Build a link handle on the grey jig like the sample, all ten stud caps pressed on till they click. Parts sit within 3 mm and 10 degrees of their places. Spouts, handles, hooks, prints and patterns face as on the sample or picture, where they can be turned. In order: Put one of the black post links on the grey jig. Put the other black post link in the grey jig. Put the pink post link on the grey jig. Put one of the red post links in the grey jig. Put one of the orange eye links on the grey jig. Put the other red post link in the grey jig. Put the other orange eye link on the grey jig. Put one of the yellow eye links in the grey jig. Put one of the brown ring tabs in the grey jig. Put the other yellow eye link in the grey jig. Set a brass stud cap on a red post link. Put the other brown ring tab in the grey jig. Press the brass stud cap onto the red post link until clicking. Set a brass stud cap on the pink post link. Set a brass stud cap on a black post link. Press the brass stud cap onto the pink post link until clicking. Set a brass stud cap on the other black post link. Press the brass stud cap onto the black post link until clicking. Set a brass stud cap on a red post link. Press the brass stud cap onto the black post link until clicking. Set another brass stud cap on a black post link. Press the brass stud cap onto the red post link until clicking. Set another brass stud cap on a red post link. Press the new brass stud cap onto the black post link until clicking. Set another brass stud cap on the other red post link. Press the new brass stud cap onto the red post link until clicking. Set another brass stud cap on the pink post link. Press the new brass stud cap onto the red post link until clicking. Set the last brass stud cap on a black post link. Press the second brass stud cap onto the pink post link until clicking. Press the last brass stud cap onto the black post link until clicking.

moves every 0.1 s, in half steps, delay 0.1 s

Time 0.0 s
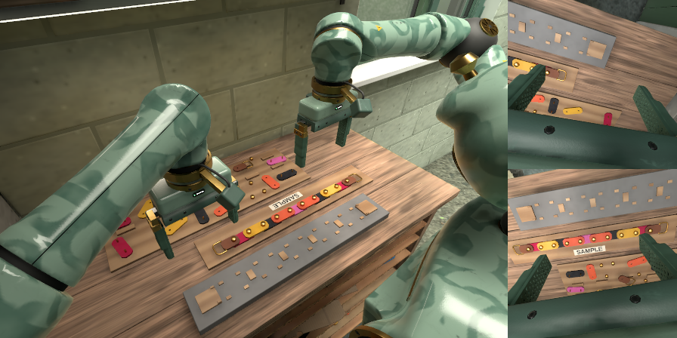C539 R536586370500600501420500440110e605538393 L479594323500600500419500441110e454556257

hold
L501500499 B502500498
B507501494
R500500500 B513502490
B517502486
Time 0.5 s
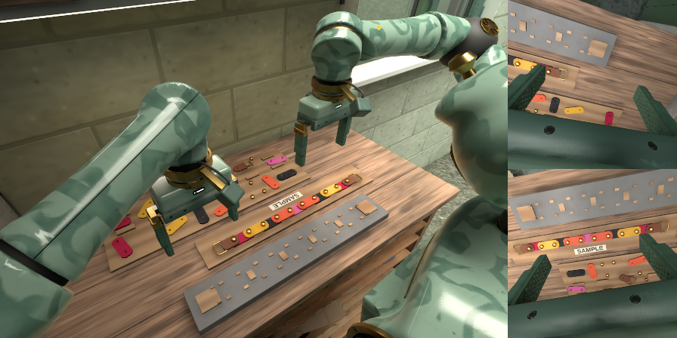C539 R535586372500600501419500442110e604538394 L478593326500600500419500442110e452556261

B520502483
B520503483
B517503486
B511502491
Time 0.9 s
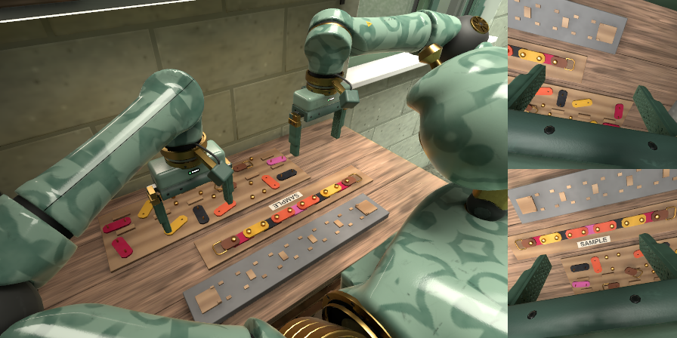C539 R534586381500600500416500445110e604538399 L474594337500600499416500446110e446556273

B505500496
hold
hold
hold
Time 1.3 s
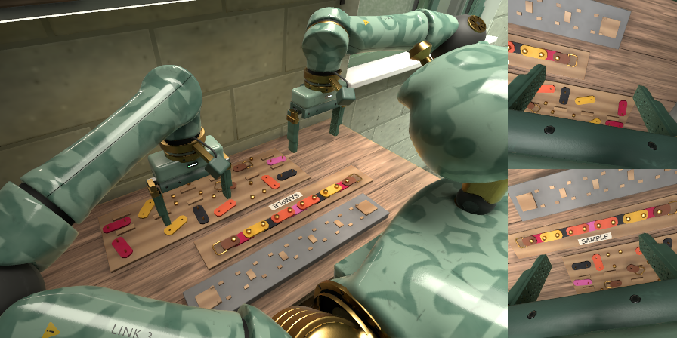C539 R534586382500600501416500446110e604538400 L474594339500600500416500446110e445556275

hold
L500498500
hold
hold
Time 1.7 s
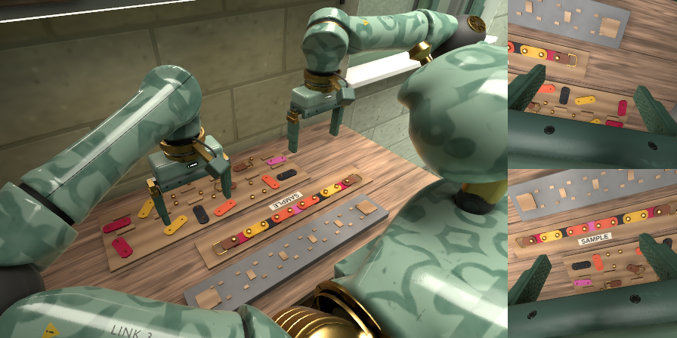C539 R534586382500600501416500446110e604538400 L474594339500600500416500446110e445556275

hold
R500500500 L500500500
R500510500e497512506 L500510500e501504499
R499528501e495532512 L499528501e501514499
R500546503499500499500e492550517 L499546501499500499500e499528499
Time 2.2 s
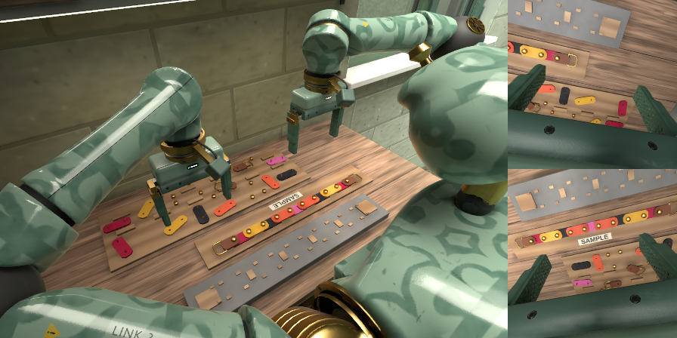C539 R534589382500600501416500446110e604541401 L474596339500600500416500446110e445557275

R499554504e493556520 L499554501e496538502
R500554500e494554522 L500554500e494538500
R503548497e494548519 L501548499e497532497
R503538497e497544516 L503538497e501524496
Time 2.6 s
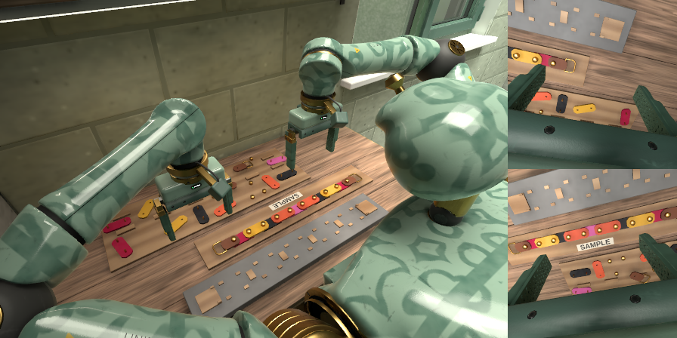C539 R534600383501600500416501446110e602553405 L474608339501600499416500446110e444564275

R503526497501500501500e495540512 L501526496501500501500e503520494
R503510497 L501510496e505508494
hold
hold
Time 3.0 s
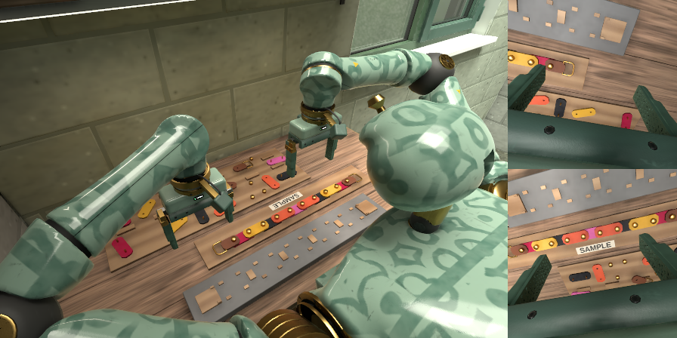C539 R534603382500600501416500446110e602558407 L474611339500600500416500446110e445567274

hold
R500502500
R500502503500502500500
R498512517500510500500
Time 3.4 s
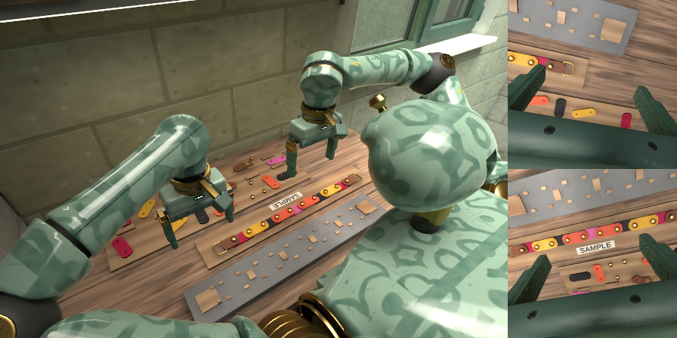C539 R534604382500600501416500446110e602558407 L474611339500600500416500446110e445567274

R495524541500524500500
R491536564500544500500
R487542580500560500460
R486546587500568500460
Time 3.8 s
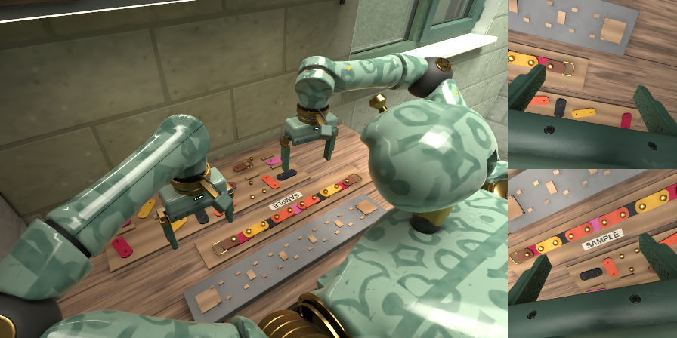C539 R532611394500600500404501473093e603562410 L474611339500600500416500446110e445567274

R488548588500570500460
R488550588500570500473
R488552588500570500500
R488554588501572501500
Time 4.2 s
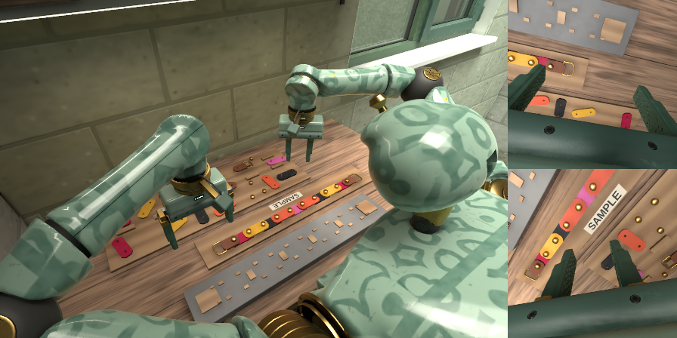C539 R530621413501600499403501523043e602570414 L474611339500600500416500446110e445567274

R488556586501572501500
R488560583500572500500
R487564577500570500500
R489568563501564501500
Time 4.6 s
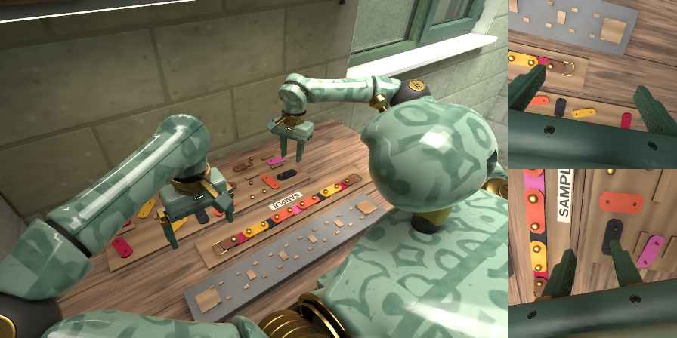C539 R527634430501600499427501568043e599579417 L474611339500600500416500446110e445567274

R493566547501554501500
R496556529501534501500
R496542513500514500500
R499524504
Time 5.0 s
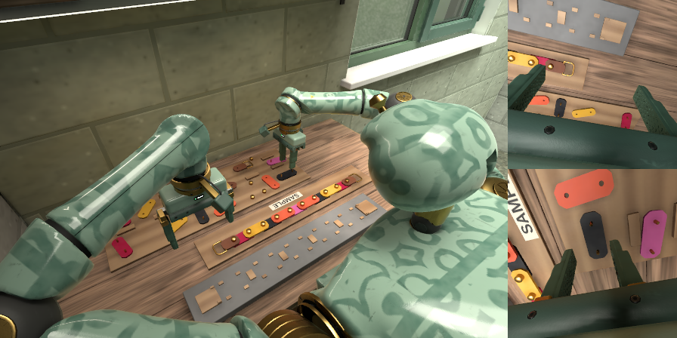C539 R526646437500600499447501585043e596587418 L474611339500600500416500446110e445567274

hold
hold
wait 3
R501496499
hold
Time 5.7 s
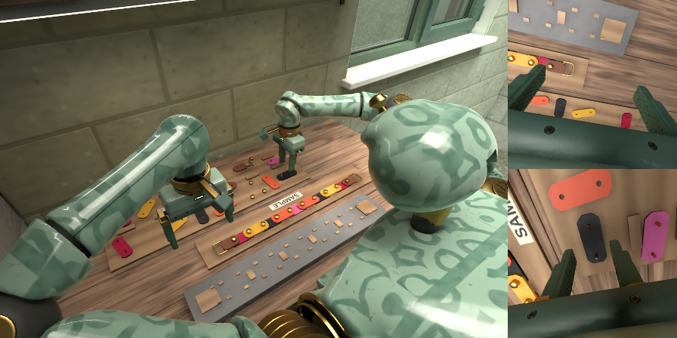C539 R526647438500600499447501585043e596587418 L474611339500600500416500446110e445567274

hold
hold
R501514499503500500500
R503528500
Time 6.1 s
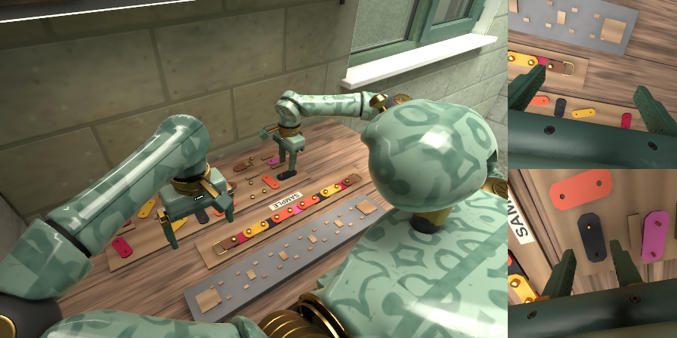C539 R526647438500600499447501585043e596588419 L474611339500600500416500446110e445567274

R503540500
R501540501501500501500
R501534501
R500522500
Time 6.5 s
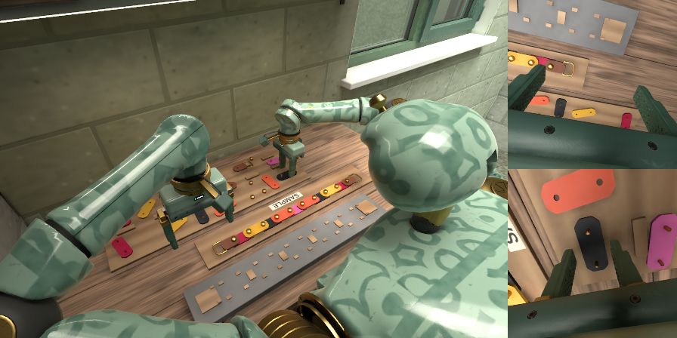C539 R526655438500600501447499585043e597592419 L474611339500600500416500446110e445567274

R501512499
hold
hold
R501498499500500500483
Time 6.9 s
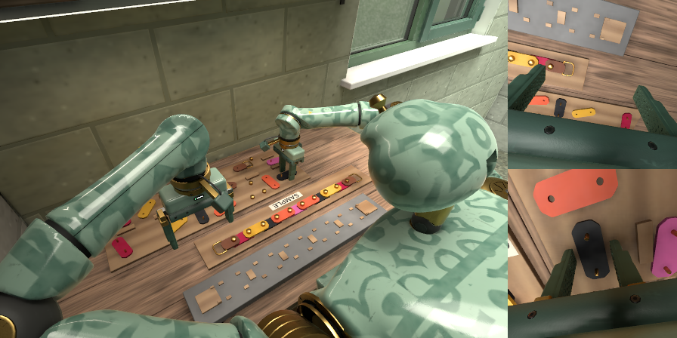C539 R527658438500600501447499585043e597593420 L474611339500600500416500446110e445567274

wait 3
R500498500500500500493
R500498500500500500504
hold
hold
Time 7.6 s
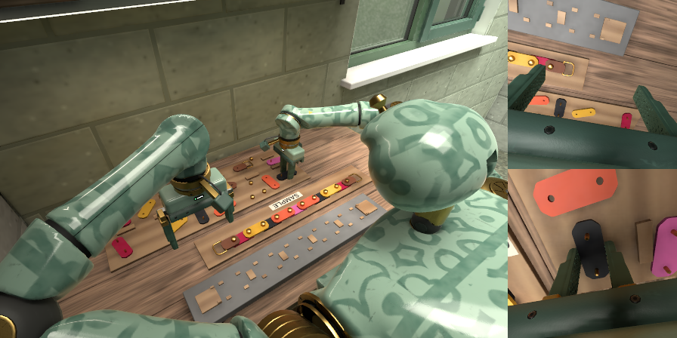C539 R527657438500600501447499585031e597593420 L474611339500600500416500446110e445567274

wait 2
R500476497 L495506517
R502452491 L489516539
R509430475 L483526560500502500500
R515422457497500497500 L480532576500502500460
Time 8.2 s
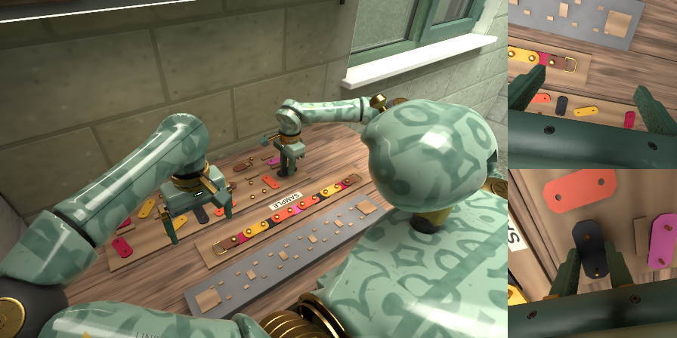C539 R527649436500600501447499585031e598588419 L472614346500600499415500447110e444567280

R523428432 L476536586501502501460
R529446413496500496500 L472538591503502500460
R534466402496500496500 L474538592503502500473
R535478397494500497500 L474540592
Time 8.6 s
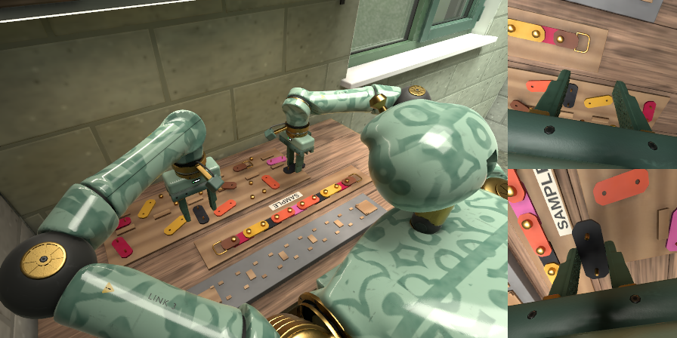C539 R532637420501600499447501585031e605580419 L466622364501600499415500448043e445570296

R535490395494500497500 L474544589501502501500
R535496395494500497500 L475548588501504501500
R535502395496500496500 L476554583
R537508393494500497500 L479558578503502500500
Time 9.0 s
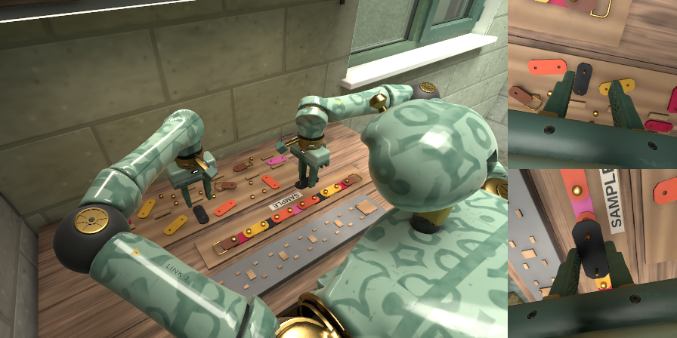C539 R538636401502600497447504585031e608580419 L461631380501600498414500449043e447575308

R534514393494500497500 L483560560
R531522399494500497500 L487558542
R529532413496500496500 L491548525
R523540432 L496536513
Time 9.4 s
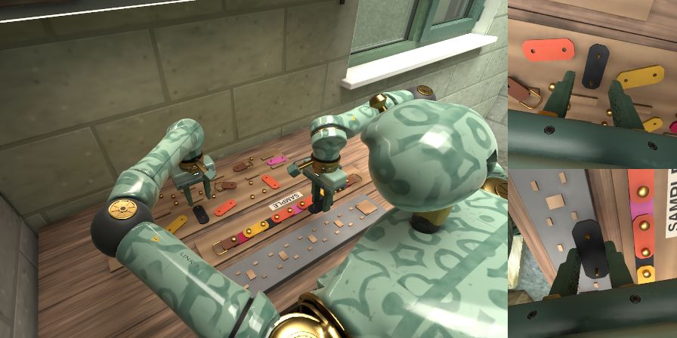C539 R546641378504600494447508585031e606583419 L457645392501600499414500450043e450585321

R513542458496500499500 L500518506501502501500
R507536477
R502522491
hold
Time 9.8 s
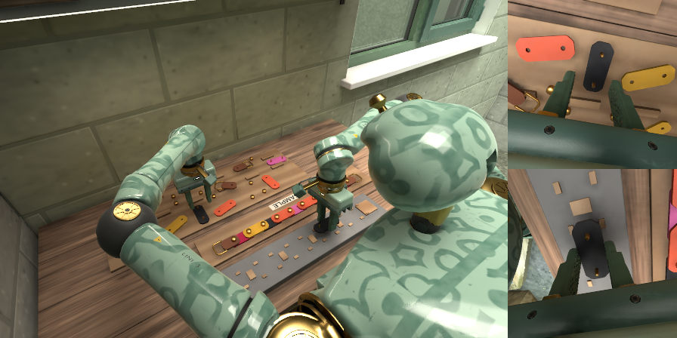C539 R547648372505600492447510584031e603588420 L457647393500600499413500451043e450587321

R501500499
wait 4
L500498497
hold
L501498499
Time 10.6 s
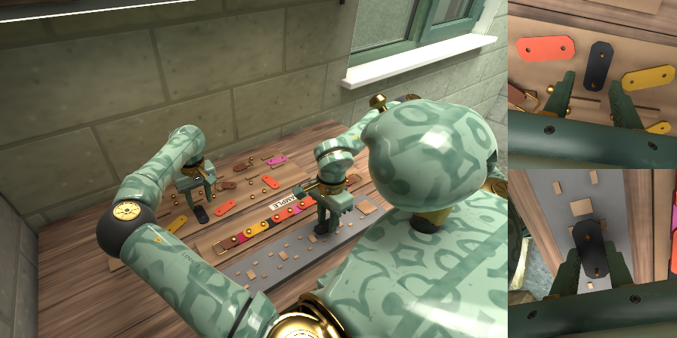C539 R548648372505600492447510584031e603588420 L457647392500600499413500450043e450587321

hold
hold
R500508494 L498512496
R500518492501500501500 L495528493
R500518492 L494540492
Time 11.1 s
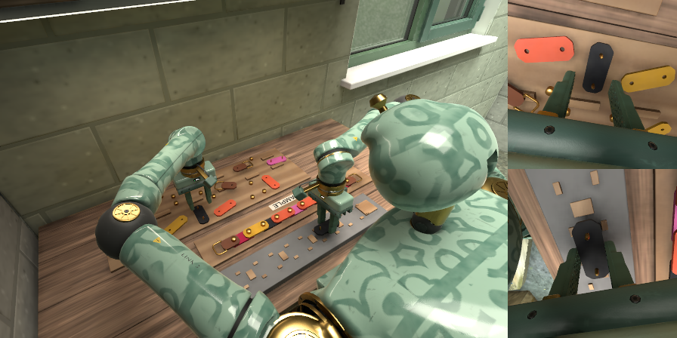C539 R547650371504600492447509584031e602589420 L457650392500600499413500451043e450588321

R500512497 L495544493501498499500
R499506501 L498536496
R499504504 L500524497500500500483
R500504503 L501510499
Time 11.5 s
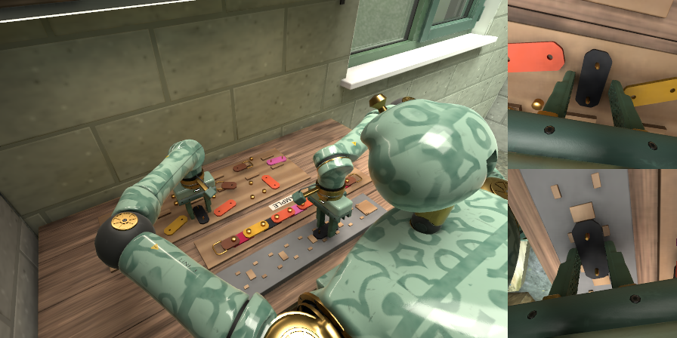C539 R547652371504600492447509584031e602590420 L456657391501600500413501450043e448592320

R500504500500500500500
hold
R500502500
L500502500500500500493
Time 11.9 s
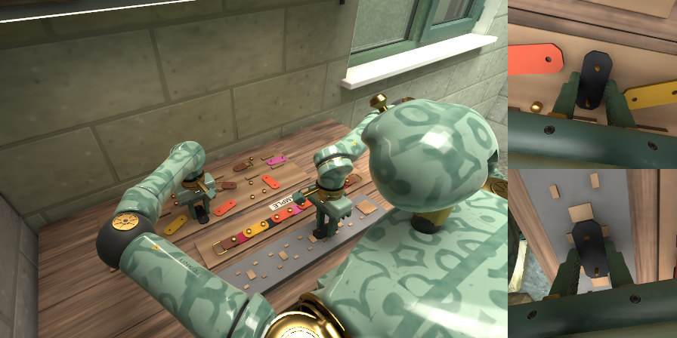C539 R547652371504600492447509584031e602591420 L456657391501600499413500450031e448592320

L500502500500500500504
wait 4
R500502500500500500510
hold
hold
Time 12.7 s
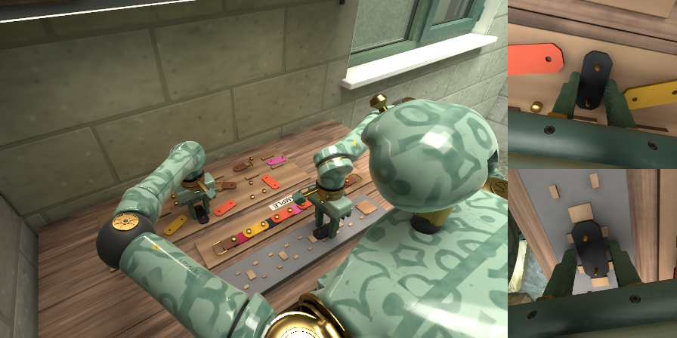C539 R547652371504600492447509584041e602591421 L456657391501600499413500450031e448592320

hold
R500486500501502499500 L501490499
R499464504501504499500 L503468497500504500500
R493442523503516500500 L509442490500518500500
R484434550506536500500 L524422476499538499500
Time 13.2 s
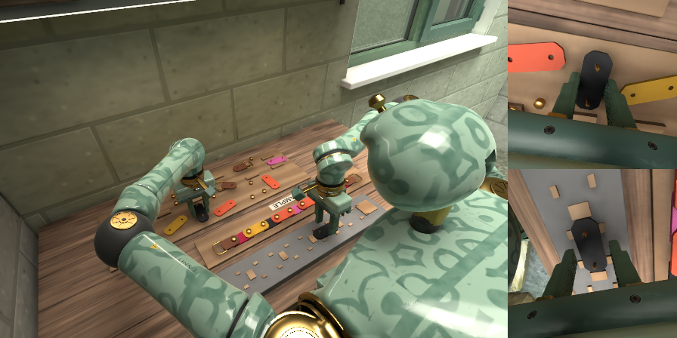C539 R546646374504600493451508587041e603587420 L457652390501600500411501455031e448590319

R476440578507552501500 L542422459497554497500
R469458598507560501500 L558436444497560497500
R466476607508560500523 L569456432496562496500
R464488610510560501500 L575470425496564496500
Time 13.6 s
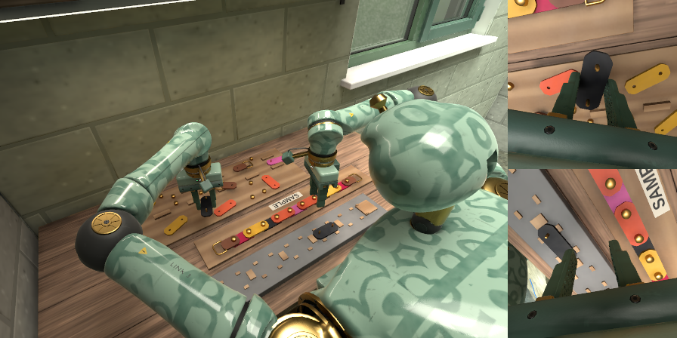C539 R540637393502600497489504599052e608582419 L468638380502600498400502494031e446583312

R464494610509560502500 L577484424497564495500
R462498611509560505500 L579492423497564495500
R462500611509560505500 L581500422495562493500
R462502614509562505500 L581506422497562495500
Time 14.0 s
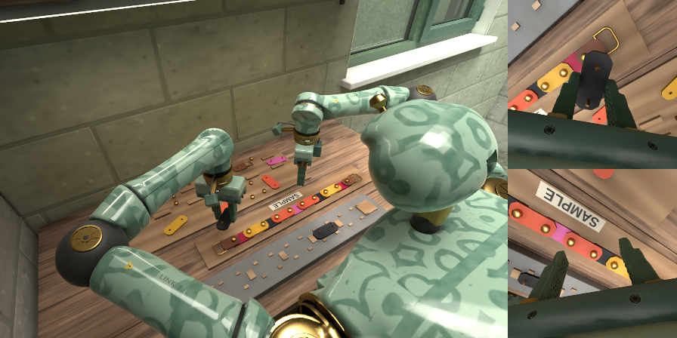C539 R533636413499600501527499596064e607582419 L482636367503600496406505534031e444583308

R464502612509560505500 L578512422498562493500
R462504611507560507500 L577518424498564493500
R462510611506560508500 L570528431498558493500
R462518611506560508500 L558540444498548493500
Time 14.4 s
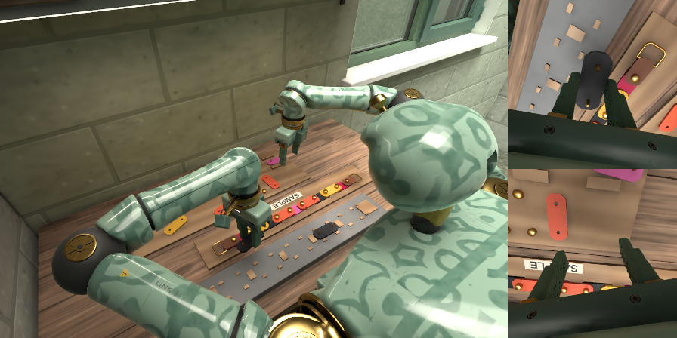C539 R525636439497600507569497572064e598585418 L500640350505600493433508574031e443586307

R465530603506556508500 L540544461498534493500
R469542585506548508500 L523540477498518496500
R479548559505534507500 L511528491
R489546533504518504500 L505512497
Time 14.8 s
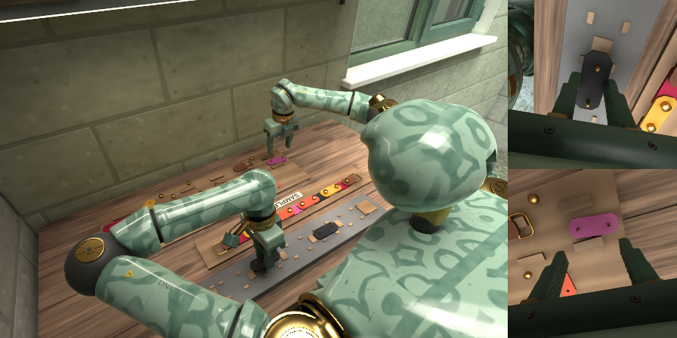C539 R519644457495599510590500544064e586591416 L505648345506599491446511584031e443592309

R495534514
hold
R500504500
hold
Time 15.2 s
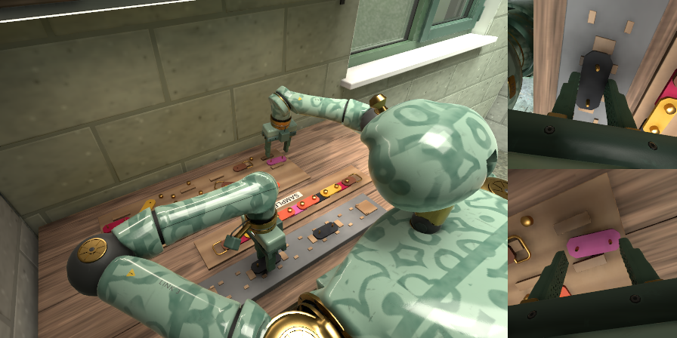C539 R519649459494599512591500542064e584594415 L506648345506599491446511584031e443592309

hold
R501508499 L504510501501500501500
R501518499501500499500 L509518502503500503500
R501526499 L509518502
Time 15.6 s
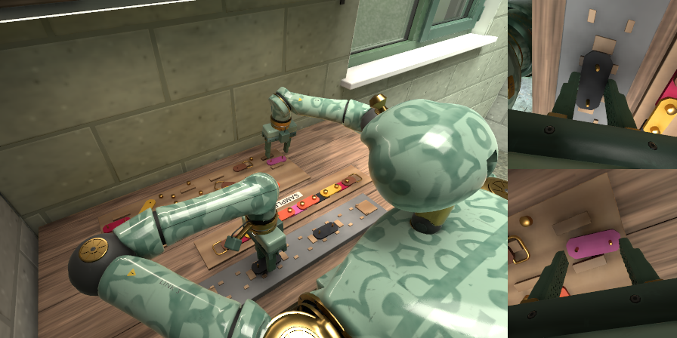C539 R519650459495599513591500542064e585595416 L506650345506600492446510584031e443593310

R500528497501498499500 L503512500
R500522497 L499508501
R500514500501500499483 L497504503
R500506500 L497502503
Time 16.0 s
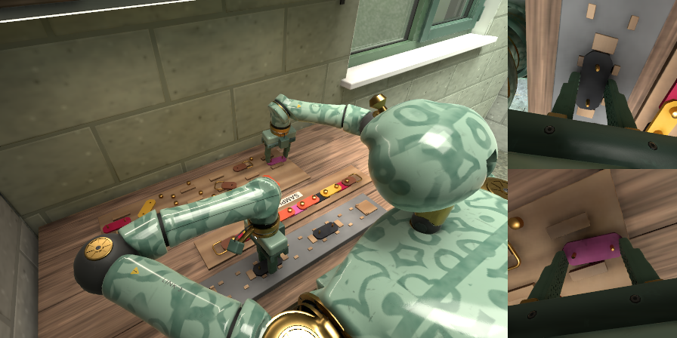C539 R519655459496599513590498543053e584598416 L507652346505600492446510584031e443595311

L499504501
hold
R501502499500500500493
R500502500500500500504
hold
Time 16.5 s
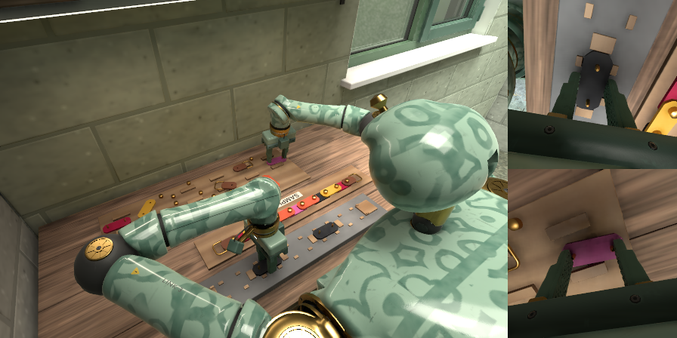C539 R519655459496599514591498542052e584598416 L506652346505600492446509584031e443595311

hold
hold
hold
L500500500500500500500
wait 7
L500500500500500500512
hold
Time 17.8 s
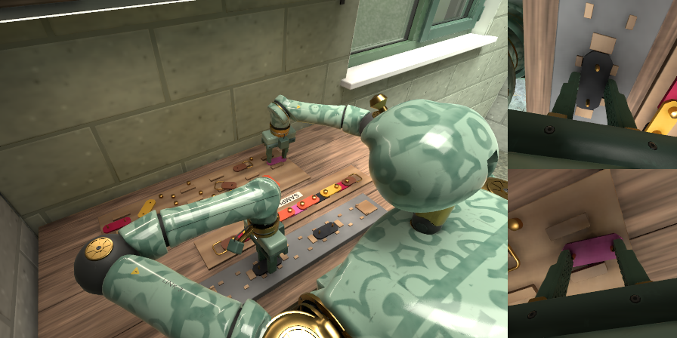C539 R519655459496599514591498542052e584598416 L506652346505600493446509584031e443595311

hold
hold
R501496499 L500496500
R501476496 L497476500500502500500
R502450489 L489452501500506500500
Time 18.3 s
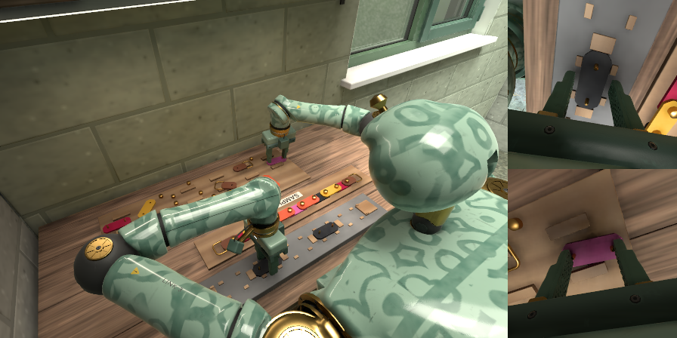C539 R519655459496599513591498542052e585597416 L506652346505600492446509584043e443593311

R504426466497498500500 L462436504503520500500
R507422439496496499500 L431436511506532500500
R508438413497496497500 L407452516506540503500
R510458396497496497500 L395470519507542504500
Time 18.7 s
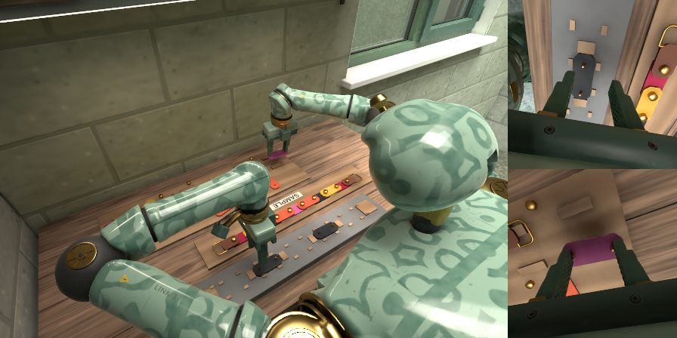C539 R519642452495599512590499544052e588590416 L498641347504600494458507590043e441589304

R512474387496496499500 L389482519507542504500
R511484383496496499500 L386490519506542505500
R511494383494496497500 L386498519506542505500
R511498383 L386500522506542505500
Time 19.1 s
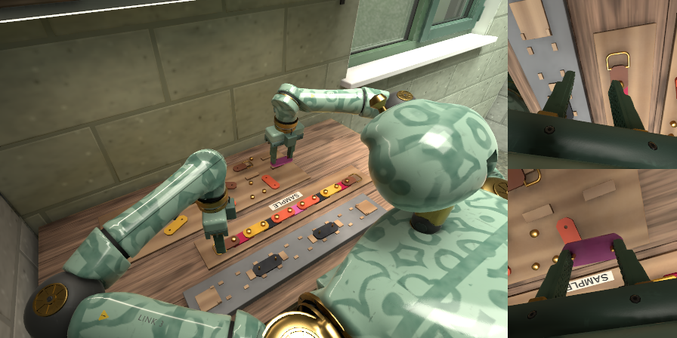C539 R521636430496599511589499546052e596584418 L476636351501600498486503599043e438593292

R511500383497496497500 L386500522505542507500
R511500383497496497500 L385500520505542507500
R512500382494496497500 L385500520505542507500
R511500383496496499500 L385502520506542508500
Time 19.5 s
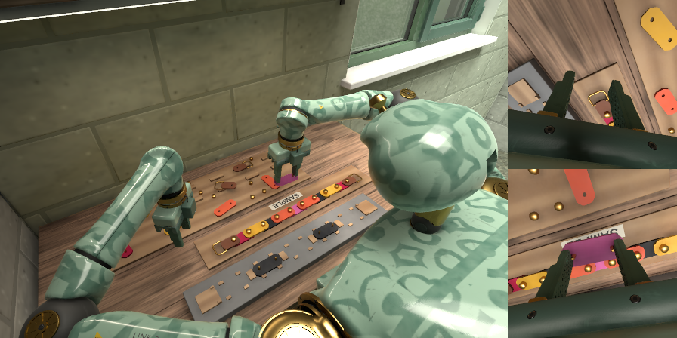C539 R523636403497600509587499548052e595583417 L449636355498600501520499598043e437600287

R511504383496496499500 L385504523505542510500
R511506383496496499500 L384508522505542510500
R511510383496496499500 L386516522505542510500
R509516388496496499500e444524482 L393528520505542510500e507544531
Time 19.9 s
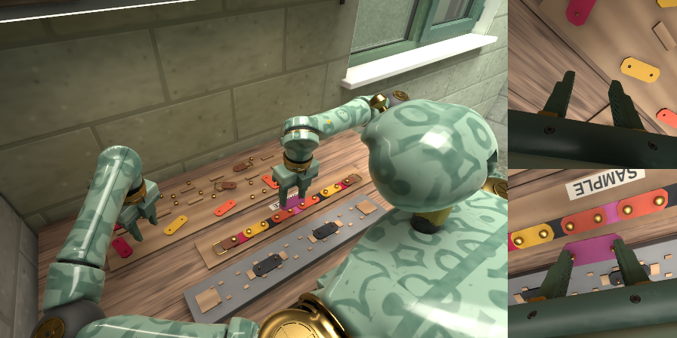C539 R525637380497600506586499551052e587584415 L425637359495600505549498587043e437606290

R507528402496496499500 L410544516503536508500e509548532
R506536422 L433554512502526507500
R504540450 L461552508502514507500
R504534474 L482542505500506506500
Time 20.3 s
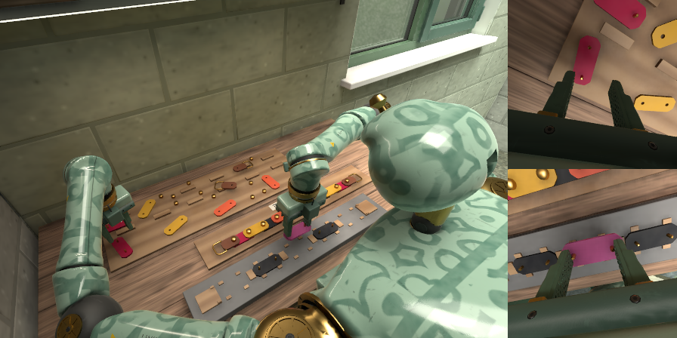C539 R526643361498600504585500553052e577591411 L408646362493599508568499574043e439614295

R504520490 L495524503500502503500
hold
hold
R501500499 L501500499
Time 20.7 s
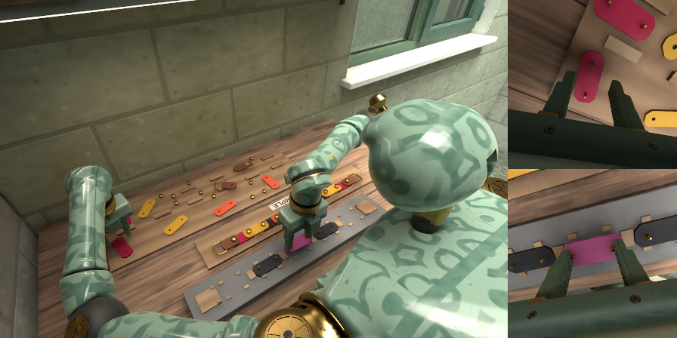C539 R527647359497600504585500553052e577592411 L407650362492599508569500572043e439616295

R501508496 L501510496500500503500
R503514494 L501518493500498503500
R501514496503498500500 L502526491500498503500
R501510499 L503528494500498503500
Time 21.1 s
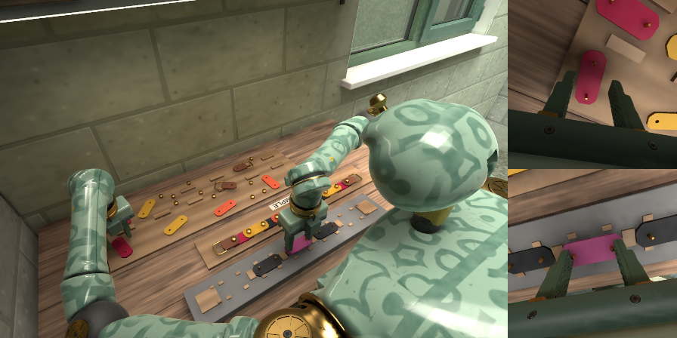C539 R527649358498600504585500553052e576594411 L407653362490599508568501573043e439618293

R499508501500500500500 L501524499500500503500
R499506504 L500514500499500501483
R499506504 L500506500500500500500
hold
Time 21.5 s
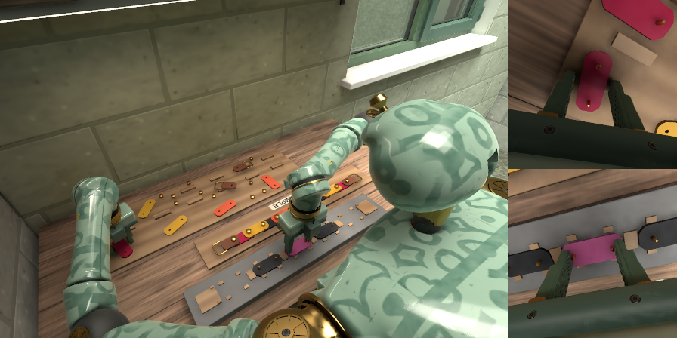C539 R527650359497600504585500553052e576595411 L407657361489599507568502573031e439620292

hold
R500502500
L500502500500500500493
L500502500500500500504
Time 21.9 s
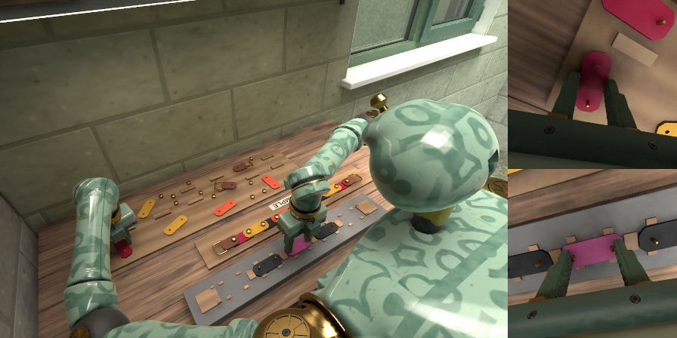C539 R527650359497600504585500553052e576595411 L407657361489599508568502573031e439620292

hold
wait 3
R500502500500500500510
hold
hold
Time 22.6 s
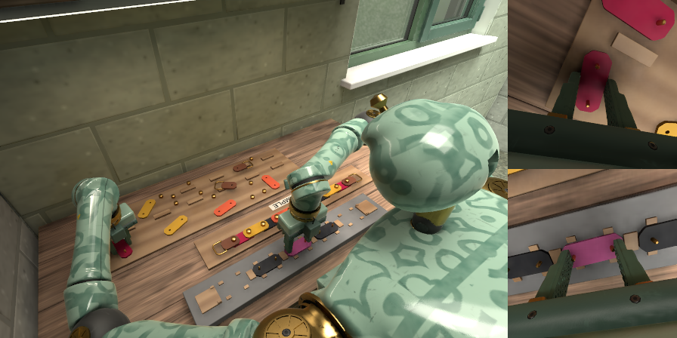C539 R527651359497600504585500553062e576595411 L407657361489599507568502573031e439620292

hold
R499488501500498500500 L501488499
R496466502500494500500 L504466498500498500500
R486450509497480503500 L517440493499486499500
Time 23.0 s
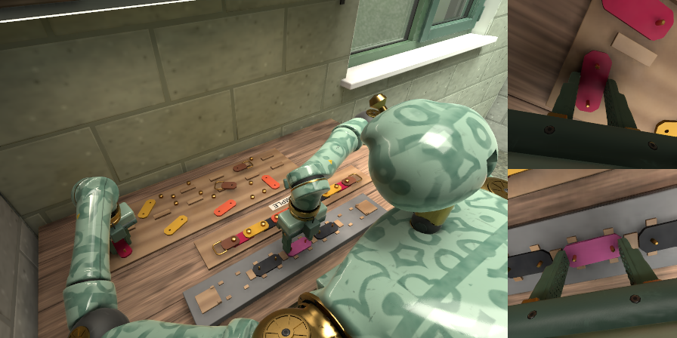C539 R526648359497600504584500555062e577593411 L407655361489599508568502574031e439618292

R470446521493460507500 L537420485497472497500
R452454535491444510500 L561422477497460495500
R442464544491438513500 L582438469497454495500
R436476547491436516481 L596458462494454495500
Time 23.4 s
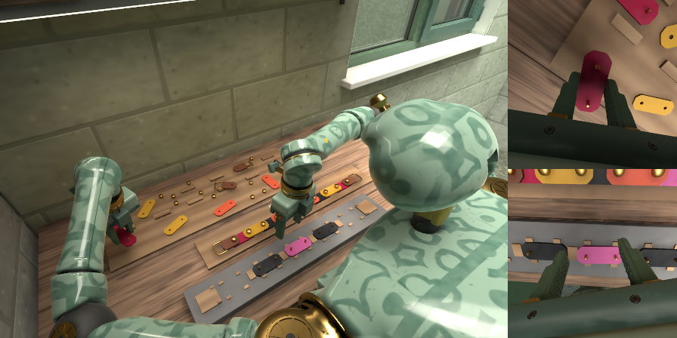C539 R517638366491599496559509580062e580588412 L418640357489599504547502588031e437608288

R433486548492436517500 L604474459494454495500
R433492550495436520500 L608488457494452495500
R432496549497436521500 L609496456494450495500
R432498549497438524500 L608500457493452496500
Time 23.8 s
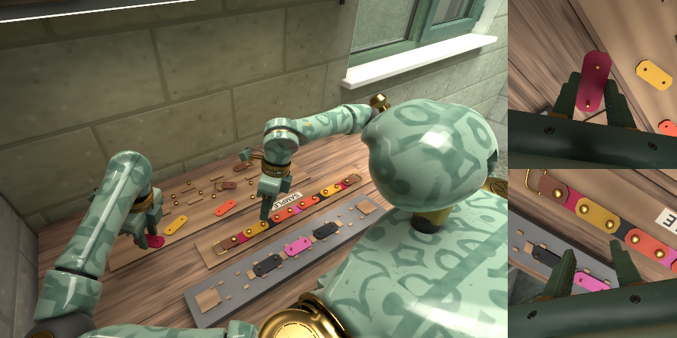C539 R503636376482597485515517597043e580589412 L440636349490599498515504599031e436600282

R432500549499438526500 L610500459494452497500
R432504549500440527500 L610502459494452500500
R432508549502440528500 L609504456494452500500
R432514549503440530500 L608510457493452499500
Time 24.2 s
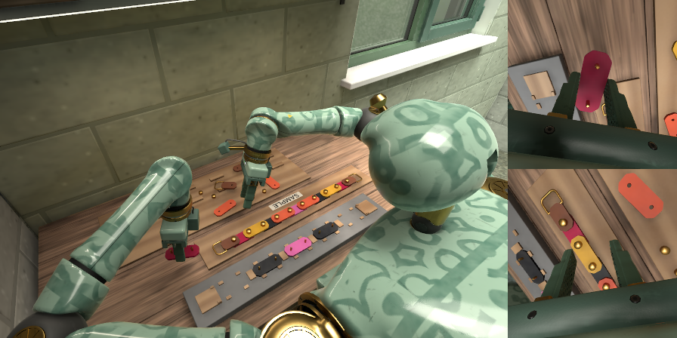C539 R489637387474593475469517594043e575593410 L462636341491599492481506598031e437593282

R435520546505442531500 L607518459493452499500
R441530541505446531500 L598528462493456502500
R452538532506454529500 L581538470496464502500
R466542523504468522500 L557544478497474500500
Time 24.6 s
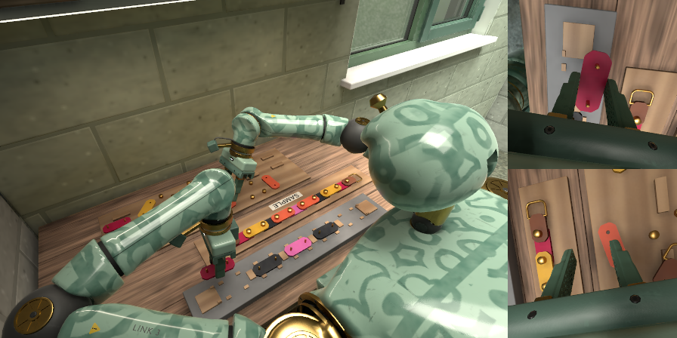C539 R477643396467588466434504575043e567599405 L482642334493599486452509587031e438589288

R481542512503484511500 L533544487499486499500
R492530503 L517532493
R497514500
hold
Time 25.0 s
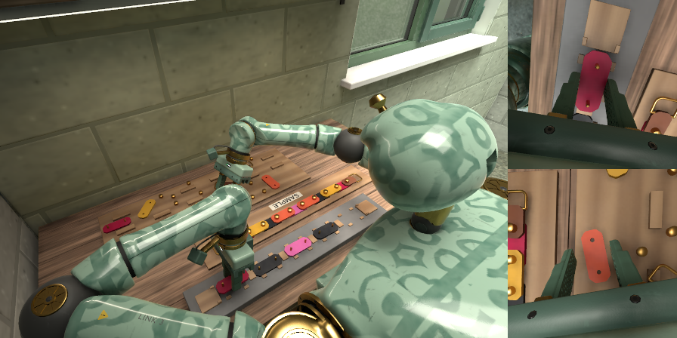C539 R474649398465587464428500570043e565603403 L486649333494599485447510584031e438592291

hold
hold
R501510499 L501506499
R501520499 L503514494500500503500
R501528499 L503514494
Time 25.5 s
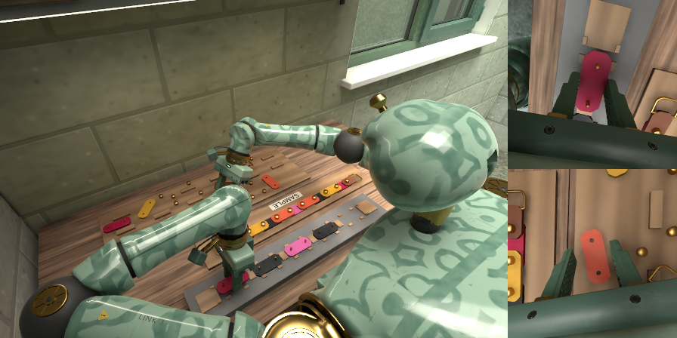C539 R474650397465587465428500570043e565605403 L486649333494599485447510584031e438593291

R500526497 L501510499
R500522497 L500506503
R501516499500500500486 L499506504
L497504503
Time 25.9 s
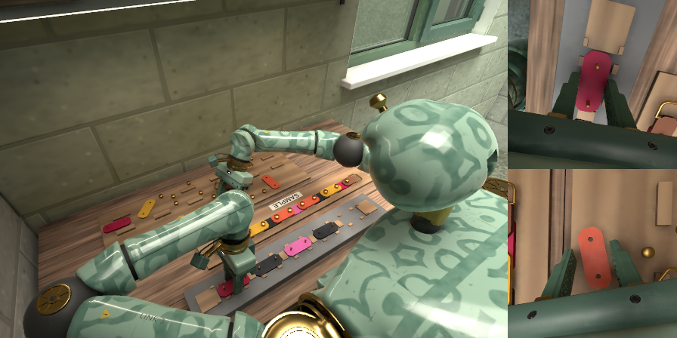C539 R474655397465587465428500570043e565607403 L486652332493599485447509584031e438594292

L499504501
hold
R500500500
R500500500500500500496
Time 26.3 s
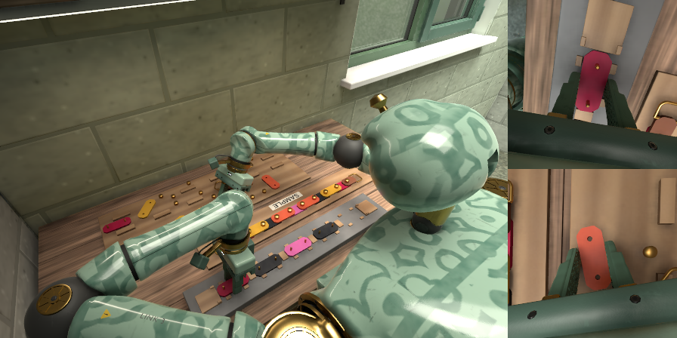C539 R474656397465587465428500570032e565607403 L486652333493599485446509584031e438595292

hold
hold
L500500500500500500500
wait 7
L500500500500500500510
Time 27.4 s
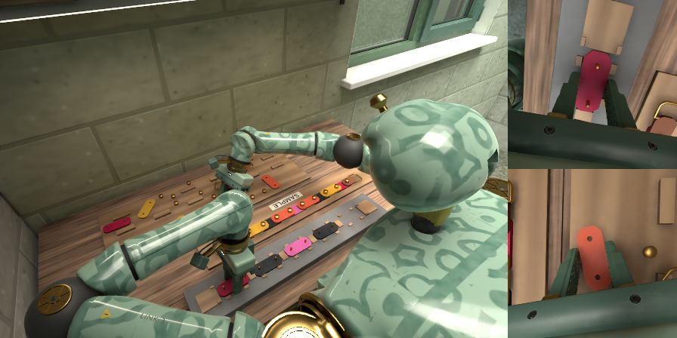C539 R474656397465587464428500570032e565607403 L486652333493599485446509584031e438595292

hold
hold
hold
R500494500 L500496500
R501474499 L497476500500502500500
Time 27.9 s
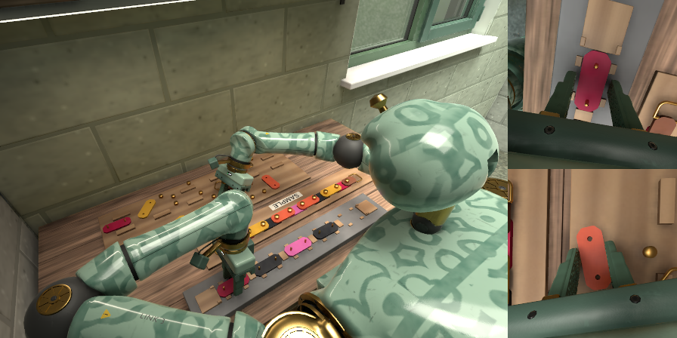C539 R474656397465587464428500570032e565607403 L486652333493599485446509584041e438594292

R507448493500502500500 L490452505501508499500
R523426475500506500500 L466438517504524498500
R539422457500508500500 L438438533505538497500
R555436439500510500500 L416452546507546498500
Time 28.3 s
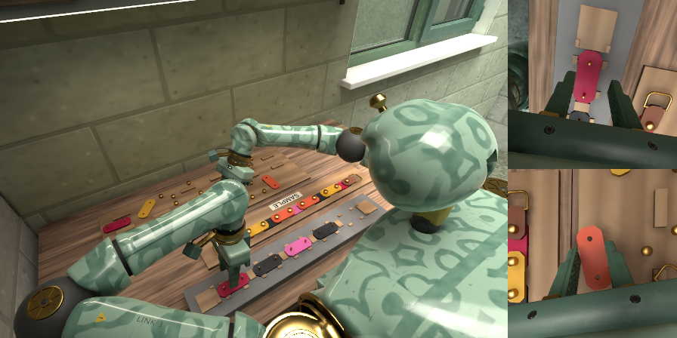C539 R477645394464587466431499572032e571601408 L481642335493599488457508590041e438590287

R567454428499512499500 L405468552507550498523
R575472419499512499500 L400484555508552500500
R576486415499510499500 L398492557510552501500
R576498415499510499500 L398496557509552502500
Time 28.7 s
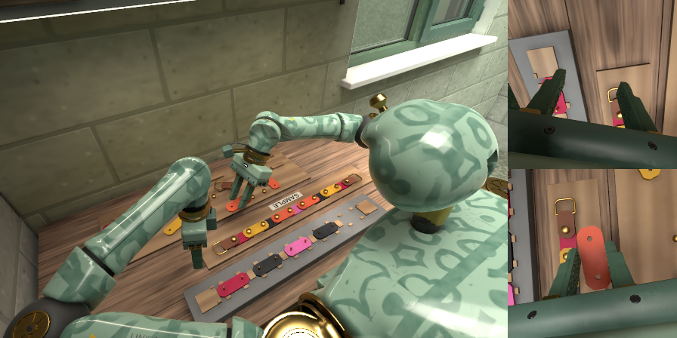C539 R490636379461587469437499578032e583598415 L461636346492600496491504600064e437595284

R576504415499510499500 L398498557509552505500
R576510415499510499500 L397500558509552505500
R573516418499510499500e517514508 L395500557510552507500
R564526428499510499500 L395500557509552508500
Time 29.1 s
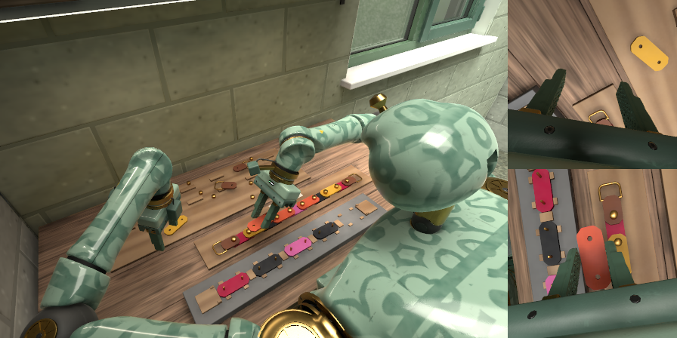C539 R506637362458586472443499582032e589599418 L439636358491599504528499596064e437602288

R552534442499508499500 L397500558509550511500
R533538463 L396502560509550511500
R519534479 L397506558509550511500
R508520491500500500500 L397514558509550514500
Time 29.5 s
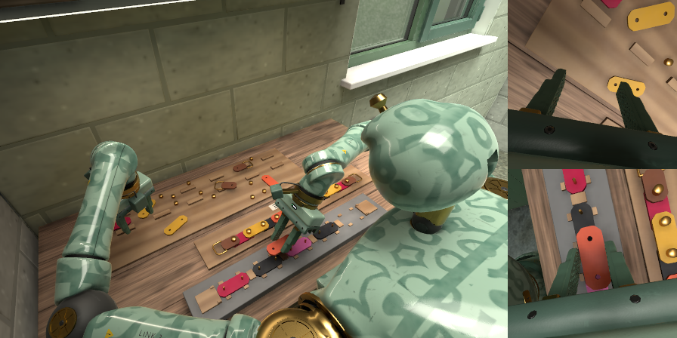C539 R514643352457586473447500585032e589602418 L420636368489599512557496582064e438607295

R503506497 L402524555508548515500
L417536544506542514500
L437546535505532512500
L462548522505518510500
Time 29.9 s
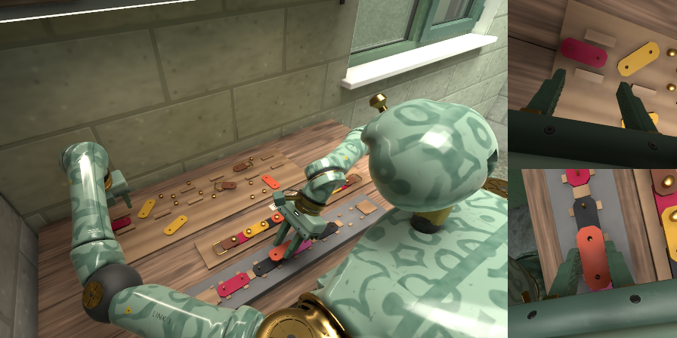C539 R515646351457586473447500585032e589604418 L399642379489597521583498555064e443611311

L481540512
L493522505
hold
hold
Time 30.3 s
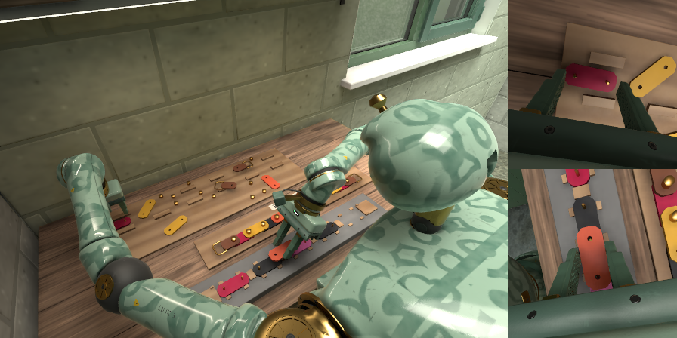C539 R515646351457586473447500585032e589604418 L395649381487597523586499551064e444613312

hold
R500502497501502501500 L501510499499500501500
R501506496503504500500 L501520499
R501508496503504500500 L501528499497500500500
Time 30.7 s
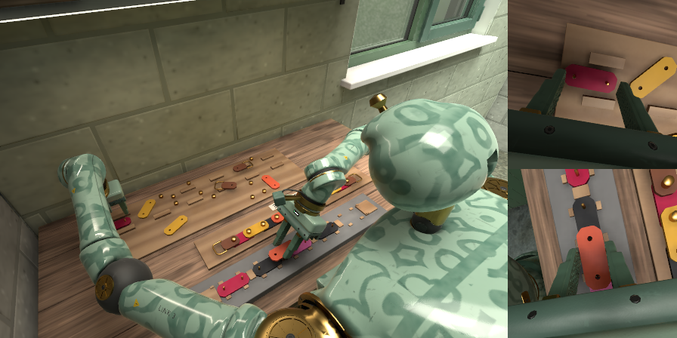C539 R515646351457586474448499585032e589604417 L395650381486597522586500551064e444614312

R501506499 L500528500
R501506499 L501522501
R501508499 L503516500500500500483
R501508499 L501506499
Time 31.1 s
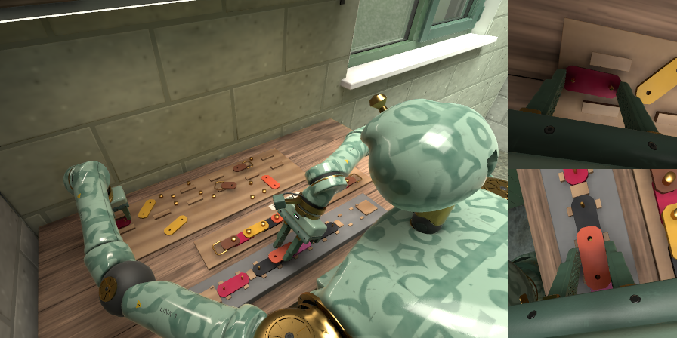C539 R515648350457587476449499586032e588604417 L395656381487597521586501551064e445616312

R500508500
R500508500
R500508500
L500500500500500500493
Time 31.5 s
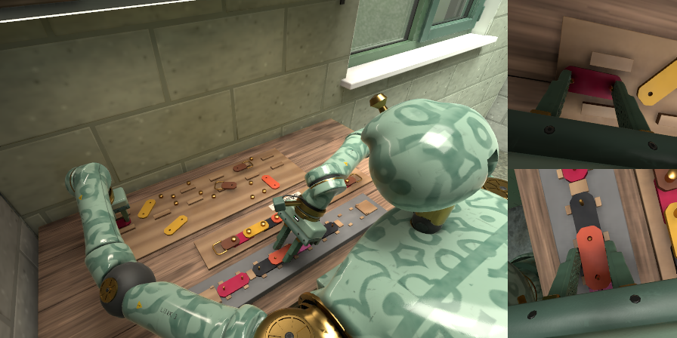C539 R515649350457587475449499586032e589605417 L395656381487597521586501551052e445616312

L500500500500500500504
R501504499
hold
hold
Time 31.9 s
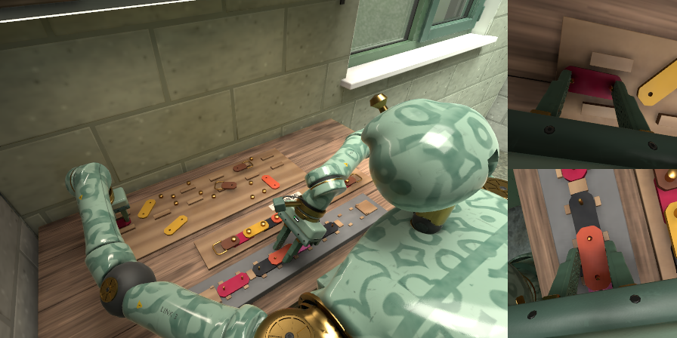C539 R515650351456587476449498586032e589605417 L395656381486597521586501551052e445616312

hold
R501490499
R501480499
R501482499
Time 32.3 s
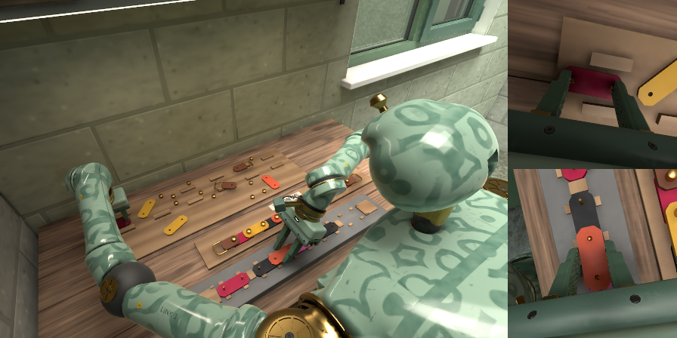C539 R515649351456587476449499586032e589604417 L395656381486597521586501551052e445616312

hold
hold
hold
R499498499500500508500
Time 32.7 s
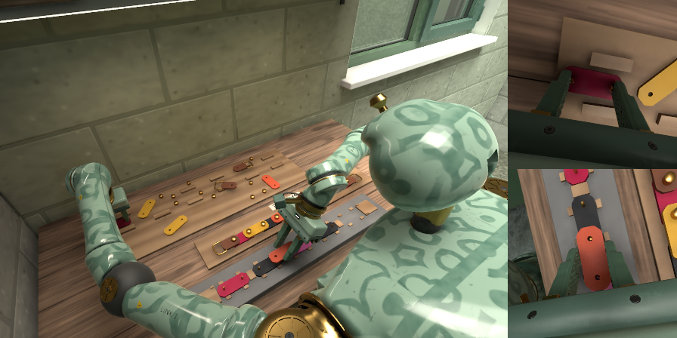C539 R515647350457587476449499586032e589604417 L395656381486597521586501551052e445616312

R499498499501500514500
R500502500501500511500
R500504500
R500506500
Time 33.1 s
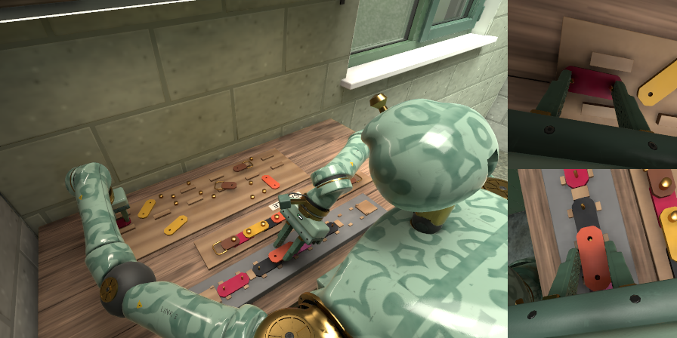C539 R515647350451584476449495586032e591606418 L395656381486597521586501551052e445616312

R500508500
R501510499
R501510499
R500510497
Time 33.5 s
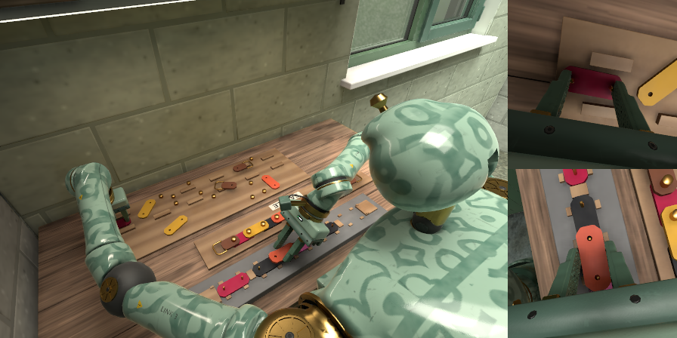C539 R515649351451583476449495586032e591607418 L395656381486597521586501551052e445616312

R499508499
hold
hold
R501504499
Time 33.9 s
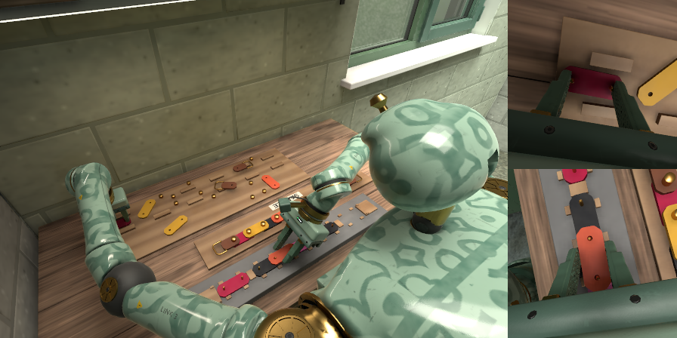C539 R515650351450584476449494586032e591607418 L395656381486597521586501551052e445616312

hold
R500502497
R500492497499500499500
R500482497
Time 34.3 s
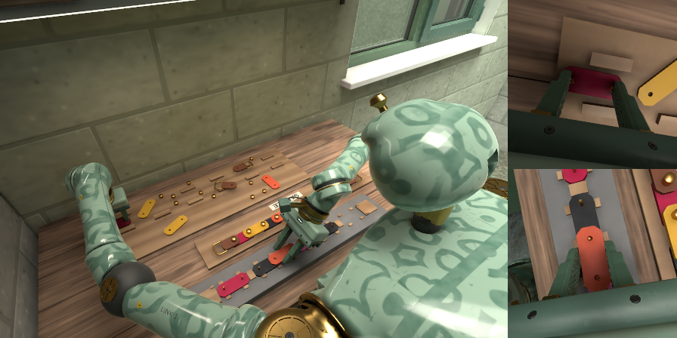C539 R515650350451584476449495586032e591607418 L395656381486597521586501551052e445616312

R501482499
hold
hold
hold
R500498500499500510500
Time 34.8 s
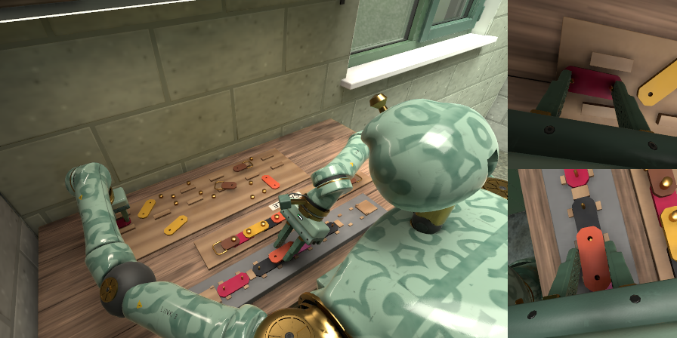C539 R515647350451584475449495586032e591606418 L395656381486597521586501551052e445616312

R500496500501498517500
R501500499501498514500
R501504499
R501508499
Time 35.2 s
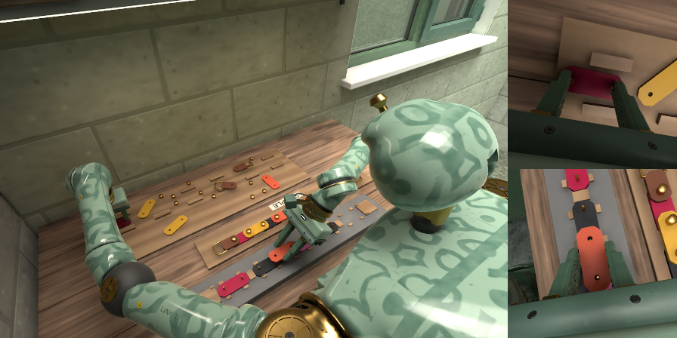C539 R515647350444579475449491585032e594609419 L395656381486597521586501551052e445616312

R500508500
R500510500
R501510499
R501508499
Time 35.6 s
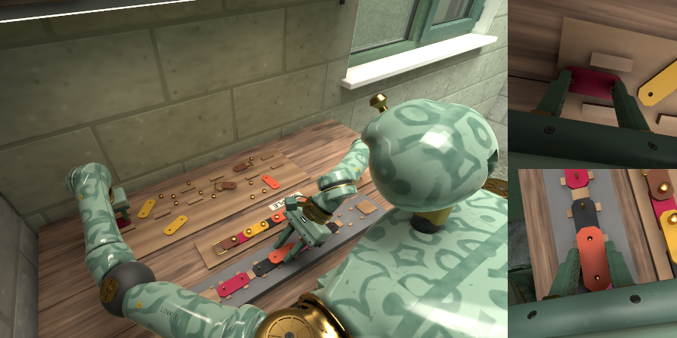C539 R515649350444579475449491585031e594610419 L395656381486597521586501551052e445616312

R501506499
R501508499
hold
hold
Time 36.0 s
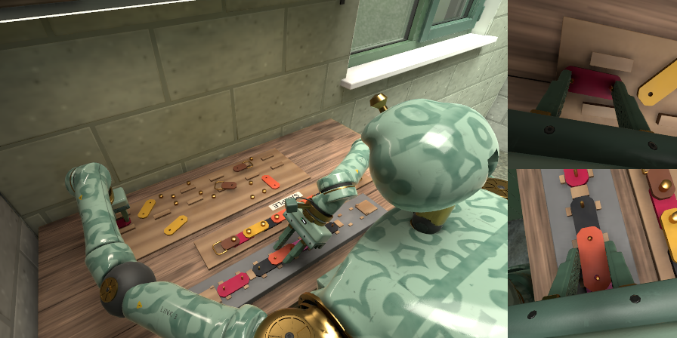C539 R515650351444579475449490585032e594611419 L395656381486597521586501551052e445616312

R501492499
R501482499
R500482497
hold
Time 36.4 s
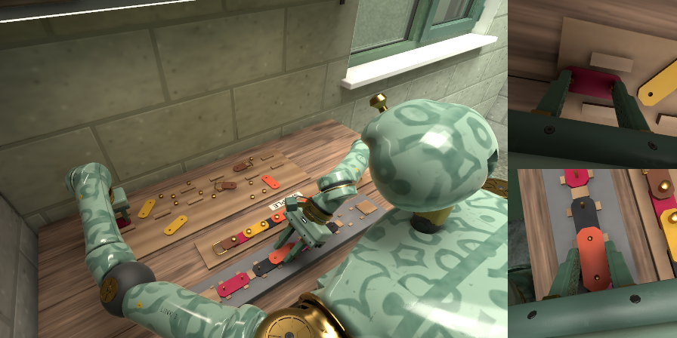C539 R515648350444579475449491585031e594609419 L395656381486597521586501551052e445616312

hold
hold
R500500500496500510500
R500502500494498519500
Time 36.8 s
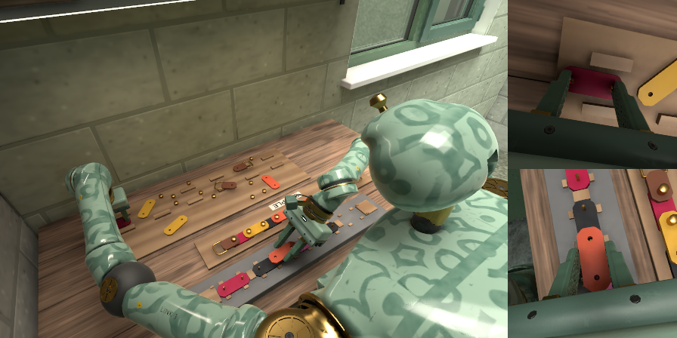C539 R515648350442578474449490585032e595610419 L395656381486597521586501551052e445616312

R501504501495498514500
R500506500
R500508497
R501510499
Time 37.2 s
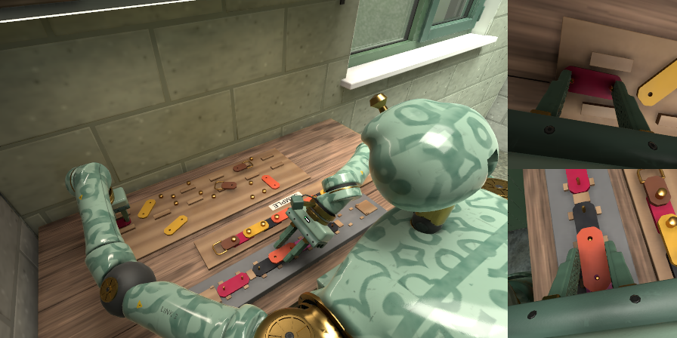C539 R515649350438573472449489585031e598614419 L395656381486597521586501551052e445616312

R500510500
R500508500
hold
hold
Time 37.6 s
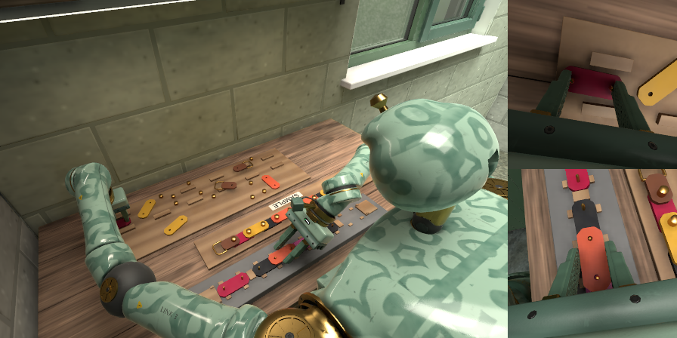C539 R515650350437573472449488585031e599615419 L395656381486597521586501551052e445616312

R501502501499496501500
R503500503500494503500
R503502503500496503500
hold
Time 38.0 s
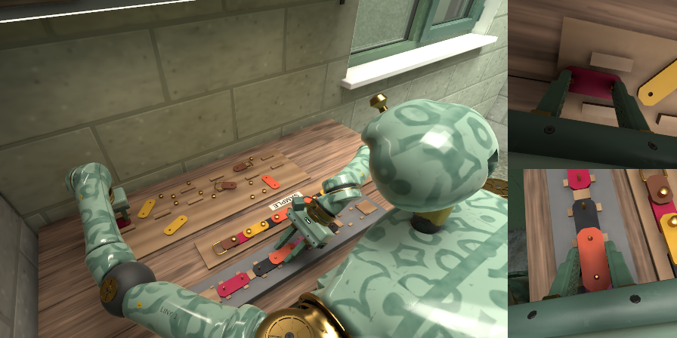C539 R516650351437572470446487584031e600616420 L395656381486597521586501551052e445616312

R500502497
R499502499
hold
hold
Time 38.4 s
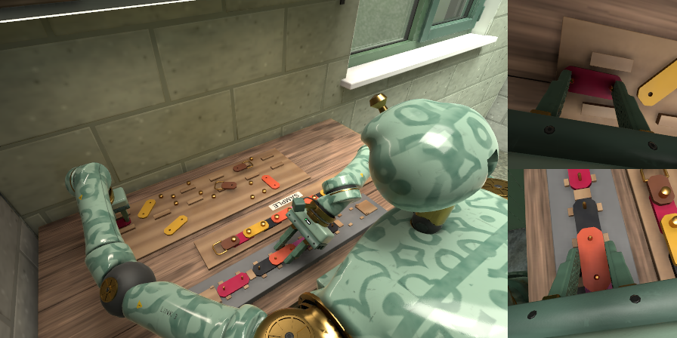C539 R516651351437572470446487584031e600616420 L395656381486597521586501551052e445616312

hold
hold
R500502500
hold
hold
R500500500
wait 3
R501500499500500500510
hold
hold
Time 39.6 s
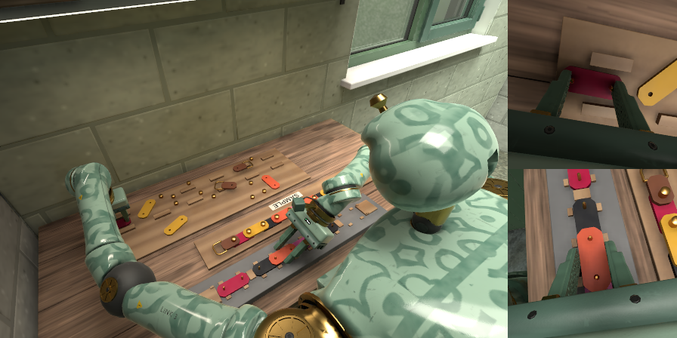C539 R515651351437572470447487584041e601616420 L395656381486597521586501551052e445616312

hold
R501492499 L501490499
R503472500500500497500 L504468498
R506446511504500496500 L515442498
R517428529509500490500 L540424498
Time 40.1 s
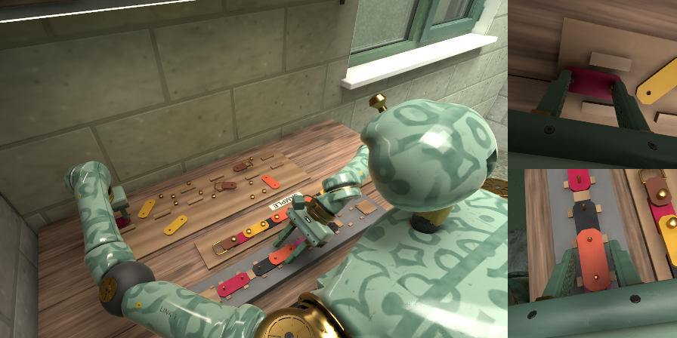C539 R516648351437572470447488584041e600614420 L396654381487597521586501551052e444615312

R531424552513500482500 L565424499499500499500
R544438574514500478500 L589438499
R553458591514502478500 L608460500497500497500
R558476600514502478500 L615480498
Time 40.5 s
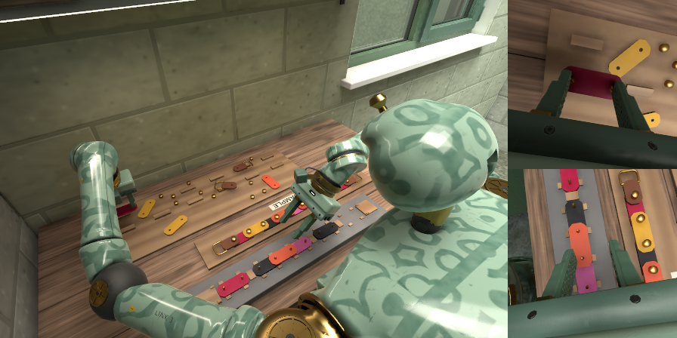C539 R522633364447582478445487583041e610596422 L410638381486597521586501551052e442613307

R558490603517502478500 L616490499497500497500
R558498606517502478500 L619496499498498496500
R558502606517502478500 L618498501497500495500
R560504607516502476500 L619500499
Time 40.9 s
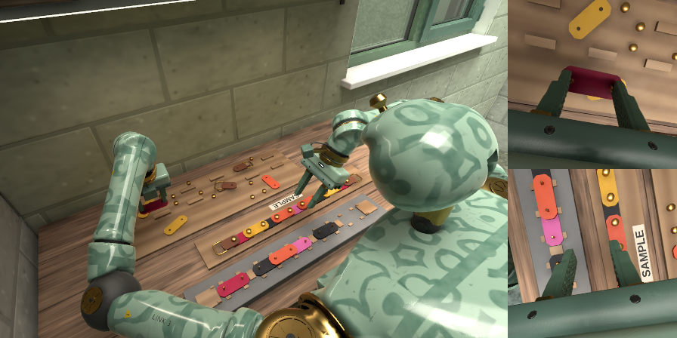C539 R534631386460591488445486582041e624590421 L434636382486597520585501552052e441612305

R560504607516502476500 L619500499497500497500
R560504607517502478500 L617502498
R560504607519502476500 L618500501497500497500
R560504607519504476500 L618502501
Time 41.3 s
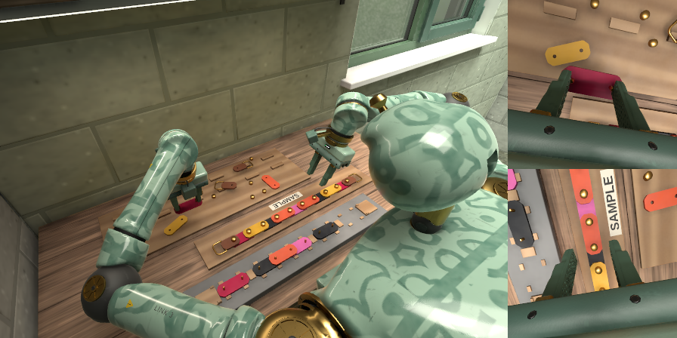C539 R546632408474597499443486581041e633586419 L458636382487597519585501552052e442608310

R558504603517504478500 L618500501498500496500
R553506593515502481500 L619500499498498496500
R544504580511502485500 L619500499
R533504562508502491500 L616500499499500499500
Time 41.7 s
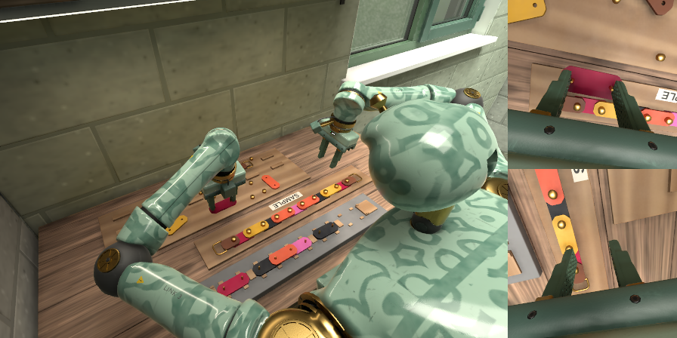C539 R558633428488599510442486580041e637583418 L482636383488598518585500553052e447602320

R522502538 L616500499
R511500518 L616500499497500497500e552478565
L615500498e557480565
L613498499e566476564
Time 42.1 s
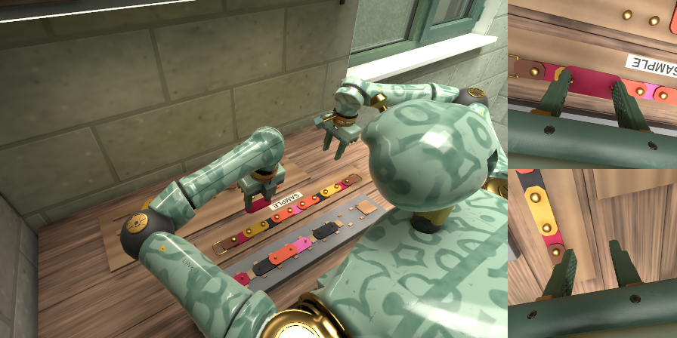C539 R561633435491599512443485581041e638583417 L506636383489598517585500553052e458597333

L613500499500500497500e571478561
R501500499 L615498501e577478558
L615500501499500499500e582482555
L615502501499500499500
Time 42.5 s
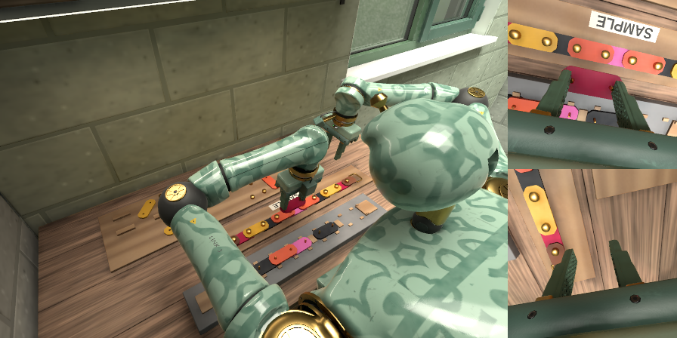C539 R561633435491599512443485581041e638583417 L530636384490598517585500553052e474592346

L615506501500500497500
L613510499500500497500
L608518500
L592530502500500497500
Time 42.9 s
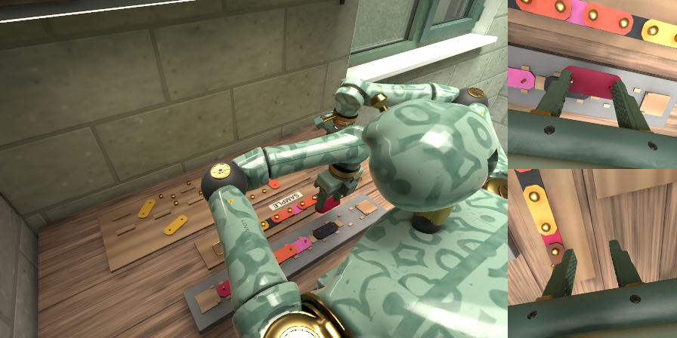C539 R561633435491599512443485581041e638583417 L554638384490598515585500553052e494590354

L568538502e559534518
L540540501
L520534499
hold
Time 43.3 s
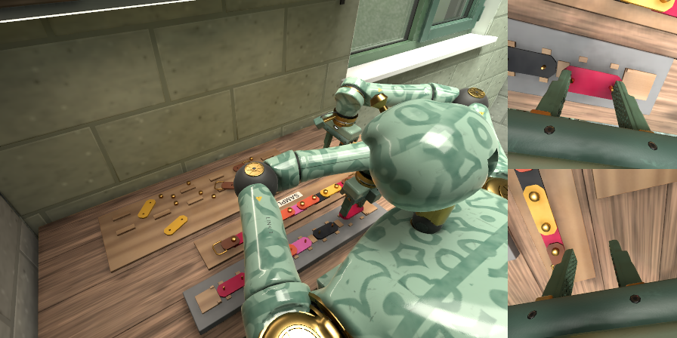C539 R561633435491599512443485581041e638583417 L566646384491598515584499554052e503596357

hold
hold
L500500500
L500502500
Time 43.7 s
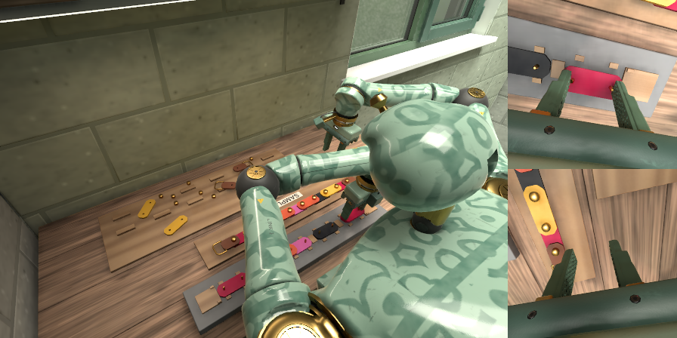C539 R561633435491599512443485581041e638583417 L567647384491598515584499553052e503597357

L500508503500498500500
L502514504499498499500
L500514503
L499510501
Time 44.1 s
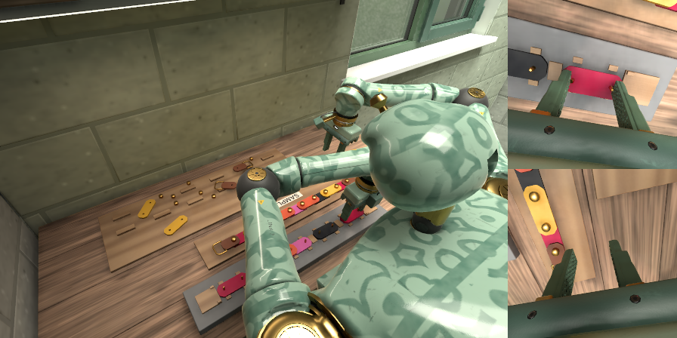C539 R561633435491599512443485581041e638584417 L567650385492599514584499554052e503599357

L499506501
L499504501
L499504501
hold
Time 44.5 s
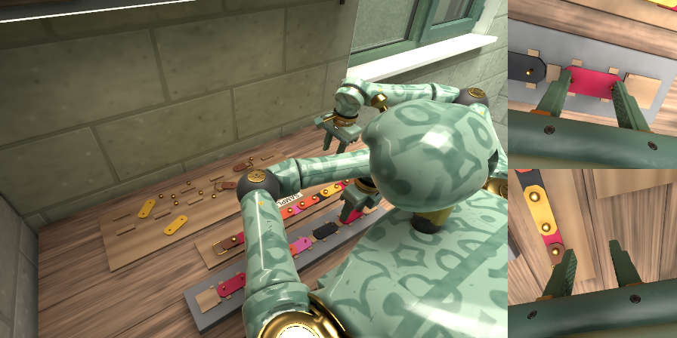C539 R561633435491599512443485581041e638583417 L567650385492599514584499554052e503599357

L499504501
hold
hold
L499502501
hold
hold
L499502501
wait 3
L499500501500500500510
hold
hold
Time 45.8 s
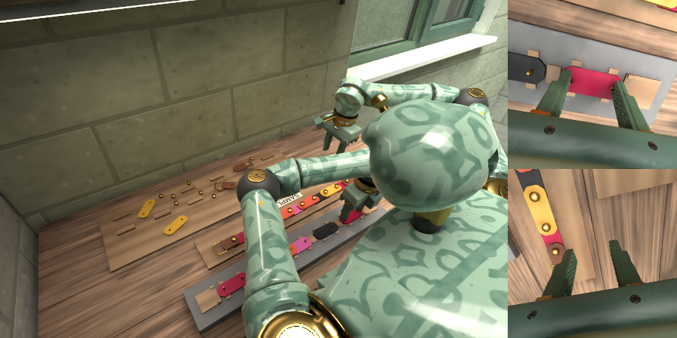C539 R561633435491599512443485581041e638584417 L567650386491599514584499554062e503599357

hold
R497498497 L500494497
R480500495497512500500 L499476499
R460502494496526502500e461490508 L491454498
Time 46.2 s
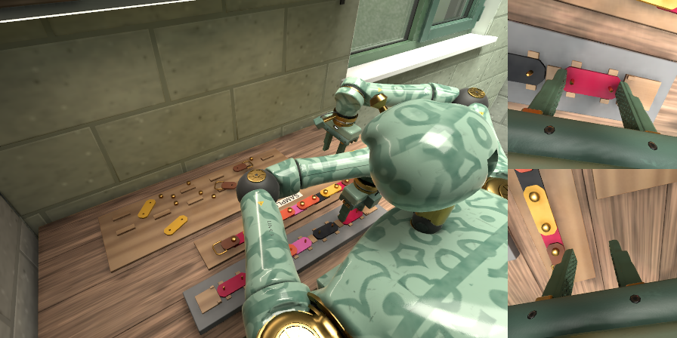C539 R561633435491599512443485581041e637583418 L567650386492599514584499554062e503598357

R442502493493544502500e441494512 L471432493
R430502491492558503500e424498513 L447422487
R423504490490566502500 L421434483
R421504489490568502500 L401452479499500501500
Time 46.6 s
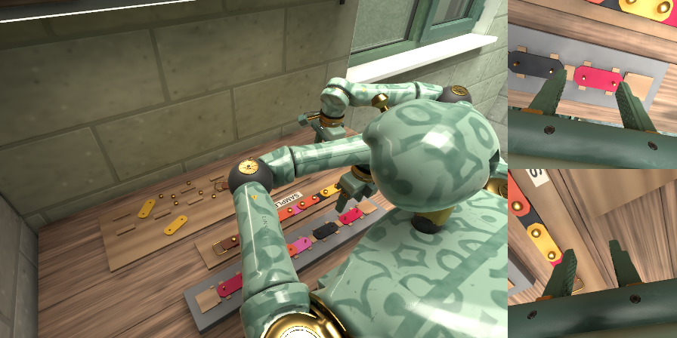C539 R548634434493599509474489596041e622582420 L559636384492599515584499554062e493588353

R421506489492568500500 L392472476e406488461
R421510489492568500500 L388486475e401504454
R423514490493568502500 L385496475e402512447
R424516489494568500500 L385502475e408516441
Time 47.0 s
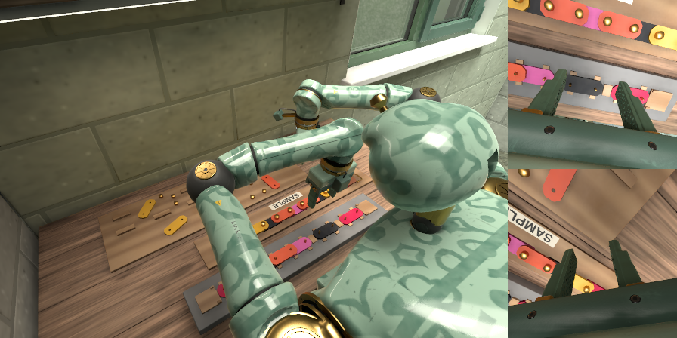C539 R532636431497600505523496597041e604585420 L537631380492599514584499554062e473587344

R427522488494570497500 L388502475e413520435
R431532490494568497500 L388504475e420522431
R444540493496562499500 L387504476499500501500e427522426
R459544495496552499500 L387504476e431526422
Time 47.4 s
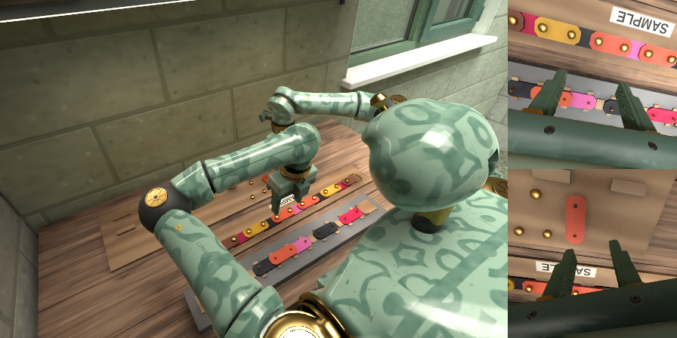C539 R517642429500600502567499574041e587590416 L513631374492599514584499554062e455592329

R476542497499534499500 L388502475e439526418
R486538498500516500500 L387504474497500500500e447530418
R496520499 L388502475
L390504476
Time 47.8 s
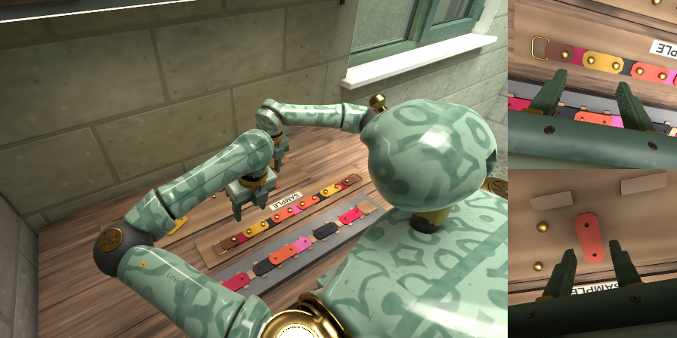C539 R512650429501600500581499558041e583595415 L490632369492599513584500554062e443598312

R503500500 L398502479
L411502482
L431502487
L453502490
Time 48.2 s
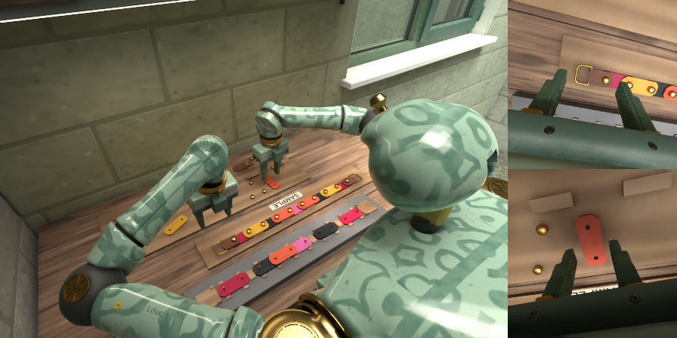C539 R512650429500600500581499559041e583595415 L469633365492599512584500554062e439602299

L477498493
L494498497
hold
L501500499499500501500
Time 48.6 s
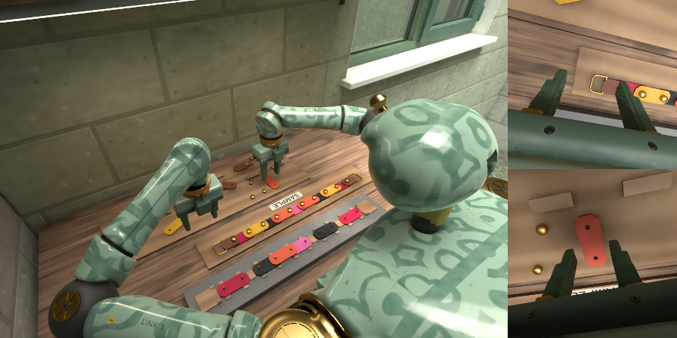C539 R512650429500600500581499559041e583595415 L465633364492599512584500554062e438602297

hold
hold
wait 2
R500508497
R500518497
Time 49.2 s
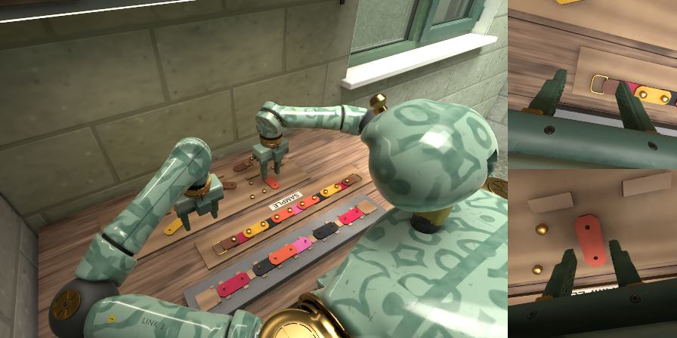C539 R512651429500600500581499559041e583595415 L465633364491599512584501554062e438602297

R499526499501500501500
R500526500
R501522499
R503516500
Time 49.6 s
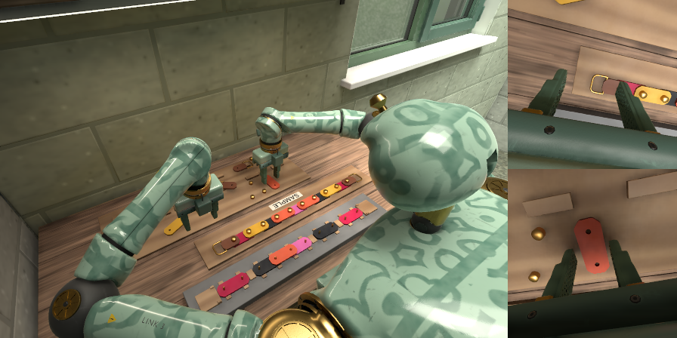C539 R512656429500600501581500559041e584599415 L465633364491599512584501554062e438602297

hold
hold
R500498500
R500498500500498500487
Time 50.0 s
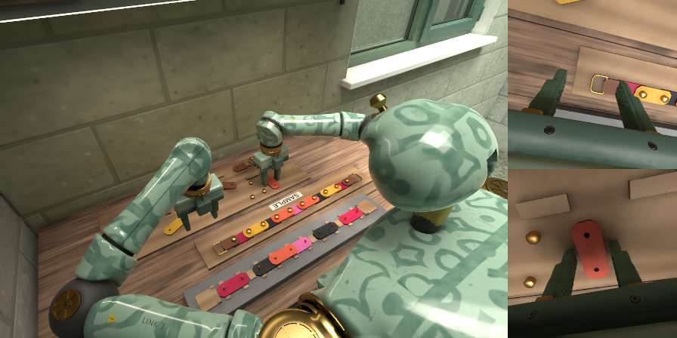C539 R512658429500600501581500559041e584599415 L465633364491599512584501554062e438602297

hold
hold
hold
hold
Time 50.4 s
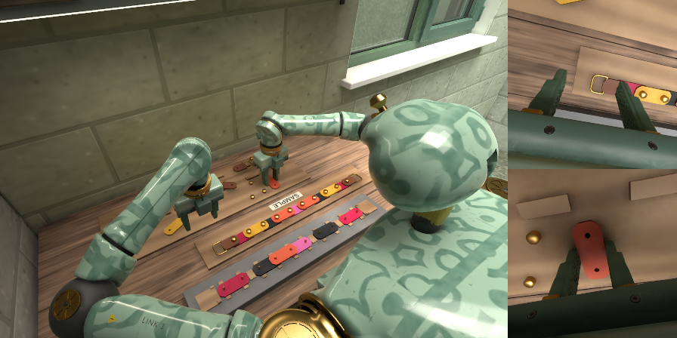C539 R512658429500600501580500560032e584599415 L465633364491599512584501554062e438602297

R501500499500500500496
hold
hold
R500476497500498500500 L480500514501492501500
R504452493500492500500 L455502529502484504500
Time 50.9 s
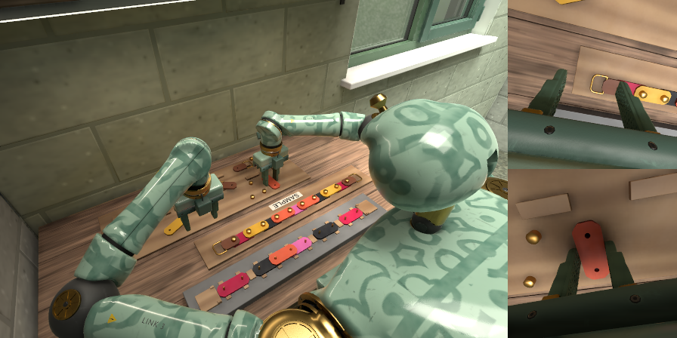C539 R512657429500600501580500560032e584598415 L465633364491599512584501554062e438602297

R509428475500474500500 L429502546502472507500
R517422457500454500500 L412502556502460510527
R528430436500442500500 L403504561505454512500
R535446416499438499500 L399506565508452512500e517514547
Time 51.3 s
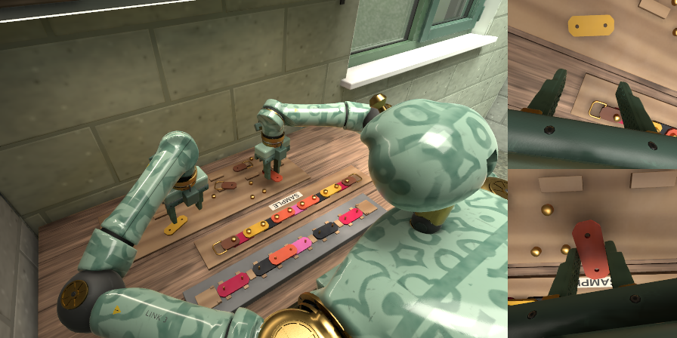C539 R514643423499600501565499576032e588588416 L449634374484598509569504572088e440603304

R539466406499438499500 L399506565509454514500e521518554
R541478400499438499500 L399510565509454514500
R541490397499438499500 L400520564511454515500
R541496397499438499500 L406530560512454514500
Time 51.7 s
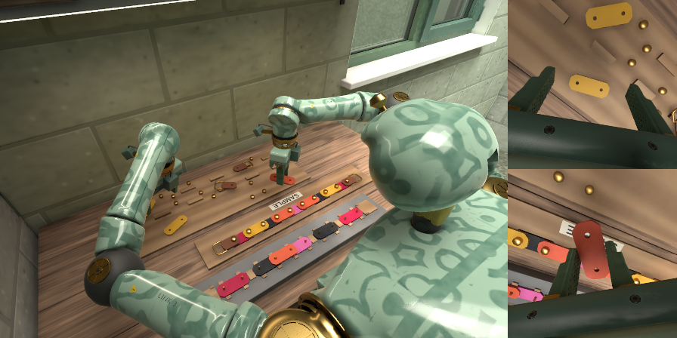C539 R522636403499600501525499597032e594584417 L428636387473596507541505591089e446606316

R541500397499438499500 L421544550512460513500
R541504397499438499500 L440552537512468513500
R541512397499438499500e486510498 L463550523509480511500
R540520401499438499500 L481540512506490505500
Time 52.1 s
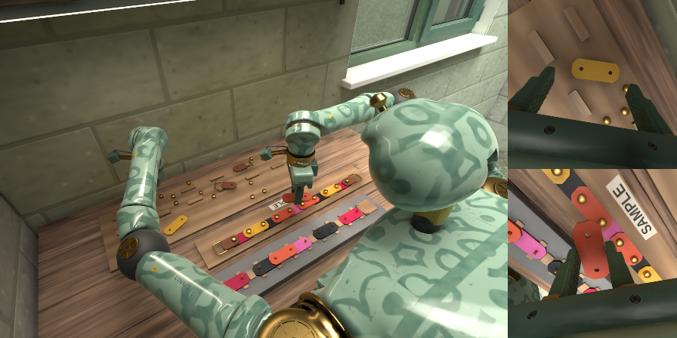C539 R530637382500600501481499598032e594583417 L413646396464593505516501599089e452609325

R534530415497446500500 L493524505
R526538432497458500500
R517540457499476499500
R510536477499490499500
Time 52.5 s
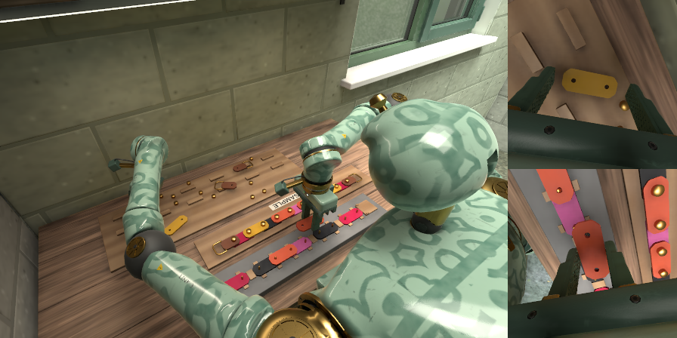C539 R536644366500600500449500586032e589587416 L411651397462593505513500599089e452611325

R504520493
hold
R501500499
hold
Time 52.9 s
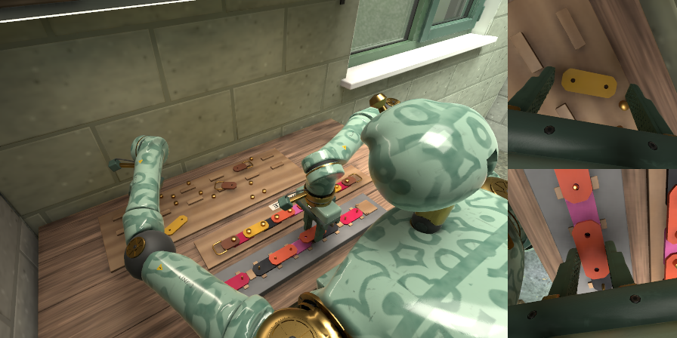C539 R537647365500600499447501585032e589589416 L411650397462592505513500599089e452611325

hold
R500500500500498500500 L499508499
R500502500499498501500 L499518499500498500500
R501506499 L499524499
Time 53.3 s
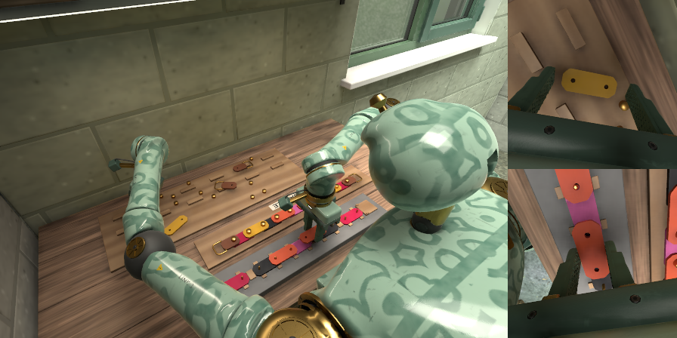C539 R537648365500600499446501584032e589589416 L411652397462592505513500599089e452612325

R501506499 L500526500
R503508500 L501522499
R501508501 L501514499500500500486
R501508501
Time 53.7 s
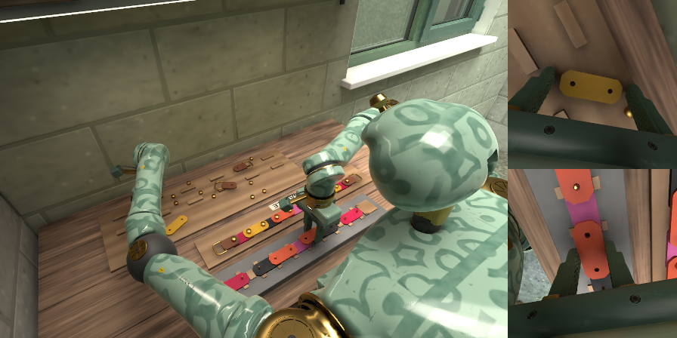C539 R537649365500600499446501584032e589591417 L411657397462593505513500599087e452614325

R501506501
R501506499
R501506499 L501502499500500500496
R499504499
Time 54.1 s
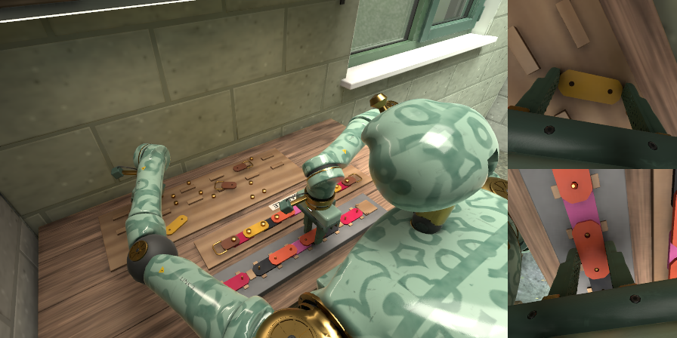C539 R537651365500600499446501584032e589591417 L411657397462592505513500599078e452614325

R499504499
hold
hold
hold
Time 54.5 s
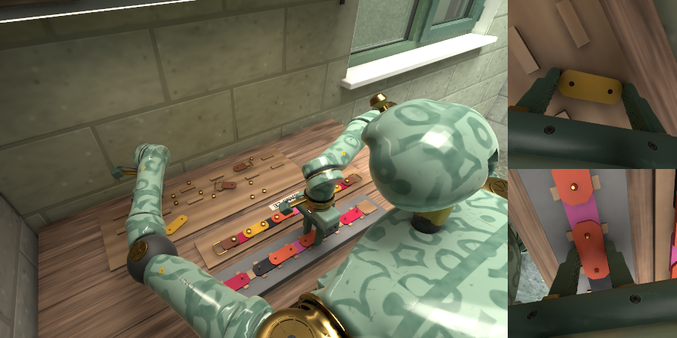C539 R537652365500600499446501584032e589592417 L411657397462592505513500599077e452614325

R501500499500500500510 L501502501
R500500500500500500509
hold
hold
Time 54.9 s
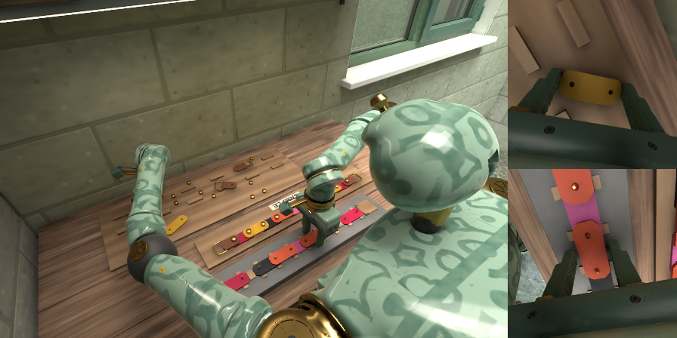C539 R537652365500600499446501584041e589592417 L411657396462592504513500599075e452614325

R500486500 L501490499
R499466501 L501468499501496499500
R490446518499504507500 L512440492504484496500
R474438541497508516500 L530422479507464490500
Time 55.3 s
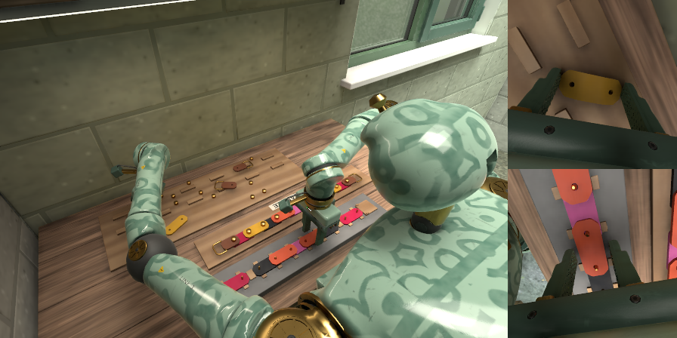C539 R536647365499600499446501584041e590588417 L411653396463593504510500599075e452611326

R457444563495510520500 L550424465508448485500e486462485
R445460580496510523500 L568438451508438483500e479462473
R438476587494510524509 L580458440506434481500e472462462
R438486590493512526500 L586472437503434484500
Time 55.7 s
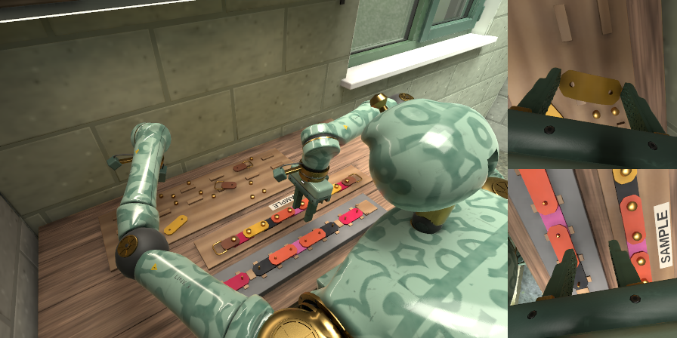C539 R527637380485599496453496588041e599588419 L423639389471596498473494596075e448604320

R437494591493512526500 L590486436501434484500
R437498591493510526500 L591494434499434486500
R436500590491510525500 L591500431496432486500
R436500590491512525500 L594500431494430489500
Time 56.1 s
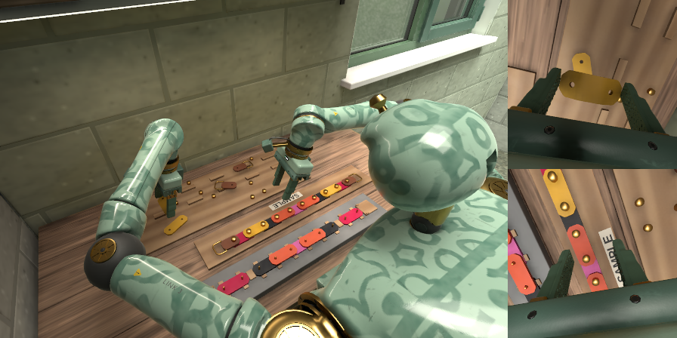C539 R514636399467594492461494592050e602595421 L441636377482598490432495573075e443594311

R436500590491512525500 L593500433492432491500
R437500591491510525500 L593500433491432492500
R437500591491510525500 L593500433490432493500
R436502590490510526500 L591500434488432495500
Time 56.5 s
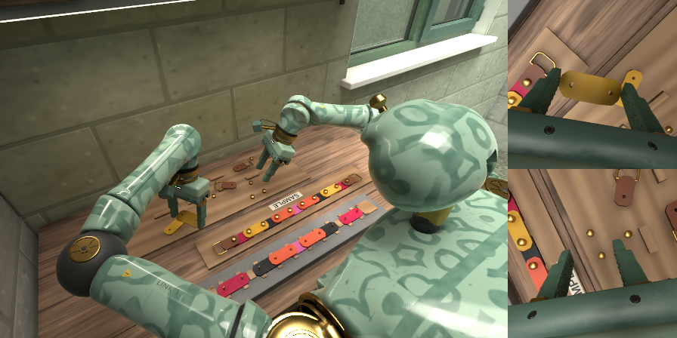C539 R501636418452587488469495595050e599601421 L460636363494598480406501533075e443584305

R436508590490510526500 L591502434486432495500e502474483
R436514590489510525500 L591502434483432498500
R442522580491508522500 L591506434482434500500
R451534566492508517500 L590514436480434501500
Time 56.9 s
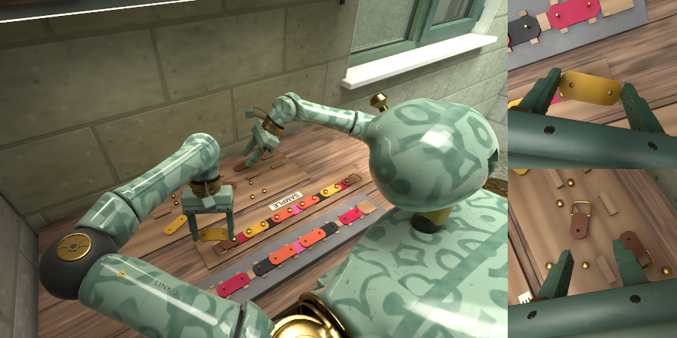C539 R489637435438578486475498597050e591606418 L476636352505596473400503491075e443580302

R464538546496506513500 L580520443482444502500
R481524521 L548514468489468501500
R495508503500502503500
L503500497
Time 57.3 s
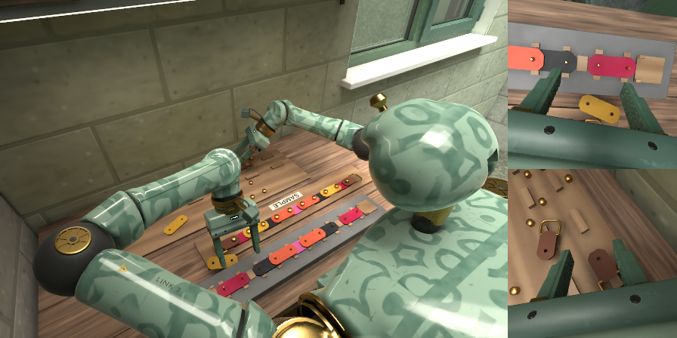C539 R482644445431571485478499598050e581610414 L492640342515593466410498456074e444577301

R500500497500500500500
hold
hold
hold
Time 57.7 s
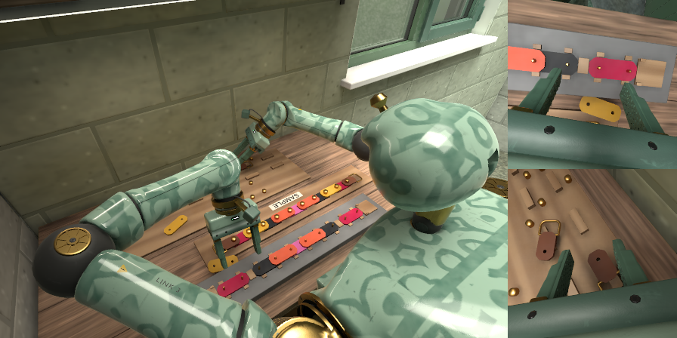C539 R482644445431571485479500598050e581610414 L492640342516593466410499455074e444577301

hold
R499512501 L495504503506502503511
R497526503 L486508506513502506500
R496538502 L479512511520504510500
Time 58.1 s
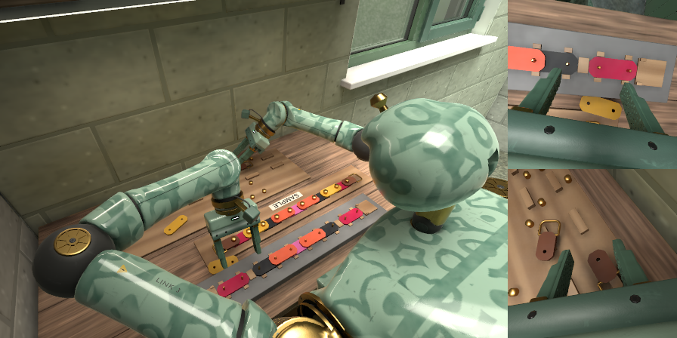C539 R482646445431571485478500598050e580611413 L491640342514594468410499456074e443578300

R497540500 L477512514526506513500
R499532499 L474514514528508514500
R500522500500500500479 L473516516529508515500
L473518516529506515500
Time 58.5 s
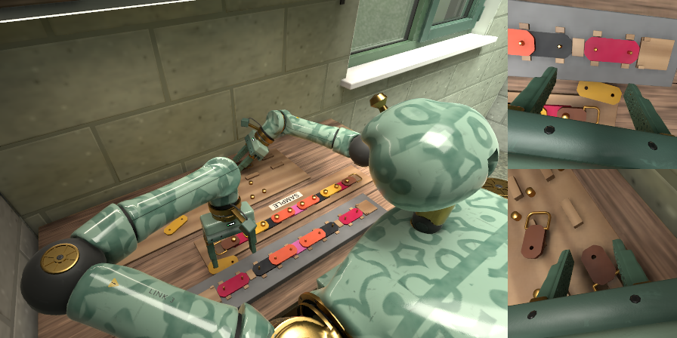C539 R481653445431571485478500598050e579614412 L485643345504599485408498460085e441581295

L475518513529506515500
L479518511526506513500
L485516511522506512500
R501502499500500500496 L491518508515504508500
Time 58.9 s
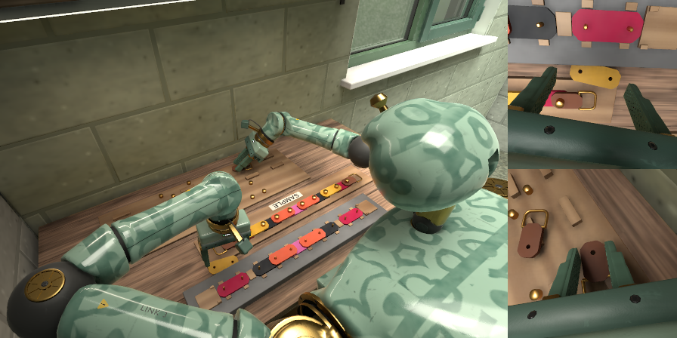C539 R481654445431571485478500598032e579614412 L480647348494600505407496463085e439585289

L493518505509502505500
L496512502
L500504500
hold
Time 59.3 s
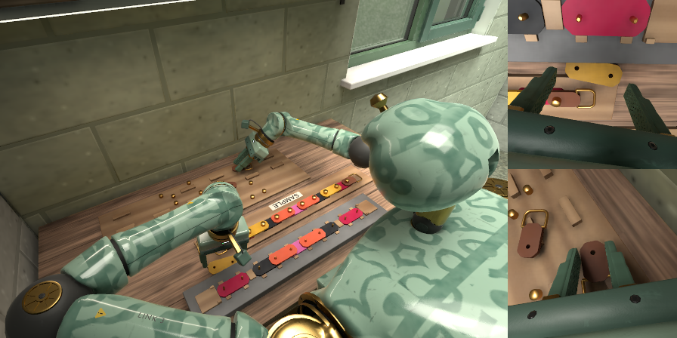C539 R481654445431571485478499598032e579614412 L479651349491599510407495464085e438587289

hold
L497508500
L496520502499500501500
L496528502
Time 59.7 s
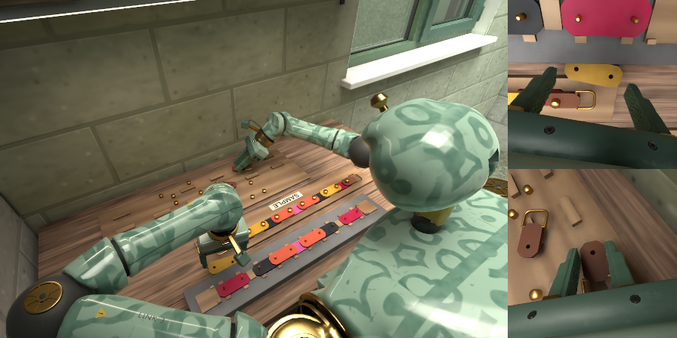C539 R481654445431571485478499598032e579614412 L478653349490599510407494464085e438588289

L497526503
L499522501
L499516501
hold
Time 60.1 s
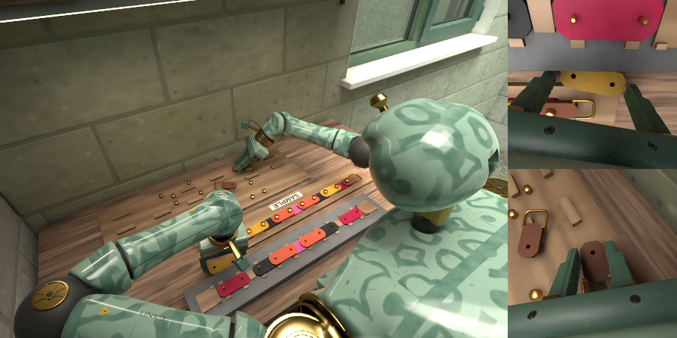C539 R481654445431571485478499598032e579614412 L478658350490599509407494464085e438591290

hold
hold
L500500500500500500488
hold
L501500499
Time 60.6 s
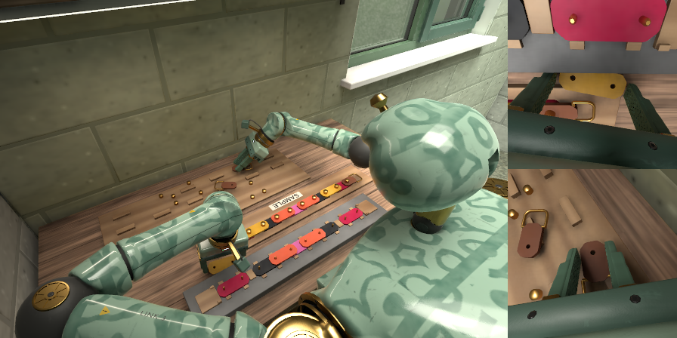C539 R481654445431571485478499598032e579614412 L478658350490599510407494464077e438591290

hold
L501498499500500500493
L501498499500500500504
hold
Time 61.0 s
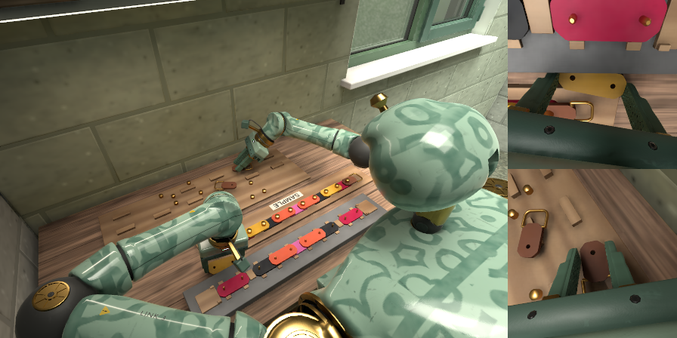C539 R481654445431571485478499598032e579614412 L478658350490599510407494464078e438591290

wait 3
R503480497 L500492500
R508456494 L500482500
R526432483500496500500 L499470501
R549428469499492499500 L499464501
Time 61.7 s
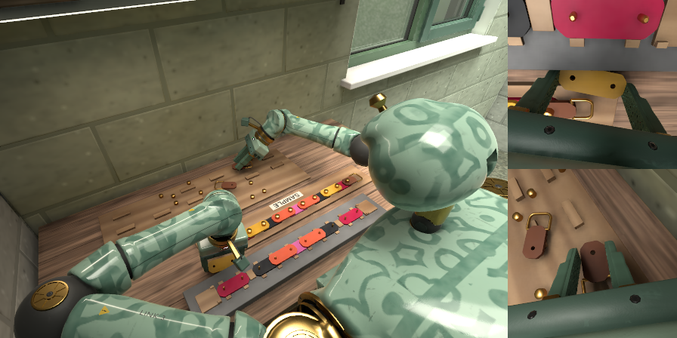C539 R482648444431571485478499598032e583611415 L478655350490599510407494464078e438589289

R571438456497490497500 L501460501497496497500
R585456447497490497500 L504462498493494496500
R593474441496490499500 L515466492488492492500
R596486438496488499500 L523470486488490489500
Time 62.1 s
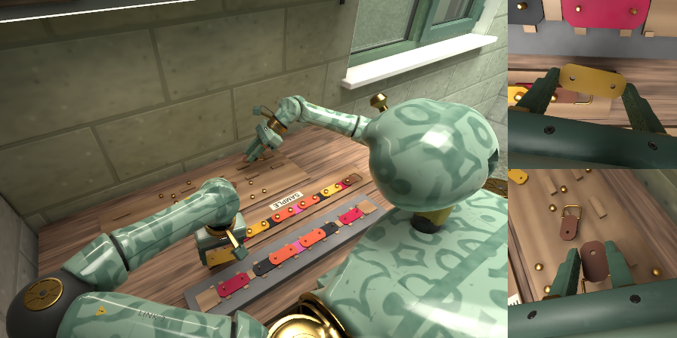C539 R497637436433572481473501596032e604610421 L478648350492599506408495462078e439584290

R596494438496488499500 L532480483487488488500
R596498438497488497500 L536490478485488487500
R597500437497488497500 L537496477484488488500
R596500438496488499500 L537498477485488489500
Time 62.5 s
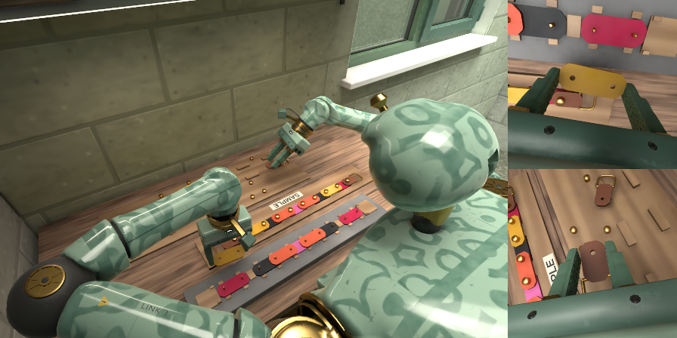C539 R516636423435571474466502594032e624612422 L485644346501600496411499454078e440581292

R596500438496490499500 L537502477485488489500
R596502438496490499500 L537506477487490488500
R594500437497488500500 L533510481491494492500
R594500437496488499500 L527512484496496496500
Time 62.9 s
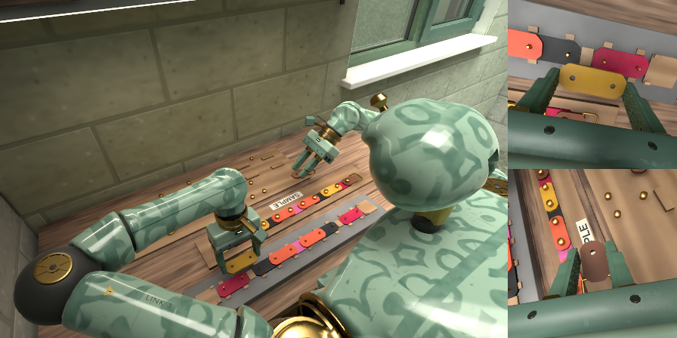C539 R533636413436571469461504592032e639612419 L492645342508599488414501448078e441580294

R596502438496488499500 L519512488
R596504438496488499500 L514510491
R593508438497488500500 L507506495
R590512441496490502500
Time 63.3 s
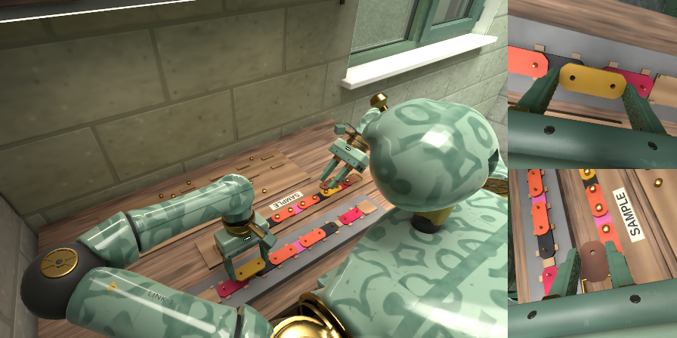C539 R555637398439570462453506588032e662610407 L496647340510598486415501447078e441581296

R579520447494492500500
R566526457496492499500
R544532472
R525530484
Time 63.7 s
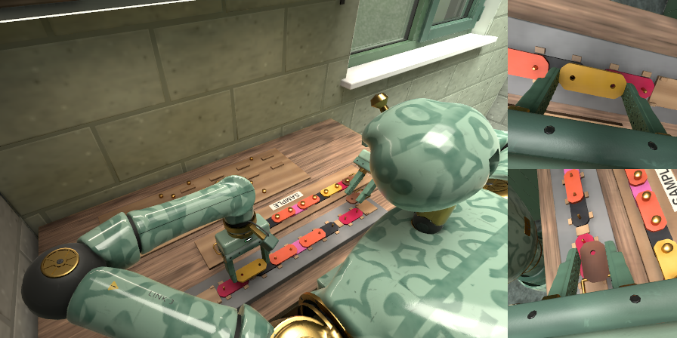C539 R569640389441569458449508585032e673606398 L496647340511598486415501447078e441581296

R509520492
hold
hold
hold
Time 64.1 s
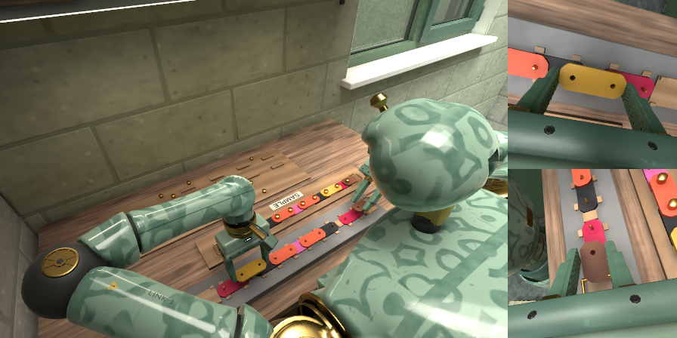C539 R573645387442569457448508585032e676605395 L496648340510598486415501447078e441581296

R501504501501512501500 L500502500
R503508503503522503500 L500506500501498501500
R501508501501518501500 L501508499
R501508501 L501508499
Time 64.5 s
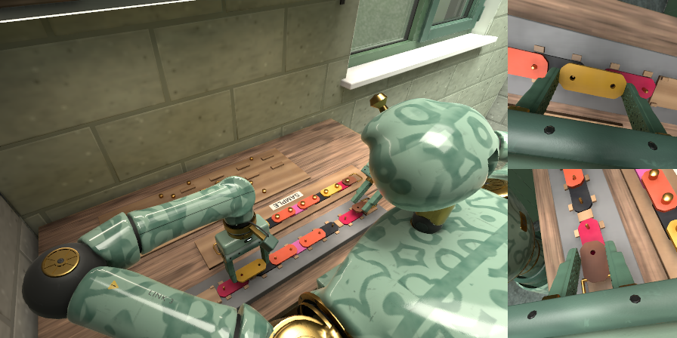C539 R573646388437569464457507590032e679603392 L496649340510599486416501446078e441582297

R500508500 L500508500
R500508500 L500506500
R501508499 L501506499
R500508500501498501500 L500508500500500500490
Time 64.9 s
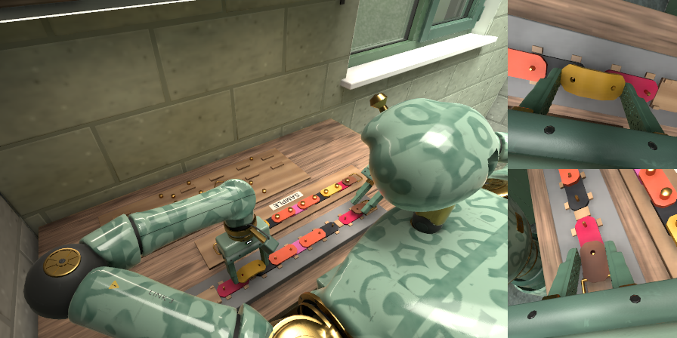C539 R573648388437569464457507590032e678603392 L496650340510599486416501446073e441583297

R500506500501486501500 L500506500500500500490
R499502499500474500500 L500506500500500500507
R500500500500480500500
hold
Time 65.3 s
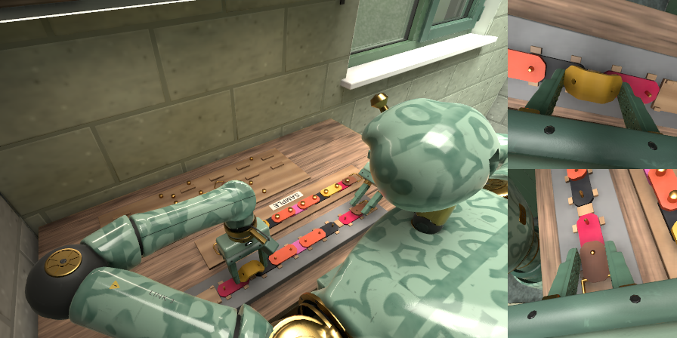C539 R573649388441569457446507584032e676606395 L496651340510599486416501446075e441583297

L500502497500500500497
hold
L500500500
hold
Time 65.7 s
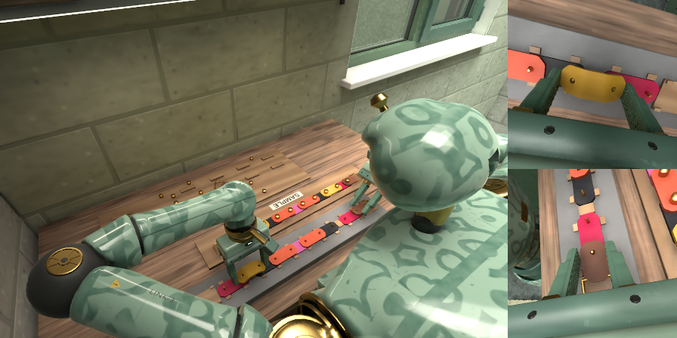C539 R573649388441569457446506584032e676605395 L496651340510599486416500446073e441583298

hold
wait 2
L500500500500500500503
R499500499
R499502499500502500500
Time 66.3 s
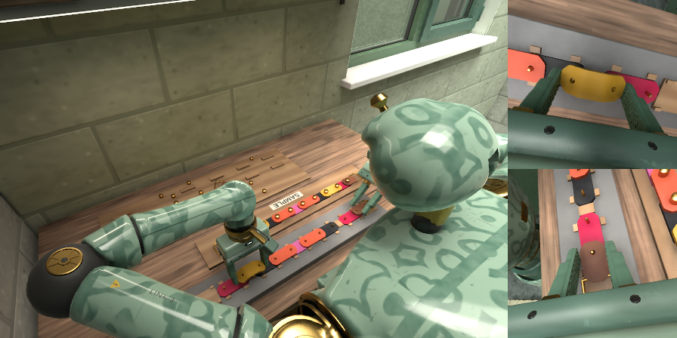C539 R573649388441569457446506584032e676606395 L496651340510599486416500446078e441583298

hold
hold
L501500499500500500507
R501500499
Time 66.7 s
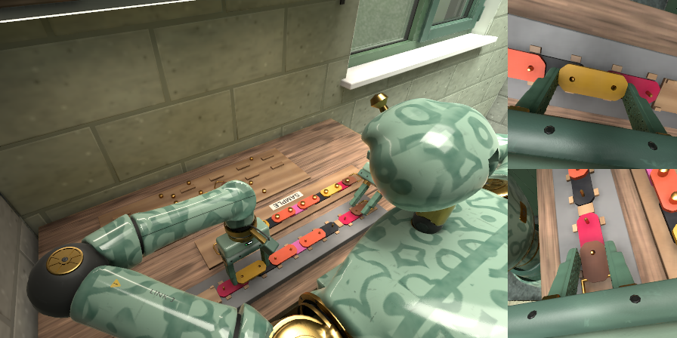C539 R573649388441569458447506584032e676605395 L496651340510599486416500446085e441583298

hold
hold
hold
R500500500500500500510
R500500500500500500509
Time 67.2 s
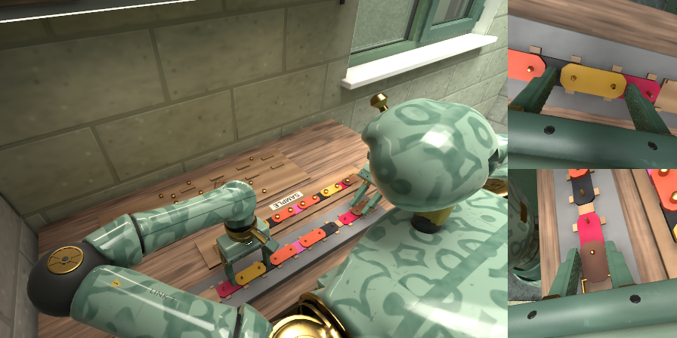C539 R573649388441569458447506584034e676605395 L496651340509599486416500446085e441583298

hold
hold
R500488500501502499500 L500488500501502499500
R501472501504502496500 L496468502
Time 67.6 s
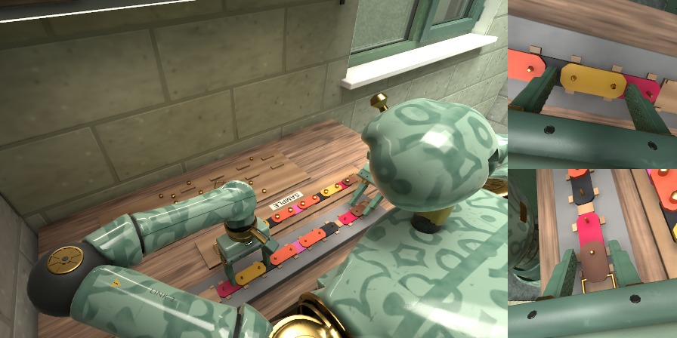C539 R573649388441569458447507584041e676605395 L496651340509599486416500446085e441583298

R506454505512500487500 L482450511503512500500
R508444515527500473500 L462440528506528500500
R513444533538504464500 L440446546510542498500
R520452553542506459500 L422462557510546498500
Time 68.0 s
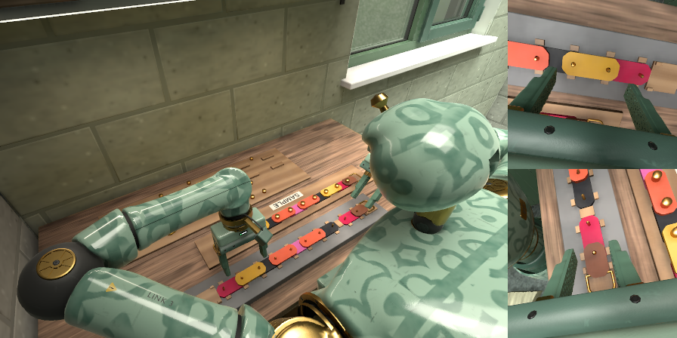C539 R574639390451581468448502585041e671605400 L491640344508599488409503458085e441579294

R526466564543506458500 L417478560508548500460
R528478568543506458500 L414486563510548501460
R528488565539504462500 L414494563510548501469
R524494557534504466500 L413498564510548501500
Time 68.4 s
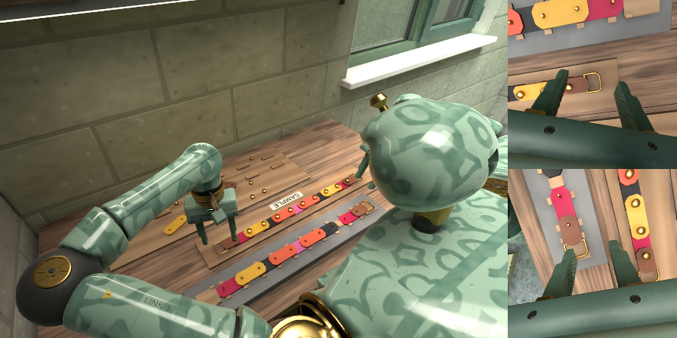C539 R579633404476597497451491587041e660602409 L473636356506599492401506492043e440583296

R520498547526502475500 L414502566510548504500
R516502539513502485500 L414508566510548504500
R511502526505500494500 L414516563509548505500
R508502512 L417526563509548505500
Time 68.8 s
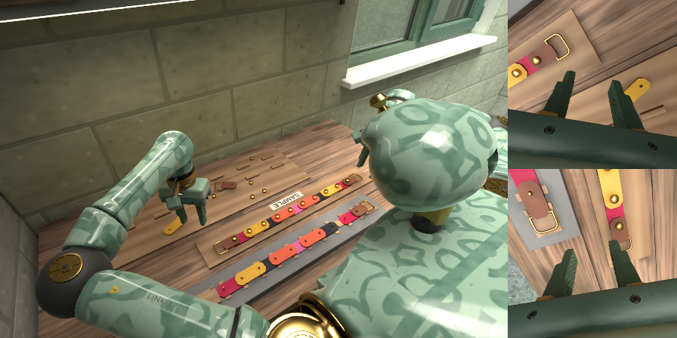C539 R583633413491599511451486586041e658600411 L455637369504600496404505526043e441590302

R503500503 L428538554509544505500
L444550541507536504500
L465552527504526504500
L481546515
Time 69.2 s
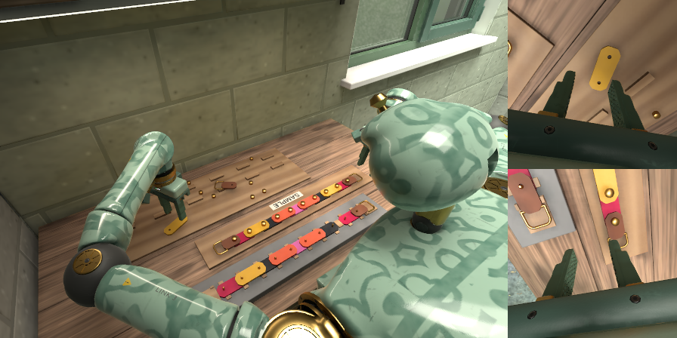C539 R583633414491599512450485585041e658600411 L441645379502600499415502553043e442599308

L495530506503504503500
L500514500
L501504499
hold
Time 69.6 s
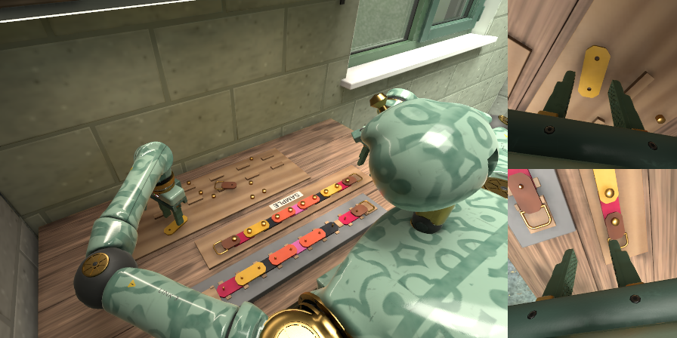C539 R583633414491599512450485585041e658600411 L440651380500600500417500556043e442601308

hold
L500498500
hold
R500498497
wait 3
L500508500
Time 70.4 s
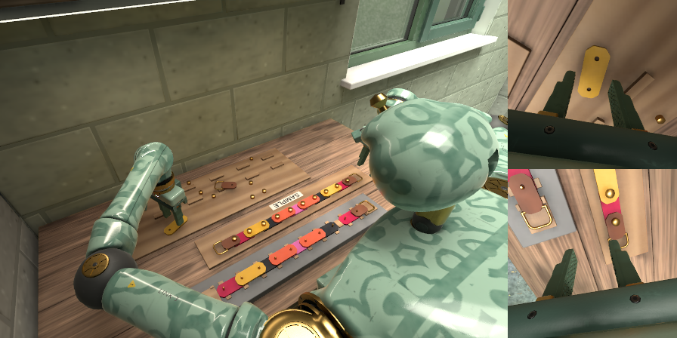C539 R583633414491599512450485585041e658600411 L440651380500600500417500556043e442601308

L500518500499500501500
L500526500
L500528500499500501500
L501522499
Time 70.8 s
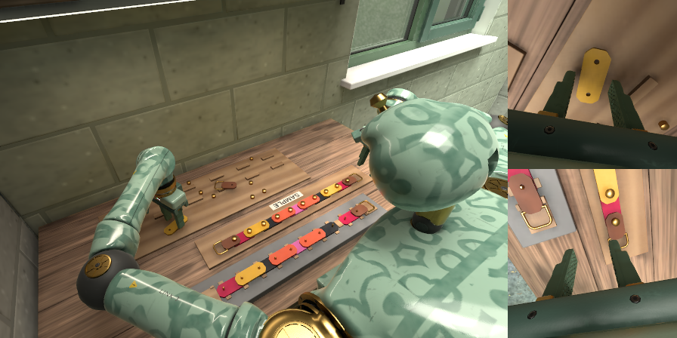C539 R583633414491599512450485585041e658600411 L439656381500600499417500556043e442604309

L500514500
hold
hold
L501500499500500500486
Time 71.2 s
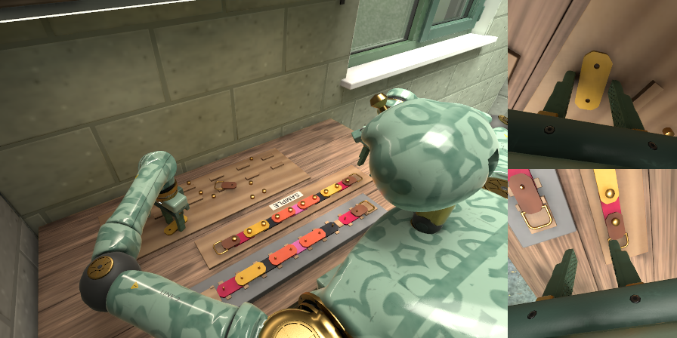C539 R583633414491599512450485585041e658600411 L439658381499600499417500556043e442605309

hold
hold
hold
hold
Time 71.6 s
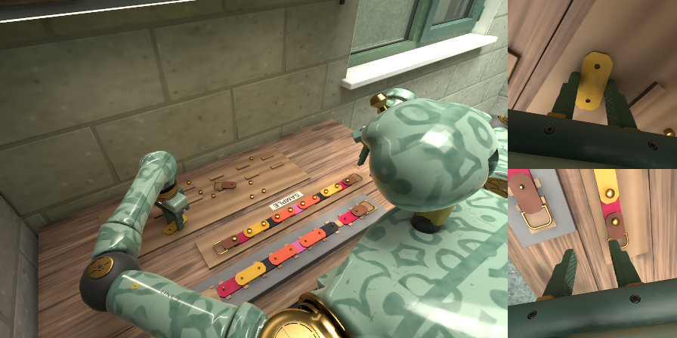C539 R583633414491599512450485585041e658600411 L439658381499600499417500556032e442605309

L500500497500500500496
hold
hold
R479500511501504501500 L501476499
R453500525502512504500 L507452498
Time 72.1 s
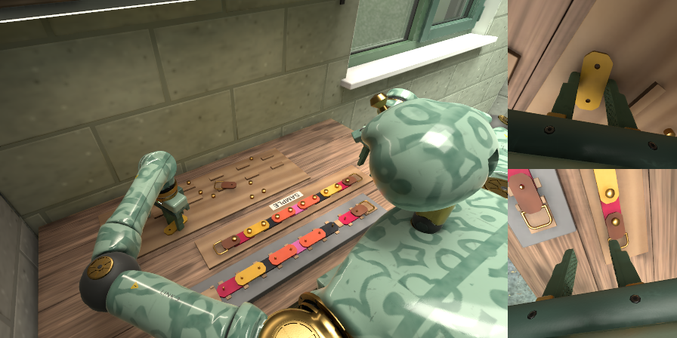C539 R583633414491599512450485586041e656600412 L439658380500600499417500556032e442604309

R426500541502524510500 L525428499500504500500
R408502552501534514500 L547420496500508500500
R398502557501538517500 L573426496500510500500
R395502557502540518487 L592446496499510499500
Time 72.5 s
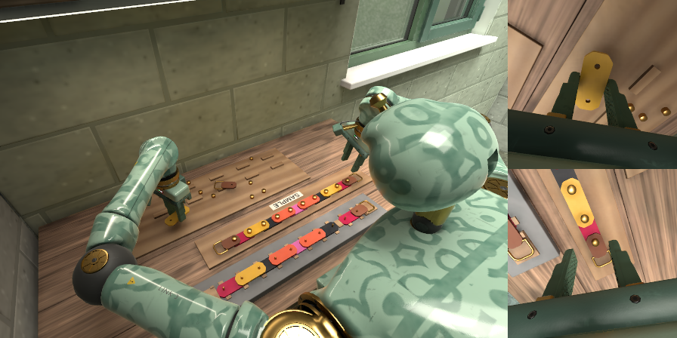C539 R567633423487598514468482593041e641602419 L446643380499600500419499559032e442595309

R393502560503540521500 L606466496499512499500
R394502558500540521500 L609480495499512499500
R394500558500540521500 L612490495500510497500
R394500558500540521500 L614496495500510497500
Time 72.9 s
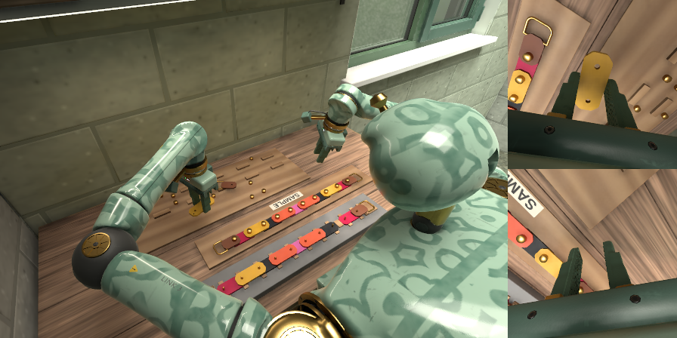C539 R547634434480596518495480598028e628604422 L465637380499600500424499565032e444591312

R393502560498540523500 L614498495500512497500
R394502558498540523500e415504496 L613498497500512500500
R394504558497540524500e416494492 L613500497500510500500
R394504558497538524500e413494486 L613500494501510499500
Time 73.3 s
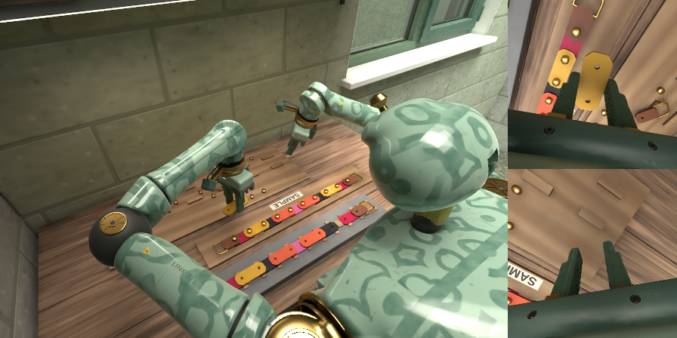C539 R523635447472593524529484594028e605606422 L491636380499600500430500571032e451586323

R394512558496538526500e408498480 L613500494500512497500
R398522557494538524500e406504473 L612500495500512497500
R413534549496532523500e416514471 L613500497501510499500
R431544538497526519500 L613500497501510499500
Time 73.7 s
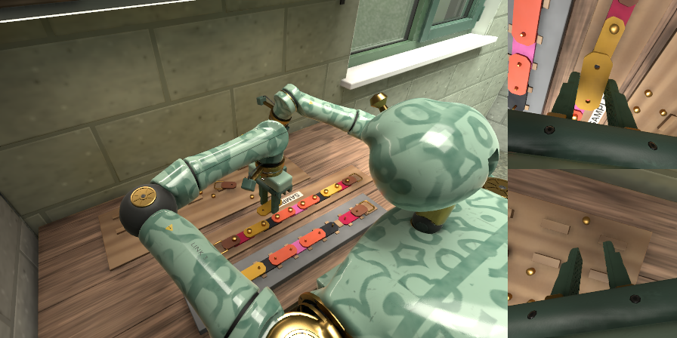C539 R502639459464589528555495584028e586606416 L514636379500600500435500576032e461584334

R457546524499516513500 L613500497501512499500
R481540512 L612504495501512499500
R495524506 L610510497501510499500e575508551
L607518497500510497500e578516548
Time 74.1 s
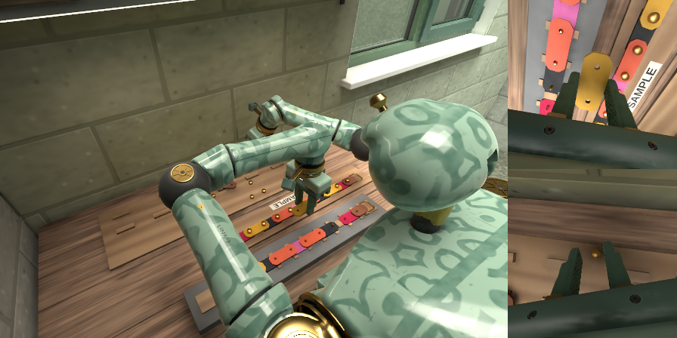C539 R494649463461587531562500578028e579610413 L537637379500600501442499581032e477582345

L592530496500510497500
L573538496501508499500
L545542498
L523536499
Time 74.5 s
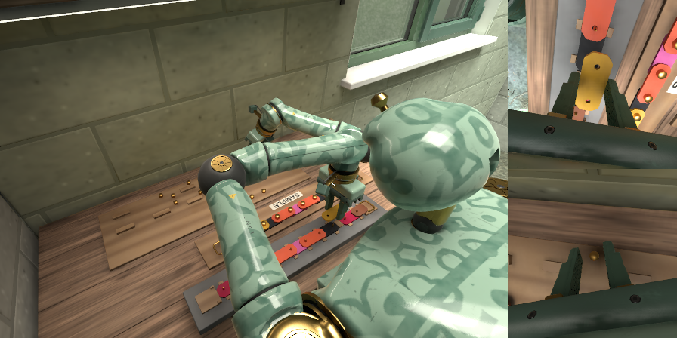C539 R494649463461586531562500578028e579610413 L555644378501600500447500585032e489587352

L508522500
hold
hold
hold
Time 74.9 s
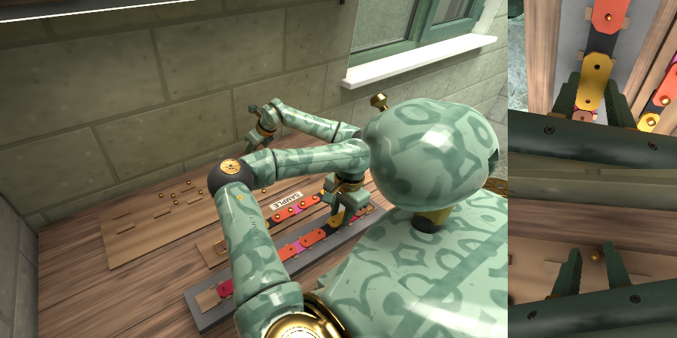C539 R494649463461586531562500578028e579610413 L557648378501600501447500585032e489589352

R500508497 L499502499500500503500
R498518496 L499504499
R497524497 L501506499
R499524499e499504501 L501506499
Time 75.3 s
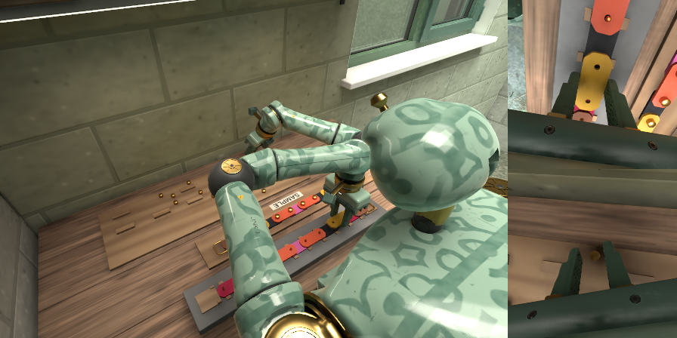C539 R493652463461586531562500578028e579612412 L557648378500600501447499585032e490589352

R501520499 L500506497
R503512500500502500472 L501506499
R500506497 L501508499
R499502499500500500500 L500510500
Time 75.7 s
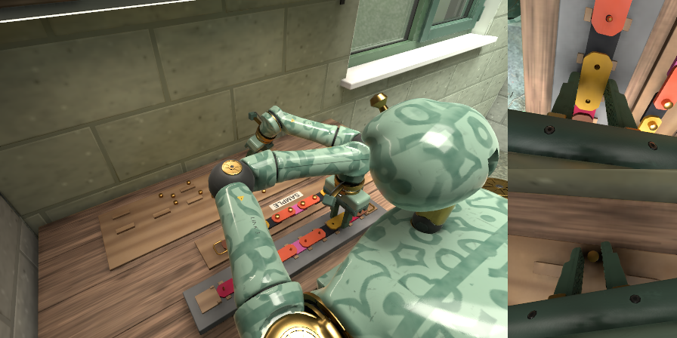C539 R494655463461587532563500578013e579613412 L557650378500600501447499585032e490590353

L499510499
L500508500
hold
hold
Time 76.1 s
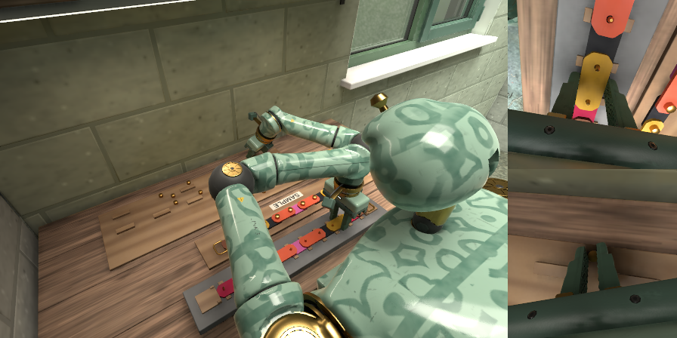C539 R493655463461587531563500578013e579613412 L557652378500600501447499585032e490591353

hold
L500502500500500500511
hold
hold
L501498499
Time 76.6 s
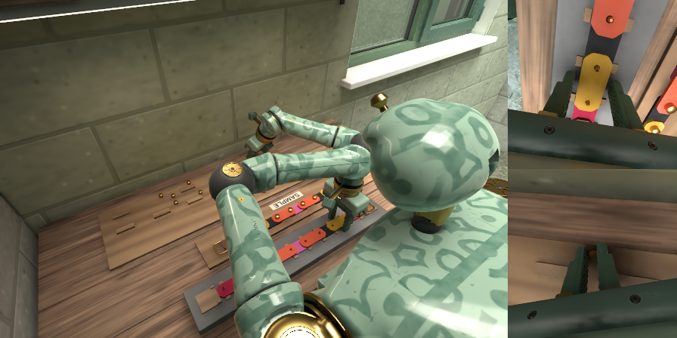C539 R493655463461587531563500578013e579613412 L557652378500600501447499585043e490591353

R501488499 L499484499
R504466498500498500500 L496462502
R518440492500490497500 L477444511500506503500
R543426479498476493500 L450436525499514507500
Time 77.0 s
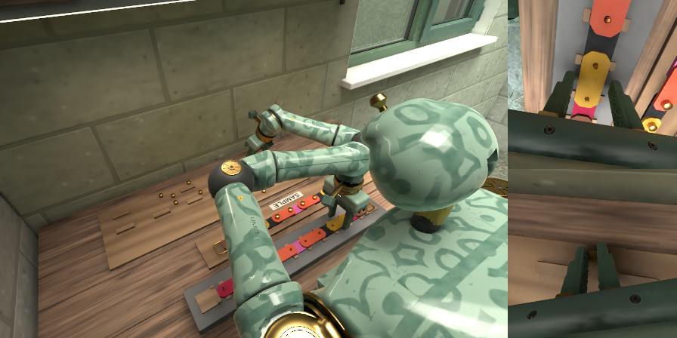C539 R494651463461587531562500579013e581609414 L556647379500600501447499585043e489587352

R568430469497466489500 L426444541499518510500
R589446461497462489500 L409460550499520510500e464494484
R599464455497460489500 L400476555499522510500e460512485
R603478450495460490500 L398488557499522510500
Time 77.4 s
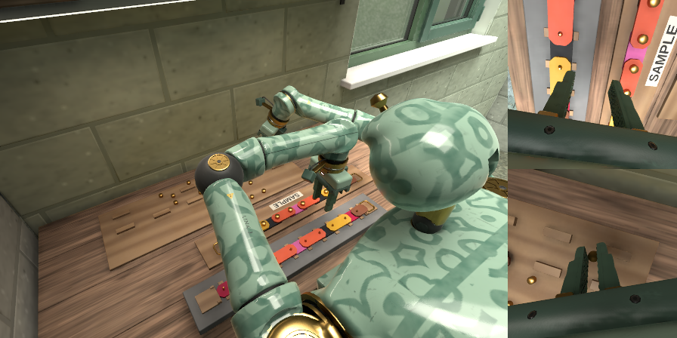C539 R508638456461589521542497591013e600604421 L539637388494600500459497591043e481584348

R605486446495458490500 L398496557499522510500
R604494440495458493500 L398498557499522510500
R601498435495456493500 L397498555499522510500
R597500431494456495500 L398500557499520510500
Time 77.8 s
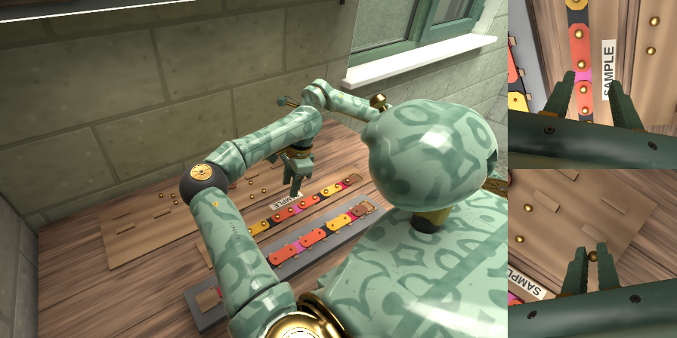C539 R530636445461592508514498599013e621604422 L518636399488599500474497597043e476588346

R594500425494454497500 L395500557499520510500
R589500419496452499500 L397502558498522511500
R582500412494452500500 L400506558498522511500
R576500407495452503500 L400516558499522510500
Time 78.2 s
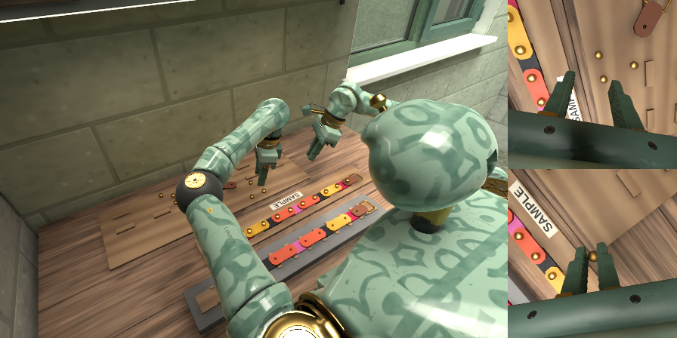C539 R548636430462592493481500598013e640605419 L496636411481598500490498599043e476593347

R570500401493452505500 L407526553499520510500
R564502396495452506500 L422538545499516510500
R558506393493454507500 L445544531500512508500
R552510394493456510500 L471544517
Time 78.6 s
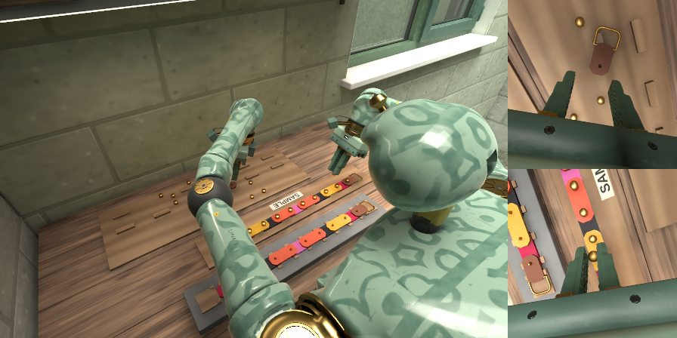C539 R562636410464590477450501586013e653606413 L478643420476597500503501600043e480600350

R545516398493458510500 L488534508
R538524410495466509500
R526530432496478507500
R516534458497488503500
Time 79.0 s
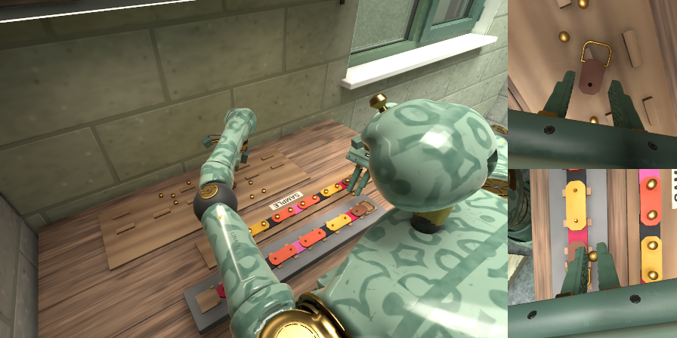C539 R570640392465587466430500572013e660607409 L475648422475597501504500600043e481603350

R507526480
R504514493 L500500500
hold
hold
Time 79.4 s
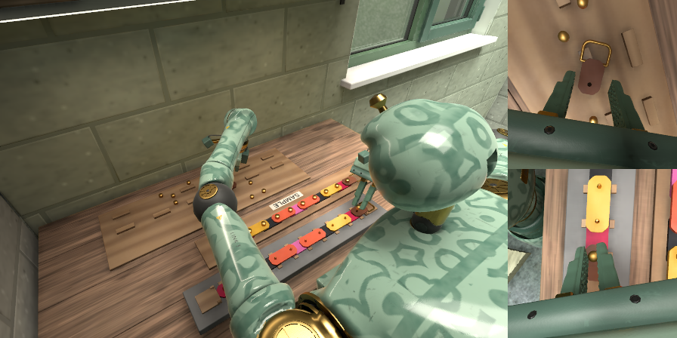C539 R572645387466586463427500568013e663609407 L475648422475597501504500600043e481603350

hold
R499502499501500501500 L499508499
R499504499 L499518499
R499506499 L497526497
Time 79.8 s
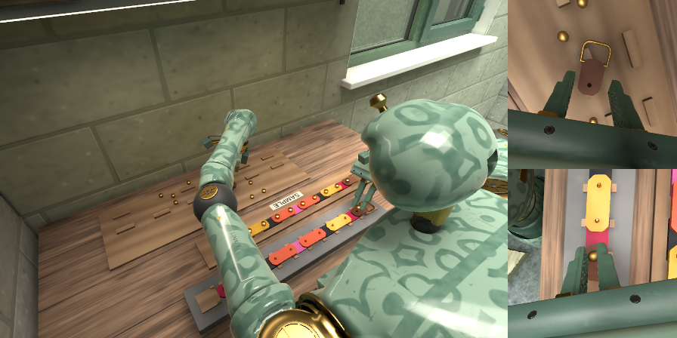C539 R572645386465586464427499568013e663609407 L475650422475597501504500600043e480604350

R499506499 L499528499501498501500
R499506499 L499524499
R501508499 L499516499500500500486
R501510499 L500506500500500500500
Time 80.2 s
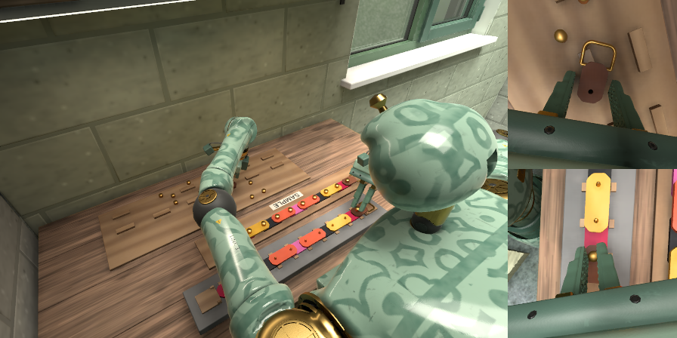C539 R572647386465586464427499568013e663609407 L474655422474597501504500600038e480607349

R500512497
R499510499
R497512497
L500500500500500500496
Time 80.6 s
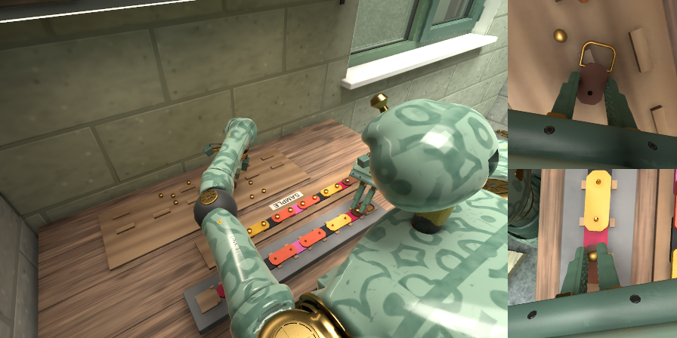C539 R572648386465586464427499568013e663609407 L475655422474597501503500600032e480607350

hold
R499508499
R500508500
R500506500
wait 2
R499510499
R497514497
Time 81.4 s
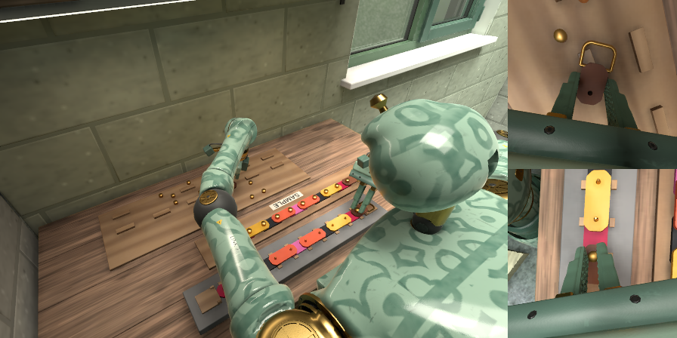C539 R572648386465586463427499568013e663610407 L475655422474597501503500600032e480607350

R497516497
R497518497
hold
hold
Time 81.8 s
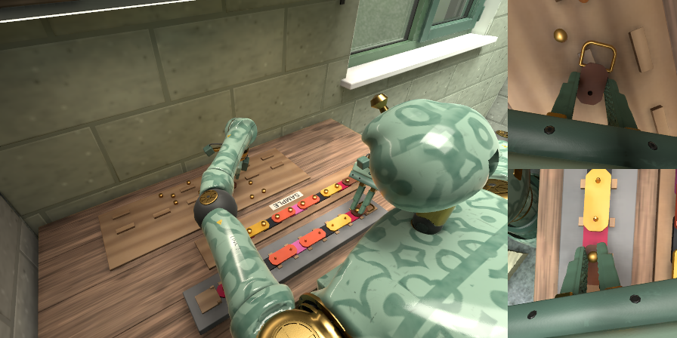C539 R571649386465586464427499568013e663610407 L475655422474597501503500600032e480607350

R499504499
R500498500
R501498501
hold
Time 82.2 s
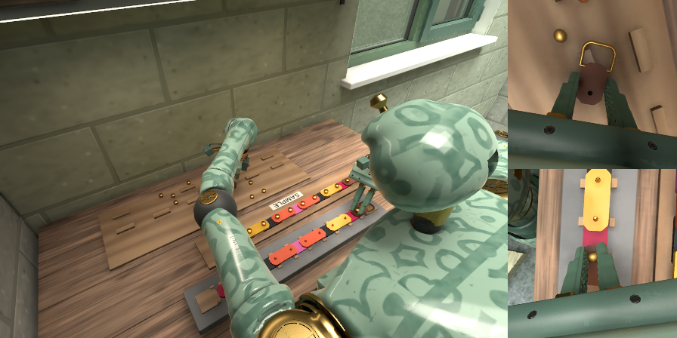C539 R571649386465586464427499568013e663610407 L475655422474597501504500600032e480607350

R501498499
hold
R501498499500500500510
R501500499500500500508
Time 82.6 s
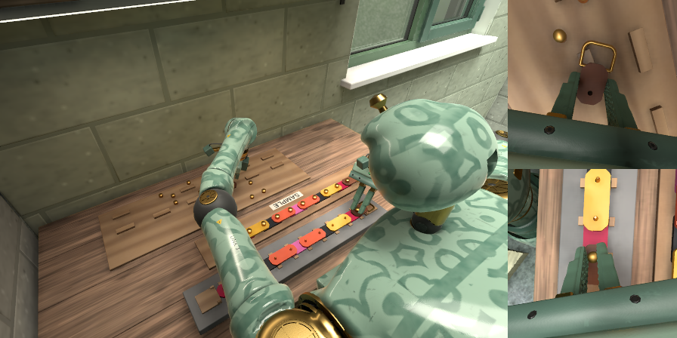C539 R572649386465586464427499568023e663610407 L474655422474597501503500600032e480607350

hold
R499500499
R500498500501500499500
R501496501509500492500
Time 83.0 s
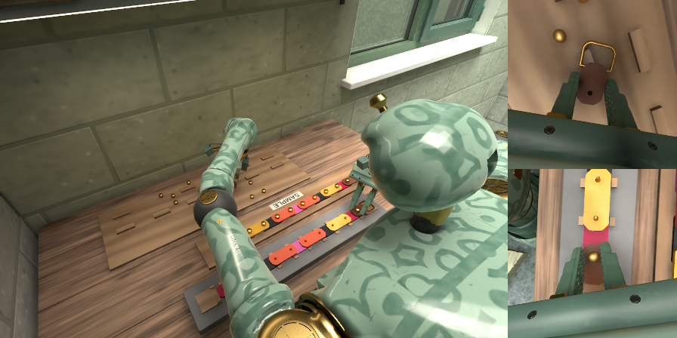C539 R572649386466587464427499568021e663610407 L474655422474597501503500600032e480607350

R501496501518500483500
R501494501527500473500
R503492503535500467500
R503492503536500465500
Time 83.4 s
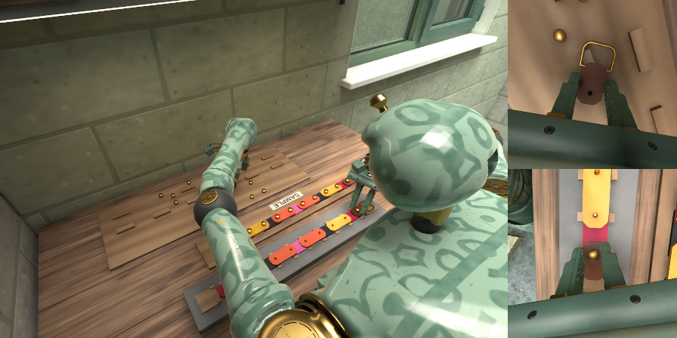C539 R572648387481596480426500568021e652608414 L475655422474597501503500600032e480607350

R503492503532500470500
R503494503526500477500
R503494503518500483479
R503496500508500491500
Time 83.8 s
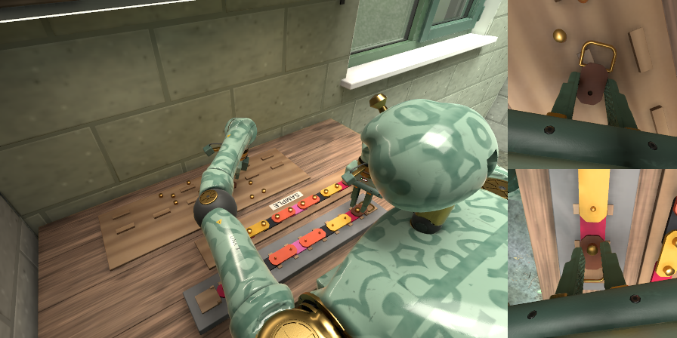C539 R573647388499600499427500568003e638603420 L475655422474597501503500600032e480607350

R501498499503500497500
hold
hold
R499506499
R499514499
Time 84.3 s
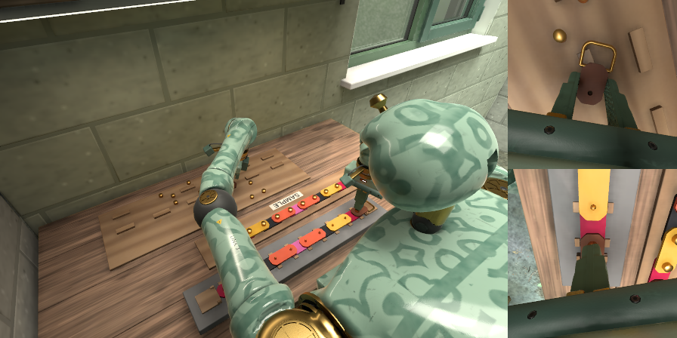C539 R573646388500600500427500568000e637602420 L474655422474597501503500600032e480607350

R500516500
R501518499
R501524499
R501530499 L500500500
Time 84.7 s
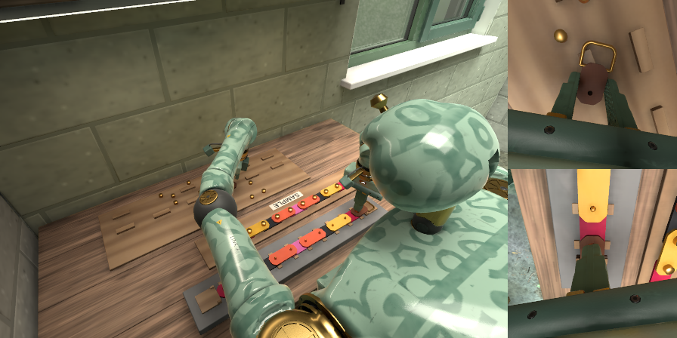C539 R572648387499600501427499568000e637603420 L475655422474597501503499600032e480607350

R500532500
R501526499
R501510499
R503494500
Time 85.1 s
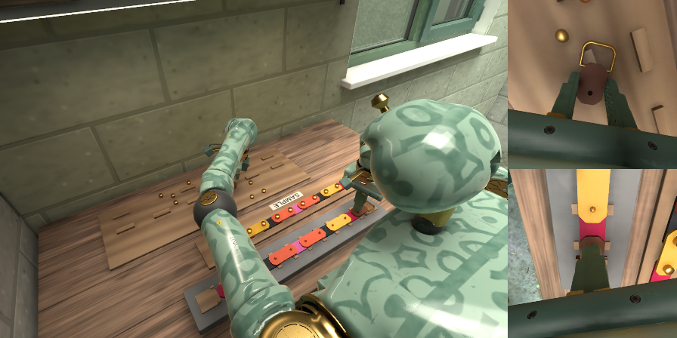C539 R572648387499600501427499568000e637603420 L475655421474597501504499600032e480607349

R501490499
hold
hold
hold
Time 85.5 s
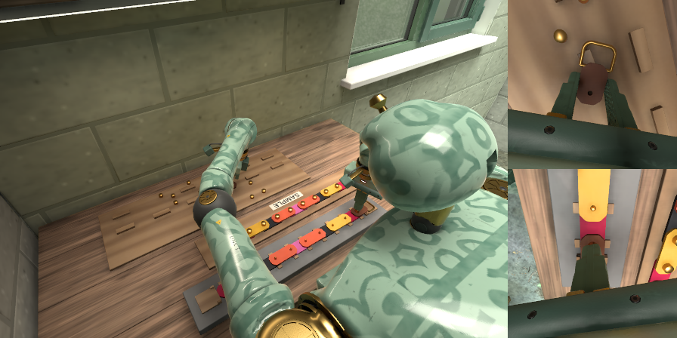C539 R573647387500600500427500568000e637602420 L474655422474597501504500600032e480607350

R495478503500502500500 L500478497
R485458508500508500500 L500454492500498500500
R457452521501528501500 L501432472499492499500
R430460534503548503500 L504426447497486497500
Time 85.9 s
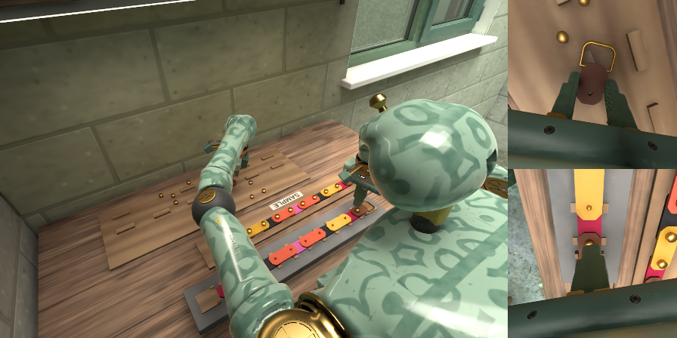C539 R570641389500600500430500571000e633599421 L474649421474597501502499600032e477603348

R409472545503558503500 L501436423497482497500
R403484548503562503528 L500456404496480496500
R402492549503564505500 L504474391496480496500
R402496549505564507500 L505484386494480497500
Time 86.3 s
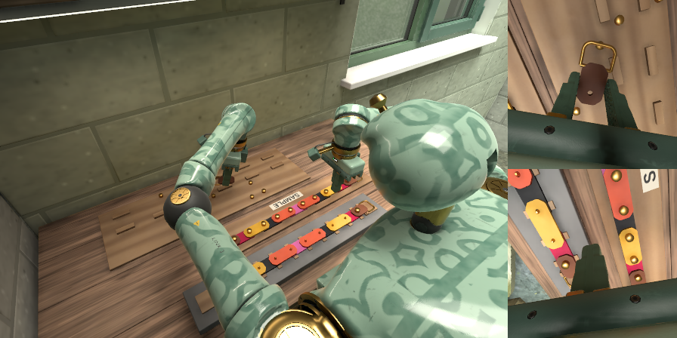C539 R552636398499600502465498594015e617597422 L475638405476597498490500599032e462595337

R401498551505564507500 L505492384493480496500
R401498551502564507500 L504498385493480496500
R401500551502564507500 L504502385494480497500
R401502551503564508500 L505502386494480497500
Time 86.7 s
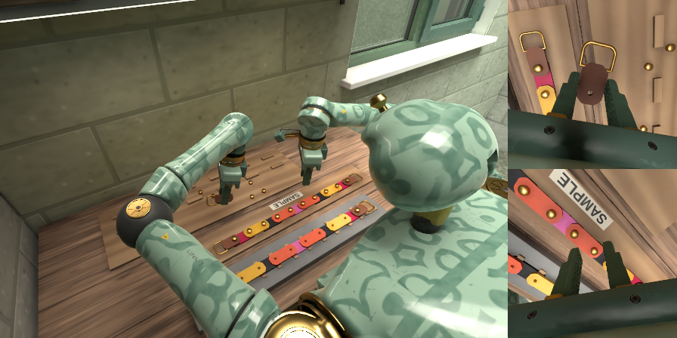C539 R531636409497600504511496599028e600597421 L476636382478597492476502597032e451588322

R401504551503562508500 L505500386494480497500
R401508551502562510500 L504500388494480497500
R402516549500564508500 L505502386496480499500e472488426
R406526548500562508500 L505506386496480499500
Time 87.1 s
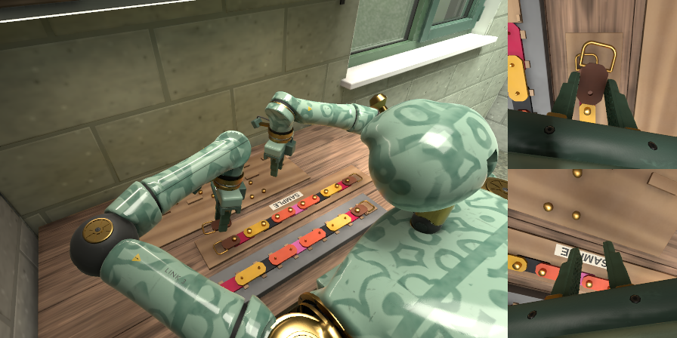C539 R511637419494600507553497585028e582598415 L477636359480597487463505593032e443584306

R421540540502554507500 L504510388494480500500
R441548530502542507500e446520465 L504518394493480499500
R466548517503524505500e472516480 L506526409494482500500
R484540509502510504500 L504534426496488499500
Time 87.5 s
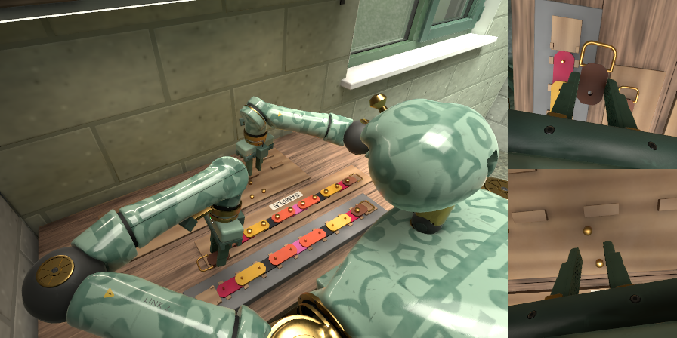C539 R497644426494599509578499563028e571601408 L478638339482597483452506588032e440583294

R496524504 L504536453497492500500
R500508503501500501500 L503534476
L502520491500500500500
hold
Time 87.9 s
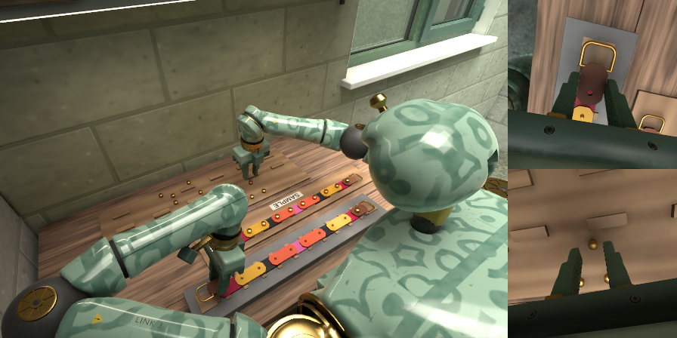C539 R495650428493599510581500559028e570603407 L479646328483596480447508584032e438588287

hold
hold
R500508500 L501504499499488501500
R500518497 L500510497497480503500
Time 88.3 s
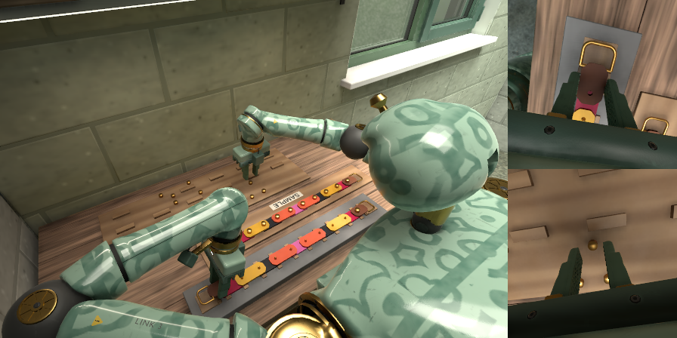C539 R495650428492599511581500559028e570603407 L479647328483597480446508584032e438588287

R500526497 L500510497497484503500
R500526500 L501506499
R500520500 L501506499
R501514499500500500472 L501508499
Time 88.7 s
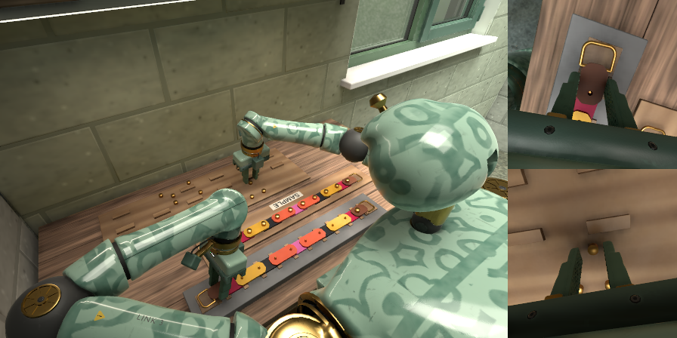C539 R495655428493599510581500559028e570606407 L479649328484596477439508578032e438588288

L501508499
L501508499500502500500
R500502500 L499506501500514500500
L499504501500526500500
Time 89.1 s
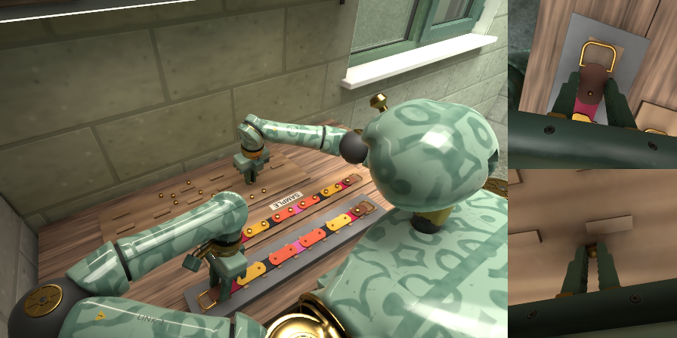C539 R495656427492599510581500559013e570607407 L479650327483596477440508579032e438589289

hold
L501504501
hold
hold
L500500500500500500500
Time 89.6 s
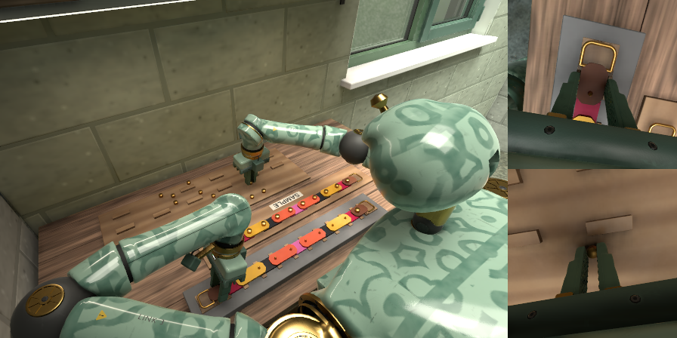C539 R495656427493599510581500559013e570607407 L478650328480596479448508585032e438590289

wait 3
L500500500500500500510
L500500500500500500509
hold
hold
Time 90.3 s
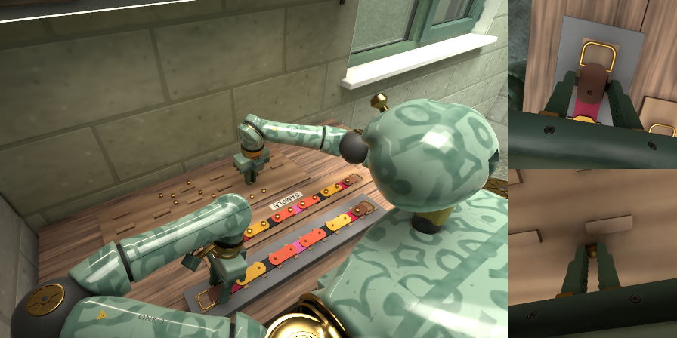C539 R495656427493599510581500559013e570607407 L478650328480596479448508585041e438590289

R501492499 L500492503
R503470497 L499474504500504497500
R508444488 L492454517501510496500
R519424466500502500500 L477442541501522493500
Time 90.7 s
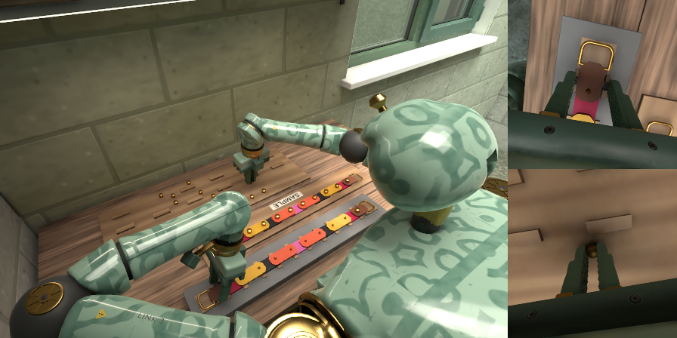C539 R495652427493599510581500559013e571603408 L478647329481596479450509586041e438587288

R534422444 L461444567502534491500
R545440425499502499500 L452460586504540490500
R553460411499504499500 L447476595504544490487
R557476403 L444488598504544493500
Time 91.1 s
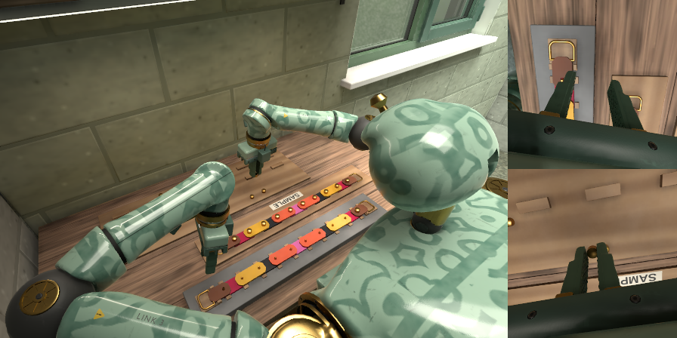C539 R502638415492599511582500558013e579597413 L469637343484598485472510596041e439587292

R557486401499504499500e528506514 L443494599505544494500
R558494399e516512509 L443498599505544494500
R558500399500502497500e509508505 L443500599507544495500
R558502399500502497500e506496503 L443500599507544495500
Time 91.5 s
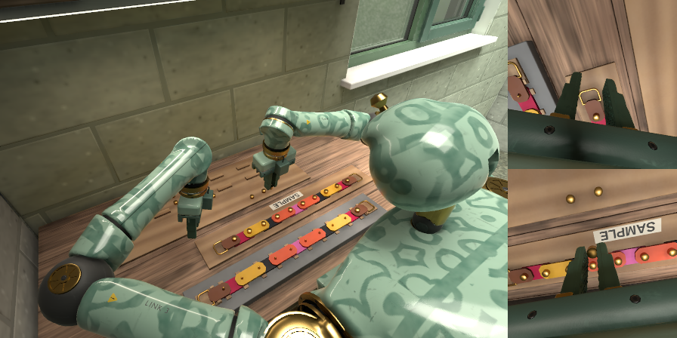C539 R513636394492599511583500556013e583599415 L457636363486599492504509600028e440594303

R560504398499504499500 L445500601507544498500
R558510399 L445502601508544500500e529552572
R556520405497504497500 L443510599508544500500
R548528417e478512488 L442520598508544500500
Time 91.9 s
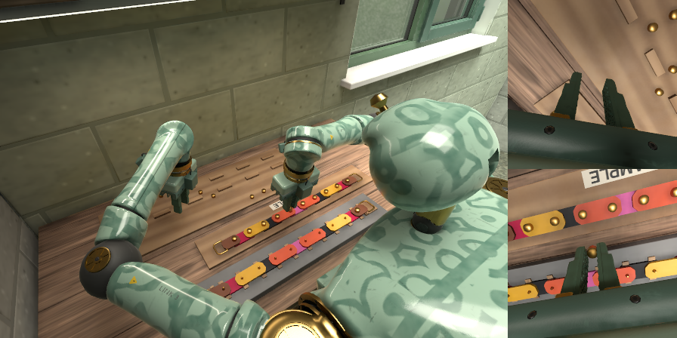C539 R525637374492599512584500554013e582600414 L445636384488599500535504593028e446604318

R537534434499502499500 L448532591507540501500
R525536458 L459544573507534504500
R512532478 L472552553507526504500
R504516490 L482550529504514504500
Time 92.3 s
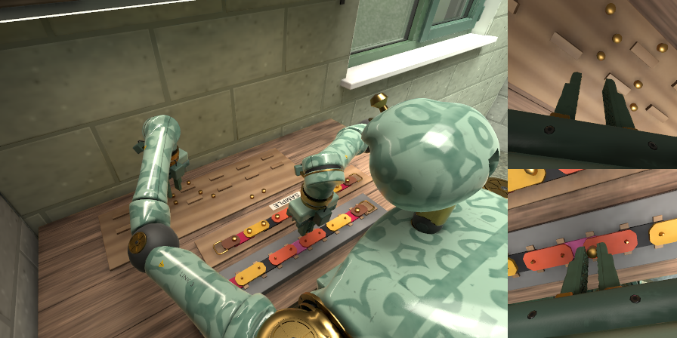C539 R532644362493599511585500553013e579604413 L436644401491599506559501581028e456610331

L491536513503506503500
L499518504
hold
hold
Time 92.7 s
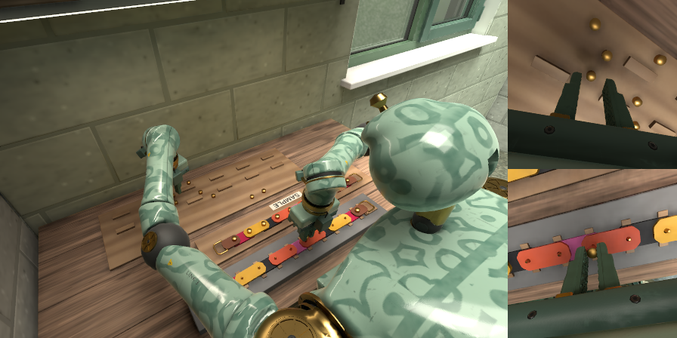C539 R532646362493599511585500553013e579604413 L434650403490599508563500578028e457613331

hold
R500504500 L500510500
R500506500501500501500 L500520497
R500508500 L500528497
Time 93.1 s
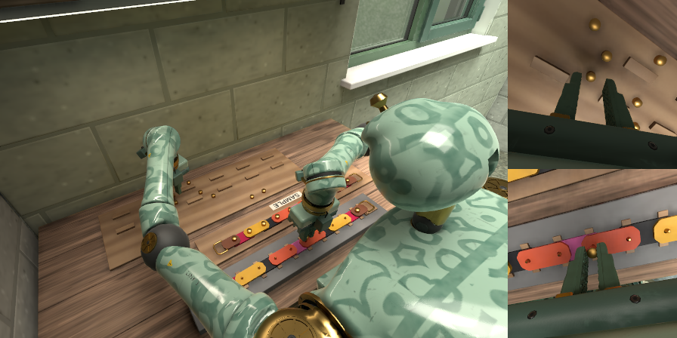C539 R532646362493599511585500553013e579605413 L434651403490599508563500578028e457614331

R501506499 L500526497
R501508499 L500522500
R501508499 L500516500500500500472
R500506500
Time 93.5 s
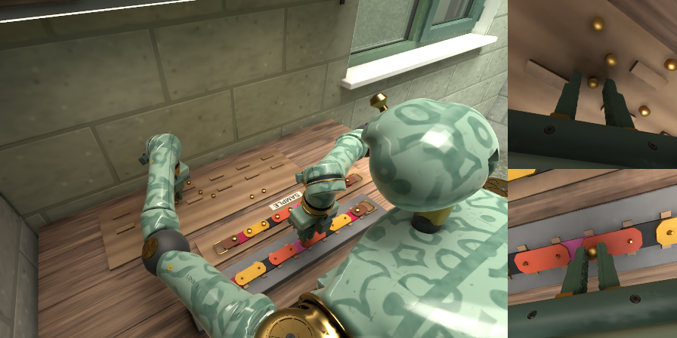C539 R532648362493599511585500553013e579606413 L434657403490599508563500578028e457617330

R500504500500500500510 L501500499
R500502500500500500508
hold
R501500499
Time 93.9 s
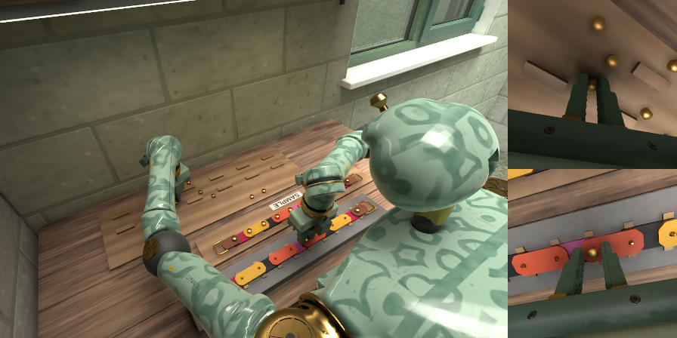C539 R532649362493599511585500553021e579606413 L434657403490599508563500578013e457617330

hold
R501494499494500495500
R501488499487500491500
R501488499484500491500
R501490499485500492500
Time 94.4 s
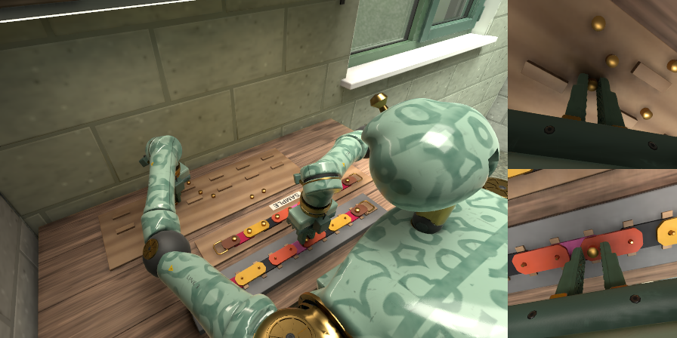C539 R532648362497600505585500553021e580607413 L434657403490599508563500578013e457617330

R501494499491500495500
hold
hold
R501498499500500500479
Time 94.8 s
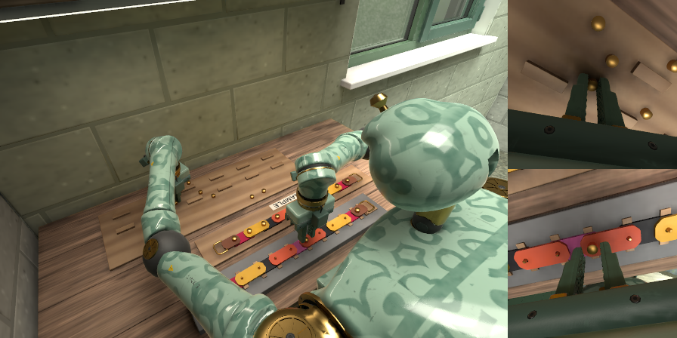C539 R532647362500600500585500553021e581608413 L434657403490599508563500578013e457617330

hold
hold
hold
R499500499
R500506500
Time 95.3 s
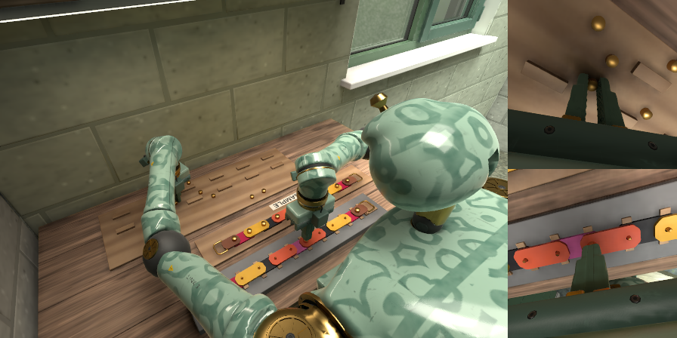C539 R532646361500600500585500553000e581608413 L434657403490599508563500578013e457617330

R501514499
R501516499
R501518499
R500524500
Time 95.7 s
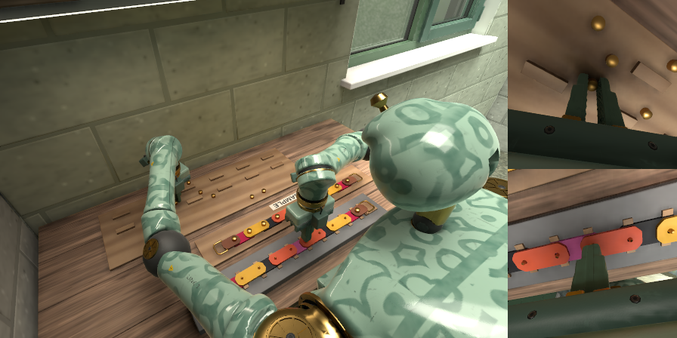C539 R532648361500600500585500553000e581609414 L434657403490599508563500578013e457617330

R500530500
R500532500
R500528500
R501510499
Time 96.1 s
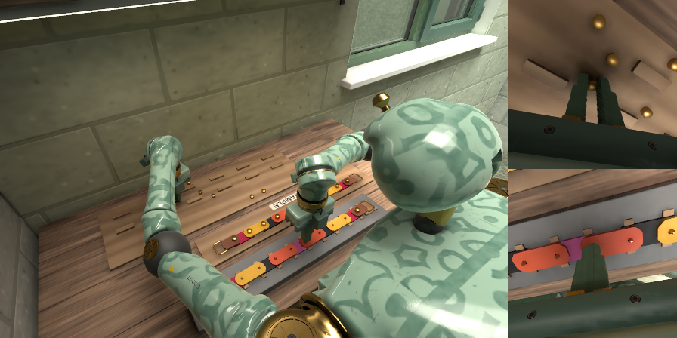C539 R532648362499600500585501553000e581609414 L434657403490599508563500578013e457617330

R501494499
R501490499
hold
hold
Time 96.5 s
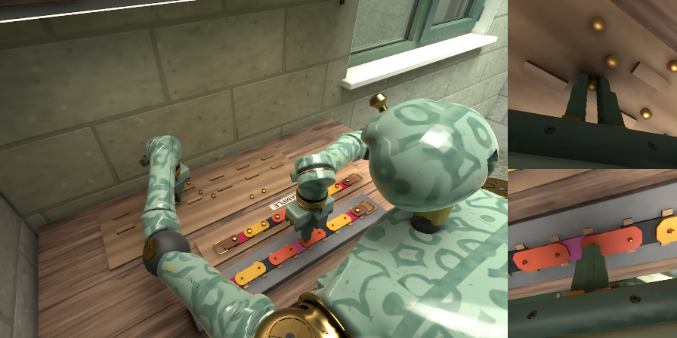C539 R532647362500600500585500553000e580608414 L434657403490599508563500578013e457617330

hold
R499478504 L503474497500498500500
R494458513 L507448493500494500500
R481452539500498500500 L520426480499482499500
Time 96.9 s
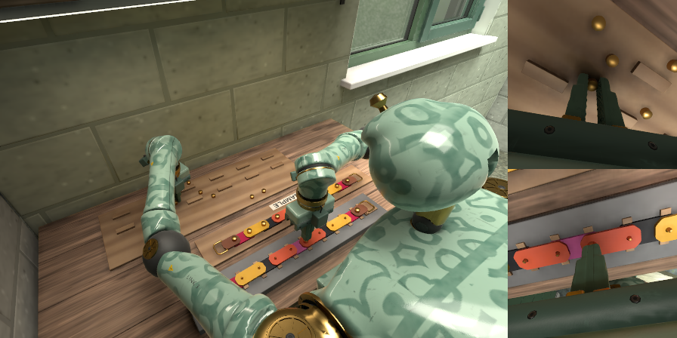C539 R532644362500600500585500553000e581605414 L434654403490599508562500579013e456615330

R468460565500496500528 L535424467498470496500
R461470586 L551432452498464496500
R457482593500498500500e517476508 L566450438497462497500
R456492595501496501500e510484504 L574470429497460497500
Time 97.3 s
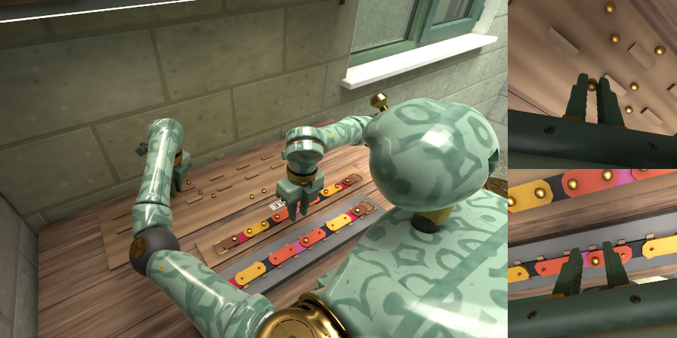C539 R525637377500600499584500555028e585597416 L442640396489599506544499590013e450609323

R454498596501496501500e503486500 L578482425496460496500
R454502596501496501500 L581492425496460496500
R454506596 L581498425496460496500
R454518593501496501500 L579502423497460497500
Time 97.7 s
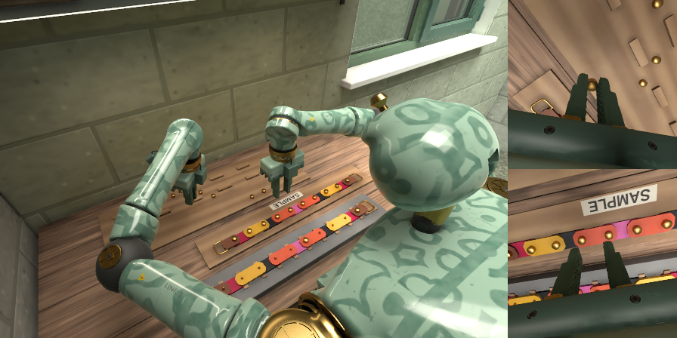C539 R515636397500600499582500557028e584594415 L458636381488599503517499599013e444601313

R455528589 L579502423497460497500
R466540571501498501500 L581502425497462497500
R475548552501498501500 L581500425497462497500
R485548529 L578502425497460500500
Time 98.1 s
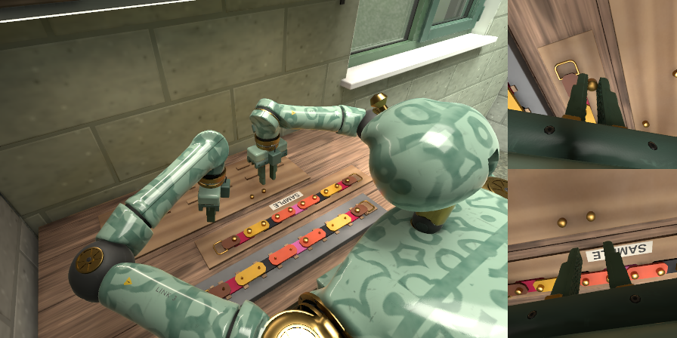C539 R508642413501600499581500558028e580595413 L472636368488599500493499600013e442595308

R492540515 L578504425497460500500
R497524503 L580510426497460500500
L577516429497462500500
L569528435497466500500e509486516
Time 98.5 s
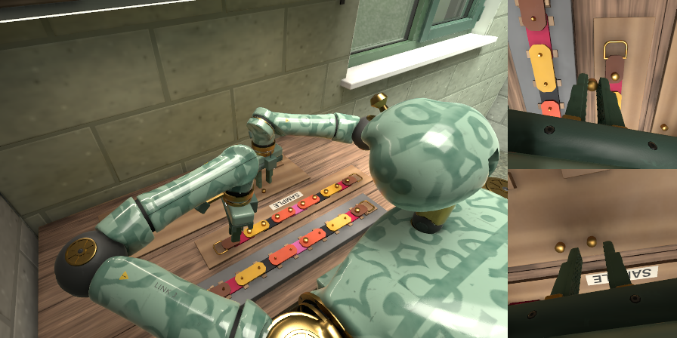C539 R506650417500600500581500559028e578600413 L490638352488599495462500592013e444584307

R501500499 L557536446499472501500e507504522
L538538464500482500500e504516520
L522536482e499520513
L509522492
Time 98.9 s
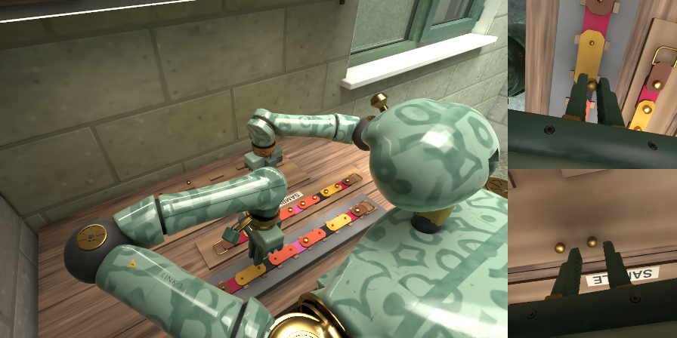C539 R506650417500600500581500559028e579600413 L500645343488599493447499585013e445587311

hold
R501498499
hold
hold
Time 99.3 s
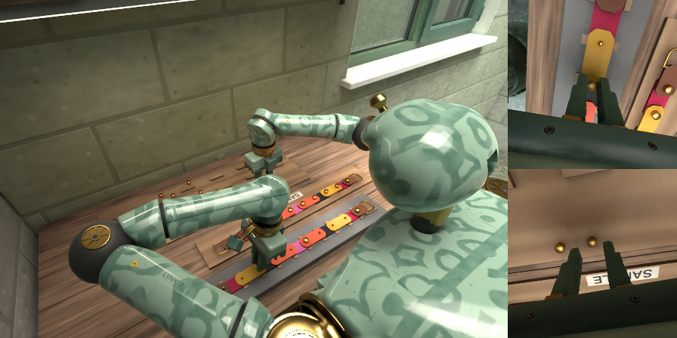C539 R506650417500600500581500559028e579600413 L501647342488599493447500585013e445587311

L501500499
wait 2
L500500500
hold
L501500499
hold
R501504499 L501502499
R500514500 L500504500
R500522500 L500506500
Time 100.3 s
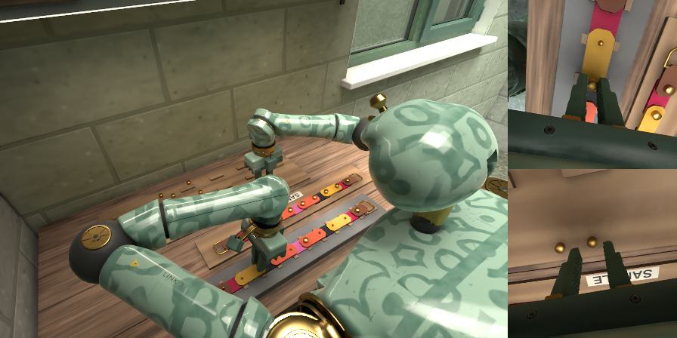C539 R506651417500600500581500559028e579601413 L501647342488599493447500585013e445588311

R499526499 L500506500
R500524497 L500508500
R501518499 L500508500
R501510499500500500472 L501508499
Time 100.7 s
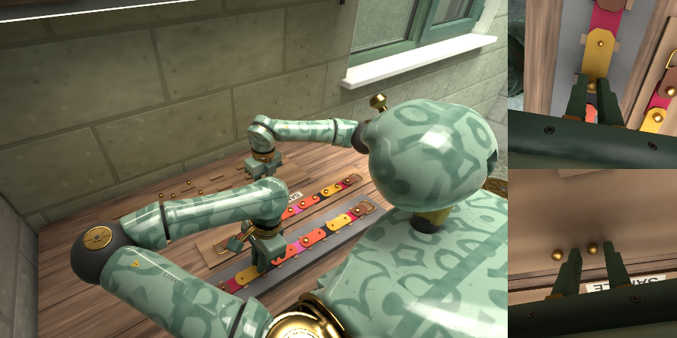C539 R506656417500600500581500559028e579604413 L501649342488599493447500585013e444589312

R500504500 L501506499
L501506499500500500510
L501506499500500500508
hold
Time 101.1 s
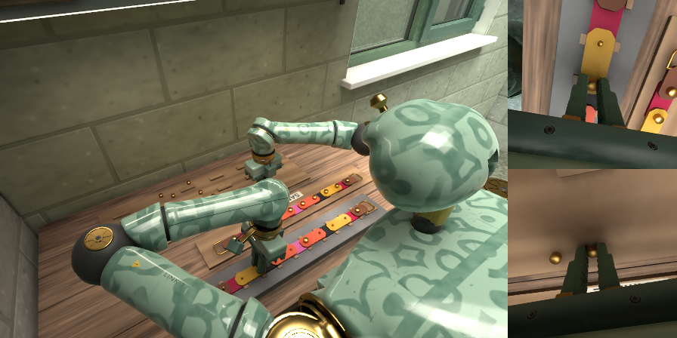C539 R506657417500600500581500559013e578604413 L501650342488599493447499585023e444590312

hold
L501496501501500496500
L501490501506500487500
L501484501509500484500
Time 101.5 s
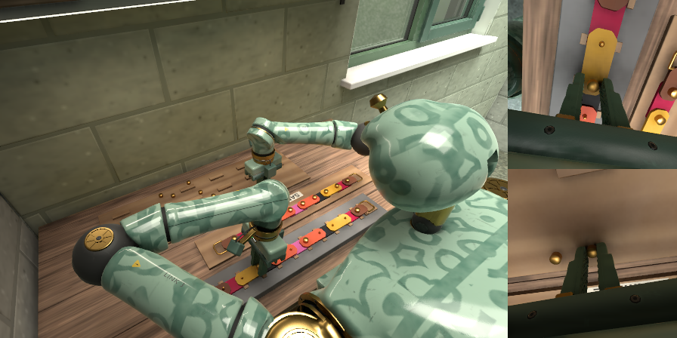C539 R506657417500600500581500559013e578604413 L501650343490599494447500585021e443591310

L501484501511500485500
L503488500508500488500
hold
hold
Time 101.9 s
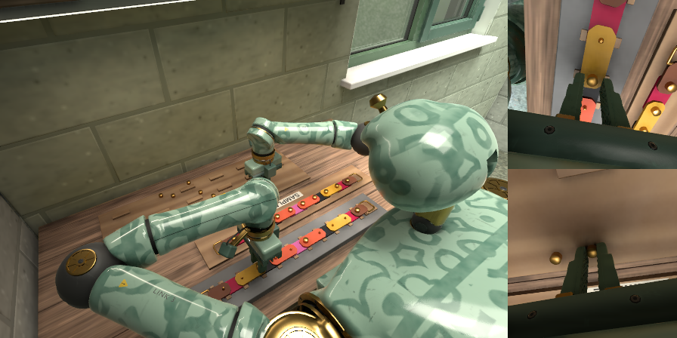C539 R506657417500600500581500559013e578604413 L501647343500600500447500585021e441593304

hold
L500500500500500500479
hold
hold
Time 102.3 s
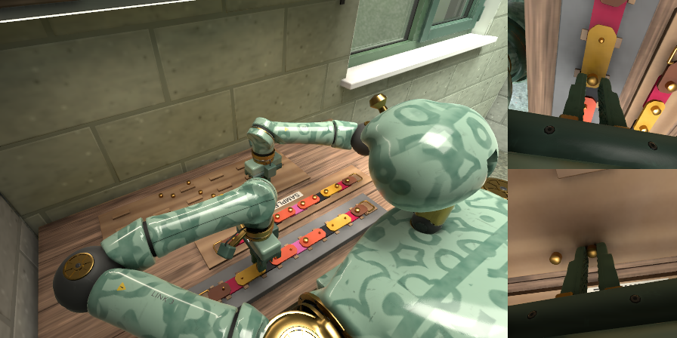C539 R506657417500600500581500559013e578604413 L501647343500600500447500585000e441593304

hold
L501502499
R501500499 L501508499
L501514499
L501518499
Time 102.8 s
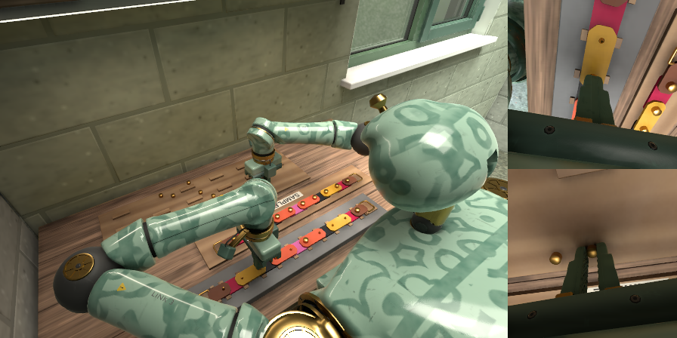C539 R506657417500600500581500559013e578604413 L501647343500600500447500585000e441593304

L501526499
L501532499
L501536499
hold
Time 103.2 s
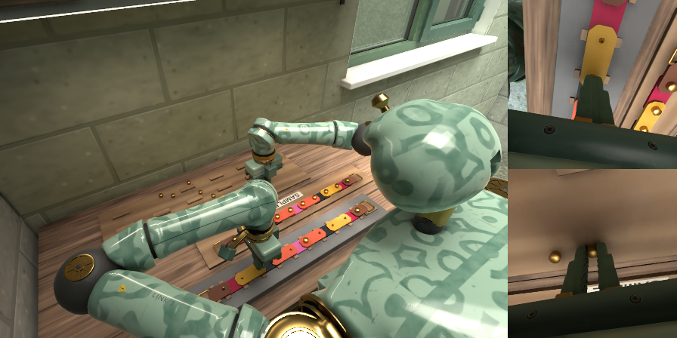C539 R506657416500600500581500559013e578604413 L501648343500600501447499585000e441594304

L501524499
L501506499
L501496499
L501496499
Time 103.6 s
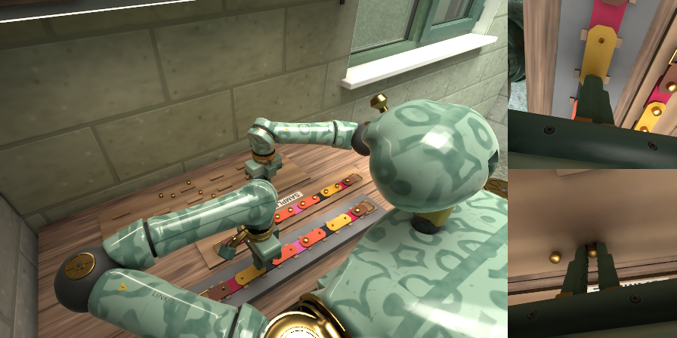C539 R506657417500600500581500559013e578604413 L501648343500600500447500585000e441593304

L501496499
hold
hold
hold
R501476499 L496478504500502500500
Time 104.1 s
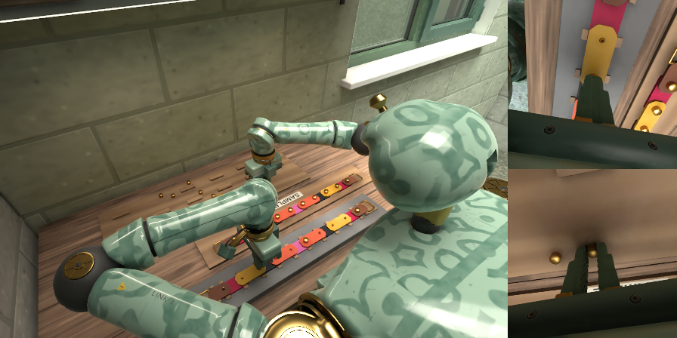C539 R506657417500600500581500559013e578604413 L501647343500600500447500585000e441593304

R505450494 L487458512500504503500
R522426479 L465452533503516505500
R540420464500502500500 L445460555505528507500
R559432449500504500500e551474521 L430472569506536508500
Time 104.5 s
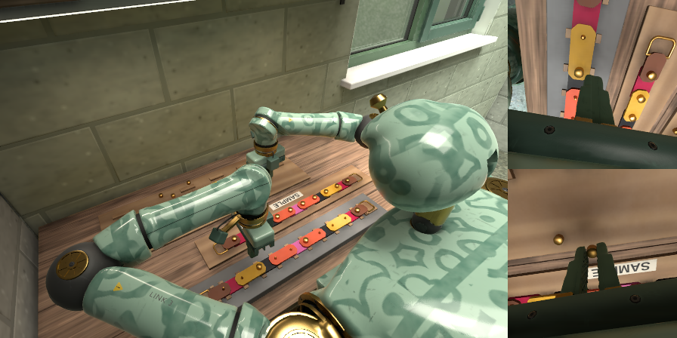C539 R510644413499600500581500559013e583596415 L494639349498600502456497590000e441589302

R574452435499504499500 L423482576506540511528
R585472426500504497500 L421490579506540514500e499530513
R588484423500504497500 L421496579508540515500e501536517
R588494423499504499500 L419500578505540515500e504538522
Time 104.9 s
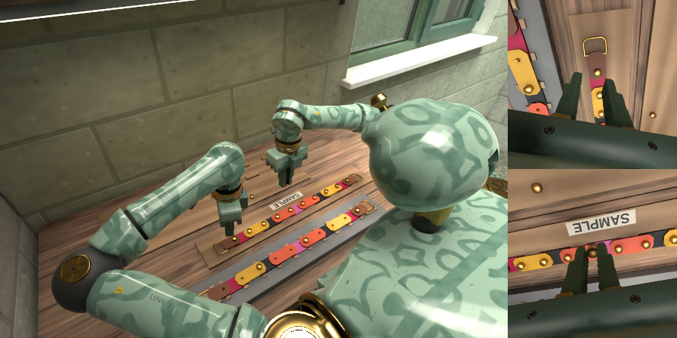C539 R526636399499600501583500556013e594595419 L478636365491599507484491598028e441594304

R588502423497504497500 L418500580505540515500
R588510423 L419498581505540515500
R584518425500504497500 L421500579505540518500
R574526432 L421500579504538520500
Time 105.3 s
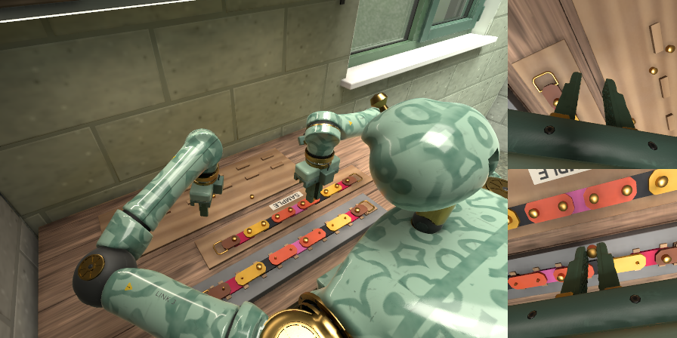C539 R543638383499600501584500554013e603599421 L461636381484598513513489599028e443601310

R562534446499502499500 L419500581502538518500
R540538464 L419502581502538518500
R522536479499502499500e504538501 L419506581502538518500
R508522491 L419516578501538520500
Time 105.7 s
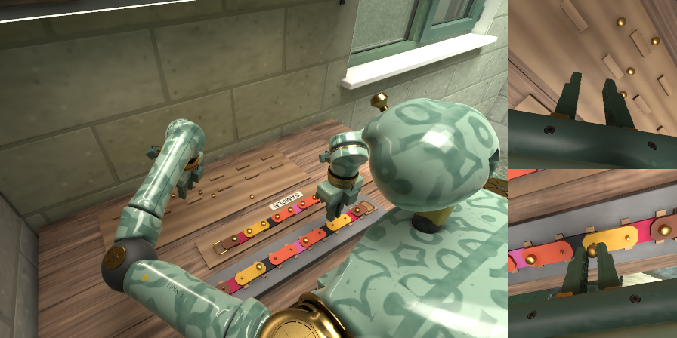C539 R552645375500600500585500553013e605606422 L444637397477596518540493591028e448608320

R503508497 L423526574501538520500
L437538562501532520500
R501500499 L453546546502524515500
L473546530502514510500
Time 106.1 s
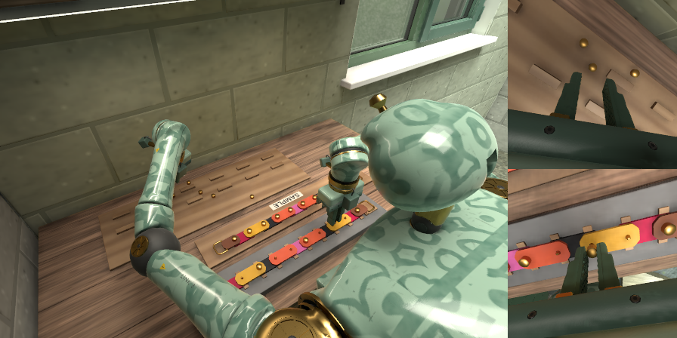C539 R553646374500600500585500553013e605608422 L431644410472593522561499580028e455612329

L488538513
L497522506
hold
L503500500501500501500
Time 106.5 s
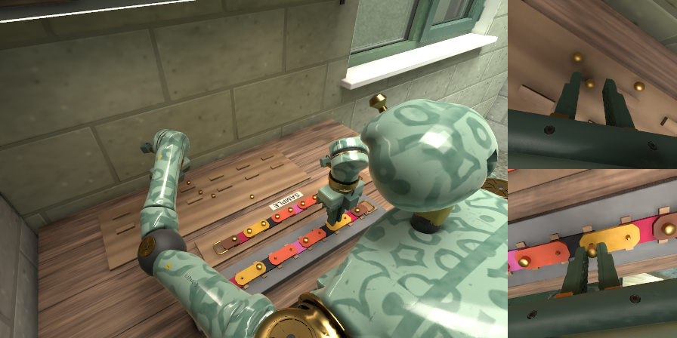C539 R553646374500600500585500553013e605608422 L429650412471593523562500578028e456615329

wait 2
L500498500
hold
R500500500 L500502500
R499504499 L499512499
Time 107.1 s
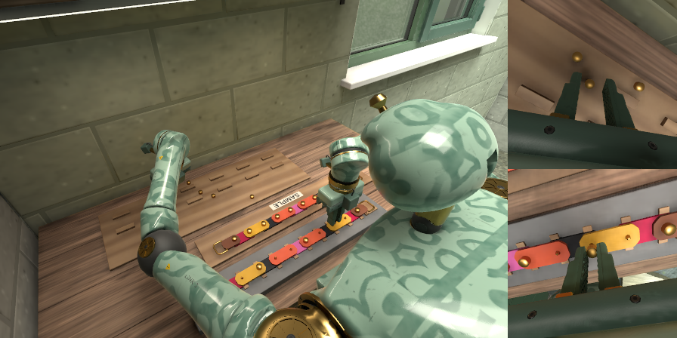C539 R553646374500600500585500553013e605608422 L429650412470592524562500578028e455615329

R499506499 L499522499
R500508497 L500528497
R501508499 L501526499
R501508499 L501518499
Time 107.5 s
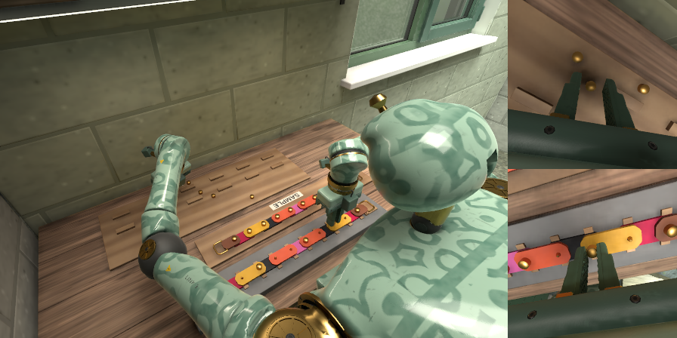C539 R552648374500600500585500553013e605609422 L429655412470592524562500578028e456618328

R501506499 L500510500500500500472
R501506499
R500504500501500501510
R500502500500500500508
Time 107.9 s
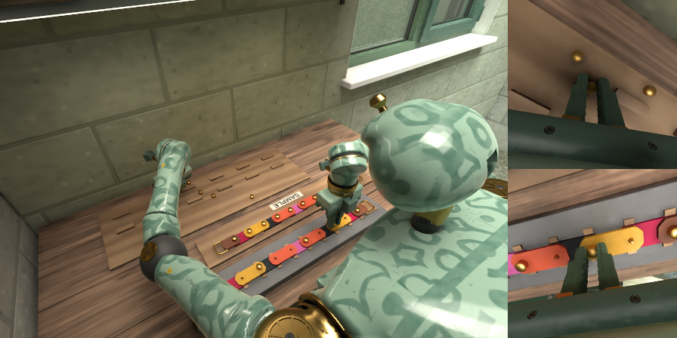C539 R552649374500600500585500553013e605610421 L428657412470592524562500578013e456618329

hold
hold
R501494499
R501490499
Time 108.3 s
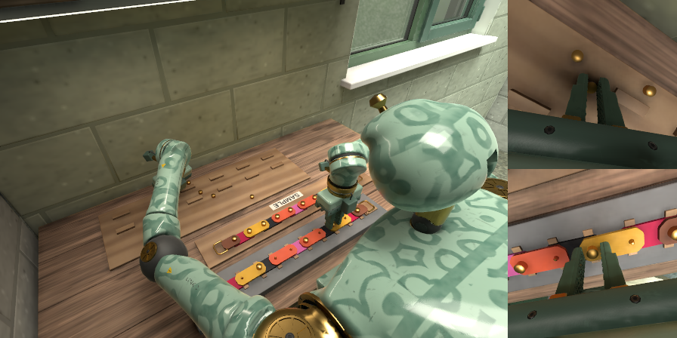C539 R552649374500600500585500553021e605610421 L429657412470592524562500578013e456618329

R500486500
R500486500
R501490499
hold
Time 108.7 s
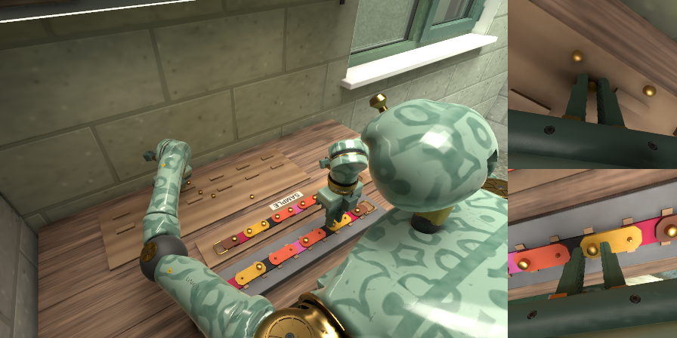C539 R552647374500600500585500553021e605608422 L429657412470592524562500578013e456618329

hold
R500498500500500500479
hold
hold
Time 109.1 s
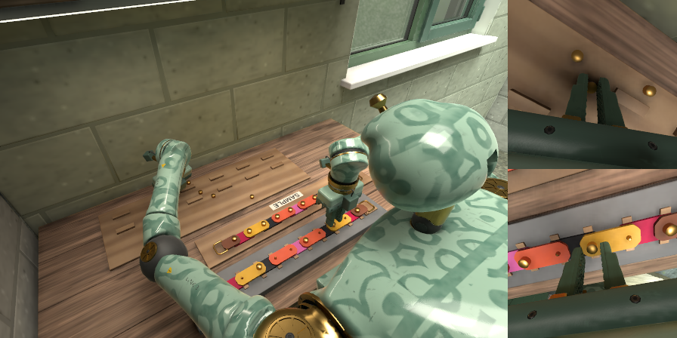C539 R552646374500600500585500553003e605608422 L429657412470592524562500578013e456618329

R501500499
hold
R501506499
R500512500
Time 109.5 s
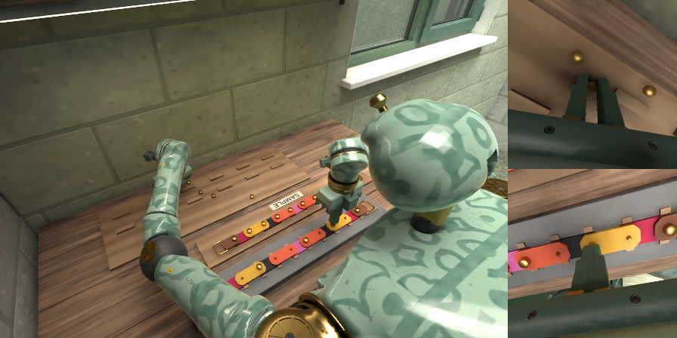C539 R552647374500600500585500553000e605608422 L429657412470592524562500578013e456618329

R501516499
R501518499
R501524499
R501530499
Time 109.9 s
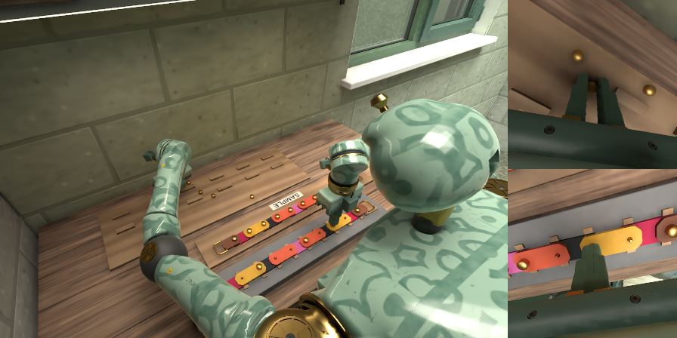C539 R552648374500600500585500553000e606609422 L429657411470592524562500578013e456618329

R500532500
R500528500
R500510500
R501494499
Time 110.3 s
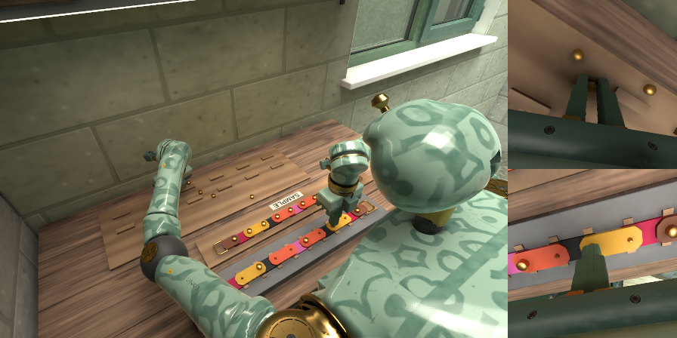C539 R552648374500600500585500553000e605609422 L429657411470592524562500578013e456619329

R501490499
hold
hold
hold
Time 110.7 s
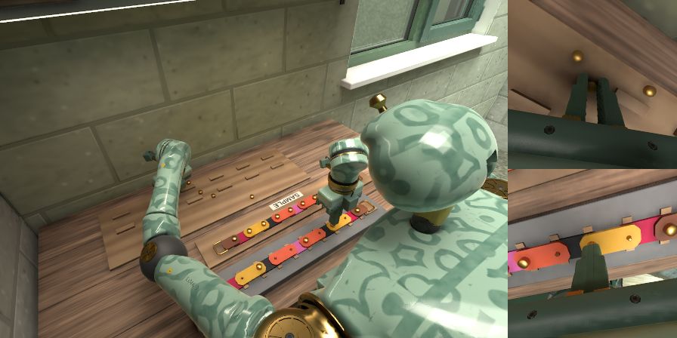C539 R552647374500600500585500553000e605608422 L428657412470592524562500578013e456618329

R493476502501500501500 L503476497500498500500
R481456507503498503500 L505450491500494500500
R450450520508496509500 L514428475498482496500
R418460534511492515500 L527424455498468490500
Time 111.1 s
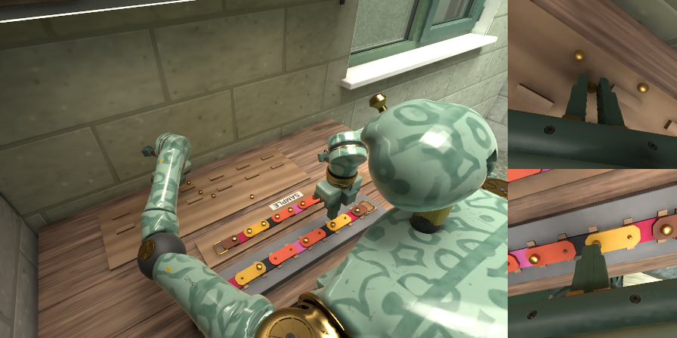C539 R548640376497600502584501554000e602602421 L430648410470593522558500582013e455615328

R399474544514490518500 L539434433497456489500
R392484546518490519528 L549450415495452490500
R389492546518490519500 L556468405495452490500
R388494547520488520500 L560484400494452492500
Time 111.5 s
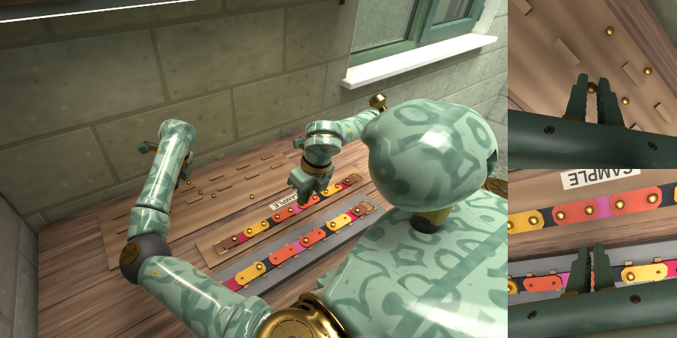C539 R526636386485598512580504560028e593597419 L439637394470595512529497596013e448609321

R387498549520488520500e451506483 L561494399494450492500
R388500547520490520500 L561500399493450493500
R388500547520490520500 L561502396491448495500
R391498547520490520500e453500477 L561502396493448496500
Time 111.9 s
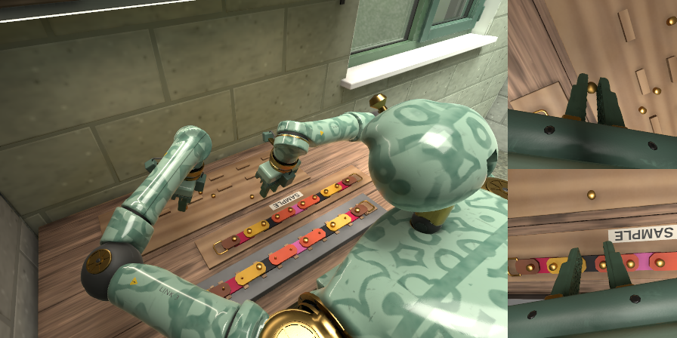C539 R502636396471593524574506567028e583597415 L452636374471596499494499600013e442597309

R391500547520490520500e453496474 L562502395493448499500
R389500546521490519500e452492470 L561502396494450500500
R389502546521490519500e447496466 L560502398495450503500
R388504547521490519500e444508461 L561504399493450505500
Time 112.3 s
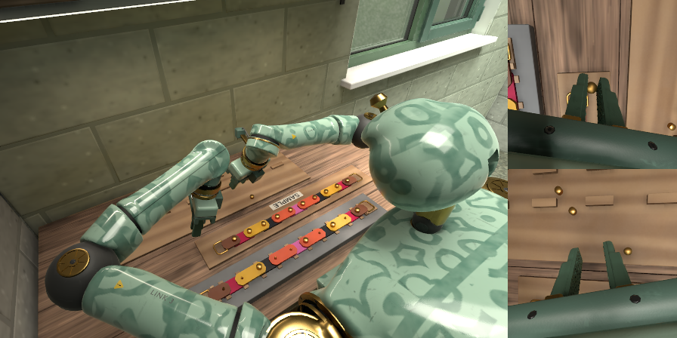C539 R480636406459585533568504573028e572596408 L465636354472595487460501592013e441586300

R391512547521492519500e441514455 L561510399493450505500
R396520544522492517500e442522451 L558516402495452506500
R410534538519492515500e448530450 L550526414495458506500
R428544529515494513500e455532454 L541534430495468506500
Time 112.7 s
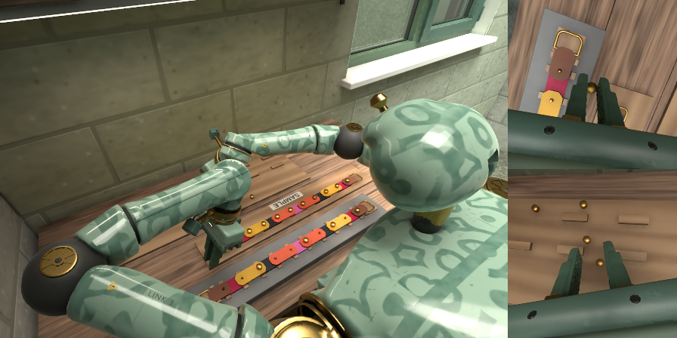C539 R458640415448575542564501577028e559600398 L476640335473593475433500574013e442579296

R456544519 L529536456496480504500
R479538508504500504500 L516534476
R493524502503500503500 L507520493
hold
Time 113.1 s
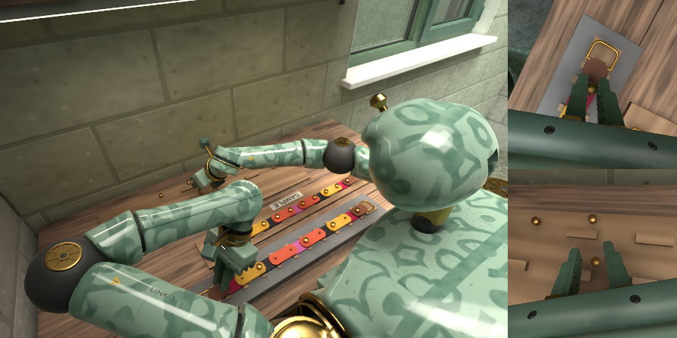C539 R452648417445571544563500578028e555605393 L480646329474592471426500568013e442581298

hold
L501498499
hold
hold
R500508500 L501502499
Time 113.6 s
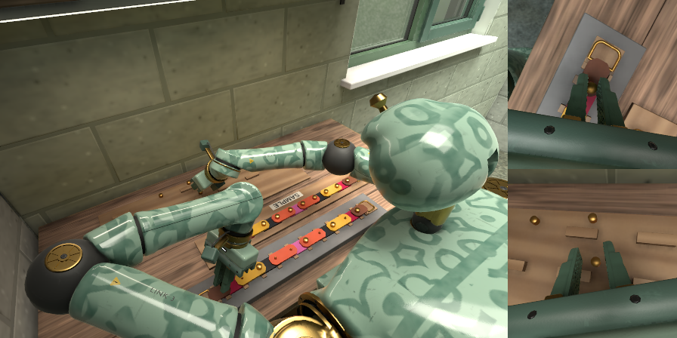C539 R452648417445571544563500578028e555605393 L480646328474592471426500568013e441581298

R499516499 L500506497
R498524496 L500508497
R500524497 L501506499
R501520499 L501506499
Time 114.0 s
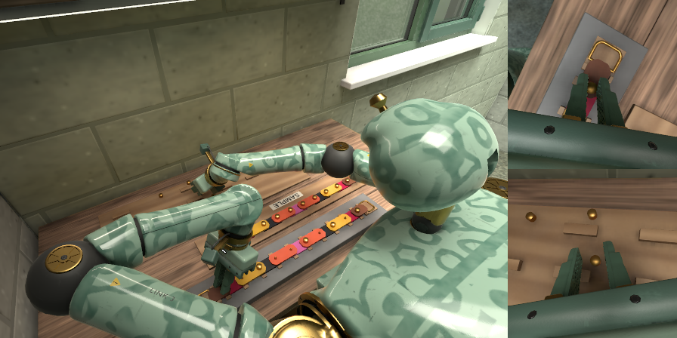C539 R452653417445571544563500578028e555608392 L480648328474592471426500568013e441582298

R500512500500500500472 L501508499
L501508499
R501502499 L501506499500500500510
L501506499499500499508
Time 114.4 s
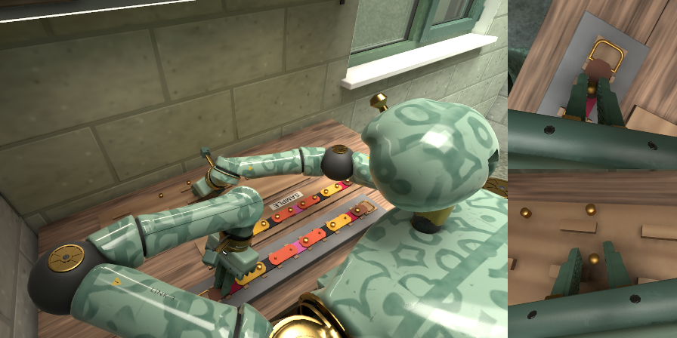C539 R452654417445571544563500578028e555609392 L480649328473592472426500568018e441583298

hold
L500500500
hold
L501498501507500495500
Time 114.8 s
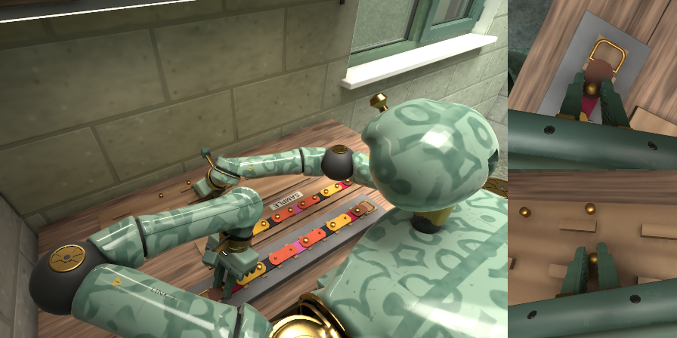C539 R452655417445571544563500578013e555609392 L480649328474592471426501568021e441583299

L503496503515500486500
L503492503520500478500
L504490501524500473500
L503490503526500475500
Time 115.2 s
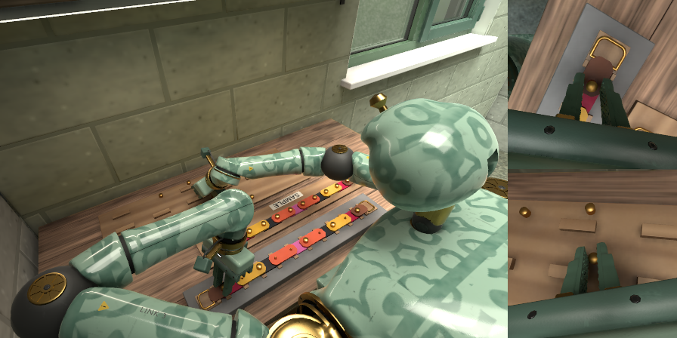C539 R452655417445571544562500578013e555609392 L481648329487598483427502568021e438588286

L503492503523500477500
L503494503517500481500
L503496503512500487500
hold
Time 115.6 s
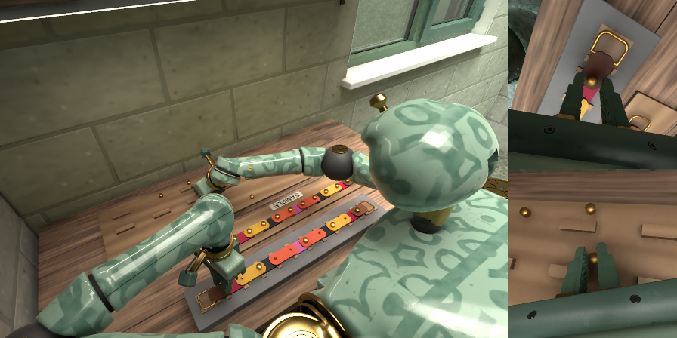C539 R452655417445571544563500578013e555609392 L481647329501600496427503568021e437593274

L503498500
L503498500501500499500
L501498499501500499479
hold
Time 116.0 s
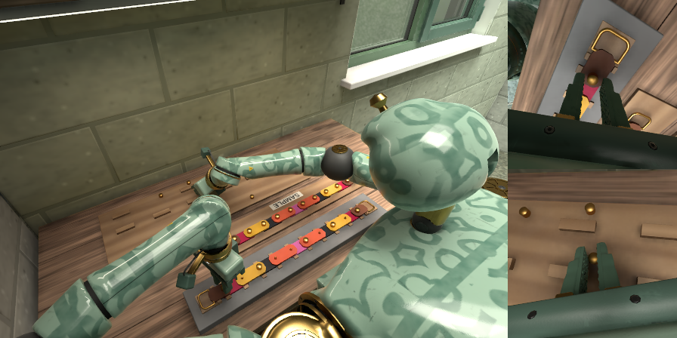C539 R452655417445571544563500578013e555609392 L481647329502600498427503568021e437593273

hold
hold
L500502500
L501510499
L503514500
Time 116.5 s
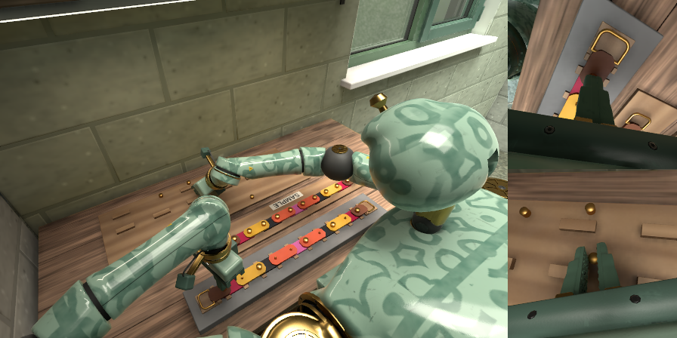C539 R452655417445571544563500578013e555609392 L481648329502600498427503568000e437594273

L504518498
L503524497
L503532497
L503534497
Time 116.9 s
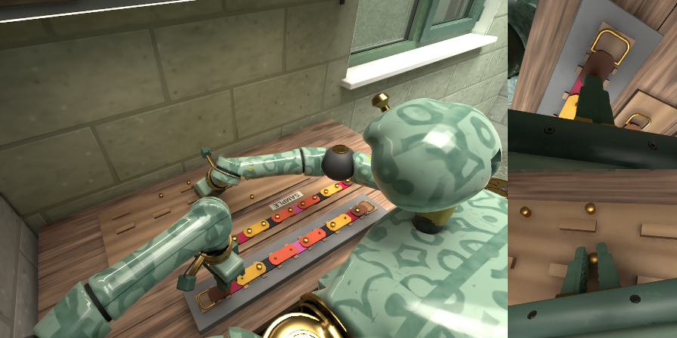C539 R452654417445571544563500578013e555609392 L481648329501600499427502568000e437594273

R497500500 L503534497
L503524497
L501504499
L501494499
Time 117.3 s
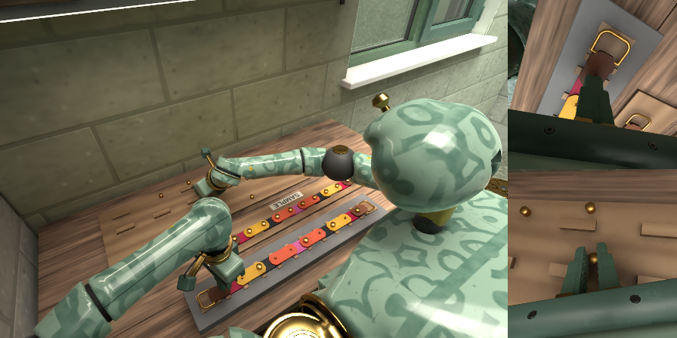C539 R452655417445571544563500578013e555609392 L481648329502600498427503568000e437594273

hold
hold
hold
L501498499
R501488499 L499486501
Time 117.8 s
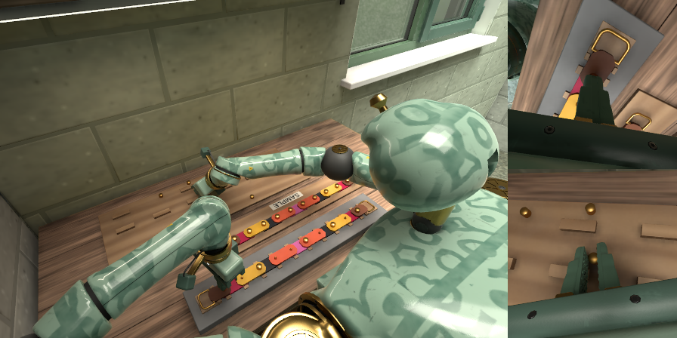C539 R452654417445571544563500578013e555609392 L481647329502600498427503568000e437594273

R505464497499498499500 L495466506500502500500
R518440489498488493500 L480454528502512504500
R540426477498474487500 L461456556505528507500
R563432465496462483500 L445466577508540509500
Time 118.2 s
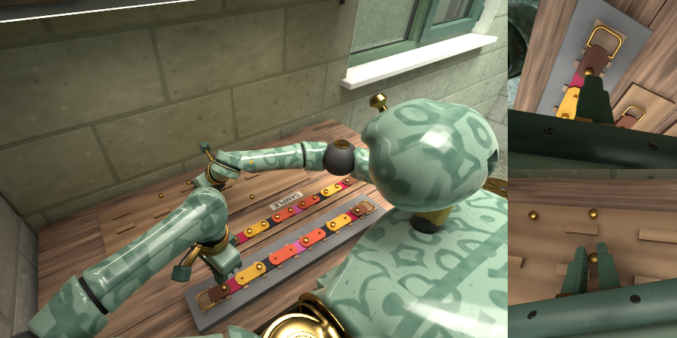C539 R454646415445573541558498581013e559602397 L478640333500600499431501572000e437590276

R584448454495456482500 L437478588508546509500
R596466447493452483500 L433488593508548512528
R602482443492450485500 L432494594506548514500
R603492442492450488500 L430496593508548515500
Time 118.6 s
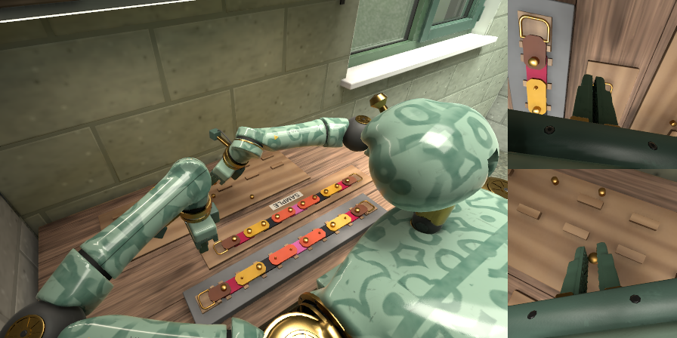C539 R471637406444580521530496595013e576595411 L465636351494600504458494591028e437592287

R604496440494450489500 L430498593507548517500
R604500440495450493500 L430500593507548517500
R604500440494448497500 L432500594504548517500
R604502440492448500500 L432500594504548520500
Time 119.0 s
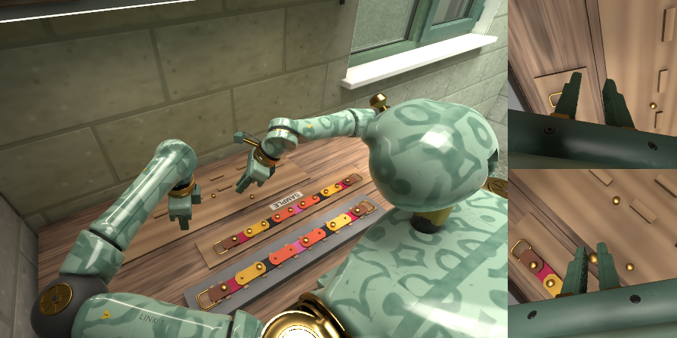C539 R492636394445583498495499600013e594596419 L450636371487599510492489599028e439597299

R604500440492448503500 L432498594504548520500
R604502440493450505500 L430500593504546520500
R604504440492450509500 L429502595503546521500
R604506440492450512500 L430510593501546523500
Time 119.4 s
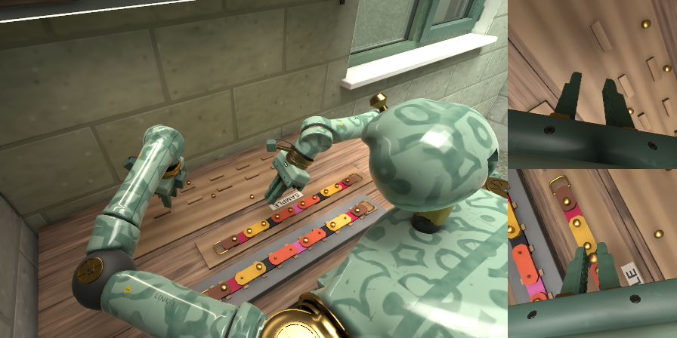C539 R514636382447581475460502592013e613601422 L435636390480597516527490596028e444603314

R604512440491450513500 L433518593500546524500
R596518444491456516500 L439530583498540523500
R584526451492464515500 L450542565500534518500
R562530464493474510500 L466548544501524514500
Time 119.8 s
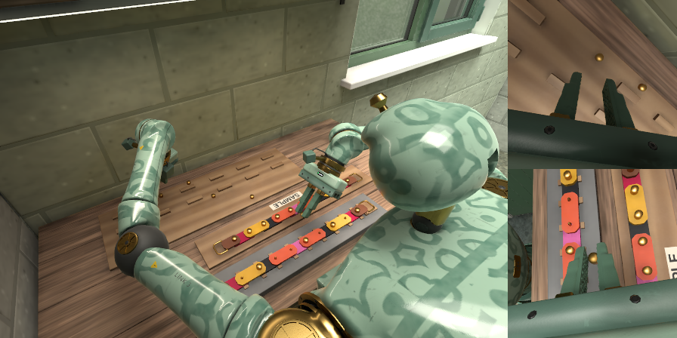C539 R534639371450573454433501574013e631609421 L422641407473594521556498583028e453606328

R537532477 L480544525
R519528488499496501500 L489532512
hold
hold
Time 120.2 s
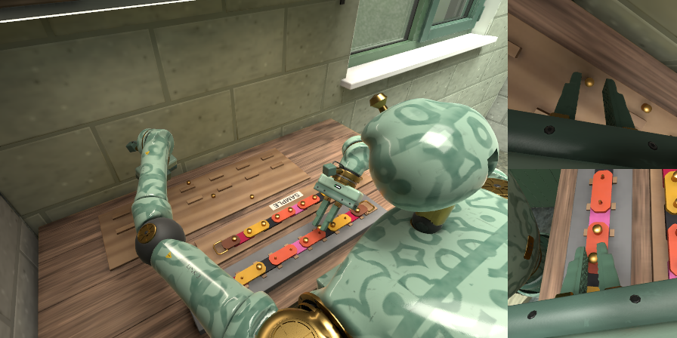C539 R541645367452571448427500568013e636613419 L419650412471593523562500578028e456608331

hold
hold
R499504499 L501510499
R499506499 L500518497
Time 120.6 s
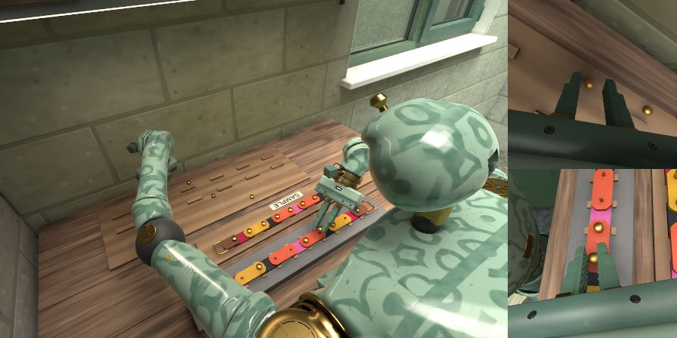C539 R541645367452571448427500568013e636613419 L419650412470593524562500578028e456609331

R499508499 L499526499
R500506500 L499526499
R501508499 L501522499
R501508499 L501514499500502500472
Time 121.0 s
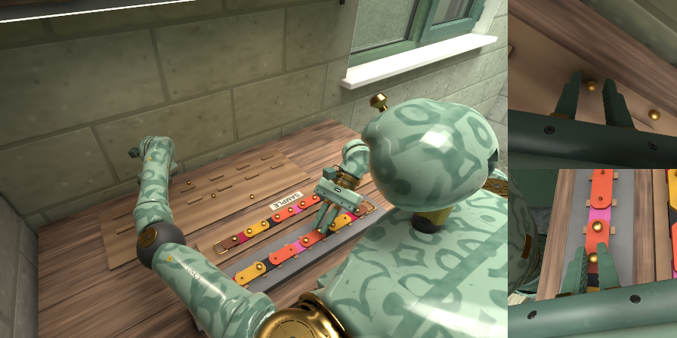C539 R541646367452571448427500568013e636614419 L418655412470593523562500578028e456612330

R501508499
R501506499499500501510
R500502500499500501508 L500500500
hold
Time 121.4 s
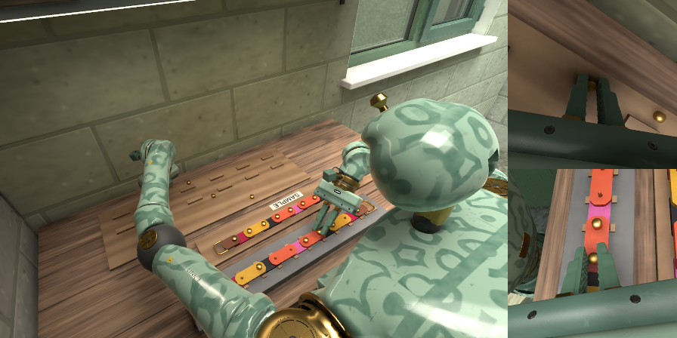C539 R541648367451570448427500568023e636615419 L418657412471593524563500578013e456612330

hold
R500500497501500499500
R501500499511500491500
R503498500520500480500e460460515
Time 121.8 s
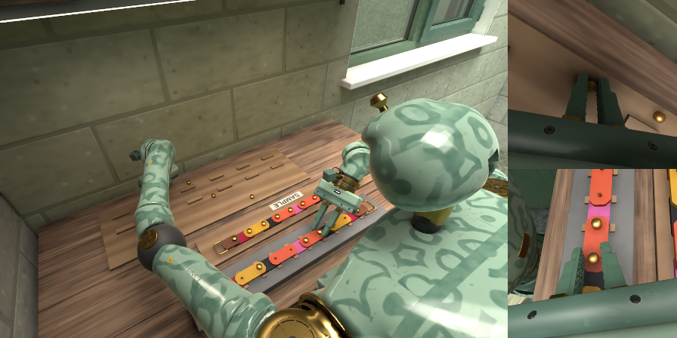C539 R541648367451570448427500568021e636614419 L418657412471593524563500578013e456612330

R503496503531500471500
R503496503538500464500
R503496503542500459500
R503496503545500459500
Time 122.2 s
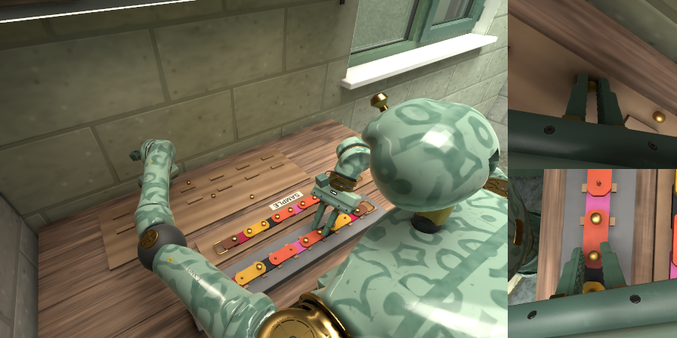C539 R541647367470589467427500568021e618600422 L418657412470593524563500578013e456612330

R503496503540500464500
R503496503535500467500
R503496503527500473500
R503496500519500482479
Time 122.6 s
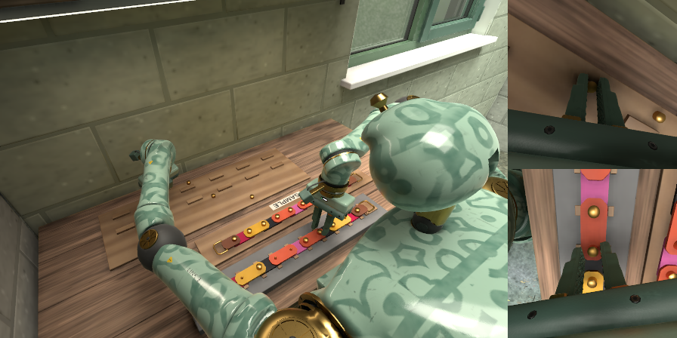C539 R542647368494600494427500568021e598585418 L418657412471593524563500578013e456612330

R501498499509500492500
R500498500
hold
R501500499500500500500
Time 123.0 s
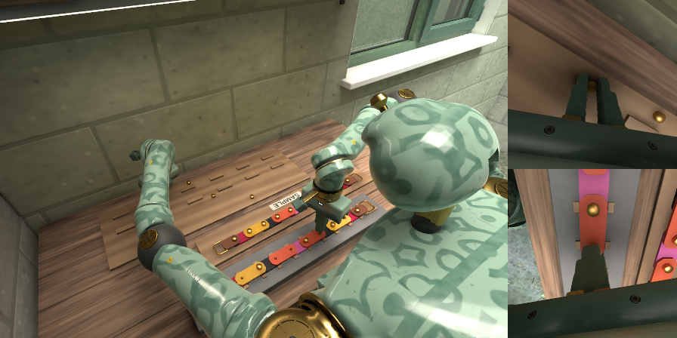C539 R542647368500600500427500568000e595583417 L418657412471593524563500578013e456612330

R501506499
R501512499
R500516500
R500518500
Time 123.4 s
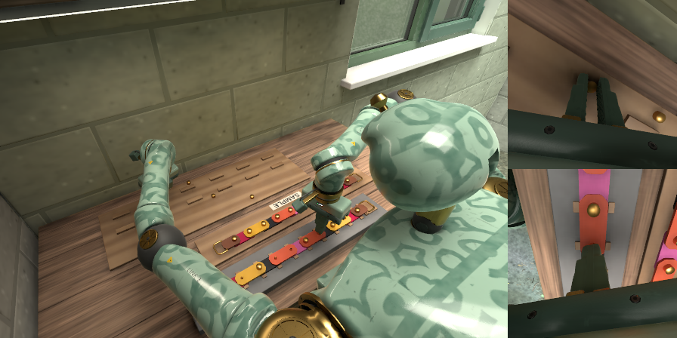C539 R542648368500600500427500568000e595584417 L418657412471593524563500578013e456612330

R500524500
R500530500
R500532500
R500528500
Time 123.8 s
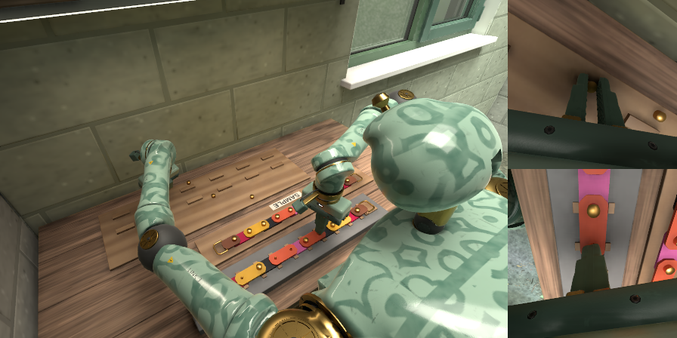C539 R542648368500600501427499568000e595584417 L419657412470593524563500578013e456612330

R500510500
R500494500
R500490500
hold
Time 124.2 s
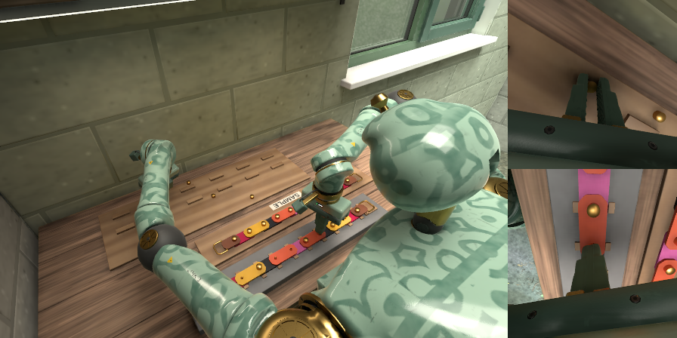C539 R542647368500600500427500568000e595583417 L418657412471593524563500578013e456612330

hold
hold
R497476503 L503476497500498500500
R491456516500504503500 L507448493500492500500
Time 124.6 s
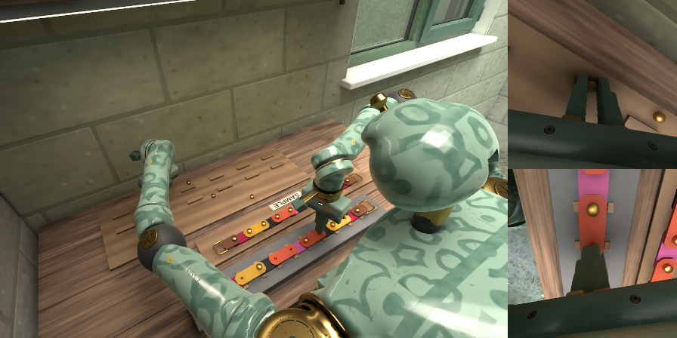C539 R542647368500600500427500568000e595582417 L418656412471593524563500578013e456611330

R474450544502518510500 L523424475498480496500e485464487
R456460570501530517500 L541420454497466492500
R441472587498536520500 L559434434497458489500
R430484590500538521528 L572452422497454489500
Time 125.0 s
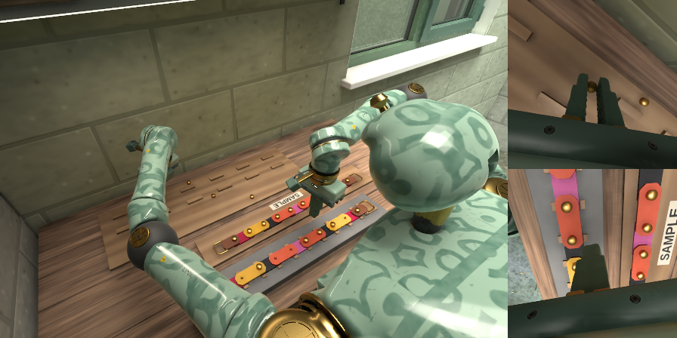C539 R535637379492600501438494578000e602580418 L424642406470593518548498588013e451605325

R418492585498540523500 L579474412495452490500
R412498577497540521500 L581486409494452492500
R405500568496538523500 L583496408494450492500
R397500558496536523500 L584500406493450493500
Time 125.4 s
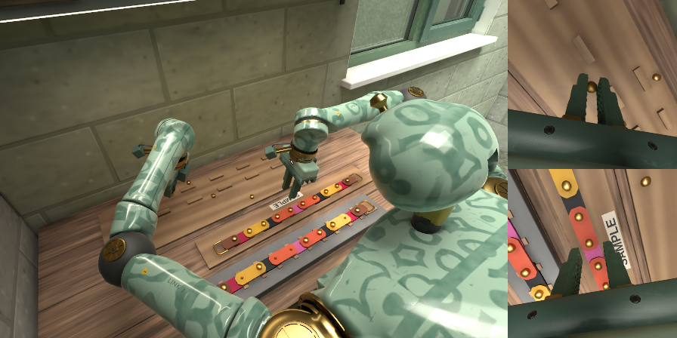C539 R518636396478598503464489593028e598585418 L440636389470595508516497599013e445599315

R391500547494534522500 L583504405493450493500
R386500537494532522500 L583502405493450496500
R384504530493530520500 L583502405493450499500
R384508525493528520500 L584502406493450502500
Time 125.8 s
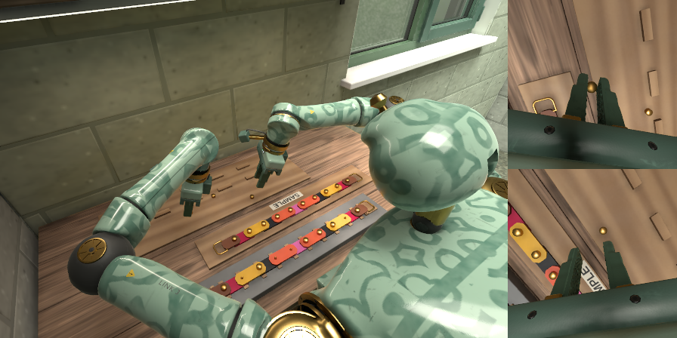C539 R496636406465594505488490599028e585590415 L458636370471596495481500598013e443587308

R383516519491528519500 L584502406493450502500
R386522516491526519500 L584504406495450503500
R400532513492524517500 L583508408495450506500
R421540510494518516500 L580514411493452507500
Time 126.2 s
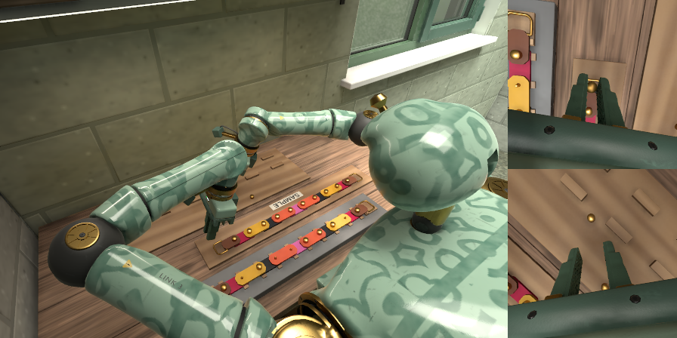C539 R472640411455589506508497600028e568597406 L475637352472594483449501586013e446575306

R449544506496512510500 L573522418495458506500
R473538500 L561532431496468504500
R487522496 L540536455496480502500
L524536476e497522519
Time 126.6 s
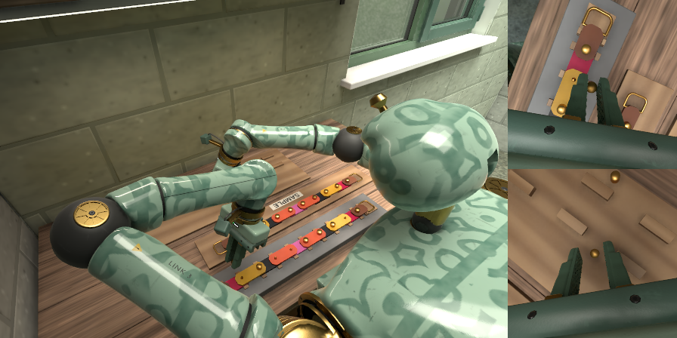C539 R463648412451587507515500599028e563603401 L489642337473593473428499570013e449571309

L511522491
R501500499
L501500499
hold
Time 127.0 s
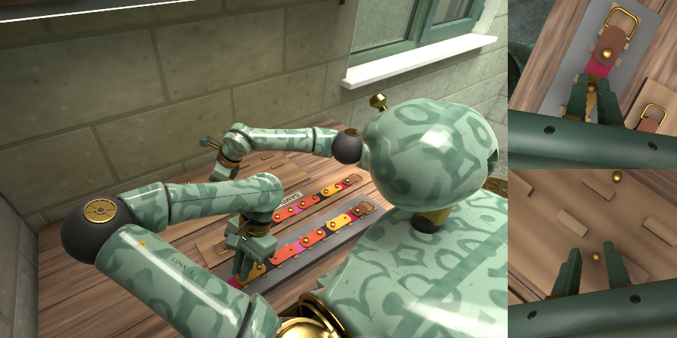C539 R463649412451587508515500599028e563603401 L490646335474592472427501568013e449574311

hold
R500508497 L501502499
R501518499 L503504500
R501526499 L503506500
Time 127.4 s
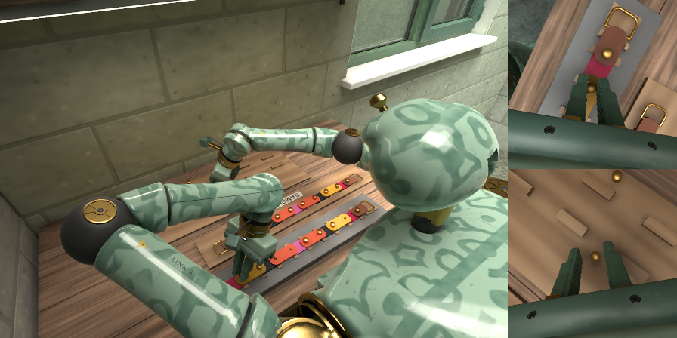C539 R463650412451587508515500599028e563604401 L491646335474592472427501568013e449574311

R500526500 L500506500
R500520500 L501508499
R501514499500500500472 L501508499
L501508499
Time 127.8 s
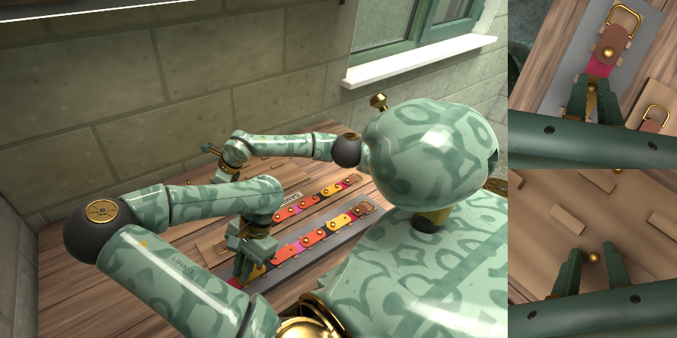C539 R463655412451587508515500599028e563606401 L491648335474592472427501568013e448575312

L500506500500500500510
L500506500500500500508
hold
hold
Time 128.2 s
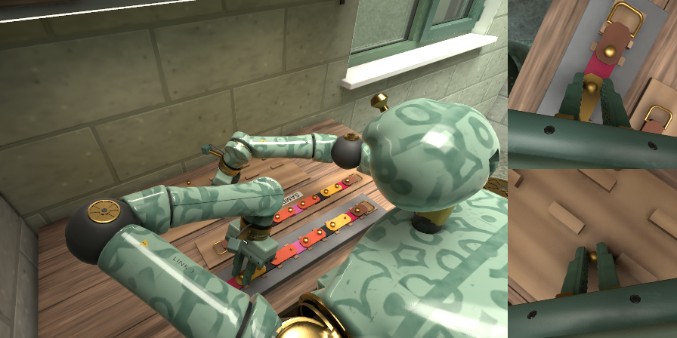C539 R463655412451587508515500599013e563606401 L491649335474592472427500568021e448576312

L501498499501500499500
L501496499507500493500
L501494501512500487500
L503492503520500480500
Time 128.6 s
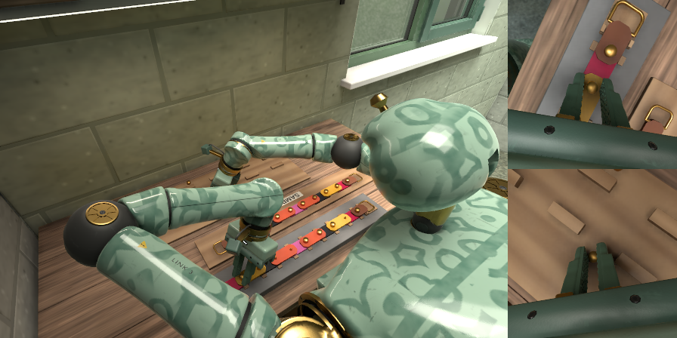C539 R463655412451587507515500599013e563606401 L491649335477594474427501568021e446577308

L504492504524500476500
L504492501523500475500
L503494503520500478500
L501494501516498482500
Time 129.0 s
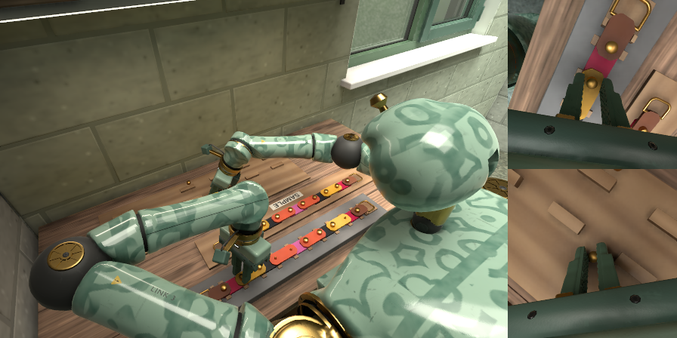C539 R463655412451587508515500599013e563606401 L491647336493599490427502568021e440584294

L501496501512498487500
L503498500507500493500
hold
hold
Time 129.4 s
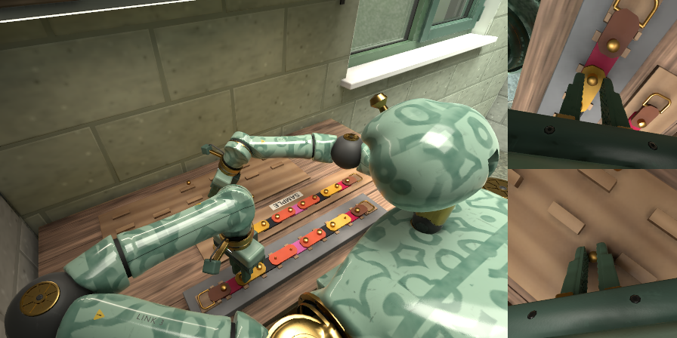C539 R463655412451587508515500599013e563606401 L492647336501600497427503568021e438587289

L500498500500500500479
hold
hold
hold
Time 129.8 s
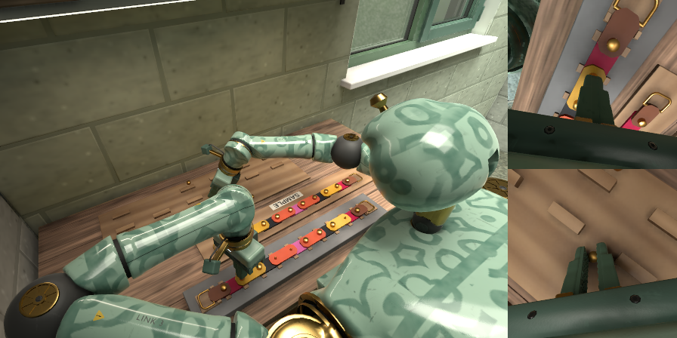C539 R463655412451587508515500599013e563606401 L491647336501600497427503568000e438586288

L501500499
L501506499
L501512499
L501516499
L501522499
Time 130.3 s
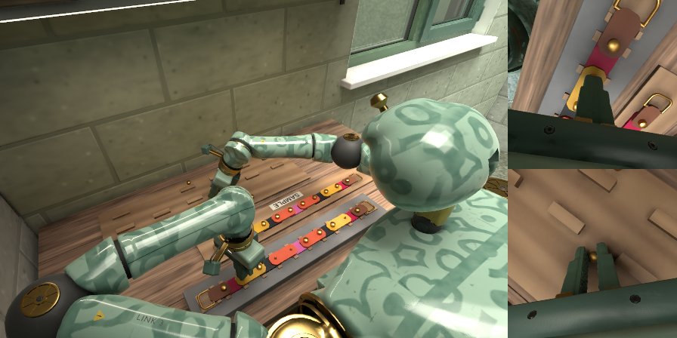C539 R463655412451587508515500599013e563606401 L492648336501600497427502568000e438587289

L501528499
L501534499
hold
L501530499
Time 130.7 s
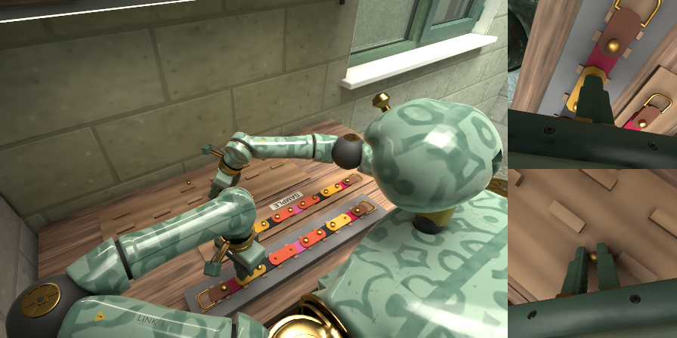C539 R463655411451587508515500599013e563607401 L492648336500600498427502568000e438587289

L501514499
L501498499
L501494499
R500500500
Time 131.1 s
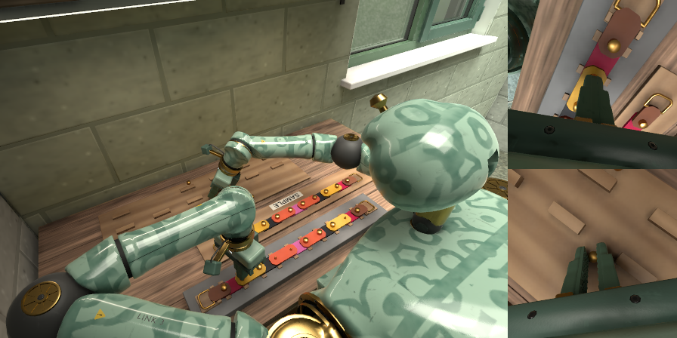C539 R463655412451587507515500599013e563606401 L492647336501600497427503568000e438587289

hold
L500498500
hold
hold
L500498500
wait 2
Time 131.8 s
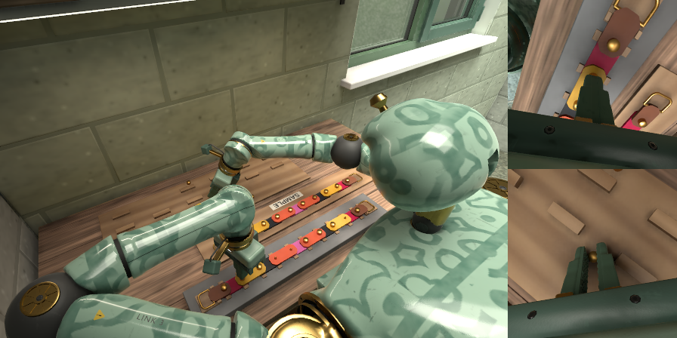C539 R463655412451587508515500599013e563606401 L492647336501600497427503568000e438587289

hold
R503476497500498500500 L496478504501502501500
R508450497500496500500 L491456516501508501500
R533428490500488497500 L476450545507528504500
R559424483501478496500 L460460574512548505500
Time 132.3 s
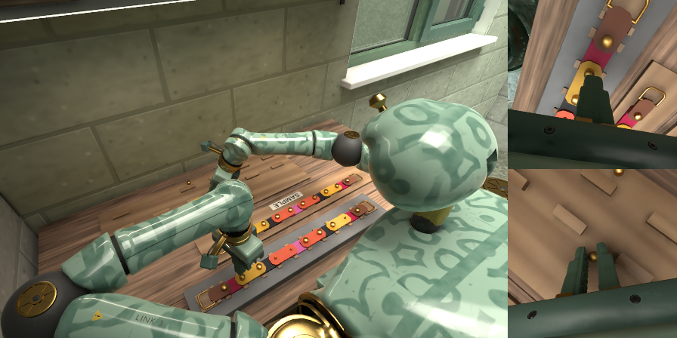C539 R464651411451587507514500599013e563604402 L490643338501600498428502570000e439584288

R582436474501470496500 L448474593515558508500
R599456468500468494500 L443484602516562509528
R611474463500468494500 L443492605516566512500
R614486463500468494500 L443496605516566515500
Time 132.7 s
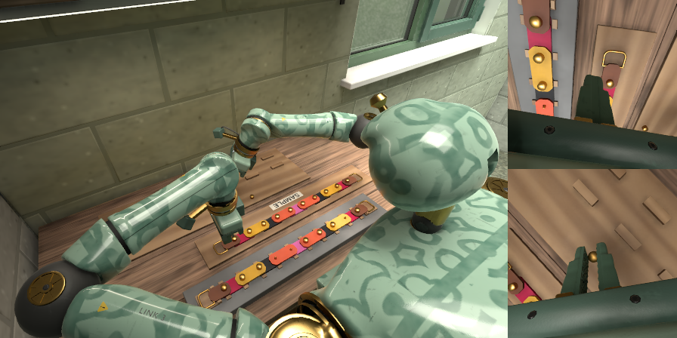C539 R482637406453588498493499600013e582595414 L479636358497600508466491593012e439588296

R614494463500468494500 L442498604515564519500
R614498463498468496500 L442498604515564519500
R615502461497468497500 L445498604514562520500
R615502461497468497500 L443500605514562523500
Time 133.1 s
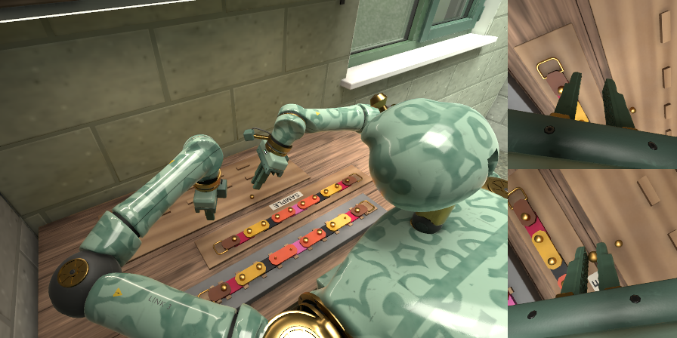C539 R502636399456589489474499596013e597595420 L468636377493598518507482598028e440594303

R614500463499468499500 L443500605514562526500
R614502463497466500500 L442500604513562528500
R615502461497466500500 L442500604512562529500
R614504463497468500500 L442504604512560532500
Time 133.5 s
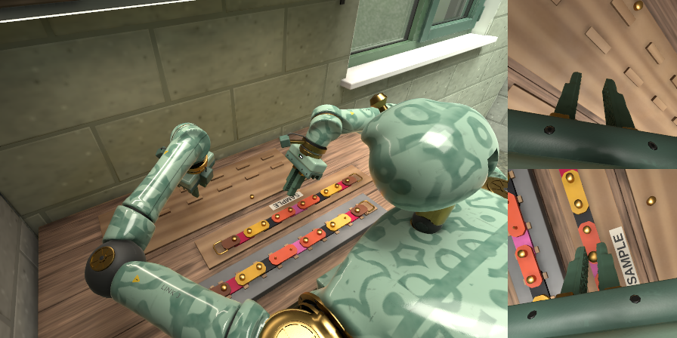C539 R528636391460589477450500587013e623597422 L454636401488594531557481580028e446604318

R614508463497468503500 L443512602512558532500
R611514463496468504500 L444522598510556533500
R600522466497474503500 L455536583510548531500
R582528471496478502500 L464546564509536526500
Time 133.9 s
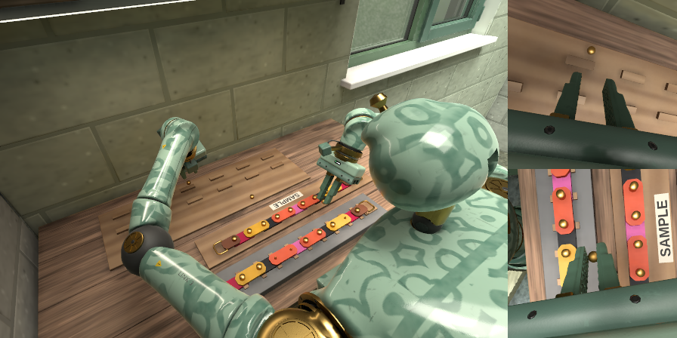C539 R551638383463587467432499574013e644601418 L443640421484589542587493549028e455609329

R554534479497486500500 L477546538507520517500
R529532488 L488538519503508508500
R512520495 L496522507
hold
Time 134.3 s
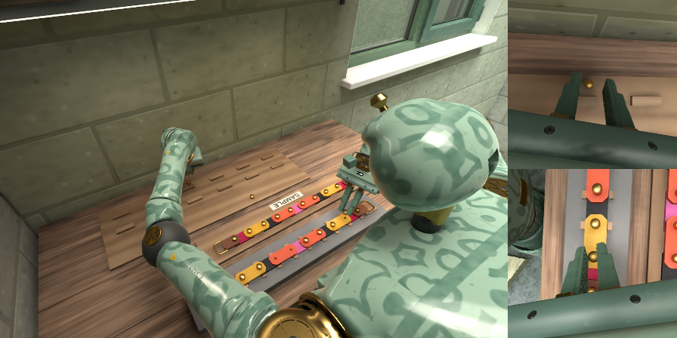C539 R561644380466587463427500568013e651604414 L439649428482587546593500536028e458612332

hold
hold
R500502500 L500510500
R500506500 L499520501
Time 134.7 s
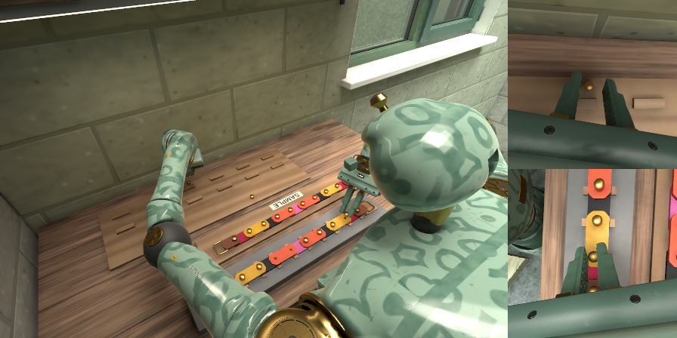C539 R561645380466587464427500568013e651604414 L439649428481587546593500537028e458613332

R501508499 L499528501
R500506497 L499526499
R500506497 L501522499
R500508500 L501516499500500500472
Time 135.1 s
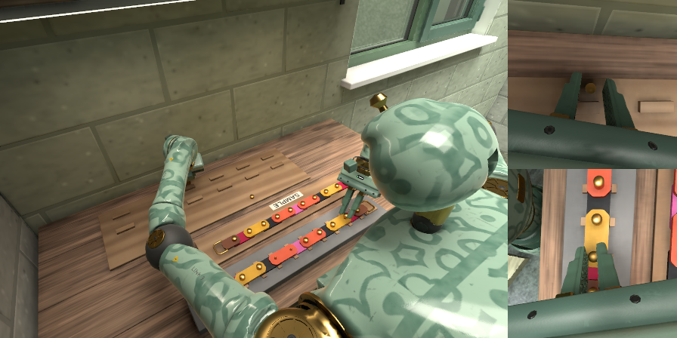C539 R561646380466587464427500568013e651604414 L439655429481587546593500537028e458616332

R500508500 L500508500
R501506499503500500510
R501502499503500500508
R500500500500500500500
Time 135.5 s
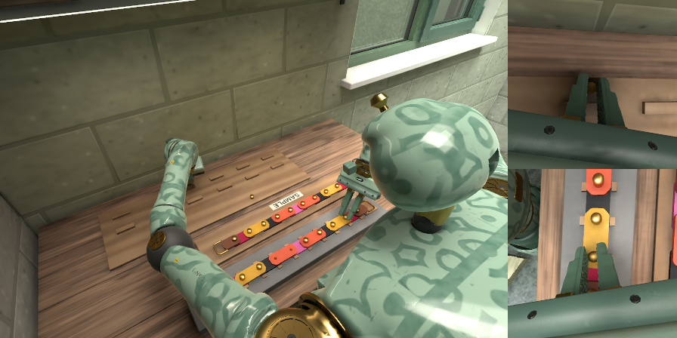C539 R562648380466587464427499568022e651605414 L438656429481587546593500537013e458616332

R500500500
R500500500501500499500
R501498499509500492500
R503496500518500483500
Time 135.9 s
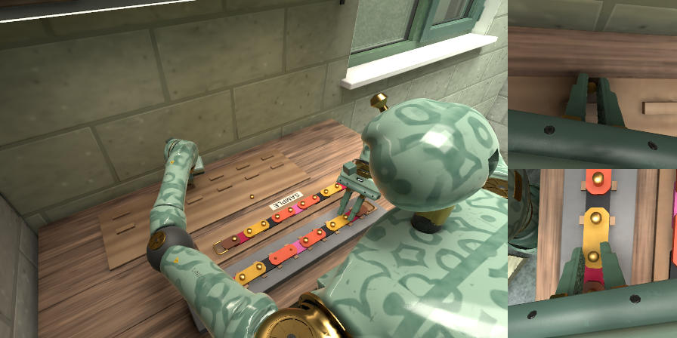C539 R562648380467588465427500568021e650604415 L438656429481587546593500537013e458616332

R503496503527500473500
R503494503534500468500
R503494503535500467500
R503494503532500470500
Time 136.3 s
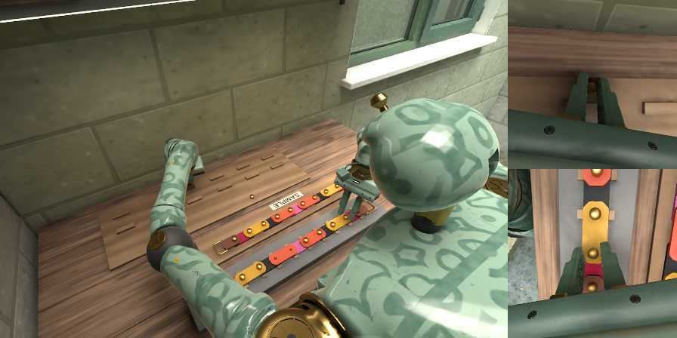C539 R562647380484597484427500568021e634597420 L438656429481587546593500537013e458616332

R503496503524500476500
R503496503516500485479
R501498501509500492500
hold
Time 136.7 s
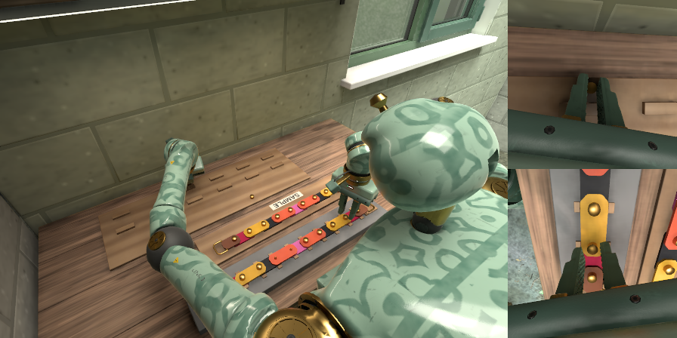C539 R563646381499600499427500568006e623590421 L438656429481587546593500537013e458616332

hold
hold
R501506499
R501512499
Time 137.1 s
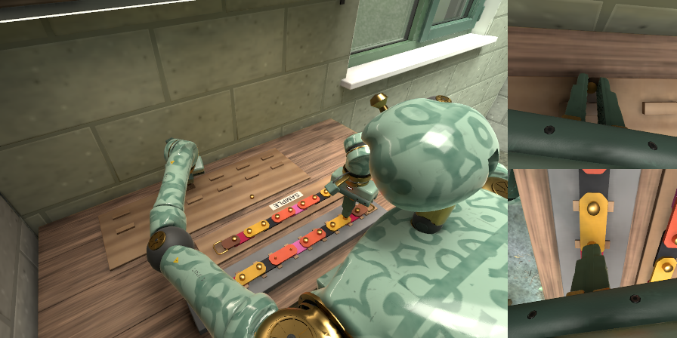C539 R563647381500600500427500568000e623591421 L438656429481587546593500537013e458616332

R501516499
R500518500
R500524500e499506501
R500530500
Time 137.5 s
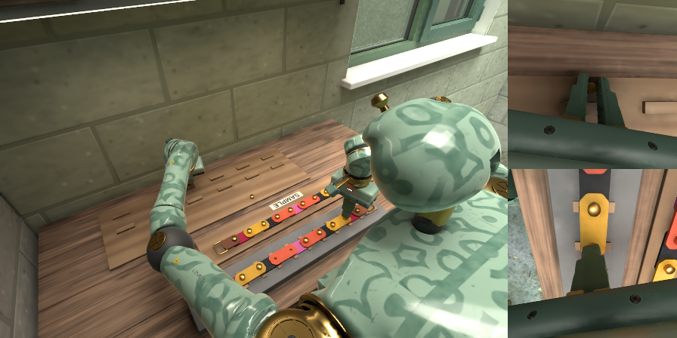C539 R563648381500600501427499568000e623590421 L439656428481587546593500537013e459616332

R500532500
R500528500
R500510500
R501494499
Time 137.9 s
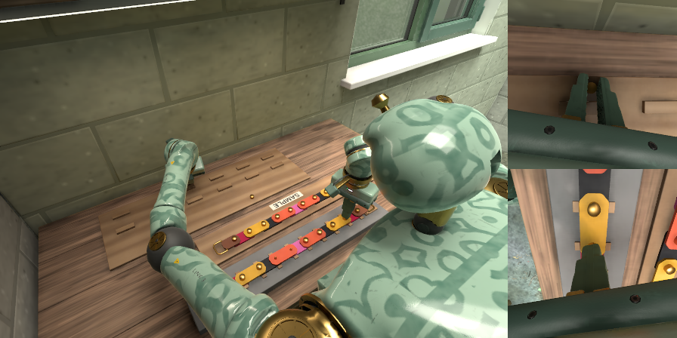C539 R563648381500600501427499568000e623590421 L439656428481587546593500537013e458616332

R501490499
hold
R499496499
hold
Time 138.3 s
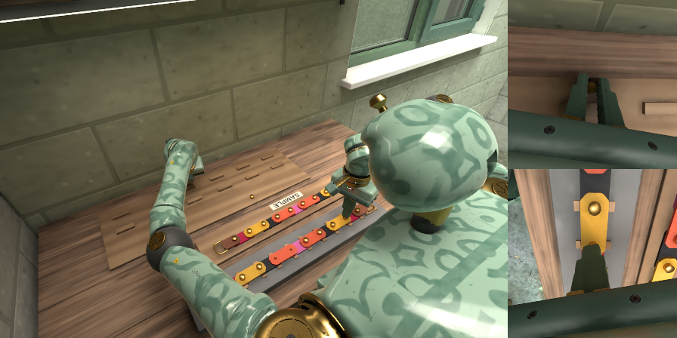C539 R563647381500600500427500568000e623590421 L438656429481587546593500537013e458616332

R499496499 L501496499
R495476503500504500500 L501476496
R483458507500512500500 L501450490499496499500
R456454517500534500500 L501428466496484496500
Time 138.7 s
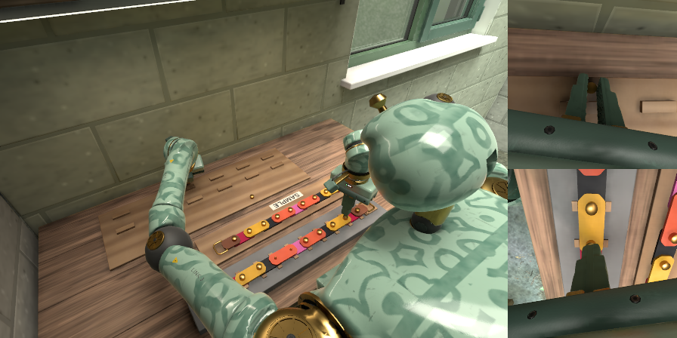C539 R561642382500600500429500571000e622587421 L438652428481587546593500538013e458614332

R428462529500556500500 L504424439494472492500e467460468
R413474537500566500500 L505438410492464491500
R409484539500570500528 L508456392490460491500
R407492540500570500500 L513474383488460492500
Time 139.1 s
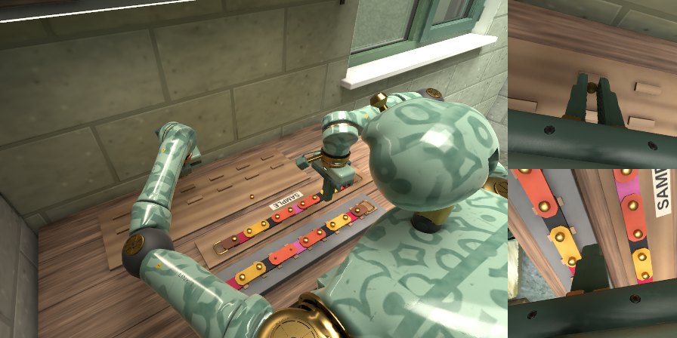C539 R544636389501600500466501594002e610585420 L440638412476589538581497559013e449608322

R403496542501570501500 L519484383488458492500
R405500541501570501500 L529494384490456493500
R405500541501572501500 L539498385491454495500
R406504542501572501500 L555502391493454496500
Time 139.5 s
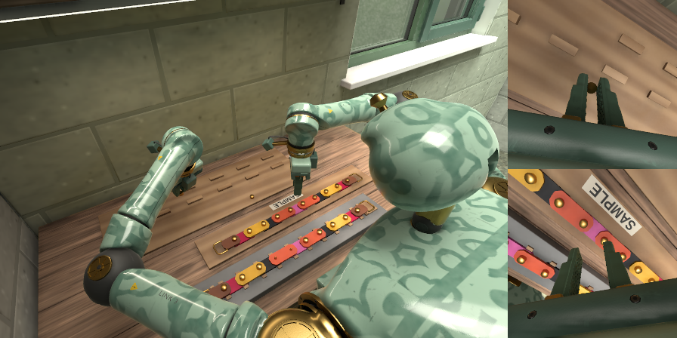C539 R524636398501600499517500599028e594585417 L445636388469592525559498581013e442602308

R406510542501570501500 L567502399491452498500
R407518541501570501500 L580504411492452500500
R410526540501570501500 L591502423493454502500
R424540534501562501500 L598502435495456503500
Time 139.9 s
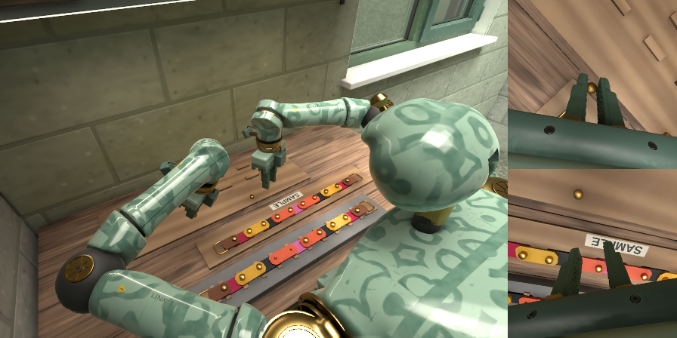C539 R505639406501600499563500578028e578589411 L461636370463592511530501595013e441591305

R439548526501552501500 L605502443496458504500
R463550518501532501500 L609502453496460504500
R482542508501514501500 L611502463497462506500
R495524503 L612504468499464507500
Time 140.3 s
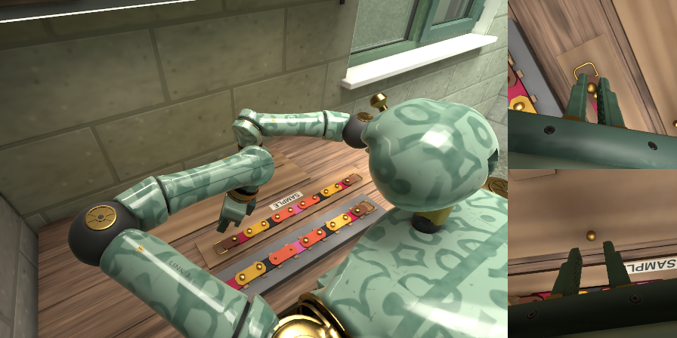C539 R496649410501600499580500560028e569595406 L483636361458591499502503600013e452574317

R500508500 L613506473499466507500
R501500499501500501500 L615510477499468507500
L612516482500468508500
L601524486502474507500
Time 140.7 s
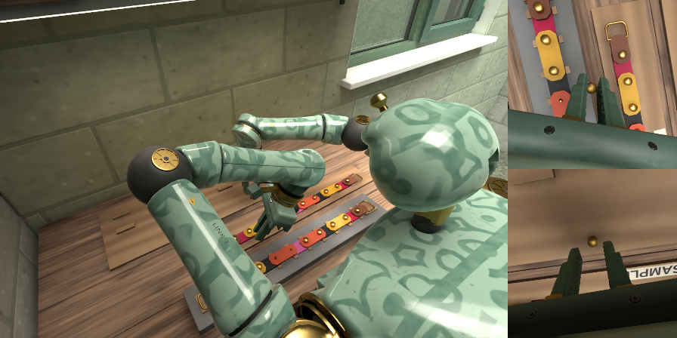C539 R496650410500600500581500559028e569596406 L506638357453588489479502598013e473563333

L587530487500480506500e582502555
L560532490500488503500
L535532494
R500498500 L515520498
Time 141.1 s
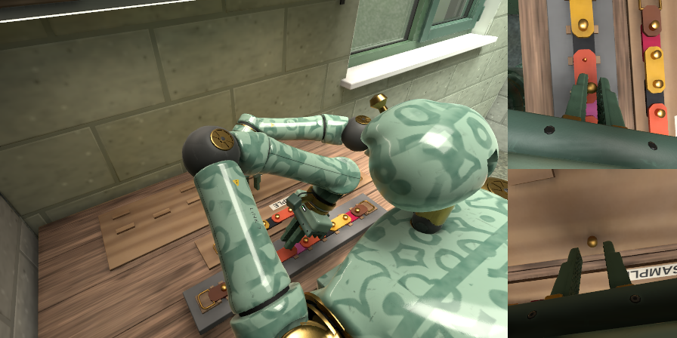C539 R496650410500600500581500559028e569596406 L519644355451586484470500595013e486564342

hold
hold
hold
R500508500 L500502500
R500518500 L501504501
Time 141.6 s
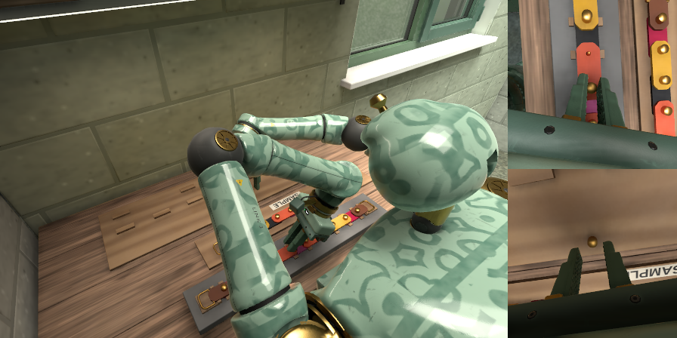C539 R496650410500600500581500559028e569596406 L520645355452586485470500595013e486565342

R500526500 L501506501
R501528499 L501506499
R501522499 L501506499
R501514499500500500472 L501508499
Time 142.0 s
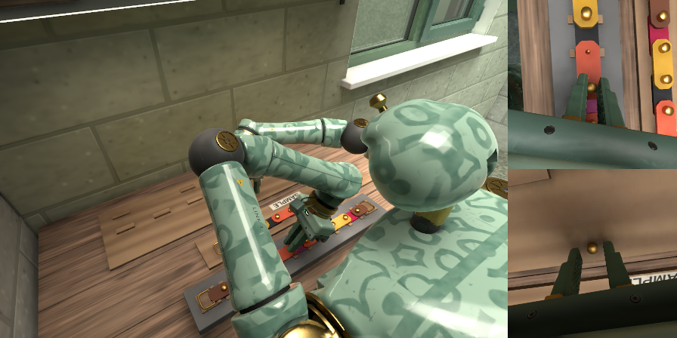C539 R496655410500600500581500559028e569599407 L520647355452586484470500595013e486566343

R500508500 L500508500
L500506500500500500510
L500504500499500499508
hold
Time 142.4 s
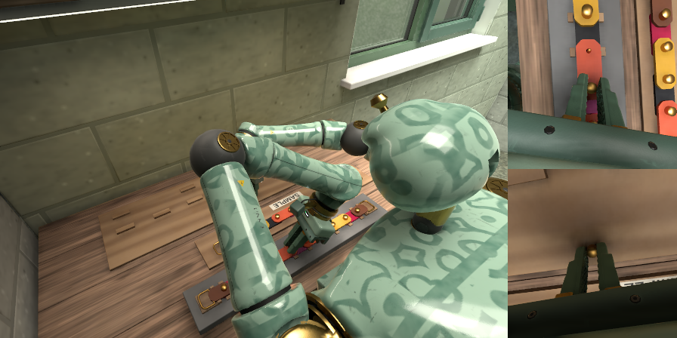C539 R496656410500600500581500559013e569600406 L520648355452586484470501595023e486567344

hold
L501498499501500499500
L501498499505500488500
L503496500507500477500
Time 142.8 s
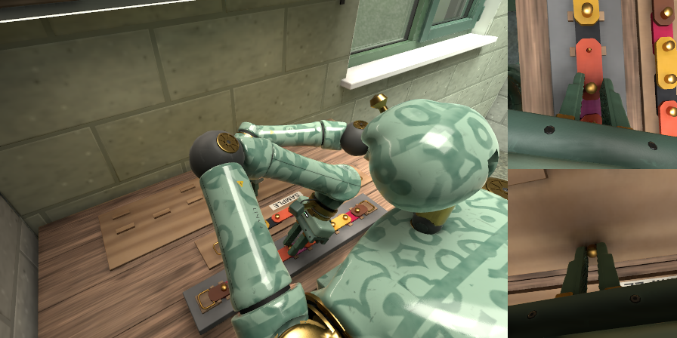C539 R496656410500600500581500559013e569600406 L521648355453587485470501595021e484568343

L504494501512500463500
L506492503514500454500
L504492501514500454500
L504494501513500458500
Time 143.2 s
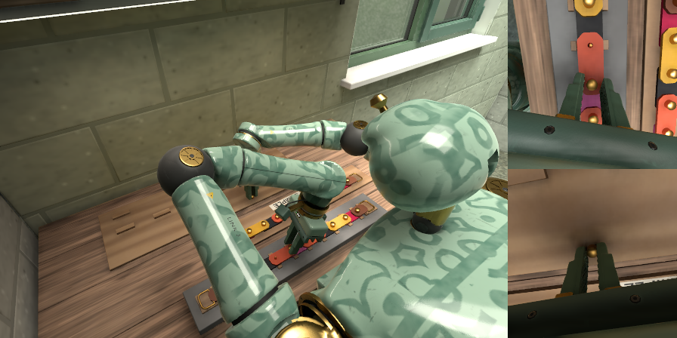C539 R496656410500600500581500559013e569600406 L521647355474596492470500595021e471572337

L504496501511500467500
L503496500507500477479
hold
hold
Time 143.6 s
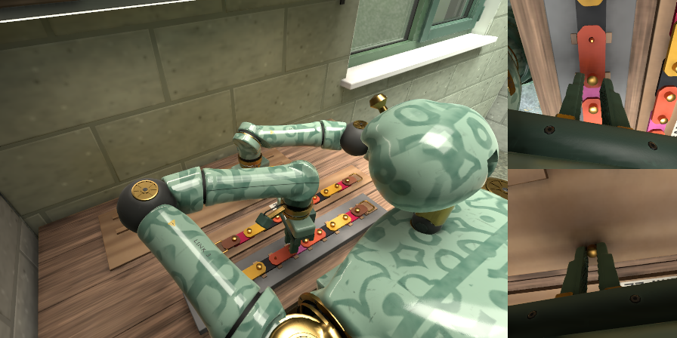C539 R496656410500600500581500559013e569600407 L522646356500600500470500595007e456582328

L501500501500500500500
hold
L501506499
L501512499e499516504
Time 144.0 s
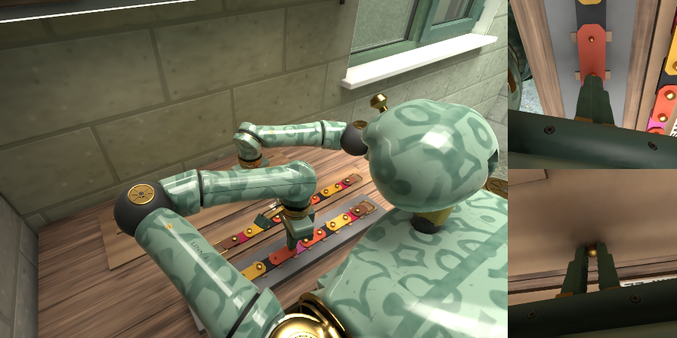C539 R496656410500600500581500559013e569600406 L522646356500600500470500595000e456582328

L501516499
L500518500
L500524500
L500530500
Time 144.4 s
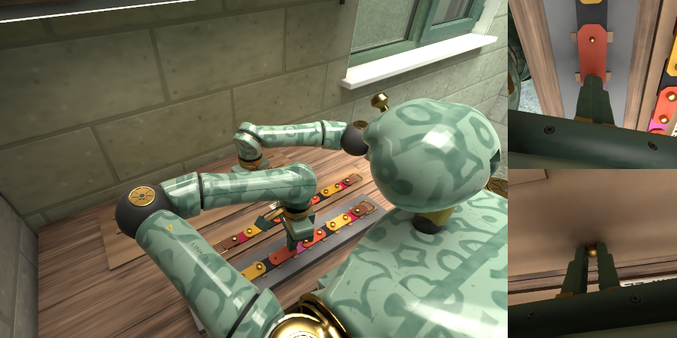C539 R496656410500600500581500559013e569600406 L522648356500600500470500595000e456584328

L500532500
L500526500
L499510499
L499494499
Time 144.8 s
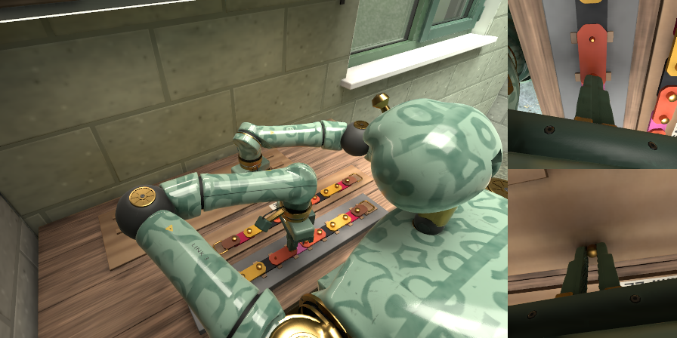C539 R496656410500600500581500559013e569600406 L522648356500600500470500595000e456583328

L499490499
hold
hold
hold
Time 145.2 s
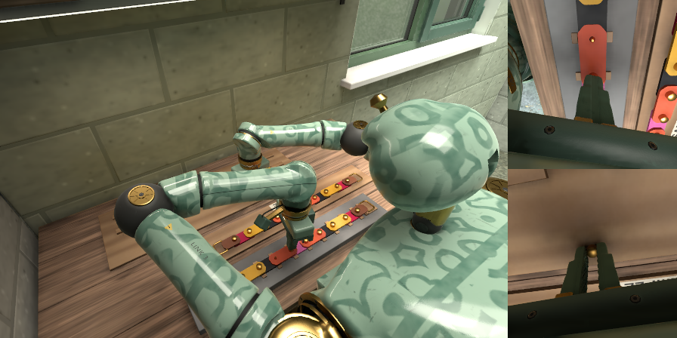C539 R496656410500600500581500559013e569600406 L522647355500600500470500595000e456582328

R501480499 L499478501
R507456495 L492456500
R522430485 L470440497503500503500
R541422472500502500500e537462522 L446438494504500504500
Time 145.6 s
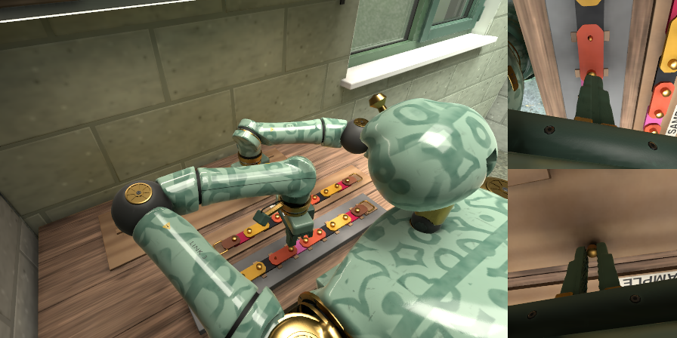C539 R497651410500600500581500559013e571595408 L520641356500600500470500595000e455577324

R558430456500504500500 L422450497504500504500
R570448442499504499500 L406468497504500504540
R571468427499504499500 L399484496504500504540
R562480413500504497500 L396492496504500504540
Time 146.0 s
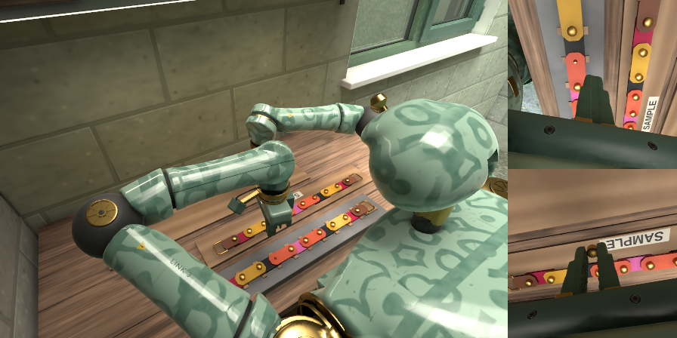C539 R509638400499600500582501557013e582590414 L503632355498600504470496595000e446577307

R546492401 L394498496504500504540
R527498395499502499500 L394502496506500505540
R510504390499504499500 L394506496506500505540
R497508390 L394504496506500505520
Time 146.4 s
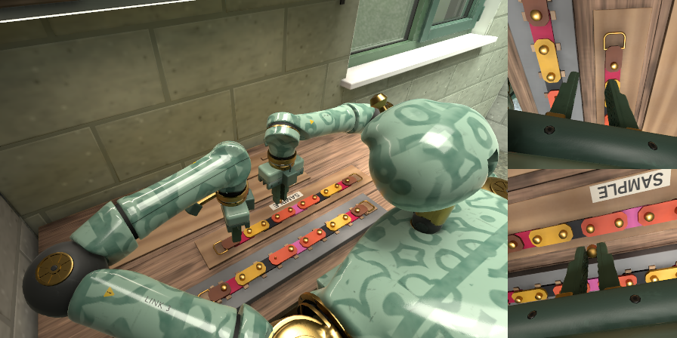C539 R517636380499600500583500555013e580590413 L481631354495600508471491595054e439584291

R487512392499502499500 L395504494504500504500
R481518395499502499500e434528460 L398504497506498505500
R482524409e440532459 L408504498
R483530426499502501500e453528463 L421504499503500505500
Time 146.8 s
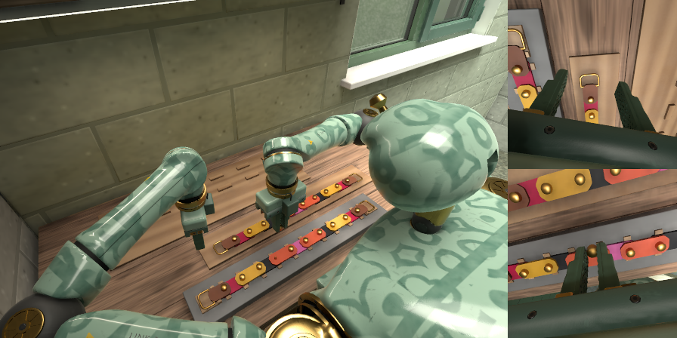C539 R514639358500600500584500554013e567595404 L460632353493599511470487595060e437590280

R489530452499502501500e470524476 L442502499
R496530472 L460502499
R499520489 L479502500
hold
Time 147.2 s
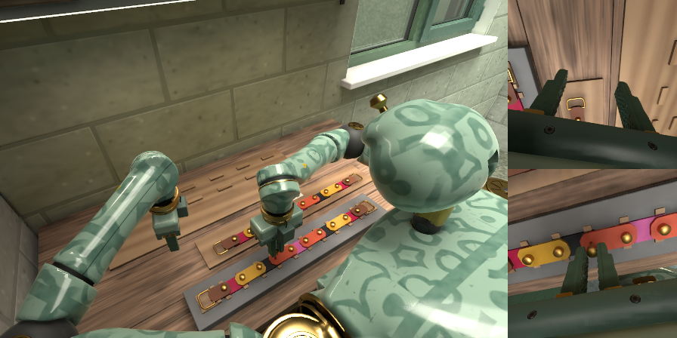C539 R512646349500600500585500553013e562599401 L449633352492599512471486595060e437592277

hold
hold
hold
hold
R500502500
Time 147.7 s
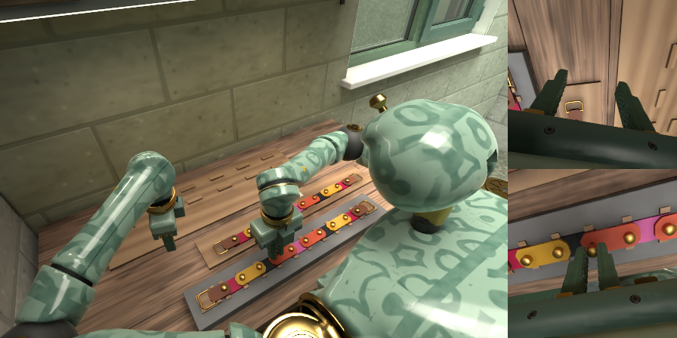C539 R512646348500600500585500553013e562599401 L448633352491599512471486595060e437592277

R501506501
R501508501501500501500
R500508500
R500508500
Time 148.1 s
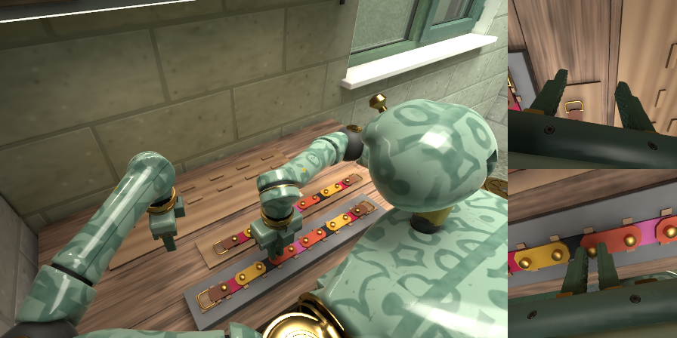C539 R512647349499600500585501553013e562600401 L448633352491599512471486595060e437592277

R501508499
R501506499
R501506499500500500510
R500504500500500500508
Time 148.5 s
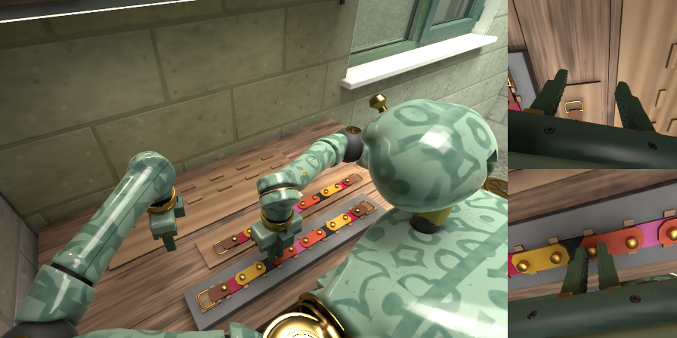C539 R512649349499600500585500553013e562601401 L448633352491599512471486595060e437592277

hold
hold
R501498499
R501492499
R501488499
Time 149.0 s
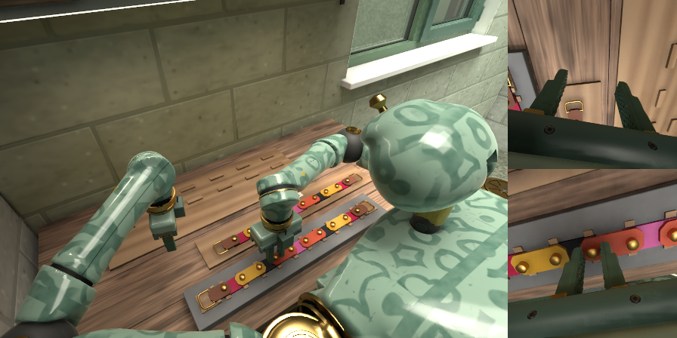C539 R512649349499600500585500553021e562601401 L448633352491599512471486595060e437592277

R501488499499500499500
R501490499
hold
R500496500
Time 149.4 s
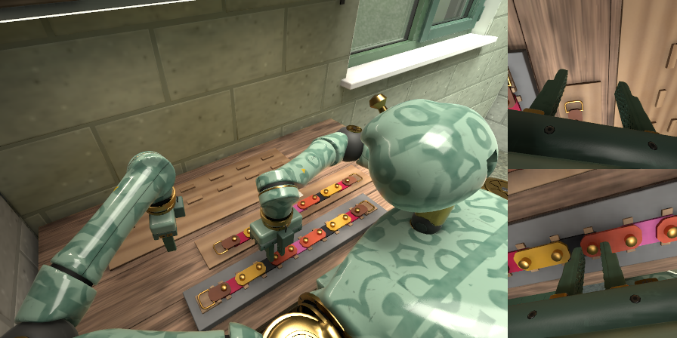C539 R512647349500600499585500553021e562600401 L448633352491599512471486595060e437592277

R500498500500500500479
hold
hold
hold
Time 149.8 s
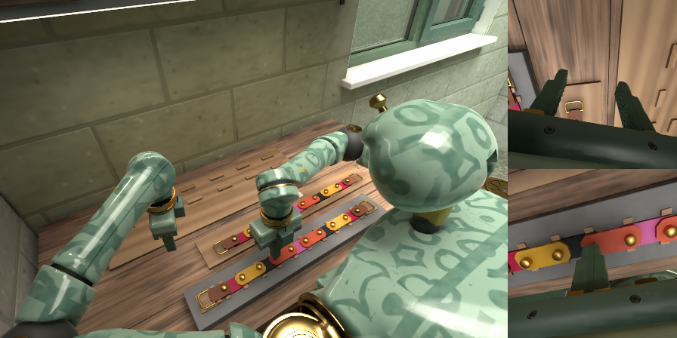C539 R512647349500600499585500553000e562600401 L448633352491599512471486595060e437592277

hold
R503506500
R503512500
R500516500
R500518500
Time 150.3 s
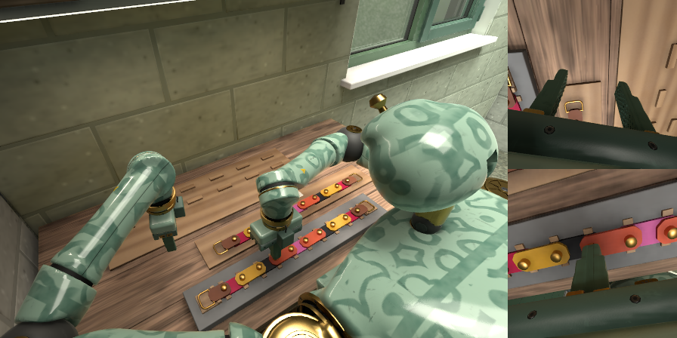C539 R512648349500600499585501553000e563600401 L448633352491599512471486595060e437592277

R500526500
R500530500501500499500
R500532500
R500528500
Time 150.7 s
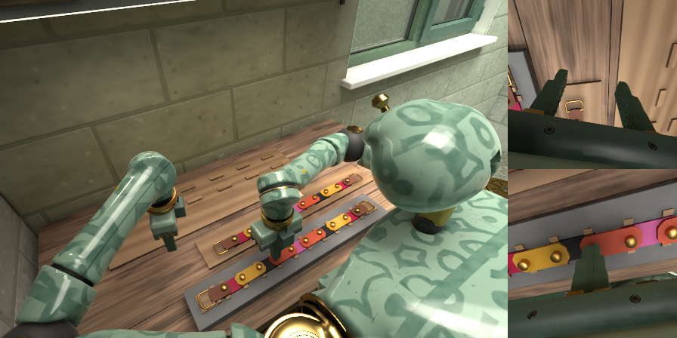C539 R512648349499600500585500553000e562600401 L449633352491599512471486595060e437592277

R500512500
R500494500
R501492499
R501492499
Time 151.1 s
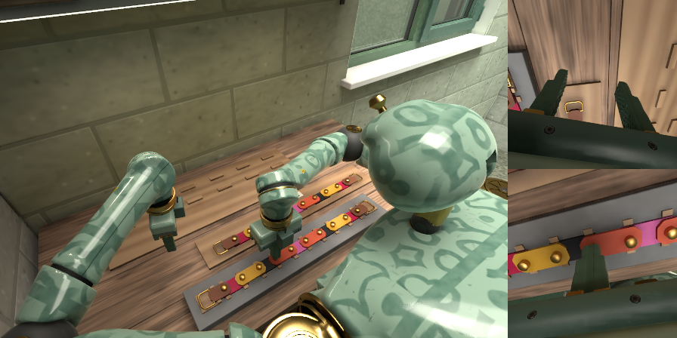C539 R512647349500600500585500553000e562600401 L448633352491599512471486595060e437592277

hold
hold
R501474501
R510450507
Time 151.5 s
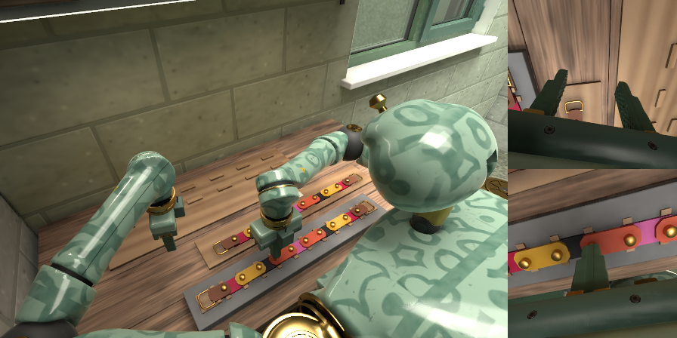C539 R512645349500600500585500553000e562598401 L448633352491599512471486595060e437592277

R531434525501500501500
R552434547503500503500
R572448564504500504500
R582468573506500503540
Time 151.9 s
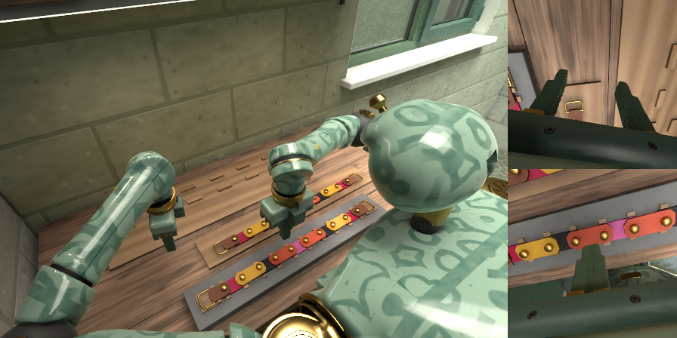C539 R519634356498600501585501553000e568591405 L448633352491599512471486595060e437592277

R586486577506500503540e601496555
R588496579504500501540e608506551
R591502579504500501533
R589504577504500501500
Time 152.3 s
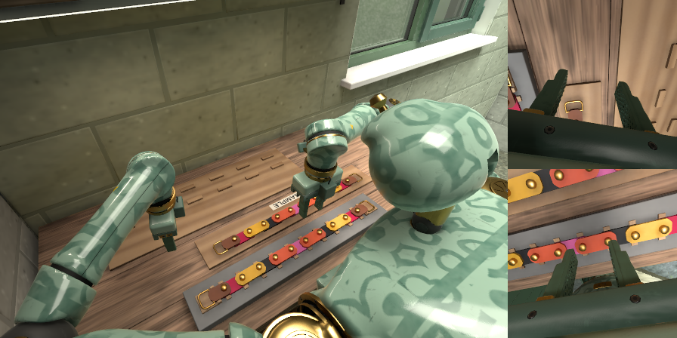C539 R539631374496600505585501553060e595590419 L448633352491599512471486595060e437592277

R586502577506500503500
R588504579506500503500
R588504579504500501500
R589504577504500501500
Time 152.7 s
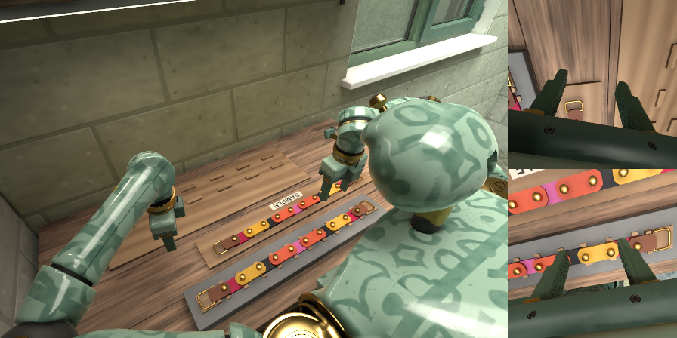C539 R557632390493599508585501553060e623591422 L448633352491599512471486595060e437592277

R589504577504500501500
R586504577506500503500
R579504571
R569504561504500501500
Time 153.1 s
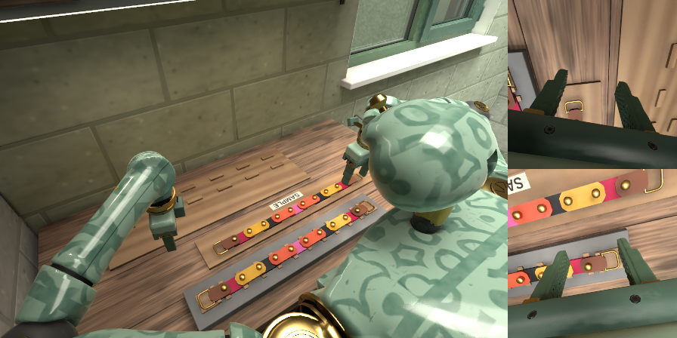C539 R574632406491599511585502553060e649593415 L448633352491599512471486595060e437592277

R554502548
R539500535
R521500519
hold
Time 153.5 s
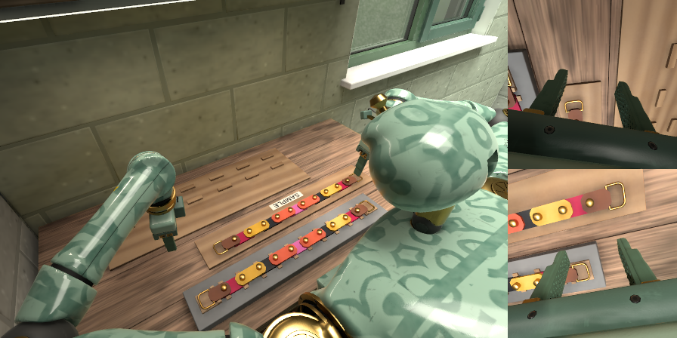C539 R583633414491599512585502553060e659595410 L448633352491599512471486595060e437592277

hold
hold
hold
hold
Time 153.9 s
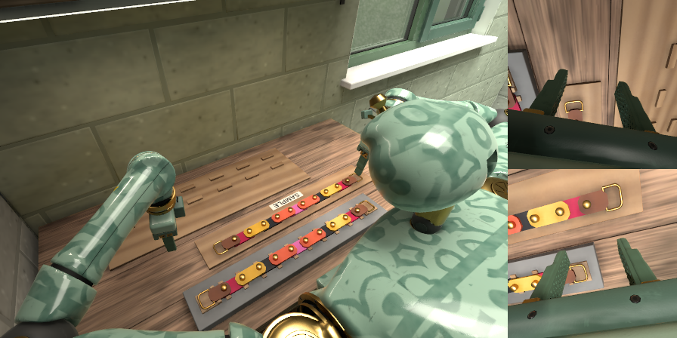C539 R583633414491599512585501553060e659595410 L448633352491599512471486595060e437592277

hold
hold
hold
hold
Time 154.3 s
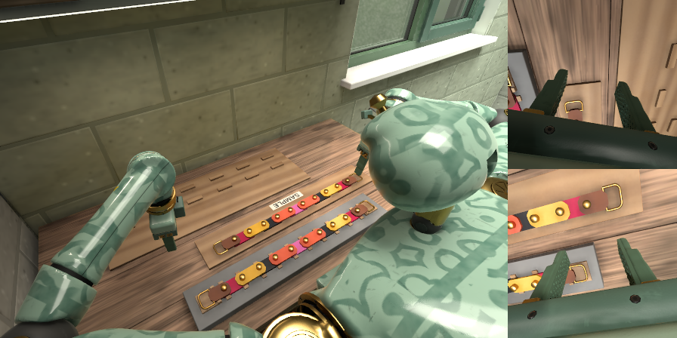C539 R583633414491599512585501553060e659595410 L448633352491599512471486595060e437592277

hold
hold
hold
hold
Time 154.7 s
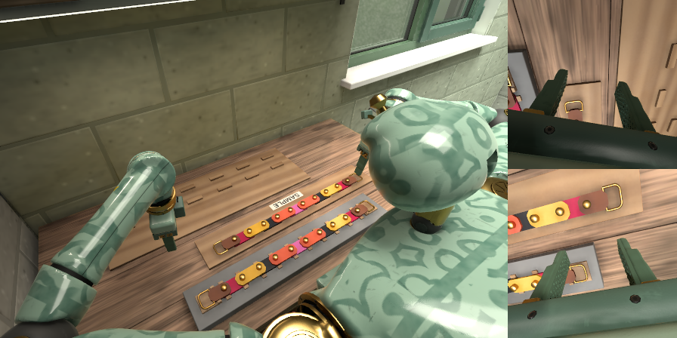C539 R583633414491599512585501553060e659595410 L448633352491599512471486595060e437592277

done
